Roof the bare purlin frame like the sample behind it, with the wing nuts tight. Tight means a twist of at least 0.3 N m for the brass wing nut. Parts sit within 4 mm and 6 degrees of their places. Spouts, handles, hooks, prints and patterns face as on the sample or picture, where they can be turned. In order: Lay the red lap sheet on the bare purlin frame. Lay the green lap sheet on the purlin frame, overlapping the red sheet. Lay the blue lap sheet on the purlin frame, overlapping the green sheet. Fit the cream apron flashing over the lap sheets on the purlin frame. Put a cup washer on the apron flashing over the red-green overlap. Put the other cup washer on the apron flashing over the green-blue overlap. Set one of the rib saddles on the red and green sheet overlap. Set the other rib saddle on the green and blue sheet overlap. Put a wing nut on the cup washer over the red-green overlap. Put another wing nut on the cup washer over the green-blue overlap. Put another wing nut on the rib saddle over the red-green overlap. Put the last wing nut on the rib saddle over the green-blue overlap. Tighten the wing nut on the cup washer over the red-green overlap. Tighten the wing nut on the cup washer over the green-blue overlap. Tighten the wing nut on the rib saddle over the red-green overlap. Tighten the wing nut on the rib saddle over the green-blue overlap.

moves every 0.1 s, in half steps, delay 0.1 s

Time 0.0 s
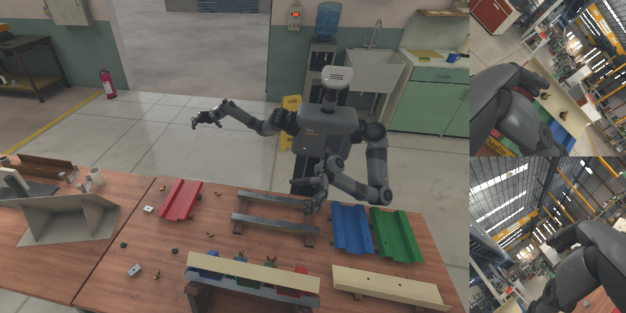C539 R466656505525499403409464477096t517487622i529606624m506607625r482607621e544717587 L556665399404505473473497596096t517513622i529394623m506393625r482393621e662720446

hold
L500492500
L500480500
L500472500
L500472500
L500478500
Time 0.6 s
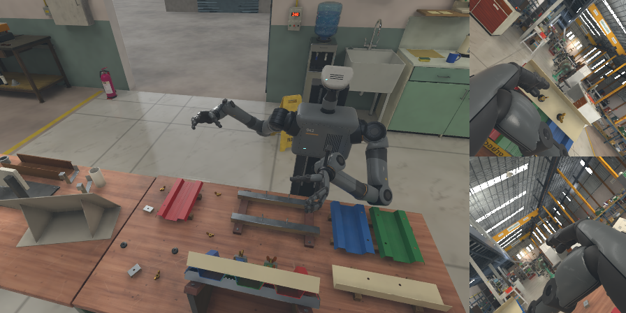C539 R466656505525499403409464477096t517487622i529606624m506607625r482607621e544717587 L556661399404505473473497596096t517513622i529394624m506393625r482393621e661719445

hold
L502498501
hold
hold
R500496500 L500496500
R500488500e500488500 L500488500e503484497
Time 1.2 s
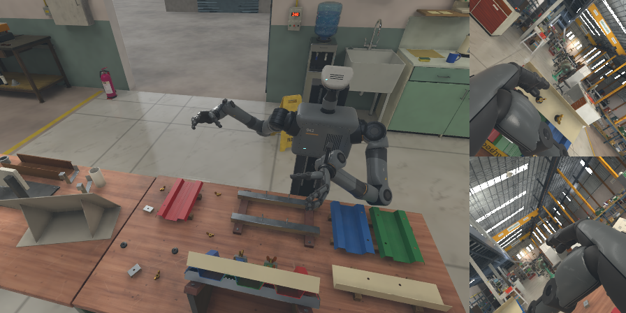C539 R466656505525499403409464477096t517487622i529606624m506607625r482607621e544717587 L556659399404505473473497596096t517513622i529394624m506393625r482393621e660718444

R500476500e502476501 L500476500e503472497
R502466501e503464499 L500466500e503464499
R502456501e500458500 L500458500e500458500
R500448500e497452503 L500448500e497452497
R500450500e495454502 L500448500e497454497
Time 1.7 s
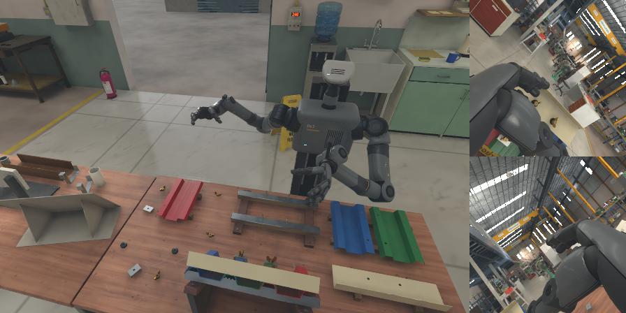C539 R466648505525499403409464477096t517487622i529606624m506607625r482607621e544710588 L556652399404505473473497596096t517513622i529394624m506393625r482393621e660710443

R500456500e497458501 L500454500e498458499
R500458500e500460500 L500458500e500460500
R500458500e500458500 L502458501e500460500
R500460500e501460498 L502460501e502460501
R500458500e501460498 L500460500e502460501
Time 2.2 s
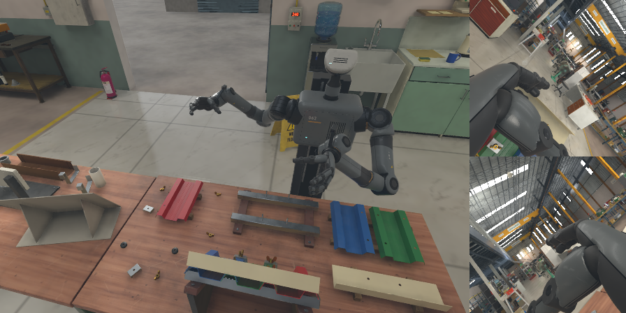C539 R466636505525499403410464477096t517487622i529606624m506607625r482607621e543698588 L556639399404505473473497596096t517513622i529394623m506393625r482393621e659698443

R500458500e500458500 L500458500e500458500
R502456501e500458500 L500458500e500458500
R502458501e500458500 L500458500e500458500
R500458500e500458500 L500458500e500458500
R500460500e502458501 L500460500e502460501
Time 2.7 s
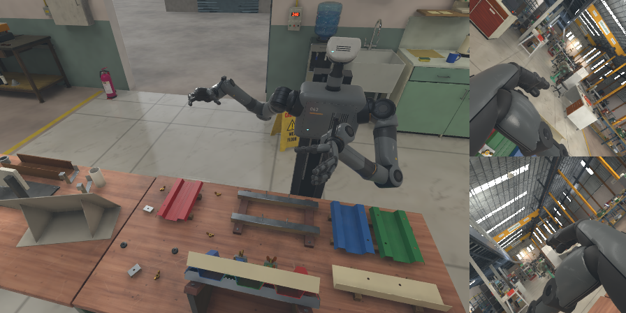C539 R466624505525499403410464477096t517487622i529606624m506607625r482607621e543687588 L556628399404505473473497596096t517513622i529394623m506393625r482393621e659687443

R500460500e500460500 L500460500e502460501
R500462500e501460498 L500462500e502460501
R501460498e500458500 L501458498e500458500
R500460500e500458500 L500460500e501460503
R502464501e503462497 L502466501e503462503
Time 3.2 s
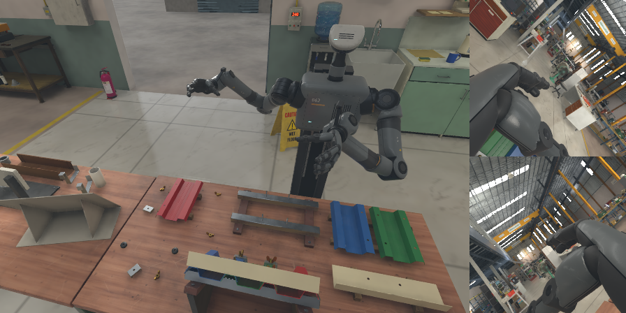C539 R466614505525499403409464477096t517487622i529606624m506607625r482607621e543675588 L556617399404505473473497596096t517513622i529394624m506393625r482393621e660676443

R500476500e506472496 L502476501e506470505
R501488498e503484497 Le503484503
R500496500 L500496500
hold
hold
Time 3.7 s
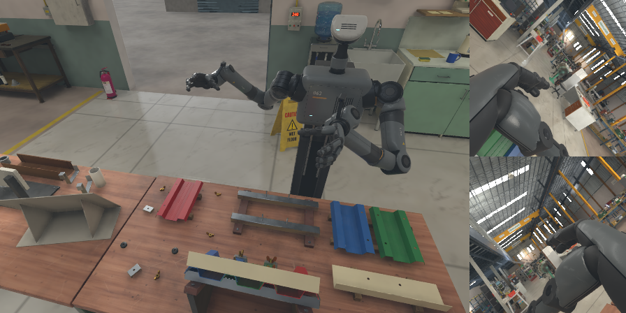C539 R466608505525499403410464477096t517487622i529606624m506607625r482607621e544669587 L556612399404505473473497596096t517513622i529394623m506393625r482393621e660670444

hold
hold
B500500498
B500500493
B500500485
B500500477
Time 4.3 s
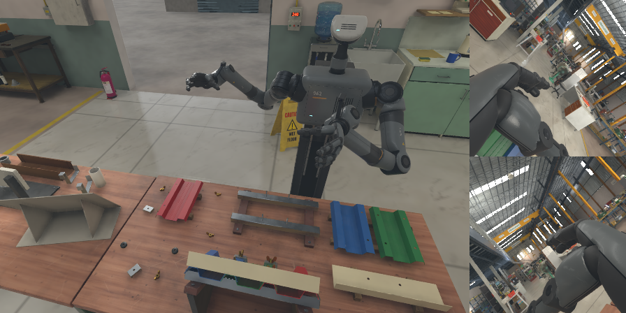C539 R466608505524499403409464478096t517487622i529606624m506607625r482607621e544669588 L555612399404505474474497596096t517513622i529394623m506393625r482393621e660670444

B500500470
R498500504 L497498501 B500500464
B500500458
L499500502 B500500452
R502498501 B500500447
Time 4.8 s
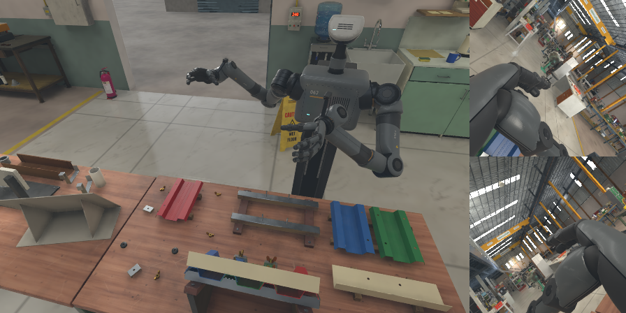C539 R463608523513499401407464488096t517487622i529606624m506607625r482607621e551669595 L540612407401505485485497599096t517513622i529394623m506393625r482393621e649670439

L499500502 B500500442
R501500503 B500500437
B500500432
B500500427
B500500423
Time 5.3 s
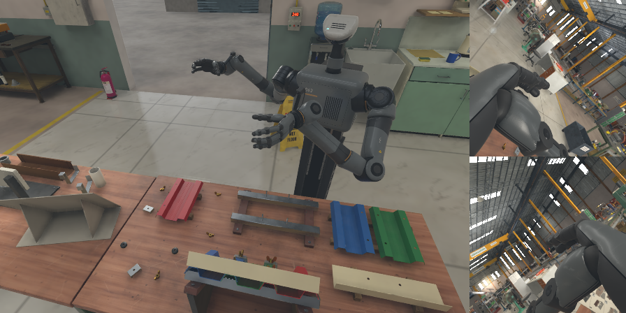C539 R465608556491499400407464509096t517487622i529606624m506607625r482607621e567669608 L514612426400505507507497600096t517513622i529394623m506393625r482393621e627670434

B500500420
B500500418
B500500416
R502498501 B500500414
B500500413
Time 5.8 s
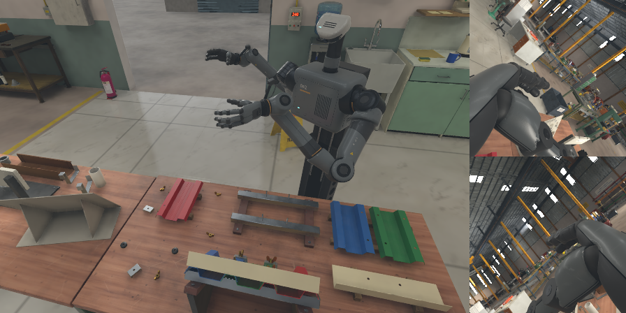C539 R478608599462499407414464535096t517487622i529606624m506607625r482607621e590669618 L487612460407505536536497593096t517513622i529394623m506393625r482393621e598670434

B500500413
B500500413
B500500414
B500500415
B500500417
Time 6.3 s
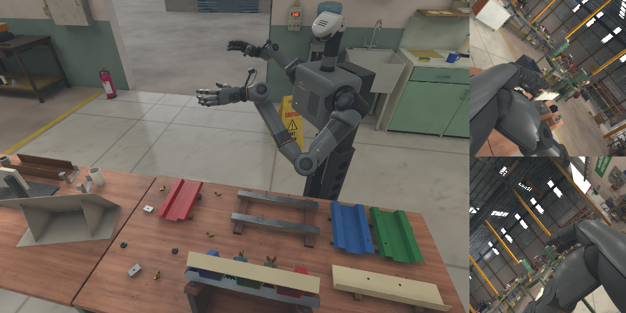C539 R506608638435499424429464561096t517487622i529606624m506607625r482607621e619669621 L471612504423505563563497577096t517513622i529394623m506393625r482393621e567670444

B500500420
B500500423
B500500427
B500500431
B500500435
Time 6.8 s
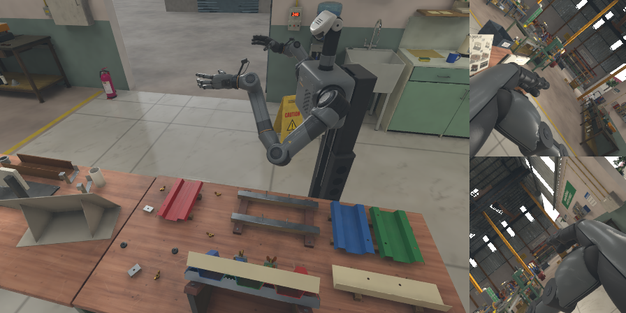C539 R541608665416499446450464579096t517487622i529606624m506607625r482607621e644669616 L468612547444505583583497556096t517513622i529394623m506393625r482393621e544670462

R498500499 B500500440
B500500446
B500500452
B500500458
B500500464
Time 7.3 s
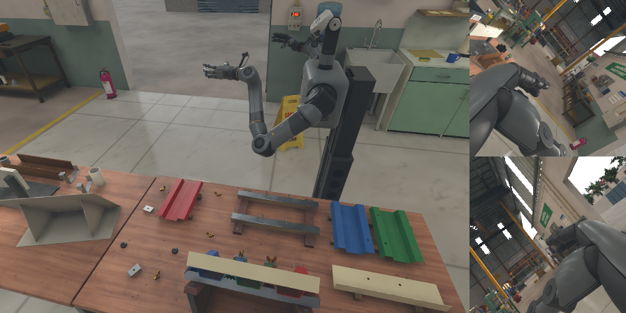C539 R571608678406499465468464588096t517487622i529606624m506607625r482607621e661669608 L475612578463505593593497537096t517513622i529394623m506393625r482393621e530670478

R499500497 L499500497 B500500470
B500500477
R498500499 B500500484
R496498498 L499500497 B500500491
B501500498
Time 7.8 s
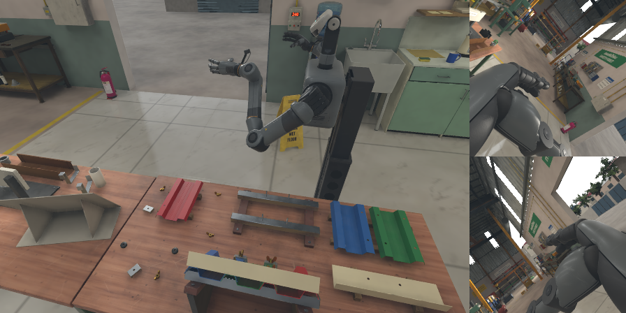C539 R586608681403499475477464591096t517487622i529606624m506607625r482607621e669669603 L480612592473505596596497527096t517513622i529394623m506393625r482393621e525670487

B507500507
B516500517
B526501527
R486502502 L487504501 B534501536
L486504498 B543502544
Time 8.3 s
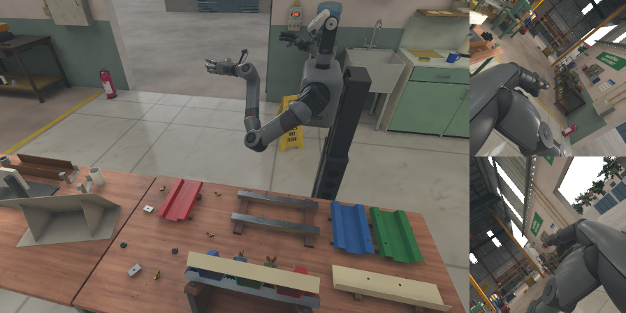C539 R577608681404498472474464590096t517487622i529606624m506607625r482607621e660669606 L474611588470504595595497530096t517513622i529394624m506393625r482393621e521670486

B550502550
R495500498 B556503556
B561503560
L497502497 B566504565
B569504567
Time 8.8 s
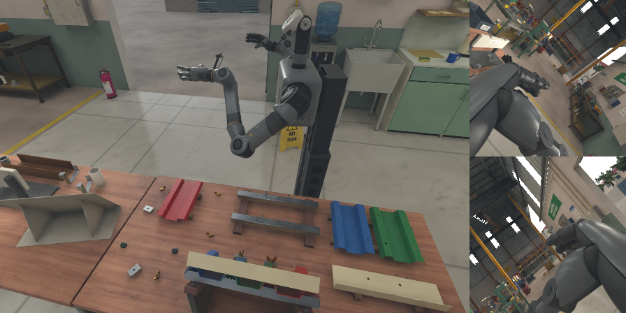C539 R520608677411499454457464583096t517487622i529606623m506607625r482607621e618669619 L438611565452505588588497548096t517513622i529394623m506393625r482393621e505670473

B570505569
R498498495 B570505569
B569505568
B567504564
B563504560
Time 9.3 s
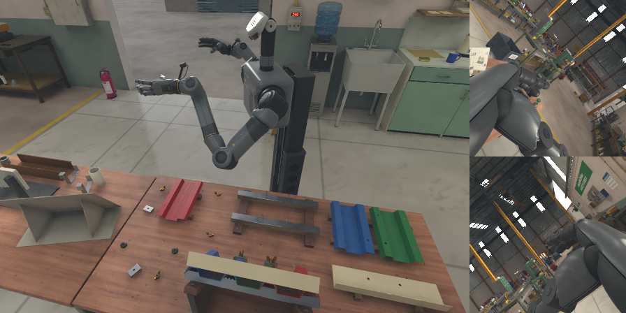C539 R449608653426499433437464569096t517487622i529606623m506607625r482607621e559669623 L398612524431505573572497569096t517513622i529394623m506393625r482393621e487670452

B558503556
B552503551
R508498501 B545502543
B537502536
L507496503 B529501526
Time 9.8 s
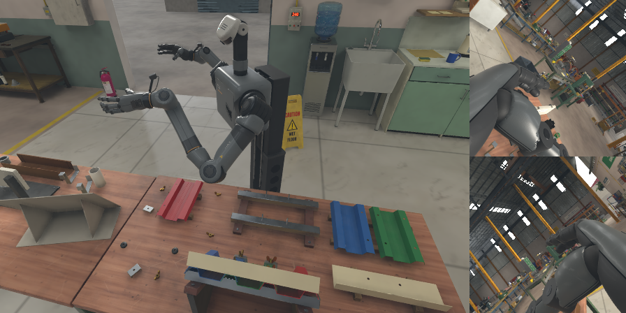C539 R398608621441499419424464555096t517487622i529606623m506607625r482607621e513669614 L374612484418505557557497582096t517513622i529394623m506393625r482393621e476670433

B520501518
R508498506 L505496509 B510501508
hold
L506496505
hold
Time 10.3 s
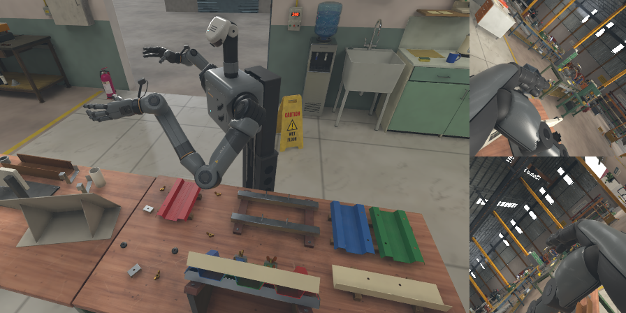C539 R385608610446499416422464551096t517487622i529606623m506607625r482607621e499669610 L368612473415505552552497585096t517513622i529394623m506393625r482393621e473670427

hold
hold
hold
hold
hold
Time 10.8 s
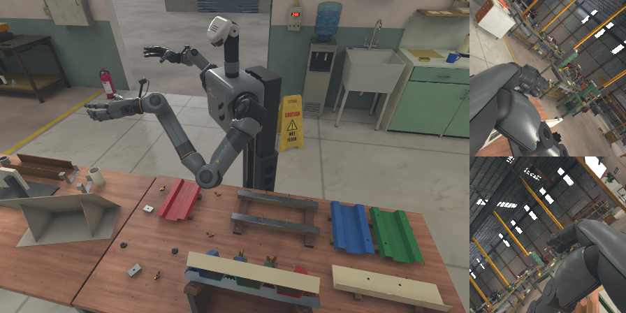C539 R385608610446499416422464551096t517487622i529606623m506607625r482607621e500669610 L369612473415505552552497585096t517513622i529394623m506393625r482393621e473670427

hold
Lr500501500
Lt500495502i499506501m500506500r501506500
Lt500489502i499511501m500512500r501512500
Li499511501m500512500r501512500
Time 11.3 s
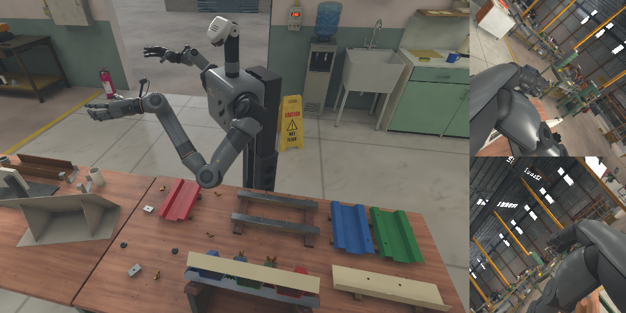C539 R385608610446499416422464551096t517487622i529606623m506607625r482607621e499669610 L369612473415505552552497585096t517512622i529395624m506394625r482395621e474670427

Lt500489500i499512500m500512500r501512500
Lt500490500i499512500m500512500r501512500
Lt500490500i500504500m500506500r500505500
Lt500495500i500504500m500505500r500505500
Lt500496500i500502500m500503500
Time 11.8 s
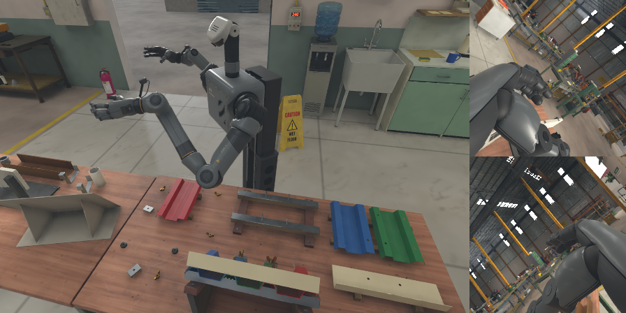C539 R386608611446499416422464551096t517487622i529606623m506607625r482607621e499669610 L369612473415505552552497585065t517495624i527414625m506413625r484413621e474670427

Li500502500m500501500
Lt500484499i499509500m500505500
Lt500497500i500502500m500501500
Lt500487498i499508499m500505499
L503502508496504498500t500507500i500496500m500499500
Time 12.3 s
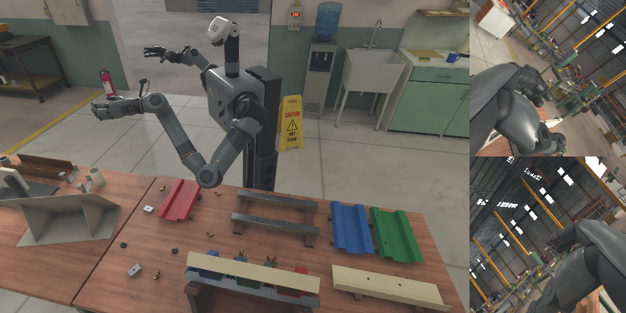C539 R386608611446499416422464551096t517487622i529606623m506607625r482607621e499669610 L369612473415505552552497585048t517483624i527420625m506417625r484415621e473670427

L507506523491508496500
L512512536484512493500
L516518547481516489500
L516524551477518487500
L518530552474518488500e496480480
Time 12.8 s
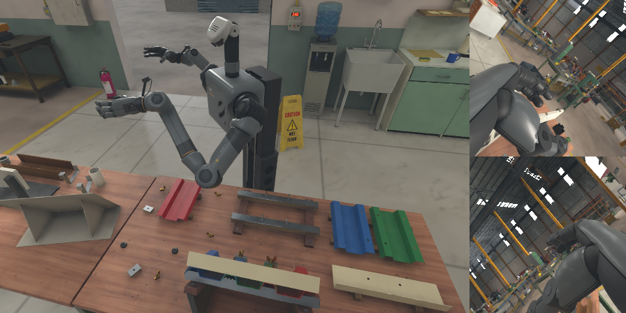C539 R386608611446499416422464551096t517487622i529606623m506607625r482607621e499669610 L372615480420514558559503581057t517490624i527416625m506416625r484415621e473668426

L520534548474520488500
L521538547475520487500
L521542545473520486500
L522548543473522486500
L521550540473522486500
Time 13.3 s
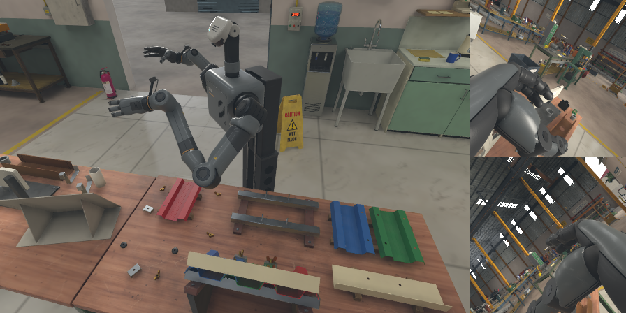C539 R386608610446499416422464551096t517487622i529606623m506607625r482607621e499669610 L377625493434538565573513568057t517490624i527416625m506416625r484415621e472664422

L523548537473520488500e497478483
L524548530473520488500e496474480
L523548526473522486500
L524550524473522486500
L524552520473520486500
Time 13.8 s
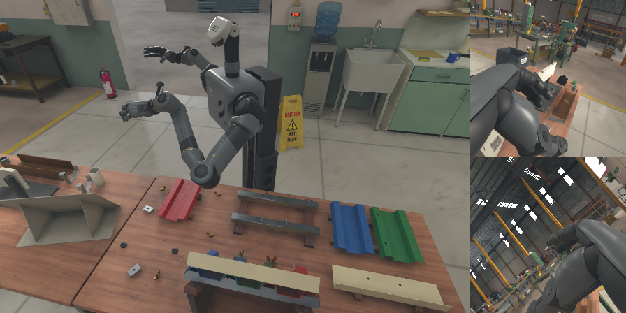C539 R386608611446499416422464551096t517487622i529606623m506607625r482607621e499669610 L384639503452561563586517548057t517490624i527416625m506416625r484415621e471659417

L524554515473520486500
L525556509474520484500
L525558503474522484500e501476483
L527558499474522484500e501474483
L525560494474520484500e502478486
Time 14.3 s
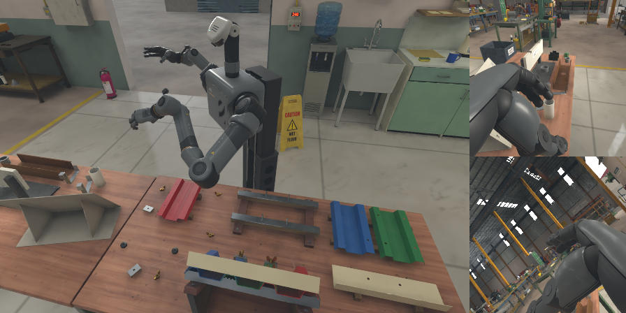C539 R386608611446499416422464551096t517487622i529606623m506607625r482607621e499669610 L391655506473580553595514527057t517490624i527416625m506416625r484415621e471654414

L525564489474520484500e505482485
L525566483475520482500
L526566477475520482500
L524570471473520481500
L525572465476520480500
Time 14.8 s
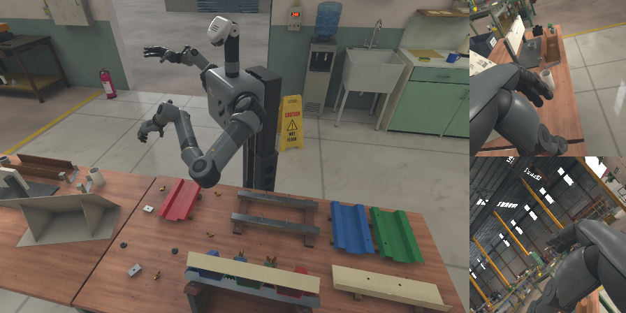C539 R386608611446499416422464551096t517487622i529606623m506607625r482607621e499669610 L399673502495593535600503506057t517490624i527416625m506416625r484415621e473649410

L525576459477520479500
L523578453477520479500
L522580446477518479500
L524582443479518479500e510488487
L524584438479518478500
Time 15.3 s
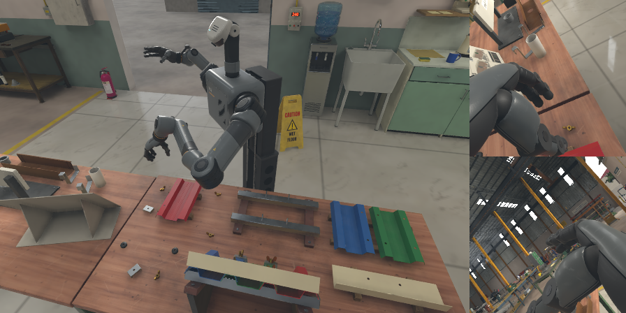C539 R386608611446499416422464551096t517487622i529606623m506607625r482607621e500669610 L406693489518598513598483490057t517490624i527416625m506416625r484415621e475647407

L521584435481516478500
L519584434483514479500
L516582439487512481500
L513562457491508485500
L506534481
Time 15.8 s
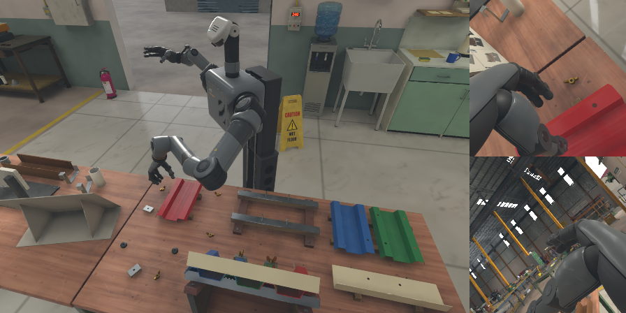C539 R386608611446499416422464551096t517487622i529606623m506607625r482607621e499669610 L412716472537593493590462480057t517490624i527416625m506416625r484415621e478647405

L502512496
hold
hold
hold
L500502500
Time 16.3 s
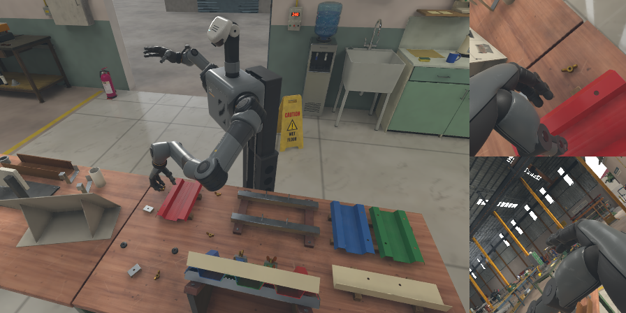C539 R386608611446499416422464551096t517487622i529606623m506607625r482607621e499669610 L413720469540591491589459480057t517490624i527416625m506416625r484415621e478648405

L500514500
L498530499
L496550498
L496564498498498499500e495522515
L498564499
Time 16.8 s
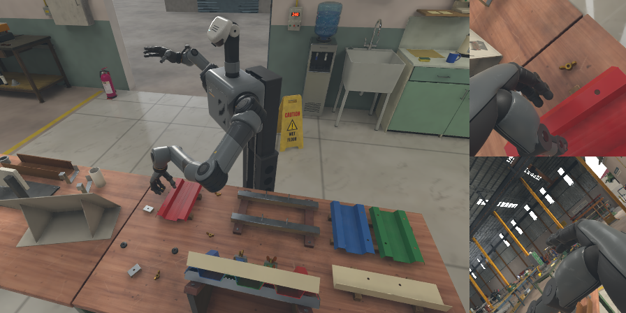C539 R386608611446499416422464551096t517487622i529606623m506607625r482607621e499669610 L413729469540591491589459480057t517490624i527416625m506416625r484415621e478651407

L498554499
L501544498
L503532499500500500500t500497500i500502500m500503500r500503500
L503520499499500493500t500495500m500501500r500505500
L503512499496500485500t501485498i499507499m500504499r501506500
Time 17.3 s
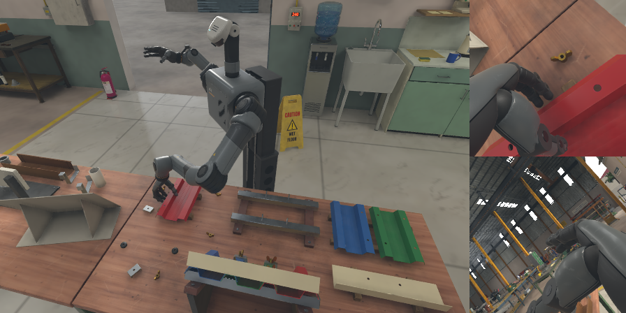C539 R386608611446499416422464551096t517487622i529606623m506607625r482607621e500669610 L413741469542590491588457481055t517489624i527417625m506417625r484417621e478656410

L500506500495500478500t500496500i500504500m500504500r500503500
L500504500494500475500t500497500i500505500m500505500r500505500
L500502500494500473500t499501501i500504501m500504501r500505500
L500502500494500473500t499497500i500505500m500505500r500505500
L500502500493500471500i500505500m500505500r500505500
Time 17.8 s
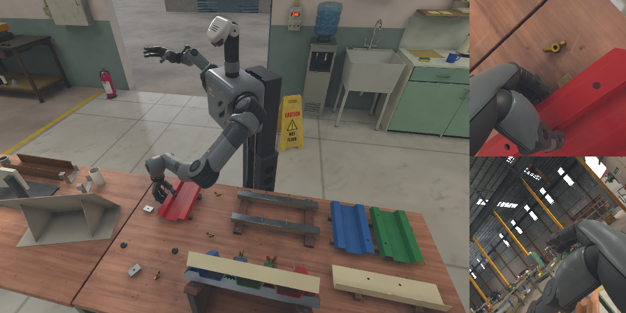C539 R386608611446499416422464551096t517487622i529606623m506607625r482607621e500669610 L413742468560579487577438484042t517482624i526424625m506423625r485424621e470656416

L500500500493500473500t500495499i500504499m500502499r501506500
L500502500494500473500t502483497i499511498m500505499
L503502499494500475500t502478494i499513497m500506498r500504500
L505502498495500478500t503468489i499519495m500510498
L507504499496500480500t503472488i499517494m500509497
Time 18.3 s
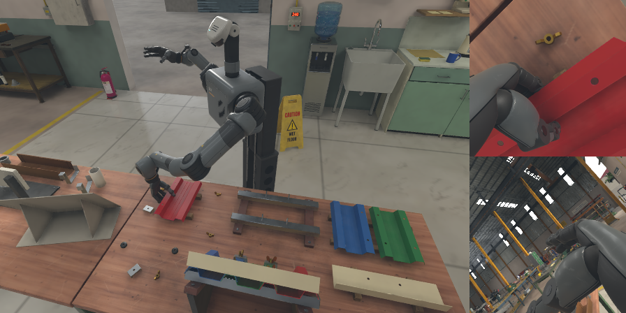C539 R386608611446499416422464551096t517487622i529606623m506607625r482607621e500669610 L415742468578561483559420488015t518465620i525436623m506431623r485431621e461656427

L507506499497500483500t503477490i499516495m500510498r500502500
L505506498497502483500t502481492i499512496m500508498r501506500
L506508496498502486500i499513496r501507500
L505508498499500488500t503480491i499515495m500505499r501507500
L505506498497500492500t503479490r500506498
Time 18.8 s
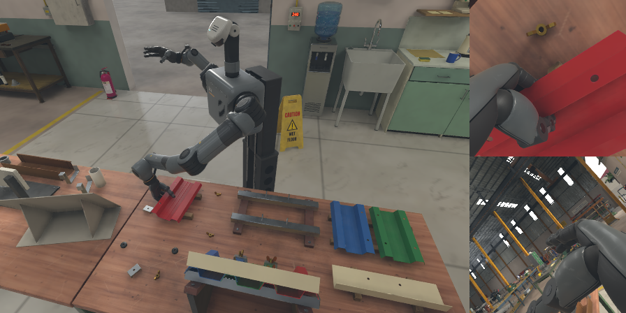C539 R386608611446499416422464551096t517487622i529606623m506607625r482607621e500669610 L417743468586547481546412490000t517457618i524444621m506442621r486437621e457658436

L504504500498500495500r500505498
L503504499500500496500
L503504499500500496500
hold
hold
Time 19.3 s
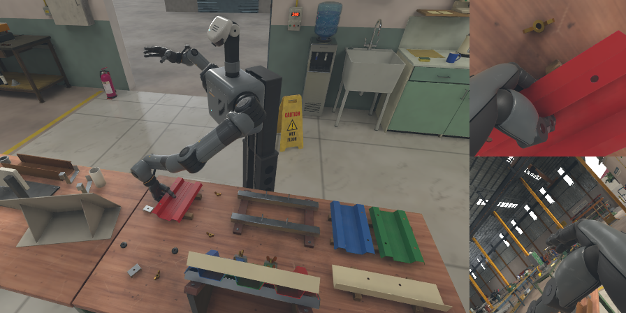C539 R386608611446499416422464551096t517487622i529606623m506607625r482607621e500669610 L417743468589542480541409492000t516458619i524444622m506443621r486442620e456659440

Lm500504498r500501500
hold
hold
L503492499
L503478499
L501456498m500505497e497476472
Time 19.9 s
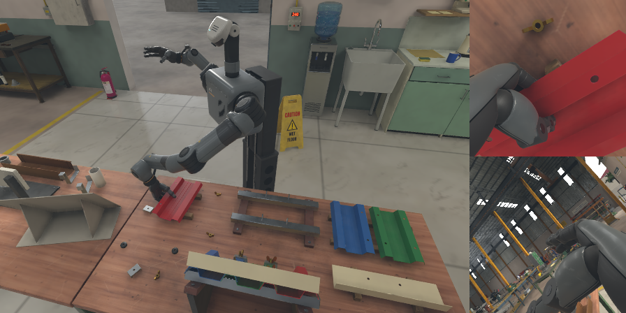C539 R386608611446499416422464551096t517487622i529606623m506607625r482607621e500669610 L418742468589542480541409492000t516458619i524444622m506443621r486441620e456658439

L501440498e496468465
L500434500
L500436500t505479491m500506497
L500450500
L500466500
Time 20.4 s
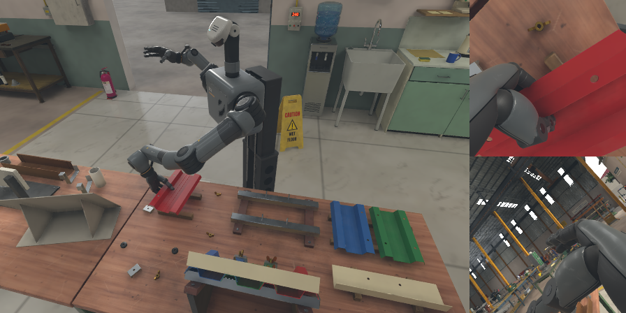C539 R386608611446499416422464551096t517487622i529606623m506607625r482607621e499669610 L418727468589542480541409492000t516458619i524444622m506443621r486441620e456652431

L500484500
L499494502
hold
hold
Lt504479491i499514494m500507496r500502499 B500500501
B494500508
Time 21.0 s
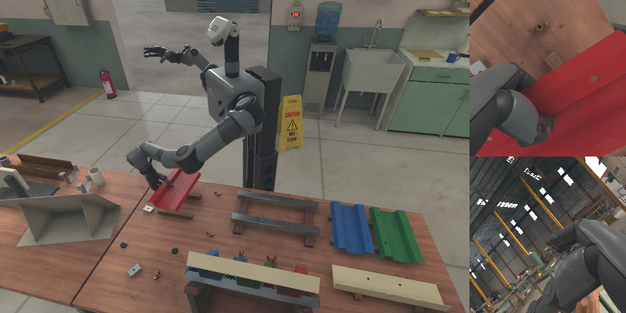C539 R386608611446499416422464551096t517487622i529606623m506607625r482607621e499669610 L418724468589542481541409492000t517458619i524444622m506443621r486441620e456650429

B483500521
L504498500 B470499540
R511496505 B460497562
R511496500 L512496499 B451495577
B444494583
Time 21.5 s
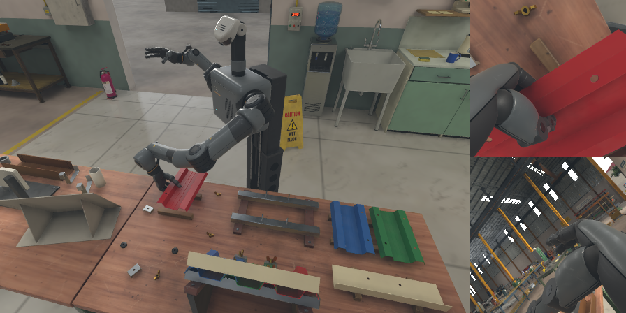C539 R389608608452499412418464545096t517487622i529606623m506607625r482607621e503669615 L431724467590541487541409494000t517458619i524444622m506443621r486442620e472650431

R500500496 B439493585
B438493583
Lt504480491i499513494m500508495 B439493579
R501500507 B443493571
B450494562
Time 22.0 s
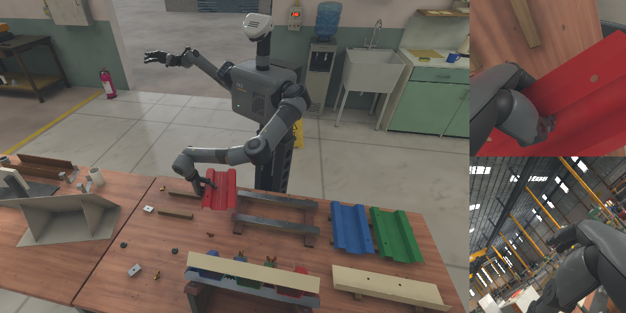C539 R396608587479499402409464520096t517487622i529606623m506607625r482607621e503669627 L477724465590542513541409506000t517458619i524444622m506443621r486442620e526650442

B459495547
R493502497 L495502498 B470496531
B482497515
R496502500 L492500499
hold
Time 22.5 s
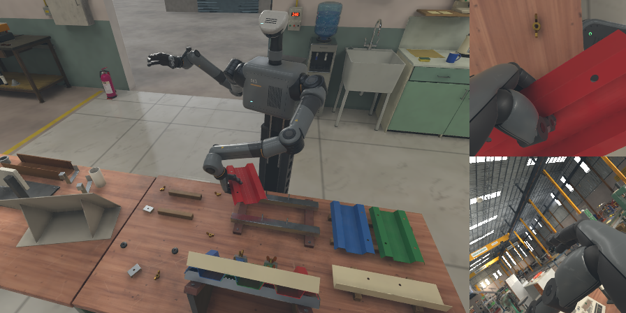C539 R404608579496499400407464504096t517487622i529606623m506607625r482607621e502669635 L504724471586542528540409513000t517458619i524445622m506444620r486442620e555650457

R495502496
L501502498
Lt504481492i499512496m500508495
hold
hold
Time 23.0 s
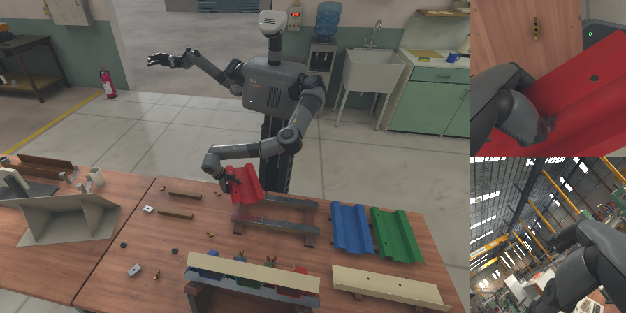C539 R403608580495499400407464505096t517487622i529606623m506607625r482607621e502669636 L502724471587542527540409513000t517458620i524445622m506444620r486442620e554650457

hold
hold
hold
L519496493500504500500 B500500500
L539490482500508500500
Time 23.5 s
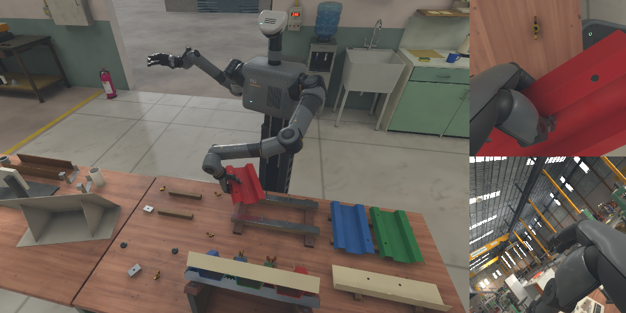C539 R403608579496499400407464505096t517487622i529606623m506607625r482607621e502669636 L502724471587542527540409513000t517458620i524445622m506444620r486442620e555650458

L565486468501512498500
L583484456502514496500
L595482451502516496500
L597482450501518498500t503481492m500509494
L597484450501518498500e580466473
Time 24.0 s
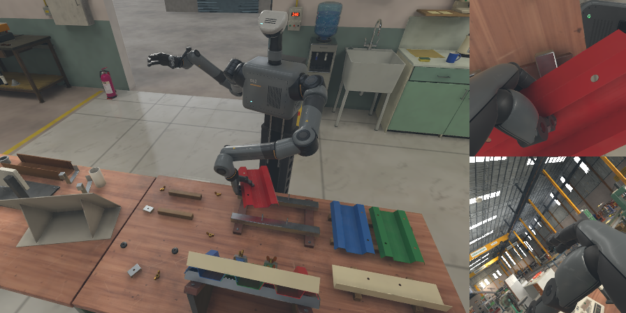C539 R403608579496499400407464505096t517487622i529606623m506607625r482607621e502669636 L520720462590540518540409508000t517458620i524445622m506444620r486442619e570646450

L597484451500518496500
L597486451500518496500
L599490450502518496500
L599498450501518498500
L597508451499518497500
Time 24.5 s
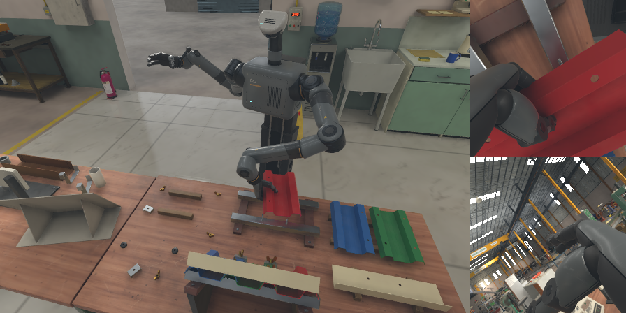C539 R403608579496499400407464505096t517487622i529606623m506607625r482607621e502669636 L546717448592539502539408501000t517458620i524445622m506444619r486442619e592638445

L583532458499516497500
L562554469501512498500
L533560484501508498500e502520505
L511552494e490518502
L498530499
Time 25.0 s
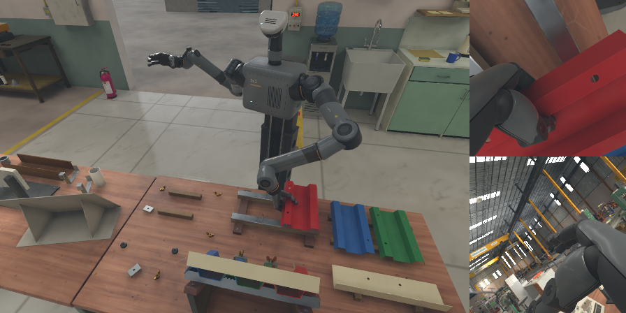C539 R403608579496499400407464505096t517487622i529606623m506607625r482607621e502669636 L566726438592537491537407496000t517458620i524445622m506444619r486442619e604638446

hold
hold
hold
L503504499
L502508496499498497500
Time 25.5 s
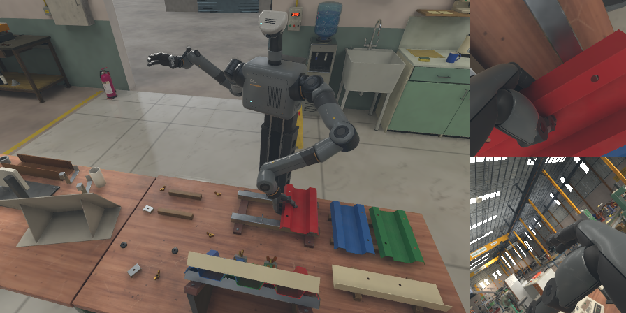C539 R403608579495499400407464505096t517487622i529606623m506607625r482607621e502669636 L566730438592537490537407496000t517458620i524445622m506444619r486442619e603639446

L502510496
L503510497499500497500
L503512499501500498500
L500516500
L500520500
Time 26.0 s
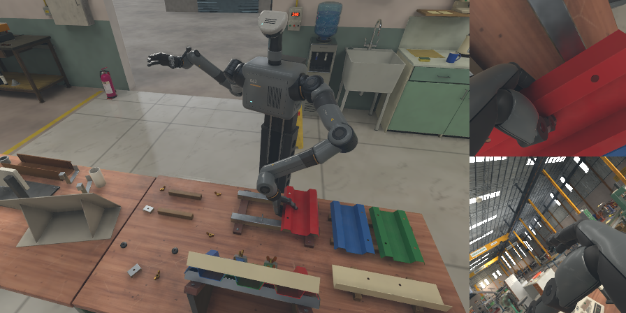C539 R403608579495499400407464505096t517487622i529606623m506607625r482607621e502669636 L566733438593535491535406497000t517458620i524445622m506444619r486442619e601641447

L500522500
L500520500
L500518500
hold
hold
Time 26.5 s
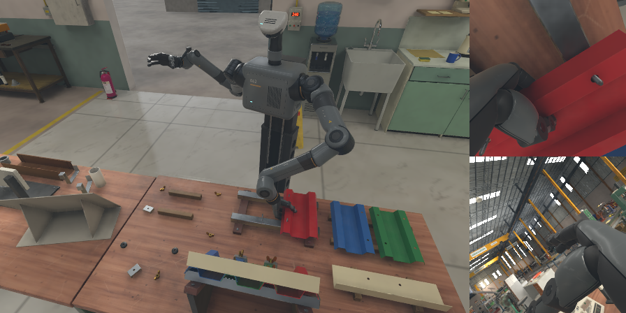C539 R403608579495499400407464505096t517487622i529606623m506607625r482607621e502669636 L566738437593535491535406497000t517458620i524445622m506444619r486442619e600644447

L500500500
hold
Lt502486495i500508497m500507496
L499498502499500502500t501495499i500503499m500503499
L497496501500500504500t500501500i500499500m500499500r500499500
L497496501501502507500r500498500
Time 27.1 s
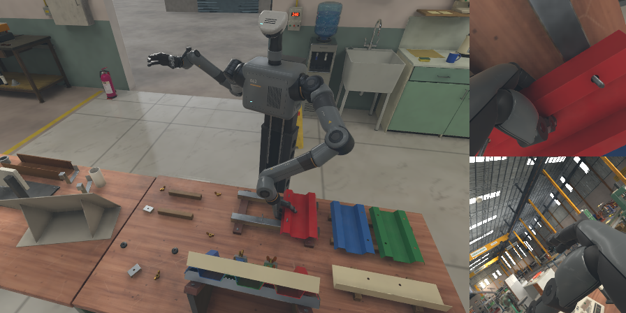C539 R403608579495499400407464505096t517487622i529606623m506607625r482607621e502669636 L566739438593536491536407497000t516460620i524445623m506444620r486442619e600645447

L495496502501504507500t500498499i500501500m500500499r500499500
L492496503501504512500t500499499i500500499
L488494501502504514500t500501499i500498500m500498500r500497500
L485492504503506517500t500511501i501488501m500488503r499489501
L485492504503506519500t501509502i501490502m500489504r499494501
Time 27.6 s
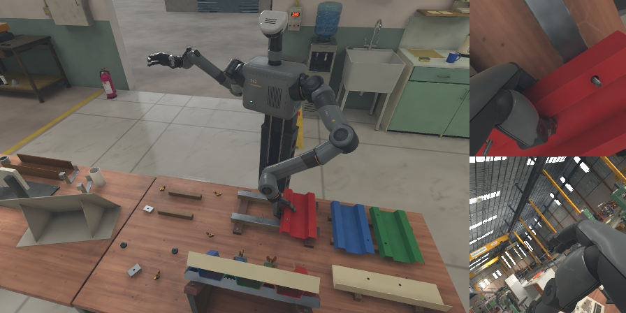C539 R403608579496499400407464505096t517487622i529606623m506607625r482607621e502669636 L564738438588546489545411494005t516463620i525442622m506442619r486440619e603642448

L485492504503506523500t501515503i501484502m500487504r499490501
L488494503505506524500t500507502i501493501m500495502r500496501
L492494503506506527500t500510501i501492500m500491501r499491501
L495496502506504527500t500502501i500501500m500498501r500497500
L495496502505504528500t500507500i500495500m500493500r499493500
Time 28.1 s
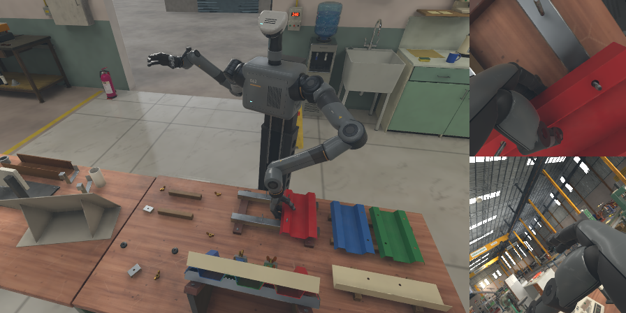C539 R403608579495499400407464505096t517487622i529606623m506607625r482607621e502669636 L560736439575564486563423488036t517478623i526426624m506426624r485427621e611639449

L493496501506504531500t500503500i500499500m500498500r500498500
L493494501508502532500t500508500i501493500m500492500r499492500
L493492501507500529500t500509500i501492500m500493500r499492500
L493490501507500529500
L495486502506500527500
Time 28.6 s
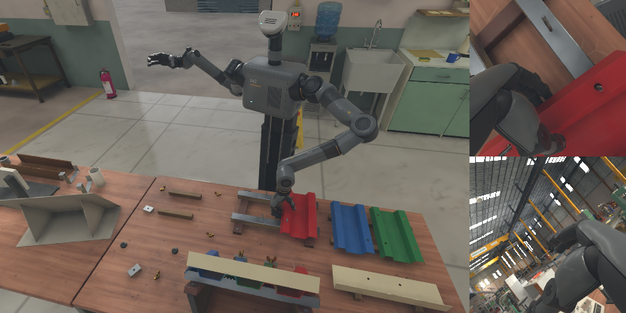C539 R403608579495499400407464505096t517487622i529606623m506607625r482607621e502669636 L557735439555583488581444483054t517488623i527418625m506417624r484418621e622634452

L497478501504500515500
L497468501502500505500
L498446499e510462502
L500424500
L500414500
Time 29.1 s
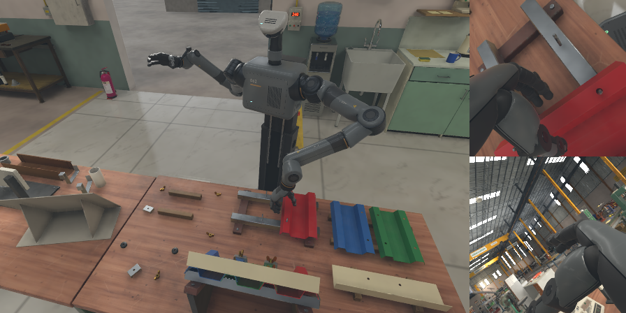C539 R403608579495499400407464505096t517487622i529606623m506607625r482607621e502669636 L556726439546588490586453481058t517491623i527416625m506416624r484416621e628627455

L502418501
L501436498
L501458498
L500480500
hold
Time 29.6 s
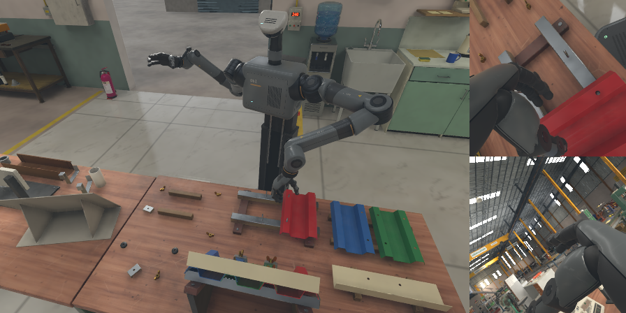C539 R403608580495499400407464505096t517487622i529606623m506607625r482607621e502669636 L556709440546588490586453481058t517491623i527416625m506416624r484416621e632617458

hold
hold
L501500498
L500500496
L500500491500502500500
L499500487497504501500e502508501
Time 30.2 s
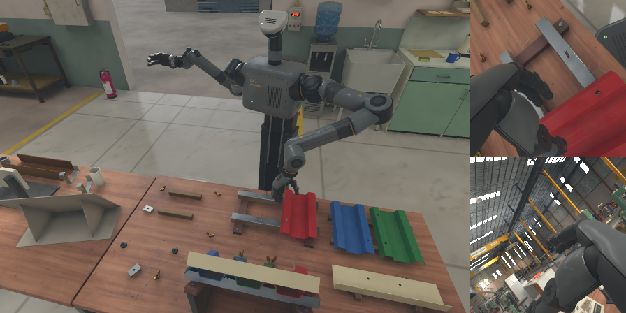C539 R403608579495499400407464505096t517487622i529606623m506607625r482607621e502669636 L556709439546588490586453481058t517491623i527416625m506416624r484416621e632616458

L500500480497506501500e504516502
L503502475497508501500e505522502
L505502469499508502500e505526502
Re500498500 L508502464499508502500e506528505
L511502461497508501500e509532509
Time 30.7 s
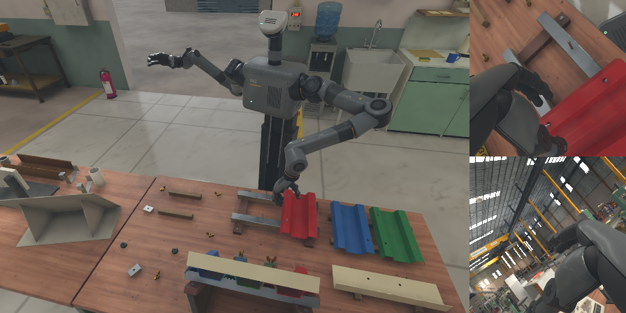C539 R403608579495499400407464505096t517487622i529606623m506607625r482607621e502669636 L557709432544589486585454477058t517491623i527416625m506416624r484416621e633621458

L517502457497508501500e514536513
L528502453498508504500e515536516
L537502451500506504500e518536519
L548502452501504503500e523540526
L561502453501502503500e523538528
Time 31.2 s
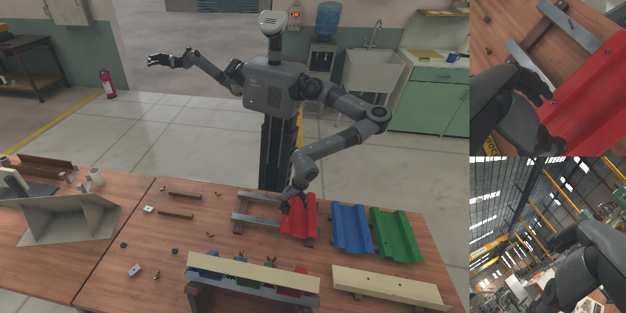C539 R403608579496499400407464505096t517487622i529606623m506607625r482607621e502669636 L564709420541590482585456471058t517491623i527416625m506416624r484416621e636630462

L576504453e526536534
L590504457501500503500e528534539
L602504463501498503500e532530545
L615504469502496501500e531526547
L627502476502494501500e530524546
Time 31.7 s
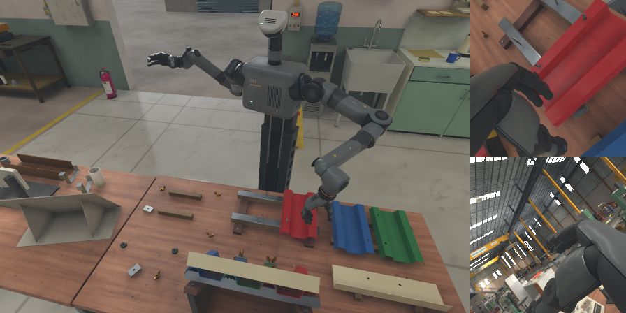C539 R403608579496499400407464505096t517487622i529606623m506607625r482607621e502669636 L587710409538591483586458471058t517491623i527416625m506416624r484416621e644639471

L634500486502494501500e531516549
L636496496503494499500e530510551
L636494504503492499500e528506550
L632492514503492499500e526502549
L623490518501492498500e523498546
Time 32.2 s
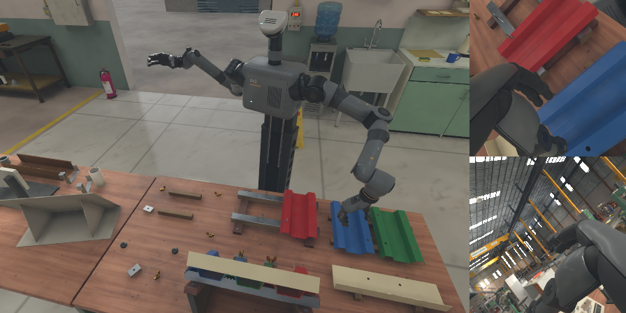C539 R403608579496499400407464505096t517487622i529606623m506607625r482607621e502669636 L623710407538592488588460475058t517491623i527416625m506416624r484416621e652643485

L614486521501492498500e520494542
L599486523501494498500e517492534
L584486523501496498500e515492531
L568486520501496498500
L550490516501496498500
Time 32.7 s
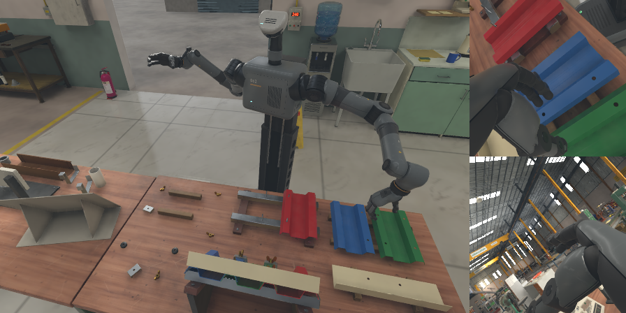C539 R403608579496499400407464505096t517487622i529606623m506607625r482607621e502669636 L650706413539592491589460480058t517491623i527416625m506416624r484416621e657642496

L530494511
L513496506
hold
hold
hold
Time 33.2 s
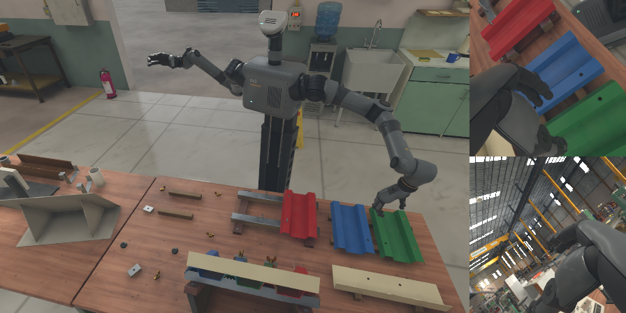C539 R403608579495499400407464505096t517487622i529606623m506607625r482607621e502669636 L656705415539592491590460481058t517491623i527416625m506416624r484416621e659641498

hold
L498514499
L498528499
L498546499
L498558499
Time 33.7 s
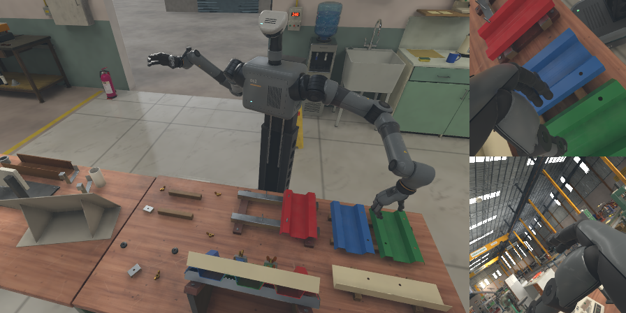C539 R403608579495499400407464505096t517487622i529606623m506607625r482607621e502669636 L656709415540591491589460481058t517491623i527416625m506416624r484416621e658642498

L499552497499500497500
L498536499
L500518500
hold
hold
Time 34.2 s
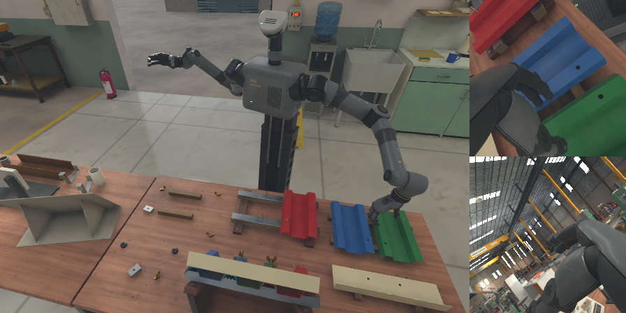C539 R403608579495499400407464505096t517487622i529606623m506607625r482607621e502669636 L656719415541591491589458481058t517491623i527416625m506416624r484416621e656646497

hold
L504512500500500504500
L512528499500500509500
L518544495503500512500
L520552494503502512500
L515552496500502509500
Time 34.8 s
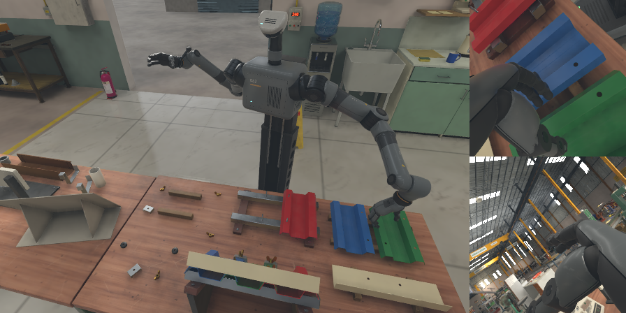C539 R403608580495499400407464505096t517487622i529606623m506607625r482607621e502669636 L658724414535593492591464481058t517491623i527416625m506416624r484416621e654649494

L510544498500500504500
L512532499
L520518496
L526510496
L529504493
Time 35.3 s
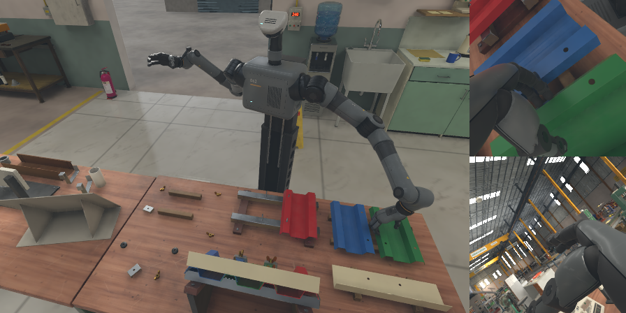C539 R403608579495499400407464505096t517487622i529606623m506607625r482607621e502669636 L662735413531595493593468480058t517491623i527416625m506416624r484416621e650654489

L531500494
L530498492
L529500493
L529500493
L525498494499500497500
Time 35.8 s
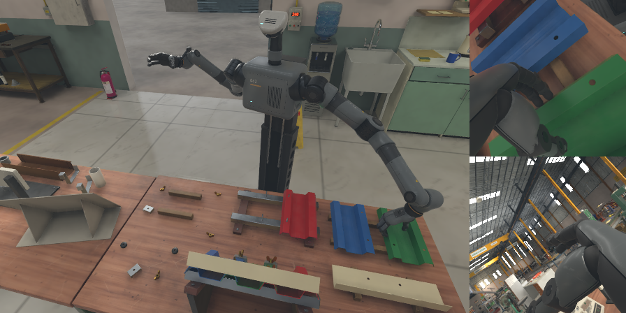C539 R403608579495499400407464505096t517487622i529606623m506607625r482607621e502669636 L670735412531595493593468480059t517491623i527416625m506416624r484416621e647654484

L518496495498500495500
L503496499498500490500
L488496503499500488500
L487496505499500493500
hold
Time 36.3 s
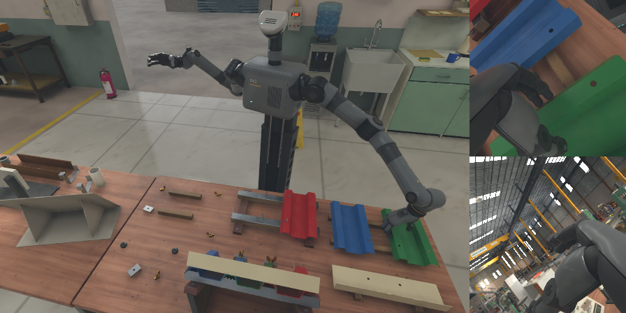C539 R403608579495499400407464505096t517487622i529606623m506607625r482607621e502669636 L673734411536593492591463480059t517491623i527416625m506416624r484416621e647654484

hold
hold
hold
hold
L490510502499502497500
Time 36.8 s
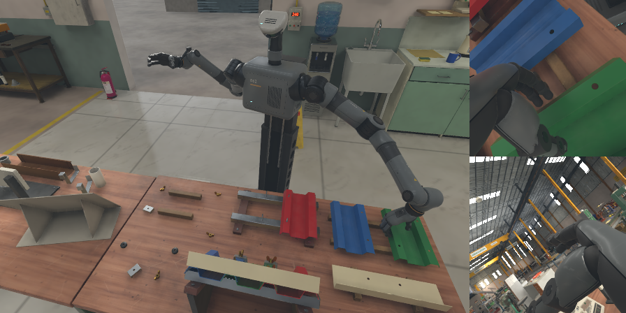C539 R403608579495499400407464505096t517487622i529606623m506607625r482607621e502669636 L672734411537592491590462481059t517491623i527416625m506416624r484416621e648653486

L484522502498502495500
L488528501498502495500
L496528498500500496500t500496500i500503500m500502500r500503500
L503524499500500491500t500495500i500502500m500501500r500504500
L503514499496500485500t501485499i499508500m500504500r500505500
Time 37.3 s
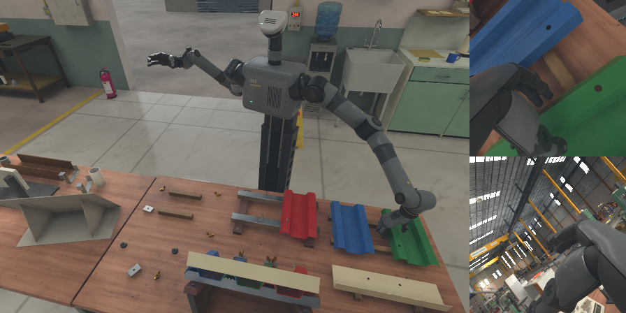C539 R403608579495499400407464505096t517487622i529606623m506607625r482607621e502669636 L670739411540591490589458480058t517490623i527416625m506416624r484416621e647656486

L502506501495500478500t500496500i500504500m500504500
L501504503494500473500t500496500i500505500m500505500r500505500e516488523
L499502502493500473500i500504500m500505500r500505500
L500502500493500473500t500497500i500505500m500504500r500505500
L500504500493500473500i500505500m500504500r500505500
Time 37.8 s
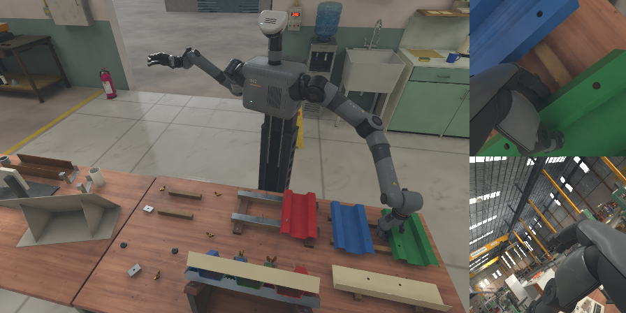C539 R403608580495499400407464505096t517487622i529606623m506607625r482607621e502669636 L671741411558580487579441483043t517482623i526423625m506422624r485423621e650655490

L500504500493502473500t500497500i500505500m500504500r500505500
L500504500494502473500t500497500i500505500m500504500r500505500
L503504499494500475500t500497500i500505500m500504500r500505500
L503504497495500478500t500497500i500505500m500504500r500504500
L507504499496500479500t500501500i500499500m500504500r500505500
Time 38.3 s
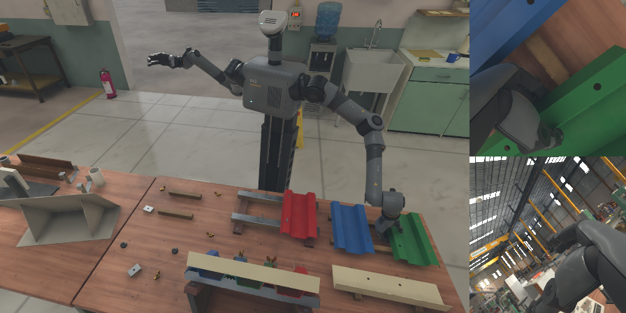C539 R403608579495499400407464505096t517487622i529606623m506607625r482607621e502669636 L672742411576563482561422487032t517478623i526430625m506428624r485431621e651655492

L507506499496500480500m500504500r500504500
L507506499497500483500m500506500r500505500
L507506499498500486500r500504500
L507506499497500488500m500504500r500505500
L504506500498500490500m500504500r500505500
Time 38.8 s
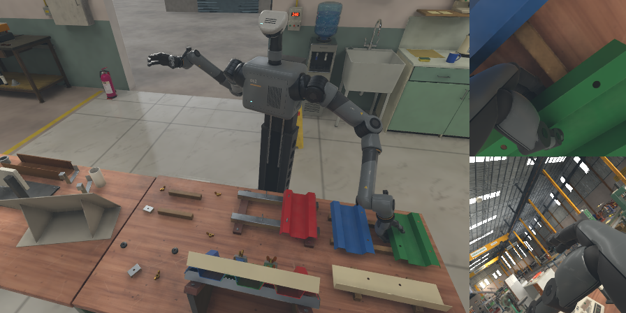C539 R403608579495499400407464505096t517487622i529606623m506607625r482607621e502669636 L674743410585548480547413490030t517479623i526430625m506435624r486437621e649657491

L504506500499500493500m500504500r500505500
L504508500498500495500m500504501r500506500
L504506500498500495500m500504501r500506500
L504506500500500496500m500504500r500505500
Lm500505500
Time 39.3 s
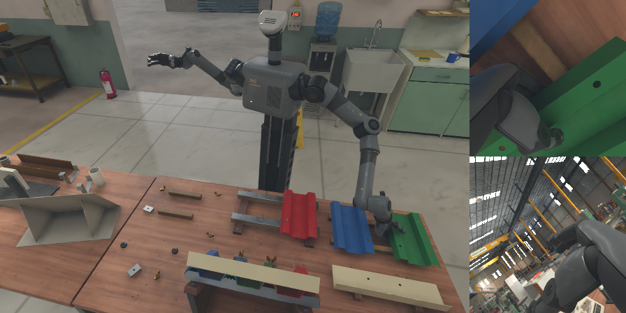C539 R403608580495499400407464505096t517487622i529606623m506607625r482607621e502669636 L675743410588543479542410492026t517479623i526431625m506442625r487445621e648658491

Lt500496500i500501500m500501500r500497500
Lt501485498i500506499m500503499r500495500
L502502501t502471492i499514496m500506496r500496500
Lt504461484i498521493m500512494r500500499
L499496502i499517493r500501500
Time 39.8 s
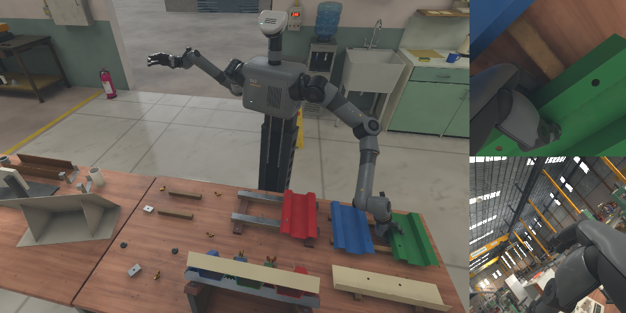C539 R403608579495499400407464505096t517487622i529606623m506607625r482607621e502669636 L675744410588542479541409491009t517468622i525438623m506447624r487444621e648659491

L499482502i499511496m500516493r500503500
L499460497i499509497m500516492
L490432493t504474488m500517491r501507497
L476414494r501507497
L455410488i499511496
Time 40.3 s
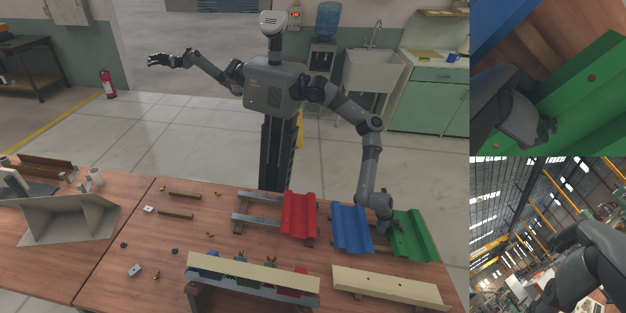C539 R403608579495499400407464505096t517487622i529606623m506607625r482607621e502669636 L674736410588542479541409491000t517463620i524445621m506447625r487445621e651654492

L433420483
L417436480
L407448482
L401458486
L399464490500498500500
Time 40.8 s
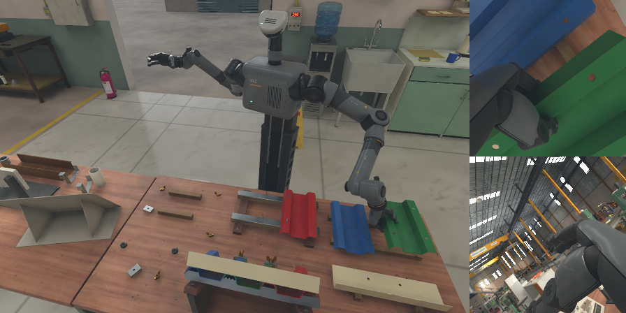C539 R403608579495499400407464505096t517487622i529606623m506607625r482607621e502669636 L656716406588542479541409491000t517463621i524446621m506447625r487447621e653648489

L397470495
L393476498
L394480501
L395484505
L395486510t504473488i499510496m500517490
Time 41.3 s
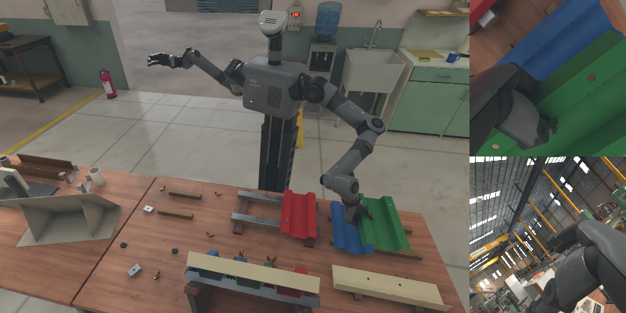C539 R403608579495499400407464505096t517487622i529606623m506607625r482607621e502669636 L628709405589542480541409492000t517463621i524446621m506447625r487447621e645653480

L395488514
L393490518
L393494522
L396496526e450512464
L397498528e456490456
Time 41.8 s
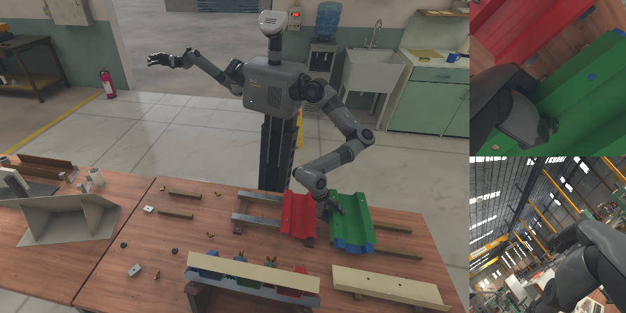C539 R403608579495499400407464505096t517487622i529606623m506607625r482607621e502669636 L600706409589542480541409492000t518464621i524446621m506448625r487447621e632661472

L399500533e456478452
L399502538501498503500e453478454
L402504541e447480456
L403508544e443480457
L405512549e439480461
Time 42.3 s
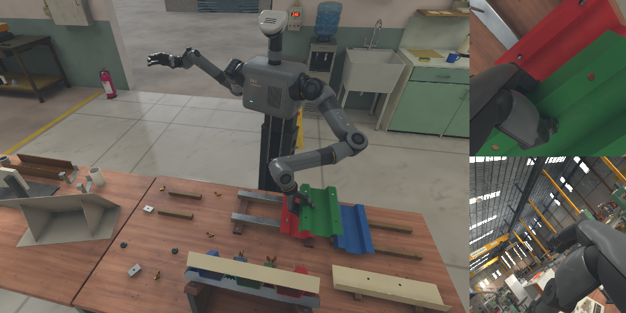C539 R403608579495499400407464505096t517487622i529606623m506607625r482607621e502669636 L573707418588542481542409492000t518464621i524446621m506448625r487447621e619656460

L408512553e433478463
L412516554t503474489m500517489e429480468
L413522557e425482473
L418532560e420482477
L425542558500498500500e423486485
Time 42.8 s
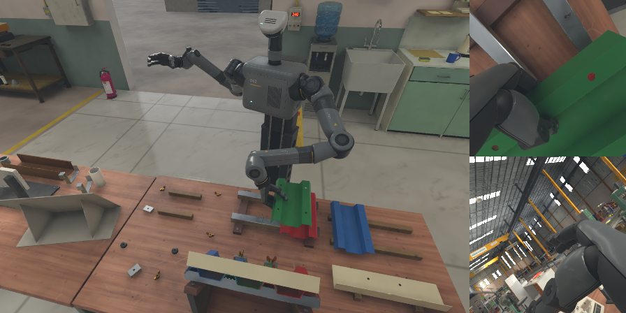C539 R403608579495499400407464505096t517487622i529606623m506607625r482607621e502669636 L548711433588543481542410492000t518464621i524446621m506448624r487447621e601651450

L445560550e435508499
L462572536e453528512
L483568519e474530514
L495552506
L500528500
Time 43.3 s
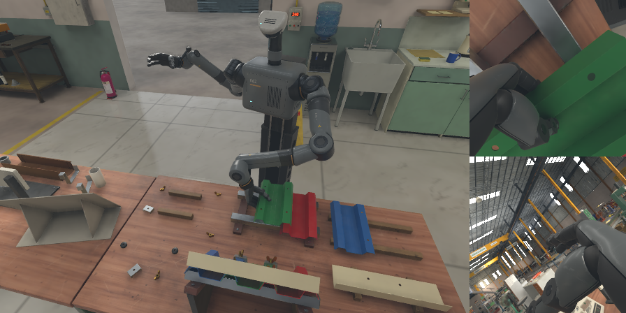C539 R403608579495499400407464505096t517487622i529606623m506607625r482607621e502669636 L535727444589542482541409492000t518464621i524446621m506448624r487447620e585654451

hold
Li499509497m500518488r500505498
hold
L502500501
L504500500504500502500
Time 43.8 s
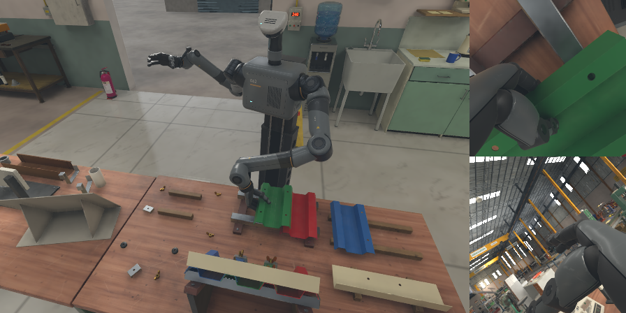C539 R403608579495499400407464505096t517487622i529606623m506607625r482607621e502669636 L535730444589543482542410492001t518464621i524446621m506448624r487448620e584656451

L507500499507500503500
L510498498507500503500
L509498500507500503500
L506498501
Lt502474489
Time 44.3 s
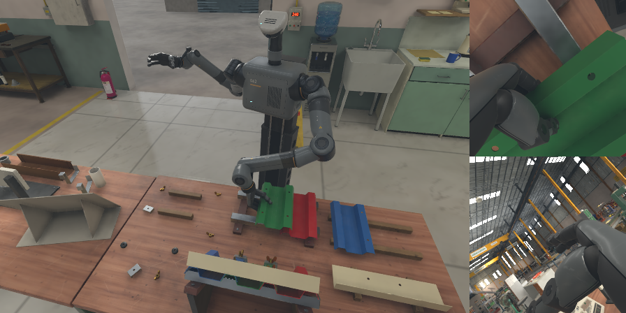C539 R403608579495499400407464505096t517487622i529606623m506607625r482607621e502669636 L536730444587546484544411488001t518464621i524446621m506448624r487448620e587655451

hold
hold
L500504500
L500506500503500499500
L500508500
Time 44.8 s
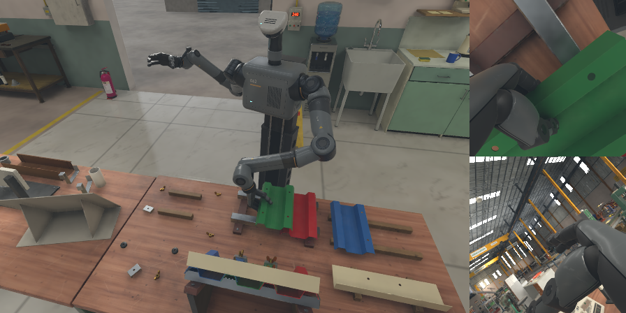C539 R403608579495499400407464505096t517487622i529606623m506607625r482607621e502669636 L537731444587546484544411487001t518464621i524446621m506448624r487448620e587655451

L500508500
L500512500
L500516500
L499520502t501475489m500519487r500505497
L500522500
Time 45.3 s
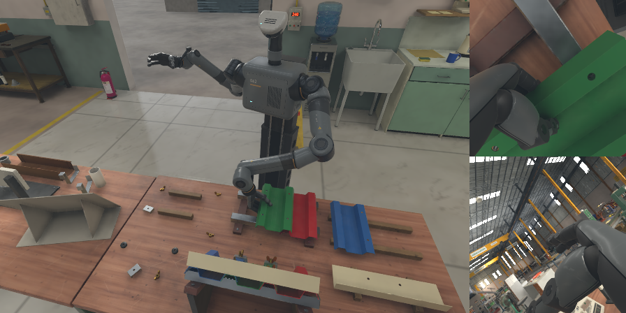C539 R403608579495499400407464505096t517487622i529606623m506607625r482607621e502669636 L537734444587546485544411486001t518464621i524446621m506448624r487448620e586656452

L500522500
L500518500
L500510500
hold
hold
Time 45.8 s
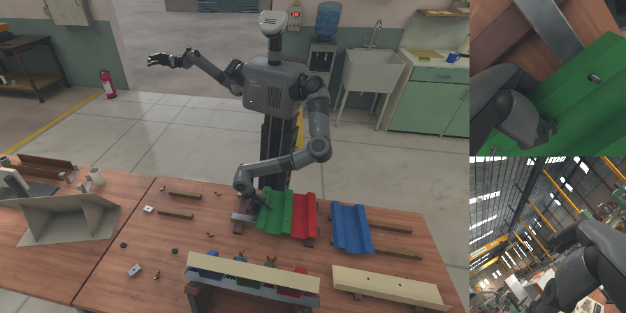C539 R403608579495499400407464505096t517487622i529606623m506607625r482607621e502669636 L537739444587546485544411486000t517464621i524446621m506448624r487448620e585659453

hold
L500498500t501487496i500504499m500510494r500502499
L497496501501500503500t501500500i500501500m500501500r500501500
L497496501500500504500t500501500i500499500m500499500r500499500
L497496501499500506500t500499500m500500499
L495496502500500509500t500498499i500499500m500500499r500499500
L493494501500500511500
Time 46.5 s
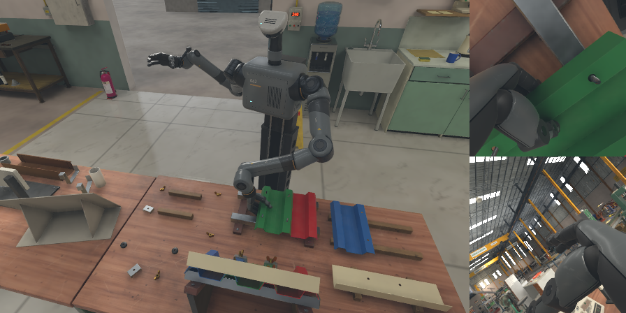C539 R403608579495499400407464505096t517487622i529606623m506607625r482607621e502669636 L536738444586549485547413486006t517468622i524445621m506447624r487447620e586658453

L490492502499500513500t500504500i501493501m500493500r499493500
L488494501499500513500i501492502m500491500r499492500
L490494502500500515500t500510501i502483502m500485500r499485501
L490494502501500518500t500507502i501487503m500491501r499491501
L493494501502500521500t500512502i502482502m500489501r499489501
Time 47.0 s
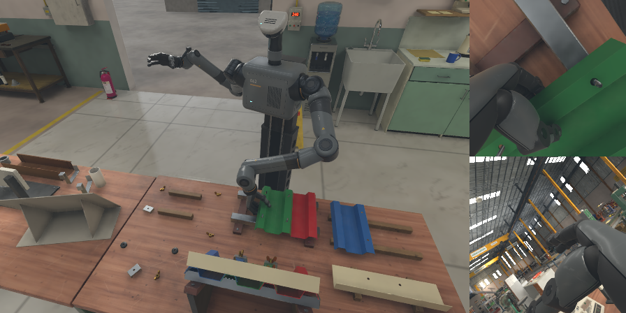C539 R403608579495499400407464505096t517487622i529606623m506607625r482607621e502669636 L533737444579560484558420486025t517475622i526432623m506436624r486436620e591657452

L496496500503500523500t500504501i501489501m500495501r500495500
L497496501504500526500t500507500m500491500r499490500
L499496502503500528500t500502500i500502500m500496500r500496500
L497496501505498528500t500507500i500498500m500492500r499492500
L493492501507500529500t500508500i501495500m500491500r499491500
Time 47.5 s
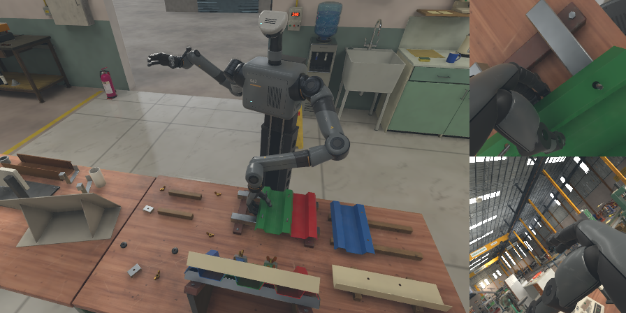C539 R403608579495499400407464505096t517487622i529606623m506607625r482607621e502669636 L532736445563577486575436484045t517484624i527419625m506425625r485425621e601656453

L490488502507500529500t500506500i501495500r499491500
L495486502506500525500i500499500
L497480501504500515500r500499500
L498468499
L500446500
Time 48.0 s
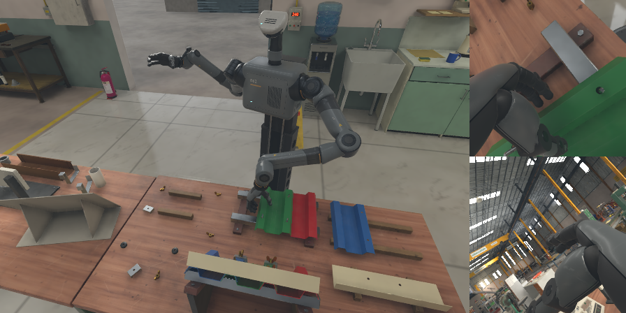C539 R403608579496499400407464505096t517487622i529606623m506607625r482607621e502669636 L529732445546588490586453482058t517491624i527416625m506416625r484416621e612653455

L500424500e512462488
L500414500e513454486
L500418500
L500436500
L500456500
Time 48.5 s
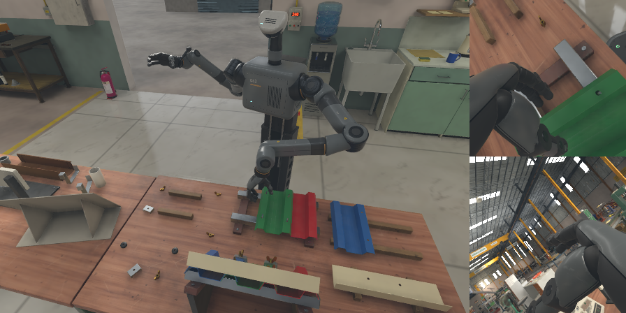C539 R403608579495499400407464505096t517487622i529606623m506607625r482607621e502669636 L529713445546588489586453482058t517491624i527416625m506416625r484416621e615644452

L500480500
hold
hold
hold
L503500499
L503500497501500503500
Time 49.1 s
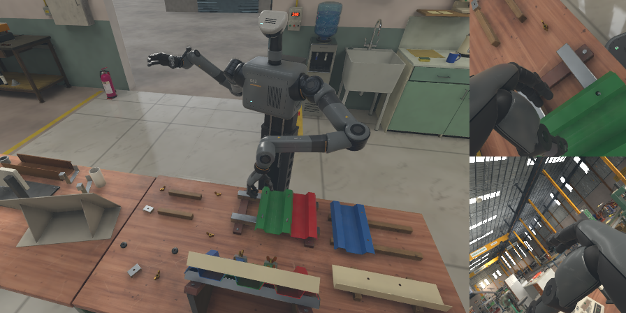C539 R403608579495499400407464505096t517487622i529606623m506607625r482607621e502669636 L529709445546588490586453482058t517491624i527416625m506416625r484416621e615642451

L507500494503500503500e513514510
L513500491505502504500e519526517
L522502486505502504500e526524520
L529502480506502507500e531524525
L538502475506502507500e538530533
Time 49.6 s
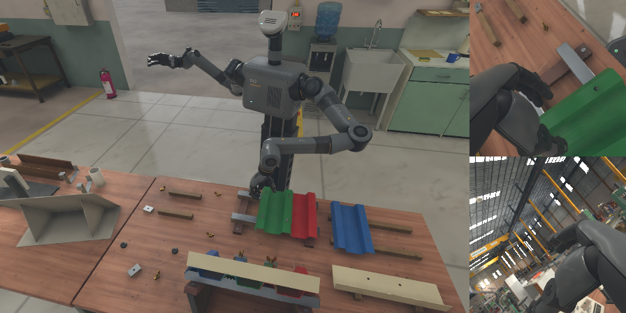C539 R403608579495499400407464505096t517487622i529606623m506607625r482607621e502669636 L533709443543590492588457479058t517491624i527416625m506416625r484416621e619645454

L548504471505500509500e541532540
L561504468505500509500e547532547
L576504464504500506500e549526551
L589506463502500505500e552520554
L602506465500498504500e552516559
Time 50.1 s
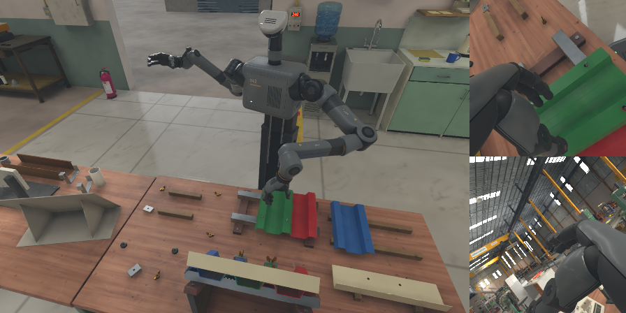C539 R403608579496499400407464505096t517487622i529606623m506607625r482607621e502669636 L549710434536593496591464477058t517491624i527416625m506416625r484416621e631653465

L611504467e553512563
L620500468498498499500e549504562
L624498473496498498500e547498561
L625496480497498497500e545492560
L620490486496498494500e540488558
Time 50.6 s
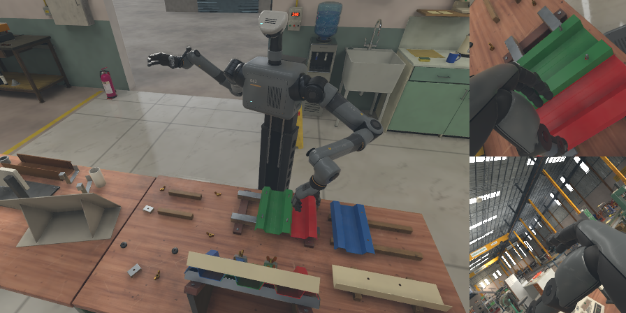C539 R403608579496499400407464505096t517487622i529606623m506607625r482607621e502669636 L580710426534594495592466479058t517491624i527416625m506416625r484416621e645655482

L612486491494498493500e534482551
L601486495496500494500e530480544
L587486497496500494500
L569486498496500494500
L550488501498500495500
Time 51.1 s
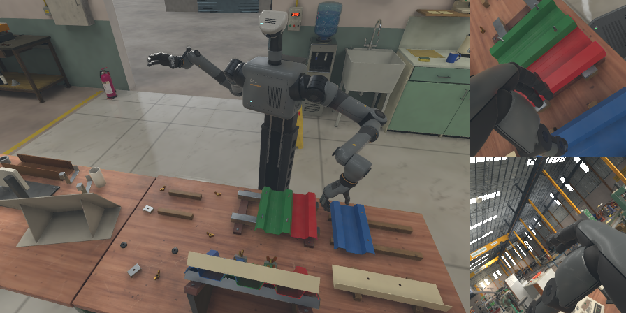C539 R403608579496499400407464505096t517487622i529606623m506607625r482607621e502669636 L607707424538592491590461481058t517491624i527416625m506416625r484416621e654651496

L530492501
L513496501
hold
L500500500
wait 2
L500510500
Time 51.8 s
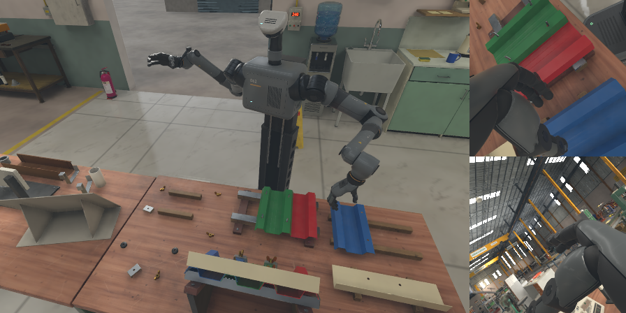C539 R403608579495499400407464505096t517487622i529606623m506607625r482607621e502669636 L613705425539591491589460481058t517491624i527416625m506416625r484416621e656649499

L498522499
L498540499499500497500
L501554498
L501554498
L500540500
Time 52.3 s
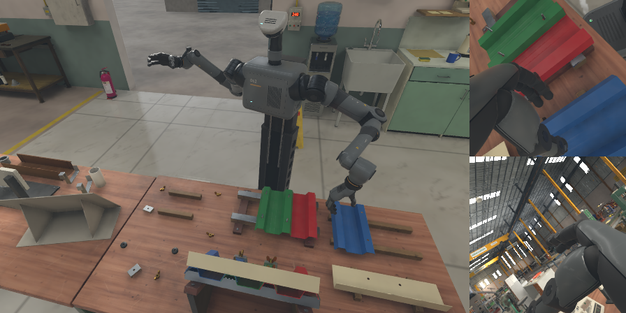C539 R403608579495499400407464505096t517487622i529606623m506607625r482607621e502669636 L613713424541591491589458481058t517491624i527416625m506416625r484416621e655651499

L500524500
hold
L500500500500502500500
hold
L500500500
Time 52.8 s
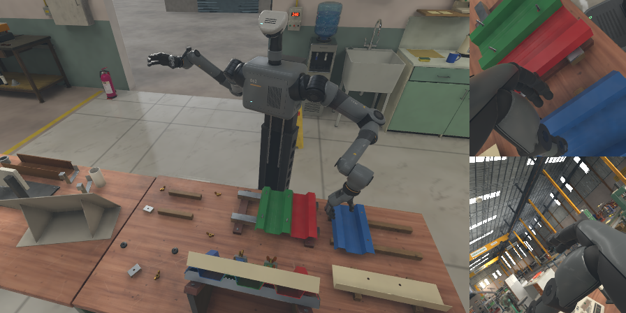C539 R403608579495499400407464505096t517487622i529606623m506607625r482607621e502669636 L613719424541591490589458481058t517491624i527416625m506416625r484416621e654653498

L500512500
L500528500
L499546502
L500562500
L500566500
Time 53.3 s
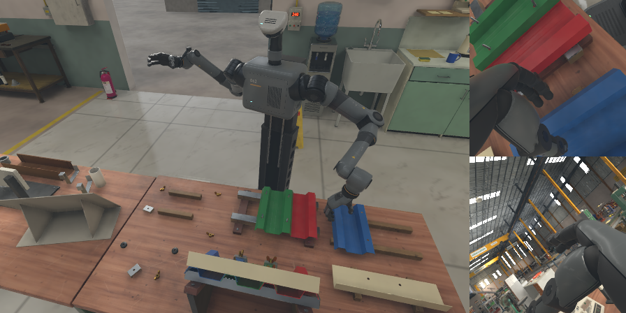C539 R403608579495499400407464505096t517487622i529606623m506607625r482607621e502669636 L613725424541591491589458480058t517491624i527416625m506416625r484416621e653655498

L500560500
L501548498
L503538499t500499500m500501500r500501500
L502526501498500495500t500498500r500504500
L502516501497500488500t501487499i500506499m500504499r501506500
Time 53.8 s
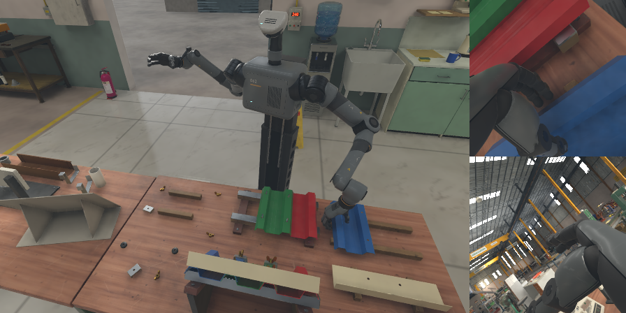C539 R403608579495499400407464505096t517487622i529606623m506607625r482607621e502669636 L613739424541591491589458480058t517491624i527416625m506416625r484416621e650660497

L501506498494500480500t500497500i500503500m500503500r500503500
L501502498494500475500t500496500i500505500m500505500r500504500
L500502500493500473500t500498500i500505500m500505500r500505500
L500504500493500471500m500505500
L500504500493500471500t500496500i500505500m500505500r500505500
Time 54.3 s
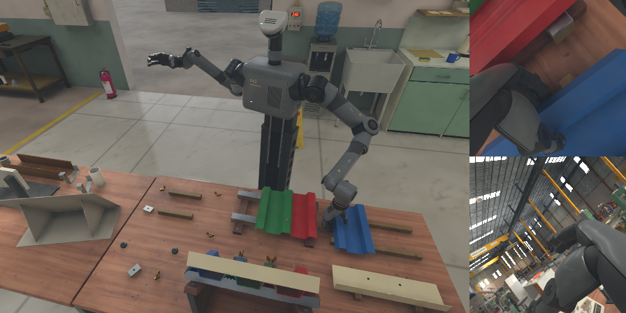C539 R403608579495499400407464505096t517487622i529606623m506607625r482607621e502669636 L614741424557581487579442483046t517484624i526422625m506422625r485422621e648661495

L500502500495500472500t500497500i500504500m500505500r500505500
L502502501494500473500t500497500i500504500m500505500r500505500
L502504501494500475500t500496500i500505500m500505500r500505500
L504506500495500478500i500505500m500505500r500505500
L507504499496500479500t499495500i500504500m500505500r500505500
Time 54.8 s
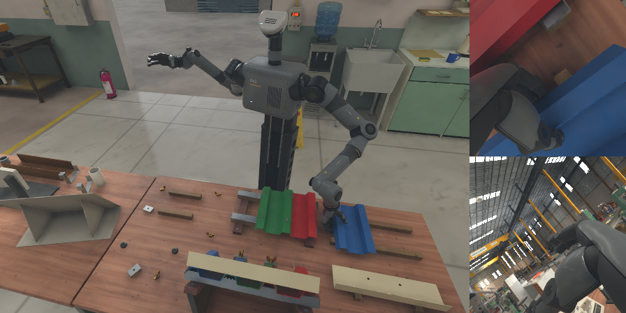C539 R403608579495499400407464505096t517487622i529606623m506607625r482607621e502669636 L615742423576563483562423487034t517479623i526428625m506429624r485430621e645663490

L507506499496500480500i500505500m500505500r500505500
L505506498497500483500t500495500i500499500m500505500r500505500
L507506499498500486500t500501500m500505500r500505500
L505506498497502488500t501491498i500505499m500502499
L504506500497502488500t502476492i499516496m500505497r500503500
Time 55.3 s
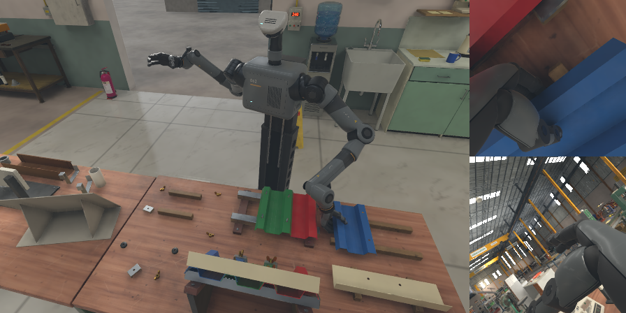C539 R403608579495499400407464505096t517487622i529606623m506607625r482607621e502669636 L618743423585549481548413490023t517474624i525431625m506437625r486438621e641665487

L504504500498500490500t504465486i498522493m500508496
L504504500t503474490i499515495m500506498
L504506500500500496500t503478489i499513494m500507497
Lt503479490i499513495
Lt504477489i499515494m500508497r500503500
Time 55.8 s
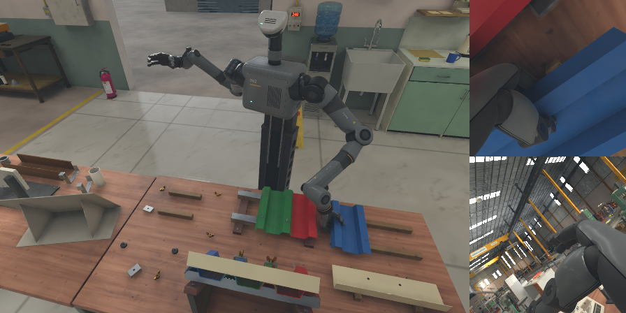C539 R403608580495499400407464505096t517487622i529606623m506607625r482607621e502669636 L618743423589542480541409492000t517459619i524443622m506443622r486440621e640666486

hold
hold
Lt504476488r500506498
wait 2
L502488501
L502468501
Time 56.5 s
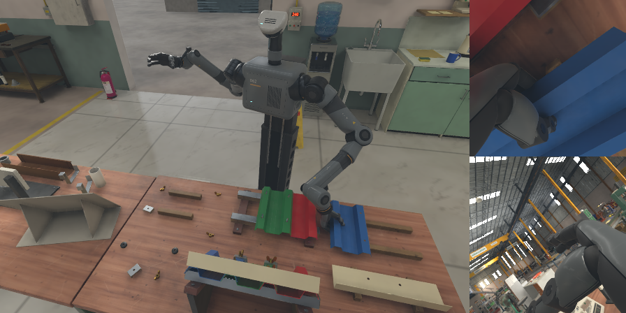C539 R403608580495499400407464505096t517487622i529606623m506607625r482607621e502669636 L618743423589542480541409492000t517460619i524444622m506444622r487443621e640666486

L491440496
L473418492
L445416486499498497500
L422430482
L404448483
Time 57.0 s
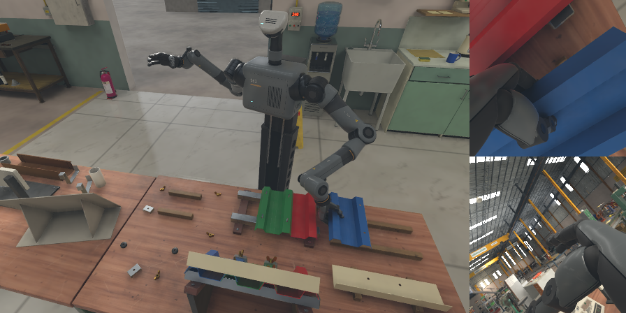C539 R403608580495499400407464505096t517487622i529606623m506607625r482607621e502669636 L611726421589541480540409492000t517460619i524444622m506444622r487443621e641663484

L398460487
L395470494500498500500
L393474498
L391480503
L390484510501498498500e418514463
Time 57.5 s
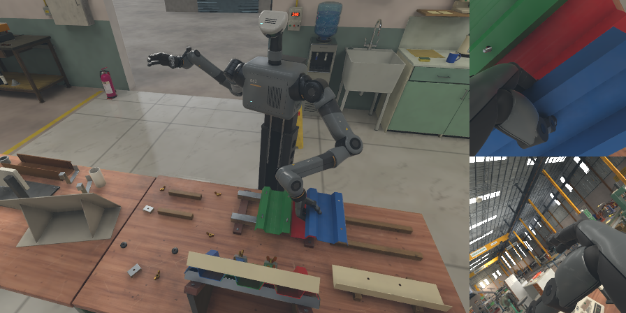C539 R403608579495499400407464505096t517487622i529606623m506607625r482607621e502669636 L583717419589541481540409493000t517459619i524444622m506444622r487443621e624669473

L391488517e427490454
L392490519e433472445
L394494525e430470451
L396496530500498500500e425474462
L398498537t504476489i499513495m500508496r500505497e421480471
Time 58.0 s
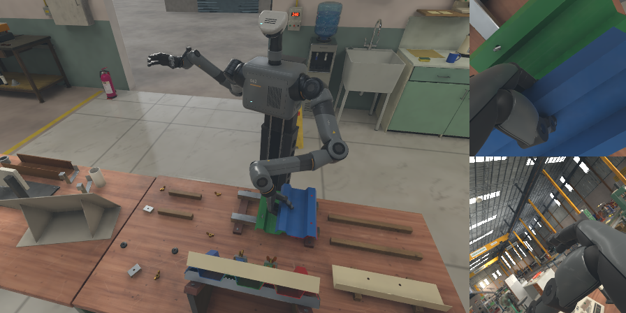C539 R403608579495499400407464505096t517487622i529606623m506607625r482607621e502669636 L554714424590540482539408492000t517459619i524444622m506444622r487443621e603667461

L400500542e419486481
L402504548e417492493
L402506552499498502500e415484494
L406512556e416474493
L411518561e415468494
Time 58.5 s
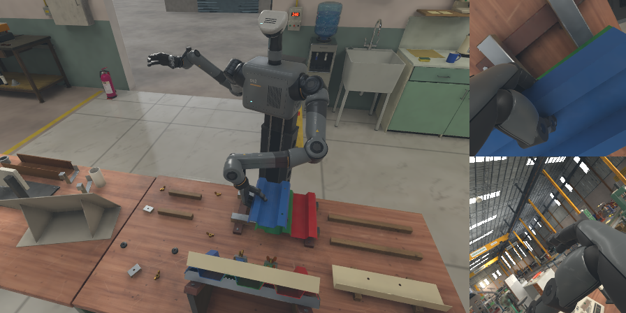C539 R403608579495499400407464505096t517487622i529606623m506607625r482607621e502669636 L527715437590540484539408493000t517460619i524444622m506444622r487443620e581662456

L425534558500500500500e420470503
L442552551e431488517
L465560533e454508523
L487554514
L500534500
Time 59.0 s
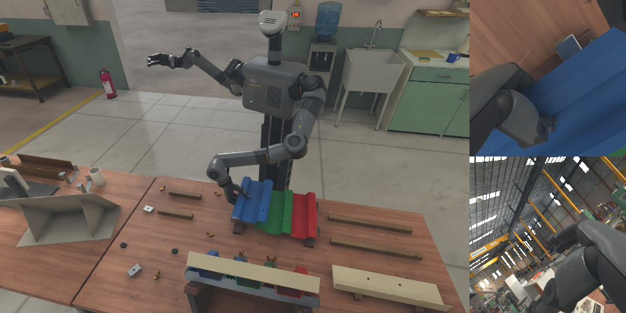C539 R403608580495499400407464505096t517487622i529606623m506607625r482607621e502669636 L511727449591539484539408493000t517459619i524444622m506444622r487443620e561658459

L503514499
Lt504477490
L500500500
hold
hold
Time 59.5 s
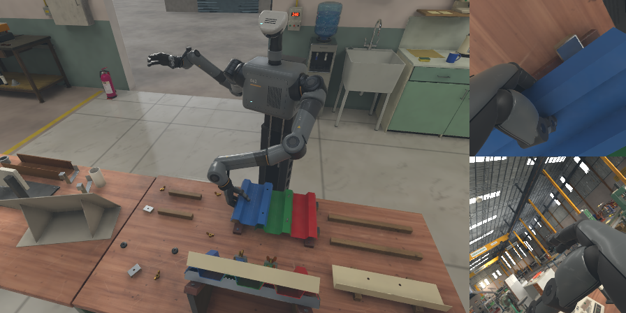C539 R403608579495499400407464505096t517487622i529606623m506607625r482607621e502669636 L512730449590540484539408493000t517460620i524444622m506444622r487443620e560660460

L500502500500498500500
L499504502501498498500
L498506504
L499508502502500496500
L500510500
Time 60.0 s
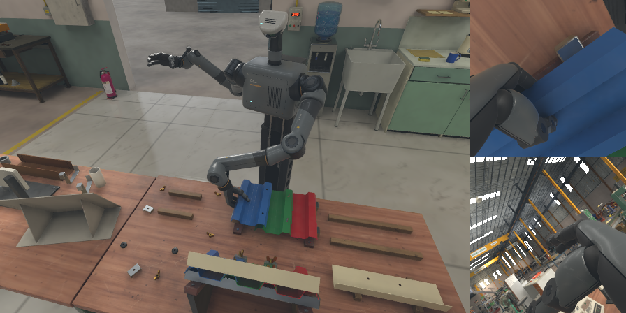C539 R403608579495499400407464505096t517487622i529606623m506607625r482607621e502669636 L512732449591539485538408493000t517460620i524444622m506444622r487443620e560660461

L500514500
L500520500
L502522501m500509495
L502520501
L500520500
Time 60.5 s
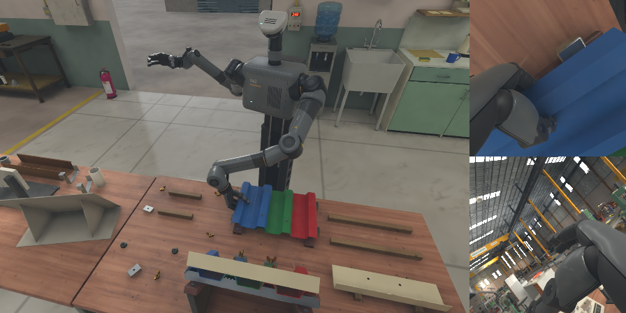C539 R403608579495499400407464505096t517487622i529606623m506607625r482607621e502669636 L512736449591538485537408493000t517460620i524444622m506444622r487444620e557661463

hold
L500504500
hold
hold
L500500500501500503500t503484494i499508497m500505497r500503499
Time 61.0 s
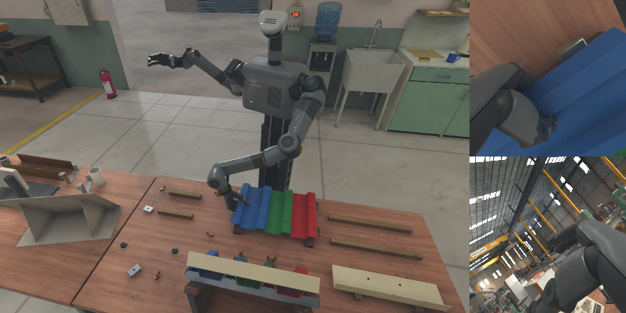C539 R403608579495499400407464505096t517487622i529606623m506607625r482607621e502669636 L512738449591538485538408493000t517460620i524445622m506445622r487444620e557662464

L498498499t501496499i500502500m500501500r500501500
L496498500500500504500t500501500i500499500m500499500r500499500
L495496502501500507500t500499500
L492494503502502510500t500499499r500499500
L490494502502502514500
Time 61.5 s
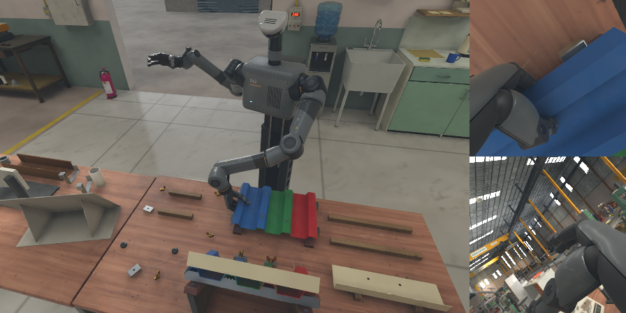C539 R403608579495499400407464505096t517487622i529606623m506607625r482607621e502669636 L511738449589543485542410492004t517464621i524443622m506444622r487443620e559662463

L488494503502502516500t500501499i500496500m500496500r500496500
L487494505503502517500t500502500i500495501m500493501r499494500
L487492505504504520500t500511502i501486502m500487502r499490500
L488492503503504523500t500508502i501489502m500493502r499493501
L488494501503502523500t500514502i501484502m500491502r499490501
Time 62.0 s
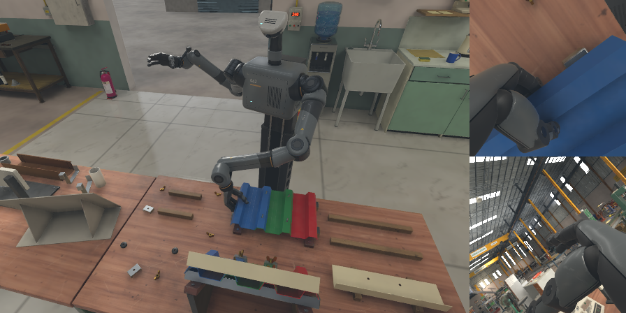C539 R403608579496499400407464505096t517487622i529606623m506607625r482607621e502669636 L507737450580557484556418488020t517471622i525434623m506435623r486435620e565662460

L495496502505500524500t500506501m500496501r500495501
L497498501506502527500t500508500i501488500m500491500r499491500
L497498501507502529500t500501500i500500499m500496500r500497500
L495496502506500531500t500507500i500498500m500492500r499492500e551498490
L493492501507500529500t500510500i500496500m500490500r499490500
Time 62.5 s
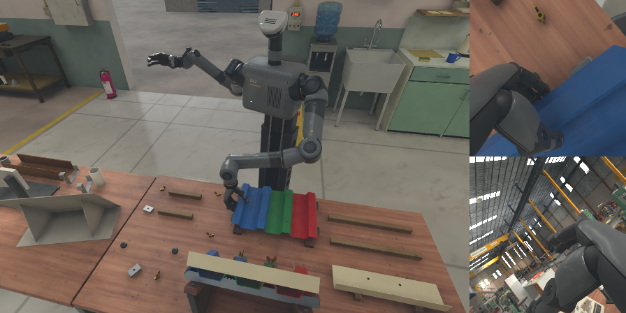C539 R403608579495499400407464505096t517487622i529606623m506607625r482607621e502669636 L505737451563576486574435484042t517481623i527420624m506425624r485425621e576663457

L493488501507500529500i500496500m500491500
L493486501506500527500t500505500r499494500
L496480500503500517500r500498500
L500472500
L500456500
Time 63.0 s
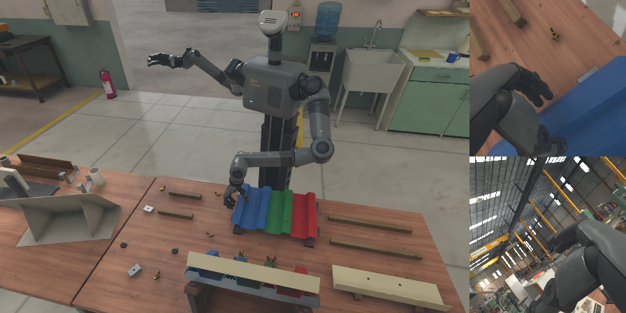C539 R403608579496499400407464505096t517487622i529606623m506607625r482607621e502669636 L503733451546588489586453482057t517490623i527417624m506416624r484415621e588663456

L500438500
L500430500
L500430500
L500446500
L500464500
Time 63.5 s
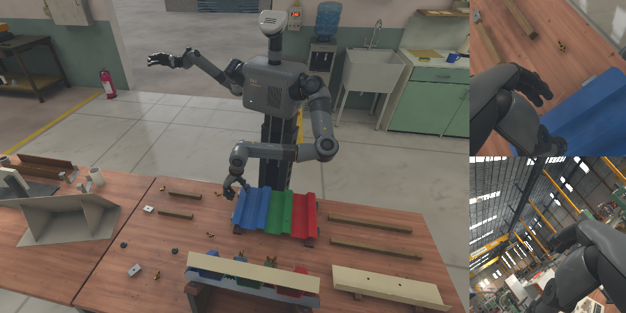C539 R403608579495499400407464505096t517487622i529606623m506607625r482607621e502669636 L503716451545588489587453482057t517490623i527417624m506416624r484415621e590658453

L502484501
hold
hold
B500500501
B500500511
B500500528
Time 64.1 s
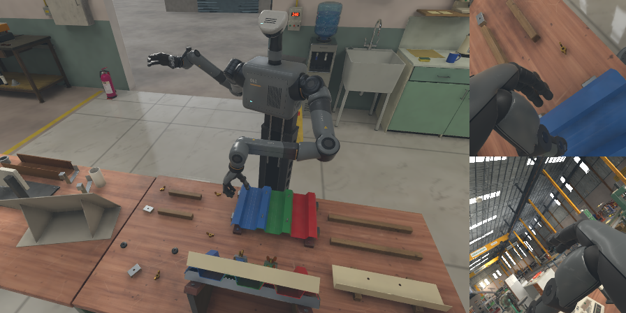C539 R403608579496499400407464505096t517487622i529606623m506607625r482607621e502669636 L503713451546588489586453482057t517490623i527417624m506416624r484415621e590656452

R501500498 B500500547
R502498495 L503502497 B500500557
R503498493 B500500556
L503500499 B500500545
B500500527
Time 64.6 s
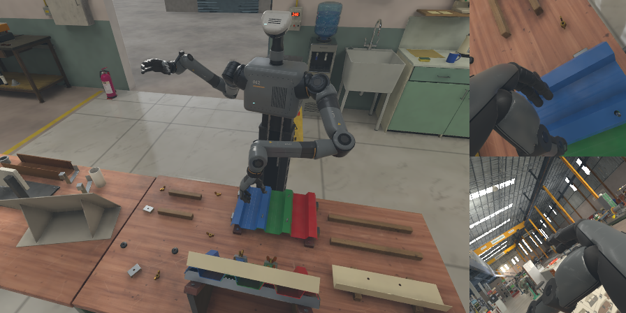C539 R403608552513499401407464488096t517487622i529606623m506607625r482607621e491669627 L524713444547588497588453497057t517490623i527417624m506416624r484415621e607656459

R497500507 L497498503 B503500511
L495498502 B512500509
R497502503 B526500521
R497502488 B540501537
L502508486 B551502549
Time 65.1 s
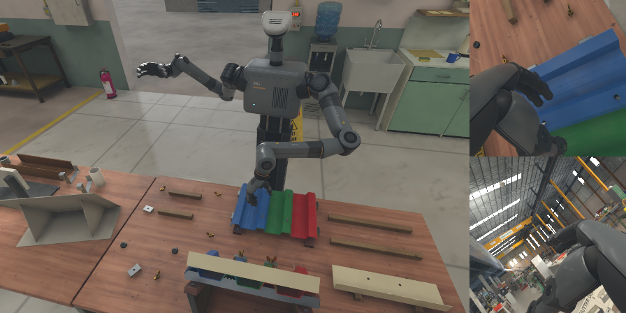C539 R401608538520498402408464482096t517487622i529606623m506607625r482607621e485669617 L529712437547588500588453504057t517490623i527417624m506416624r484415621e613656458

B558503555
R504500491 B561503556
B559503553
B553503548
B544502540
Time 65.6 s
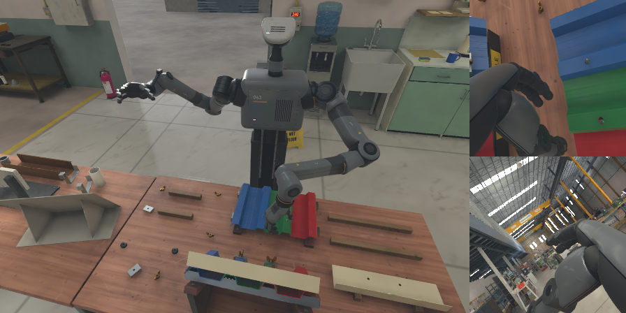C539 R402608475539499408414464464096t517487622i529606623m506607625r482607621e468669574 L547713403546588510586453521057t517490623i527417624m506416624r484415621e624656443

L500498504 B532501527
R500498509 B517501513
R497498516
L497494512
hold
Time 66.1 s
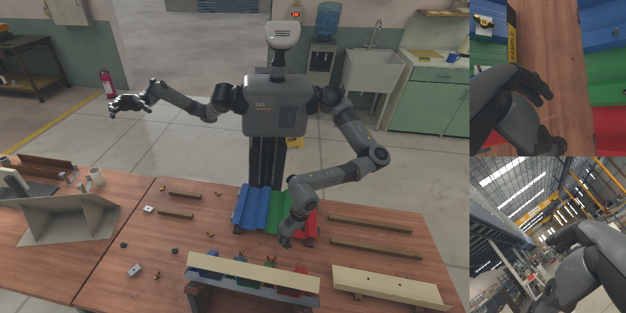C539 R405608454546499411417464458096t517487622i529606623m506607625r482607621e463669552 L555714392545588514584453527057t517490623i527417624m506416624r484415621e631656436

hold
hold
hold
hold
hold
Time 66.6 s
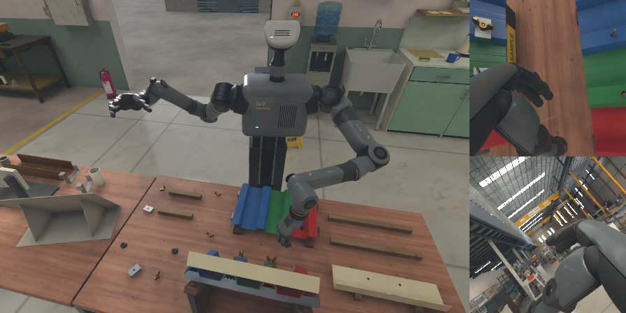C539 R405608454546499411417464458096t517487622i529606623m506607625r482607621e463669553 L555714392545588513584453527057t517490623i527417624m506416624r484415621e630656437

hold
hold
L508500488495498506500t500493500i499506500m500505500r501506500 B500500500
L515500476490494513500t500488500i499512500m500511500r501511500
L526498466486490520500t500487500i499512500m500512500r501512500
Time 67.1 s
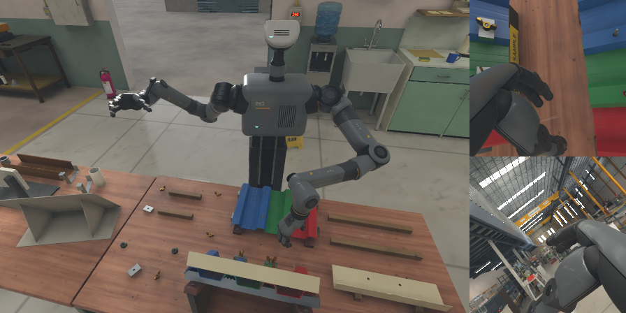C539 R405608455546499411417464458096t517487622i529606623m506607625r482607621e463669553 L556713391542590511585456529052t517487623i527419624m506418624r484418621e631656437

L537498457482486525500t500498500i500503500m500504500r501506500
L545498450478484525500t501491499i500504500m500502500r500505500
L548500447476482524500t500501500i500501500m500502500r500502500
L553500445476482524500t500498500i500504500m500505500r500504500
L560500444477480522500t500497500m500502500r500502500
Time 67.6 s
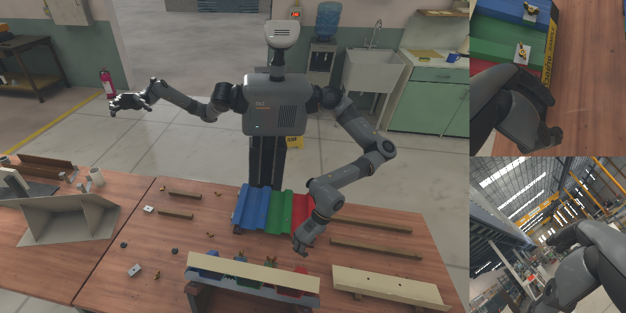C539 R405608455546499411417464458096t517487622i529606623m506607625r482607621e463669553 L566713378521598498587482547032t517477623i526429624m506427624r485429621e642657447

L569500439478476519500t502480495i499511497m500505498
L579502437483472514500t500501500i500499500m500501500
L588504437489470510500t501490498i500506499m500505499
L594504437492470507500t499509503i500495502m500499501
L596504443495468506500
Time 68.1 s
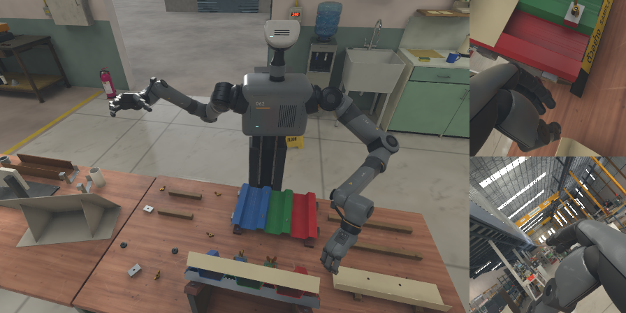C539 R405608455546499411417464458096t517487622i529606623m506607625r482607621e463669553 L586713361509599487574502567019t518469622i525435624m506433624r485430621e650658456

L599506450498468505500m500498501
L604506455503468503500
L604508459510468502500
L601510467517470501500
L598514472522470501500
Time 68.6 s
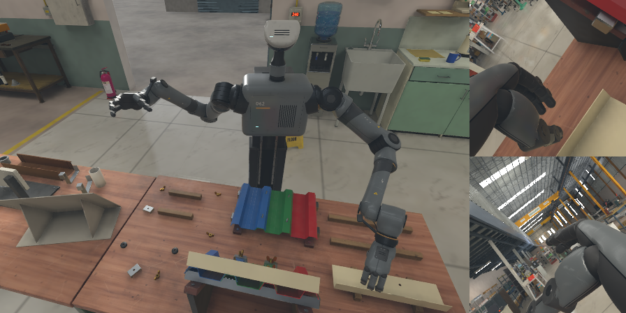C539 R405608455546499411417464458096t517487622i529606623m506607625r482607621e463669553 L613715349508599493551502586028t517475624i526431625m506431625r485430621e651656457

L593518478523472502500
L583524487523474504500
L560528494514482502500
L536530499508490501500
L518518499
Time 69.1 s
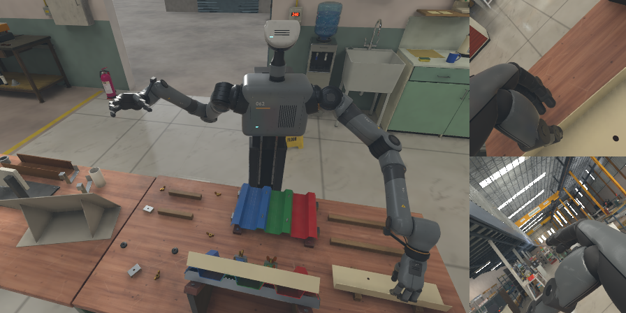C539 R405608455546499411417464458096t517487622i529606623m506607625r482607621e463669553 L634721346505599512532487594028t517475624i526431625m506431625r485430621e648654450

L504506500
hold
hold
L498512499
L495528496
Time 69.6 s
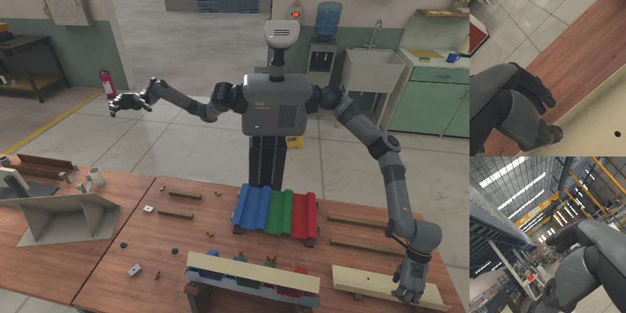C539 R405608455546499411417464458096t517487622i529606623m506607625r482607621e463669553 L635723346505599513531486594028t517475624i526431625m506431625r485430621e647654449

L493542492
L493548492
L495546496
L497536497
L498530499
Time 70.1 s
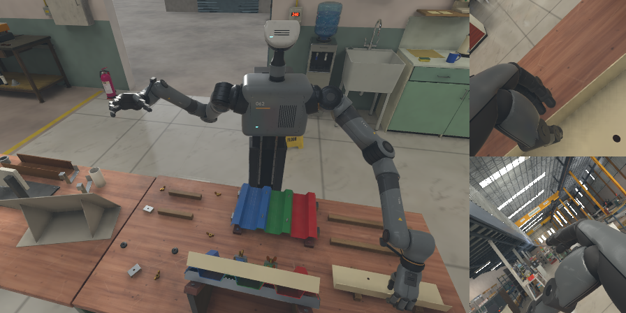C539 R405608455546499411417464458096t517487622i529606623m506607625r482607621e463669553 L634734344504599513531486594028t517475624i526431625m506431625r485430621e641658446

L500524500
L500514500
L500504500
hold
Lt500495500i500503500m500503500r500503500
L500500500t500493500i499506500m500505500r500505500
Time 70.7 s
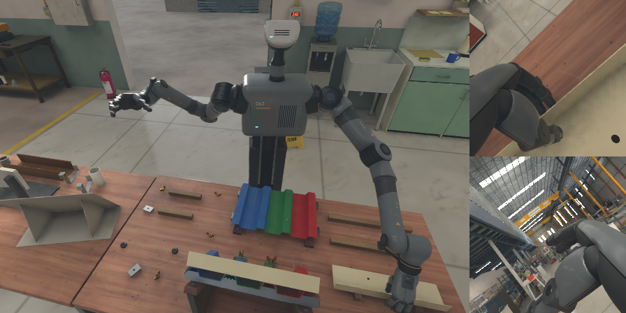C539 R405608455546499411417464458096t517487622i529606623m506607625r482607621e463669553 L633738344505599513531486594028t517475624i526431625m506431625r485430621e638660445

Lm500505500r500505500
Lt500494500i499506500m500505500r500505500
Lt500495500i499506500m500505500r500505500
Lt500495500i499506500m500505500r500505500
Lt500494500i499506500m500505500r500505500
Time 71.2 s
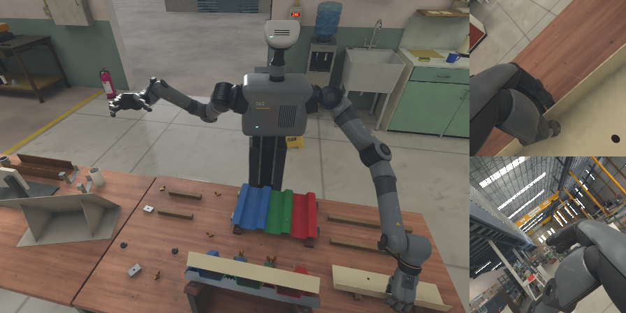C539 R405608455546499411417464458096t517487622i529606623m506607625r482607621e463669553 L633739344505599513531486594012t517467624i525439625m506438625r486437621e638660445

Lt500494500i499506500m500505500r500505500
Lt500494500i499506500m500505500r500505500
Lt500499499i500504499m500506499r500505500
Lt500496499m500501500r501507500
Lt502482493i499511495m500503498r501507500
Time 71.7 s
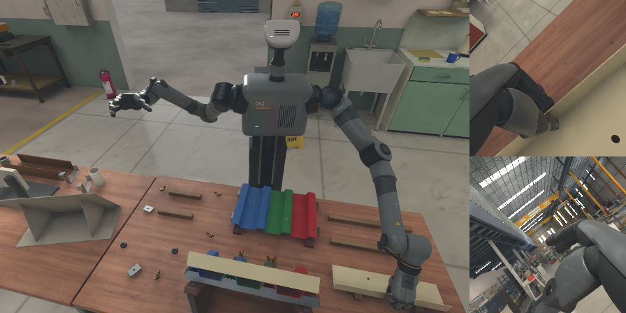C539 R405608455546499411417464458096t517487622i529606623m506607625r482607621e463669553 L633738344504599513531486594000t517461625i524445626m506446625r487445621e638660445

Lt504467485i498518492m500506496
Lt507459476i498524487m500510494r501507497
Lt507461477r501508496
Li498525487
hold
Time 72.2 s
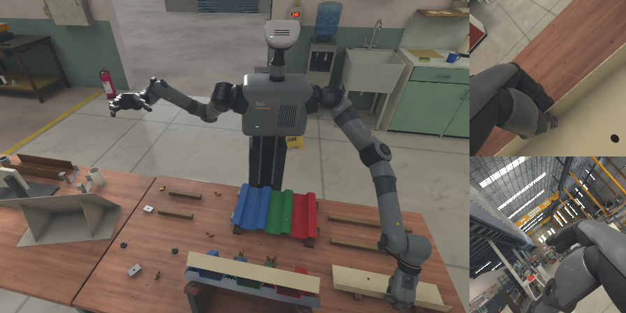C539 R405608455546499411417464458096t517487622i529606623m506607625r482607621e463669553 L634739344505599513531486594000t516459623i524446625m506447623r487450622e638660445

hold
L500478500
L497454503e528480511
L478432514e546474525
L456424530
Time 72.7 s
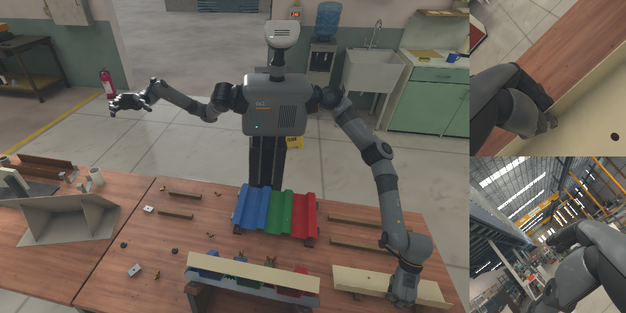C539 R405608455546499411417464458096t517487622i529606623m506607625r482607621e463669553 L633734344504599513531487594000t516458623i524446625m506447623r487450621e641658446

L433432546
L418450555
L409466560
L407474561
L408480562
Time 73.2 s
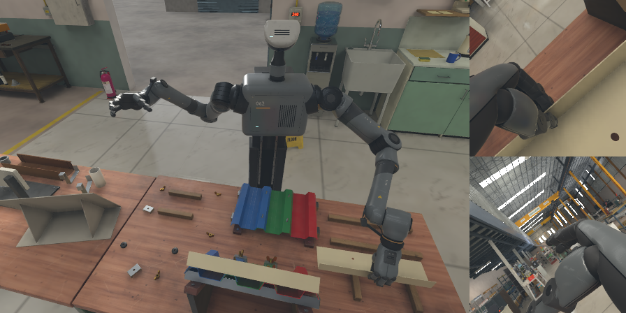C539 R405608455546499411417464458096t517487622i529606623m506607625r482607621e463669553 L615720356505599512531487594000t517458623i524446625m506447623r487450621e651655456

L406484563
L406486563
L406486563t507462478m500508496
L406488563
L406492563
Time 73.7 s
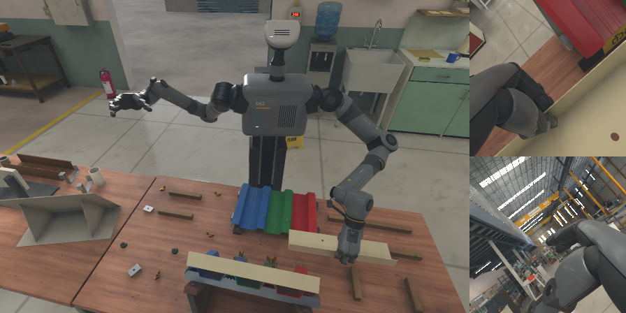C539 R405608455546499411417464458096t517487622i529606623m506607625r482607621e463669553 L591715373505599512531487594000t517458623i524446625m506447623r487450621e651660461

L408494564
L408494564
L406494563e466530487
L404496562e461530485
L406498563
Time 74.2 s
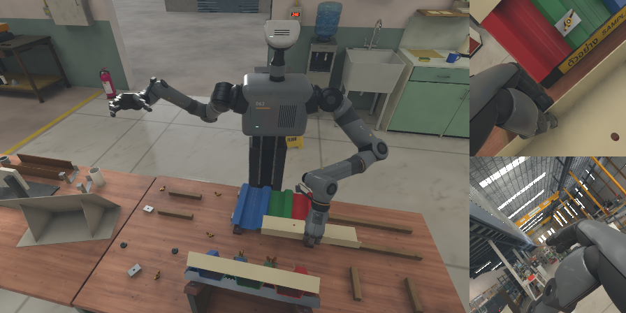C539 R405608455546499411417464458096t517487622i529606623m506607625r482607621e463669553 L566714390505599512531487594000t517458623i524446625m506447623r487450621e644668461

L406500563
L408504562
L415510556
L442524540r501508496
L471532520
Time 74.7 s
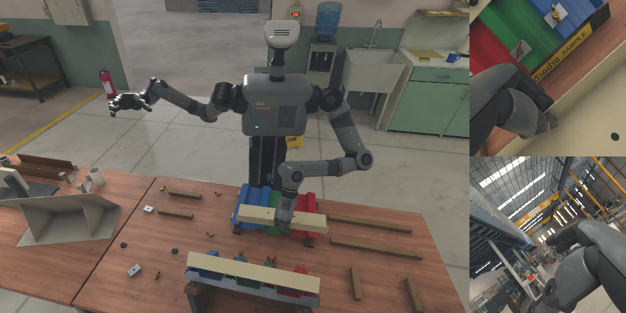C539 R405608455546499411417464458096t517487622i529606623m506607625r482607621e463669553 L541716406505599512531487594000t517458623i524446625m506447623r487450621e630677458

L492524507
hold
hold
hold
L502502501501504503500
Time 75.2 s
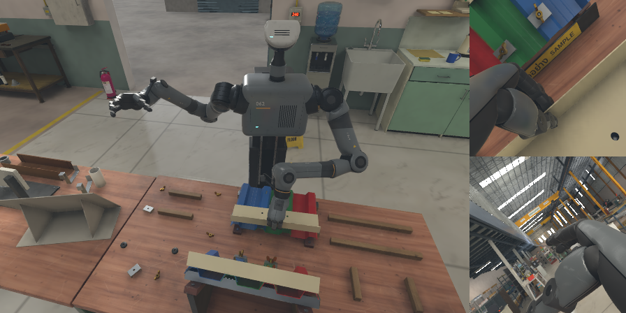C539 R405608455546499411417464458096t517487622i529606623m506607625r482607621e463669553 L537720409504599513531487594000t517458623i524446625m506447623r487450621e627680459

L503508499501506503500
L504512500501504503500
L502516501
L502518501
L500520500
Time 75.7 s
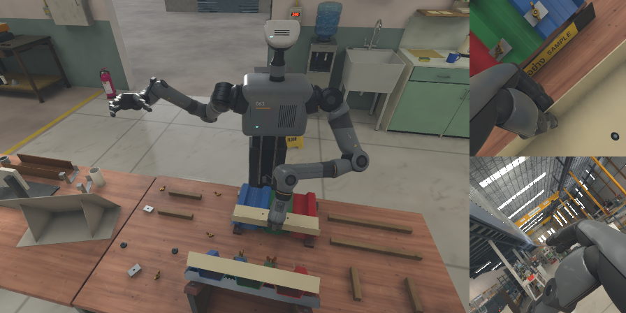C539 R405608455546499411417464458096t517487622i529606623m506607625r482607621e463669553 L538723409503599513534487593000t517458623i524446625m506447623r487450621e628680460

L500520500e501500498
L500516500e499498497
L500508500i498526487m500507497
hold
hold
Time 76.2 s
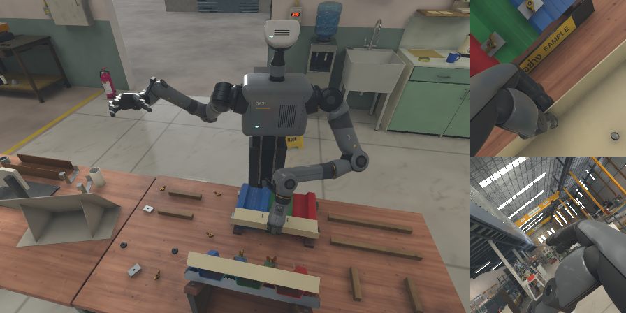C539 R405608455546499411417464458096t517487622i529606623m506607625r482607621e463669553 L538728409503599513534487593000t517458623i524446625m506447623r487450621e628680460

hold
hold
Rm500493500r500499500
Rm500467495r502480501
Rm500444474r504448488
Ri500499500m500447458r505437459
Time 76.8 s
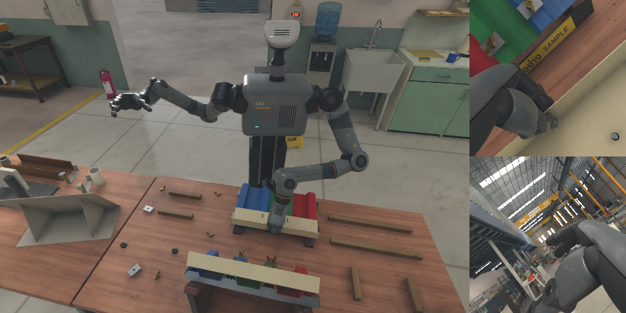C539 R405608455546499411417464458092t517487622i529606623m506587623r483595622e463669553 L538728409503599513534487593000t517458623i524446625m506447624r487450621e628680460

Rm500470460r503456448
Rm500490477r501483459
Rm500497491 Lr501509495
Rm500499494r500500494
R501500498t500502501i499492502 Lt506470486i498520491m500505498r500507497
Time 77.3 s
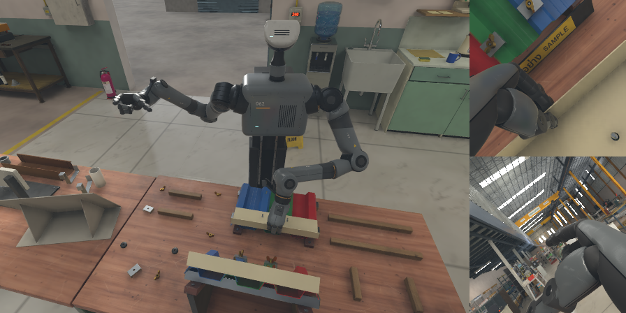C539 R405608455546499411417464458070t517487622i529605624m506543579r487540569e463669553 L538728409503599513534487593000t517458623i524446625m506447624r487451621e628680460

R498508484505498502500t500508502i499487502 L500500500t502489496i499507497m500502499r500502499
R498518466510496507500t500511502i499484499r500500499 Lt500501500i500499500m500499500r500499500
R499534445517494510500t500511501i499489495 L500498500m500498500r500498500
R502550427523492513500t500511498i499490489 L500494500t500501500i500498500m500498500r500497500
R509562421528492517500t500510493i499489486e452464500 L500478500t500501500i500498500m500497500r500497500
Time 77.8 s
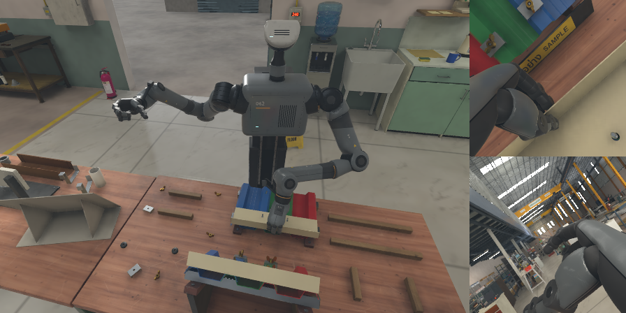C539 R405614446548510413420464452049t517499624i527587622m506543575r487540567e458667552 L538727409503599513534487593000t517461624i524444626m506446624r487449621e628680460

R516570422529492518500t500511487i499489489e453460501 L503458497t500505499i501495499m500494500r499493500
R520578428529492518500t500511486i500497494e457462498 L516438485501494498500t500512499i501490499m500489500r499490500
R522582431529490519500t500511490i500497498e457464494 L533430471502488496500t500513499i501489499m500488500r499486500
R526586437528490521500t500500501i500498499e459464493 L558448454505478494500t500509500i501492500m500492501r499489500
R526588442528492521500t500499503i499494499m500500498r500500499e460462491 L581474442508470493500
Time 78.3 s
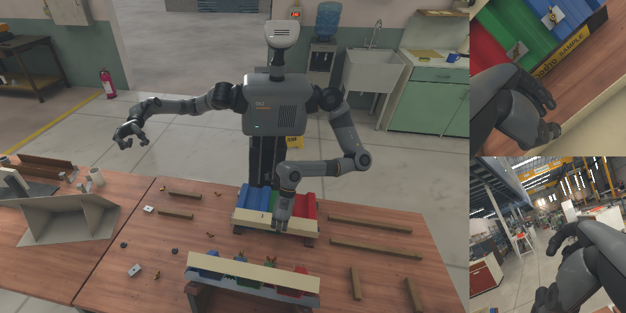C539 R409635426552539424431466435027t517516609i527576609m506543575r487540567e446658551 L542714405504599514528486595022t517473623i525434624m506434624r486436621e630677457

R528590447526492520500t500502498i500498500m500501500r500500501e462464487 L594494442508468493500
R531592450526490520500t500502496r500500501 L598502448508468493500
R531596457525490522500m500500501 L601508456510466493500
R529598460527490523500t500502498 L603512461510466493500
R527598464527492523500i500498500r500500499 L605516466510468493500
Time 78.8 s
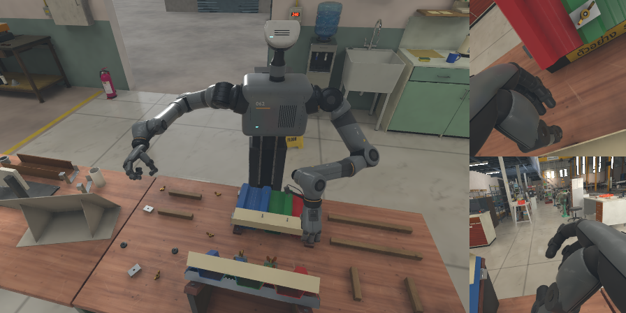C539 R417661413548566442444471422025t517517608i526573609m506544575r487540567e436650546 L568713391504597523497477597026t517475623i525432625m506432625r486432621e637673458

R528600467524492524500t500505499i499496499m500500497r500500497 L608516474510468493500e532482517
R529602469522490523500t500501500i500501500m500500501r500500499 L609516481510466493500e533482519
R528602473524490524500m500500501 L611518488511466496500e530484522
R526604477523490526500i500503501 L610520495511466496500e530488527
R524606480522490525500r500500501 L609520501510468498500e529488528
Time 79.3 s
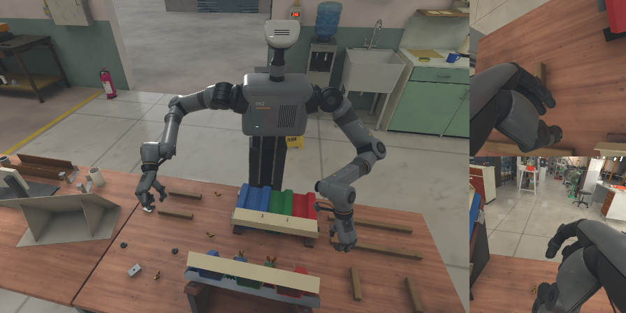C539 R424690405535586463457480412022t517520607i526573609m506544575r487540566e428650536 L597717386499594533467468589026t517475623i525432625m506432625r486432621e645669463

R522606481521490527500 L605520510510468498500e526488529
R520606485521490527500 L596516515510470498500
R519608487521490527500 L572512515507478499500
R516610490521490527500 L547508512505486498500
R512604492519490526500 L524504506503494499500
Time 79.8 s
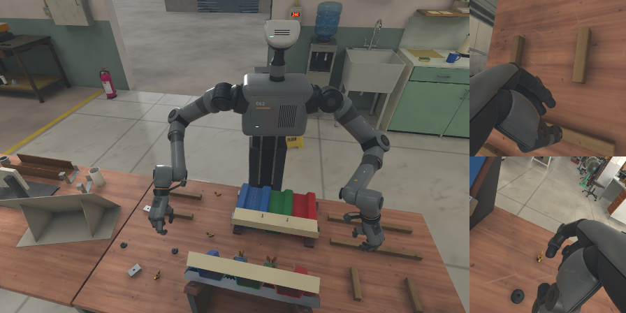C539 R428719402515598484469489405023t517519607i526573609m506544575r487540567e428660523 L621722389491592539445462575026t517475623i525432625m506432625r486432621e651666471

R510596493515492524500
R506578496511494518500
R505556498507496510500
R502528501
hold
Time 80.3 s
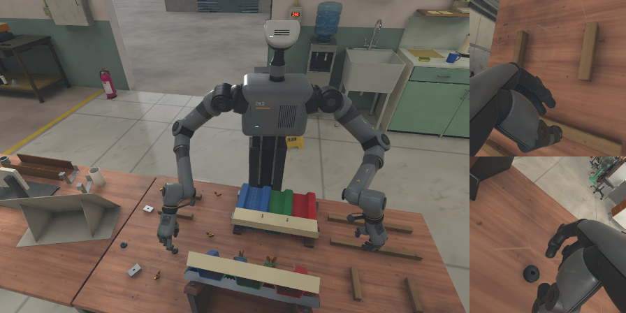C539 R429740401500600496476496403023t517519607i526573609m506544575r487540567e433670514 L623722389490591540444462574026t517475623i525432625m506432625r486432621e652666472

hold
hold
hold
hold
R498510495
R498520490
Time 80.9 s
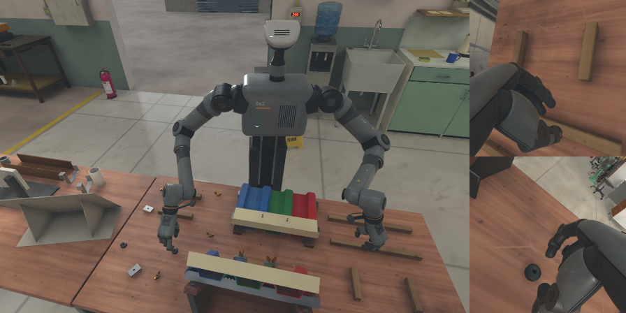C539 R429741401500600496476496403023t517519607i526573609m506544575r487540567e434671514 L623722389490591540444462574026t517475623i525432625m506432625r486432621e652666472

R498532484
R499540482
R498538486
R499532493
R499524497
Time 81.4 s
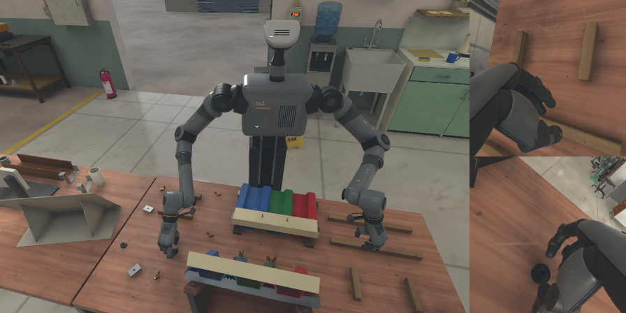C539 R428750397500600496476496403023t517519607i526573609m506544575r487540567e437675509 L623722389490591540444462574026t517475623i525432625m506432625r486432621e652666472

R500518500
R500508500
hold
Rt500502501i500497500
Rt500504501i499495500
hold
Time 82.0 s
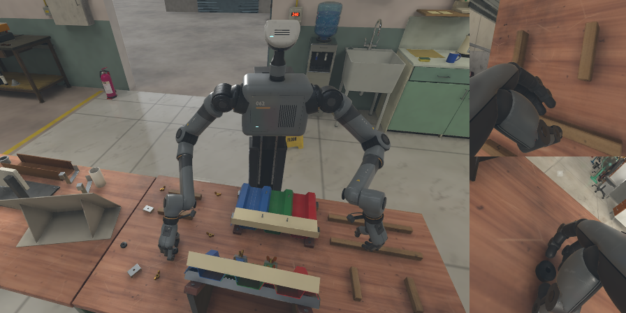C539 R428752397500600496476496403022t517520607i526573609m506544575r487540567e438676507 L623722390490591540444462574026t517475623i525432625m506432625r486432621e652666472

Ri499495500
Ri499495500
Rt500503500i499495500
Rt500503500i499495499
Rt500504501i499495500
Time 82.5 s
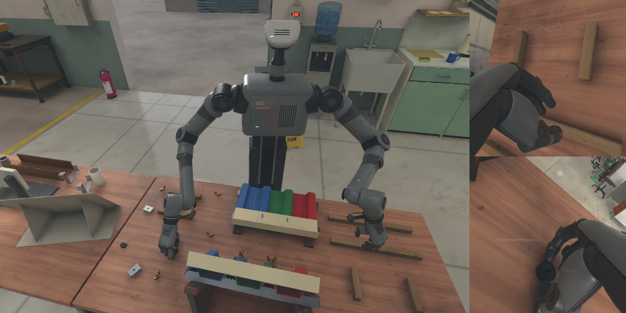C539 R428752397500600496476496403015t517523607i526565609m506544575r487540567e438676507 L623722390490591540444462574026t517475623i525432625m506432625r486432621e652666472

Rt501500500i500499499
Rt501502500i500498499m500500499r500500499
Rt501504499i500496497m500500497r500500497
hold
Ri499494498m500500497r500500497
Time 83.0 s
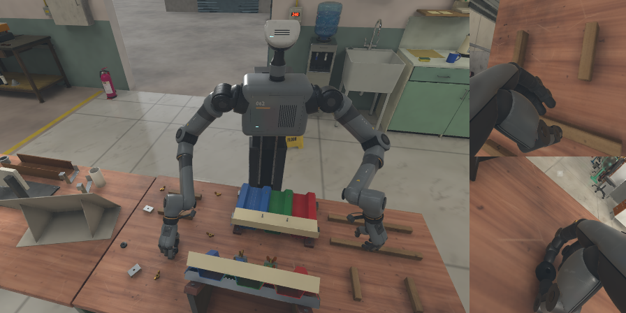C539 R428752397500600496476496403012t517525607i525563609m506544574r487540566e438676507 L623722390490591540444462574026t517475623i525432625m506432625r486432621e652666472

Rm500500497r500500497
Rm500500497r500500497
R500502500m500500497r500500497
R499484502
R500460500499500502500t500502499m500500497r500500497
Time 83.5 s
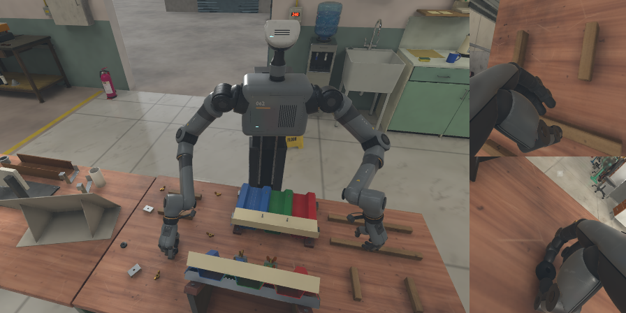C539 R428752397500600496476496403011t517526607i525564610m506544569r487540561e438676507 L623722390490591540444462574026t517475623i525432625m506432625r486432621e652666472

R508432497491494505500
R524414495482486510500
R542408490477482512500m500500497r500501499e491484533
R562414484475480513500e501494527
R577424480475478511500e512508521
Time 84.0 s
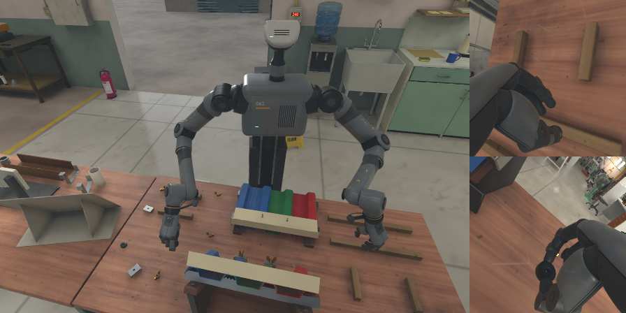C539 R433734395495599485485484402011t517526608i525564610m506544566r487540558e435672514 L623722390490591540444462574026t517475623i525432625m506432625r486432621e652666472

R587436482476478509500m500501499r500501499e521516516
R594446486478478505500
R600454488480478504500
R604462494486478502500
R605468497489476500500
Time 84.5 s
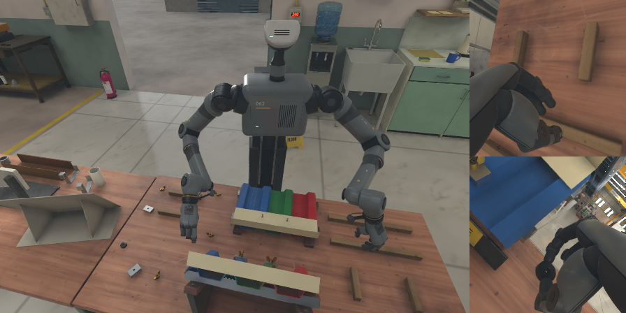C539 R456718390492593464506464407011t517526608i525564610m506545564r487542557e440676517 L623722389490591540444462574026t517475623i525432625m506432625r486432621e652666472

R607474502493476497500
R608478505497478497500
R608482509499478497500
R607486515501476498500
R607490520502476496500
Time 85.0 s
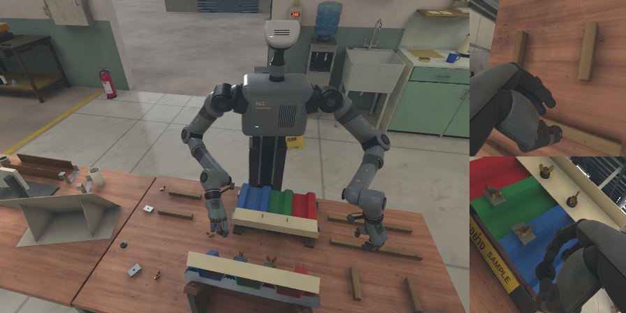C539 R485711391501591458525459412011t517526608i525564610m506545564r487542557e443680514 L623722389490591540444462574026t517475623i525432625m506432625r486432621e652666472

R606492524502476496500e503508473
R604496527503476497500e504508471
R603498534508476497500e507510466
R604502538512478499500e509510460
R600506541514478502500e512510453
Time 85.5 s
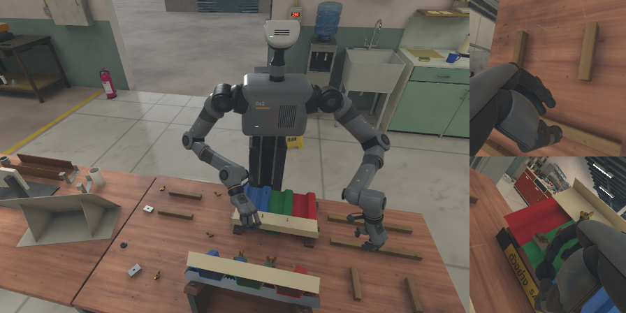C539 R514709397512592462542461418011t517526608i525564610m506545564r487542557e446683506 L623722389490591540444462574026t517475623i525432625m506432625r486432621e652666472

R598508544520476505500e519512447
R596514550521476507500e526514443
R594522554522476510500e532514444
R587530555525478513500
R577540552524478515500
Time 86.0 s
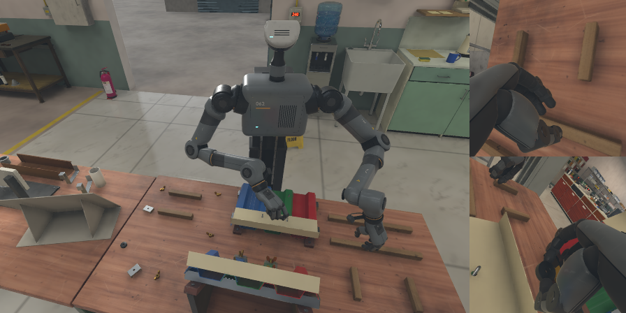C539 R541713410512597481560477423011t517526608i525564610m506545564r487542557e452686493 L623722389490591540444462574026t517475623i525432625m506432625r486432621e652666472

R561552545521480516500
R537552530513486510500
R516544514505494502500
R502528505
hold
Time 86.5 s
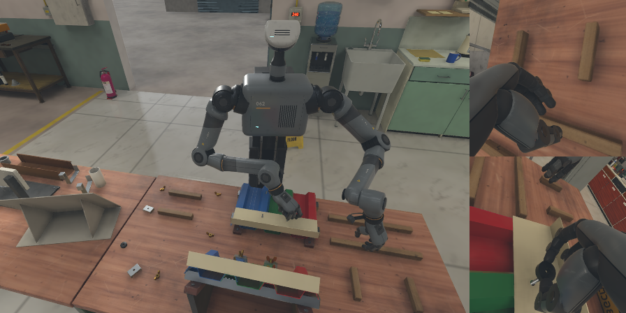C539 R554726420503600497572496431011t517526608i525564610m506545564r487542557e460689485 L623722389490591540444462574026t517475623i525432625m506432625r486432621e652666472

R500500500500500500500
hold
hold
R497504497
R494508493
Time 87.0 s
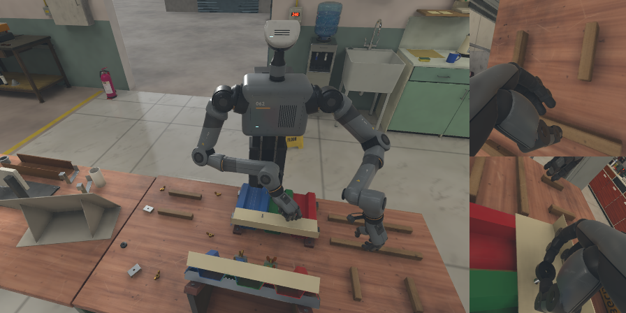C539 R554727420504600497572496431011t517526608i525564610m506545564r487542557e460689485 L623722389490591540444462574026t517475623i525432625m506432625r486432621e652666472

R494512493
R497516497
R500520500
R500520500
R500518500
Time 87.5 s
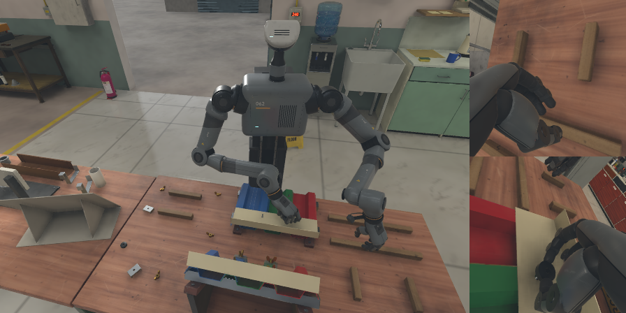C539 R553731419504600497572496431011t517526608i525563610m506545564r487542557e460689486 L623722389490591540444462574026t517475623i525432625m506432625r486432621e652666472

R500516500
hold
R500502500
hold
hold
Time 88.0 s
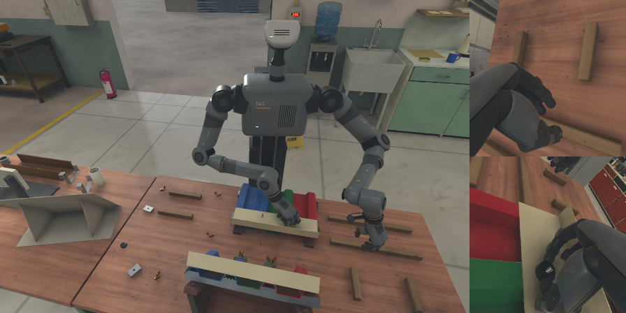C539 R553734419504600497572495431011t517526608i525563610m506545564r487542557e460689486 L623722389490591540444462574026t517475623i525432625m506432625r486432621e652666472

Rt500501499i500497499
Rt500499500i500499500
Ri500501500
Rt500498500i500502500
Rt500498500i500503500
Rt500497500i500503499
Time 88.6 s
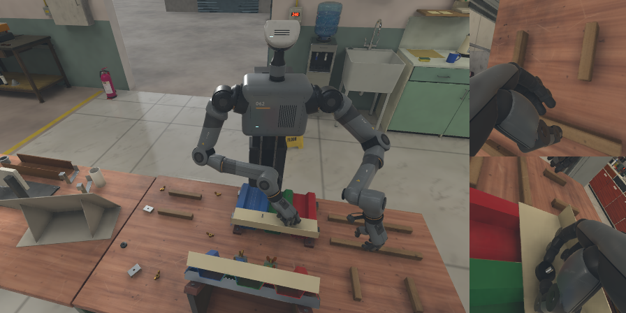C539 R553734419504600497572496431013t517525608i526565610m506545564r487542557e460689486 L623722389490591540444462574026t517475623i525432625m506432625r486432621e652666472

Rt500497500i500503500
hold
Rt500496500i500505500m500499503r500499502
R500498500m500499507r500499505
R500486500t500497500i500504499m500499507r500498506
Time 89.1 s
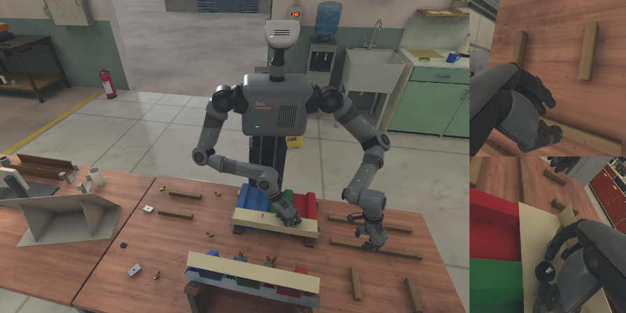C539 R553734419504600497572496431021t517520608i526570610m506544565r487541558e460689486 L623722389490591540444462574026t517475623i525432625m506432625r486432621e652666472

R500466500m500500506r500499506
R490446493498504499500t500501500m500500505r500500505
R469432482495514496500
R446434469490522493500r500500502
R426450460486528492500m500500501
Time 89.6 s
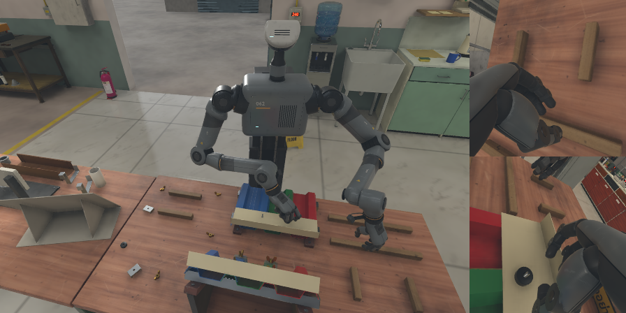C539 R549721416506600494567492426023t517519608i526573609m506544574r487540566e458688486 L623722389490591540444462574026t517475623i525432625m506432625r486432621e652666472

R415466455484532491500r500500501
R409474454483534490500
R403480456484534493500
R400486459485534495500
R400490464485534495500
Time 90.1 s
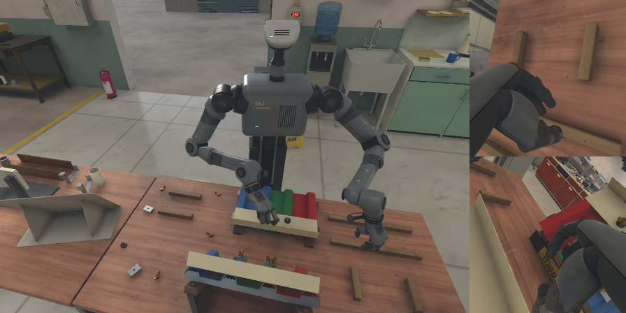C539 R525713404509597478542476412022t517519608i526573609m506544575r487540567e450686499 L623722389490591540444462574026t517475623i525432625m506432625r486432621e652666472

R397492466485534495500
R396494468488536497500e499494546
R394498472490536498500
R393500474492534499500
R392502477494534499500
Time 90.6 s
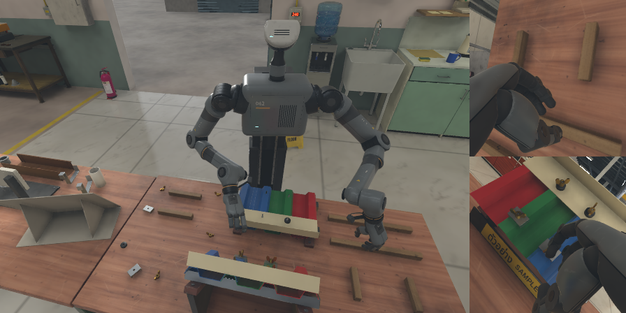C539 R497711396503594465512465407022t517519608i526573609m506544575r487540567e449684512 L623722389490591540444462574026t517475623i525432625m506432625r486432621e652666472

R393502480494536499500
R394502483496536500500
R392504486498534499500e509504509
R390506490498534499500e506502505
R391508494498536499500e509504504
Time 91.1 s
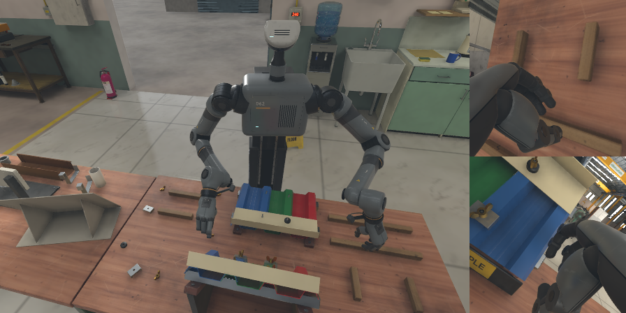C539 R468711391493592462482461410022t517519608i526573609m506544575r487540567e452685518 L623722389490591540444462574026t517475623i525432625m506432625r486432621e652666472

R392508497498536499500e513506501
R393510500499534497500
R391510503499534497500
R392512506501534498500
R393514509502534496500
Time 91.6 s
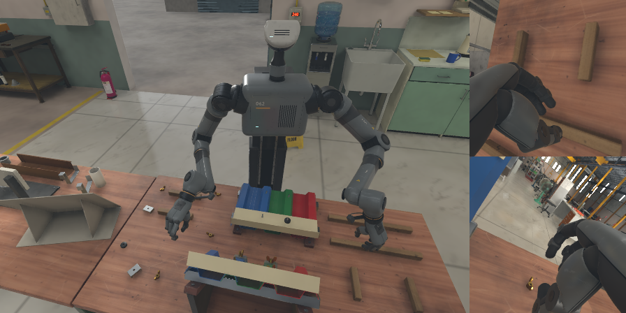C539 R438714392484592464454461420022t517519608i526573609m506544575r487540567e455686518 L623722389490591540444462574026t517475623i525432625m506432625r486432621e652666472

R391516512505534494500e495502482
R392518515506534492500e488500477
R393520518508534493500e487500475
R396522521509534491500e487498470
R397524524511534490500e484496468
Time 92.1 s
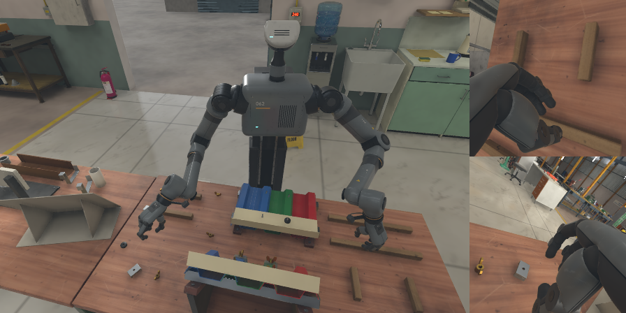C539 R409719396481595475428469437022t517519608i526573609m506544575r487540567e453686513 L623722389490591540444462574026t517475623i525432625m506432625r486432621e652666472

R400528527512534488500
R405534530513532486500
R409538531513532486500
R418546531513532486500
R430554528514530484500
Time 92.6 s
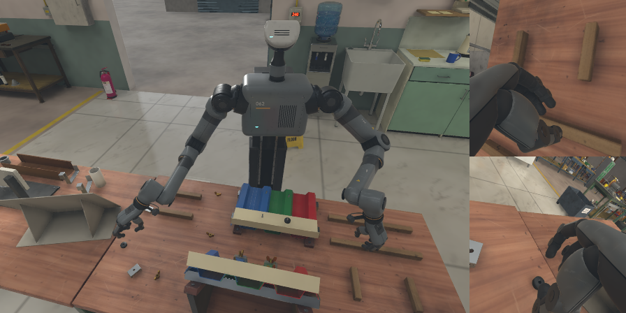C539 R383728405488599490410485460022t517519608i526573609m506544575r487540567e449685503 L623722389490591540444462574026t517475623i525432625m506432625r486432621e652666472

R451556522512524488500
R472548514507514494500
R489534506503506497500
R497514501
hold
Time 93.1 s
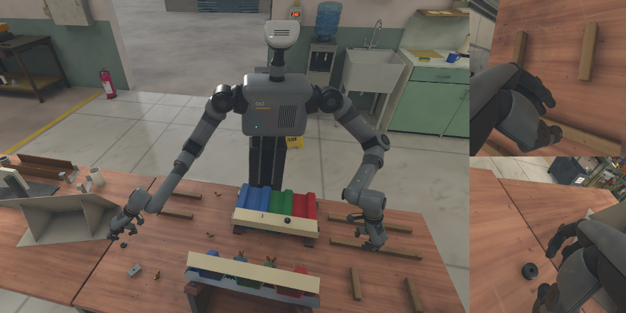C539 R374740409496600498404496474022t517519608i526573609m506544575r487540567e447684494 L623722389490591540444462574026t517475623i525432625m506432625r486432621e652666472

hold
hold
R496510498
R492522494
R487534490
R485540489
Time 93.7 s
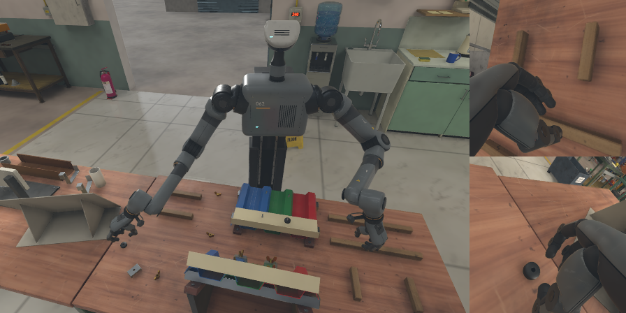C539 R373742409496600499404496473022t517519608i526573609m506544575r487540567e447684492 L623722389490591540444462574026t517475623i525432625m506432625r486432621e652666472

R489538491
R494532495
R498524499
R500518500
R500510500
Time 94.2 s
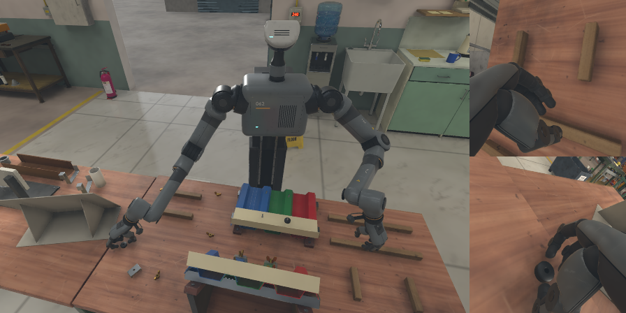C539 R371752407496600499404496473022t517519608i526573609m506544575r487540567e448683486 L623722389490591540444462574026t517475623i525432625m506432625r486432621e652666472

Rt501500500
hold
Rt501502500i500497500
Rt501504501i500495500
hold
Rt500504501i499495500
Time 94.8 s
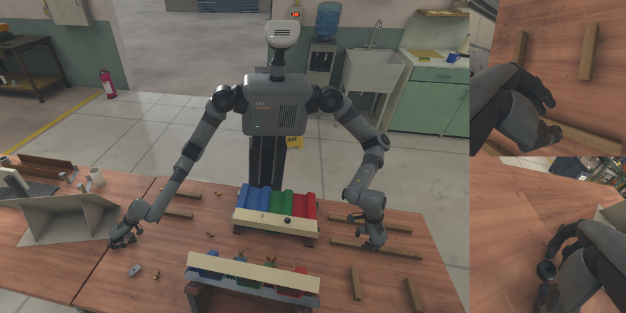C539 R371752407496600498404496473020t517520607i526571609m506544575r487540567e448683485 L623722390490591540444462574026t517475623i525432625m506432625r486432621e652666472

Ri499495500
Rt500503500i499495500
Rt500503500i499495500
Rt500504500i499495500
Rt501500500i500499499
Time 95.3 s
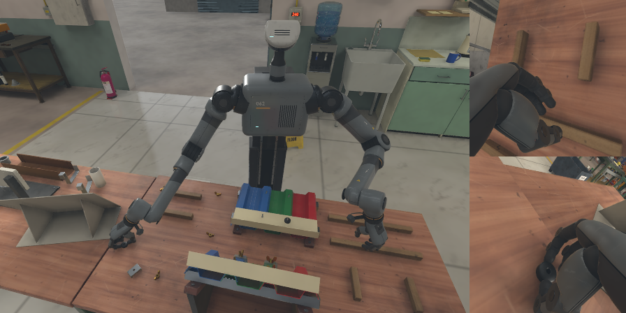C539 R371752407496600498404496473013t517524607i525564609m506544575r487540567e448683485 L623722390490591540444462574026t517475623i525432625m506432625r486432621e652666472

Rt501502499i500498498m500500498r500500498
Rt501503499i500497497m500500497r500500497
Rt501504499i500495498
Rt500503500m500500497r500500497
Rm500500497r500500497
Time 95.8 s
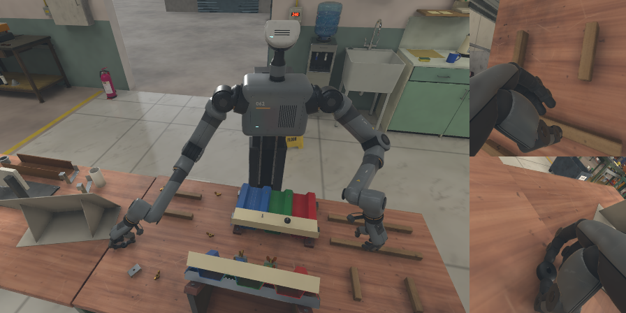C539 R371752407496600498404496473011t517526607i525563608m506544572r487540564e448683485 L623722390490591540444462574026t517475623i525432625m506432625r486432621e652666472

Rm500500497
R499500502m500500497r500500497
R499484502e492498512
R502460501499500502500m500500497r500500497
R513428495494494508500
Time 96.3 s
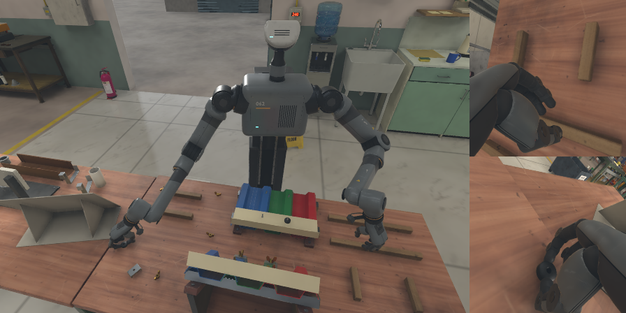C539 R371751407496600498404496473010t517527608i525563609m506544568r487540560e447683486 L623722389490591540444462574026t517475623i525432625m506432625r486432621e652666472

R530412492489488515500m500500497r500501498
R551410484485484519500
R569418478482482520500
R584430474481482518500m500501499r500501499
R594442477482482516500e527512547
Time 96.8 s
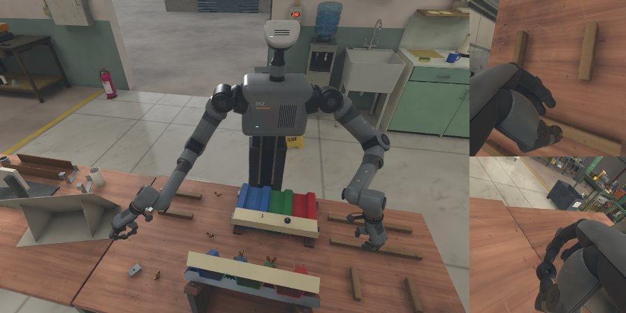C539 R380730403483598487409479465010t517527608i525563609m506544564r487541558e450685500 L623722390490591540444462574026t517475623i525432625m506432625r486432621e652666472

R600452477484480515500e529510544
R605460482485480513500e531512538
R608466485487480509500e533512535
R609472488489480506500e530508531
R608476489492480503500e529506528
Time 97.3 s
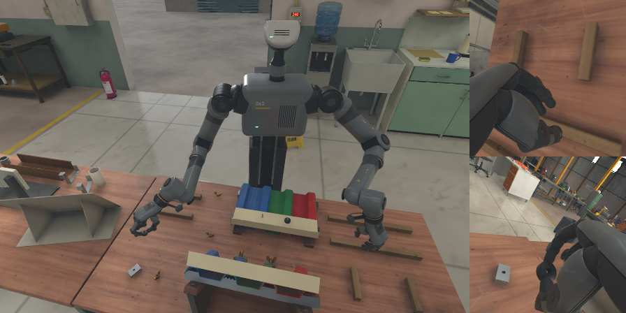C539 R407717397474592470420462453011t517527608i525563609m506545564r487542557e458689511 L623722389490591540444462574026t517475623i525432625m506432625r486432621e652666472

R608480494496480500500e526506525
R610482499496480498500e524504524
R610484504499480497500e522502523
R610486508500480496500e521500522
R609490512502480496500e519500522
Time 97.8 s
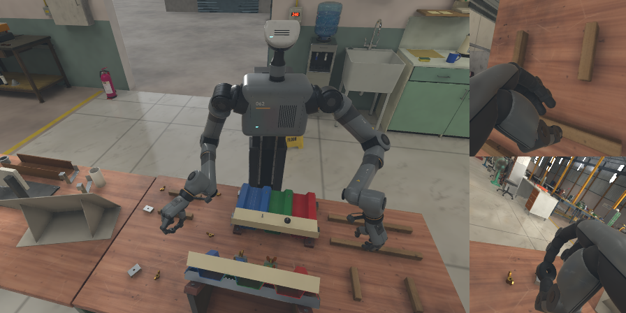C539 R436711395480590461430459441011t517527608i525563609m506545564r487542557e465690518 L623722389490591540444462574026t517475623i525432625m506432625r486432621e652666472

R608492514502480496500e519500522
R608494518502480496500e521500522
R608496523502480495500e519498522
R608498527505480494500e518498519
R606500528509480495500e517498516
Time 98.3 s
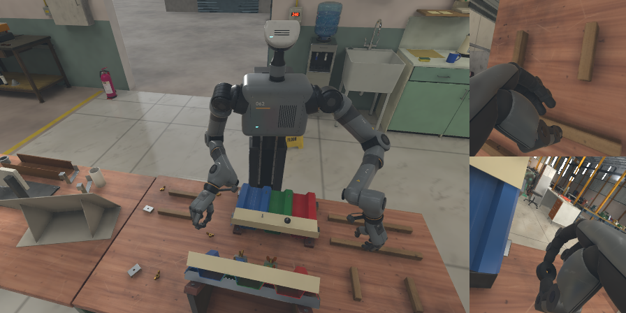C539 R466710399490591460441462429011t517527608i525563609m506545564r487542557e470690524 L623722389490591540444462574026t517475623i525432625m506432625r486432621e652666472

R604504532511480494500e517500512
R604506536513480495500e516500509
R602508542517480497500e517502506
R598510544521480498500e519502502
R598514546522480499500e522504499
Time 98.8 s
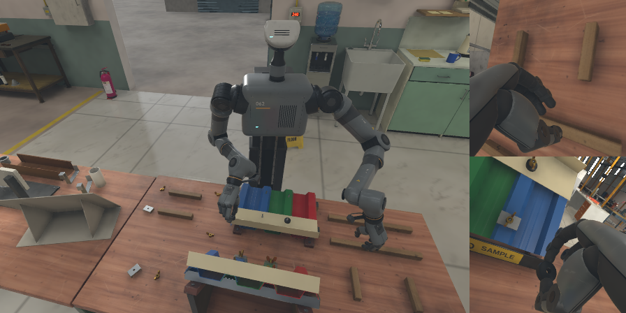C539 R495711409500595469453473416011t517527608i525563609m506545564r487542557e475690527 L623722389490591540444462574026t517475623i525432625m506432625r486432621e652666472

R597520548522480501500e520504496
R592528553523480504500e497506481
R582540552524482506500e494506480
R566550548521482507500e506506487
R543552531513488506500e507502499
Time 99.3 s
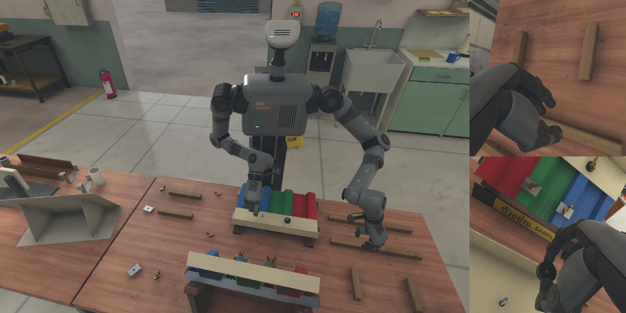C539 R520718423501599489469490405011t517527608i525563609m506545564r487542557e478691524 L623722389490591540444462574026t517475623i525432625m506432625r486432621e652666472

R519546515507494503500
R505528504
hold
hold
hold
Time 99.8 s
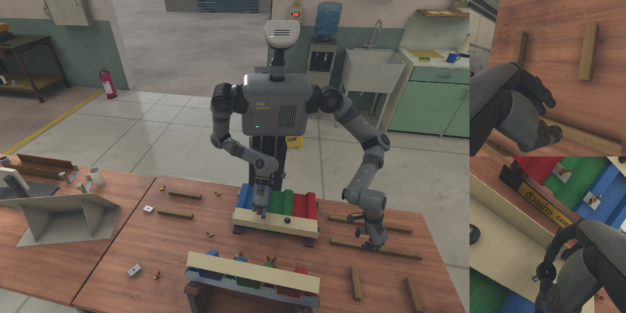C539 R525727427498600496475496403011t517527608i525563609m506545564r487542557e479691524 L623722389490591540444462574026t517475623i525432625m506432625r486432621e652666472

R500504500
R501510498
R501514498
R501516498
R500518500
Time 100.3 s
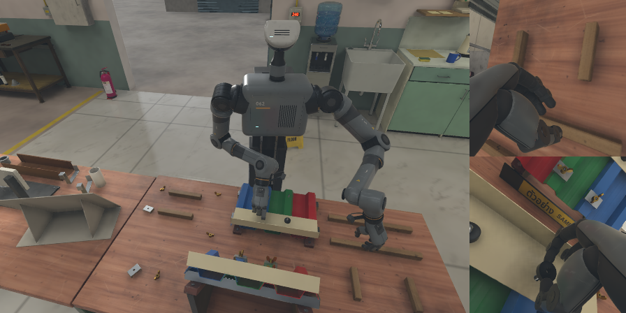C539 R526729427498600496475496403011t517527608i525563609m506545564r487542557e478691524 L623722389490591540444462574026t517475623i525432625m506432625r486432621e652666472

R500520500t501502498i500495499r500501500
R500520500
R500516500
R498510499
hold
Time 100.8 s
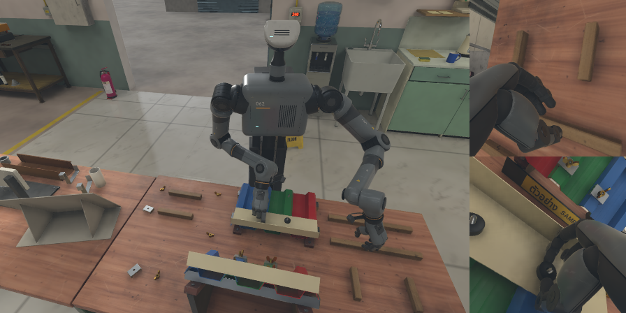C539 R526734427498600496475496403011t517527607i525564610m506545564r486543557e478691524 L623722389490591540444462574026t517475623i525432625m506432625r486432621e652666472

R500500500
hold
Ri500496498
Rt500501500i500499500
Rt500499500i500501500
Rt500498500i500501500
Rt500497500i500502500
Rt500497500i500502500
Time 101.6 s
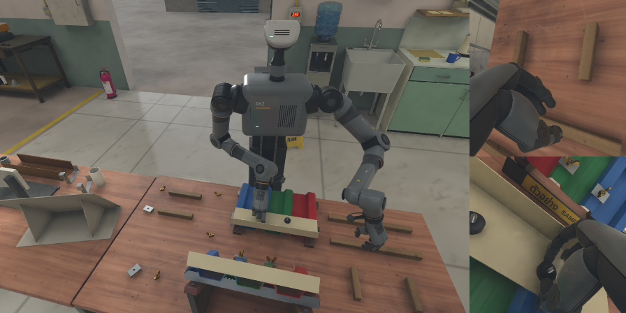C539 R526734427498600496475496403013t517526607i526565610m506545564r486543557e478691524 L623722390490591540444462574026t517475623i525432625m506432625r486432621e652666472

Rt500496500i500503500
Ri500503500
Rt500497500i500503500
R500498500t501495500i501505500m500499505r500498504
R500496500t501495500m500499507r500499505
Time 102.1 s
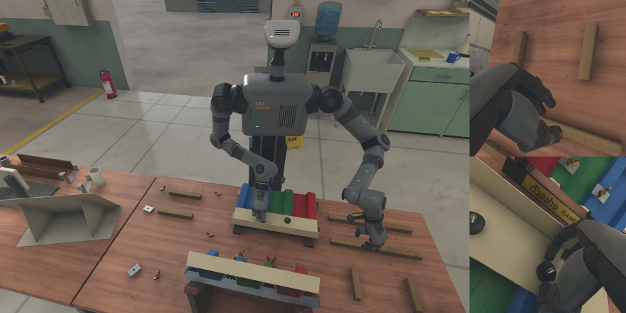C539 R526734427498600496475496403019t516521607i526568610m506545564r486543557e478691524 L623722389490591540444462574026t517475623i525432625m506432625r486432621e652666472

R500486500t501498500i500503499m500499508r500499505
R500476500t500502500m500500506r500499505
R500460500t500503500m500500504r500499505
R500444500r500499504e504502495
R500436500e506504492
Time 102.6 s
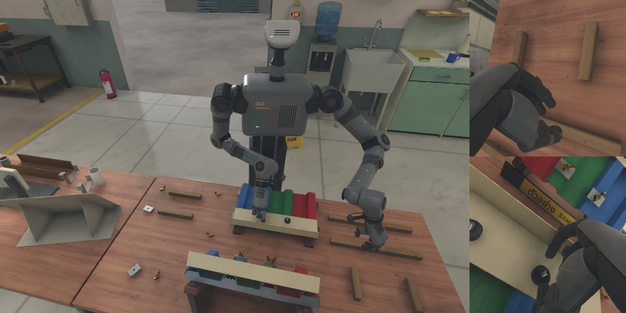C539 R526729427498600496475496403022t517519607i526572609m506543573r487541564e479691524 L623722389490591540444462574026t517475623i525432625m506432625r486432621e652666472

R500438500m500500501e497506481
R500452500e489506475
R500468500e488506479
R500484500e492504488
hold
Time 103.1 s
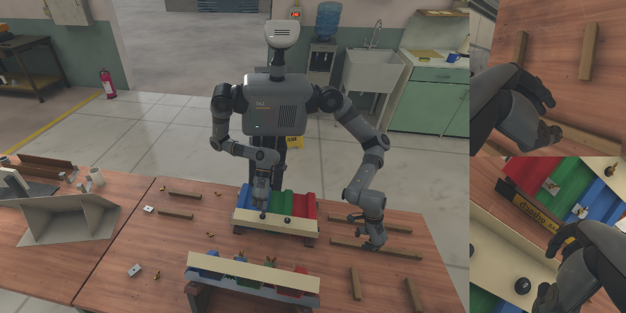C539 R526715427498600496475496403021t517520607i526572609m506543575r487540566e478692519 L623722389490591540444462574026t517475623i525432625m506432625r486432621e652666472

hold
hold
Rt500498504i500503505m500500504
Rt499490512i501514514m500506522
Rt499477515i502526515m500529543
Rt500472511i502528509m500552544
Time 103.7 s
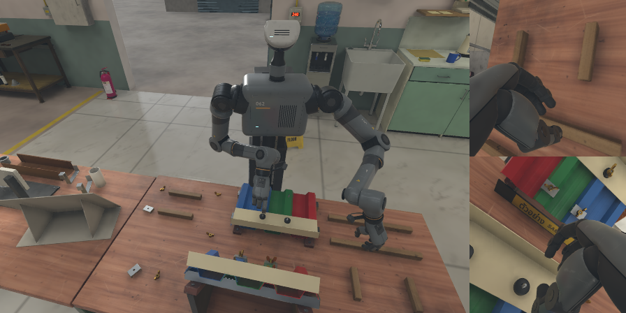C539 R526715427498600496475496403026t517517612i527577615m506543581r487540566e477693519 L623722389490591540444462574026t517475623i525432625m506432625r486432621e652666472

Rt500477503m500553527
Rt501488499m500539508
Rt500495499i500503499m500519500
hold
Ri500501500
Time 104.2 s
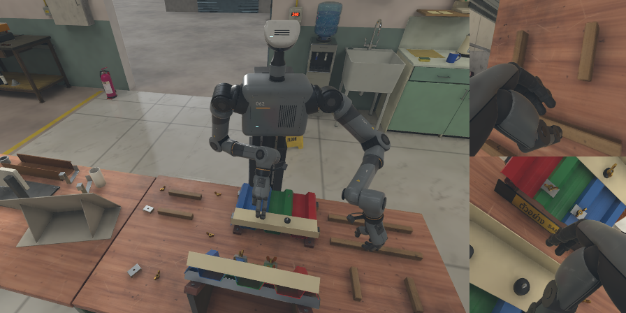C539 R526715427498600496475496403096t517488622i529605624m506604625r487540566e477693519 L623722389490591540444462574026t517475623i525432625m506432625r486432621e652666472

B500500502
B500500508
B500500517
B500500528
L503500503 B500500538
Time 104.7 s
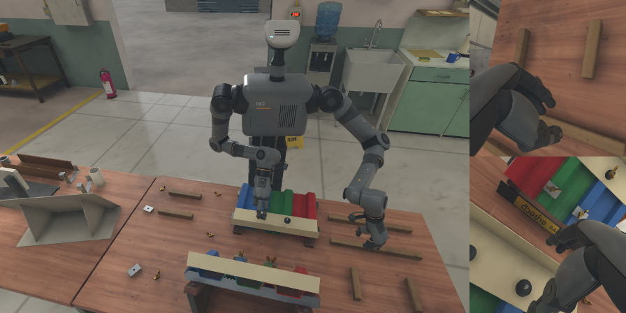C539 R527715426499600496477496403096t517487622i529606623m506607625r487540566e477693517 L625722391490591540443462573026t517475623i525432625m506432625r486432621e653666474

B500500546
R502500501 L502500501500498500500 B500500554
L500500500 B500500560
B500500567
L501500503 B500500572
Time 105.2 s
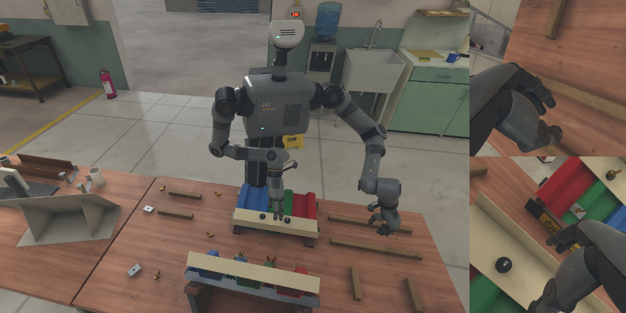C539 R543715425499600496494496400096t517487622i529606623m506607625r487540566e478693506 L646722408483591537430462561026t517475623i525432625m506432625r486432621e658666494

B500500577
R502498501 B500500580
B500500583
R500500500 B500500584
B500500584
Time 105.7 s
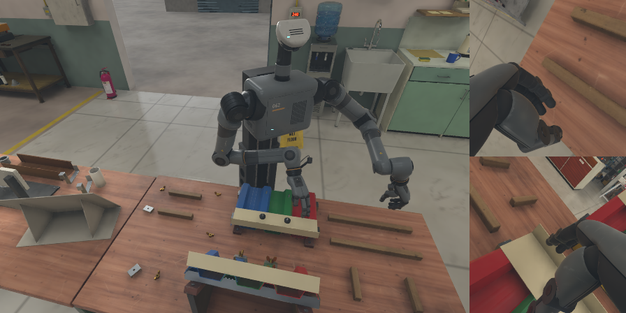C539 R569715429500600496522496403096t517487622i529606623m506607625r487540566e484693488 L672722441473591531416462539026t517475623i525432625m506432625r486432621e660666528

B500500582
B500500579
B500500575
B500500571
B500500565
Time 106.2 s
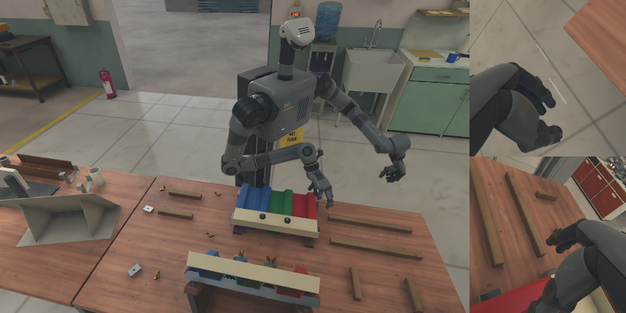C539 R593715440502600496550496414096t517487622i529606623m506607625r487540566e494693472 L688722482465591521408462512026t517475623i525432625m506432625r486432621e651666561

B500500559
B500500551
R498500499 L499500497 B500500542
B500500533
B500500524
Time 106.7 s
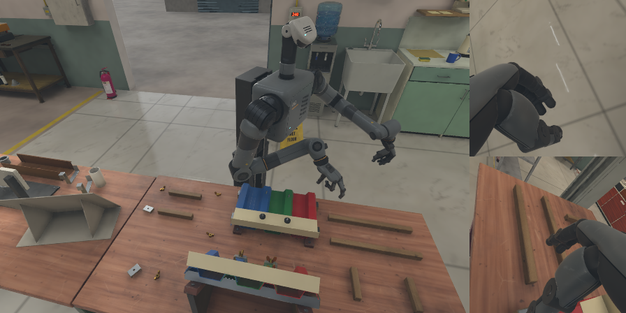C539 R607715452502600496567496426096t517487622i529606623m506607625r487540566e504693462 L692722513461591513408462493026t517475623i525432625m506432625r486432621e639666583

L501498498 B500500515
R499500497 L502500496 B499500504
B496500493
L498500499 B490500479
L496498498500502500500 B483501465
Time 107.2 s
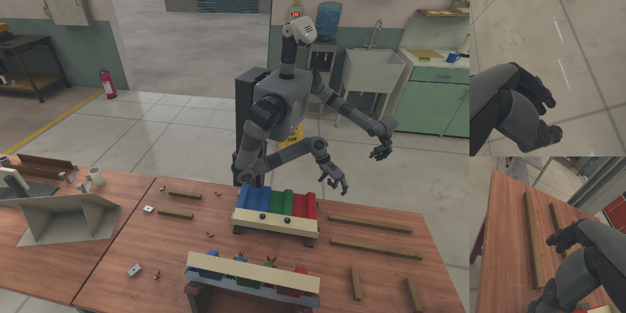C539 R610715455502600496570496429096t517487622i529606623m506607625r487540566e506693461 L691722520461591512408462489026t517475623i525432625m506432625r486432621e635666587

B477501452
R493498501 B471501444
L497498501 B466502436
B463502428
L500498500 B461503424
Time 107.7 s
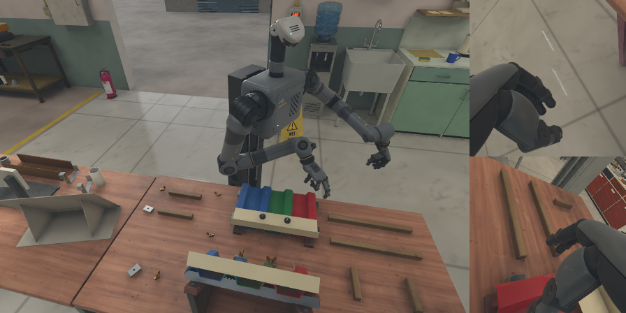C539 R587715452502600496557496418096t517487622i529606623m506607625r487540566e486693476 L679722501463591519408462506026t517475623i525432625m506432625r486432621e636666577

B460503423
L498500499 B460503423
B462503427
R500500500 B465503433
B468502441
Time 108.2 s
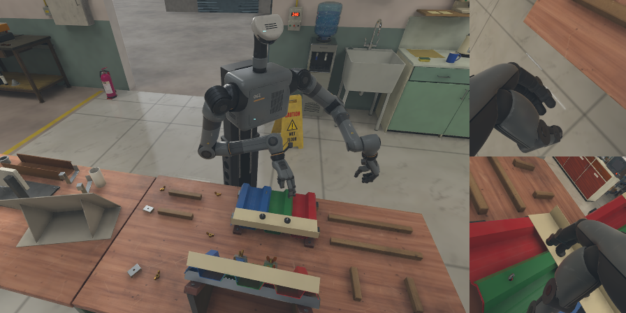C539 R552715456501600496531496405096t517487622i529606623m506607625r487540566e462693508 L653722477470591528413462532026t517475623i525432625m506432625r486432621e634666562

R503500499 B473502451
L504500502 B479501461
B486501472
L504502500 B492501486
R503502497
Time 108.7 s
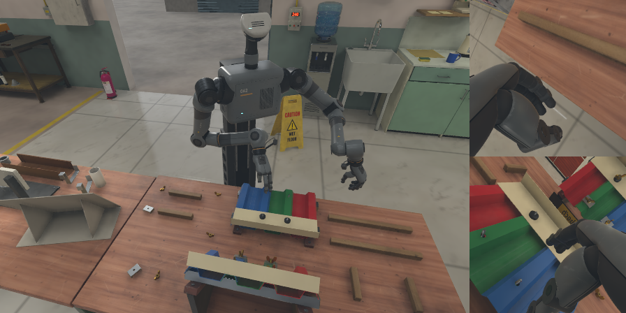C539 R531714464500600495514496401096t517487622i529606623m506607625r487540566e451693530 L635722467476591533420462546026t517475623i525432625m506432625r486432621e631666554

L503502499
R503500499
hold
hold
R484500491499502497500t500503501i500498501m500497500 B500500500
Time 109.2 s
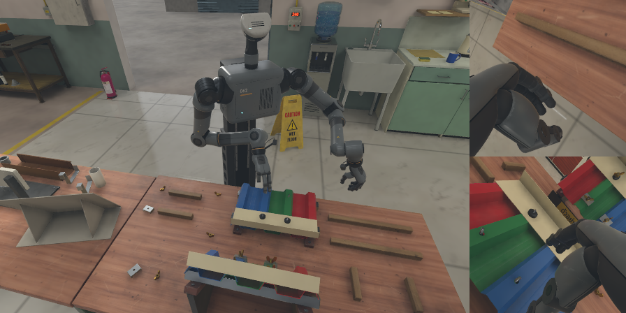C539 R531715464500600496514496401096t517487622i529606623m506607625r487540566e451693531 L635722467476591533420462547026t517475623i525432625m506432625r486432621e630666554

R466502478497504497500t500508502i499492501m500492500
R441502467496506494500t500512501i499489501m500488500
R420502459493510492500t500510501i499489500m500488500
R407504458490512493500t500511500i499488500m500488500
R402504460491512496500t500511500i499488500m500488500e427462522
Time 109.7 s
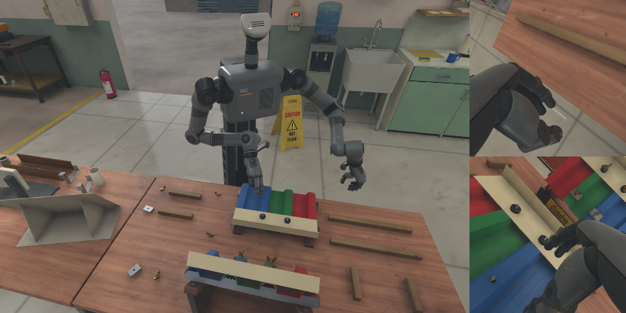C539 R519715458504600492509492401080t517498624i528595625m506595625r487540566e442689534 L635722467476591533420462547026t517475623i525432625m506432625r486432621e630666554

R401504462490510498500t500511500i499487500m500488500
R400504464490512498500t500511500i499489500m500488500
R399506470491512500500t500510500i500495500m500495500
R397506475492512503500t500503500i500496500m500495500
R397506480494512504500t500502500e458452529
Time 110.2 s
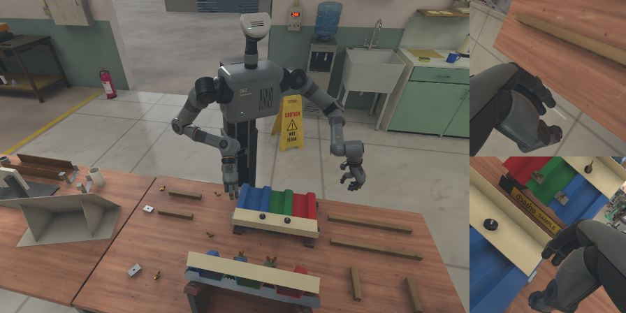C539 R493716448505598484499484401048t517514624i526578625m506578625r487540566e425678541 L635722467476591533420462547026t517475623i525432625m506432625r486432621e630666554

R396506482496512505500t500499500i500499500m500499500e462452527
R396506484497512507500t500506499i500497499m500497499r500500499e470454528
R396506488499512508500t500500499i500499500m500499500r500500501e476456529
R396506492499512506500t500506500i500497500m500497500r500500499e481456529
R396508497499512506500t500499500i500501500m500501500r500500501e483458528
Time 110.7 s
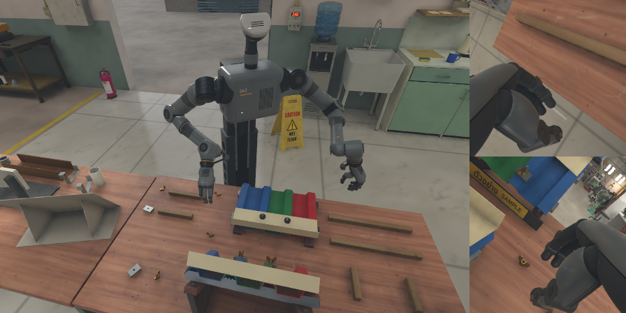C539 R465717443499598480489480403041t517518623i526575624m506575624r487540566e415665549 L634722467476591533420462547026t517475623i525432625m506432625r486432621e630666554

R394508501501512507500i500501500m500501500
R395510503502512505500
R396510508502512505500
R396510512505512504500e491462520
R397510515507512503500e485458513
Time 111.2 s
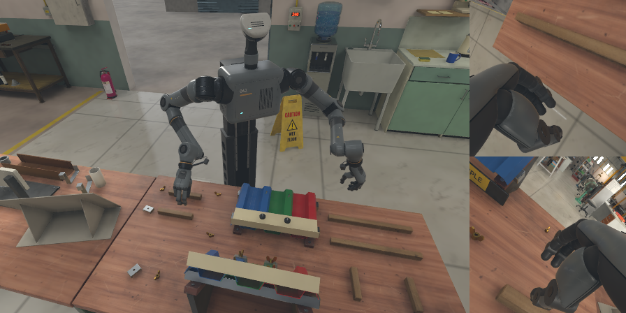C539 R436719444493598482480481404042t517517623i526576624m506576624r487540567e412654556 L634722467476591533420462547026t517475623i525432625m506432625r486432621e630666554

R398514517508512501500e485458509
R396516521509512500500e486458507
R398516526510512498500e491466509
R401520530511512496500e502486514
R404524533510512493500e510502516
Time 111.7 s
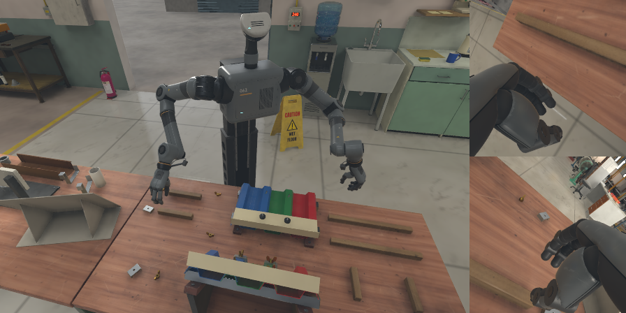C539 R409723449491599490470488405042t517517623i526576624m506576624r487540567e408643559 L634722467476591533420462547026t517475623i525432625m506432625r486432621e630666554

R409530536510510492500e512510512
R421536534510510492500e511516505
R445538524508508493500e511524500
R471536515
R489522506
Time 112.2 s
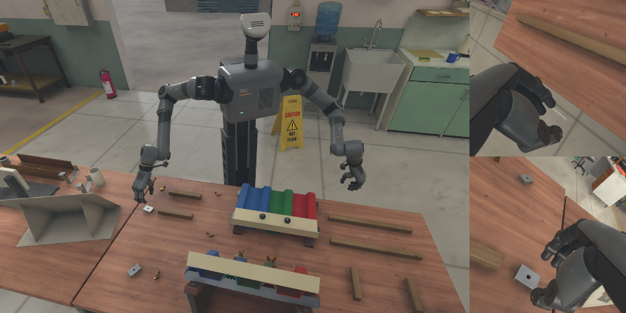C539 R387731458499600500461499408042t517517623i526576624m506576624r487540567e410645561 L634722467476591533420462547026t517475623i525432625m506432625r486432621e630666554

hold
R502500501500500500500
hold
R500502500
R501510494
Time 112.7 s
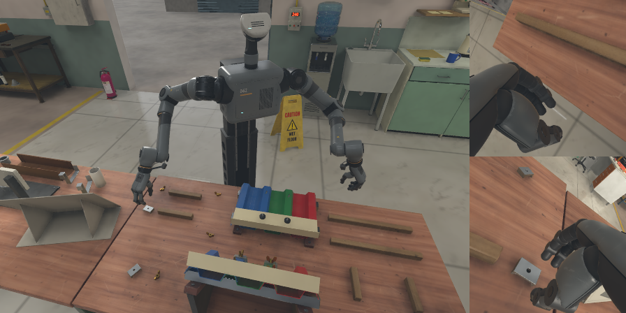C539 R386734459499600500461500408042t517517623i526576624m506576624r487540567e411647561 L635722467476591533420462547026t517475623i525432625m506432625r486432621e630666554

R501520487
R503532479
R504542477500498500500
R501540483
R502534490
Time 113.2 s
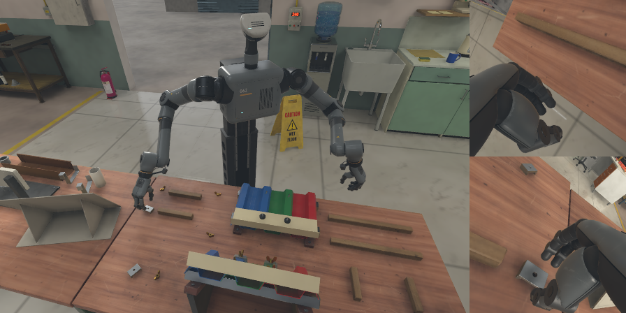C539 R386741455499600500461500408042t517517623i526576624m506576624r487540567e411653557 L635722467476591533420462547026t517475623i525432625m506432625r486432621e630666554

R502526496
R502520501
hold
R500502500
hold
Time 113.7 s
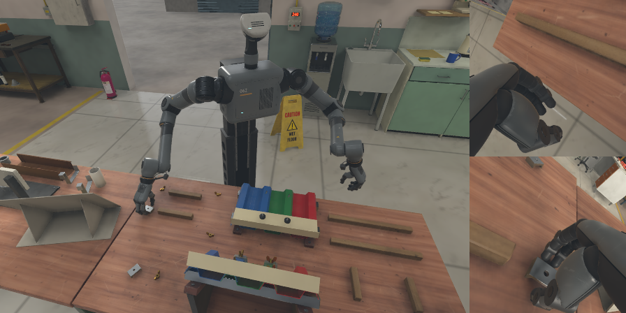C539 R386747454499600500461500408042t517517623i526576624m506576624r487540567e413658554 L635722467476591533420462547026t517475623i525432625m506432625r486432621e630666554

Rt500505500i500496500m500495500
hold
Ri500496500
Rt500504500i500496500m500495500
Ri500496500
Rt500503500i500496500m500495500
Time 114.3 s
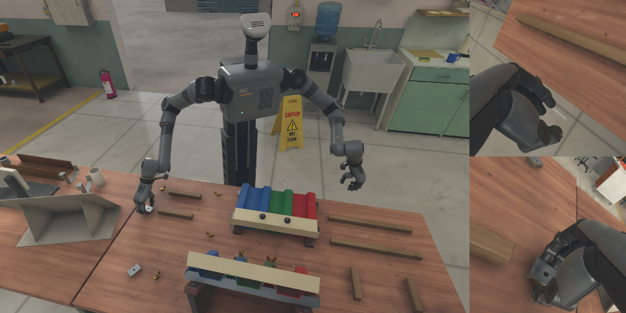C539 R386747454499600500461500408032t517522623i526571624m506570624r487540567e413658554 L635722467476591533420462547026t517475623i525432625m506432625r486432621e630666554

Rt500503500i500496500m500495500
Rt500499500i500496500m500501500
Rt500501500i500501500m500499500
Rt500507499i500499500m500497499r500500499
Rt501514497i500496499m500494498r500500497
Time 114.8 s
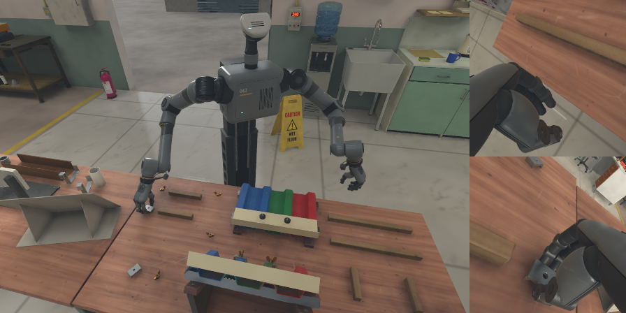C539 R386747454499600500461500408029t517522624i525567625m506567625r487540567e413658554 L635722467476591533420462547026t517475623i525432625m506432625r486432621e630666554

Rt501516496i499492498m500493497
Rm500492497r500500497
Rt501515497i499491498m500491497r500500497
Rr500500497
Rr500500497
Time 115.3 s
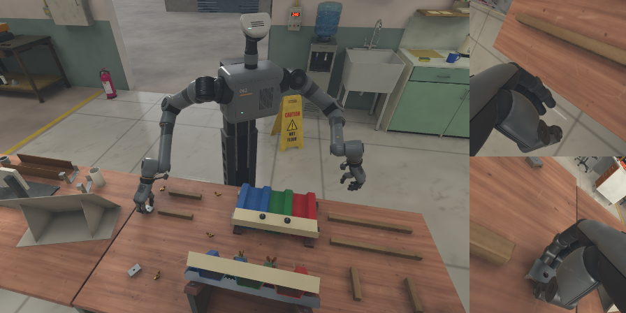C539 R386747454499600500461500408025t517525623i525567625m506566624r487541563e413658554 L634722467476591533420462547026t517475623i525432625m506432625r486432621e630666554

Rr500500497
R500490500
R500470500t502516496i499493498r500501497
R515450491499500502500
R540438479496498505500
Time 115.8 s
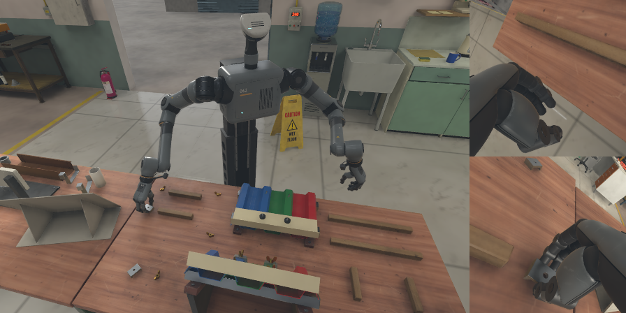C539 R386744454499600500461500408025t517525624i525566625m506566624r487541559e412656555 L634722467476591533420462547026t517475623i525432625m506432625r486432621e630666554

R564438470493498506500r500501499
R584450465492498507500
R595462464490496507500
R598470463491496505500e536544499
R601476467489496504500e536542494
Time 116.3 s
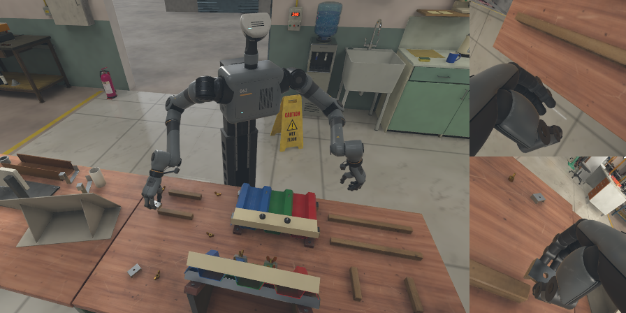C539 R404730446494600494463492407025t517525624i525566625m506566624r487542557e418661559 L635722467476591533420462547026t517475623i525432625m506432625r486432621e630666554

R602478469490498502500
R604480474491496500500
R605482477492496499500
R605486482493496497500
R606488484494496495500e537536486
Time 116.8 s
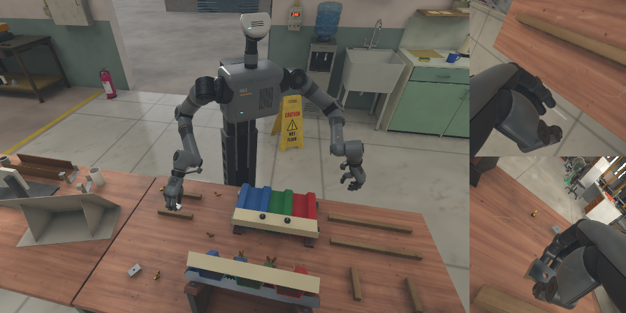C539 R431725438492599485466483407025t517525624i525566625m506566624r487542557e429672556 L635722467476591533420462547026t517475623i525432625m506432625r486432621e630666554

R607488487494496493500e536532483
R606488489496496494500e538532480
R607488491499496493500e540532479
R607490496499496493500e541530477
R606492498499496493500e536526474
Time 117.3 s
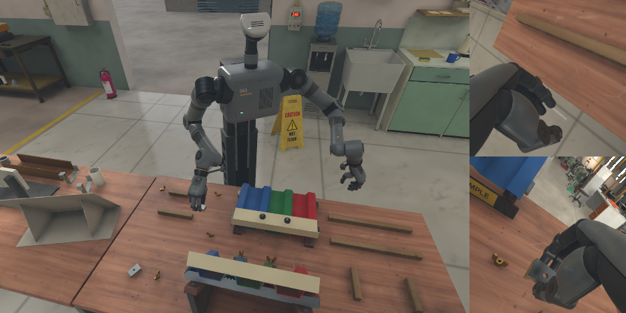C539 R460722434497598481468481407025t517525624i525566625m506566624r487542557e440682551 L634722467476591533420462547026t517475623i525432625m506432625r486432621e630666554

R607492502501496492500e514522465
R605494506501496492500e515522463
R606494508503496493500e514522458
R607494511503496493500e519522454
R605494515504494495500e517520448
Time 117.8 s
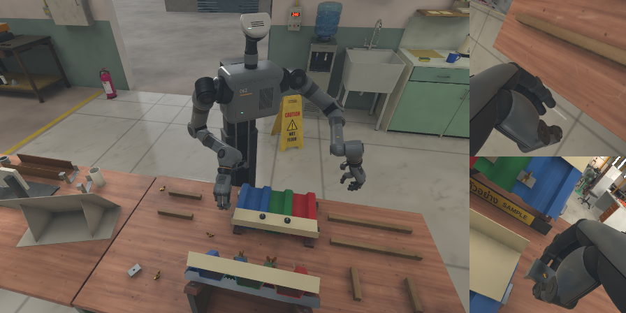C539 R489720435504598481470483406025t517525624i525566625m506566624r487542557e446688542 L634722467476591533420462547026t517475623i525432625m506432625r486432621e630666554

R605496519506494496500e521522444
R605496521506496496500e523520434
R606496524508496497500e530518428
R604496527509496500500e533514418
R604498532511496500500e537510409
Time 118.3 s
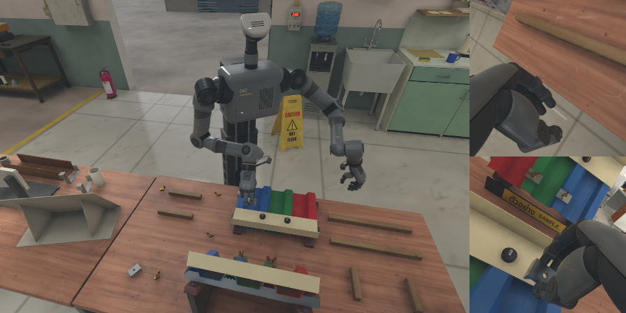C539 R517719440508599486473489404025t517525624i525566625m506566624r487542557e452694526 L634722467476591533420462547026t517475623i525432625m506432625r486432621e630666554

R602500533512496503500e553506421
R601500535511496505500e576504453
R601500539510496507500e589500479
R598502544510496507500e591496488
R595504547509496509500e582490478
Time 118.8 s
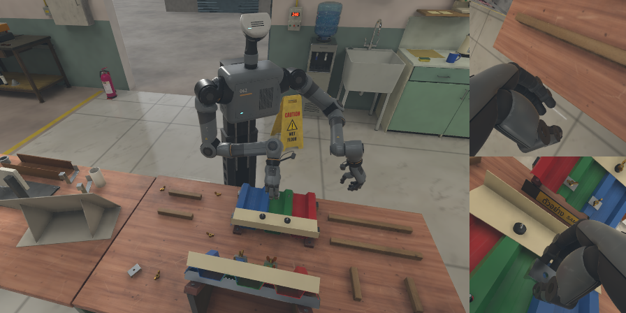C539 R545719449504600495476497403025t517525624i525566625m506566624r487542557e469695510 L634722466476591533420462547026t517475623i525432625m506432625r486432621e630666554

R576510541506498507500m500493498e560488465
R547518528503498503500e530488463
R522520514e509494475
R506510505502500501500
hold
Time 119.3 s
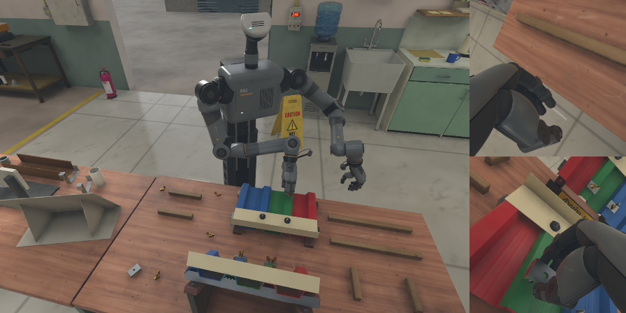C539 R562723458499600500478500403025t517525624i525567625m506566625r487542557e482693503 L635722467476591533420462547026t517475623i525432625m506432625r486432621e630666554

hold
hold
R499502497501498498500
R498504495501494498500
R498506495500494500500
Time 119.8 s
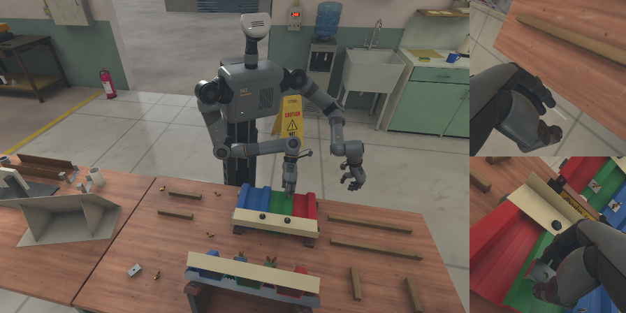C539 R562723458499600501478500403025t517525624i525567625m506566625r487542557e482693502 L635722467476591533420462547026t517475623i525432625m506432625r486432621e630666554

R500506496500496500500
R502510496
R501516498500498500500
R500520500
R497522501
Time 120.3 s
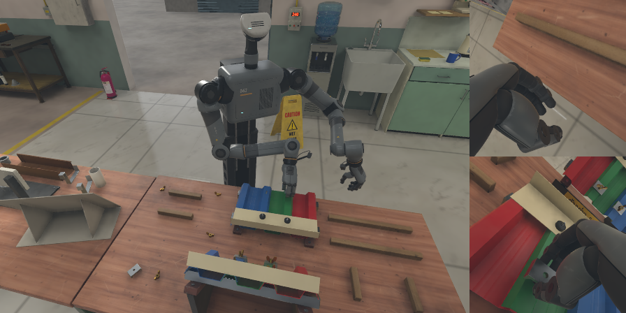C539 R562726457499600501481501402025t517525624i525567625m506566625r487542557e481693502 L635722467476591533420462547026t517475623i525432625m506432625r486432621e630666554

R500520500
R500516500
R500508500
hold
R500500500
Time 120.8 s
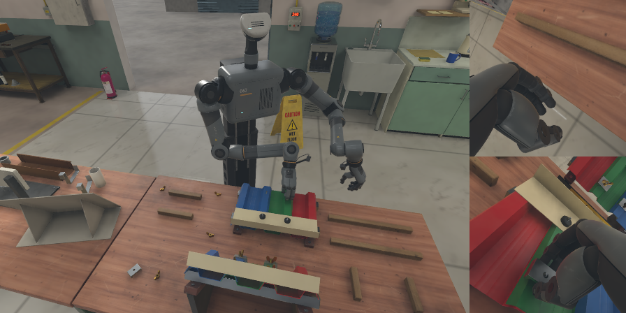C539 R562730457499600501482501402025t517525624i525567625m506566625r487542557e480693502 L635722467476591533420462547026t517475623i525432625m506432625r486432621e630666554

hold
Rt501512497i500494498m500494498
Rt500504499i500498499m500498499
Rt500499500i500501500m500501500
Rt500499500
Rt500498500i500502500m500502500
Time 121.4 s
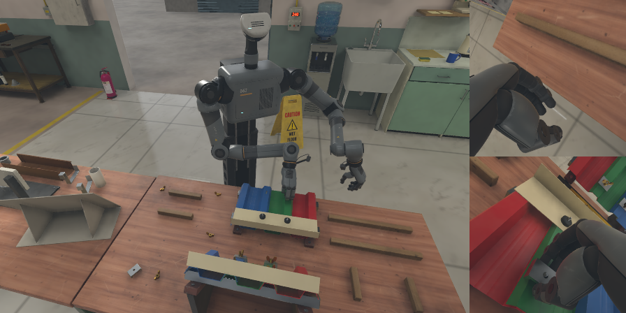C539 R562730457499600501482501402028t517523624i525568624m506567625r487542557e480693502 L635722467476591533420462547026t517475623i525432625m506432625r486432621e630666554

Rt500498500i500503500m500503500
Rt500497500i500503500m500503500
Rt500499500m500504500r500499502
Rt500499500i500503500m500503500r500499505
R500498500t500498500i500504500m500505500r500498506
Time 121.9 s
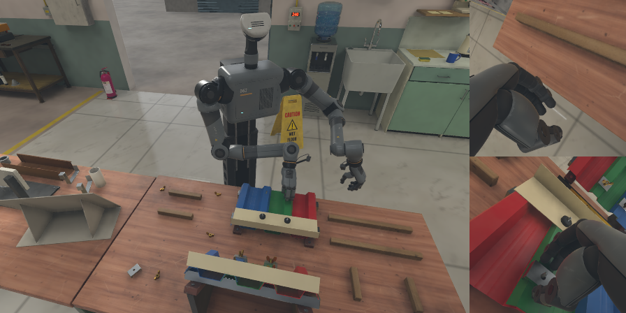C539 R562730457499600501482501402034t517521624i526571625m506571625r487542558e480693502 L635722467476591533420462547026t517475623i525432625m506432625r486432621e630666554

R500492500t500499500i500503500m500502500r500499506
R500476500t500493500i501507500m500507500r500499505
R495460498t500490500i501510500m500510500
R469450486495504496500r500500502
R437450474492506490500e441506495
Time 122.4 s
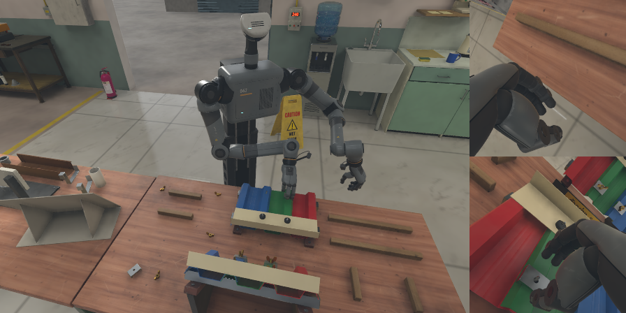C539 R561724456500600500481500402051t517513624i527581625m506581625r487540566e480693502 L635722467476591533420462547026t517475623i525432625m506432625r486432621e630666554

R412462462487508485500e410508499
R401476457486508483500e398504507
R397488456485510484500e395496514
R399492457482510487500e396488517
R401494457482510492500e401482519
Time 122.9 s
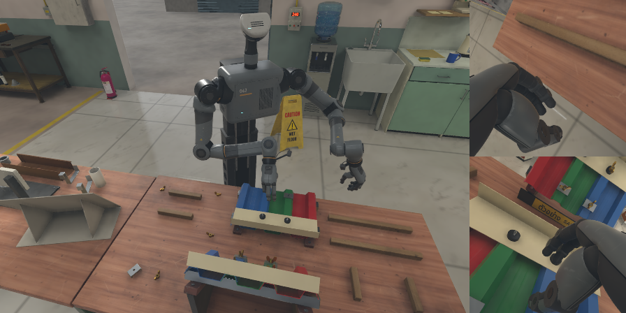C539 R537716445513598487473491404058t517510624i527584625m506584625r487540566e458694503 L634722467476591533420462547026t517475623i525432625m506432625r486432621e630666554

R400496455483510494500e408476520
R400498455484512497500e414470520
R400500455484512497500e421468519
R400500455487510501500e428466518
R402502456489510504500e436466515
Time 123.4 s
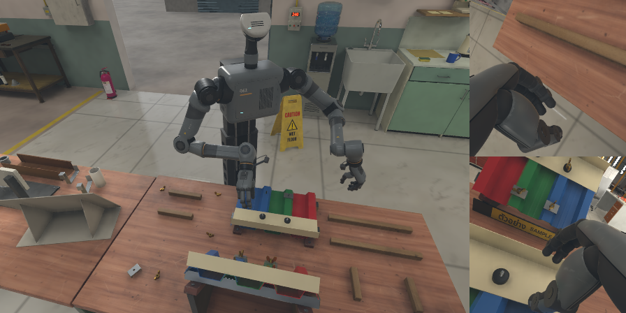C539 R510715433515594471464478409058t517510624i527584625m506584625r487540566e434687509 L634722467476591533420462547026t517475623i525432625m506432625r486432621e630666554

R404502455490512507500e447464511
R402504454492512507500e452464509
R401504453494512508500e456466509
R400504455496512509500e460468506
R402504454496512509500e465468504
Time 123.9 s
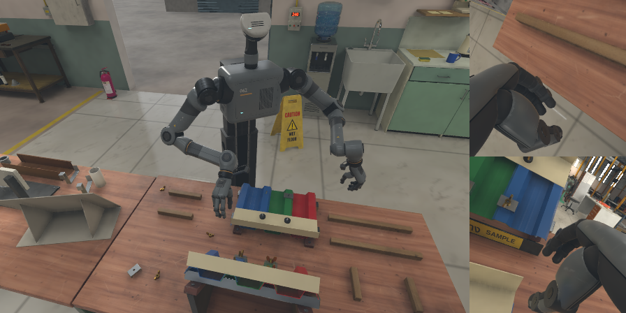C539 R484715421506593463457469415058t517510624i527584625m506584625r487540566e419677512 L634722467476591533420462547026t517475623i525432625m506432625r486432621e630666554

R402506454499510508500e469468501
R402508454499510508500e473470501
R402506454499512508500e477472498
R402508454499512506500e480474495
R402508454502510505500e482476492
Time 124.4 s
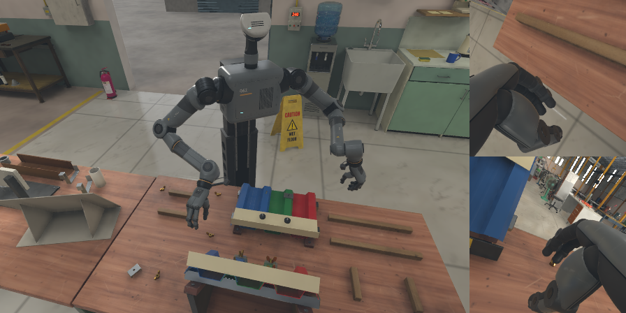C539 R457716408496592462451465420058t517510624i527584625m506584625r487540566e411669512 L635722467476591533420462547026t517475623i525432625m506432625r486432621e630666554

R402510454506510505500e484478486
R402510454510510502500e487478481
R401510451513510501500e489478475
R401512451513510499500e492478470
R403516452516510498500e495480463
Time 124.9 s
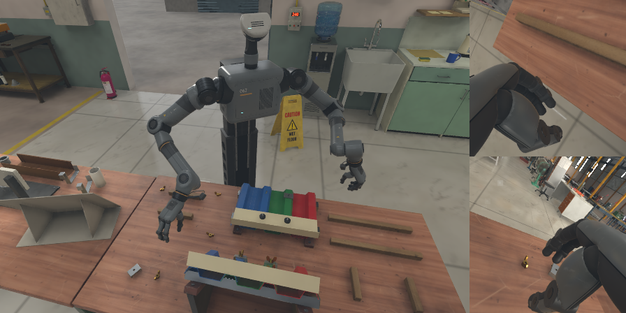C539 R430719396491595470445470422058t517510624i527584625m506584625r487540566e406663508 L635722467476591533420462547026t517475623i525432625m506432625r486432621e630666554

R403518452520510496500e497480457
R404520450520510494500e503482451
R405526453523510493500e508484442
R411534455524508491500
R421540460522508490500
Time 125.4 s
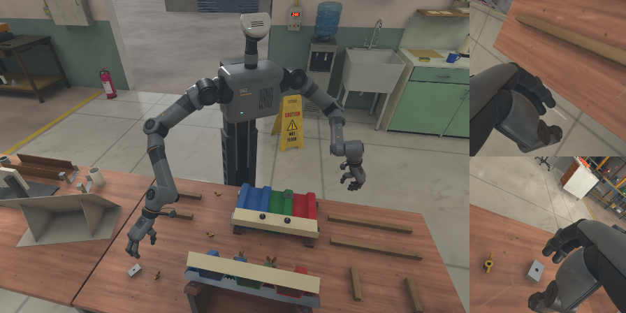C539 R404726384495599490437489423058t517510624i527584625m506584625r487540566e406657496 L634722467476591533420462547026t517475623i525432625m506432625r486432621e630666554

R446542473514506493500
R473538486508504497500
R491524496
hold
hold
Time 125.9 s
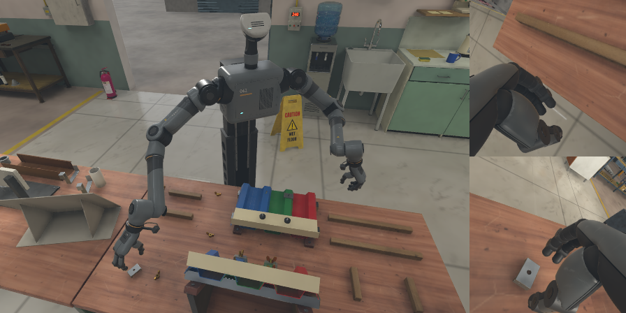C539 R394734379500600500433500425058t517510624i527584625m506584625r487540566e413659484 L635722467476591533420462547026t517475623i525432625m506432625r486432621e630666554

hold
R500512496
R499522488
R497534483500502500500
R496540480
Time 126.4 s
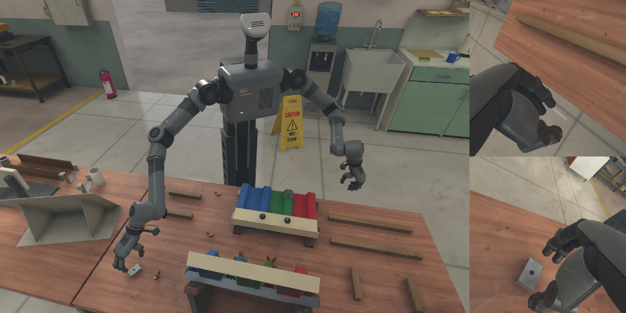C539 R394737377500600500433500426058t517510624i527584625m506584625r487540566e415661483 L634722467476591533420462547026t517475623i525432625m506432625r486432621e630666554

R498540486
R498532490
R499524497
R500518500
hold
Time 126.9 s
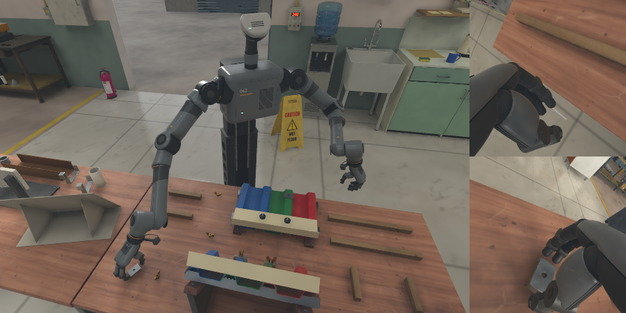C539 R393746375500600500433500426058t517510624i527584625m506584625r487540566e423665477 L635722467476591533420462547026t517475623i525432625m506432625r486432621e630666554

hold
hold
R500500500t500504500i500497500m500497500
Rt500506500i500495500m500495500
Rt500506500m500495500
Rt500505500i500495500m500495500
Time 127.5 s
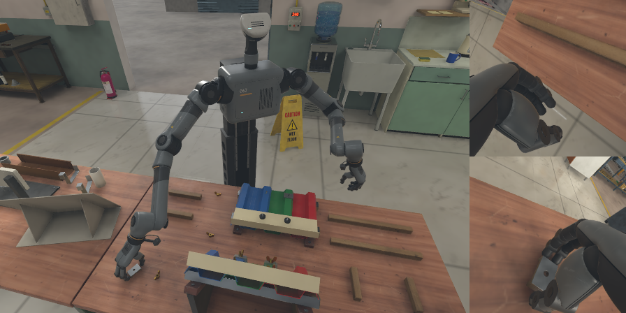C539 R393747375500600500433500426051t517514624i527581625m506581625r487540566e424666476 L634722467476591533420462547026t517475623i525432625m506432625r486432621e630666554

Rt500504500i500495500m500494500
Rt500503500i500495500m500494500
Rt500499500i500495500m500497500
Rt501505499i500499500m500498499
Rt501512498i500497499m500496498r500500497
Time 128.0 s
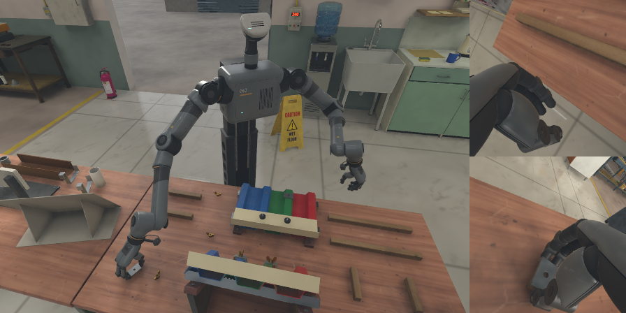C539 R393747375500600500433500426044t516515624i526575625m506575625r487540566e424666476 L634722467476591533420462547026t517475623i525432625m506432625r486432621e630666554

Rt502518497i500495499m500494498
Rt501516498i500493499m500493498r500500497
Rt501516498i499492499m500491498r500500497
Rr500500497
hold
Rt501516497m500492498r500500497
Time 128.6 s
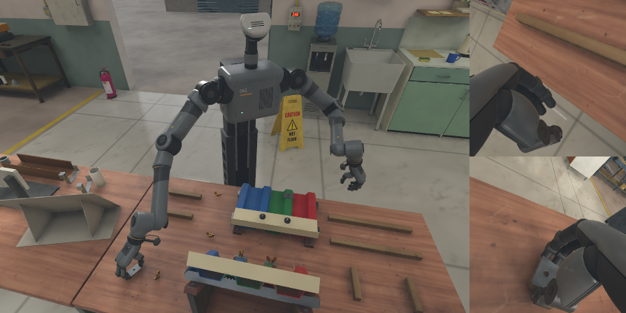C539 R393747375500600500433500426041t517518624i526576624m506575625r487540562e424666476 L634722467476591533420462547026t517475623i525432625m506432625r486432621e630666554

R500496500
R500478500
R503458503r500501498
R517444516494492504500
R537440530486480507500e433472571
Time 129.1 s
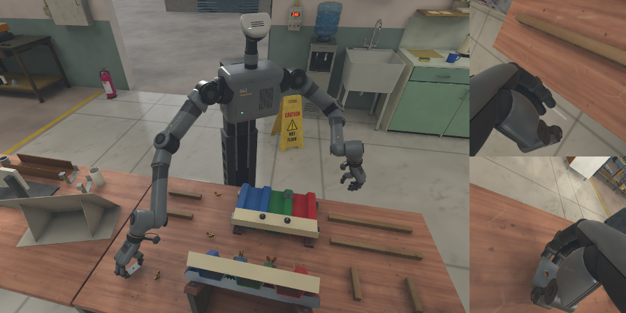C539 R394743375500600500433500426041t517518624i526576624m506575625r487540558e421664478 L635722466476591533420462547026t517475623i525432625m506432625r486432621e630666554

R554448542482474510500r500501499e436472579
R566458548480470511500
R574468549480468511500
R576474550482468511500
R577478552483468512500
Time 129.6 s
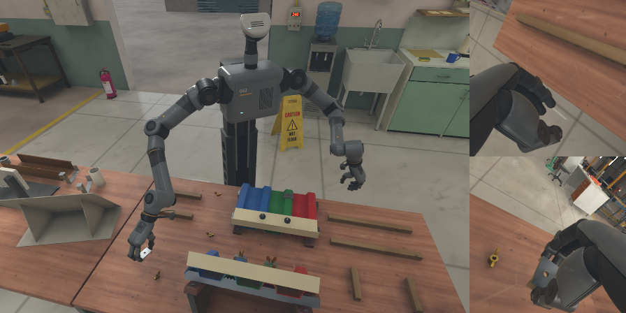C539 R408730384492598483452481414041t517518624i526576624m506575625r487542557e407659498 L634722467476591533420462547026t517475623i525432625m506432625r486432621e630666554

R578482555484468510500e485496561
R582484557487466509500
R584486558489464510500
R586488558491464509500
R587488559492464507500e493490541
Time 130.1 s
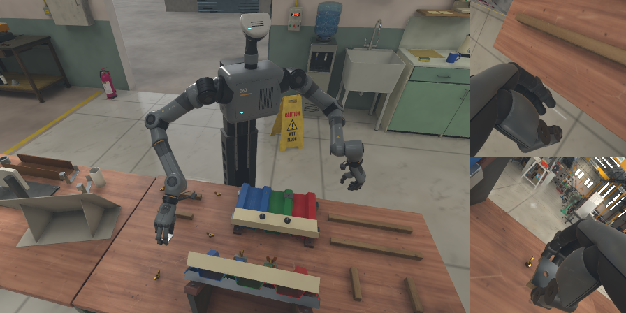C539 R429724398489594467483466408041t517518624i526576624m506575625r487542557e403658514 L634722467476591533420462547026t517475623i525432625m506432625r486432621e630666554

R589488560495462506500
R589490560499462506500
R590490558502462505500
R590490558504462506500e487474499
R590492558505460504500e487472490
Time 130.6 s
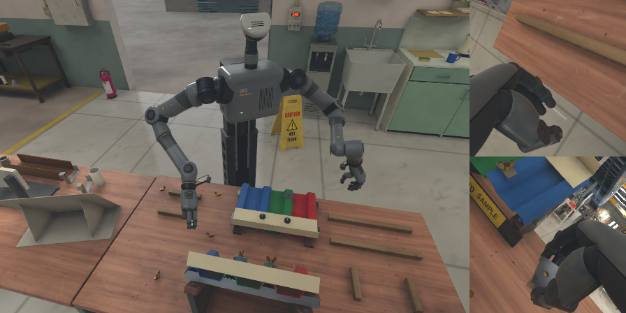C539 R454721414494592461517463409041t517518624i526576624m506575625r487542557e401655521 L634722467476591533420462547026t517475623i525432625m506432625r486432621e630666554

R588494557503460503500e490476484
R588494557503462503500
R588492557504462502500
R587492555506462501500
R588494553508462501500
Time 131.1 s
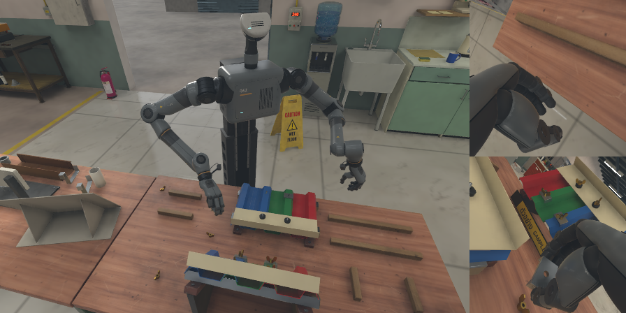C539 R478720429504593464550467420041t517518624i526576624m506575625r487542557e399650517 L634722467476591533420462547026t517475623i525432625m506432625r486432621e630666554

R587496550509462504500
R585496549511464505500e506482419
R583496549515464505500
R582496548515464507500
R582496548516466507500
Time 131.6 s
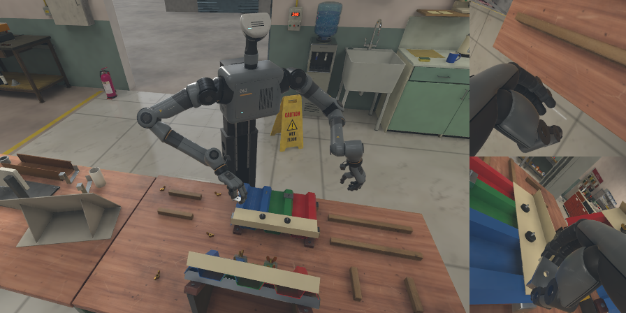C539 R502719444511596475575476439041t517518624i526576624m506575625r487542557e400646500 L634722467476591533420462547026t517475623i525432625m506432625r486432621e630666554

R582496546516466509500
R582498546517466512500
R581500545517466512500
R579504544516468514500
R573506542514470513500
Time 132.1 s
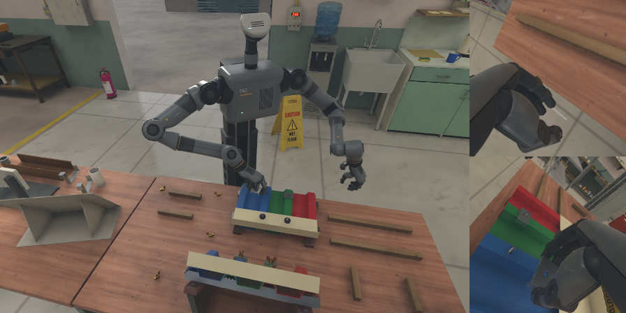C539 R524719456507599492592491463041t517518624i526576624m506575625r487542557e412651478 L634722467476591533420462547026t517475623i525432625m506432625r486432621e630666554

R554514531509478509500
R533520519505490504500
R513514510
R503504503500500500500
hold
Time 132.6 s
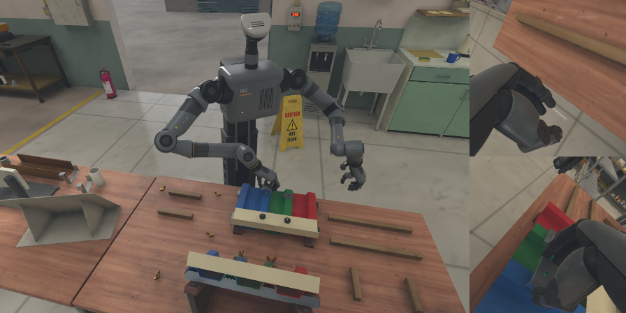C539 R536722464500600499597500478041t517518624i526576624m506575625r487542557e424657468 L635722467476591533420462547026t517475623i525432625m506432625r486432621e630666554

hold
R499504497
R499510497500498500500
R499514497
R499514497
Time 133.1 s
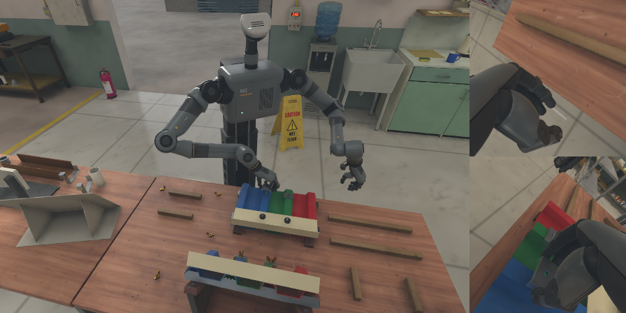C539 R536724463500600499598500478041t517518624i526576624m506575625r487542557e424657468 L635722467476591533420462547026t517475623i525432625m506432625r486432621e630666554

R500516500
R500518500
R500518500
R500518500
R499518502
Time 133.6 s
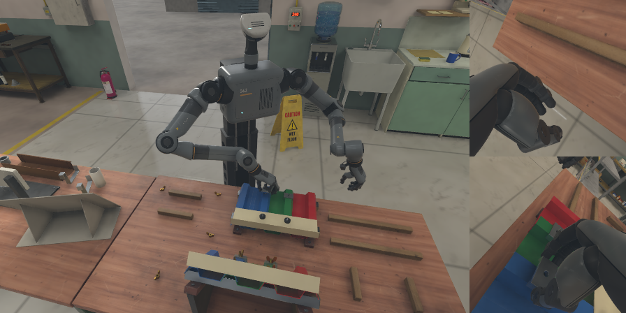C539 R536728463500600499598500478041t517518624i526576624m506575625r487542557e425659469 L635722467476591533420462547026t517475623i525432625m506432625r486432621e630666554

R499516502t500516497r500501500
hold
hold
hold
Rt501508499i500496500m500496500
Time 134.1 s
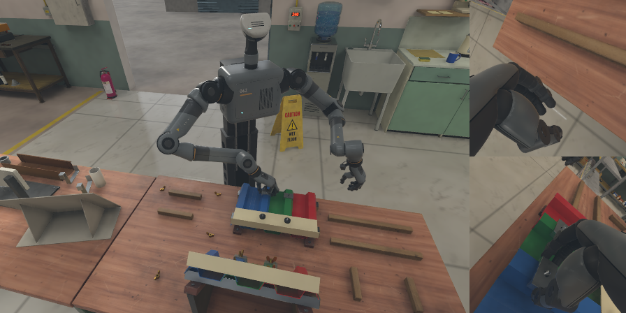C539 R536731463500600499598500478041t516518624i526575624m506576625r486543557e425661470 L635722467476591533420462547026t517475623i525432625m506432625r486432621e630666554

Rt501500500i500500501m500499500
Rt500499500i500501500m500501500
Rt500498500i500501500m500501500
Rt500498500i500502500m500502500
Rt500498500i500503500m500503500
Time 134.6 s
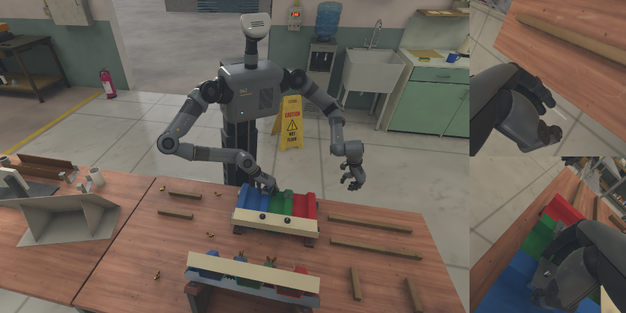C539 R536731463500600499598500478045t516516624i526577625m506577625r486543557e425661470 L635722467476591533420462547026t517475623i525432625m506432625r486432621e630666554

Rt500497500
Rr500498504
Rt501499500r500499505
Rr500499505
Rt501497500i500503500m500503500r500499505
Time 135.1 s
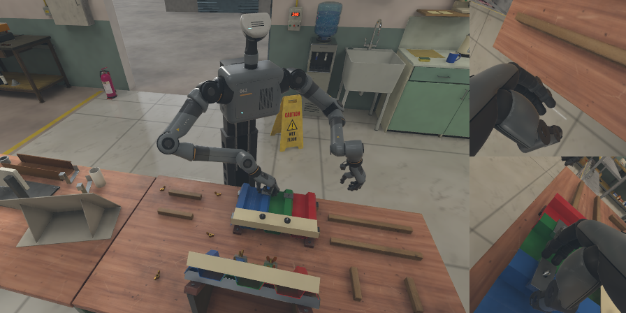C539 R536731463500600499598500478050t516513624i527580625m506580625r487541560e425661470 L635722467476591533420462547026t517475623i525432625m506432625r486432621e630666554

R500498500r500499505
R500486500t500506500i499494500m500493500r500499504
R500466500t500513500i499488500m500487500e497478488
R487458494500494500500
R464466488500482500500t500503499i500498499m500498499
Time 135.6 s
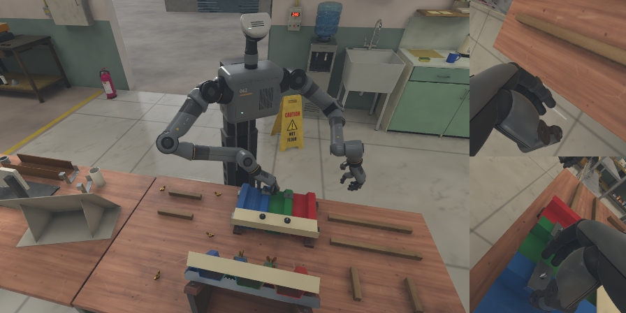C539 R536727463500600499598500478043t517516624i526576625m506575625r487540566e425659469 L635722467476591533420462547026t517475623i525432625m506432625r486432621e630666554

R447478485500472500500t500506499i500497499m500496499r500500498
R440488486502466501500t500502500i500498500m500499500r500500501
R440496488502462501500t500501500i500497500m500497500r500500501
R441498491500462500500t500504499i500496500m500496499r500500499
R441500495500462500500t500500501i500499500m500500499r500500501
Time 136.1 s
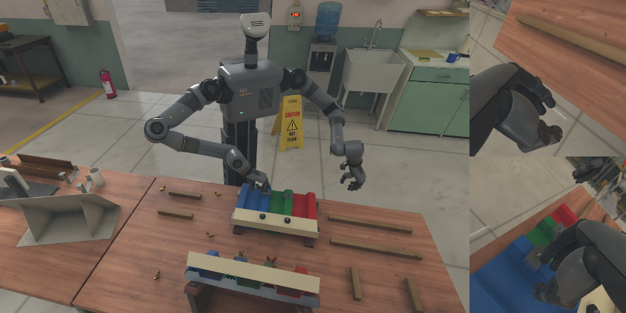C539 R523722460500600499600500504028t517525623i526569625m506569625r487540567e418638464 L634722467476591533420462547026t517475623i525432625m506432625r486432621e630666554

R439502499502462501500m500501500r500500501
R438504501502462501500t500498501r500500501
R438506505502462501500i500501500
R439506508501462503500
R440506512501462503500
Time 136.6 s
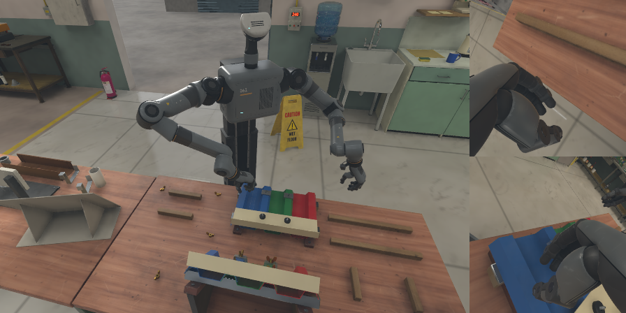C539 R507723460501600499593500538028t517524624i525568625m506569624r487540567e416621463 L635722467476591533420462547026t517475623i525432625m506432625r486432621e630666554

R441508515500460500500
R442510518502460501500
R443510518502462501500
R443512520502462501500
R445514524500462500500
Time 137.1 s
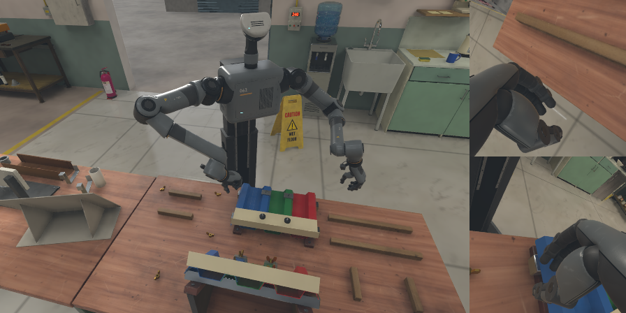C539 R491725463501600499574500567028t517524624i526569625m506569624r487540567e413618467 L634722467476591533420462547026t517475623i525432625m506432625r486432621e630666554

R448516527499462502500
R450520528499462502500
R454526530500462500500
R462530525502468501500
R476532520501480503500
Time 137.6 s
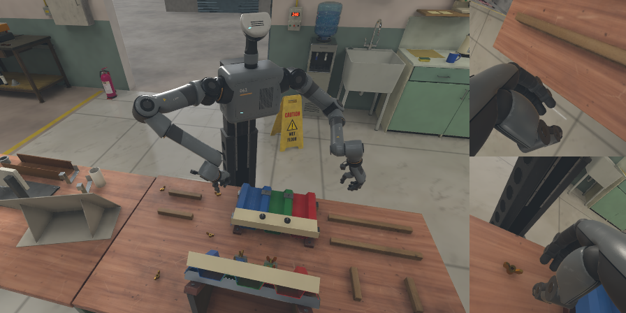C539 R477730471501600499546501589028t517524624i526569625m506569624r487540567e411619469 L635722467476591533420462547026t517475623i525432625m506432625r486432621e630666554

R487526509499490502500
R496512505
hold
hold
hold
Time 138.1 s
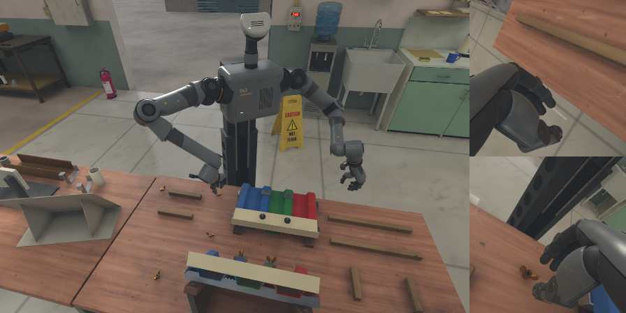C539 R474735473500600499537501593028t517524624i526569625m506569624r487540567e412622468 L635722467476591533420462547026t517475623i525432625m506432625r486432621e630666554

R500510504e503500493
R500522511500502500500
R500536515
R498544519500504500500
R498542514
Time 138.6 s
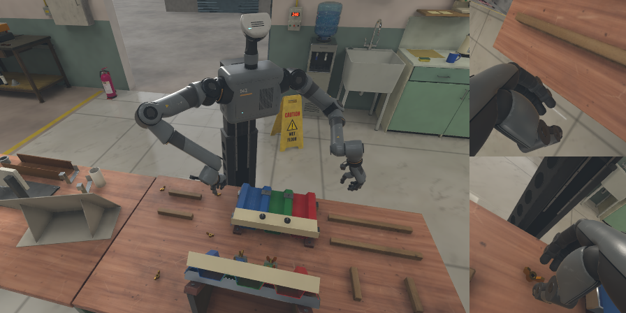C539 R474741476500600499538501593028t517524624i526569625m506569624r487540567e413624466 L635722467476591533420462547026t517475623i525432625m506432625r486432621e630666554

R500534509
R501526503
R500518500
R500510500
R500504500
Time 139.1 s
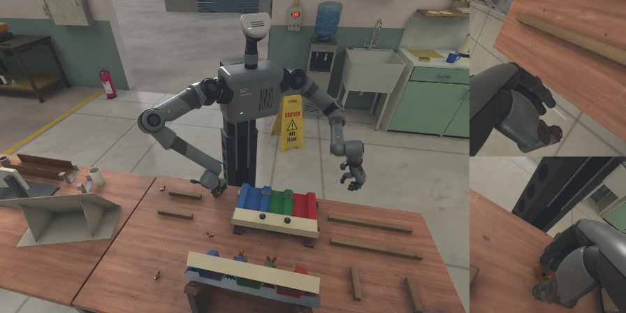C539 R474748477500600499539501592028t517524624i526569625m506569624r487540567e415630465 L635722467476591533420462547026t517475623i525432625m506432625r486432621e630666554

hold
Rt500504500i500498500m500498500
Rt500506500i500496500m500495500
Rt500506500i500496500
Rt500506499i500495500m500495500
Rt500506499i500495500m500495500
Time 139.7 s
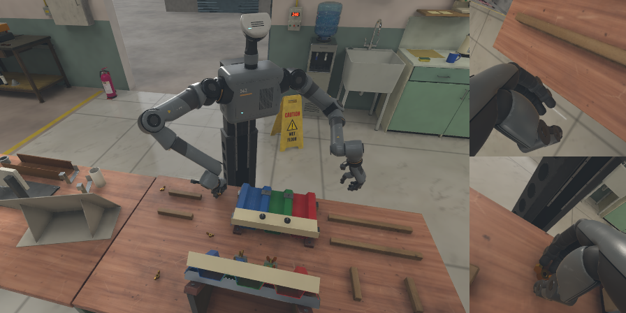C539 R474748477500600499539501592020t517528624i525565625m506564624r487540567e415630465 L635722467476591533420462547026t517475623i525432625m506432625r486432621e630666554

Rt500505500i500495500m500495500
Ri500495500m500495500
Rt500504500i500495500m500495500
Rt500505500i500495500m500495500
Rt500501500i500500499m500495500
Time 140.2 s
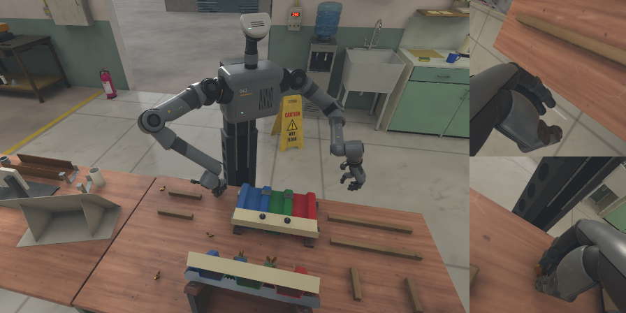C539 R474748477500600499539501592008t517533624i525559625m506557625r487540567e415630465 L635722467476591533420462547026t517475623i525432625m506432625r486432621e630666554

Rt500505498i500498499m500499499
Rt501509497i500496498m500498498r500500498
Rt501513495i499494498m500497497r500500497
Rt501512497m500496498
Rt501511497r500500497
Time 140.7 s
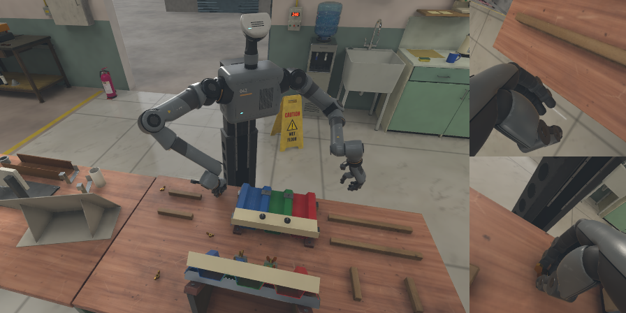C539 R474748477500600499539501592006t517535623i525559624m506557624r487540565e415630465 L634722467476591533420462547026t517475623i525432625m506432625r486432621e630666554

Rr500500497
hold
Rm500495498r500500497
hold
R500496500
R500480500r500501497
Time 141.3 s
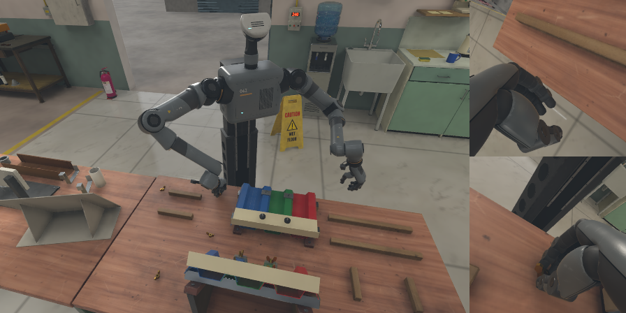C539 R474748477500600499539501592006t516535624i525559624m506557624r487540560e415630465 L635722467476591533420462547026t517475623i525432625m506432625r486432621e630666554

R503458497500502500500
R518436489500510500500
R534422478500520500500
R554426463500528500500t502510497r500501499
R571440451502534501500e512476488
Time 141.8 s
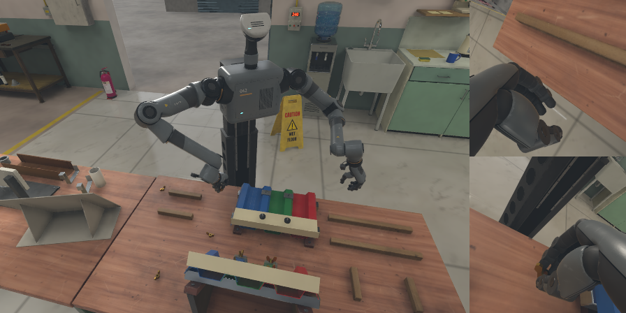C539 R477736475500600498546501589006t516535624i525559624m506556624r487541557e412622467 L634722467476591533420462547026t517475623i525432625m506432625r486432621e630666554

R581454442502536501500
R584464439500534500500
R586470440501534498500
R589474439501534498500
R589478439498534499500e541510463
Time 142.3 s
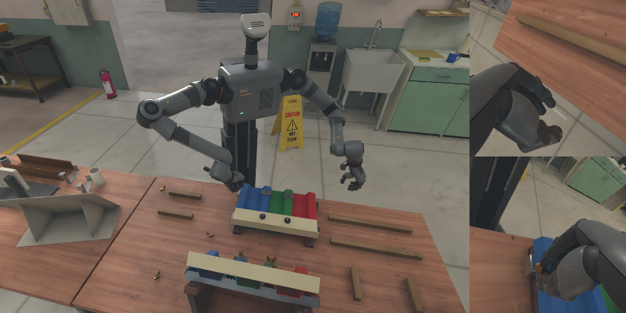C539 R498723460500600499571501570006t517535624i525559624m506556624r486542556e418621462 L635722466476591533420462547026t517475623i525432625m506432625r486432621e630666554

R590482437498534499500e546506461
R590486437498536499500
R590488437500536500500
R590490437500534500500
R590492437498534499500
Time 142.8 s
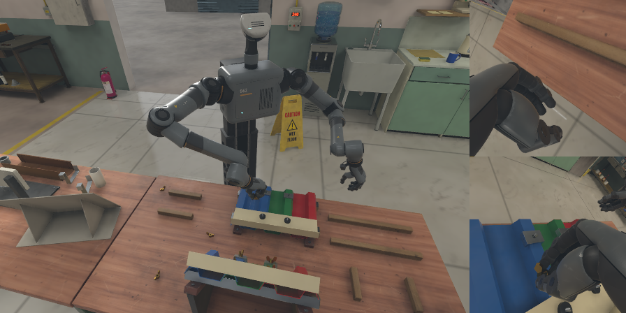C539 R523718443500600500590500544006t517535624i525559624m506556624r486542556e430624452 L635722467476591533420462547026t517475623i525432625m506432625r486432621e630666554

R588494437496536498500
R588498437498536499500e567512473
R584502439498532499500e568510476
R577508447498530499500
R555518461498520499500
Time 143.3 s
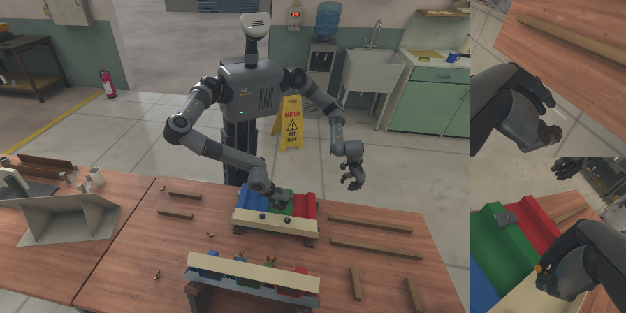C539 R546717427500600500599500514006t517535624i525559624m506556624r486542556e448627444 L634722467476591533420462547026t517475623i525432625m506432625r486432621e630666554

R530524476498510499500
R509520491
R501508498
hold
hold
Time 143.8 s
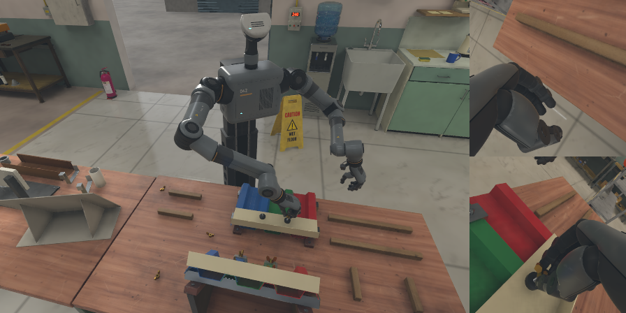C539 R555721421500600500600500504006t517535624i525559624m506556624r486542556e456632442 L635722467476591533420462547026t517475623i525432625m506432625r486432621e630666554

R498504499
R498506499501500498500
R500508500502500496500
R500508500502500496500t500510497m500496498r500501500
R500510500
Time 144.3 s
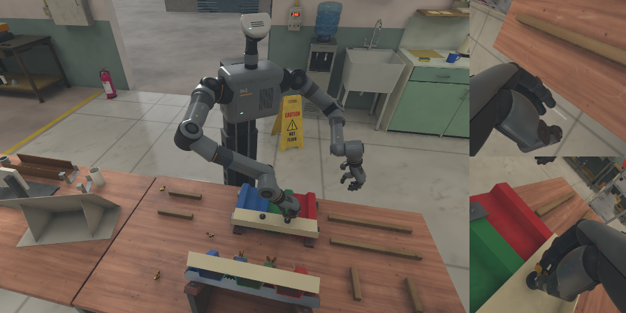C539 R555722421502600500600498504006t517535624i525559624m506556624r486542556e455633443 L635722467476591533420462547026t517475623i525432625m506432625r486432621e630666554

R501512498
R500514500
R500514500
hold
R500502500
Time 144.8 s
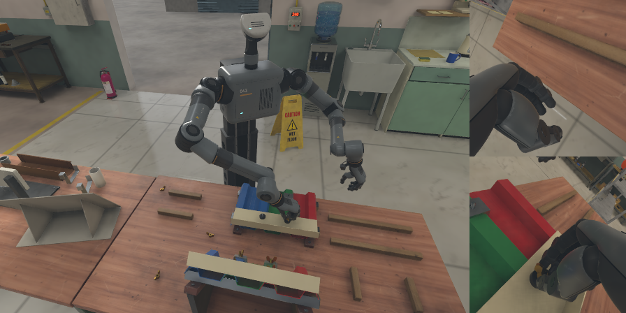C539 R555725421502600501600497504006t516535624i525559624m506556624r486543556e456635443 L635722467476591533420462547026t517475623i525432625m506432625r486432621e630666554

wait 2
Rt501505498i500497499m500498499
Rt500501500i500500501m500499500
Rt500499500i500501500m500501500
Rt500499500i500502500m500502500
Rt500498500i500502500m500503500
Rt500497500i500503500m500503500
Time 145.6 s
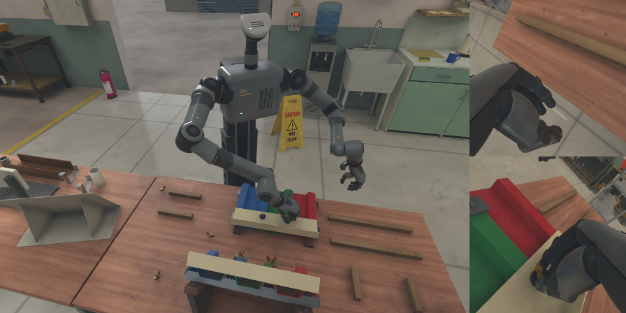C539 R555726421503600501600497504010t516533624i525560625m506558624r486543556e456635443 L635722467476591533420462547026t517475623i525432625m506432625r486432621e630666554

Rt500497500m500503500
Rm500503500r500499502
Rm500503500r500499505
Rt501500500r500499505
Rt501496500i500505500m500506500r500499505
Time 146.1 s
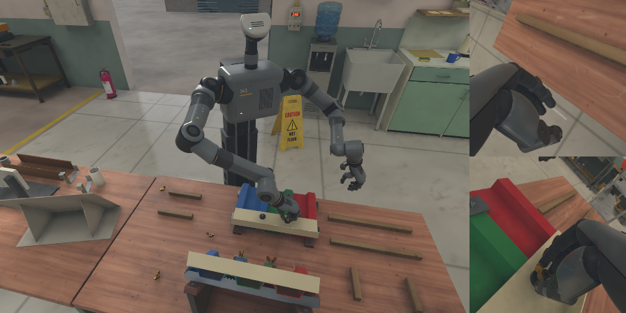C539 R555726421502600501600497504016t516530624i525563625m506562624r487542560e456635443 L635722467476591533420462547026t517475623i525432625m506432625r486432621e630666554

R500498500r500499505
R500490500t500496500r500499504
R500480500i500502500r500499503
R500468500r500499502
R499454502
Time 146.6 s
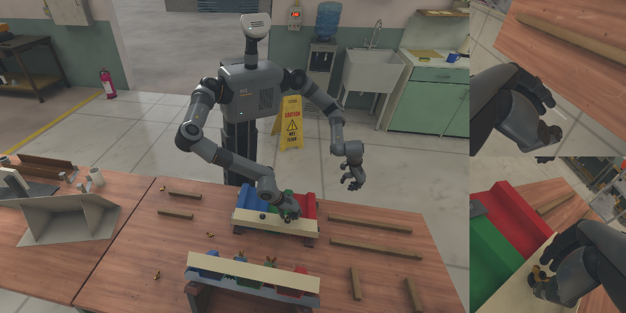C539 R555723420502600501600498504025t517526624i525568625m506568624r487541566e456634443 L635722467476591533420462547026t517475623i525432625m506432625r486432621e630666554

R499452502e490470498
R500462500e495472498
R500478500
hold
R500498500
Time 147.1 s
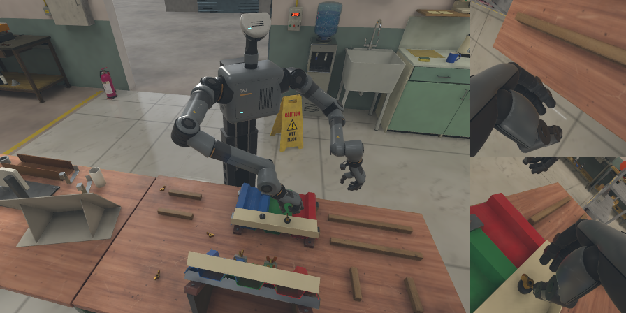C539 R555714421503600500600497504026t517526624i525568625m506568624r487540567e453628442 L634722467476591533420462547026t517475623i525432625m506432625r486432621e630666554

hold
hold
B504500496
B515500485
B530499469
R498506490 L500504489 B544498455
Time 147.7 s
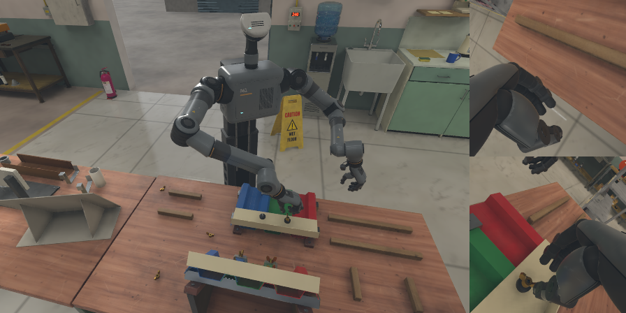C539 R554713419503600500600497502026t517526624i525568625m506568624r487540567e453628441 L634721464476591533421462548026t517475623i525432625m506432625r486432621e631666550

B551498449
L497504488 B551498451
B544498457
B532499468
L501494513 B516500485
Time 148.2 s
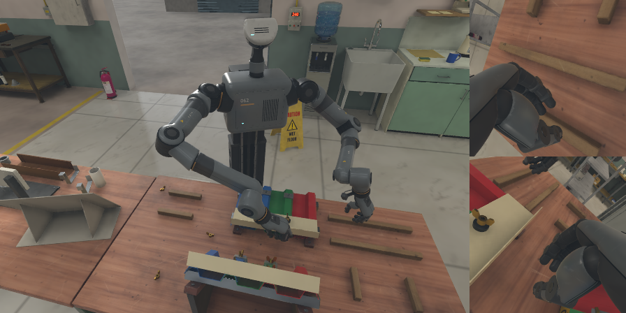C539 R536714388503600501599498485026t517526624i525568625m506568624r487540567e440628429 L623723417482591538431461561026t517475623i525432625m506432625r486432621e635666505

R503492512 L502494514
hold
hold
R499502497
hold
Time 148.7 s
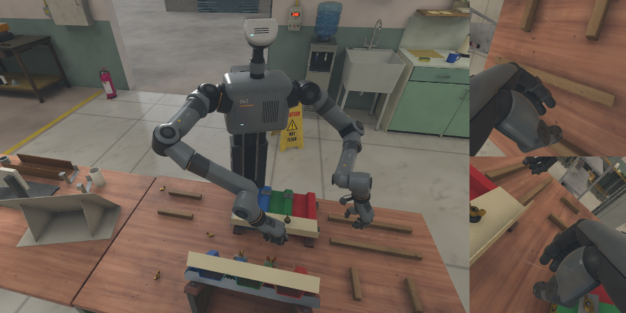C539 R533713386503600500598497483026t517526624i525568625m506568624r487540567e439628428 L621722414483591537432462563026t517475623i525432625m506432625r486432621e635666499

hold
hold
hold
hold
R487498499495494498500t500499500m500501500
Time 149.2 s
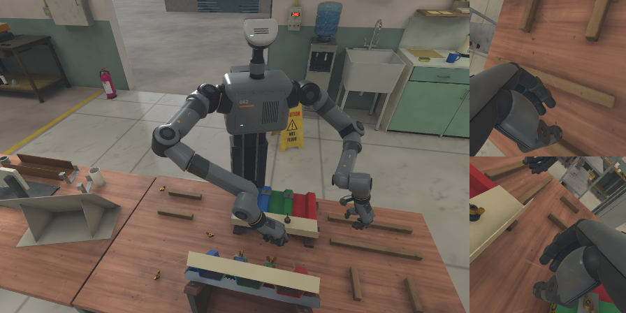C539 R533713385503600500598497482026t517526624i525568625m506568624r487540567e439628428 L621722413483591538432462563026t517475623i525432625m506432625r486432621e635666499

R473498497487488494500i500501500
R459496499481482494500
R449492501475478493500
R443492505473476492500
R442494507473474497500
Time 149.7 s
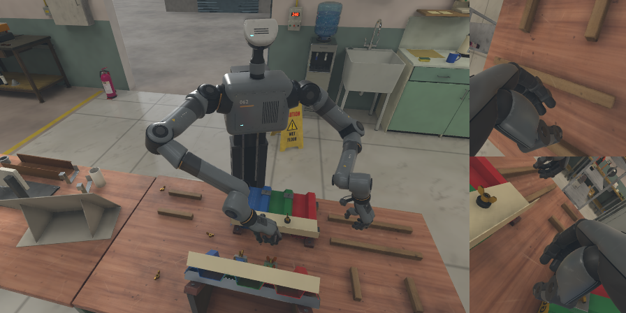C539 R525713384507599487600492495027t517525624i526569625m506569624r487540567e431627432 L621722413483591538432462563026t517475623i525432625m506432625r486432621e635666499

R439496508473472501500
R439494510474472504500
R434496514479472508500
R432496520482470511500
R430496523487468514500e468476532
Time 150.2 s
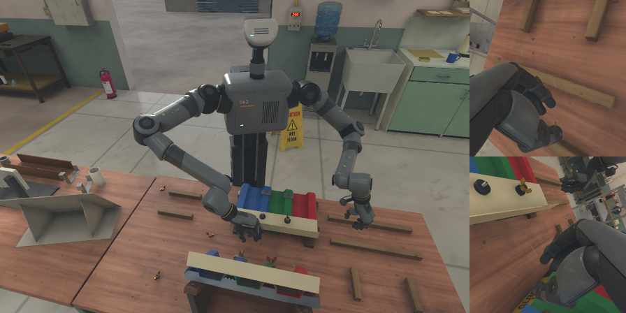C539 R509711386512593466597496522027t517525624i526569625m506569624r487540567e418624442 L621722413483591538432462563026t517475623i525432625m506432625r486432621e635666499

R429498525490468517500e473478530
R430500528495466520500e480480524
R431504532499466522500e484480521
R433506536500468520500
R436512539502468521500
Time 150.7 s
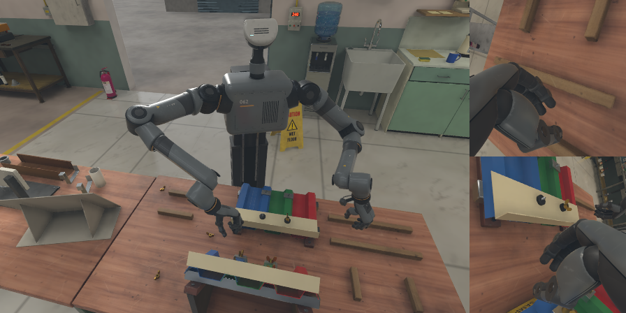C539 R490711393508592461586513550027t517525624i526569625m506569624r487540567e411619450 L621722413483591538432462563026t517475623i525432625m506432625r486432621e635666499

R442518540509468519500
R448524538513470519500
R456532535519470517500
R464538532522470514500
R471542526524472511500
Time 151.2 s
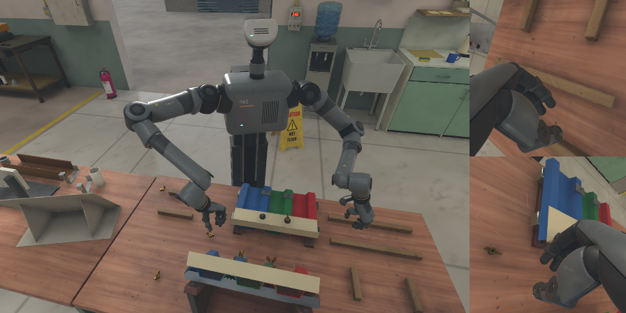C539 R475716404503596471565521573027t517525624i526569625m506569624r487540567e409618452 L621722413484591538432462563026t517475623i525432625m506432625r486432621e636666499

R477546522525474509500
R483552519525472507500
R488554512524474504500e544542456
R493548506519482502500
R497540501510490502500
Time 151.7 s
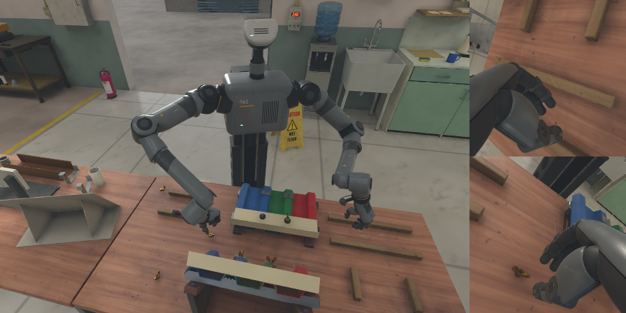C539 R469730411501600494542505590027t517525624i526569625m506569624r487540567e417628443 L621722413484591538432462563026t517475623i525432625m506432625r486432621e635666499

R499524502505494502500
R499508502502498501500
hold
hold
hold
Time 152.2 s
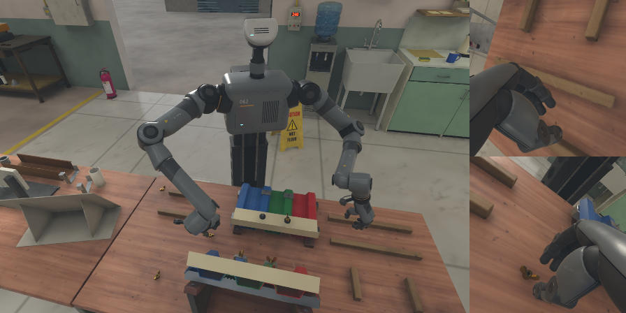C539 R468735411500600499537501593027t517525624i526569625m506569624r487540567e421632440 L621722413484591538432462563026t517475623i525432625m506432625r486432621e635666499

hold
R501498498
R501498498
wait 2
R500510504
R500522511
R499536517500502500500
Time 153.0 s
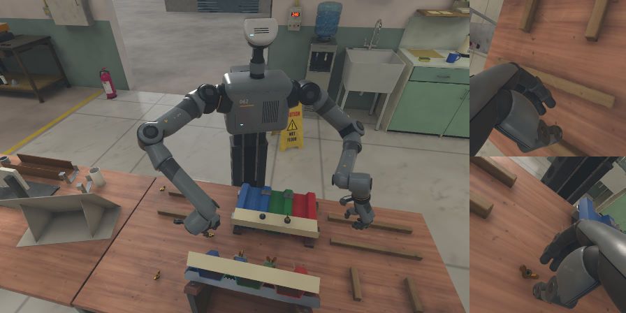C539 R469736411500600499538501593027t517525624i526569625m506569624r487540567e421632440 L621722413483591538432462563026t517475623i525432625m506432625r486432621e635666499

R498542519500504500500
R497542516
R498534510
R500526504
R500518500
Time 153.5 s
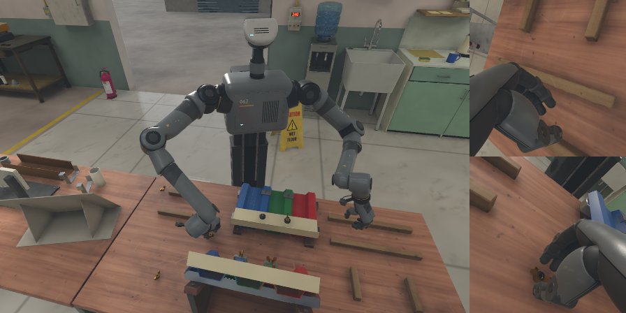C539 R468746415500600499539501592027t517525624i526569625m506569624r487540567e422638441 L621722413484591538432462563026t517475623i525432625m506432625r486432621e635666499

R500510500
hold
hold
Rt500503500i500497500m500498500
Rt500506500i499494500m500495500
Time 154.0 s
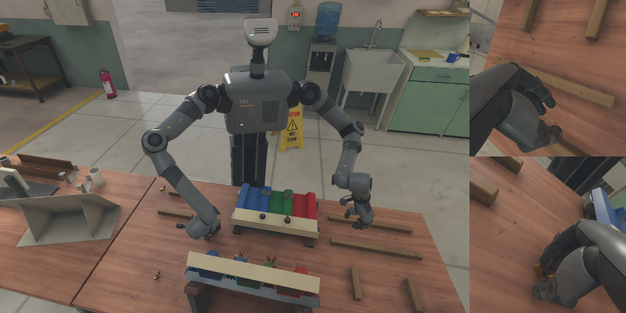C539 R468748415500600499539501592028t517525624i526569625m506569624r487540567e423640441 L621722413484591538432462563026t517475623i525432625m506432625r486432621e635666499

hold
Rt500505500i499494500m500495500
Rt500505500i499494500m500495500
Rt500505500i499494500m500495500
Rt500505500i499494500m500495500
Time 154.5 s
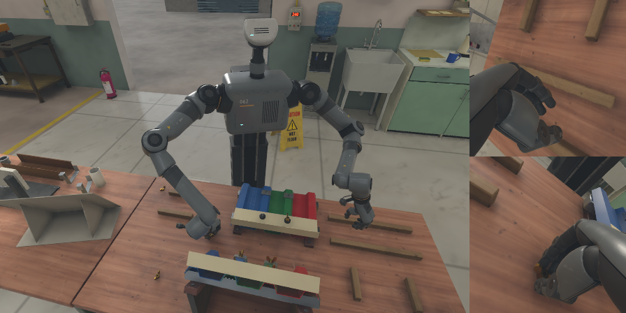C539 R468748415500600499539501592013t517531624i525560625m506561624r487540567e423640441 L621722413483591538432462563026t517475623i525432625m506432625r486432621e635666499

Rm500495500
Rt500501499i500499499m500495500
Rm500495500
R500502500t501506499i500495499m500499500
Rt501511498i499493499m500499499r500500499
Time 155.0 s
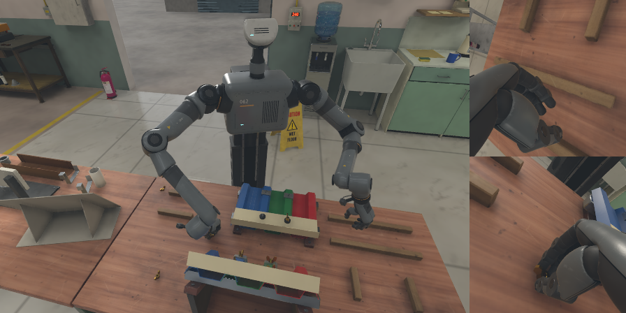C539 R468748415500600499539501592008t517532624i524558625m506555625r487540567e423640441 L621722413483591538432462563026t517475623i525432625m506432625r486432621e635666499

Rt501512497m500499498r500500497
Rt501512497i499493498m500497498
Rt502512496r500500497
Rt502513496i499492497m500495497r500500497
Rr500500497
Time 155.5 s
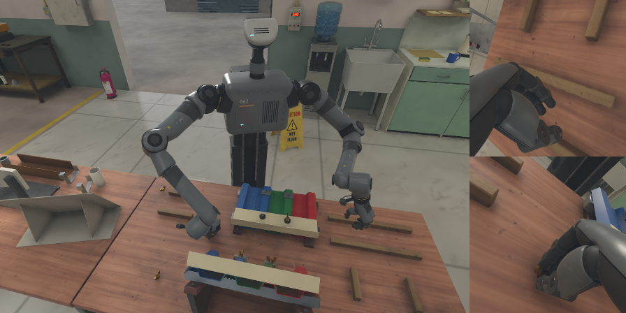C539 R468748415500600499539501592006t516534624i524557626m506557625r487540563e423640441 L621722413483591538432462563026t517475623i525432625m506432625r486432621e635666499

R500498500r500500497
R500480500m500495498r500500497
R500456500498500499500e483466503
R504432500492492499500r500501498e474448508
R509414500485480500500e474436510
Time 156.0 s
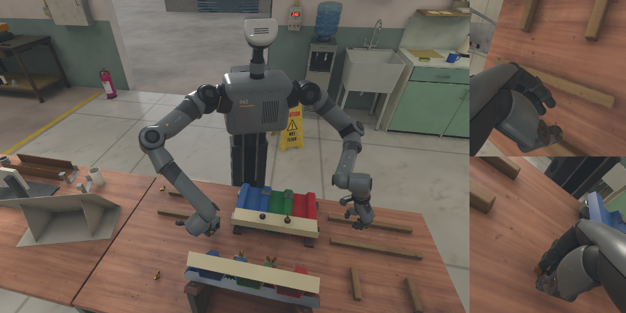C539 R468742415500600498539502592006t516534624i524557625m506556624r487540559e421636441 L621722413483591538432462563026t517475623i525432625m506432625r486432621e635666499

R521404498482472501500
R533406495481470503500r500501499
R549410494484468502500
R565416492487466501500
R579428494491466500500r500501499
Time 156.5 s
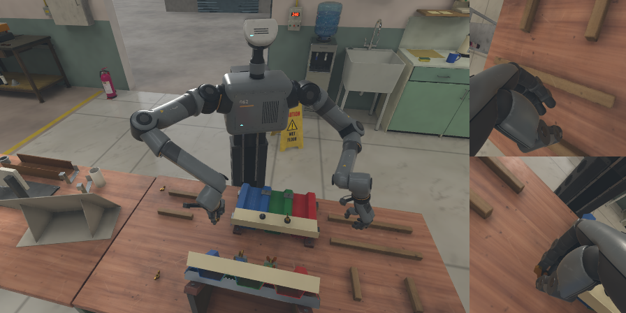C539 R477717413502598482513518598006t516534624i524557625m506556624r487542557e417622443 L621722413484591538432462563026t517475623i525432625m506432625r486432621e636666499

R593442498496466500500
R600456506500466500500e563498447
R605470515502464501500e573502445
R606486522504464502500e586510447
R605500530507466503500
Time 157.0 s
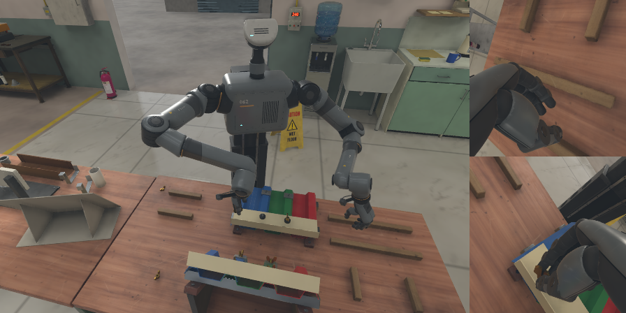C539 R503705415508598481481520596006t516534624i524557625m506556624r486543557e430620432 L621722413484591538432462563026t517475623i525432625m506432625r486432621e636666499

R597516537513468506500
R587532541516468509500
R569550538517470512500
R550562531515472511500e594544492
R527560519510482507500
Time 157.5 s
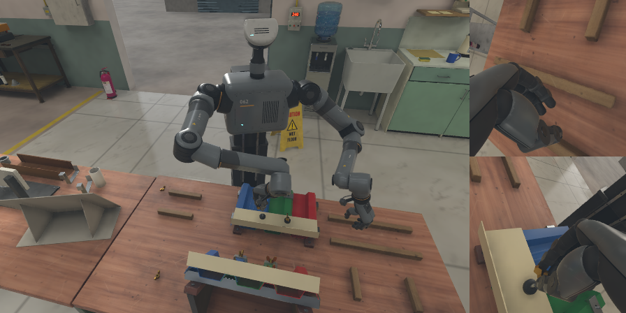C539 R526713425503600496453505588006t516534624i524557625m506556624r486543557e458630422 L621722413484591538432462563026t517475623i525432625m506432625r486432621e635666499

R510548507503492503500
R499528502
hold
hold
hold
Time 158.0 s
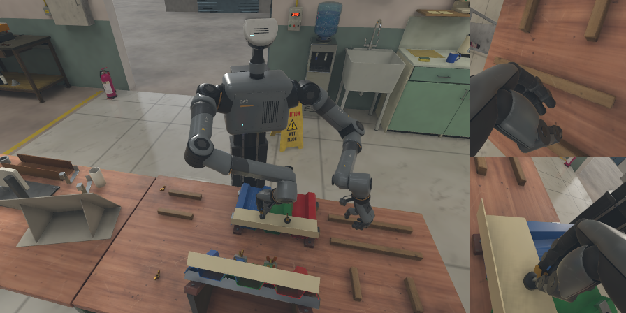C539 R528721427501600499447501585006t516534624i524557625m506556624r486543557e467636422 L621722413484591538432462563026t517475623i525432625m506432625r486432621e635666499

hold
hold
R500502500499500502500
R498506499500500504500
R498506499500500504500
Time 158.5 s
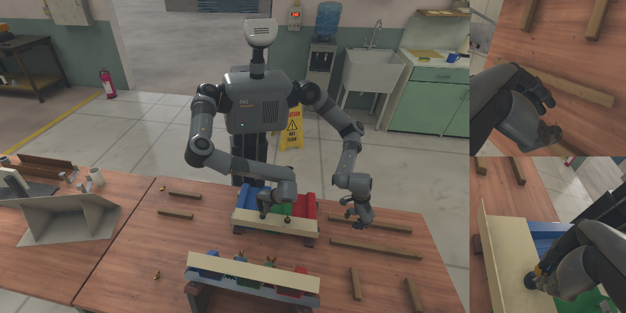C539 R528722426500600499447501585006t516534624i524557625m506556624r486543557e467636422 L621722413484591538432462563026t517475623i525432625m506432625r486432621e635666499

R500508500500500504500
R500510500
R500514500
R498514499
R497514501
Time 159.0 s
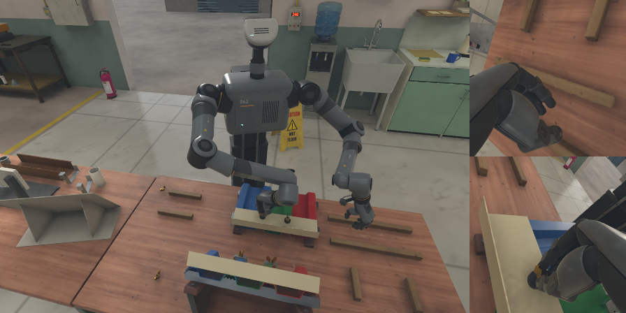C539 R528725426497600499447499585006t516534624i524557625m506556624r486543557e470638422 L621722413483591538432462563026t517475623i525432625m506432625r486432621e635666499

R500510500
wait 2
Rt502509498i499494498m500496498
Rt501503499i500498499m500499499
Rt500499500i500501500m500501500
Rt500499500i500501500m500501500
Rt500498500i500502500m500502500
Rt500497500i500502500m500502500
Rt500496500i500504500m500504500
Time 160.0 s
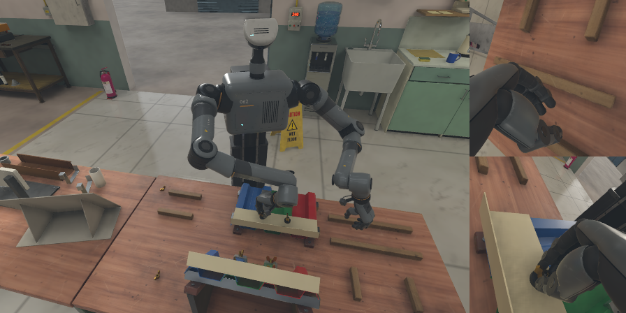C539 R528726426497600499447499585010t517532624i525559626m506559625r486543557e470639423 L621722413483591538432462563026t517475623i525432625m506432625r486432621e635666499

Rt500498500m500504500
Ri500503500m500502500r500499502
Rt500501500i500502499r500499505
Rt500499500i500502499m500501500r500499505
R500498500t500495500i501506499m500505500r500499505
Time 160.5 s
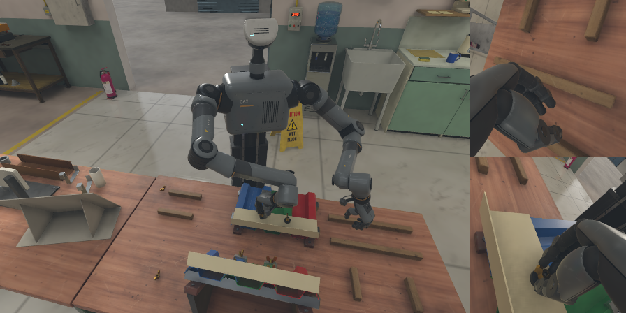C539 R528726426497600499447499585016t516530624i525563625m506563625r487542560e470639423 L621722413483591538432462563026t517475623i525432625m506432625r486432621e635666499

R500494500i500505500r500499505
R500480500m500504500r500499505
R498464499
R497440501e489462491
R500420500
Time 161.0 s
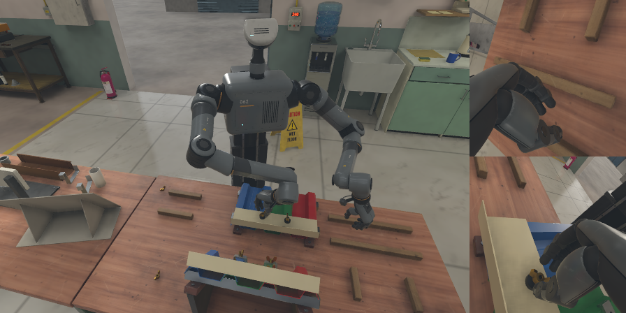C539 R528721426498600499447499585026t516525624i525568625m506568625r487540566e469637422 L621722413483591538432462563026t517475623i525432625m506432625r486432621e635666499

R500408500
R500410500
R500430500
R499454502
R500478500
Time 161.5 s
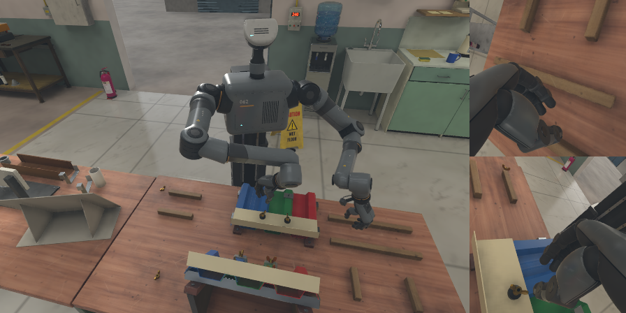C539 R528699426498600499447500585026t516525624i525568625m506568625r487540567e464625420 L621722413483591538432462563026t517475623i525432625m506432625r486432621e635666499

hold
R500500500
hold
R500502500
R500512500e503504499 L500510500e500510500
R500526500e503520499 L500526500e500528500
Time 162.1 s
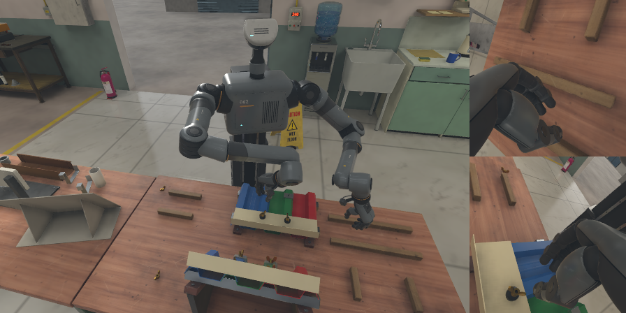C539 R528698426498600499447499585026t516525624i525568625m506568625r487540567e464624420 L621722413484591538432462563026t517475623i525432625m506432625r486432621e635666499

R500540500e500538500 L500542500e500542500
R500546500e500546500 L500548500e500546500
R500544500e500544500 L500544500e500544500
R500534500e500536500 L500532500e500536500
L500514500e500520500
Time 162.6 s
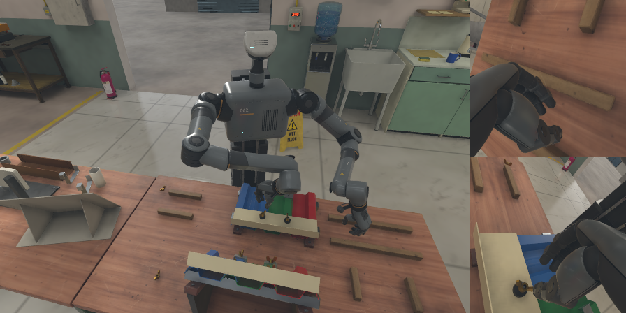C539 R528709426498600499447499585026t516525624i525568625m506568625r487540567e464633420 L621733413483591538432462563026t517475623i525432625m506432625r486432621e635676499

Le500504500
R499500502
hold
hold
R487500494498506499500i500501500m500501500
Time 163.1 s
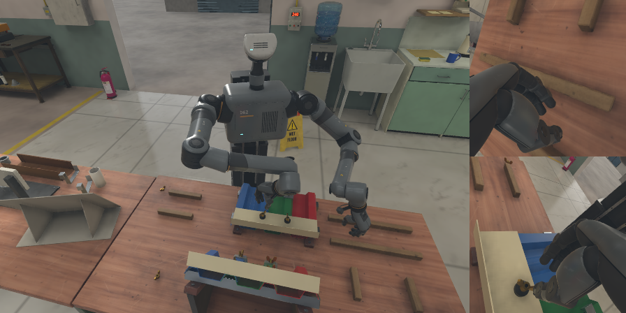C539 R528710426498600499447499585026t516525624i525568625m506568625r487540567e464636420 L621734413484591538432462563026t517475623i525432625m506432625r486432621e635678499

R473502486497514497500
R457502478494524493500 L497500501
R446504473493532492500 L497500501
R441504471491536491500
R439504470493536492500e419484525
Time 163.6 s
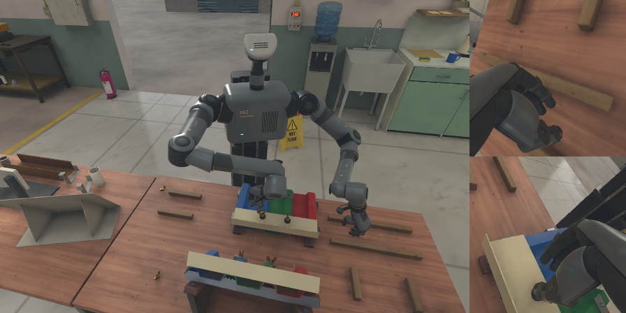C539 R519710421502600494465506594027t516525624i526569625m506569625r487540567e452635422 L621734413483591538432462563026t517475623i525432625m506432625r486432621e635678499

R439504470492534494500
R441504471492534494500
R441504471492536494500
R437504469494536495500
R437504469494536495500
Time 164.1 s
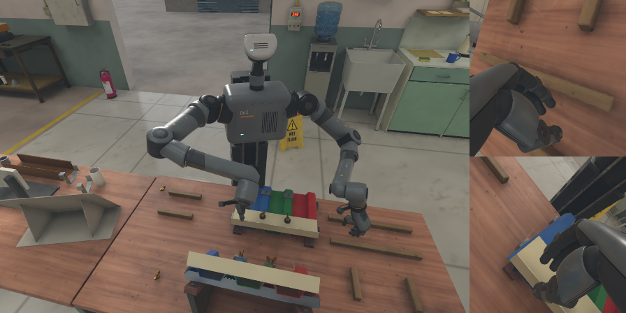C539 R502711413505599485498515599027t516525624i526569625m506569625r487540567e432631430 L621734413483591538432462563026t517475623i525432625m506432625r486432621e635679499

R439506470494536495500
R440506468495536496500e458484536
R440506468498536495500
R438504468498538495500
R438506468497538497500
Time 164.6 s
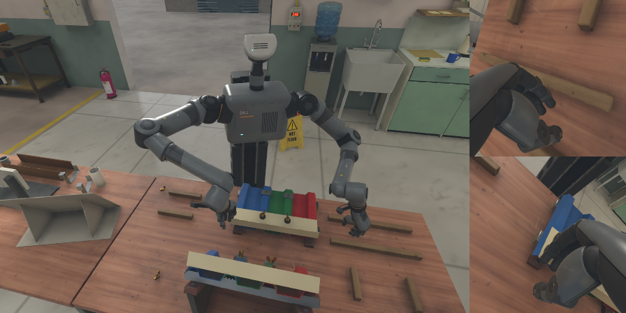C539 R485713404503598480532518593027t516525624i526569625m506569625r487540567e419628441 L621734413483591538432462563026t517475623i525432625m506432625r486432621e635679499

R438506468499536497500
R438506468500536496500
R438508468500536496500
R440508468499536497500
R440508468497536497500e486488520
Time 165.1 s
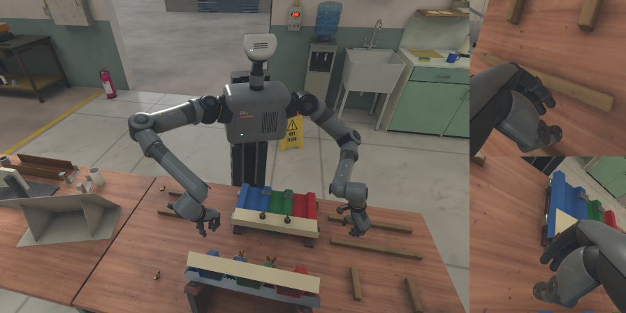C539 R468715396500598479562517577027t516525624i526569625m506569625r487540567e411627449 L621734413483591538432462563026t517475623i525432625m506432625r486432621e635679499

R437508469498538495500e486490520
R438508468500538496500
R438510468500536496500
R439510466500536496500
R438510468502536495500
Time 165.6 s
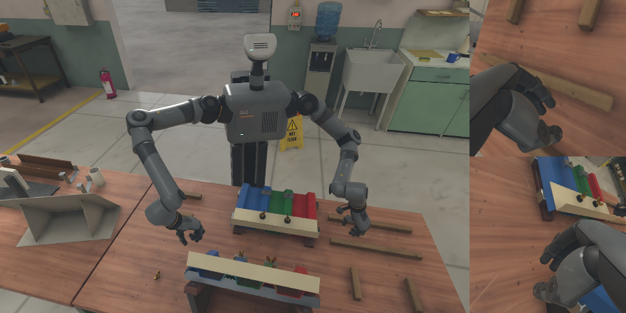C539 R451717387497598479585514551027t516525624i526569625m506569625r487540567e408626454 L621734413483591538432462563026t517475623i525432625m506432625r486432621e635679499

R440512468504536495500
R440514468504536495500
R442514469504536495500
R442514469507536494500
R442518469507536494500e509516484
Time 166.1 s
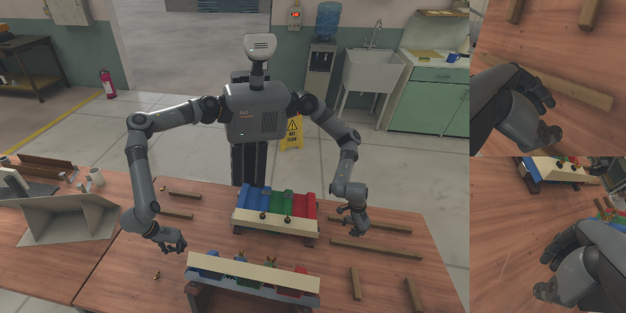C539 R435720379496599484598508520027t516525624i526569625m506569625r487540567e408629455 L621734413483591538432462563026t517475623i525432625m506432625r486432621e635679499

R442520467507536494500
R444522468509536495500
R447526472511534496500
R451534473511534496500
R456538476509532495500
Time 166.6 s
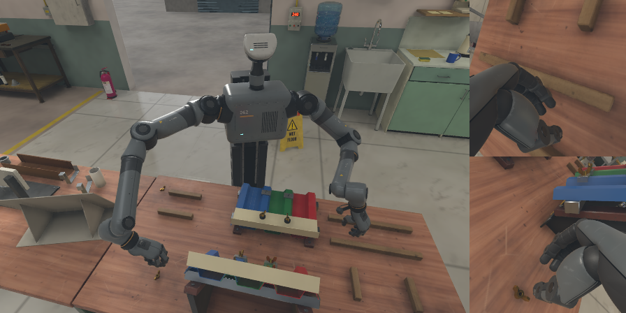C539 R420727371498600495599502488027t516525624i526569625m506569625r487540567e411636449 L621734413484591538432462563026t517475623i525432625m506432625r486432621e635678499

R470540484506524496500
R482536492503514499500
R493522497502506501500
hold
hold
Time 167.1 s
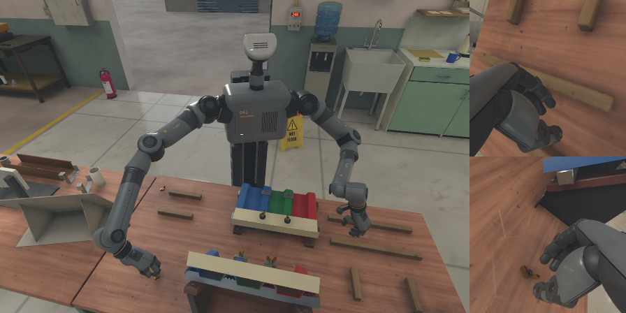C539 R414735368500600500596500472027t516525624i526569625m506569625r487540567e418646444 L621734413484591538432462563026t517475623i525432625m506432625r486432621e635678499

hold
R504510500
R510522502
R516536503
R521542503
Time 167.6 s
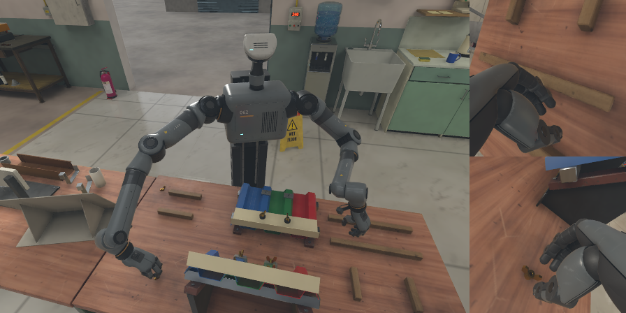C539 R416738369500600500596500472027t516525624i526569625m506569625r487540567e418647443 L621734413484591538432462563026t517475623i525432625m506432625r486432621e635678499

R518542504
R510534502
R504526502
R500520500
R500512500
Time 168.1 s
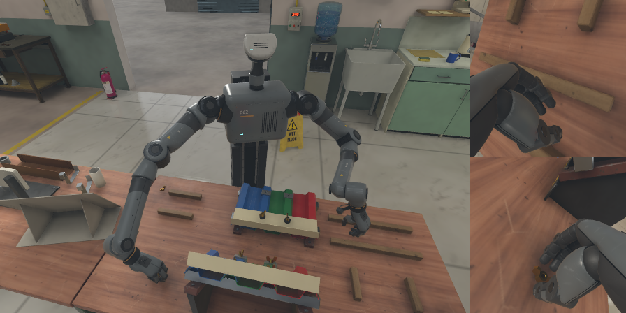C539 R419747369500600500596500472027t516525624i526569625m506569625r487540567e422654442 L621734413484591538432462563026t517475623i525432625m506432625r486432621e635678499

hold
Rt500499500
Rt500504500i500497500m500497500
Rt500506500i500495500m500495500
Rm500495500
Rt500506500i499495500m500495500
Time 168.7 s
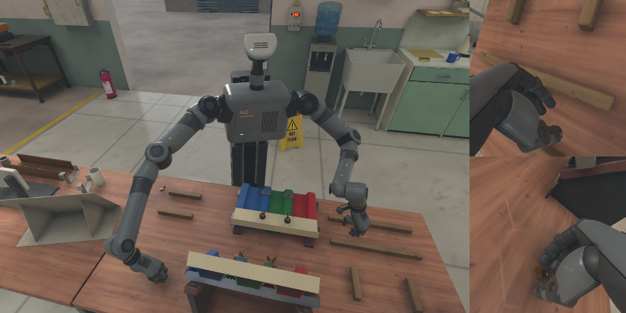C539 R418748369499600500596501472024t516526624i525567625m506566625r487540567e423655441 L621734413483591538432462563026t517475623i525432625m506432625r486432621e635678499

Rt501507499i499495500m500495500
Rt501507499i499495500m500495500
Rt501507499i499494500m500495500
Ri499494500m500495500
Rt500499500i500499500m500495500
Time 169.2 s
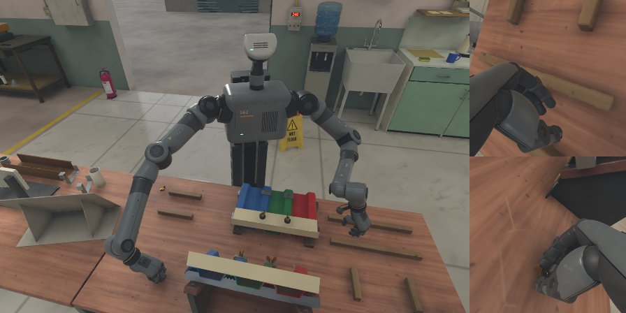C539 R418748369499600500596501472010t517533624i525560625m506559625r487540567e423655441 L621734413483591538432462563026t517475623i525432625m506432625r486432621e635678499

Rt500501499i500498499m500499499
Rt501506499i500496499m500499499r500500499
Rt501511497i500494498m500498498r500500497
Rt501513496i499493498m500496498
Rr500500497
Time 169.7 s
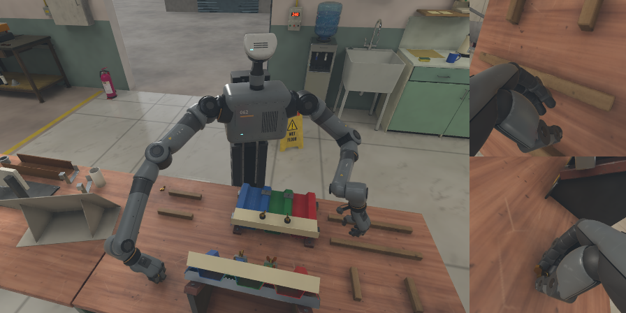C539 R419748369500600500596500472007t517533624i524558625m506557625r487540566e424655441 L621734413483591538432462563026t517475623i525432625m506432625r486432621e635678499

Rt501511497m500495498r500500497
Rr500500497
Rr500500497
R500500500
R500486500r500500497
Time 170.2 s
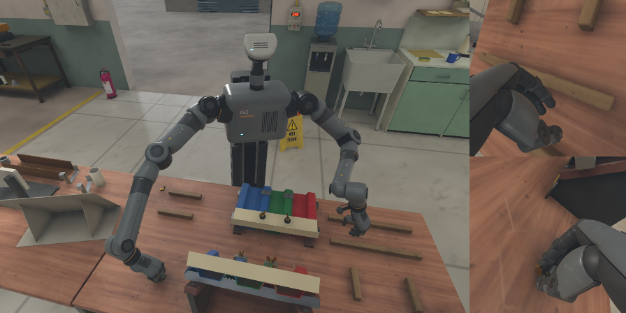C539 R419748369500600500596500472006t516534623i524558625m506557624r487540561e424655441 L621734413483591538432462563026t517475623i525432625m506432625r486432621e635678499

R500466500
R498440499
R500424500t502511497r500501499
R499430502
R500452500
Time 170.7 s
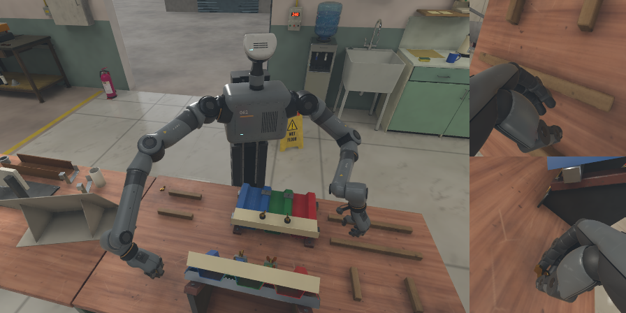C539 R419737369499600499596501473006t516534624i524558625m506557624r487541558e416646445 L621734413484591538432462563026t517475623i525432625m506432625r486432621e635678499

R501476498r500501499
hold
hold
hold
hold
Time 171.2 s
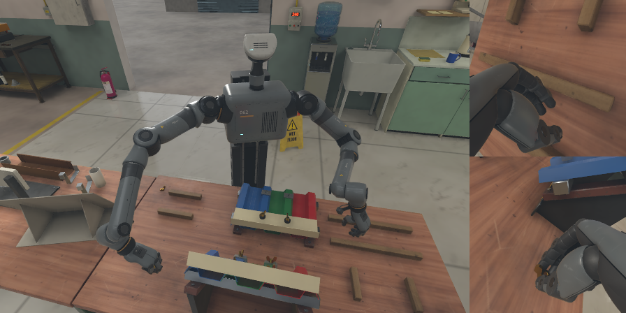C539 R419730369500600499596500473006t517534624i524558625m506556624r487542557e413642447 L621734413484591538432462563026t517475623i525432625m506432625r486432621e635678499

hold
R499500502
hold
R501500503
hold
R500500500
hold
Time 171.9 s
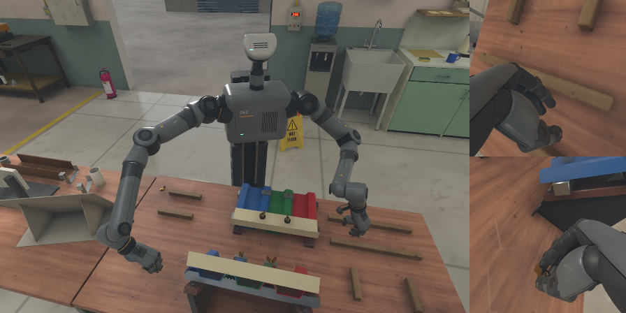C539 R419730369500600500596500473006t517534624i524558625m506556624r487542557e413642448 L621734413484591538432462563026t517475623i525432625m506432625r486432621e635678499

B497500500
B486500500
B472500501
B458500503
B448499505
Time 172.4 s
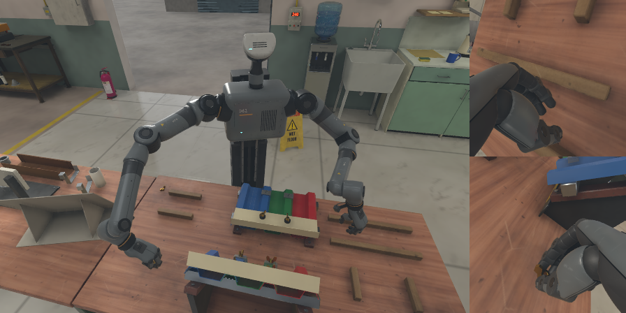C539 R417731376500600500596501472006t517534624i524558625m506556624r487542557e412642454 L619735419484591538433461563026t517475623i525432625m506432625r486432621e634678504

B441499505
B439499503
B442499501
B449499501
B459499500
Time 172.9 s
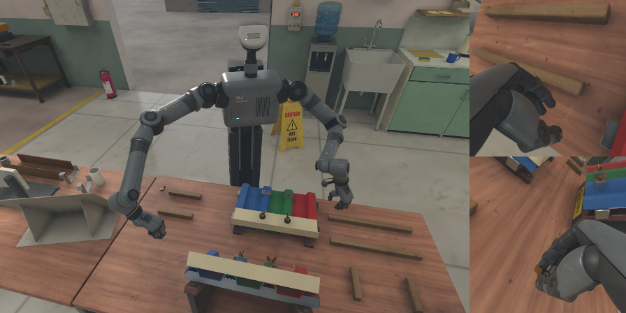C539 R414730408500600499596500473006t517534624i524558625m506556624r487542557e409642483 L616734452483591537432462563026t517475623i525432625m506432625r486432621e631678534

B472499499
B486499498
hold
hold
hold
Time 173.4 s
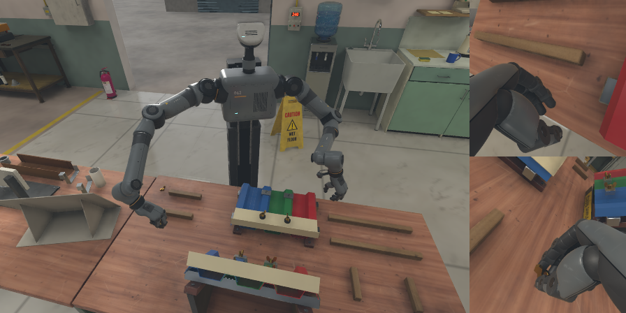C539 R413730417500600499596500473006t517534624i524558625m506556624r487542557e407642496 L615734462483591537432462563026t517475623i525432625m506432625r486432621e629678548

hold
hold
hold
hold
hold
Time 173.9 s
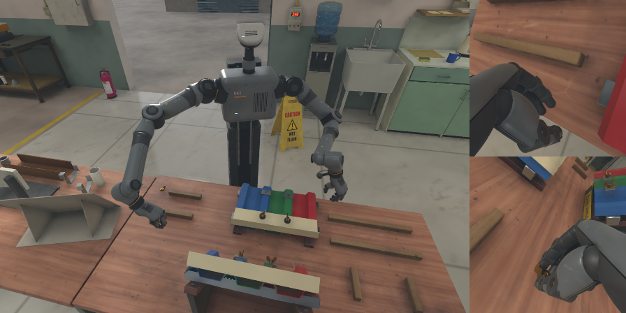C539 R412730418500600499596500472006t517534624i524558625m506556624r487542557e407642496 L615734461484591538432462563026t517475623i525432625m506432625r486432621e629678547

hold
R517496506497498501500 B500500500
R538492513493498501500
R564490523489496504500
R588488529488494503500
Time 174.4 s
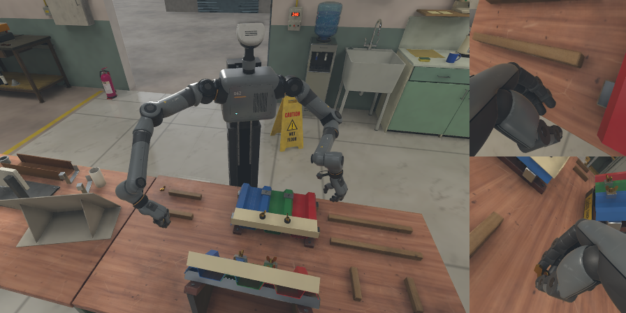C539 R417730419499600496596500473006t517534624i524558625m506556624r487542557e405640498 L614734461484591538432462563026t517475623i525432625m506432625r486432621e629678547

R602484533486494502500
R603484534485494500500e484462526 Le500500500
R606484533486494498500e491470516
R606486533487494499500e496476509
R603486534490492498500e501484498
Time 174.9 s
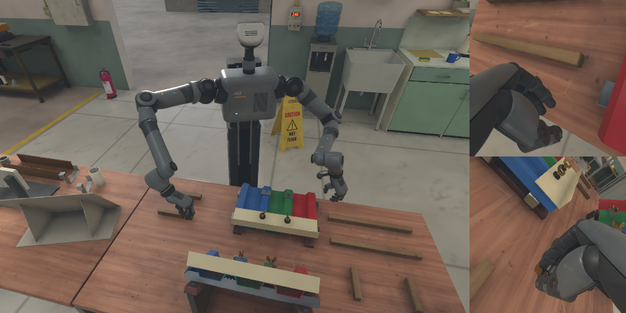C539 R445726426497598483598499479006t517534624i524558625m506556624r487542557e399630506 L615734461484591538432462563026t517475623i525432625m506432625r486432621e629678547

R602486531493492497500
R602486531495492496500
R604486532496494494500
R603486529498494495500
R603488529501492494500t500511497i499492498m500496499r500501500e521500468
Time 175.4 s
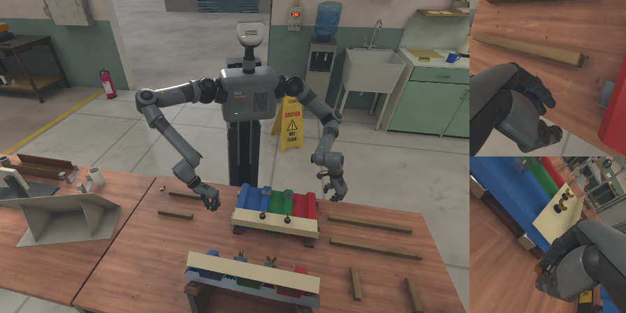C539 R472722434502597477599495485006t517534624i524558625m506556624r487542557e401628504 L615734461484591538432462563026t517475623i525432625m506432625r486432621e629678547

R603488529502492495500
R603488529502494496500
R603488529500494496500
R603488529501494494500
R603488529504494495500
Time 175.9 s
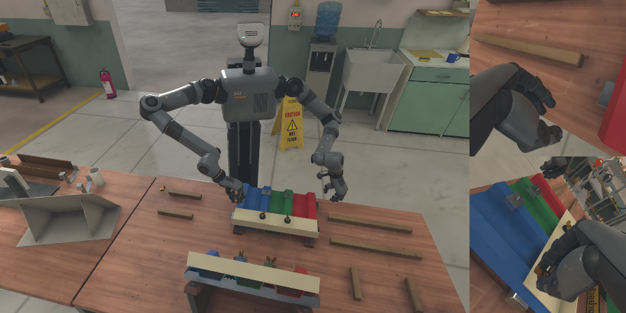C539 R501719442508597479599491492006t516534624i524557626m506557625r486543557e407630495 L615734461484591538432462563026t517475623i525432625m506432625r486432621e629678547

R603490529506492496500
R605490525507492499500t503511496
R603490525508494501500
R605492525510494502500
R605494525509494504500t502508498i500495498m500497498
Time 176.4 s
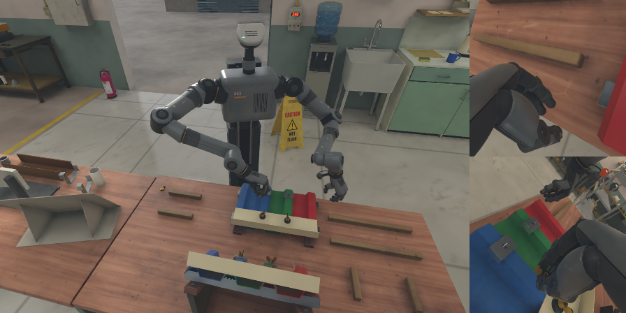C539 R529716449510599486599490498006t517534623i524557626m506557625r486543557e419640484 L615734461484591538432462563026t517475623i525432625m506432625r486432621e629678547

R604498527510494507500e591512453
R605500525512494508500t501509498i500494497m500496498
R603508525512494508500t501511497
R593516522509494509500i499493497
R562526517506496507500
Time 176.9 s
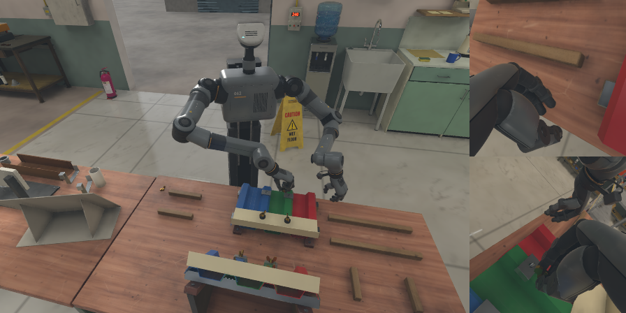C539 R557717456503600498600497502006t516534624i524557625m506557625r486543557e444644472 L615734461484591538432462563026t517475623i525432625m506432625r486432621e629678547

R531530510
R507524503
R500508500t502508498i500495499m500497499
hold
R500498500500500500500
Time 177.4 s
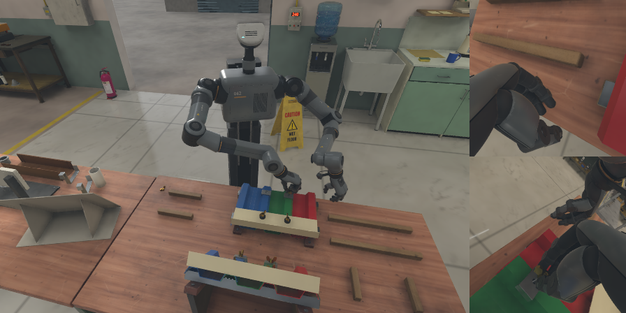C539 R563722458501600500600499503007t517534624i524557625m506557625r486543557e455648471 L614734461484591538432462563026t517475623i525432625m506432625r486432621e629678547

hold
hold
hold
hold
hold
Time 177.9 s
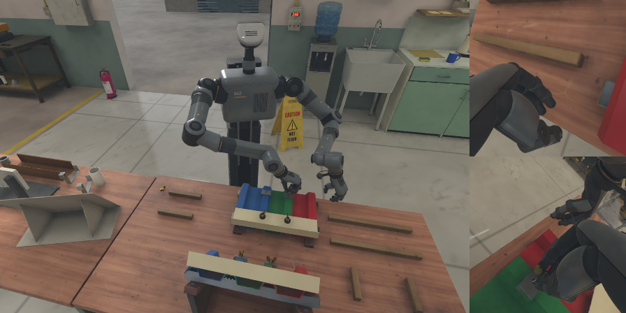C539 R563722458501600500600499503007t517534624i524557625m506557625r486543557e455648471 L615734461484591538432462563026t517475623i525432625m506432625r486432621e629678547

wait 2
R498502499501500498500
R498506499
R498508499502500496500
R498508499
R499510497
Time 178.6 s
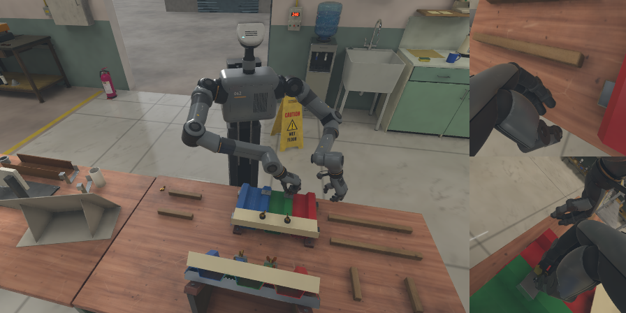C539 R563724457503600500600497504007t517534624i524557625m506557625r486543557e454649471 L615734461484591538432462563026t517475623i525432625m506432625r486432621e629678547

R500514500503500499500
R501514503
R500514500500500500500
hold
hold
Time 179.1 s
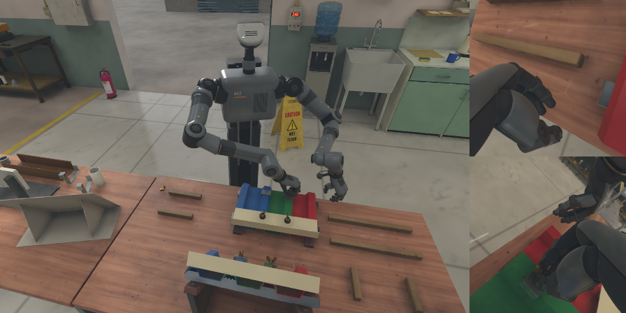C539 R563727457503600501600496504006t517534624i524557625m506557625r486543557e455651471 L615734461484591538432462563026t517475623i525432625m506432625r486432621e629678547

Rt501509497
Rt500508498
Rt500506499i500496499m500498499
Rt500502500i500499500m500499500
Rt501500500i500501500m500501500
Rt501499500i500501500m500501500
Rt500498500i500502500m500502500
Rt500497500i500502500m500503500
Rt500496500i500504500m500504500
Rt500498500
Rt500500499i500503499r500498504
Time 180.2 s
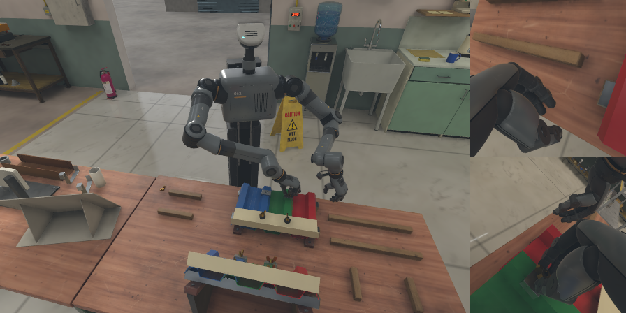C539 R563727457503600501600497504015t517530624i525561626m506561625r486543557e455651472 L615734461484591538432462563026t517475623i525432625m506432625r486432621e629678547

Rr500499505
Rm500502499r500499505
Rt500495500i501505500m500506499r500499506
R500494500t500497500i500503500m500503499
R500480500t500495500i500505500m500505500r500499504e497482497
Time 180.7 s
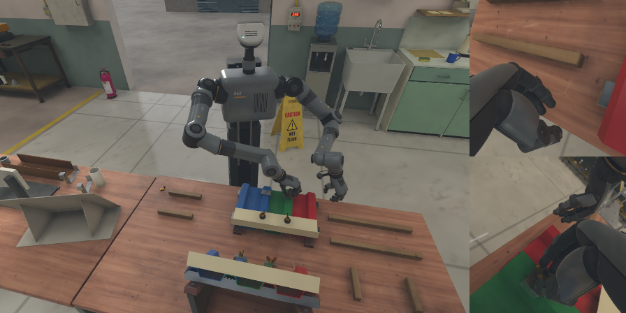C539 R563727457503600501600497504020t517528623i525565625m506565624r487541564e455651472 L615734461484591538432462563026t517475623i525432625m506432625r486432621e629678547

R500462500
R500438500
R499424502
R500432500
R500452500
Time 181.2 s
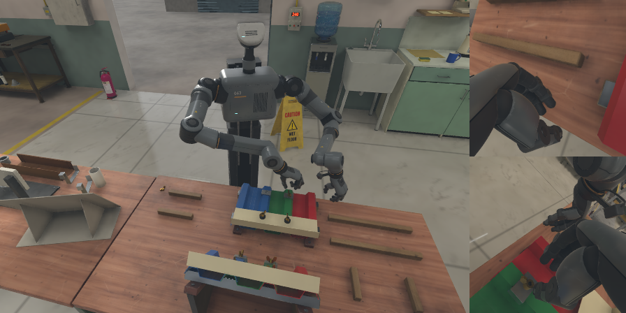C539 R563713457504600501600496504027t517525623i526569625m506569624r487540566e453644470 L615734461484591538432462563026t517475623i525432625m506432625r486432621e629678547

R500476500
R500492500
hold
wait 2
R500498500501500498500
R502496501502500496500
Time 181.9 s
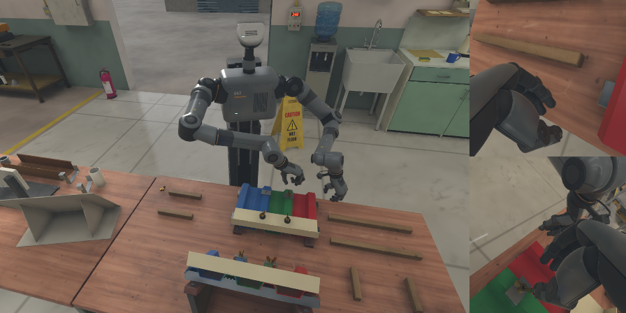C539 R563708457504600501600496504027t517525623i526569625m506569624r487540566e452641470 L615734461484591538432462563026t517475623i525432625m506432625r486432621e629678547

R500492500504500495500e492514503
R498490499505500494500e486528507
R496488498506502492500e480536511
R494486495507502490500e478544514
R489484491509504491500e477552518
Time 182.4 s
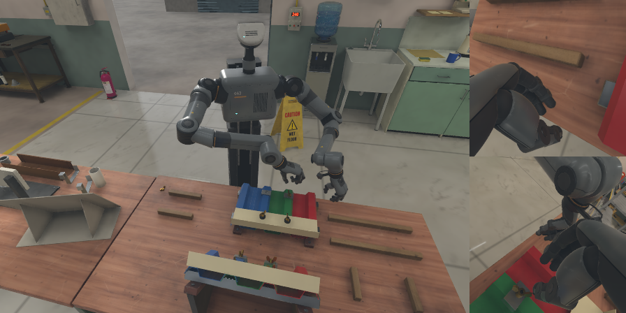C539 R563706457510599505599490503027t517525623i526569625m506569624r487540566e449646471 L615734461483591538432462563026t517475623i525432625m506432625r486432621e629678547

R481484485509504489500e472556523
R473482477508506486500e467558529
R461484469508508486500e464562536
R446490465508510486500e461564544
R429496459508510486500e456566553
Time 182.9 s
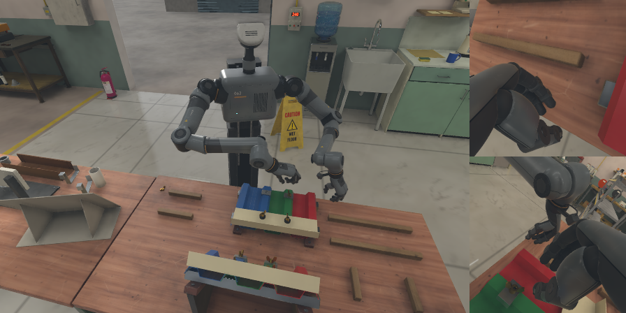C539 R555701451521597512598479496027t517525623i526569625m506569624r487540566e441661478 L615734461483591538432462563026t517475623i525432625m506432625r486432621e629678547

R413502454508512486500e455566561
R398510454508514488500e456562568
R379518456507516490500e455558576
R361526463505518494500e451552583
R344534471504518495500e451544590
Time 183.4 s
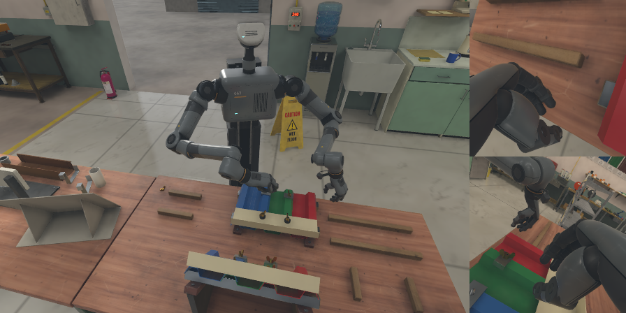C539 R528704440534593515593469481027t517525623i526569625m506569624r487540566e429678495 L615734461483591538432462563026t517475623i525432625m506432625r486432621e629678547

R330540483503518499500e455536596
R321544498502520501500e457528599
R314546513502520505500e458520602
R311544531501518507500e461510601
R310538546501516512500e463500602
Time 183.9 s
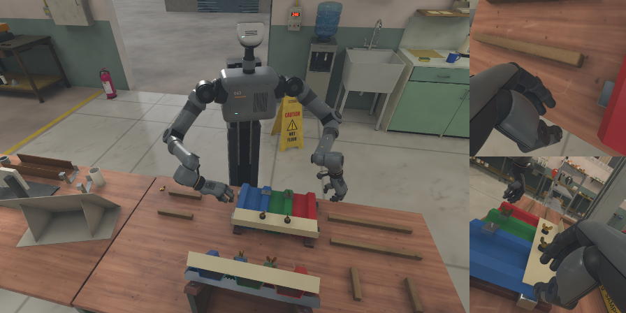C539 R481715439536593510588470464027t517525623i526569625m506569624r487540566e417687522 L614734461483591538432462563026t517475623i525432625m506432625r486432621e629678547

R313530558501514513500e466492599
R321522571502512516500e471484594
R332514580502512516500e474478591
R346504584502510516500e477472584
R360496586503506519500e481468575
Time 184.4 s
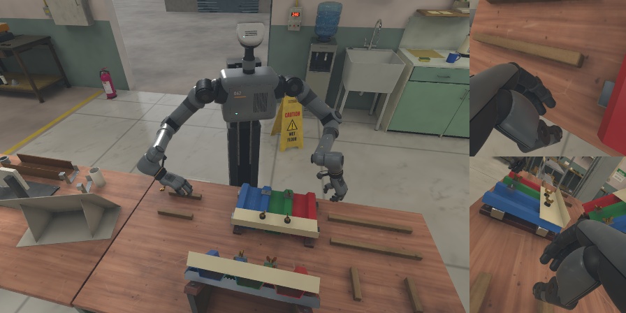C539 R432721458525597506586480453027t517525623i526569625m506569624r487540566e408685549 L614734461483591538432462563026t517475623i525432625m506432625r486432621e629678547

R376490585503504519500
R391484580503504517500
R408480573504504515500
R424478562502502514500
R439478552503500512500
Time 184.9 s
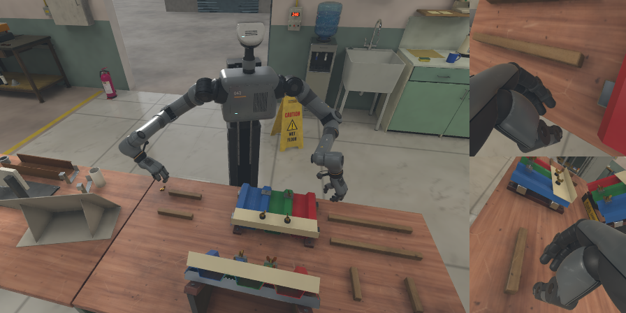C539 R402718480511599507586494449027t517525623i526569625m506569624r487540566e405676567 L615734461483591538432462563026t517475623i525432625m506432625r486432621e629678547

R454482543502500510500
R466486531501500507500
R481492518
R492496507
R497498501502500501500
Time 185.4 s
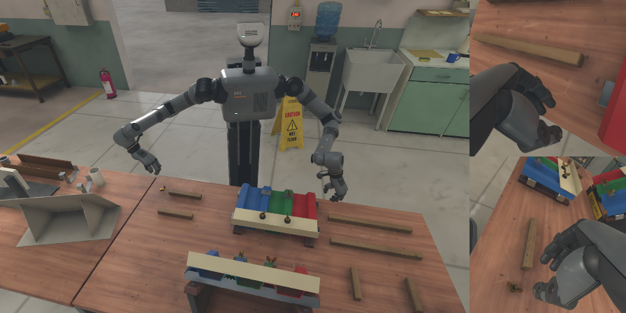C539 R392714489505600508586500449027t517525623i526569625m506569624r487540566e405672574 L615734461483591538432462563026t517475623i525432625m506432625r486432621e629678547

Re494492499
hold
hold
R502510501
R502522501
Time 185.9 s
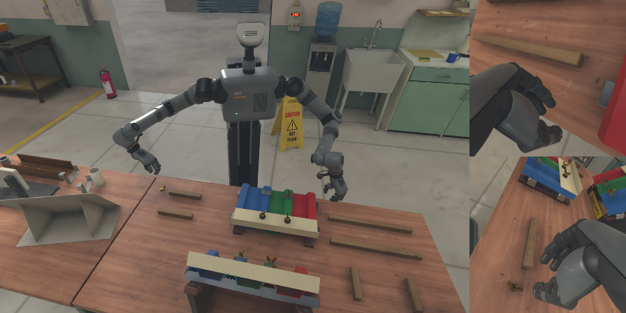C539 R392714489504600509586501449027t517525623i526569625m506569624r487540566e404671574 L615734461484591538432462563026t517475623i525432625m506432625r486432621e629678547

R499540502
R501558503
R501570503500502500500
R501572503
R499560502
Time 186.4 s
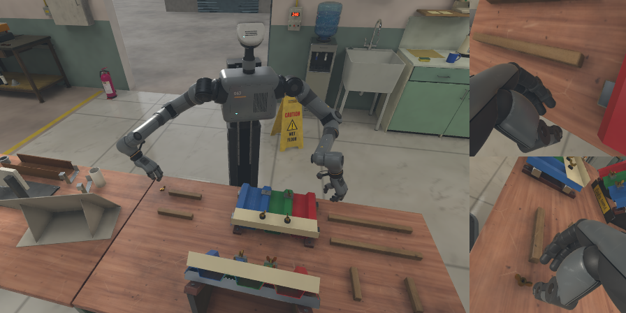C539 R392728489505599509585501448027t517525623i526569625m506569624r487540566e406674573 L615734461484591538432462563026t517475623i525432625m506432625r486432621e629678547

R499540502
R502520501
R502506501
hold
hold
R504510500
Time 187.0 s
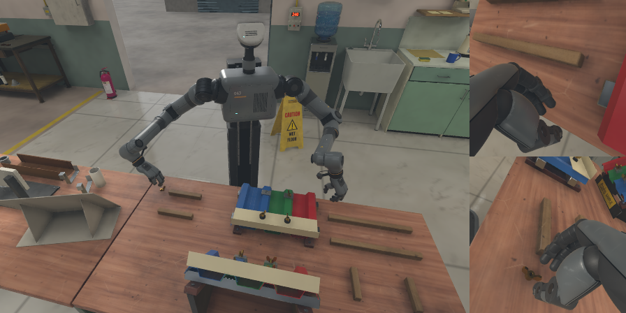C539 R392735490504600509585501448027t517525623i526569625m506569624r487540566e407677572 L615734461484591538432462563026t517475623i525432625m506432625r486432621e629678547

R511522500
R518534499500502500500
R521540498
R516540498
R509532500
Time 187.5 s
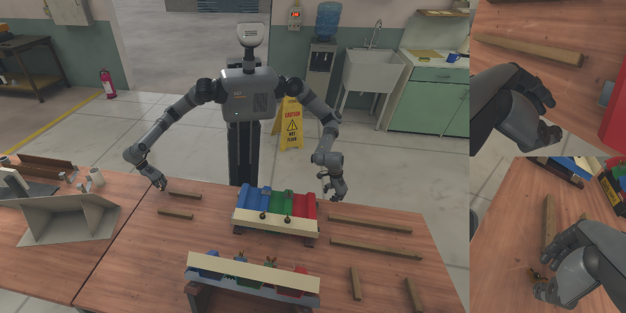C539 R395742490505599509585501447027t517525623i526569625m506569624r487540566e409679572 L615734461484591538432462563026t517475623i525432625m506432625r486432621e629678547

R504526500
R501518498
R500510500
hold
hold
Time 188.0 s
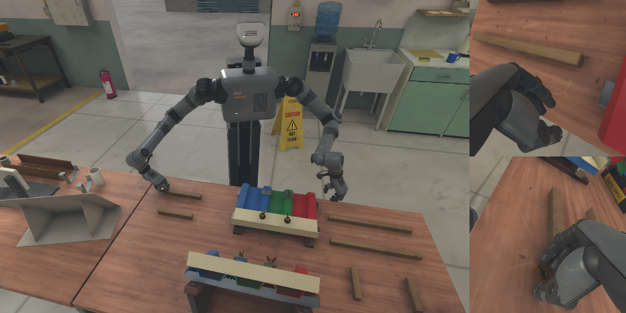C539 R396748489504600509585501447027t517525623i526569625m506568624r487540566e410681571 L615734461484591538432462563026t517475623i525432625m506432625r486432621e629678547

Rt500503501i500497500m500498501
Rt500505501i500495500m500496501
Rt500505500
Rt500506500i500495500m500495500
Rt500506500i500495500m500495500
Rt500505500i500495500m500495500
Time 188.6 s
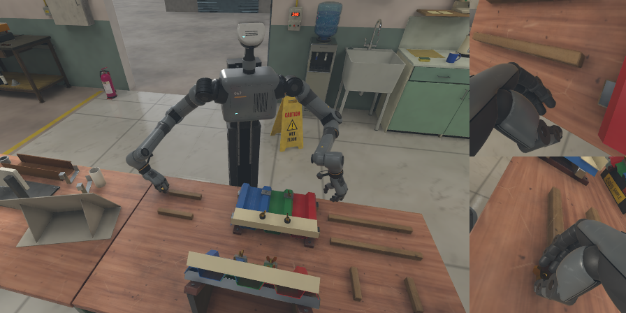C539 R396748489504600508585501447018t517530624i525564625m506565625r487540566e411681571 L615734461483591538432462563026t517475623i525432625m506432625r486432621e629678547

Rt500505500i499495500m500495500
Rt500506500i499494500m500495500
Rt500500499i500499499m500495500
Rt500503499i500497499m500499500
Rt501507498i500496499m500499499r500500499
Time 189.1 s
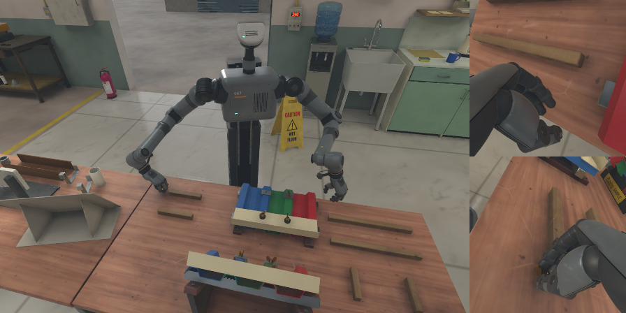C539 R396748489504600508585501447008t517534625i525559625m506559625r487540566e411681571 L615734461483591538432462563026t517475623i525432625m506432625r486432621e629678547

Rt501512497i500494499m500498499r500500497
Rt501514496i499493498m500496498
Rt501512496r500500497
Rm500495498r500500497
hold
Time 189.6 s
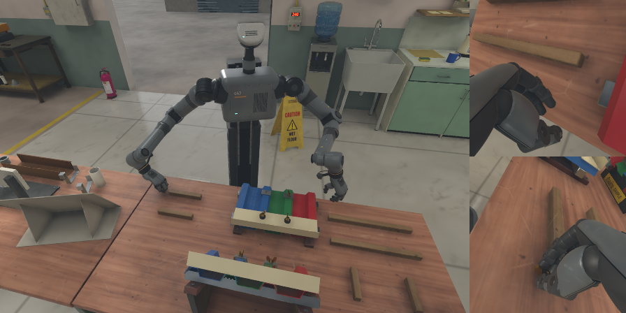C539 R396748489504600509585501447006t516536624i524558625m506559624r487540564e410681571 L615734461483591538432462563026t517475623i525432625m506432625r486432621e629678547

Rr500500497
R500500500
R500482500r500500497
R502462496
R521440483497496503500
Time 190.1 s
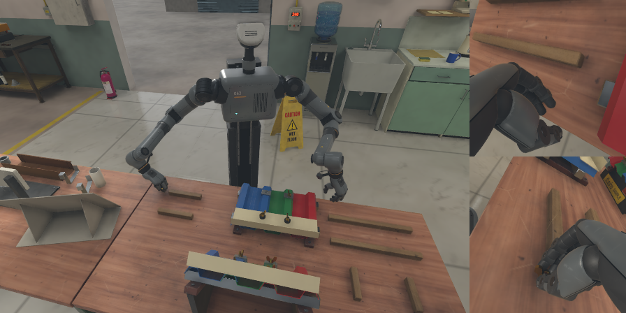C539 R396745489504600509585501447006t516536624i524558625m506559624r487540559e410681572 L614734461484591538432462563026t517475623i525432625m506432625r486432621e629678547

R543430467493490506500r500501498
R564438455492484507500
R578452450490482508500
R587464447488482508500t502511497r500502499
R593470450487482505500
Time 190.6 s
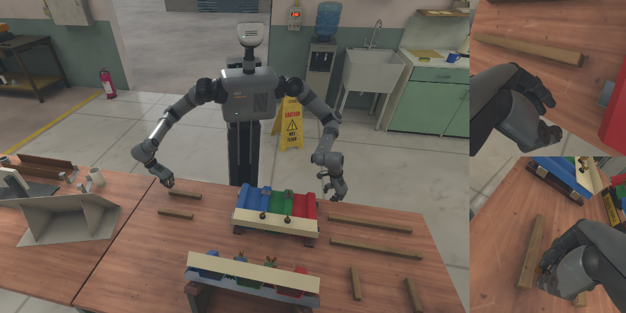C539 R411730479497600502590503458006t516536624i524558625m506559624r487541557e409679571 L615734461484591538432462563026t517475623i525432625m506432625r486432621e629678547

R595474455488482501500
R596476458491482500500
R598480459492482499500
R601484462493482497500
R601486467495482496500
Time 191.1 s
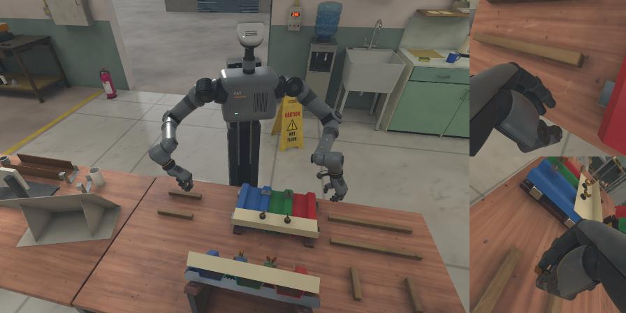C539 R437724466496600492596502473006t517536624i524558625m506559624r486543556e408682562 L615734461484591538432462563026t517475623i525432625m506432625r486432621e629678547

R602486469497482497500
R604486474497482497500
R605488477498482495500
R607490482500482496500
R605492486500482496500
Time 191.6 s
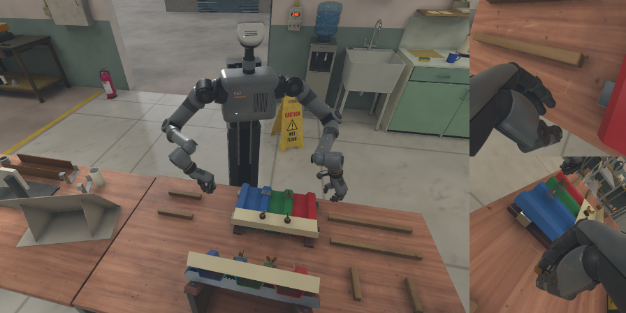C539 R465721458501600490599498490006t517536624i524558625m506559624r486543556e410686546 L615734461484591538432462563026t517475623i525432625m506432625r486432621e629678547

R608492489500482496500
R606492493502482496500
R606492498505482498500
R607494500507482499500e552518429
R609496506509482500500e560516431
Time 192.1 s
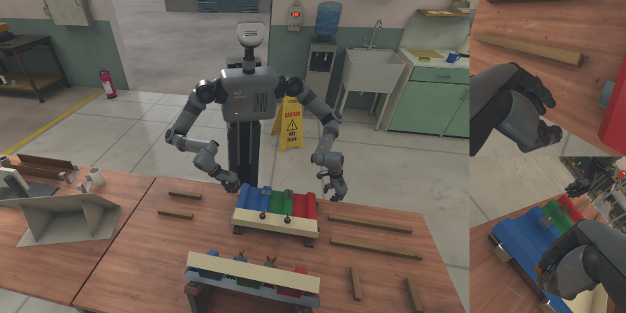C539 R494719456504600494600496506006t517536624i524558625m506559624r486543556e418690527 L615734461484591538432462563026t517475623i525432625m506432625r486432621e629678547

R610498508510482502500e564510432
R608498514511482505500e568504432
R606500517513482506500e573502436
R602504522512484508500e576500444
R595508523510484507500
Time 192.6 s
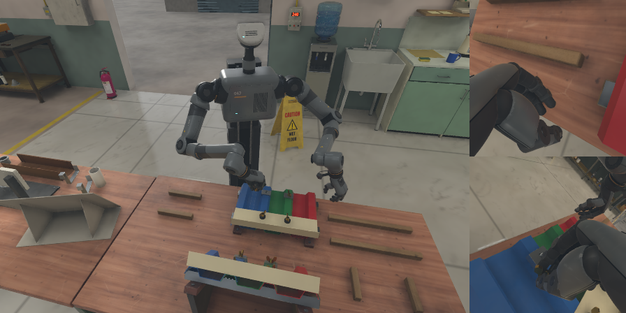C539 R523720459500600505597498522006t517536624i524558625m506559624r486543556e435692509 L615734461484591538432462563026t517475623i525432625m506432625r486432621e629678547

R568514520506490505500
R538520513504496502500
R515516507
hold
hold
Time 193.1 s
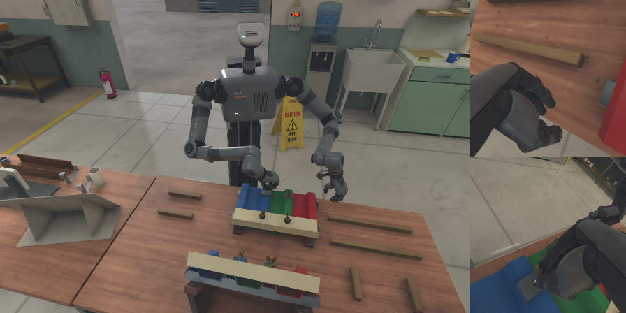C539 R536723463497599510596500529006t517536624i524558625m506559624r486543556e448692502 L615734461484591538432462563026t517475623i525432625m506432625r486432621e629678547

hold
R496506498
R495512498
R496516500
R497516501
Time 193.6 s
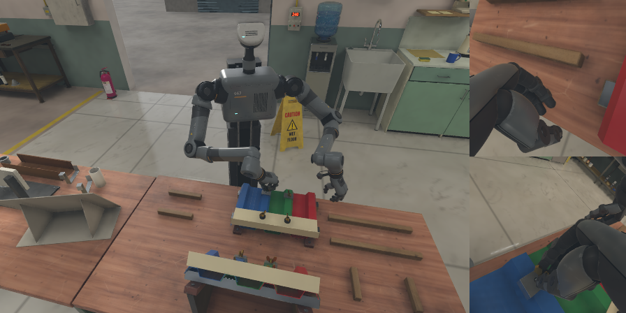C539 R535725463497599510596500528006t517536624i524558625m506559624r486543556e447693503 L615734461483591538432462563026t517475623i525432625m506432625r486432621e629678547

R500514500
R500514500
hold
hold
hold
Rt501509497i500495498m500497498
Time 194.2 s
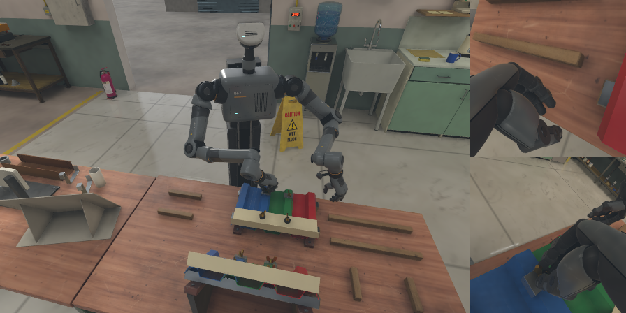C539 R535728463497599510596500528006t517536624i524558625m506558624r486543556e447693504 L614734461484591538432462563026t517475623i525432625m506432625r486432621e629678547

Rt500503499i500498499m500499499
Rt500499500i500501500m500501500
Rt500499500i500501500m500502500
R501502498t500498500i500502500m500502500
Rt500498500i500503500m500503500
Rt500497500i500504500
Rt500497500m500501500
Rr500499503
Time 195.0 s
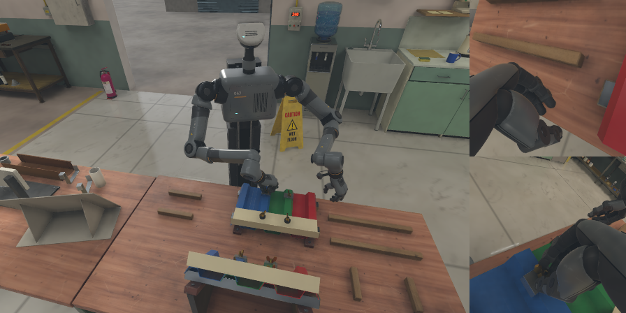C539 R535728463497599510596500528013t517532624i525562625m506562624r486543556e447693503 L615734461484591538432462563026t517475623i525432625m506432625r486432621e629678547

Rt500499500m500500501r500498506
Rt500499500i500502500m500502501r500498507
R500498500t500495500i500505500m500506501r500498507
R500494500m500506500r500499505
R499486502
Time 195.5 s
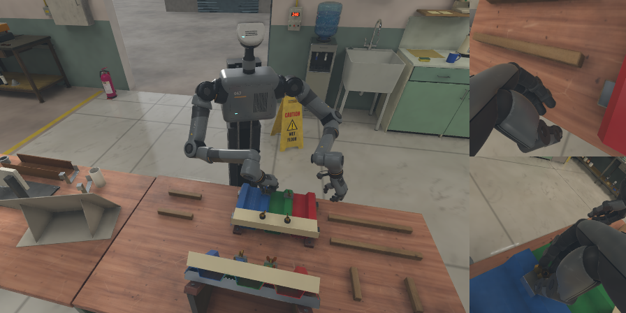C539 R535728463497599510596500528019t517529624i525565625m506564625r487541563e447693503 L615734461484591538432462563026t517475623i525432625m506432625r486432621e629678547

R499480502
R500476500r500500501
R500476500
R500484500
hold
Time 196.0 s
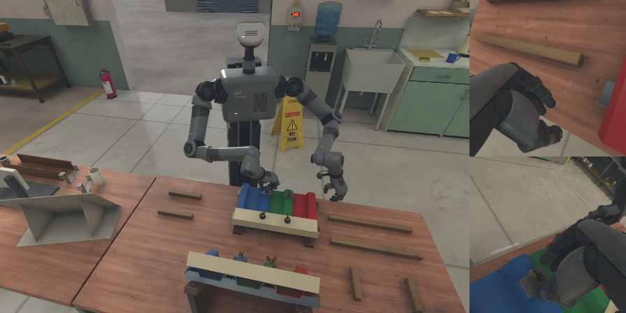C539 R535723463497599510596500528026t517525624i525568625m506568625r487540567e447692502 L615734461484591538432462563026t517475623i525432625m506432625r486432621e629678547

hold
hold
Rt504502500i500504500m500501500
Rt528515497i502518501m500513504r500499506
Rt547534485i505548492m500539503r500509533
Rt548552469i506561480m500567489r497550552
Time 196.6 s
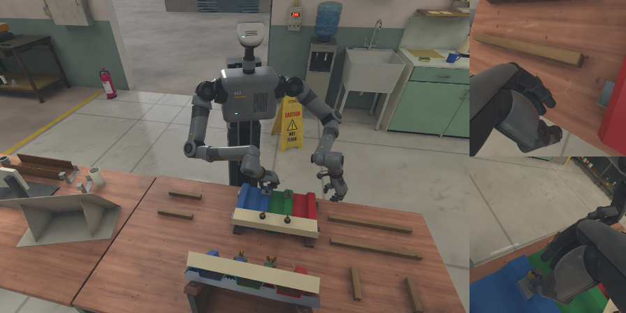C539 R535722463497599510596500528029t533532624i526579626m506575627r487539570e447692502 L615734461484591538432462563026t517475623i525432625m506432625r486432621e629678547

Rt522559457i506553473m500563480r492593532
Rt497548463i503529479m500546475r491595498
Ri501512488m500521484r494561477
Rt496507493i500501500m500507494
Rt496494505i497478518m500480513r500497502
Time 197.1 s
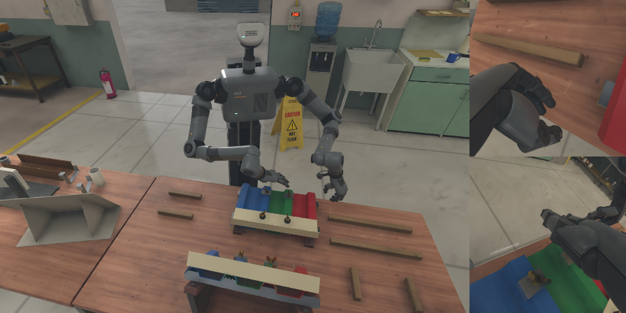C539 R535722463497599510596500528029t563599576i533640599m506650605r478641600e447692502 L615734461484591538432462563026t517475623i525432625m506432625r486432621e629678547

Rt492480512i494444529m500432519r505452521
Rt480467512i492423523m500402488r508410503
Rt469457502i493433509m500418460r507410466
Rt471463495i496458498m500458456r504444453
Rt479476493i498483497r501483466
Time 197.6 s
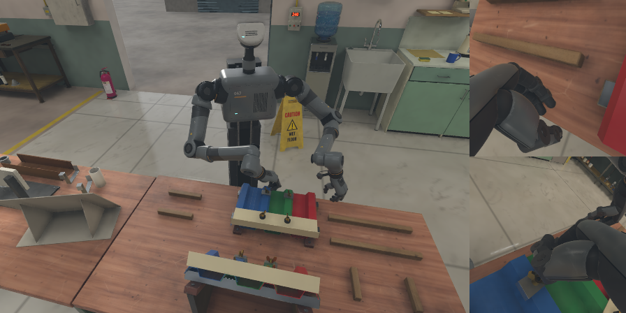C539 R535722463497599510596500528000t539562587i525561627m506548592r487547592e447692502 L615734461484591538432462563026t517475623i525432625m506432625r486432621e629678547

Rt491491495
Rt494498497m500500495r500499494
R497498492t498499498i500497499r500500495
R495496478500498496500i500497499
R495492454500498489500i500496499
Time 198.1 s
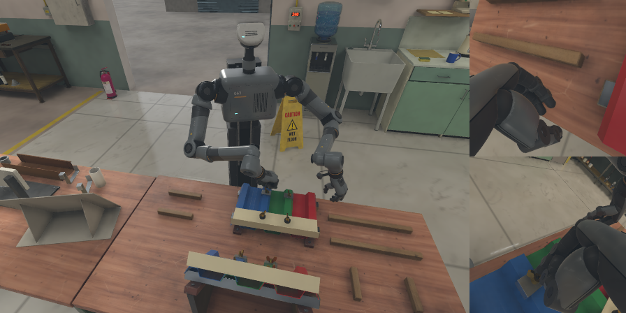C539 R535722462497599510596500529000t524545582i524551625m506544576r487540568e447692502 L615734461484591538432462563026t517475623i525432625m506432625r486432621e629678547

R496488430500498485500i500497499
R503486416500500480500
R512484406501498478500
R523484405501498478500
R533486407499498478500
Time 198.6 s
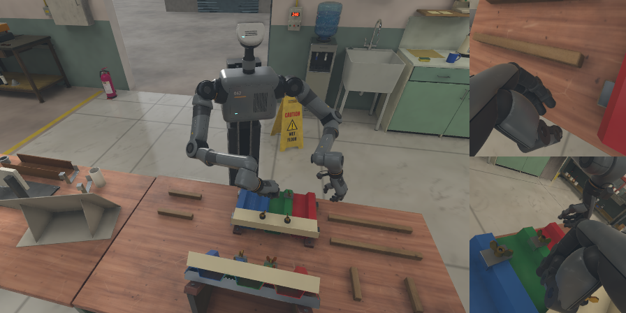C539 R536719441513599511594484530000t524544581i524548624m506544575r487540567e452687494 L614734461484591538432462563026t517475623i525432625m506432625r486432621e629678547

R542492416499500478500
R548496423501500478500
R544504441501500483500
R534512463498500490500
R520514480498500495500
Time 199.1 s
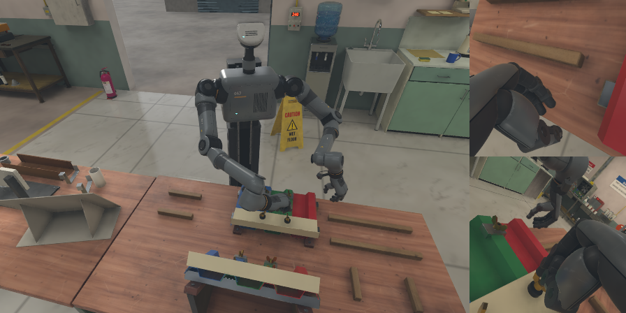C539 R548718422531594512589467531000t524544581i524548624m506544575r487540567e469674482 L615734461484591538432462563026t517475623i525432625m506432625r486432621e629678547

hold
hold
R498500499
hold
hold
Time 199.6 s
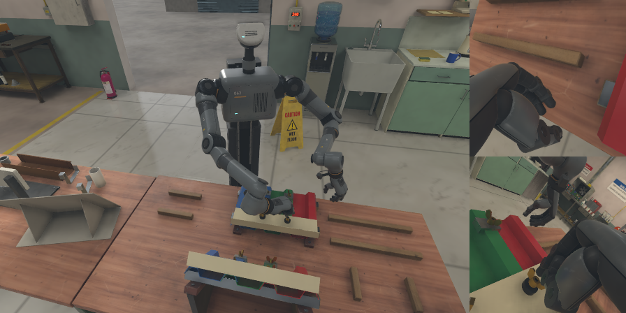C539 R549719420532594512589466531000t524544581i524548624m506544575r487540567e474671481 L615734461484591538432462563026t517475623i525432625m506432625r486432621e629678547

R498518499
R496534498
R498536499
R501528503
R511516514
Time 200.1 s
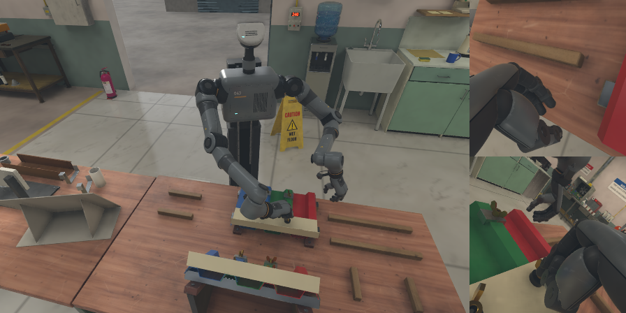C539 R549725420532594512588466531000t524544581i524548624m506544575r487540567e476670481 L615734461484591538432462563026t517475623i525432625m506432625r486432621e629678547

R523504521
R532500517
R539500502
R537500486
R523500482e574408481
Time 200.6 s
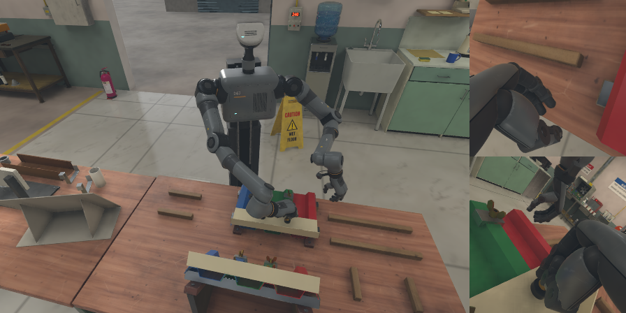C539 R556727422532594512589466531000t524544581i523545623m506544575r487540567e480670482 L614734461484591538432462563026t517475623i525432625m506432625r486432621e629678547

R509498489i500502501e549434489
Re519472497
hold
Ri500499500
R499500497500502500500i500498499e496504500
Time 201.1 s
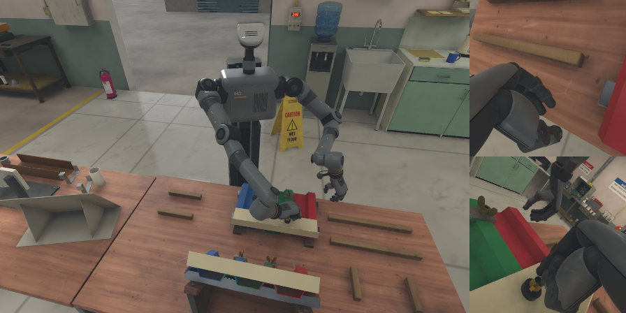C539 R558727421532594512588466532000t524544581i524549625m506544575r487540567e491657479 L615734461484591538432462563026t517475623i525432625m506432625r486432621e629679547

R501500487500510500500e464542506
R500498480500522500500e441572509
R493498477500528500500i500498499e438570516
R480498476500532500500i500501501e435564521
R469500482500532500500e432562524
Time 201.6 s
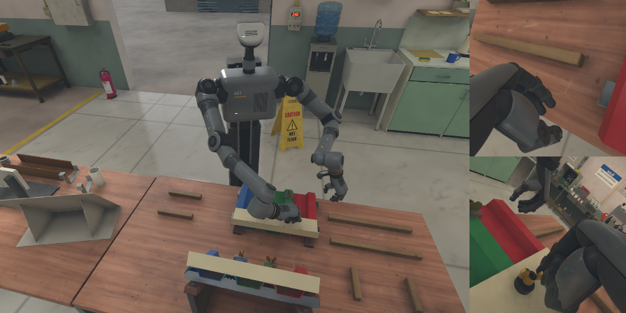C539 R557726416533594507593466517000t524545581i524549624m506544575r487540567e481668481 L615734461484591538432462563026t517475623i525432625m506432625r486432621e629678547

R463500494e441546524
R465500510498506499500i500496499e454536519
R471500524e457534522
R483500534i500494498
R500500544i499492497
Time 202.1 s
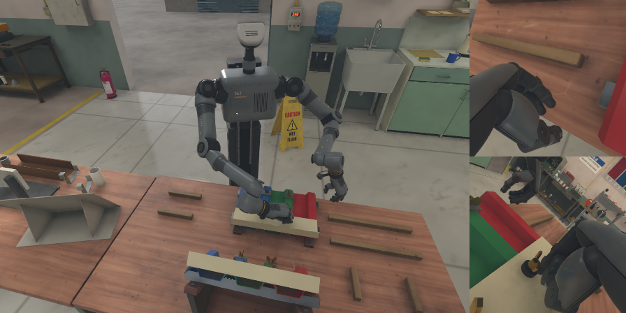C539 R549726417533594502594466505000t524545581i524550625m506544575r487540567e466680487 L615734461483591538432462563026t517475623i525432625m506432625r486432621e629678547

R517500541501498498500i499493497
R533500528i500494498
R542500510e516490490
R541500492e521474477
R530500476i500499500e532468473 L502500501
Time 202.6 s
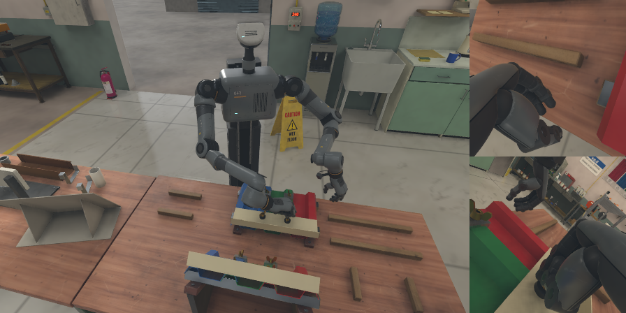C539 R555726423534594502594466506000t524544581i523542621m506544575r487540567e465684490 L614734461484591538432462563026t517475623i525432625m506432625r486432621e629678547

R517500466i500501500e536466474
R500500461i500502501 L500500500
R482500463i500501500
R468500474
R460502491
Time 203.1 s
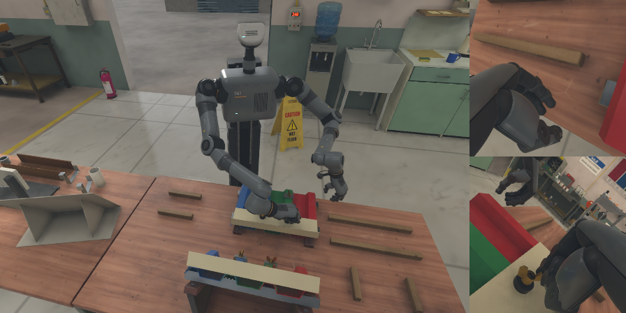C539 R556726415534594502594465506000t524544581i524547624m506544575r487540567e472675484 L615734461483591538432462563026t517475623i525432625m506432625r486432621e629678547

R459502508i500500499
R465502524i500498499 L498498499
R480500535
R502500540 L499500502
R518500537
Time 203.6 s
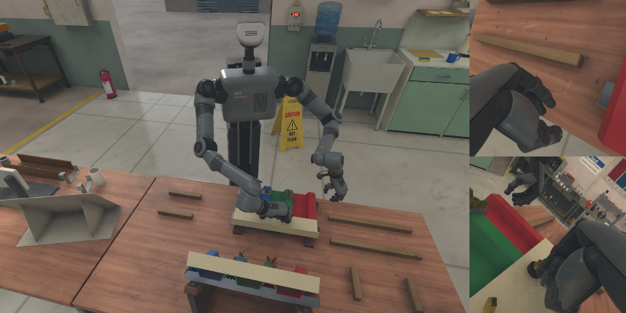C539 R548727419534594502594466506000t524543581i523547624m506544575r487540567e463681487 L614734461484591538432462563026t517475623i525432625m506432625r486432621e629678547

R532500527i500501500
R541498512
R540500494
R532500477
R518500464i500502501
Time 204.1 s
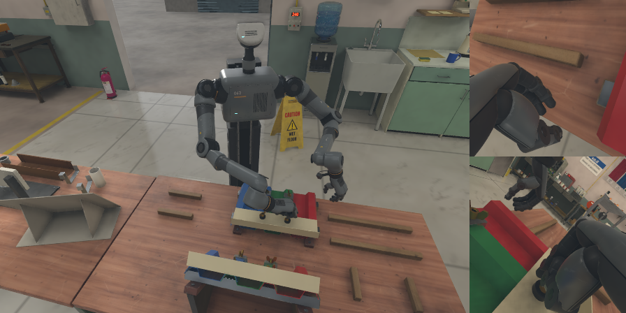C539 R556727422534594502594466506000t524543581i523546623m506544575r487540567e465682488 L614734461484591538432462563026t517475623i525432625m506432625r486432621e629678547

R501500459i500503501
R481500465
R469500475i500499500
R460500491i500499500
R459500508i500498499
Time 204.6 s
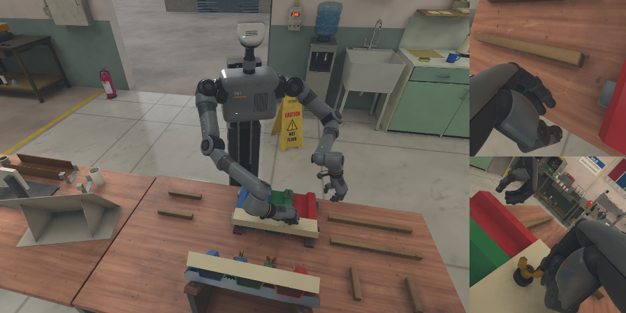C539 R554727414534594502594465506000t524544581i524550625m506544575r487540567e472675483 L615734461483591538432462563026t517475623i525432625m506432625r486432621e629678547

R468502523i500496499
R480502535 L498498499
R501500542i500497499
R518500537
R532500526 L501500503
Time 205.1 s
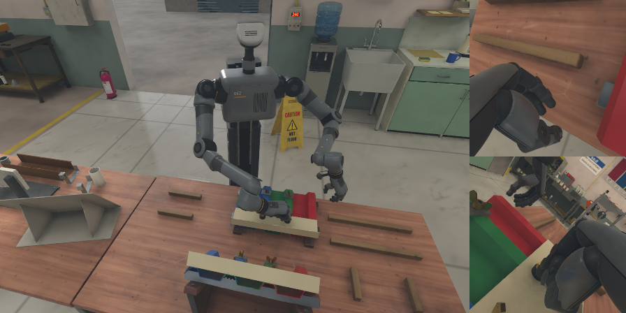C539 R549727421534594502594466506000t524544581i523546623m506544575r487540567e462682488 L614734461484591538432462563026t517475623i525432625m506432625r486432621e629678547

R534500513
R524500506
R513498501i500503501 L502500501
hold
Ri500504501
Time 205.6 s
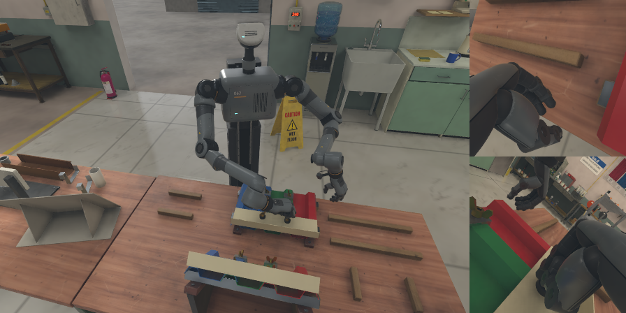C539 R554728423534594502594466506000t524543581i523545623m506544575r487540567e464683489 L614734461484591538432462563026t517475623i525432625m506432625r486432621e629678547

hold
R508496497500500500500
R509496491i500504501
R511496485500502500500
R512496483i500504502
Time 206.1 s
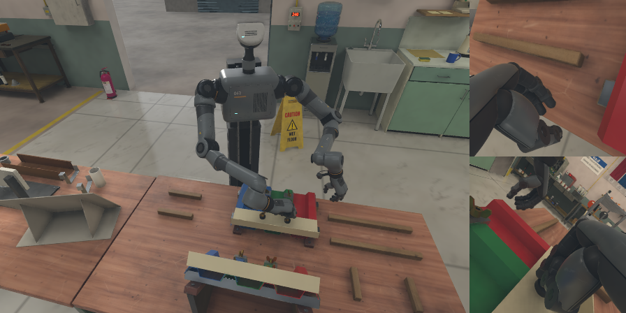C539 R554728423533594503594466506000t524543581i523546623m506544575r487540567e465682489 L615734461484591538432462563026t517475623i525432625m506432625r486432621e629678547

R512496483498510499500i500505502
R507498484498526499500
R504498482498538499500i500505502
R503498479498540499500
R502498477498540499500i500506502
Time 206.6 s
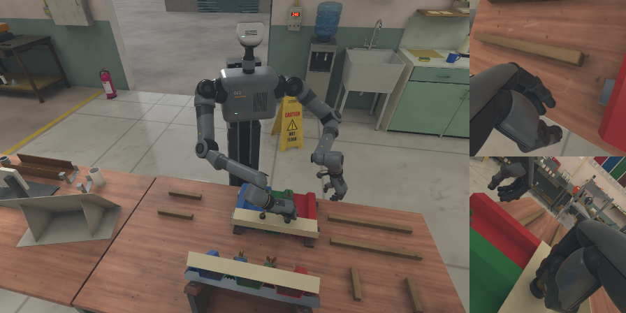C539 R556727421533594496594467488000t524544581i523545623m506544575r487540567e464685491 L615734462484591537432462563026t517475623i525432625m506432625r486432621e629678547

R498498475498542499500
R496498474498542499500i501508503
R494498473496542498500e496520524
R490498474496542500500i501508503e492514518 L499504493
R486498472497542501500i501509503e494512517
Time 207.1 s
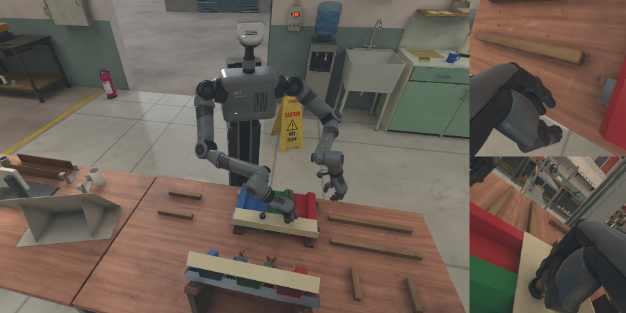C539 R556727420530594485583467456000t524544581i523544623m506544575r487540567e461692500 L615734462483591537432462563026t517475623i525432625m506432625r486432621e629678547

R485498471497542501500e503512519
R484500473497542501500i501510503e507512519 L498502495
R481500474497542501500e510512518
R478500475497542501500e511508514 L496502494
R478500475497536501500i501513504e508504506
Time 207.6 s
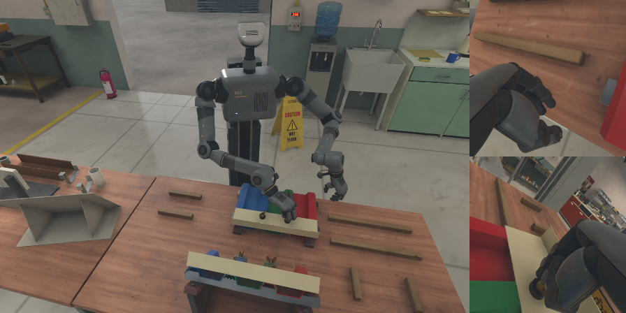C539 R556727419523594476563467430000t524544581i523545622m506544575r487540567e463697506 L615734462483591537432462563026t517475623i525432625m506432625r486432621e629678547

R478500475497522501500i501513504e503500499
Ri501514505e498498495
Ri501511504
Ri501515504
R479500473499506502500i501512503
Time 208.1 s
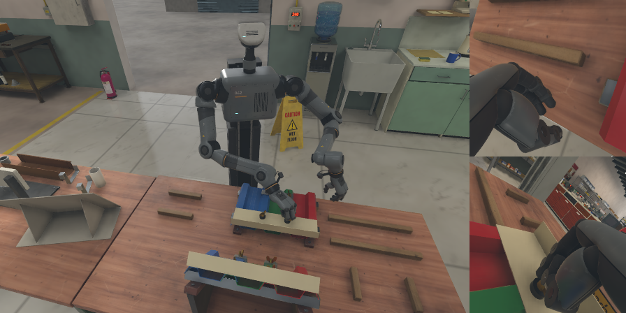C539 R556727419520594473554466423000t524545581i523545623m506544575r487540567e464698507 L615734462483591537432462563026t517475623i525432625m506432625r486432621e629679547

R482498472499514502500i501513504e509496495
R483498470497520501500i501508504e512496497
R480498471497522501500i501508504e511496496
R476498471499522502500i501507504e507498494
R473498472499522502500i500505502e505496494 L495500496
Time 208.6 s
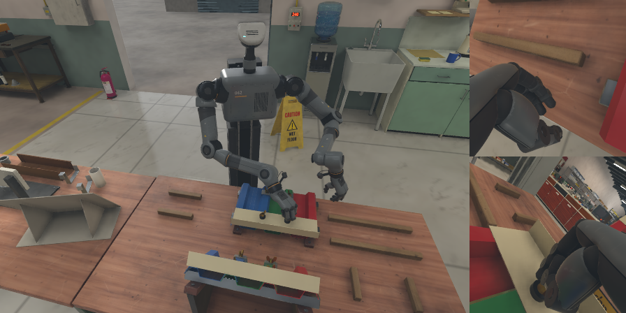C539 R556727418517594471545466417000t524545581i523542621m506544575r487540567e467698508 L615734461483591537432462563026t517475623i525432625m506432625r486432621e629678547

R472498474498520504500i500505502e502496495
hold
R469498477
hold
Ri500506503 L493498497
R476498480
R487498490499504502500i500505503e491492485
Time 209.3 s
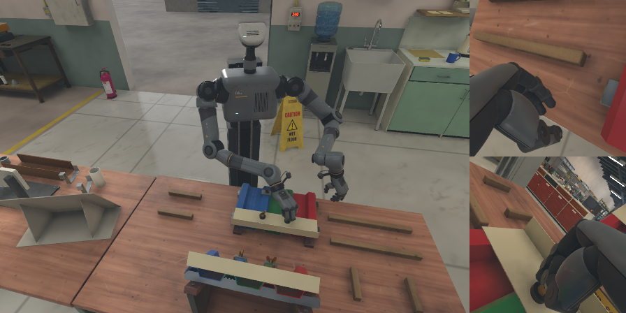C539 R556727418514594469538466414000t524544581i523540620m506544575r487540567e469697508 L615734462483591537432462563026t517475623i525432625m506432625r486432621e629678547

R496496500e488490479
R501492507e488492483
R503482508i500504501e488490483
R504466506i500505501e485484476 L504500502
R501446503500494500500e477478468 L505500504
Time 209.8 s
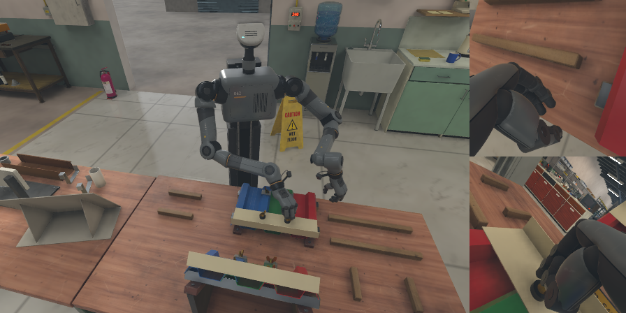C539 R556726419513594469536466413000t524544581i523546623m506544575r487540567e466696505 L614734460484591538432462563026t517475623i525432625m506432625r486432621e629679546

R494428499500484500500e470476464
R482418496500476500500i500501500e457474465 L501498503
R466420493500468500500
R446432493500464500500
R428448498500464500500 L498500499
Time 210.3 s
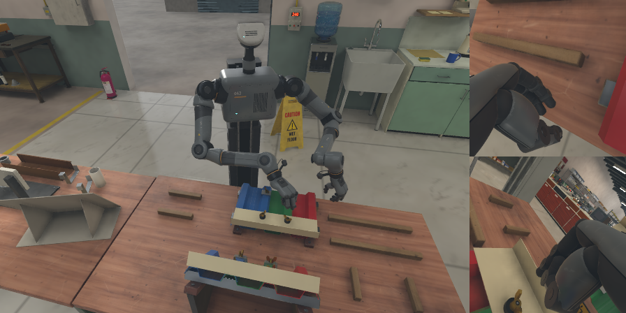C539 R553708419518594471550466420000t524544581i524547624m506544575r487540567e456689496 L615734461484591538432462563026t517475623i525432625m506432625r486432621e629678547

R418470507502464501500
R411492517502464501500 L496500498
R416514526501464498500
R426534532501462498500
R441554533502462501500 L500498500
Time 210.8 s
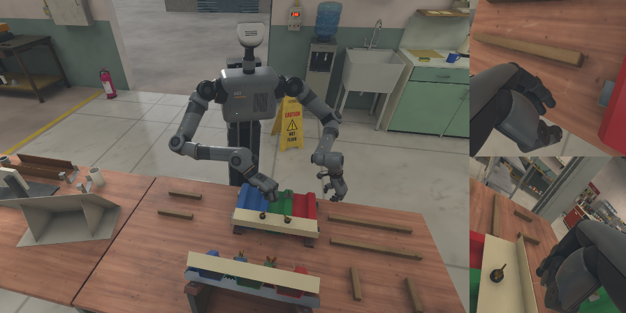C539 R533701423526594478573465442000t524544581i524547624m506544575r487540567e429679496 L615734461483591538432462563026t517475623i525432625m506432625r486432621e629678547

R459568528502464501500
R475568517502472501500
R486556507502482501500
R494540504502490501500
hold
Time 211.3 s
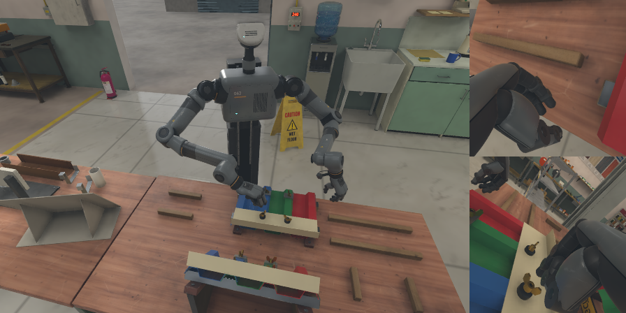C539 R524716429531594486587466464000t524544581i524547624m506544575r487540567e418669497 L614734461484591538432462563026t517475623i525432625m506432625r486432621e629678547

hold
hold
R500500500
R500508500
R503524499501500498500
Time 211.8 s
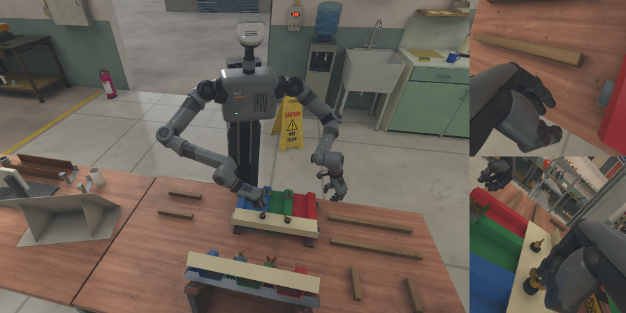C539 R524718429531594487588466465000t524544581i524547624m506544575r487540567e418669497 L615734461484591538432462563026t517475623i525432625m506432625r486432621e629678547

R503532499 L500500500
R504532502
R508524501
R524510500
R533502491
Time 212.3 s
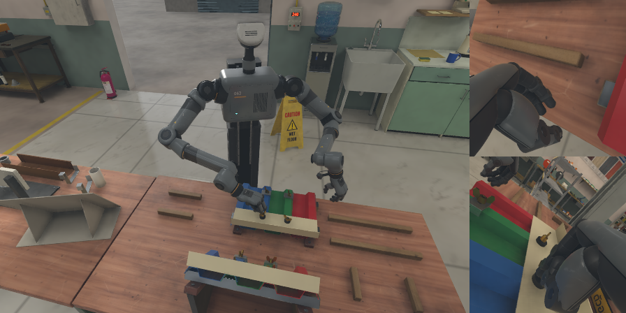C539 R525725429532594487587466465000t524544581i524547624m506544575r487540567e420672497 L615734461484591538432462563026t517475623i525432625m506432625r486432621e629678547

R530500478
R519498467
R503500460i500502501
R484500462
R468500474
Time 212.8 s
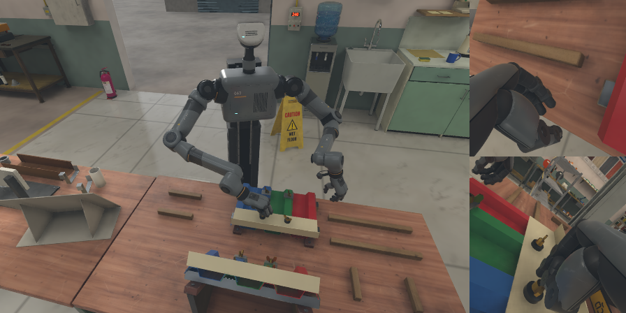C539 R530726423532594488587466465000t524543581i523547624m506544575r487540567e427673493 L615734461484591538432462563026t517475623i525432625m506432625r486432621e629678547

R458500492i500499500e476482505
R458500510i500498499e467484514
R468500527e467490520
R483500538i500497499
R502500540
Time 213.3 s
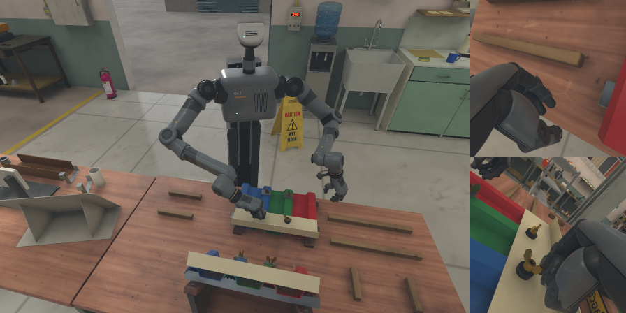C539 R522726422532594487587466465000t524545581i524551625m506544575r487540567e421669494 L615734461483591538432462563026t517475623i525432625m506432625r486432621e629678547

R520500538i500496499
R534500526i500496499
R544500509i500496499
R542500490i500499499
R532500473
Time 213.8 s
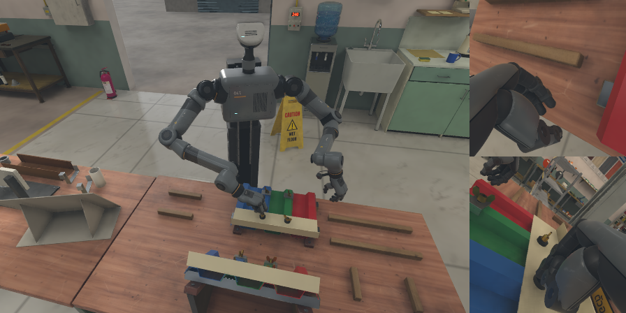C539 R526726429531594487587466465000t524544581i523544622m506544575r487540567e422673496 L614734461484591538432462563026t517475623i525432625m506432625r486432621e629678547

R515500461
R496498461i500501500
R475500467
R462500478i500501500
R458500496
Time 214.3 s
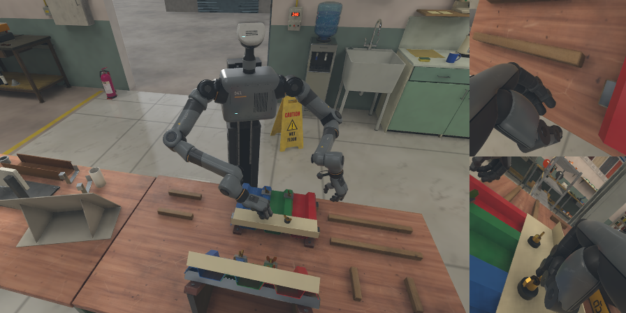C539 R529726421532594488587466466000t524543581i523547624m506544575r487540567e427671491 L615734461483591538432462563026t517475623i525432625m506432625r486432621e629678547

R462500516
R471500531 L498500499
R489500539
R509500539i500499500
R527500532 L501498503
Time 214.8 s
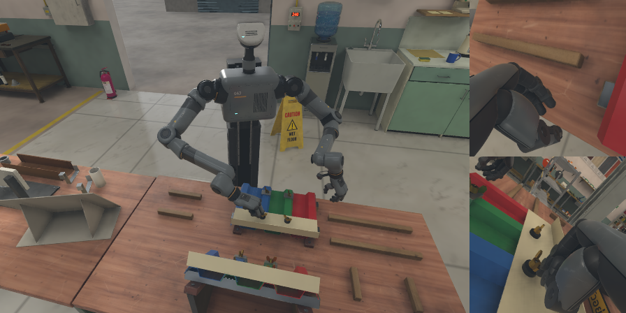C539 R521726425532594487587466465000t524544581i524547624m506544575r487540567e420670496 L614734461484591538432462563026t517475623i525432625m506432625r486432621e629678547

R540500518
R544500500
R537500482
R527500468 L502502501
R509500460i500502501
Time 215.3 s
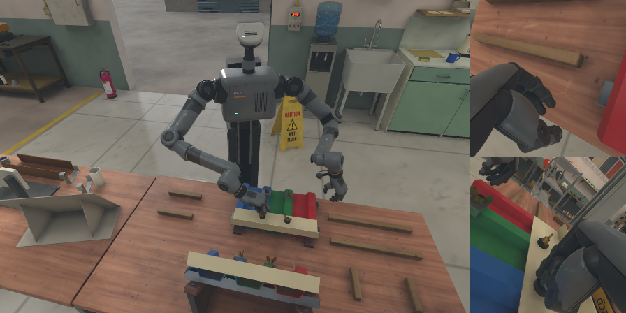C539 R529726428532594487587466465000t524543581i523545623m506544575r487540567e424673495 L614734461484591538432462563026t517475623i525432625m506432625r486432621e629678547

R488498459
R470498469i500501500 L499498497
R458500486
R458500505
R465498524i500496499 L497500501
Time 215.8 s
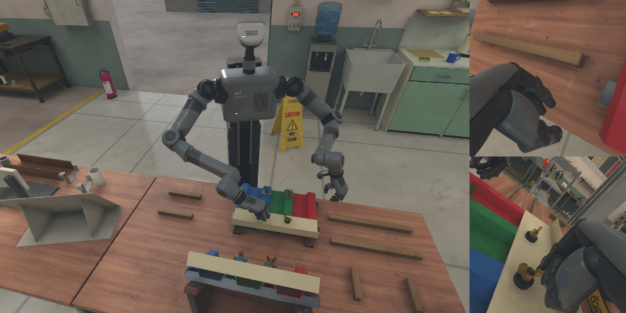C539 R526726420532594487587466465000t524544581i524551625m506544575r487540567e425670492 L615734461483591538432462563026t517475623i525432625m506432625r486432621e629678547

R482498536i500494498
R499500541
R518500537i499493498
R534500526i500496499
R542500510i500497499
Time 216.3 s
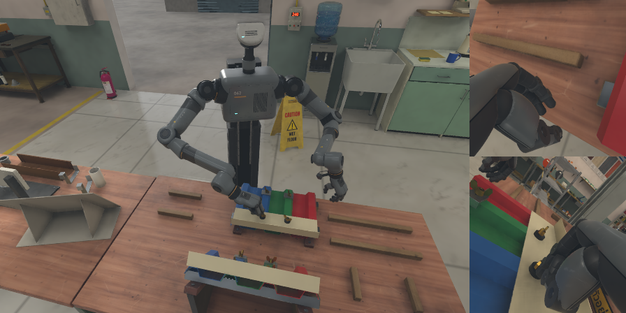C539 R522726428531594487587466465000t524545581i523546623m506544575r487540567e420671497 L614734461484591538432462563026t517475623i525432625m506432625r486432621e629678547

R541500492i500499500 L502500501
R530498483i500501501
R519498487t500501500i500503501 L502500501
Ri500502501
Ri500502501 L500500500
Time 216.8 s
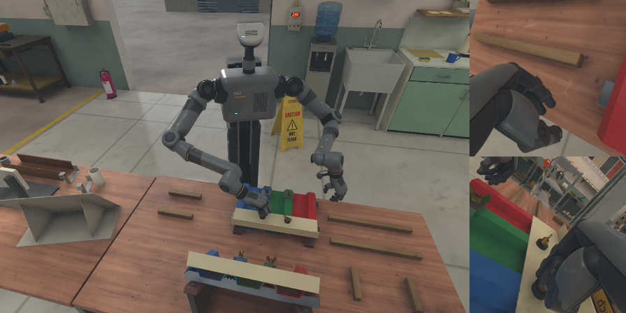C539 R530727427532594488587466465000t524544581i523543622m506544575r487540567e425674495 L615734461484591538432462563026t517475623i525432625m506432625r486432621e629678547

hold
Ri500503501
R503500493498512499500i500504501
R507500485498526499500
R505500485500536500500i500503501
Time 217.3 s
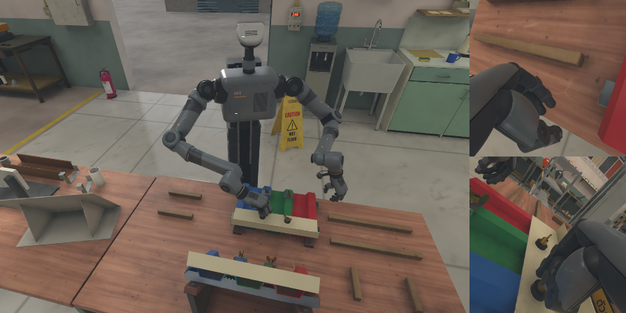C539 R530727426531594486586466463000t524543581i523547624m506544575r487540567e426675496 L615734461484591538432462563026t517475623i525432625m506432625r486432621e629678547

R498498484500540500500i500503501
R495498487500540500500
R492500488497540501500
R490500489497540501500i500501500
R486500492499540502500
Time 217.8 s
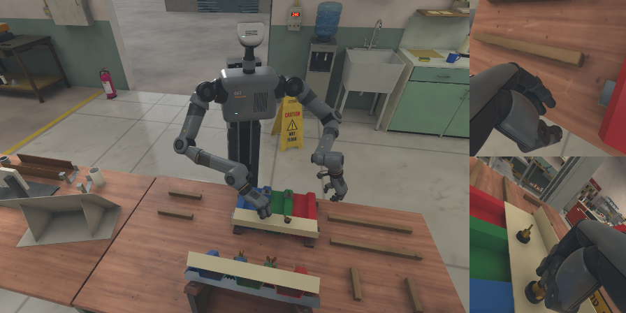C539 R530727423525594477568466435000t524544581i524549624m506544575r487540567e435692509 L615734461483591538432462563026t517475623i525432625m506432625r486432621e629678547

R485500493499540502500
R485500493497540501500
R485500495497540501500i500499500 L498500499
R482500496499540502500 L496500498
R484500497499540502500e542514523
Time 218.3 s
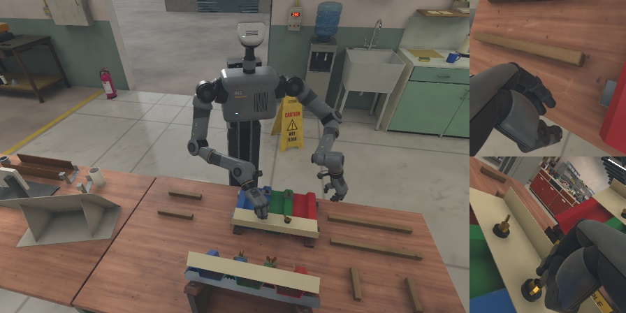C539 R527727422515594469540466415000t524544581i524549624m506544575r487540567e449702522 L615734461483591538432462563026t517475623i525432625m506432625r486432621e629678547

R484500497499540502500i500498499e523506504
R481502498499540502500i500497499e508498486
R480502500501538503500e502492477
R491500505500538500500i499494498e505490469
R502500505499538502500e510488463 L501500503
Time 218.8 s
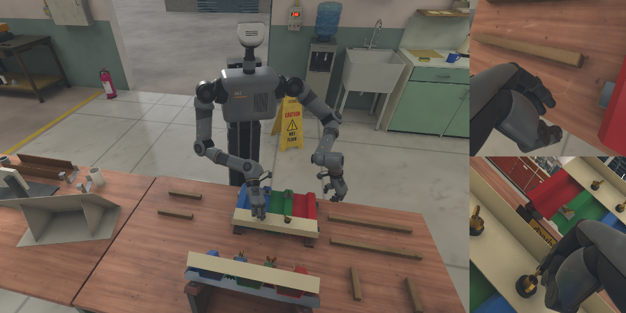C539 R522728422502594466507466406000t524544581i524549625m506544575r487540567e455704522 L614734461484591538432462563026t517475623i525432625m506432625r486432621e629678547

R505500504499526502500i500499500
R506498501e507494485 L504500502
hold
hold
R499498502500484500500
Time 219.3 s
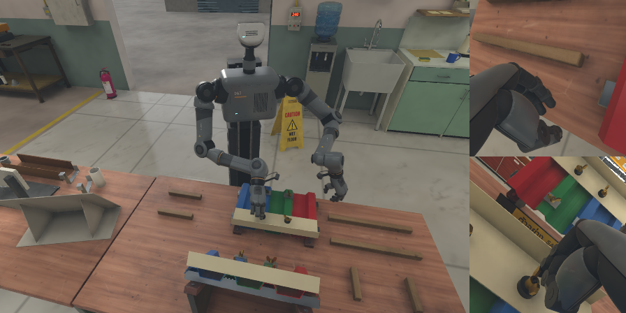C539 R523727422496594466489466407000t524544581i523547624m506544575r487540567e457702517 L615734461484591538432462563026t517475623i525432625m506432625r486432621e629678547

R500498504500468500500
R497498503500462500500
R495498502501460498500 L498498499
R495500502501460498500
R496500500500460500500
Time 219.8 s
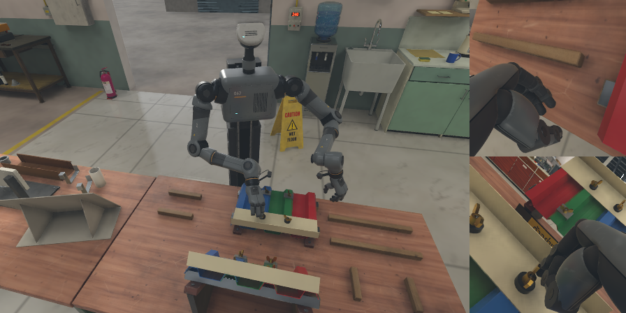C539 R522727423504594466514466407000t524544581i524548624m506544575r487540567e447700517 L614734461484591538432462563026t517475623i525432625m506432625r486432621e629678547

R496500500500460500500e443472481
R496498500500462500500
R494500499501462498500
R496500500501460498500 L500500500
R496500500500460500500
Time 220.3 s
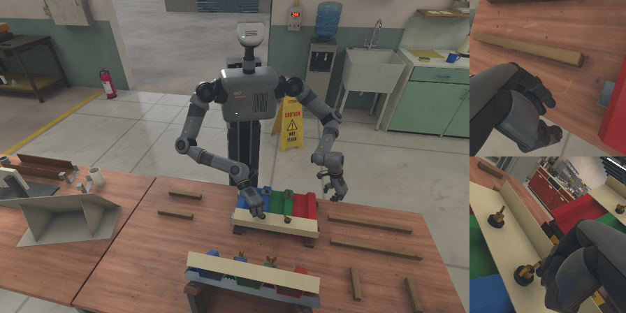C539 R522727423516594470546466418000t524544581i524547624m506544575r487540567e432693513 L615734461483591538432462563026t517475623i525432625m506432625r486432621e629678547

R498500499500462500500
R498500499500462500500
R497500501501460498500
R497500501501460498500
R497500501502462501500
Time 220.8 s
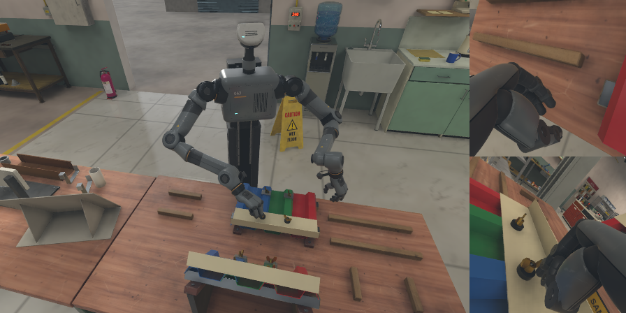C539 R522727423526594477572465440000t524544581i524547624m506544575r487540567e421678501 L615734461484591538432462563026t517475623i525432625m506432625r486432621e629678547

R498500499502466501500
R500500500502470501500
R501500503502476501500
R500498504500494500500
R497500507500512500500
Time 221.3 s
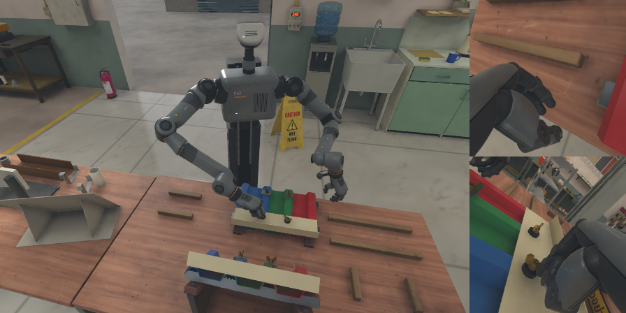C539 R523726424532594486587465464000t524544581i524547624m506544575r487540567e422650484 L615734461484591538432462563026t517475623i525432625m506432625r486432621e629678547

R494504513502522501500
R496500514502526501500
R501500513500534500500
R503500512500538500500
R505500513500540500500
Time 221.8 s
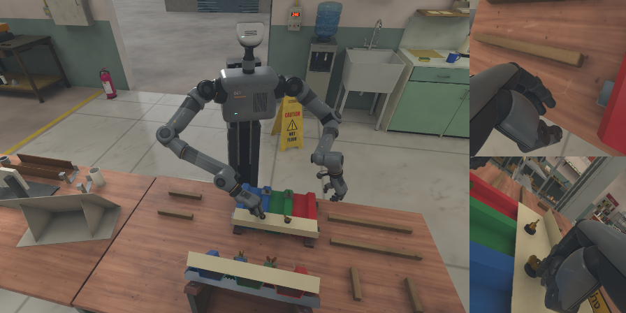C539 R522727426528594481579466448000t524544581i523547624m506544575r487540567e419672498 L614734461484591538432462563026t517475623i525432625m506432625r486432621e629678547

R507498514498540499500
R507500514498542499500
R510500511500540500500
R513500510500540500500
R514500508499540502500
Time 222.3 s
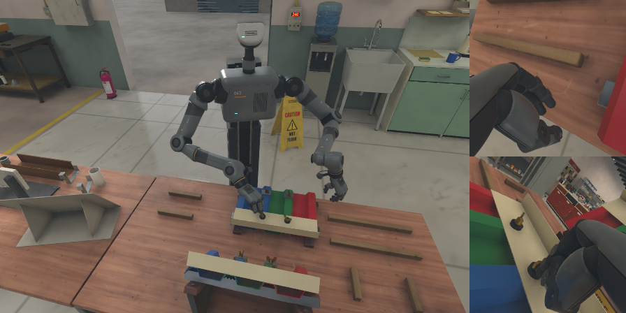C539 R523727429520594472554466423000t524544581i523547624m506544575r487540567e429693516 L615734461484591538432462563026t517475623i525432625m506432625r486432621e629678547

R516500509499538502500e560538532
R518500508500538500500e560530523
R520500509500538500500e562524519
R525500509500538500500i500502501e566518514
R527502508500536500500e561512506 L504502502
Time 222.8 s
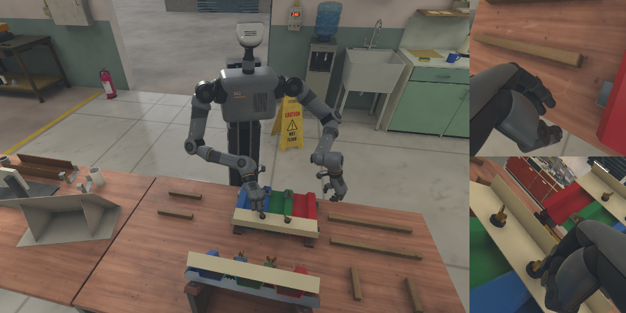C539 R523727430507594467523466409000t524543581i523546623m506544575r487540567e445703524 L614734461484591538432462563026t517475623i525432625m506432625r486432621e629678547

R528502506499536497500e554506492
R529502504500536500500i500503501e546498477
R529502504500528500500e534494469
R525500503500514500500e519496478
hold
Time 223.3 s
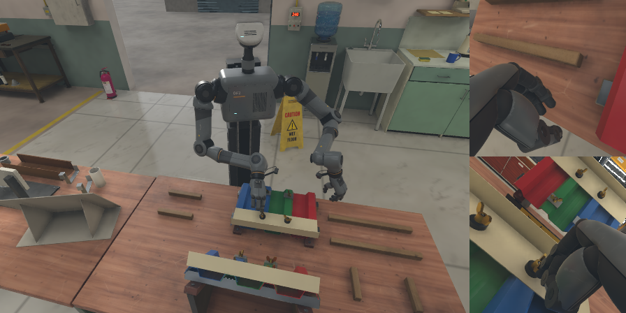C539 R524727432495594466490466407000t524544581i523545623m506544575r487540567e456704522 L614734461484591538432462563026t517475623i525432625m506432625r486432621e629678547

hold
hold
R526502496501504498500e514492480
R527500493501514498500e522488466
R530500492501518498500e527484460
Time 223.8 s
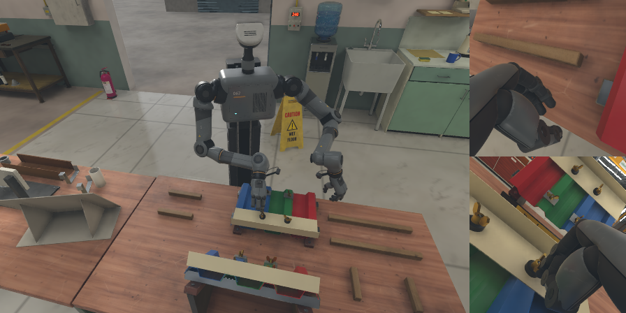C539 R524727432494594466485465407000t524544581i523545623m506544575r487540567e457703520 L614734461484591538432462563026t517475623i525432625m506432625r486432621e629678547

R532502492500520500500e531484461
R532502492500520500500e539488472 L504504495
R533502491503520499500i501507503
R534502489503518499500
R534502487501516498500i501508503 L508506497
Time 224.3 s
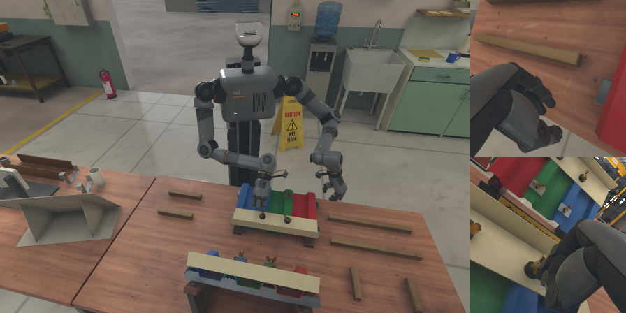C539 R525727431487594468466466413000t524544581i523542622m506544575r487540567e464701514 L614733461484591537432462563026t517475623i525432625m506432625r486432621e629678547

R533502486500510500500i501510504
Ri501512504
Ri501512504
Ri501511504
R528502486i501512504
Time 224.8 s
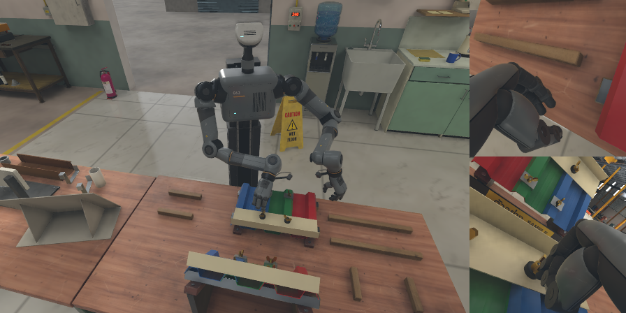C539 R526727432483594470457466416000t524544581i523542622m506544575r487540567e469700513 L614733462484591537432462563026t517475623i525432625m506432625r486432621e629678547

R516502490i501512504
R503500493i501514504
R496496498i501514504
R492490503
R492474503i501512503 L499500497
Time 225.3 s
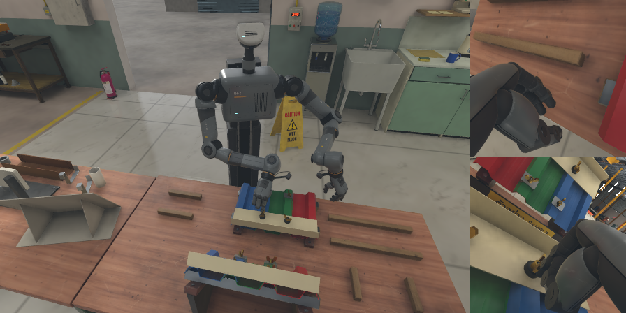C539 R525727432484594470458466416000t524543581i524548624m506544575r487540567e467701514 L615734461483591538432462563026t517475623i525432625m506432625r486432621e629678547

R496456500500498500500i501509502 L496498498
R500450500500488500500i500500499 L496500498
R502452501500476500500i499494498e470496489
R504460502500468500500i499494498 L498500499
R506466501500462500500
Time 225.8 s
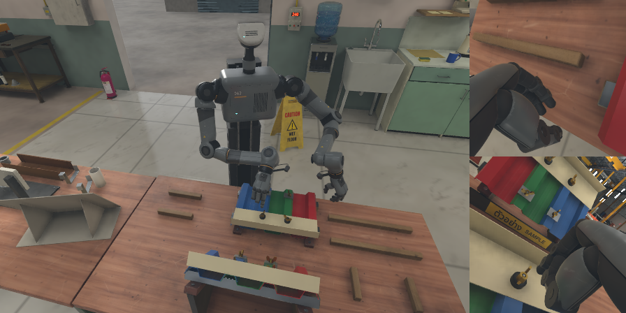C539 R525717432487594468466466412000t524544581i524550625m506544575r487540567e463701513 L615734461483591538432462563026t517475623i525432625m506432625r486432621e629679547

R508472501500462500500 L499500502
R512474503500462500500
R516476503500462500500 L504500502
R518476504500460500500
R518478504501460498500e462488487
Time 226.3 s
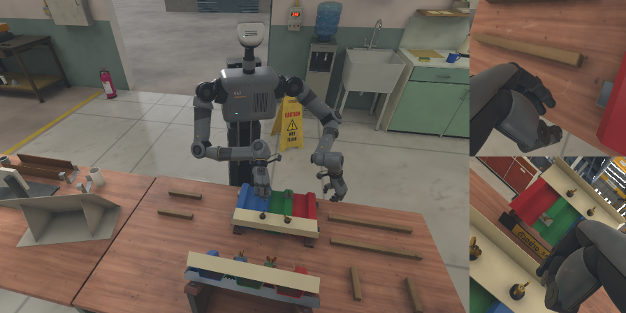C539 R528709433498594466498466406000t524544581i524548624m506544575r487540567e453699512 L614734461484591538432462563026t517475623i525432625m506432625r486432621e629679547

R517480506501462498500e463486485
R519482506500462500500e466484487
R521484507500462500500e470484489
R522486510501462498500e471484487
R522486510501462498500e472482485
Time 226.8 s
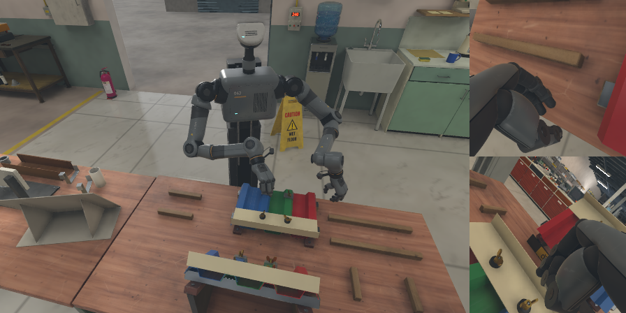C539 R533703434510594468531466411000t524544581i524548624m506544575r487540567e444696509 L615734461484591538432462563026t517475623i525432625m506432625r486432621e629678547

R522490510500462500500e473480481
R524492511500462500500e476478480
R523494513501462498500e476476480
R523494513501462498500e475472478
R524496515501462498500e478470475
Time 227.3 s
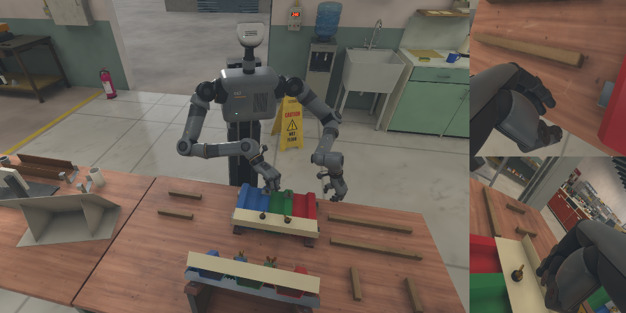C539 R540701437521594474560466428000t524544581i524548624m506544575r487540567e437690504 L615734461484591538432462563026t517475623i525432625m506432625r486432621e629678547

R523500517500462500500e479468473
R521502516500462500500
R519502515501462498500
R521504516501462498500
R520506518500462500500
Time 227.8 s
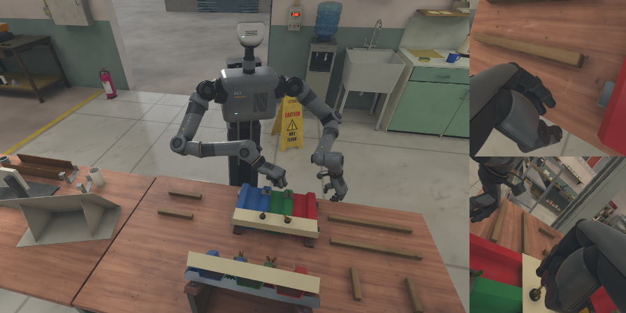C539 R547701442529594483581466453000t524544581i524548624m506544575r487540567e432681496 L615734461484591538432462563026t517475623i525432625m506432625r486432621e629678547

R519508517500462500500
R518508519501462498500
R516510518502462501500
R516512518502462501500
R516514518500462500500
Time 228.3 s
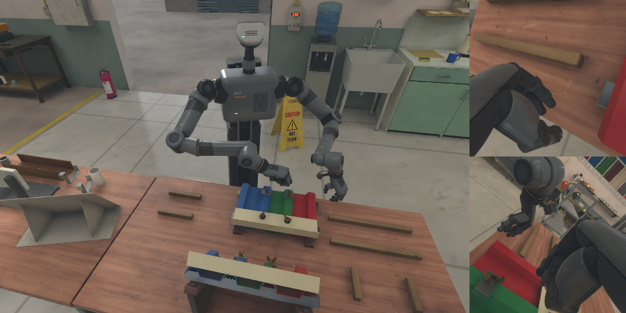C539 R552703447534594494593466484000t524544581i524548624m506544575r487540567e432669487 L615734461484591538432462563026t517475623i525432625m506432625r486432621e629678547

R515516520500462500500
R513518519500462500500
R512518517502460501500
R510520516502460501500
R509522515501462498500
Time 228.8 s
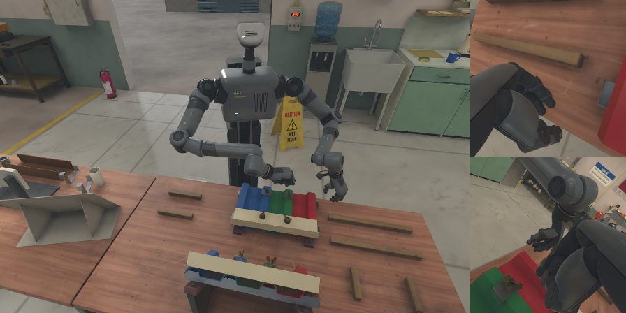C539 R556707452533594506593466517000t524544581i524548624m506544575r487540567e439665481 L615734461484591538432462563026t517475623i525432625m506432625r486432621e629678547

R508526512501462498500
R506526511500462500500
R505526509500462500500
R504528506500464500500
R503530503499472502500
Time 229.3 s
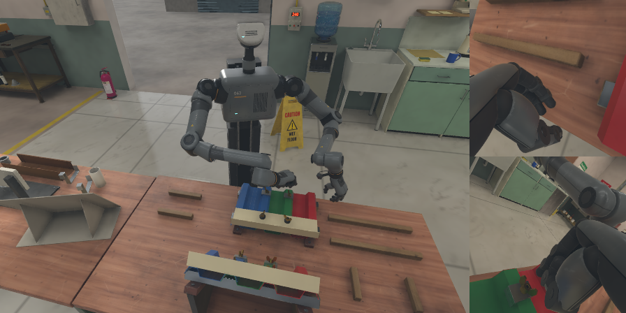C539 R558714455530594517581465548000t524544581i524547624m506544575r487540567e452668479 L615734461484591538432462563026t517475623i525432625m506432625r486432621e629678547

R501530503499482502500
R500518500
R500506500
hold
hold
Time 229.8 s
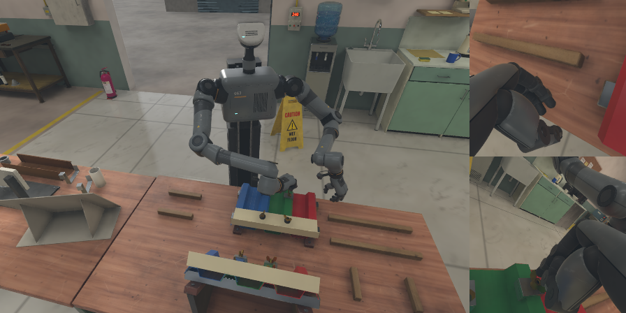C539 R558720456527594522573466559000t524544581i524548624m506544575r487540567e460669479 L615734461484591538432462563026t517475623i525432625m506432625r486432621e629678547

R498516499
R497532497
R498534499
R503526503
R510516516
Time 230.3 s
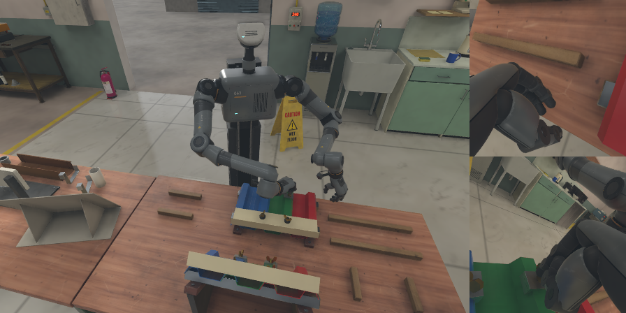C539 R558725456527594522573466559000t524544581i524548624m506544575r487540567e461671480 L615734461484591538432462563026t517475623i525432625m506432625r486432621e629678547

R519506526e502500501
R530500522
R536498508
R535500490
R530500472
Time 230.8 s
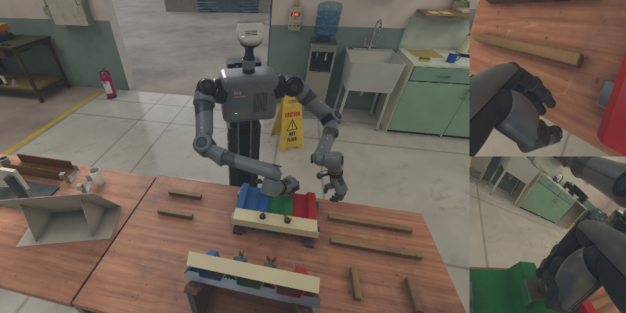C539 R564727460526594522573466559000t524543581i523546624m506544575r487540567e465671480 L614734461484591538432462563026t517475623i525432625m506432625r486432621e629678547

R515500463
R496500461i500501500
R475500467
R463500479
R458500496i500499500
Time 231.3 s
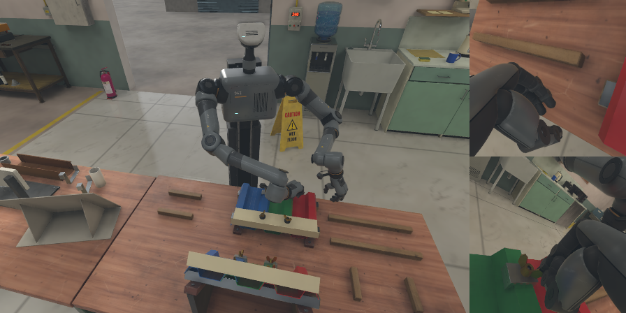C539 R566727452526594522573466559000t524544581i524548624m506544575r487540567e473669479 L615734461483591538432462563026t517475623i525432625m506432625r486432621e629678547

R462502516
R474502532
R490500542e462508502
R509498539
R525500531
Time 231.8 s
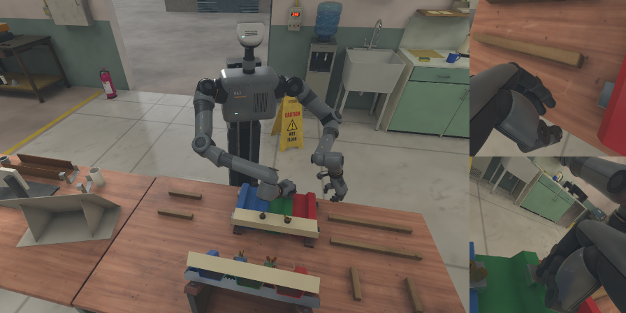C539 R558727456526594521573466559000t524544581i523546624m506544575r487540567e462671480 L614734461483591538432462563026t517475623i525432625m506432625r486432621e629678547

R536500516
R541500501
R535500481
R524500467i500502501
R505500460
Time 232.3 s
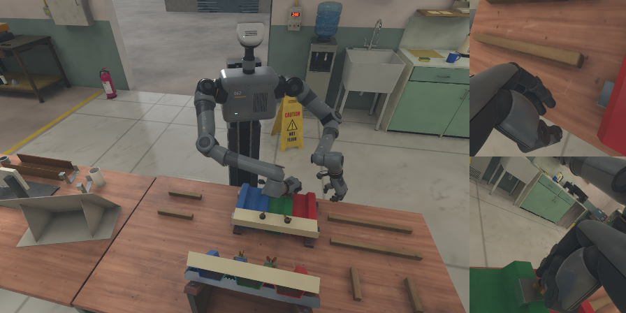C539 R566728458526594522573466559000t524544581i523547624m506544575r487540567e469671480 L614734461484591538432462563026t517475623i525432625m506432625r486432621e629678547

R489500462 L500500500
R471500472
R460500486i500498499
R458500505i500497499
R466500522i500497499e449508501
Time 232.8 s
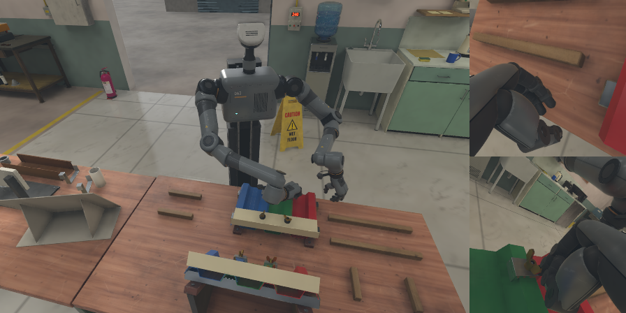C539 R563728451527594521573466559000t524544581i524549625m506544575r487540567e471669479 L615734461483591538432462563026t517475623i525432625m506432625r486432621e629678547

R480500535e455506502
R496500542i500499499
R516500538
R532500527
R540500509
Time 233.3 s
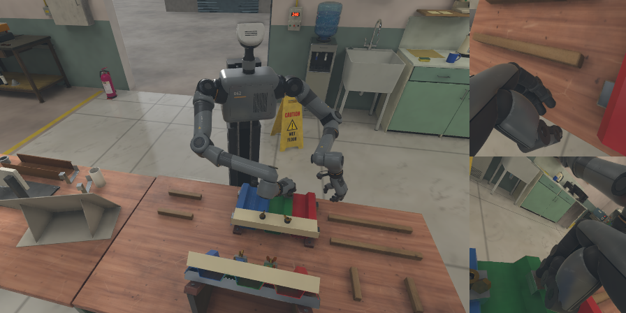C539 R559728458526594521573466559000t524543581i523546623m506544575r487540567e461672480 L614734461484591538432462563026t517475623i525432625m506432625r486432621e629678547

R541500492
R531500475i500501501
R518500464i500502501
R498500460
R479500464
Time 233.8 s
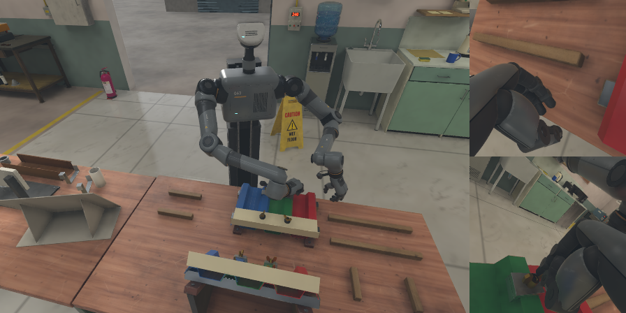C539 R568728456526594522573466559000t524544581i524548624m506544575r487540567e472670480 L615734461484591538432462563026t517475623i525432625m506432625r486432621e629678547

R464500477i500497499
R459500493
R462502511i500495498
R470502528e451508502
R487500538i500497499
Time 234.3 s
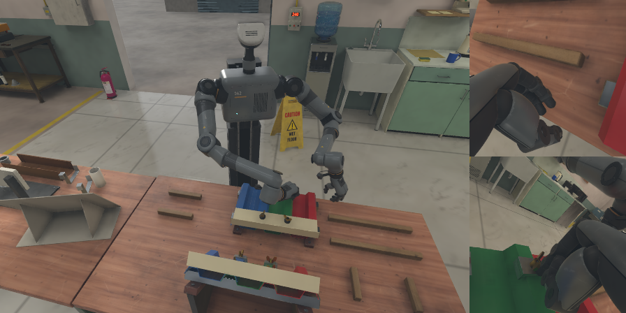C539 R560728452527594521573466559000t524544581i524548624m506544575r487540567e467670480 L615734461483591538432462563026t517475623i525432625m506432625r486432621e629678547

R506498540
R523500532
R532500521
R526500510i500501500
Ri500502501
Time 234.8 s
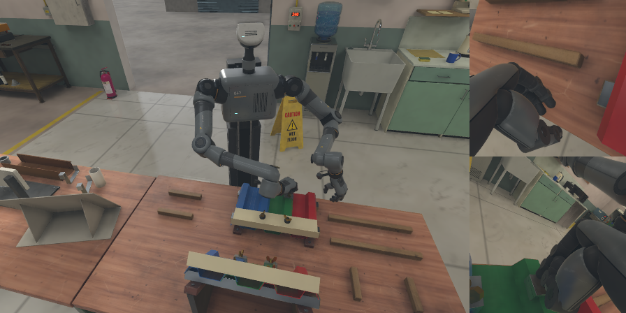C539 R562728459526594521573466559000t524544581i523544623m506544575r487540567e463672481 L614734461484591538432462563026t517475623i525432625m506432625r486432621e629678547

hold
hold
R506500496500516500500i500502500
R511500494500532500500
R510498492498538499500
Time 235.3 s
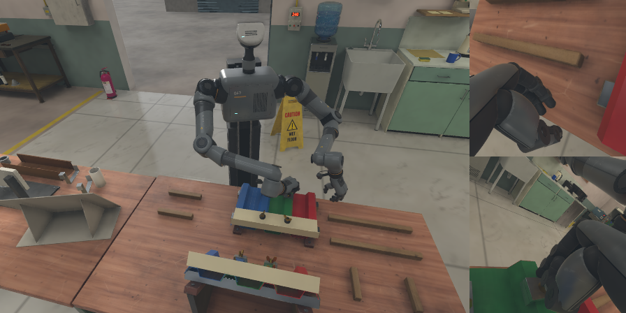C539 R563728460527594521576466556000t524543581i523546623m506544575r487540567e463673481 L615734461484591538432462563026t517475623i525432625m506432625r486432621e629678547

R509498491498540499500i500502501e455504506
R508500486500540500500i500503501e456500504
R507500484500540500500
R506500481498542499500
R504500477498542499500
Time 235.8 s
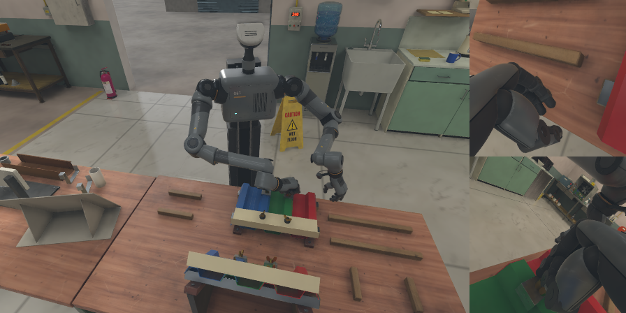C539 R565728458532594510590467527000t524543581i523546623m506544575r487540567e452674483 L614734461484591538432462563026t517475623i525432625m506432625r486432621e629679547

R502500477498542499500
R500500476498540499500
R498500475496540498500i500503501
R497500472496542498500
R495498472498542499500i500504501
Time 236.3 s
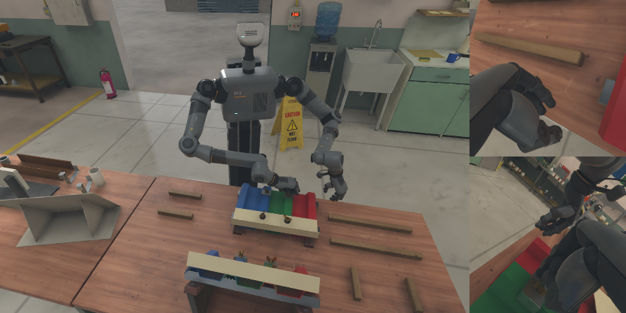C539 R565728457534594498594466493000t524543581i523546623m506544575r487540567e445678488 L615734462483591537432462563026t517475623i525432625m506432625r486432621e629679547

R493500471498542499500
R492500470496542500500
R490500469496544500500i500505501 L499504493
R487500470497544501500
R485500469497540501500
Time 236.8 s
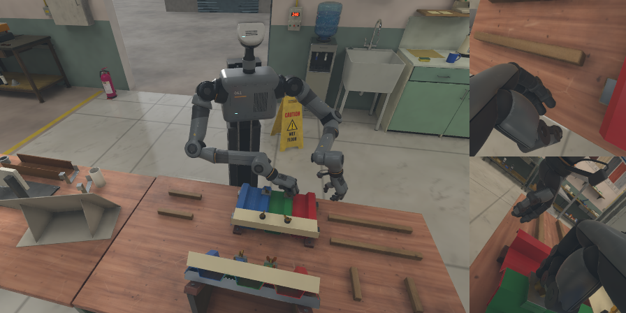C539 R565728456531594487585466460000t524543581i523545623m506544575r487540567e448696507 L615734462483591537432462563026t517475623i525432625m506432625r486432621e629679547

R484500468497526503500i501506502 L498502495
hold
R485500469497506501500i501507502
hold
hold
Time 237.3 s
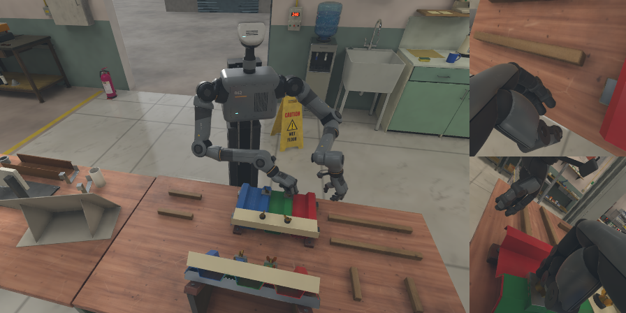C539 R565728456528594481577466446000t524543581i523545623m506544575r487540567e453702517 L615734462483591537432462563026t517475623i525432625m506432625r486432621e629679547

R491500481
R499498493i501508502
R502496501i501508502
R504490506i501508502 L499502497
R504474506i501508502 L502500501
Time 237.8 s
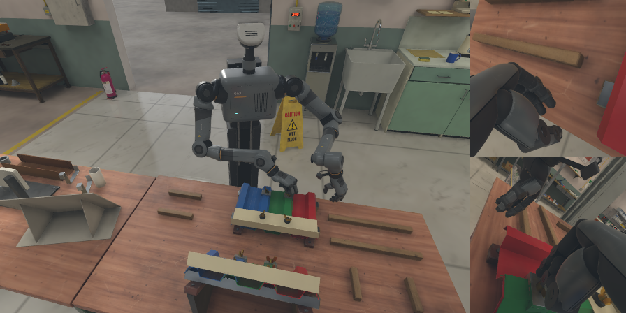C539 R565728456528594480576466445000t524543581i523547624m506544575r487540567e454703519 L614734461484591538432462563026t517475623i525432625m506432625r486432621e629679547

R502460505499498502500 L505500504
R498452504499488502500i500502501
R491450505500480500500i500499500
R486458507500472500500i500497499
R481470509500466500500i500496499
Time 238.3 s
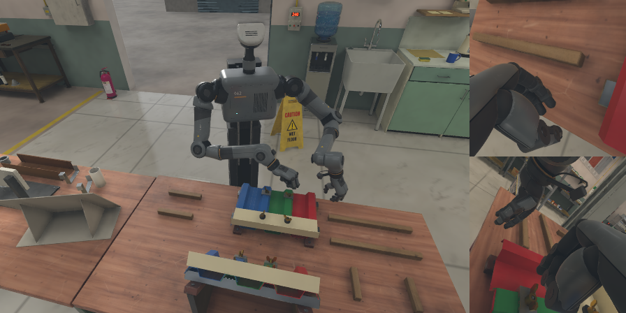C539 R565718458529594482580466451000t524544581i524551625m506544575r487540567e452700514 L615734461483591538432462563026t517475623i525432625m506432625r486432621e629679547

R478476510502464501500 L498498499
R476480509502464501500
R472484509500462500500 L498500499
R470486508500462500500
R468488508502464501500 L498500499
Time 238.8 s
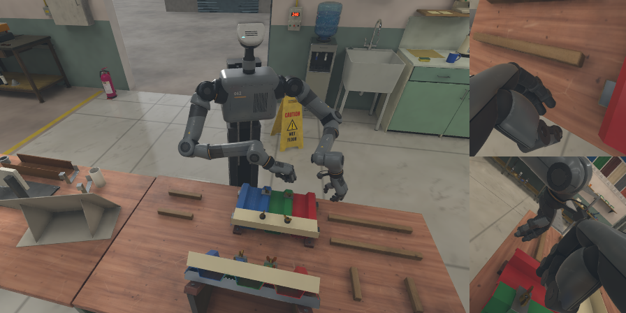C539 R560711461533594491592466479000t524544581i524548624m506544575r487540567e439688500 L615734461483591538432462563026t517475623i525432625m506432625r486432621e629679547

R469492506502464501500
R469494506503464499500
R467496505503464499500
R466498502500462500500
R467500500500462500500
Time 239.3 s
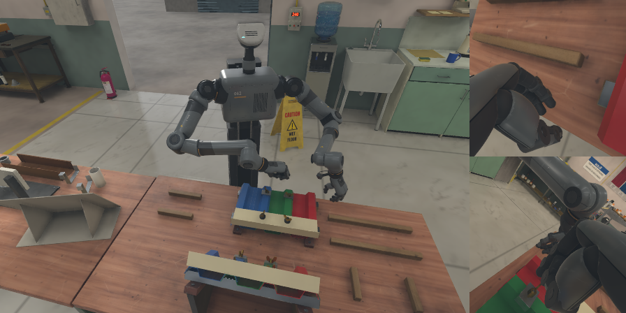C539 R551709463534594503593466510000t524544581i524548624m506544575r487540567e431673490 L615734461484591538432462563026t517475623i525432625m506432625r486432621e629679547

R468502499502464501500
R469502497502464501500
R469504497500462500500
R469508497500462500500
R469510495502464501500
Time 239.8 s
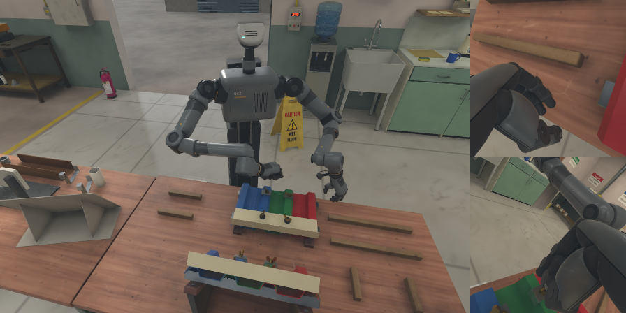C539 R543709463531594514584466541000t524544581i524548624m506544575r487540567e432670487 L615734461484591538432462563026t517475623i525432625m506432625r486432621e629679547

R471512491501464503500
R473516492499464502500
R477518492500464500500
R479522493502464501500
R482526492500466500500
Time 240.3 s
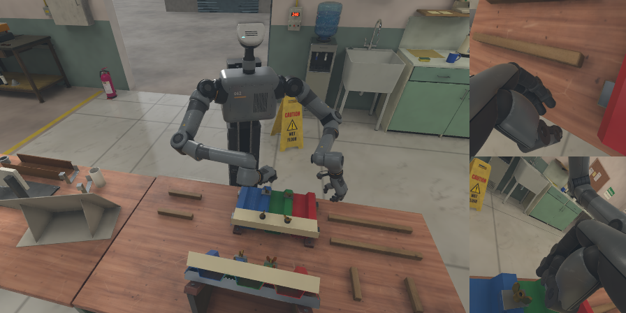C539 R535713462525594523566466567000t524544581i524548624m506544575r487540567e439670483 L615734461484591538432462563026t517475623i525432625m506432625r486432621e629679547

R487530494499474502500
R494528495499484502500
R496518498
hold
hold
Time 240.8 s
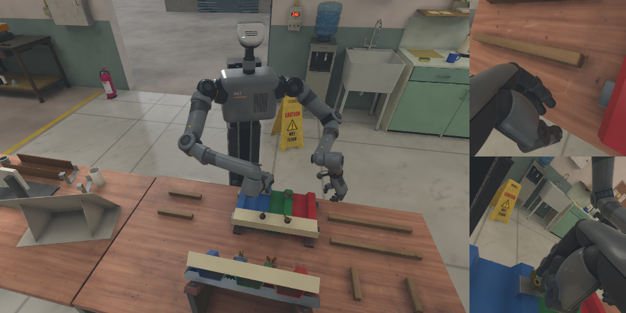C539 R532720461519594528551466579000t524544581i524548624m506544575r487540567e447670481 L615734461484591538432462563026t517475623i525432625m506432625r486432621e629679547

hold
R503516499
R503532499e511504500
R502536501
R501528503
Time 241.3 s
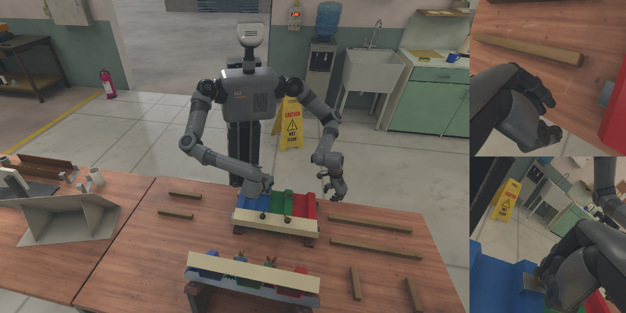C539 R532723461519594528552466579000t524544581i524548624m506544575r487540567e448671481 L615734461484591538432462563026t517475623i525432625m506432625r486432621e629679547

R503516517
R511504529
R523500528
R533500519
R539500502i500501501
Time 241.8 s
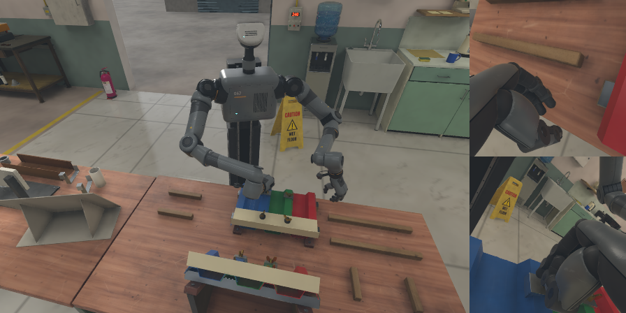C539 R534727465519594528552466579000t524544581i523545623m506544575r487540567e448673483 L614734461484591538432462563026t517475623i525432625m506432625r486432621e629678547

R538498484
R525498469i500501500
R509500460
R489500460
R473500468i500499500
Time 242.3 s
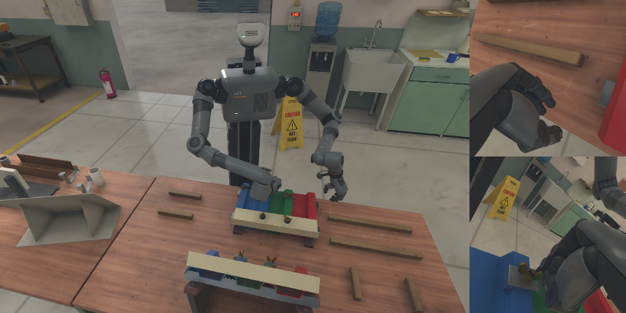C539 R541727461519594528552466579000t524544581i524549624m506544575r487540567e457672481 L615734461483591538432462563026t517475623i525432625m506432625r486432621e629678547

R461502485
R457502503e462498502
R465500524i500498499
R479500537
R496500542
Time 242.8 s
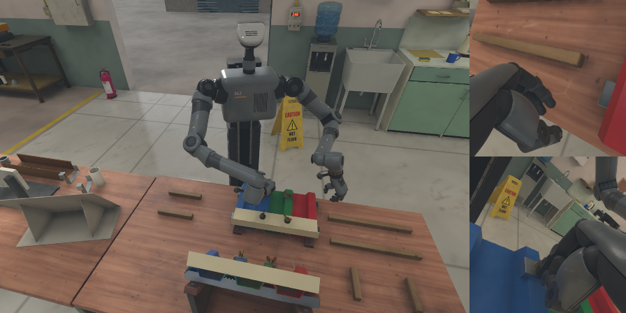C539 R533727458519594528552467579000t524544581i523547624m506544575r487540567e451671481 L615734461483591538432462563026t517475623i525432625m506432625r486432621e629679547

R515500540
R532500527
R541500512
R538500493i500502501
R532500477
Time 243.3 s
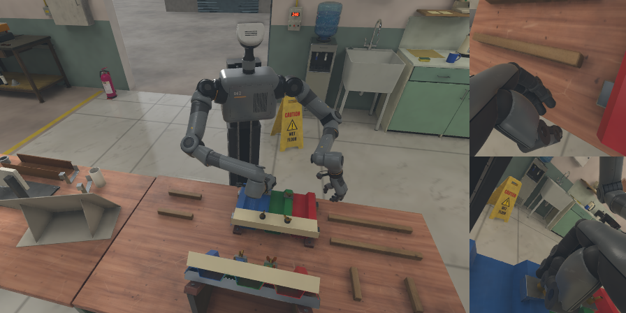C539 R537728466519594528552466579000t524543581i523545623m506544575r487540567e450673483 L614734461484591538432462563026t517475623i525432625m506432625r486432621e629679547

R518498464i500502501
R503498460i500499500
R483500464
R468500474
R459500493e470494499
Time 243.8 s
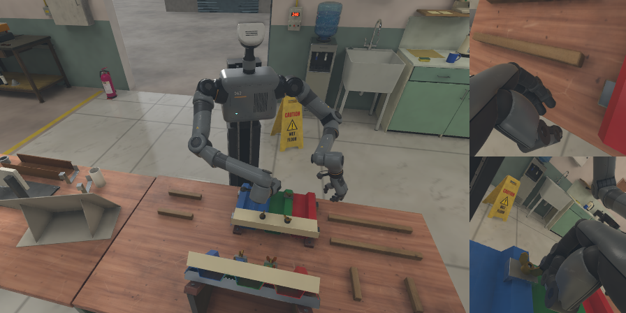C539 R540727459519594528552466579000t524544581i524551625m506544575r487540567e458672480 L615734461483591538432462563026t517475623i525432625m506432625r486432621e629679547

R458502510
R468502527i500496499
R482500540i500497499
R503500541
R521500536
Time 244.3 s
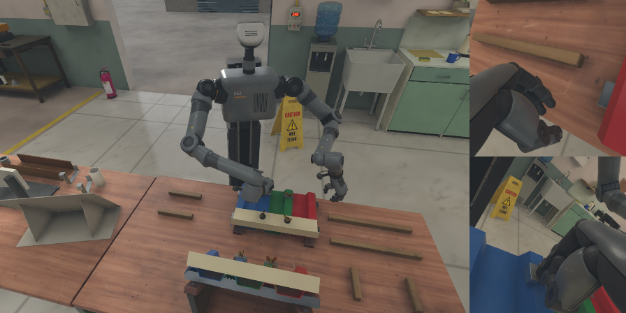C539 R532728461519594528552467579000t524544581i523546623m506544575r487540567e449672482 L614734461484591538432462563026t517475623i525432625m506432625r486432621e629678547

R534500522i500501500
R541500506
R537500486i500501500
R528500471i500501501
R511500461i500502501
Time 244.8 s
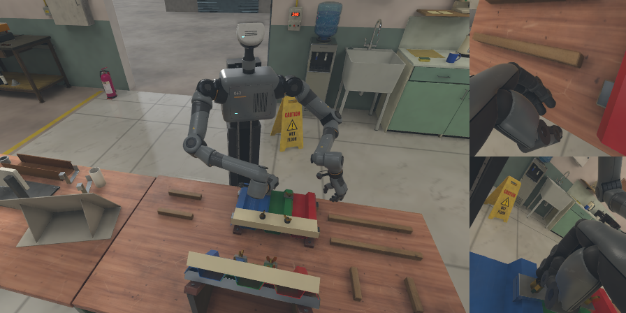C539 R539728465519594528552466579000t524543581i523546623m506544575r487540567e453673482 L614734461484591538432462563026t517475623i525432625m506432625r486432621e629678547

R493500457i500500499
R475500467i500498499
R463500481i500498499e480490495
R458502501i500496499
R461500518
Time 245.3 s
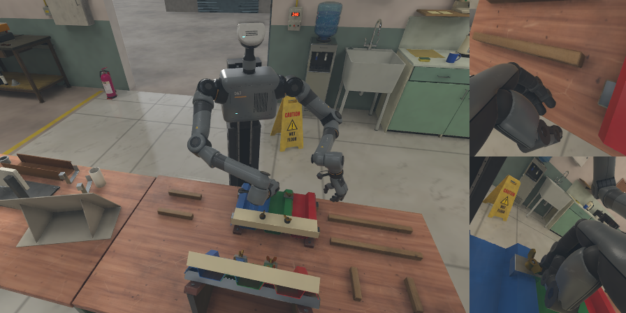C539 R537728457519594528552466579000t524544581i524552625m506544575r487540567e456671480 L615734461483591538432462563026t517475623i525432625m506432625r486432621e629678547

R475500535i500495499
R493500541i500496498
R511502538i500498499
R524500529i500499500
R522500519
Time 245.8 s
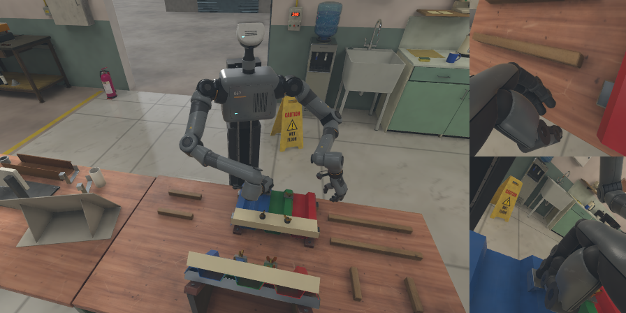C539 R533728464519594528552467579000t524543581i523544623m506544575r487540567e448673483 L614734461484591538432462563026t517475623i525432625m506432625r486432621e629678547

hold
Ri500502501
Ri500504501
R504500500500502500500i500503501
R511500500500516500500i500503501
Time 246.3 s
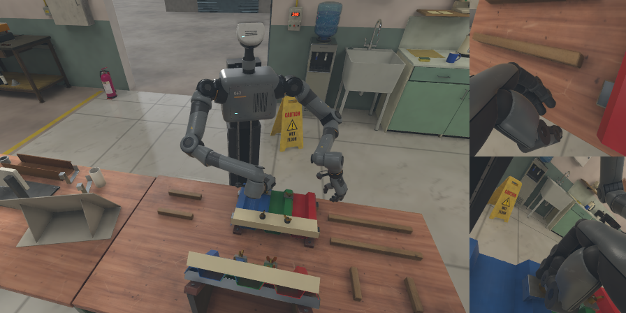C539 R535728466519594528552466579000t524543581i523545623m506544575r487540567e449673483 L614734461484591538432462563026t517475623i525432625m506432625r486432621e629678547

R515498500500530500500i500503501
R514498498501538498500
R515500496501540498500
R515498491498540499500e459504519
R516498490498540499500i500504501e461502518
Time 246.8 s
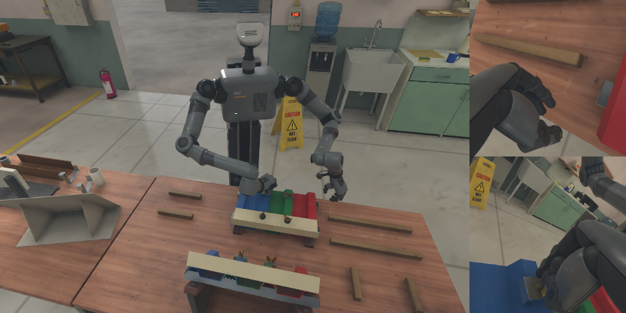C539 R537728465525594523570466563000t524543581i523546623m506544575r487540567e442676487 L614734461484591538432462563026t517475623i525432625m506432625r486432621e629678547

R516498485499542497500e462504520
R513498482499542497500
R512498479498540499500i500505502
R511498476498540499500
R508500473498542499500i500505502
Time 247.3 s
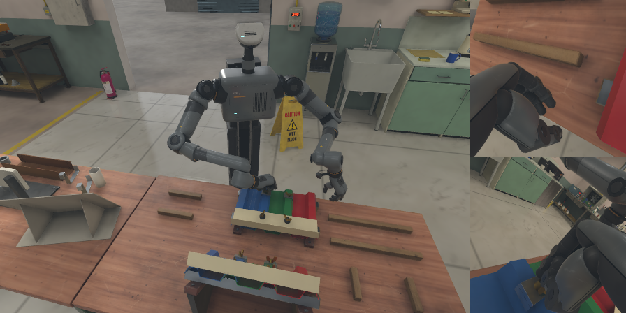C539 R538728464531594513588467535000t524543581i523546623m506544575r487540567e431677493 L614734461484591537432462563026t517475623i525432625m506432625r486432621e629679547

R506500472498542499500
R505500469496542498500i500506502
R503500469496542498500
R501498468496542498500
R500498467496542498500
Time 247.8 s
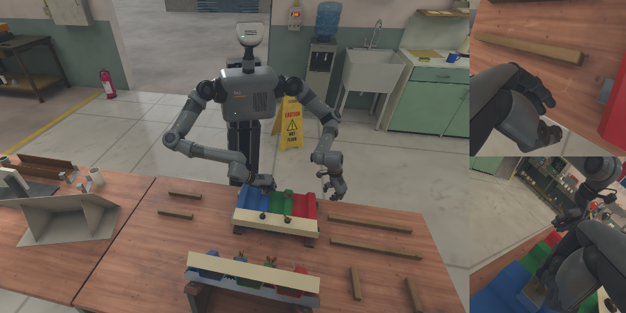C539 R539728463533594502594467502000t524544581i523545623m506544575r487540567e423678500 L614734462484591537432462563026t517475623i525432625m506432625r486432621e629679547

R500498467496542500500
R498498466496540500500
R498498466496528500500i501508503
R496498465 L500504491
Ri501509503
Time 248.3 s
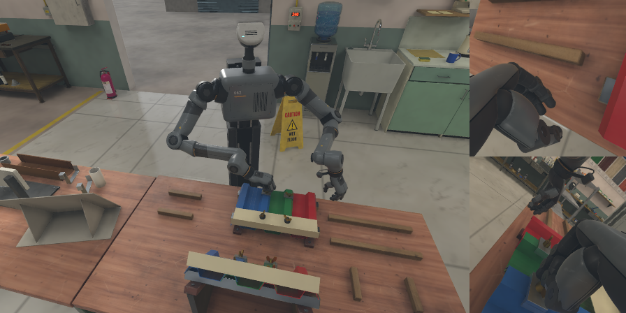C539 R538728463532594491590467472000t524544581i523544623m506544575r487540567e424689515 L615734462483591537432462563026t517475623i525432625m506432625r486432621e629679547

hold
R497498468i501510503
R498498479i501510503
R501498492
R504494500i501510503 L502504495
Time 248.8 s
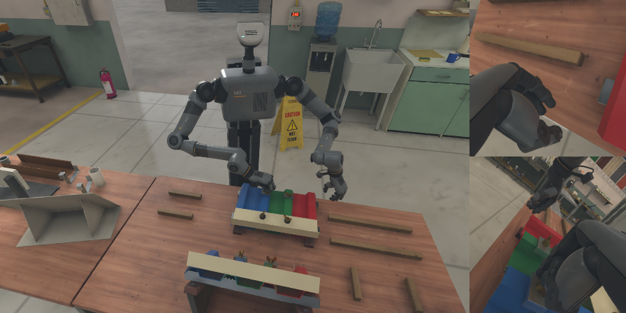C539 R538728463532594490590467471000t524543581i523546623m506544575r487540567e424690516 L614734462484591537432462563026t517475623i525432625m506432625r486432621e629679547

R504488506
R502472505
R496460498500502500500
R470468473501510498500i500499500 L501500503
R438484448501520498500i500495499
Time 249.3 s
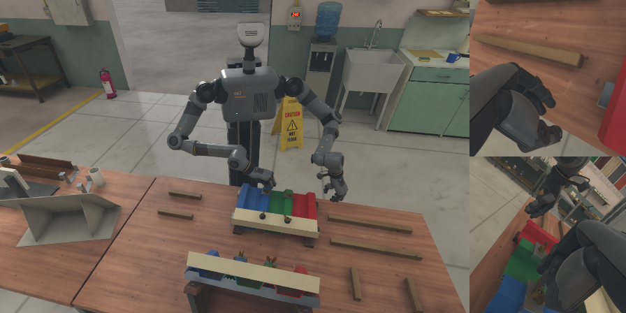C539 R538723464532594489589466470000t524544581i524553626m506544575r487540567e423690517 L615734461483591538432462563026t517475623i525432625m506432625r486432621e629678547

R415502440503526499500 L498500499
R408512441503530499500i500496499 L496498498
R405518448501532498500e472496553
R402518456501532498500e475498559
R398520463502532501500e475496559
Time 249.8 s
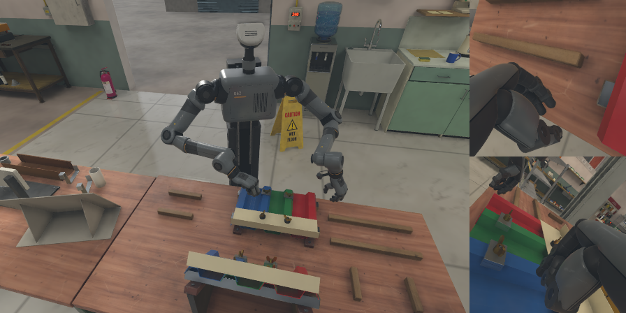C539 R517723449530594483579465450000t524544581i524548624m506544575r487540567e414686525 L614734461484591538432462563026t517475623i525432625m506432625r486432621e629678547

R396522468502532501500e478494558
R394524476501532498500e482496564
R393524485501532498500e487496569
R391524493501534498500e492498571
R393522498500532500500
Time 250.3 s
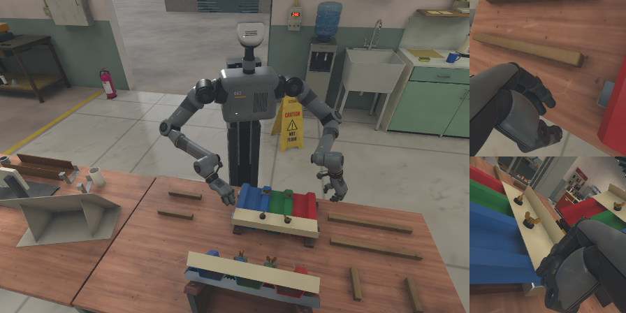C539 R489729442526594476561465429000t524544581i524548624m506544575r487540567e409685541 L614734461483591538432462563026t517475623i525432625m506432625r486432621e629678547

R398522507500530500500
R407520511501528498500
R426516513501524498500
R451510511500516500500
R477506507
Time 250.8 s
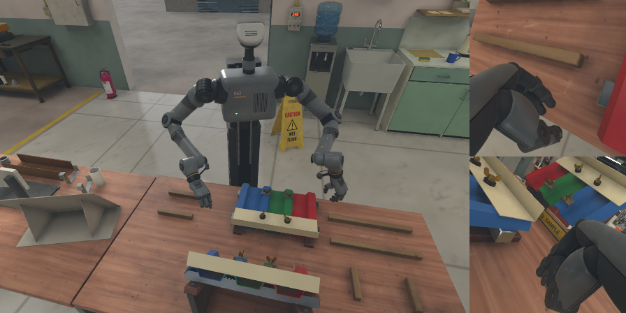C539 R463734444520593471539465415000t524544581i524548624m506544575r487540567e408683559 L614734461483591538432462563026t517475623i525432625m506432625r486432621e629679547

hold
hold
hold
hold
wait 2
R503500499
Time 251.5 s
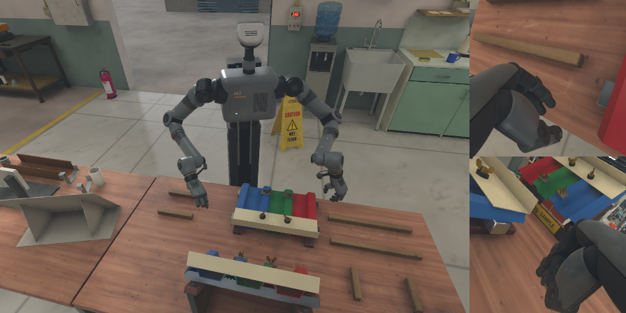C539 R460734445519594470537465414000t524544581i524548624m506544575r487540567e409683561 L614734461484591538432462563026t517475623i525432625m506432625r486432621e629679547

hold
R500500500
hold
hold
hold
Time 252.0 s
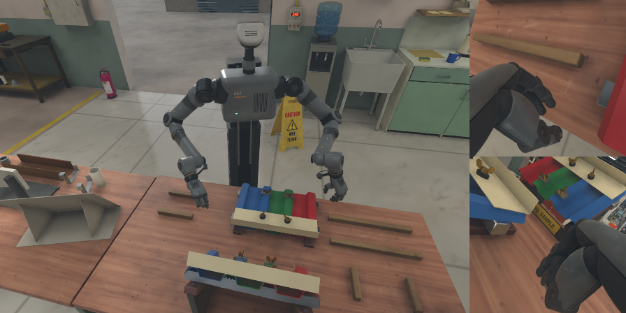C539 R460734445519594470537465414000t524544581i524548624m506544575r487540567e409684561 L615734461484591538432462563026t517475623i525432625m506432625r486432621e629679547

hold
hold
hold
hold
hold
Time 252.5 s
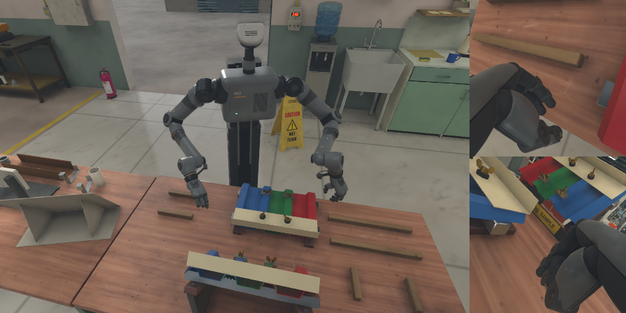C539 R460734445519594470537465414000t524544581i524548624m506544575r487540567e409684561 L614734461484591538432462563026t517475623i525432625m506432625r486432621e629679547

done
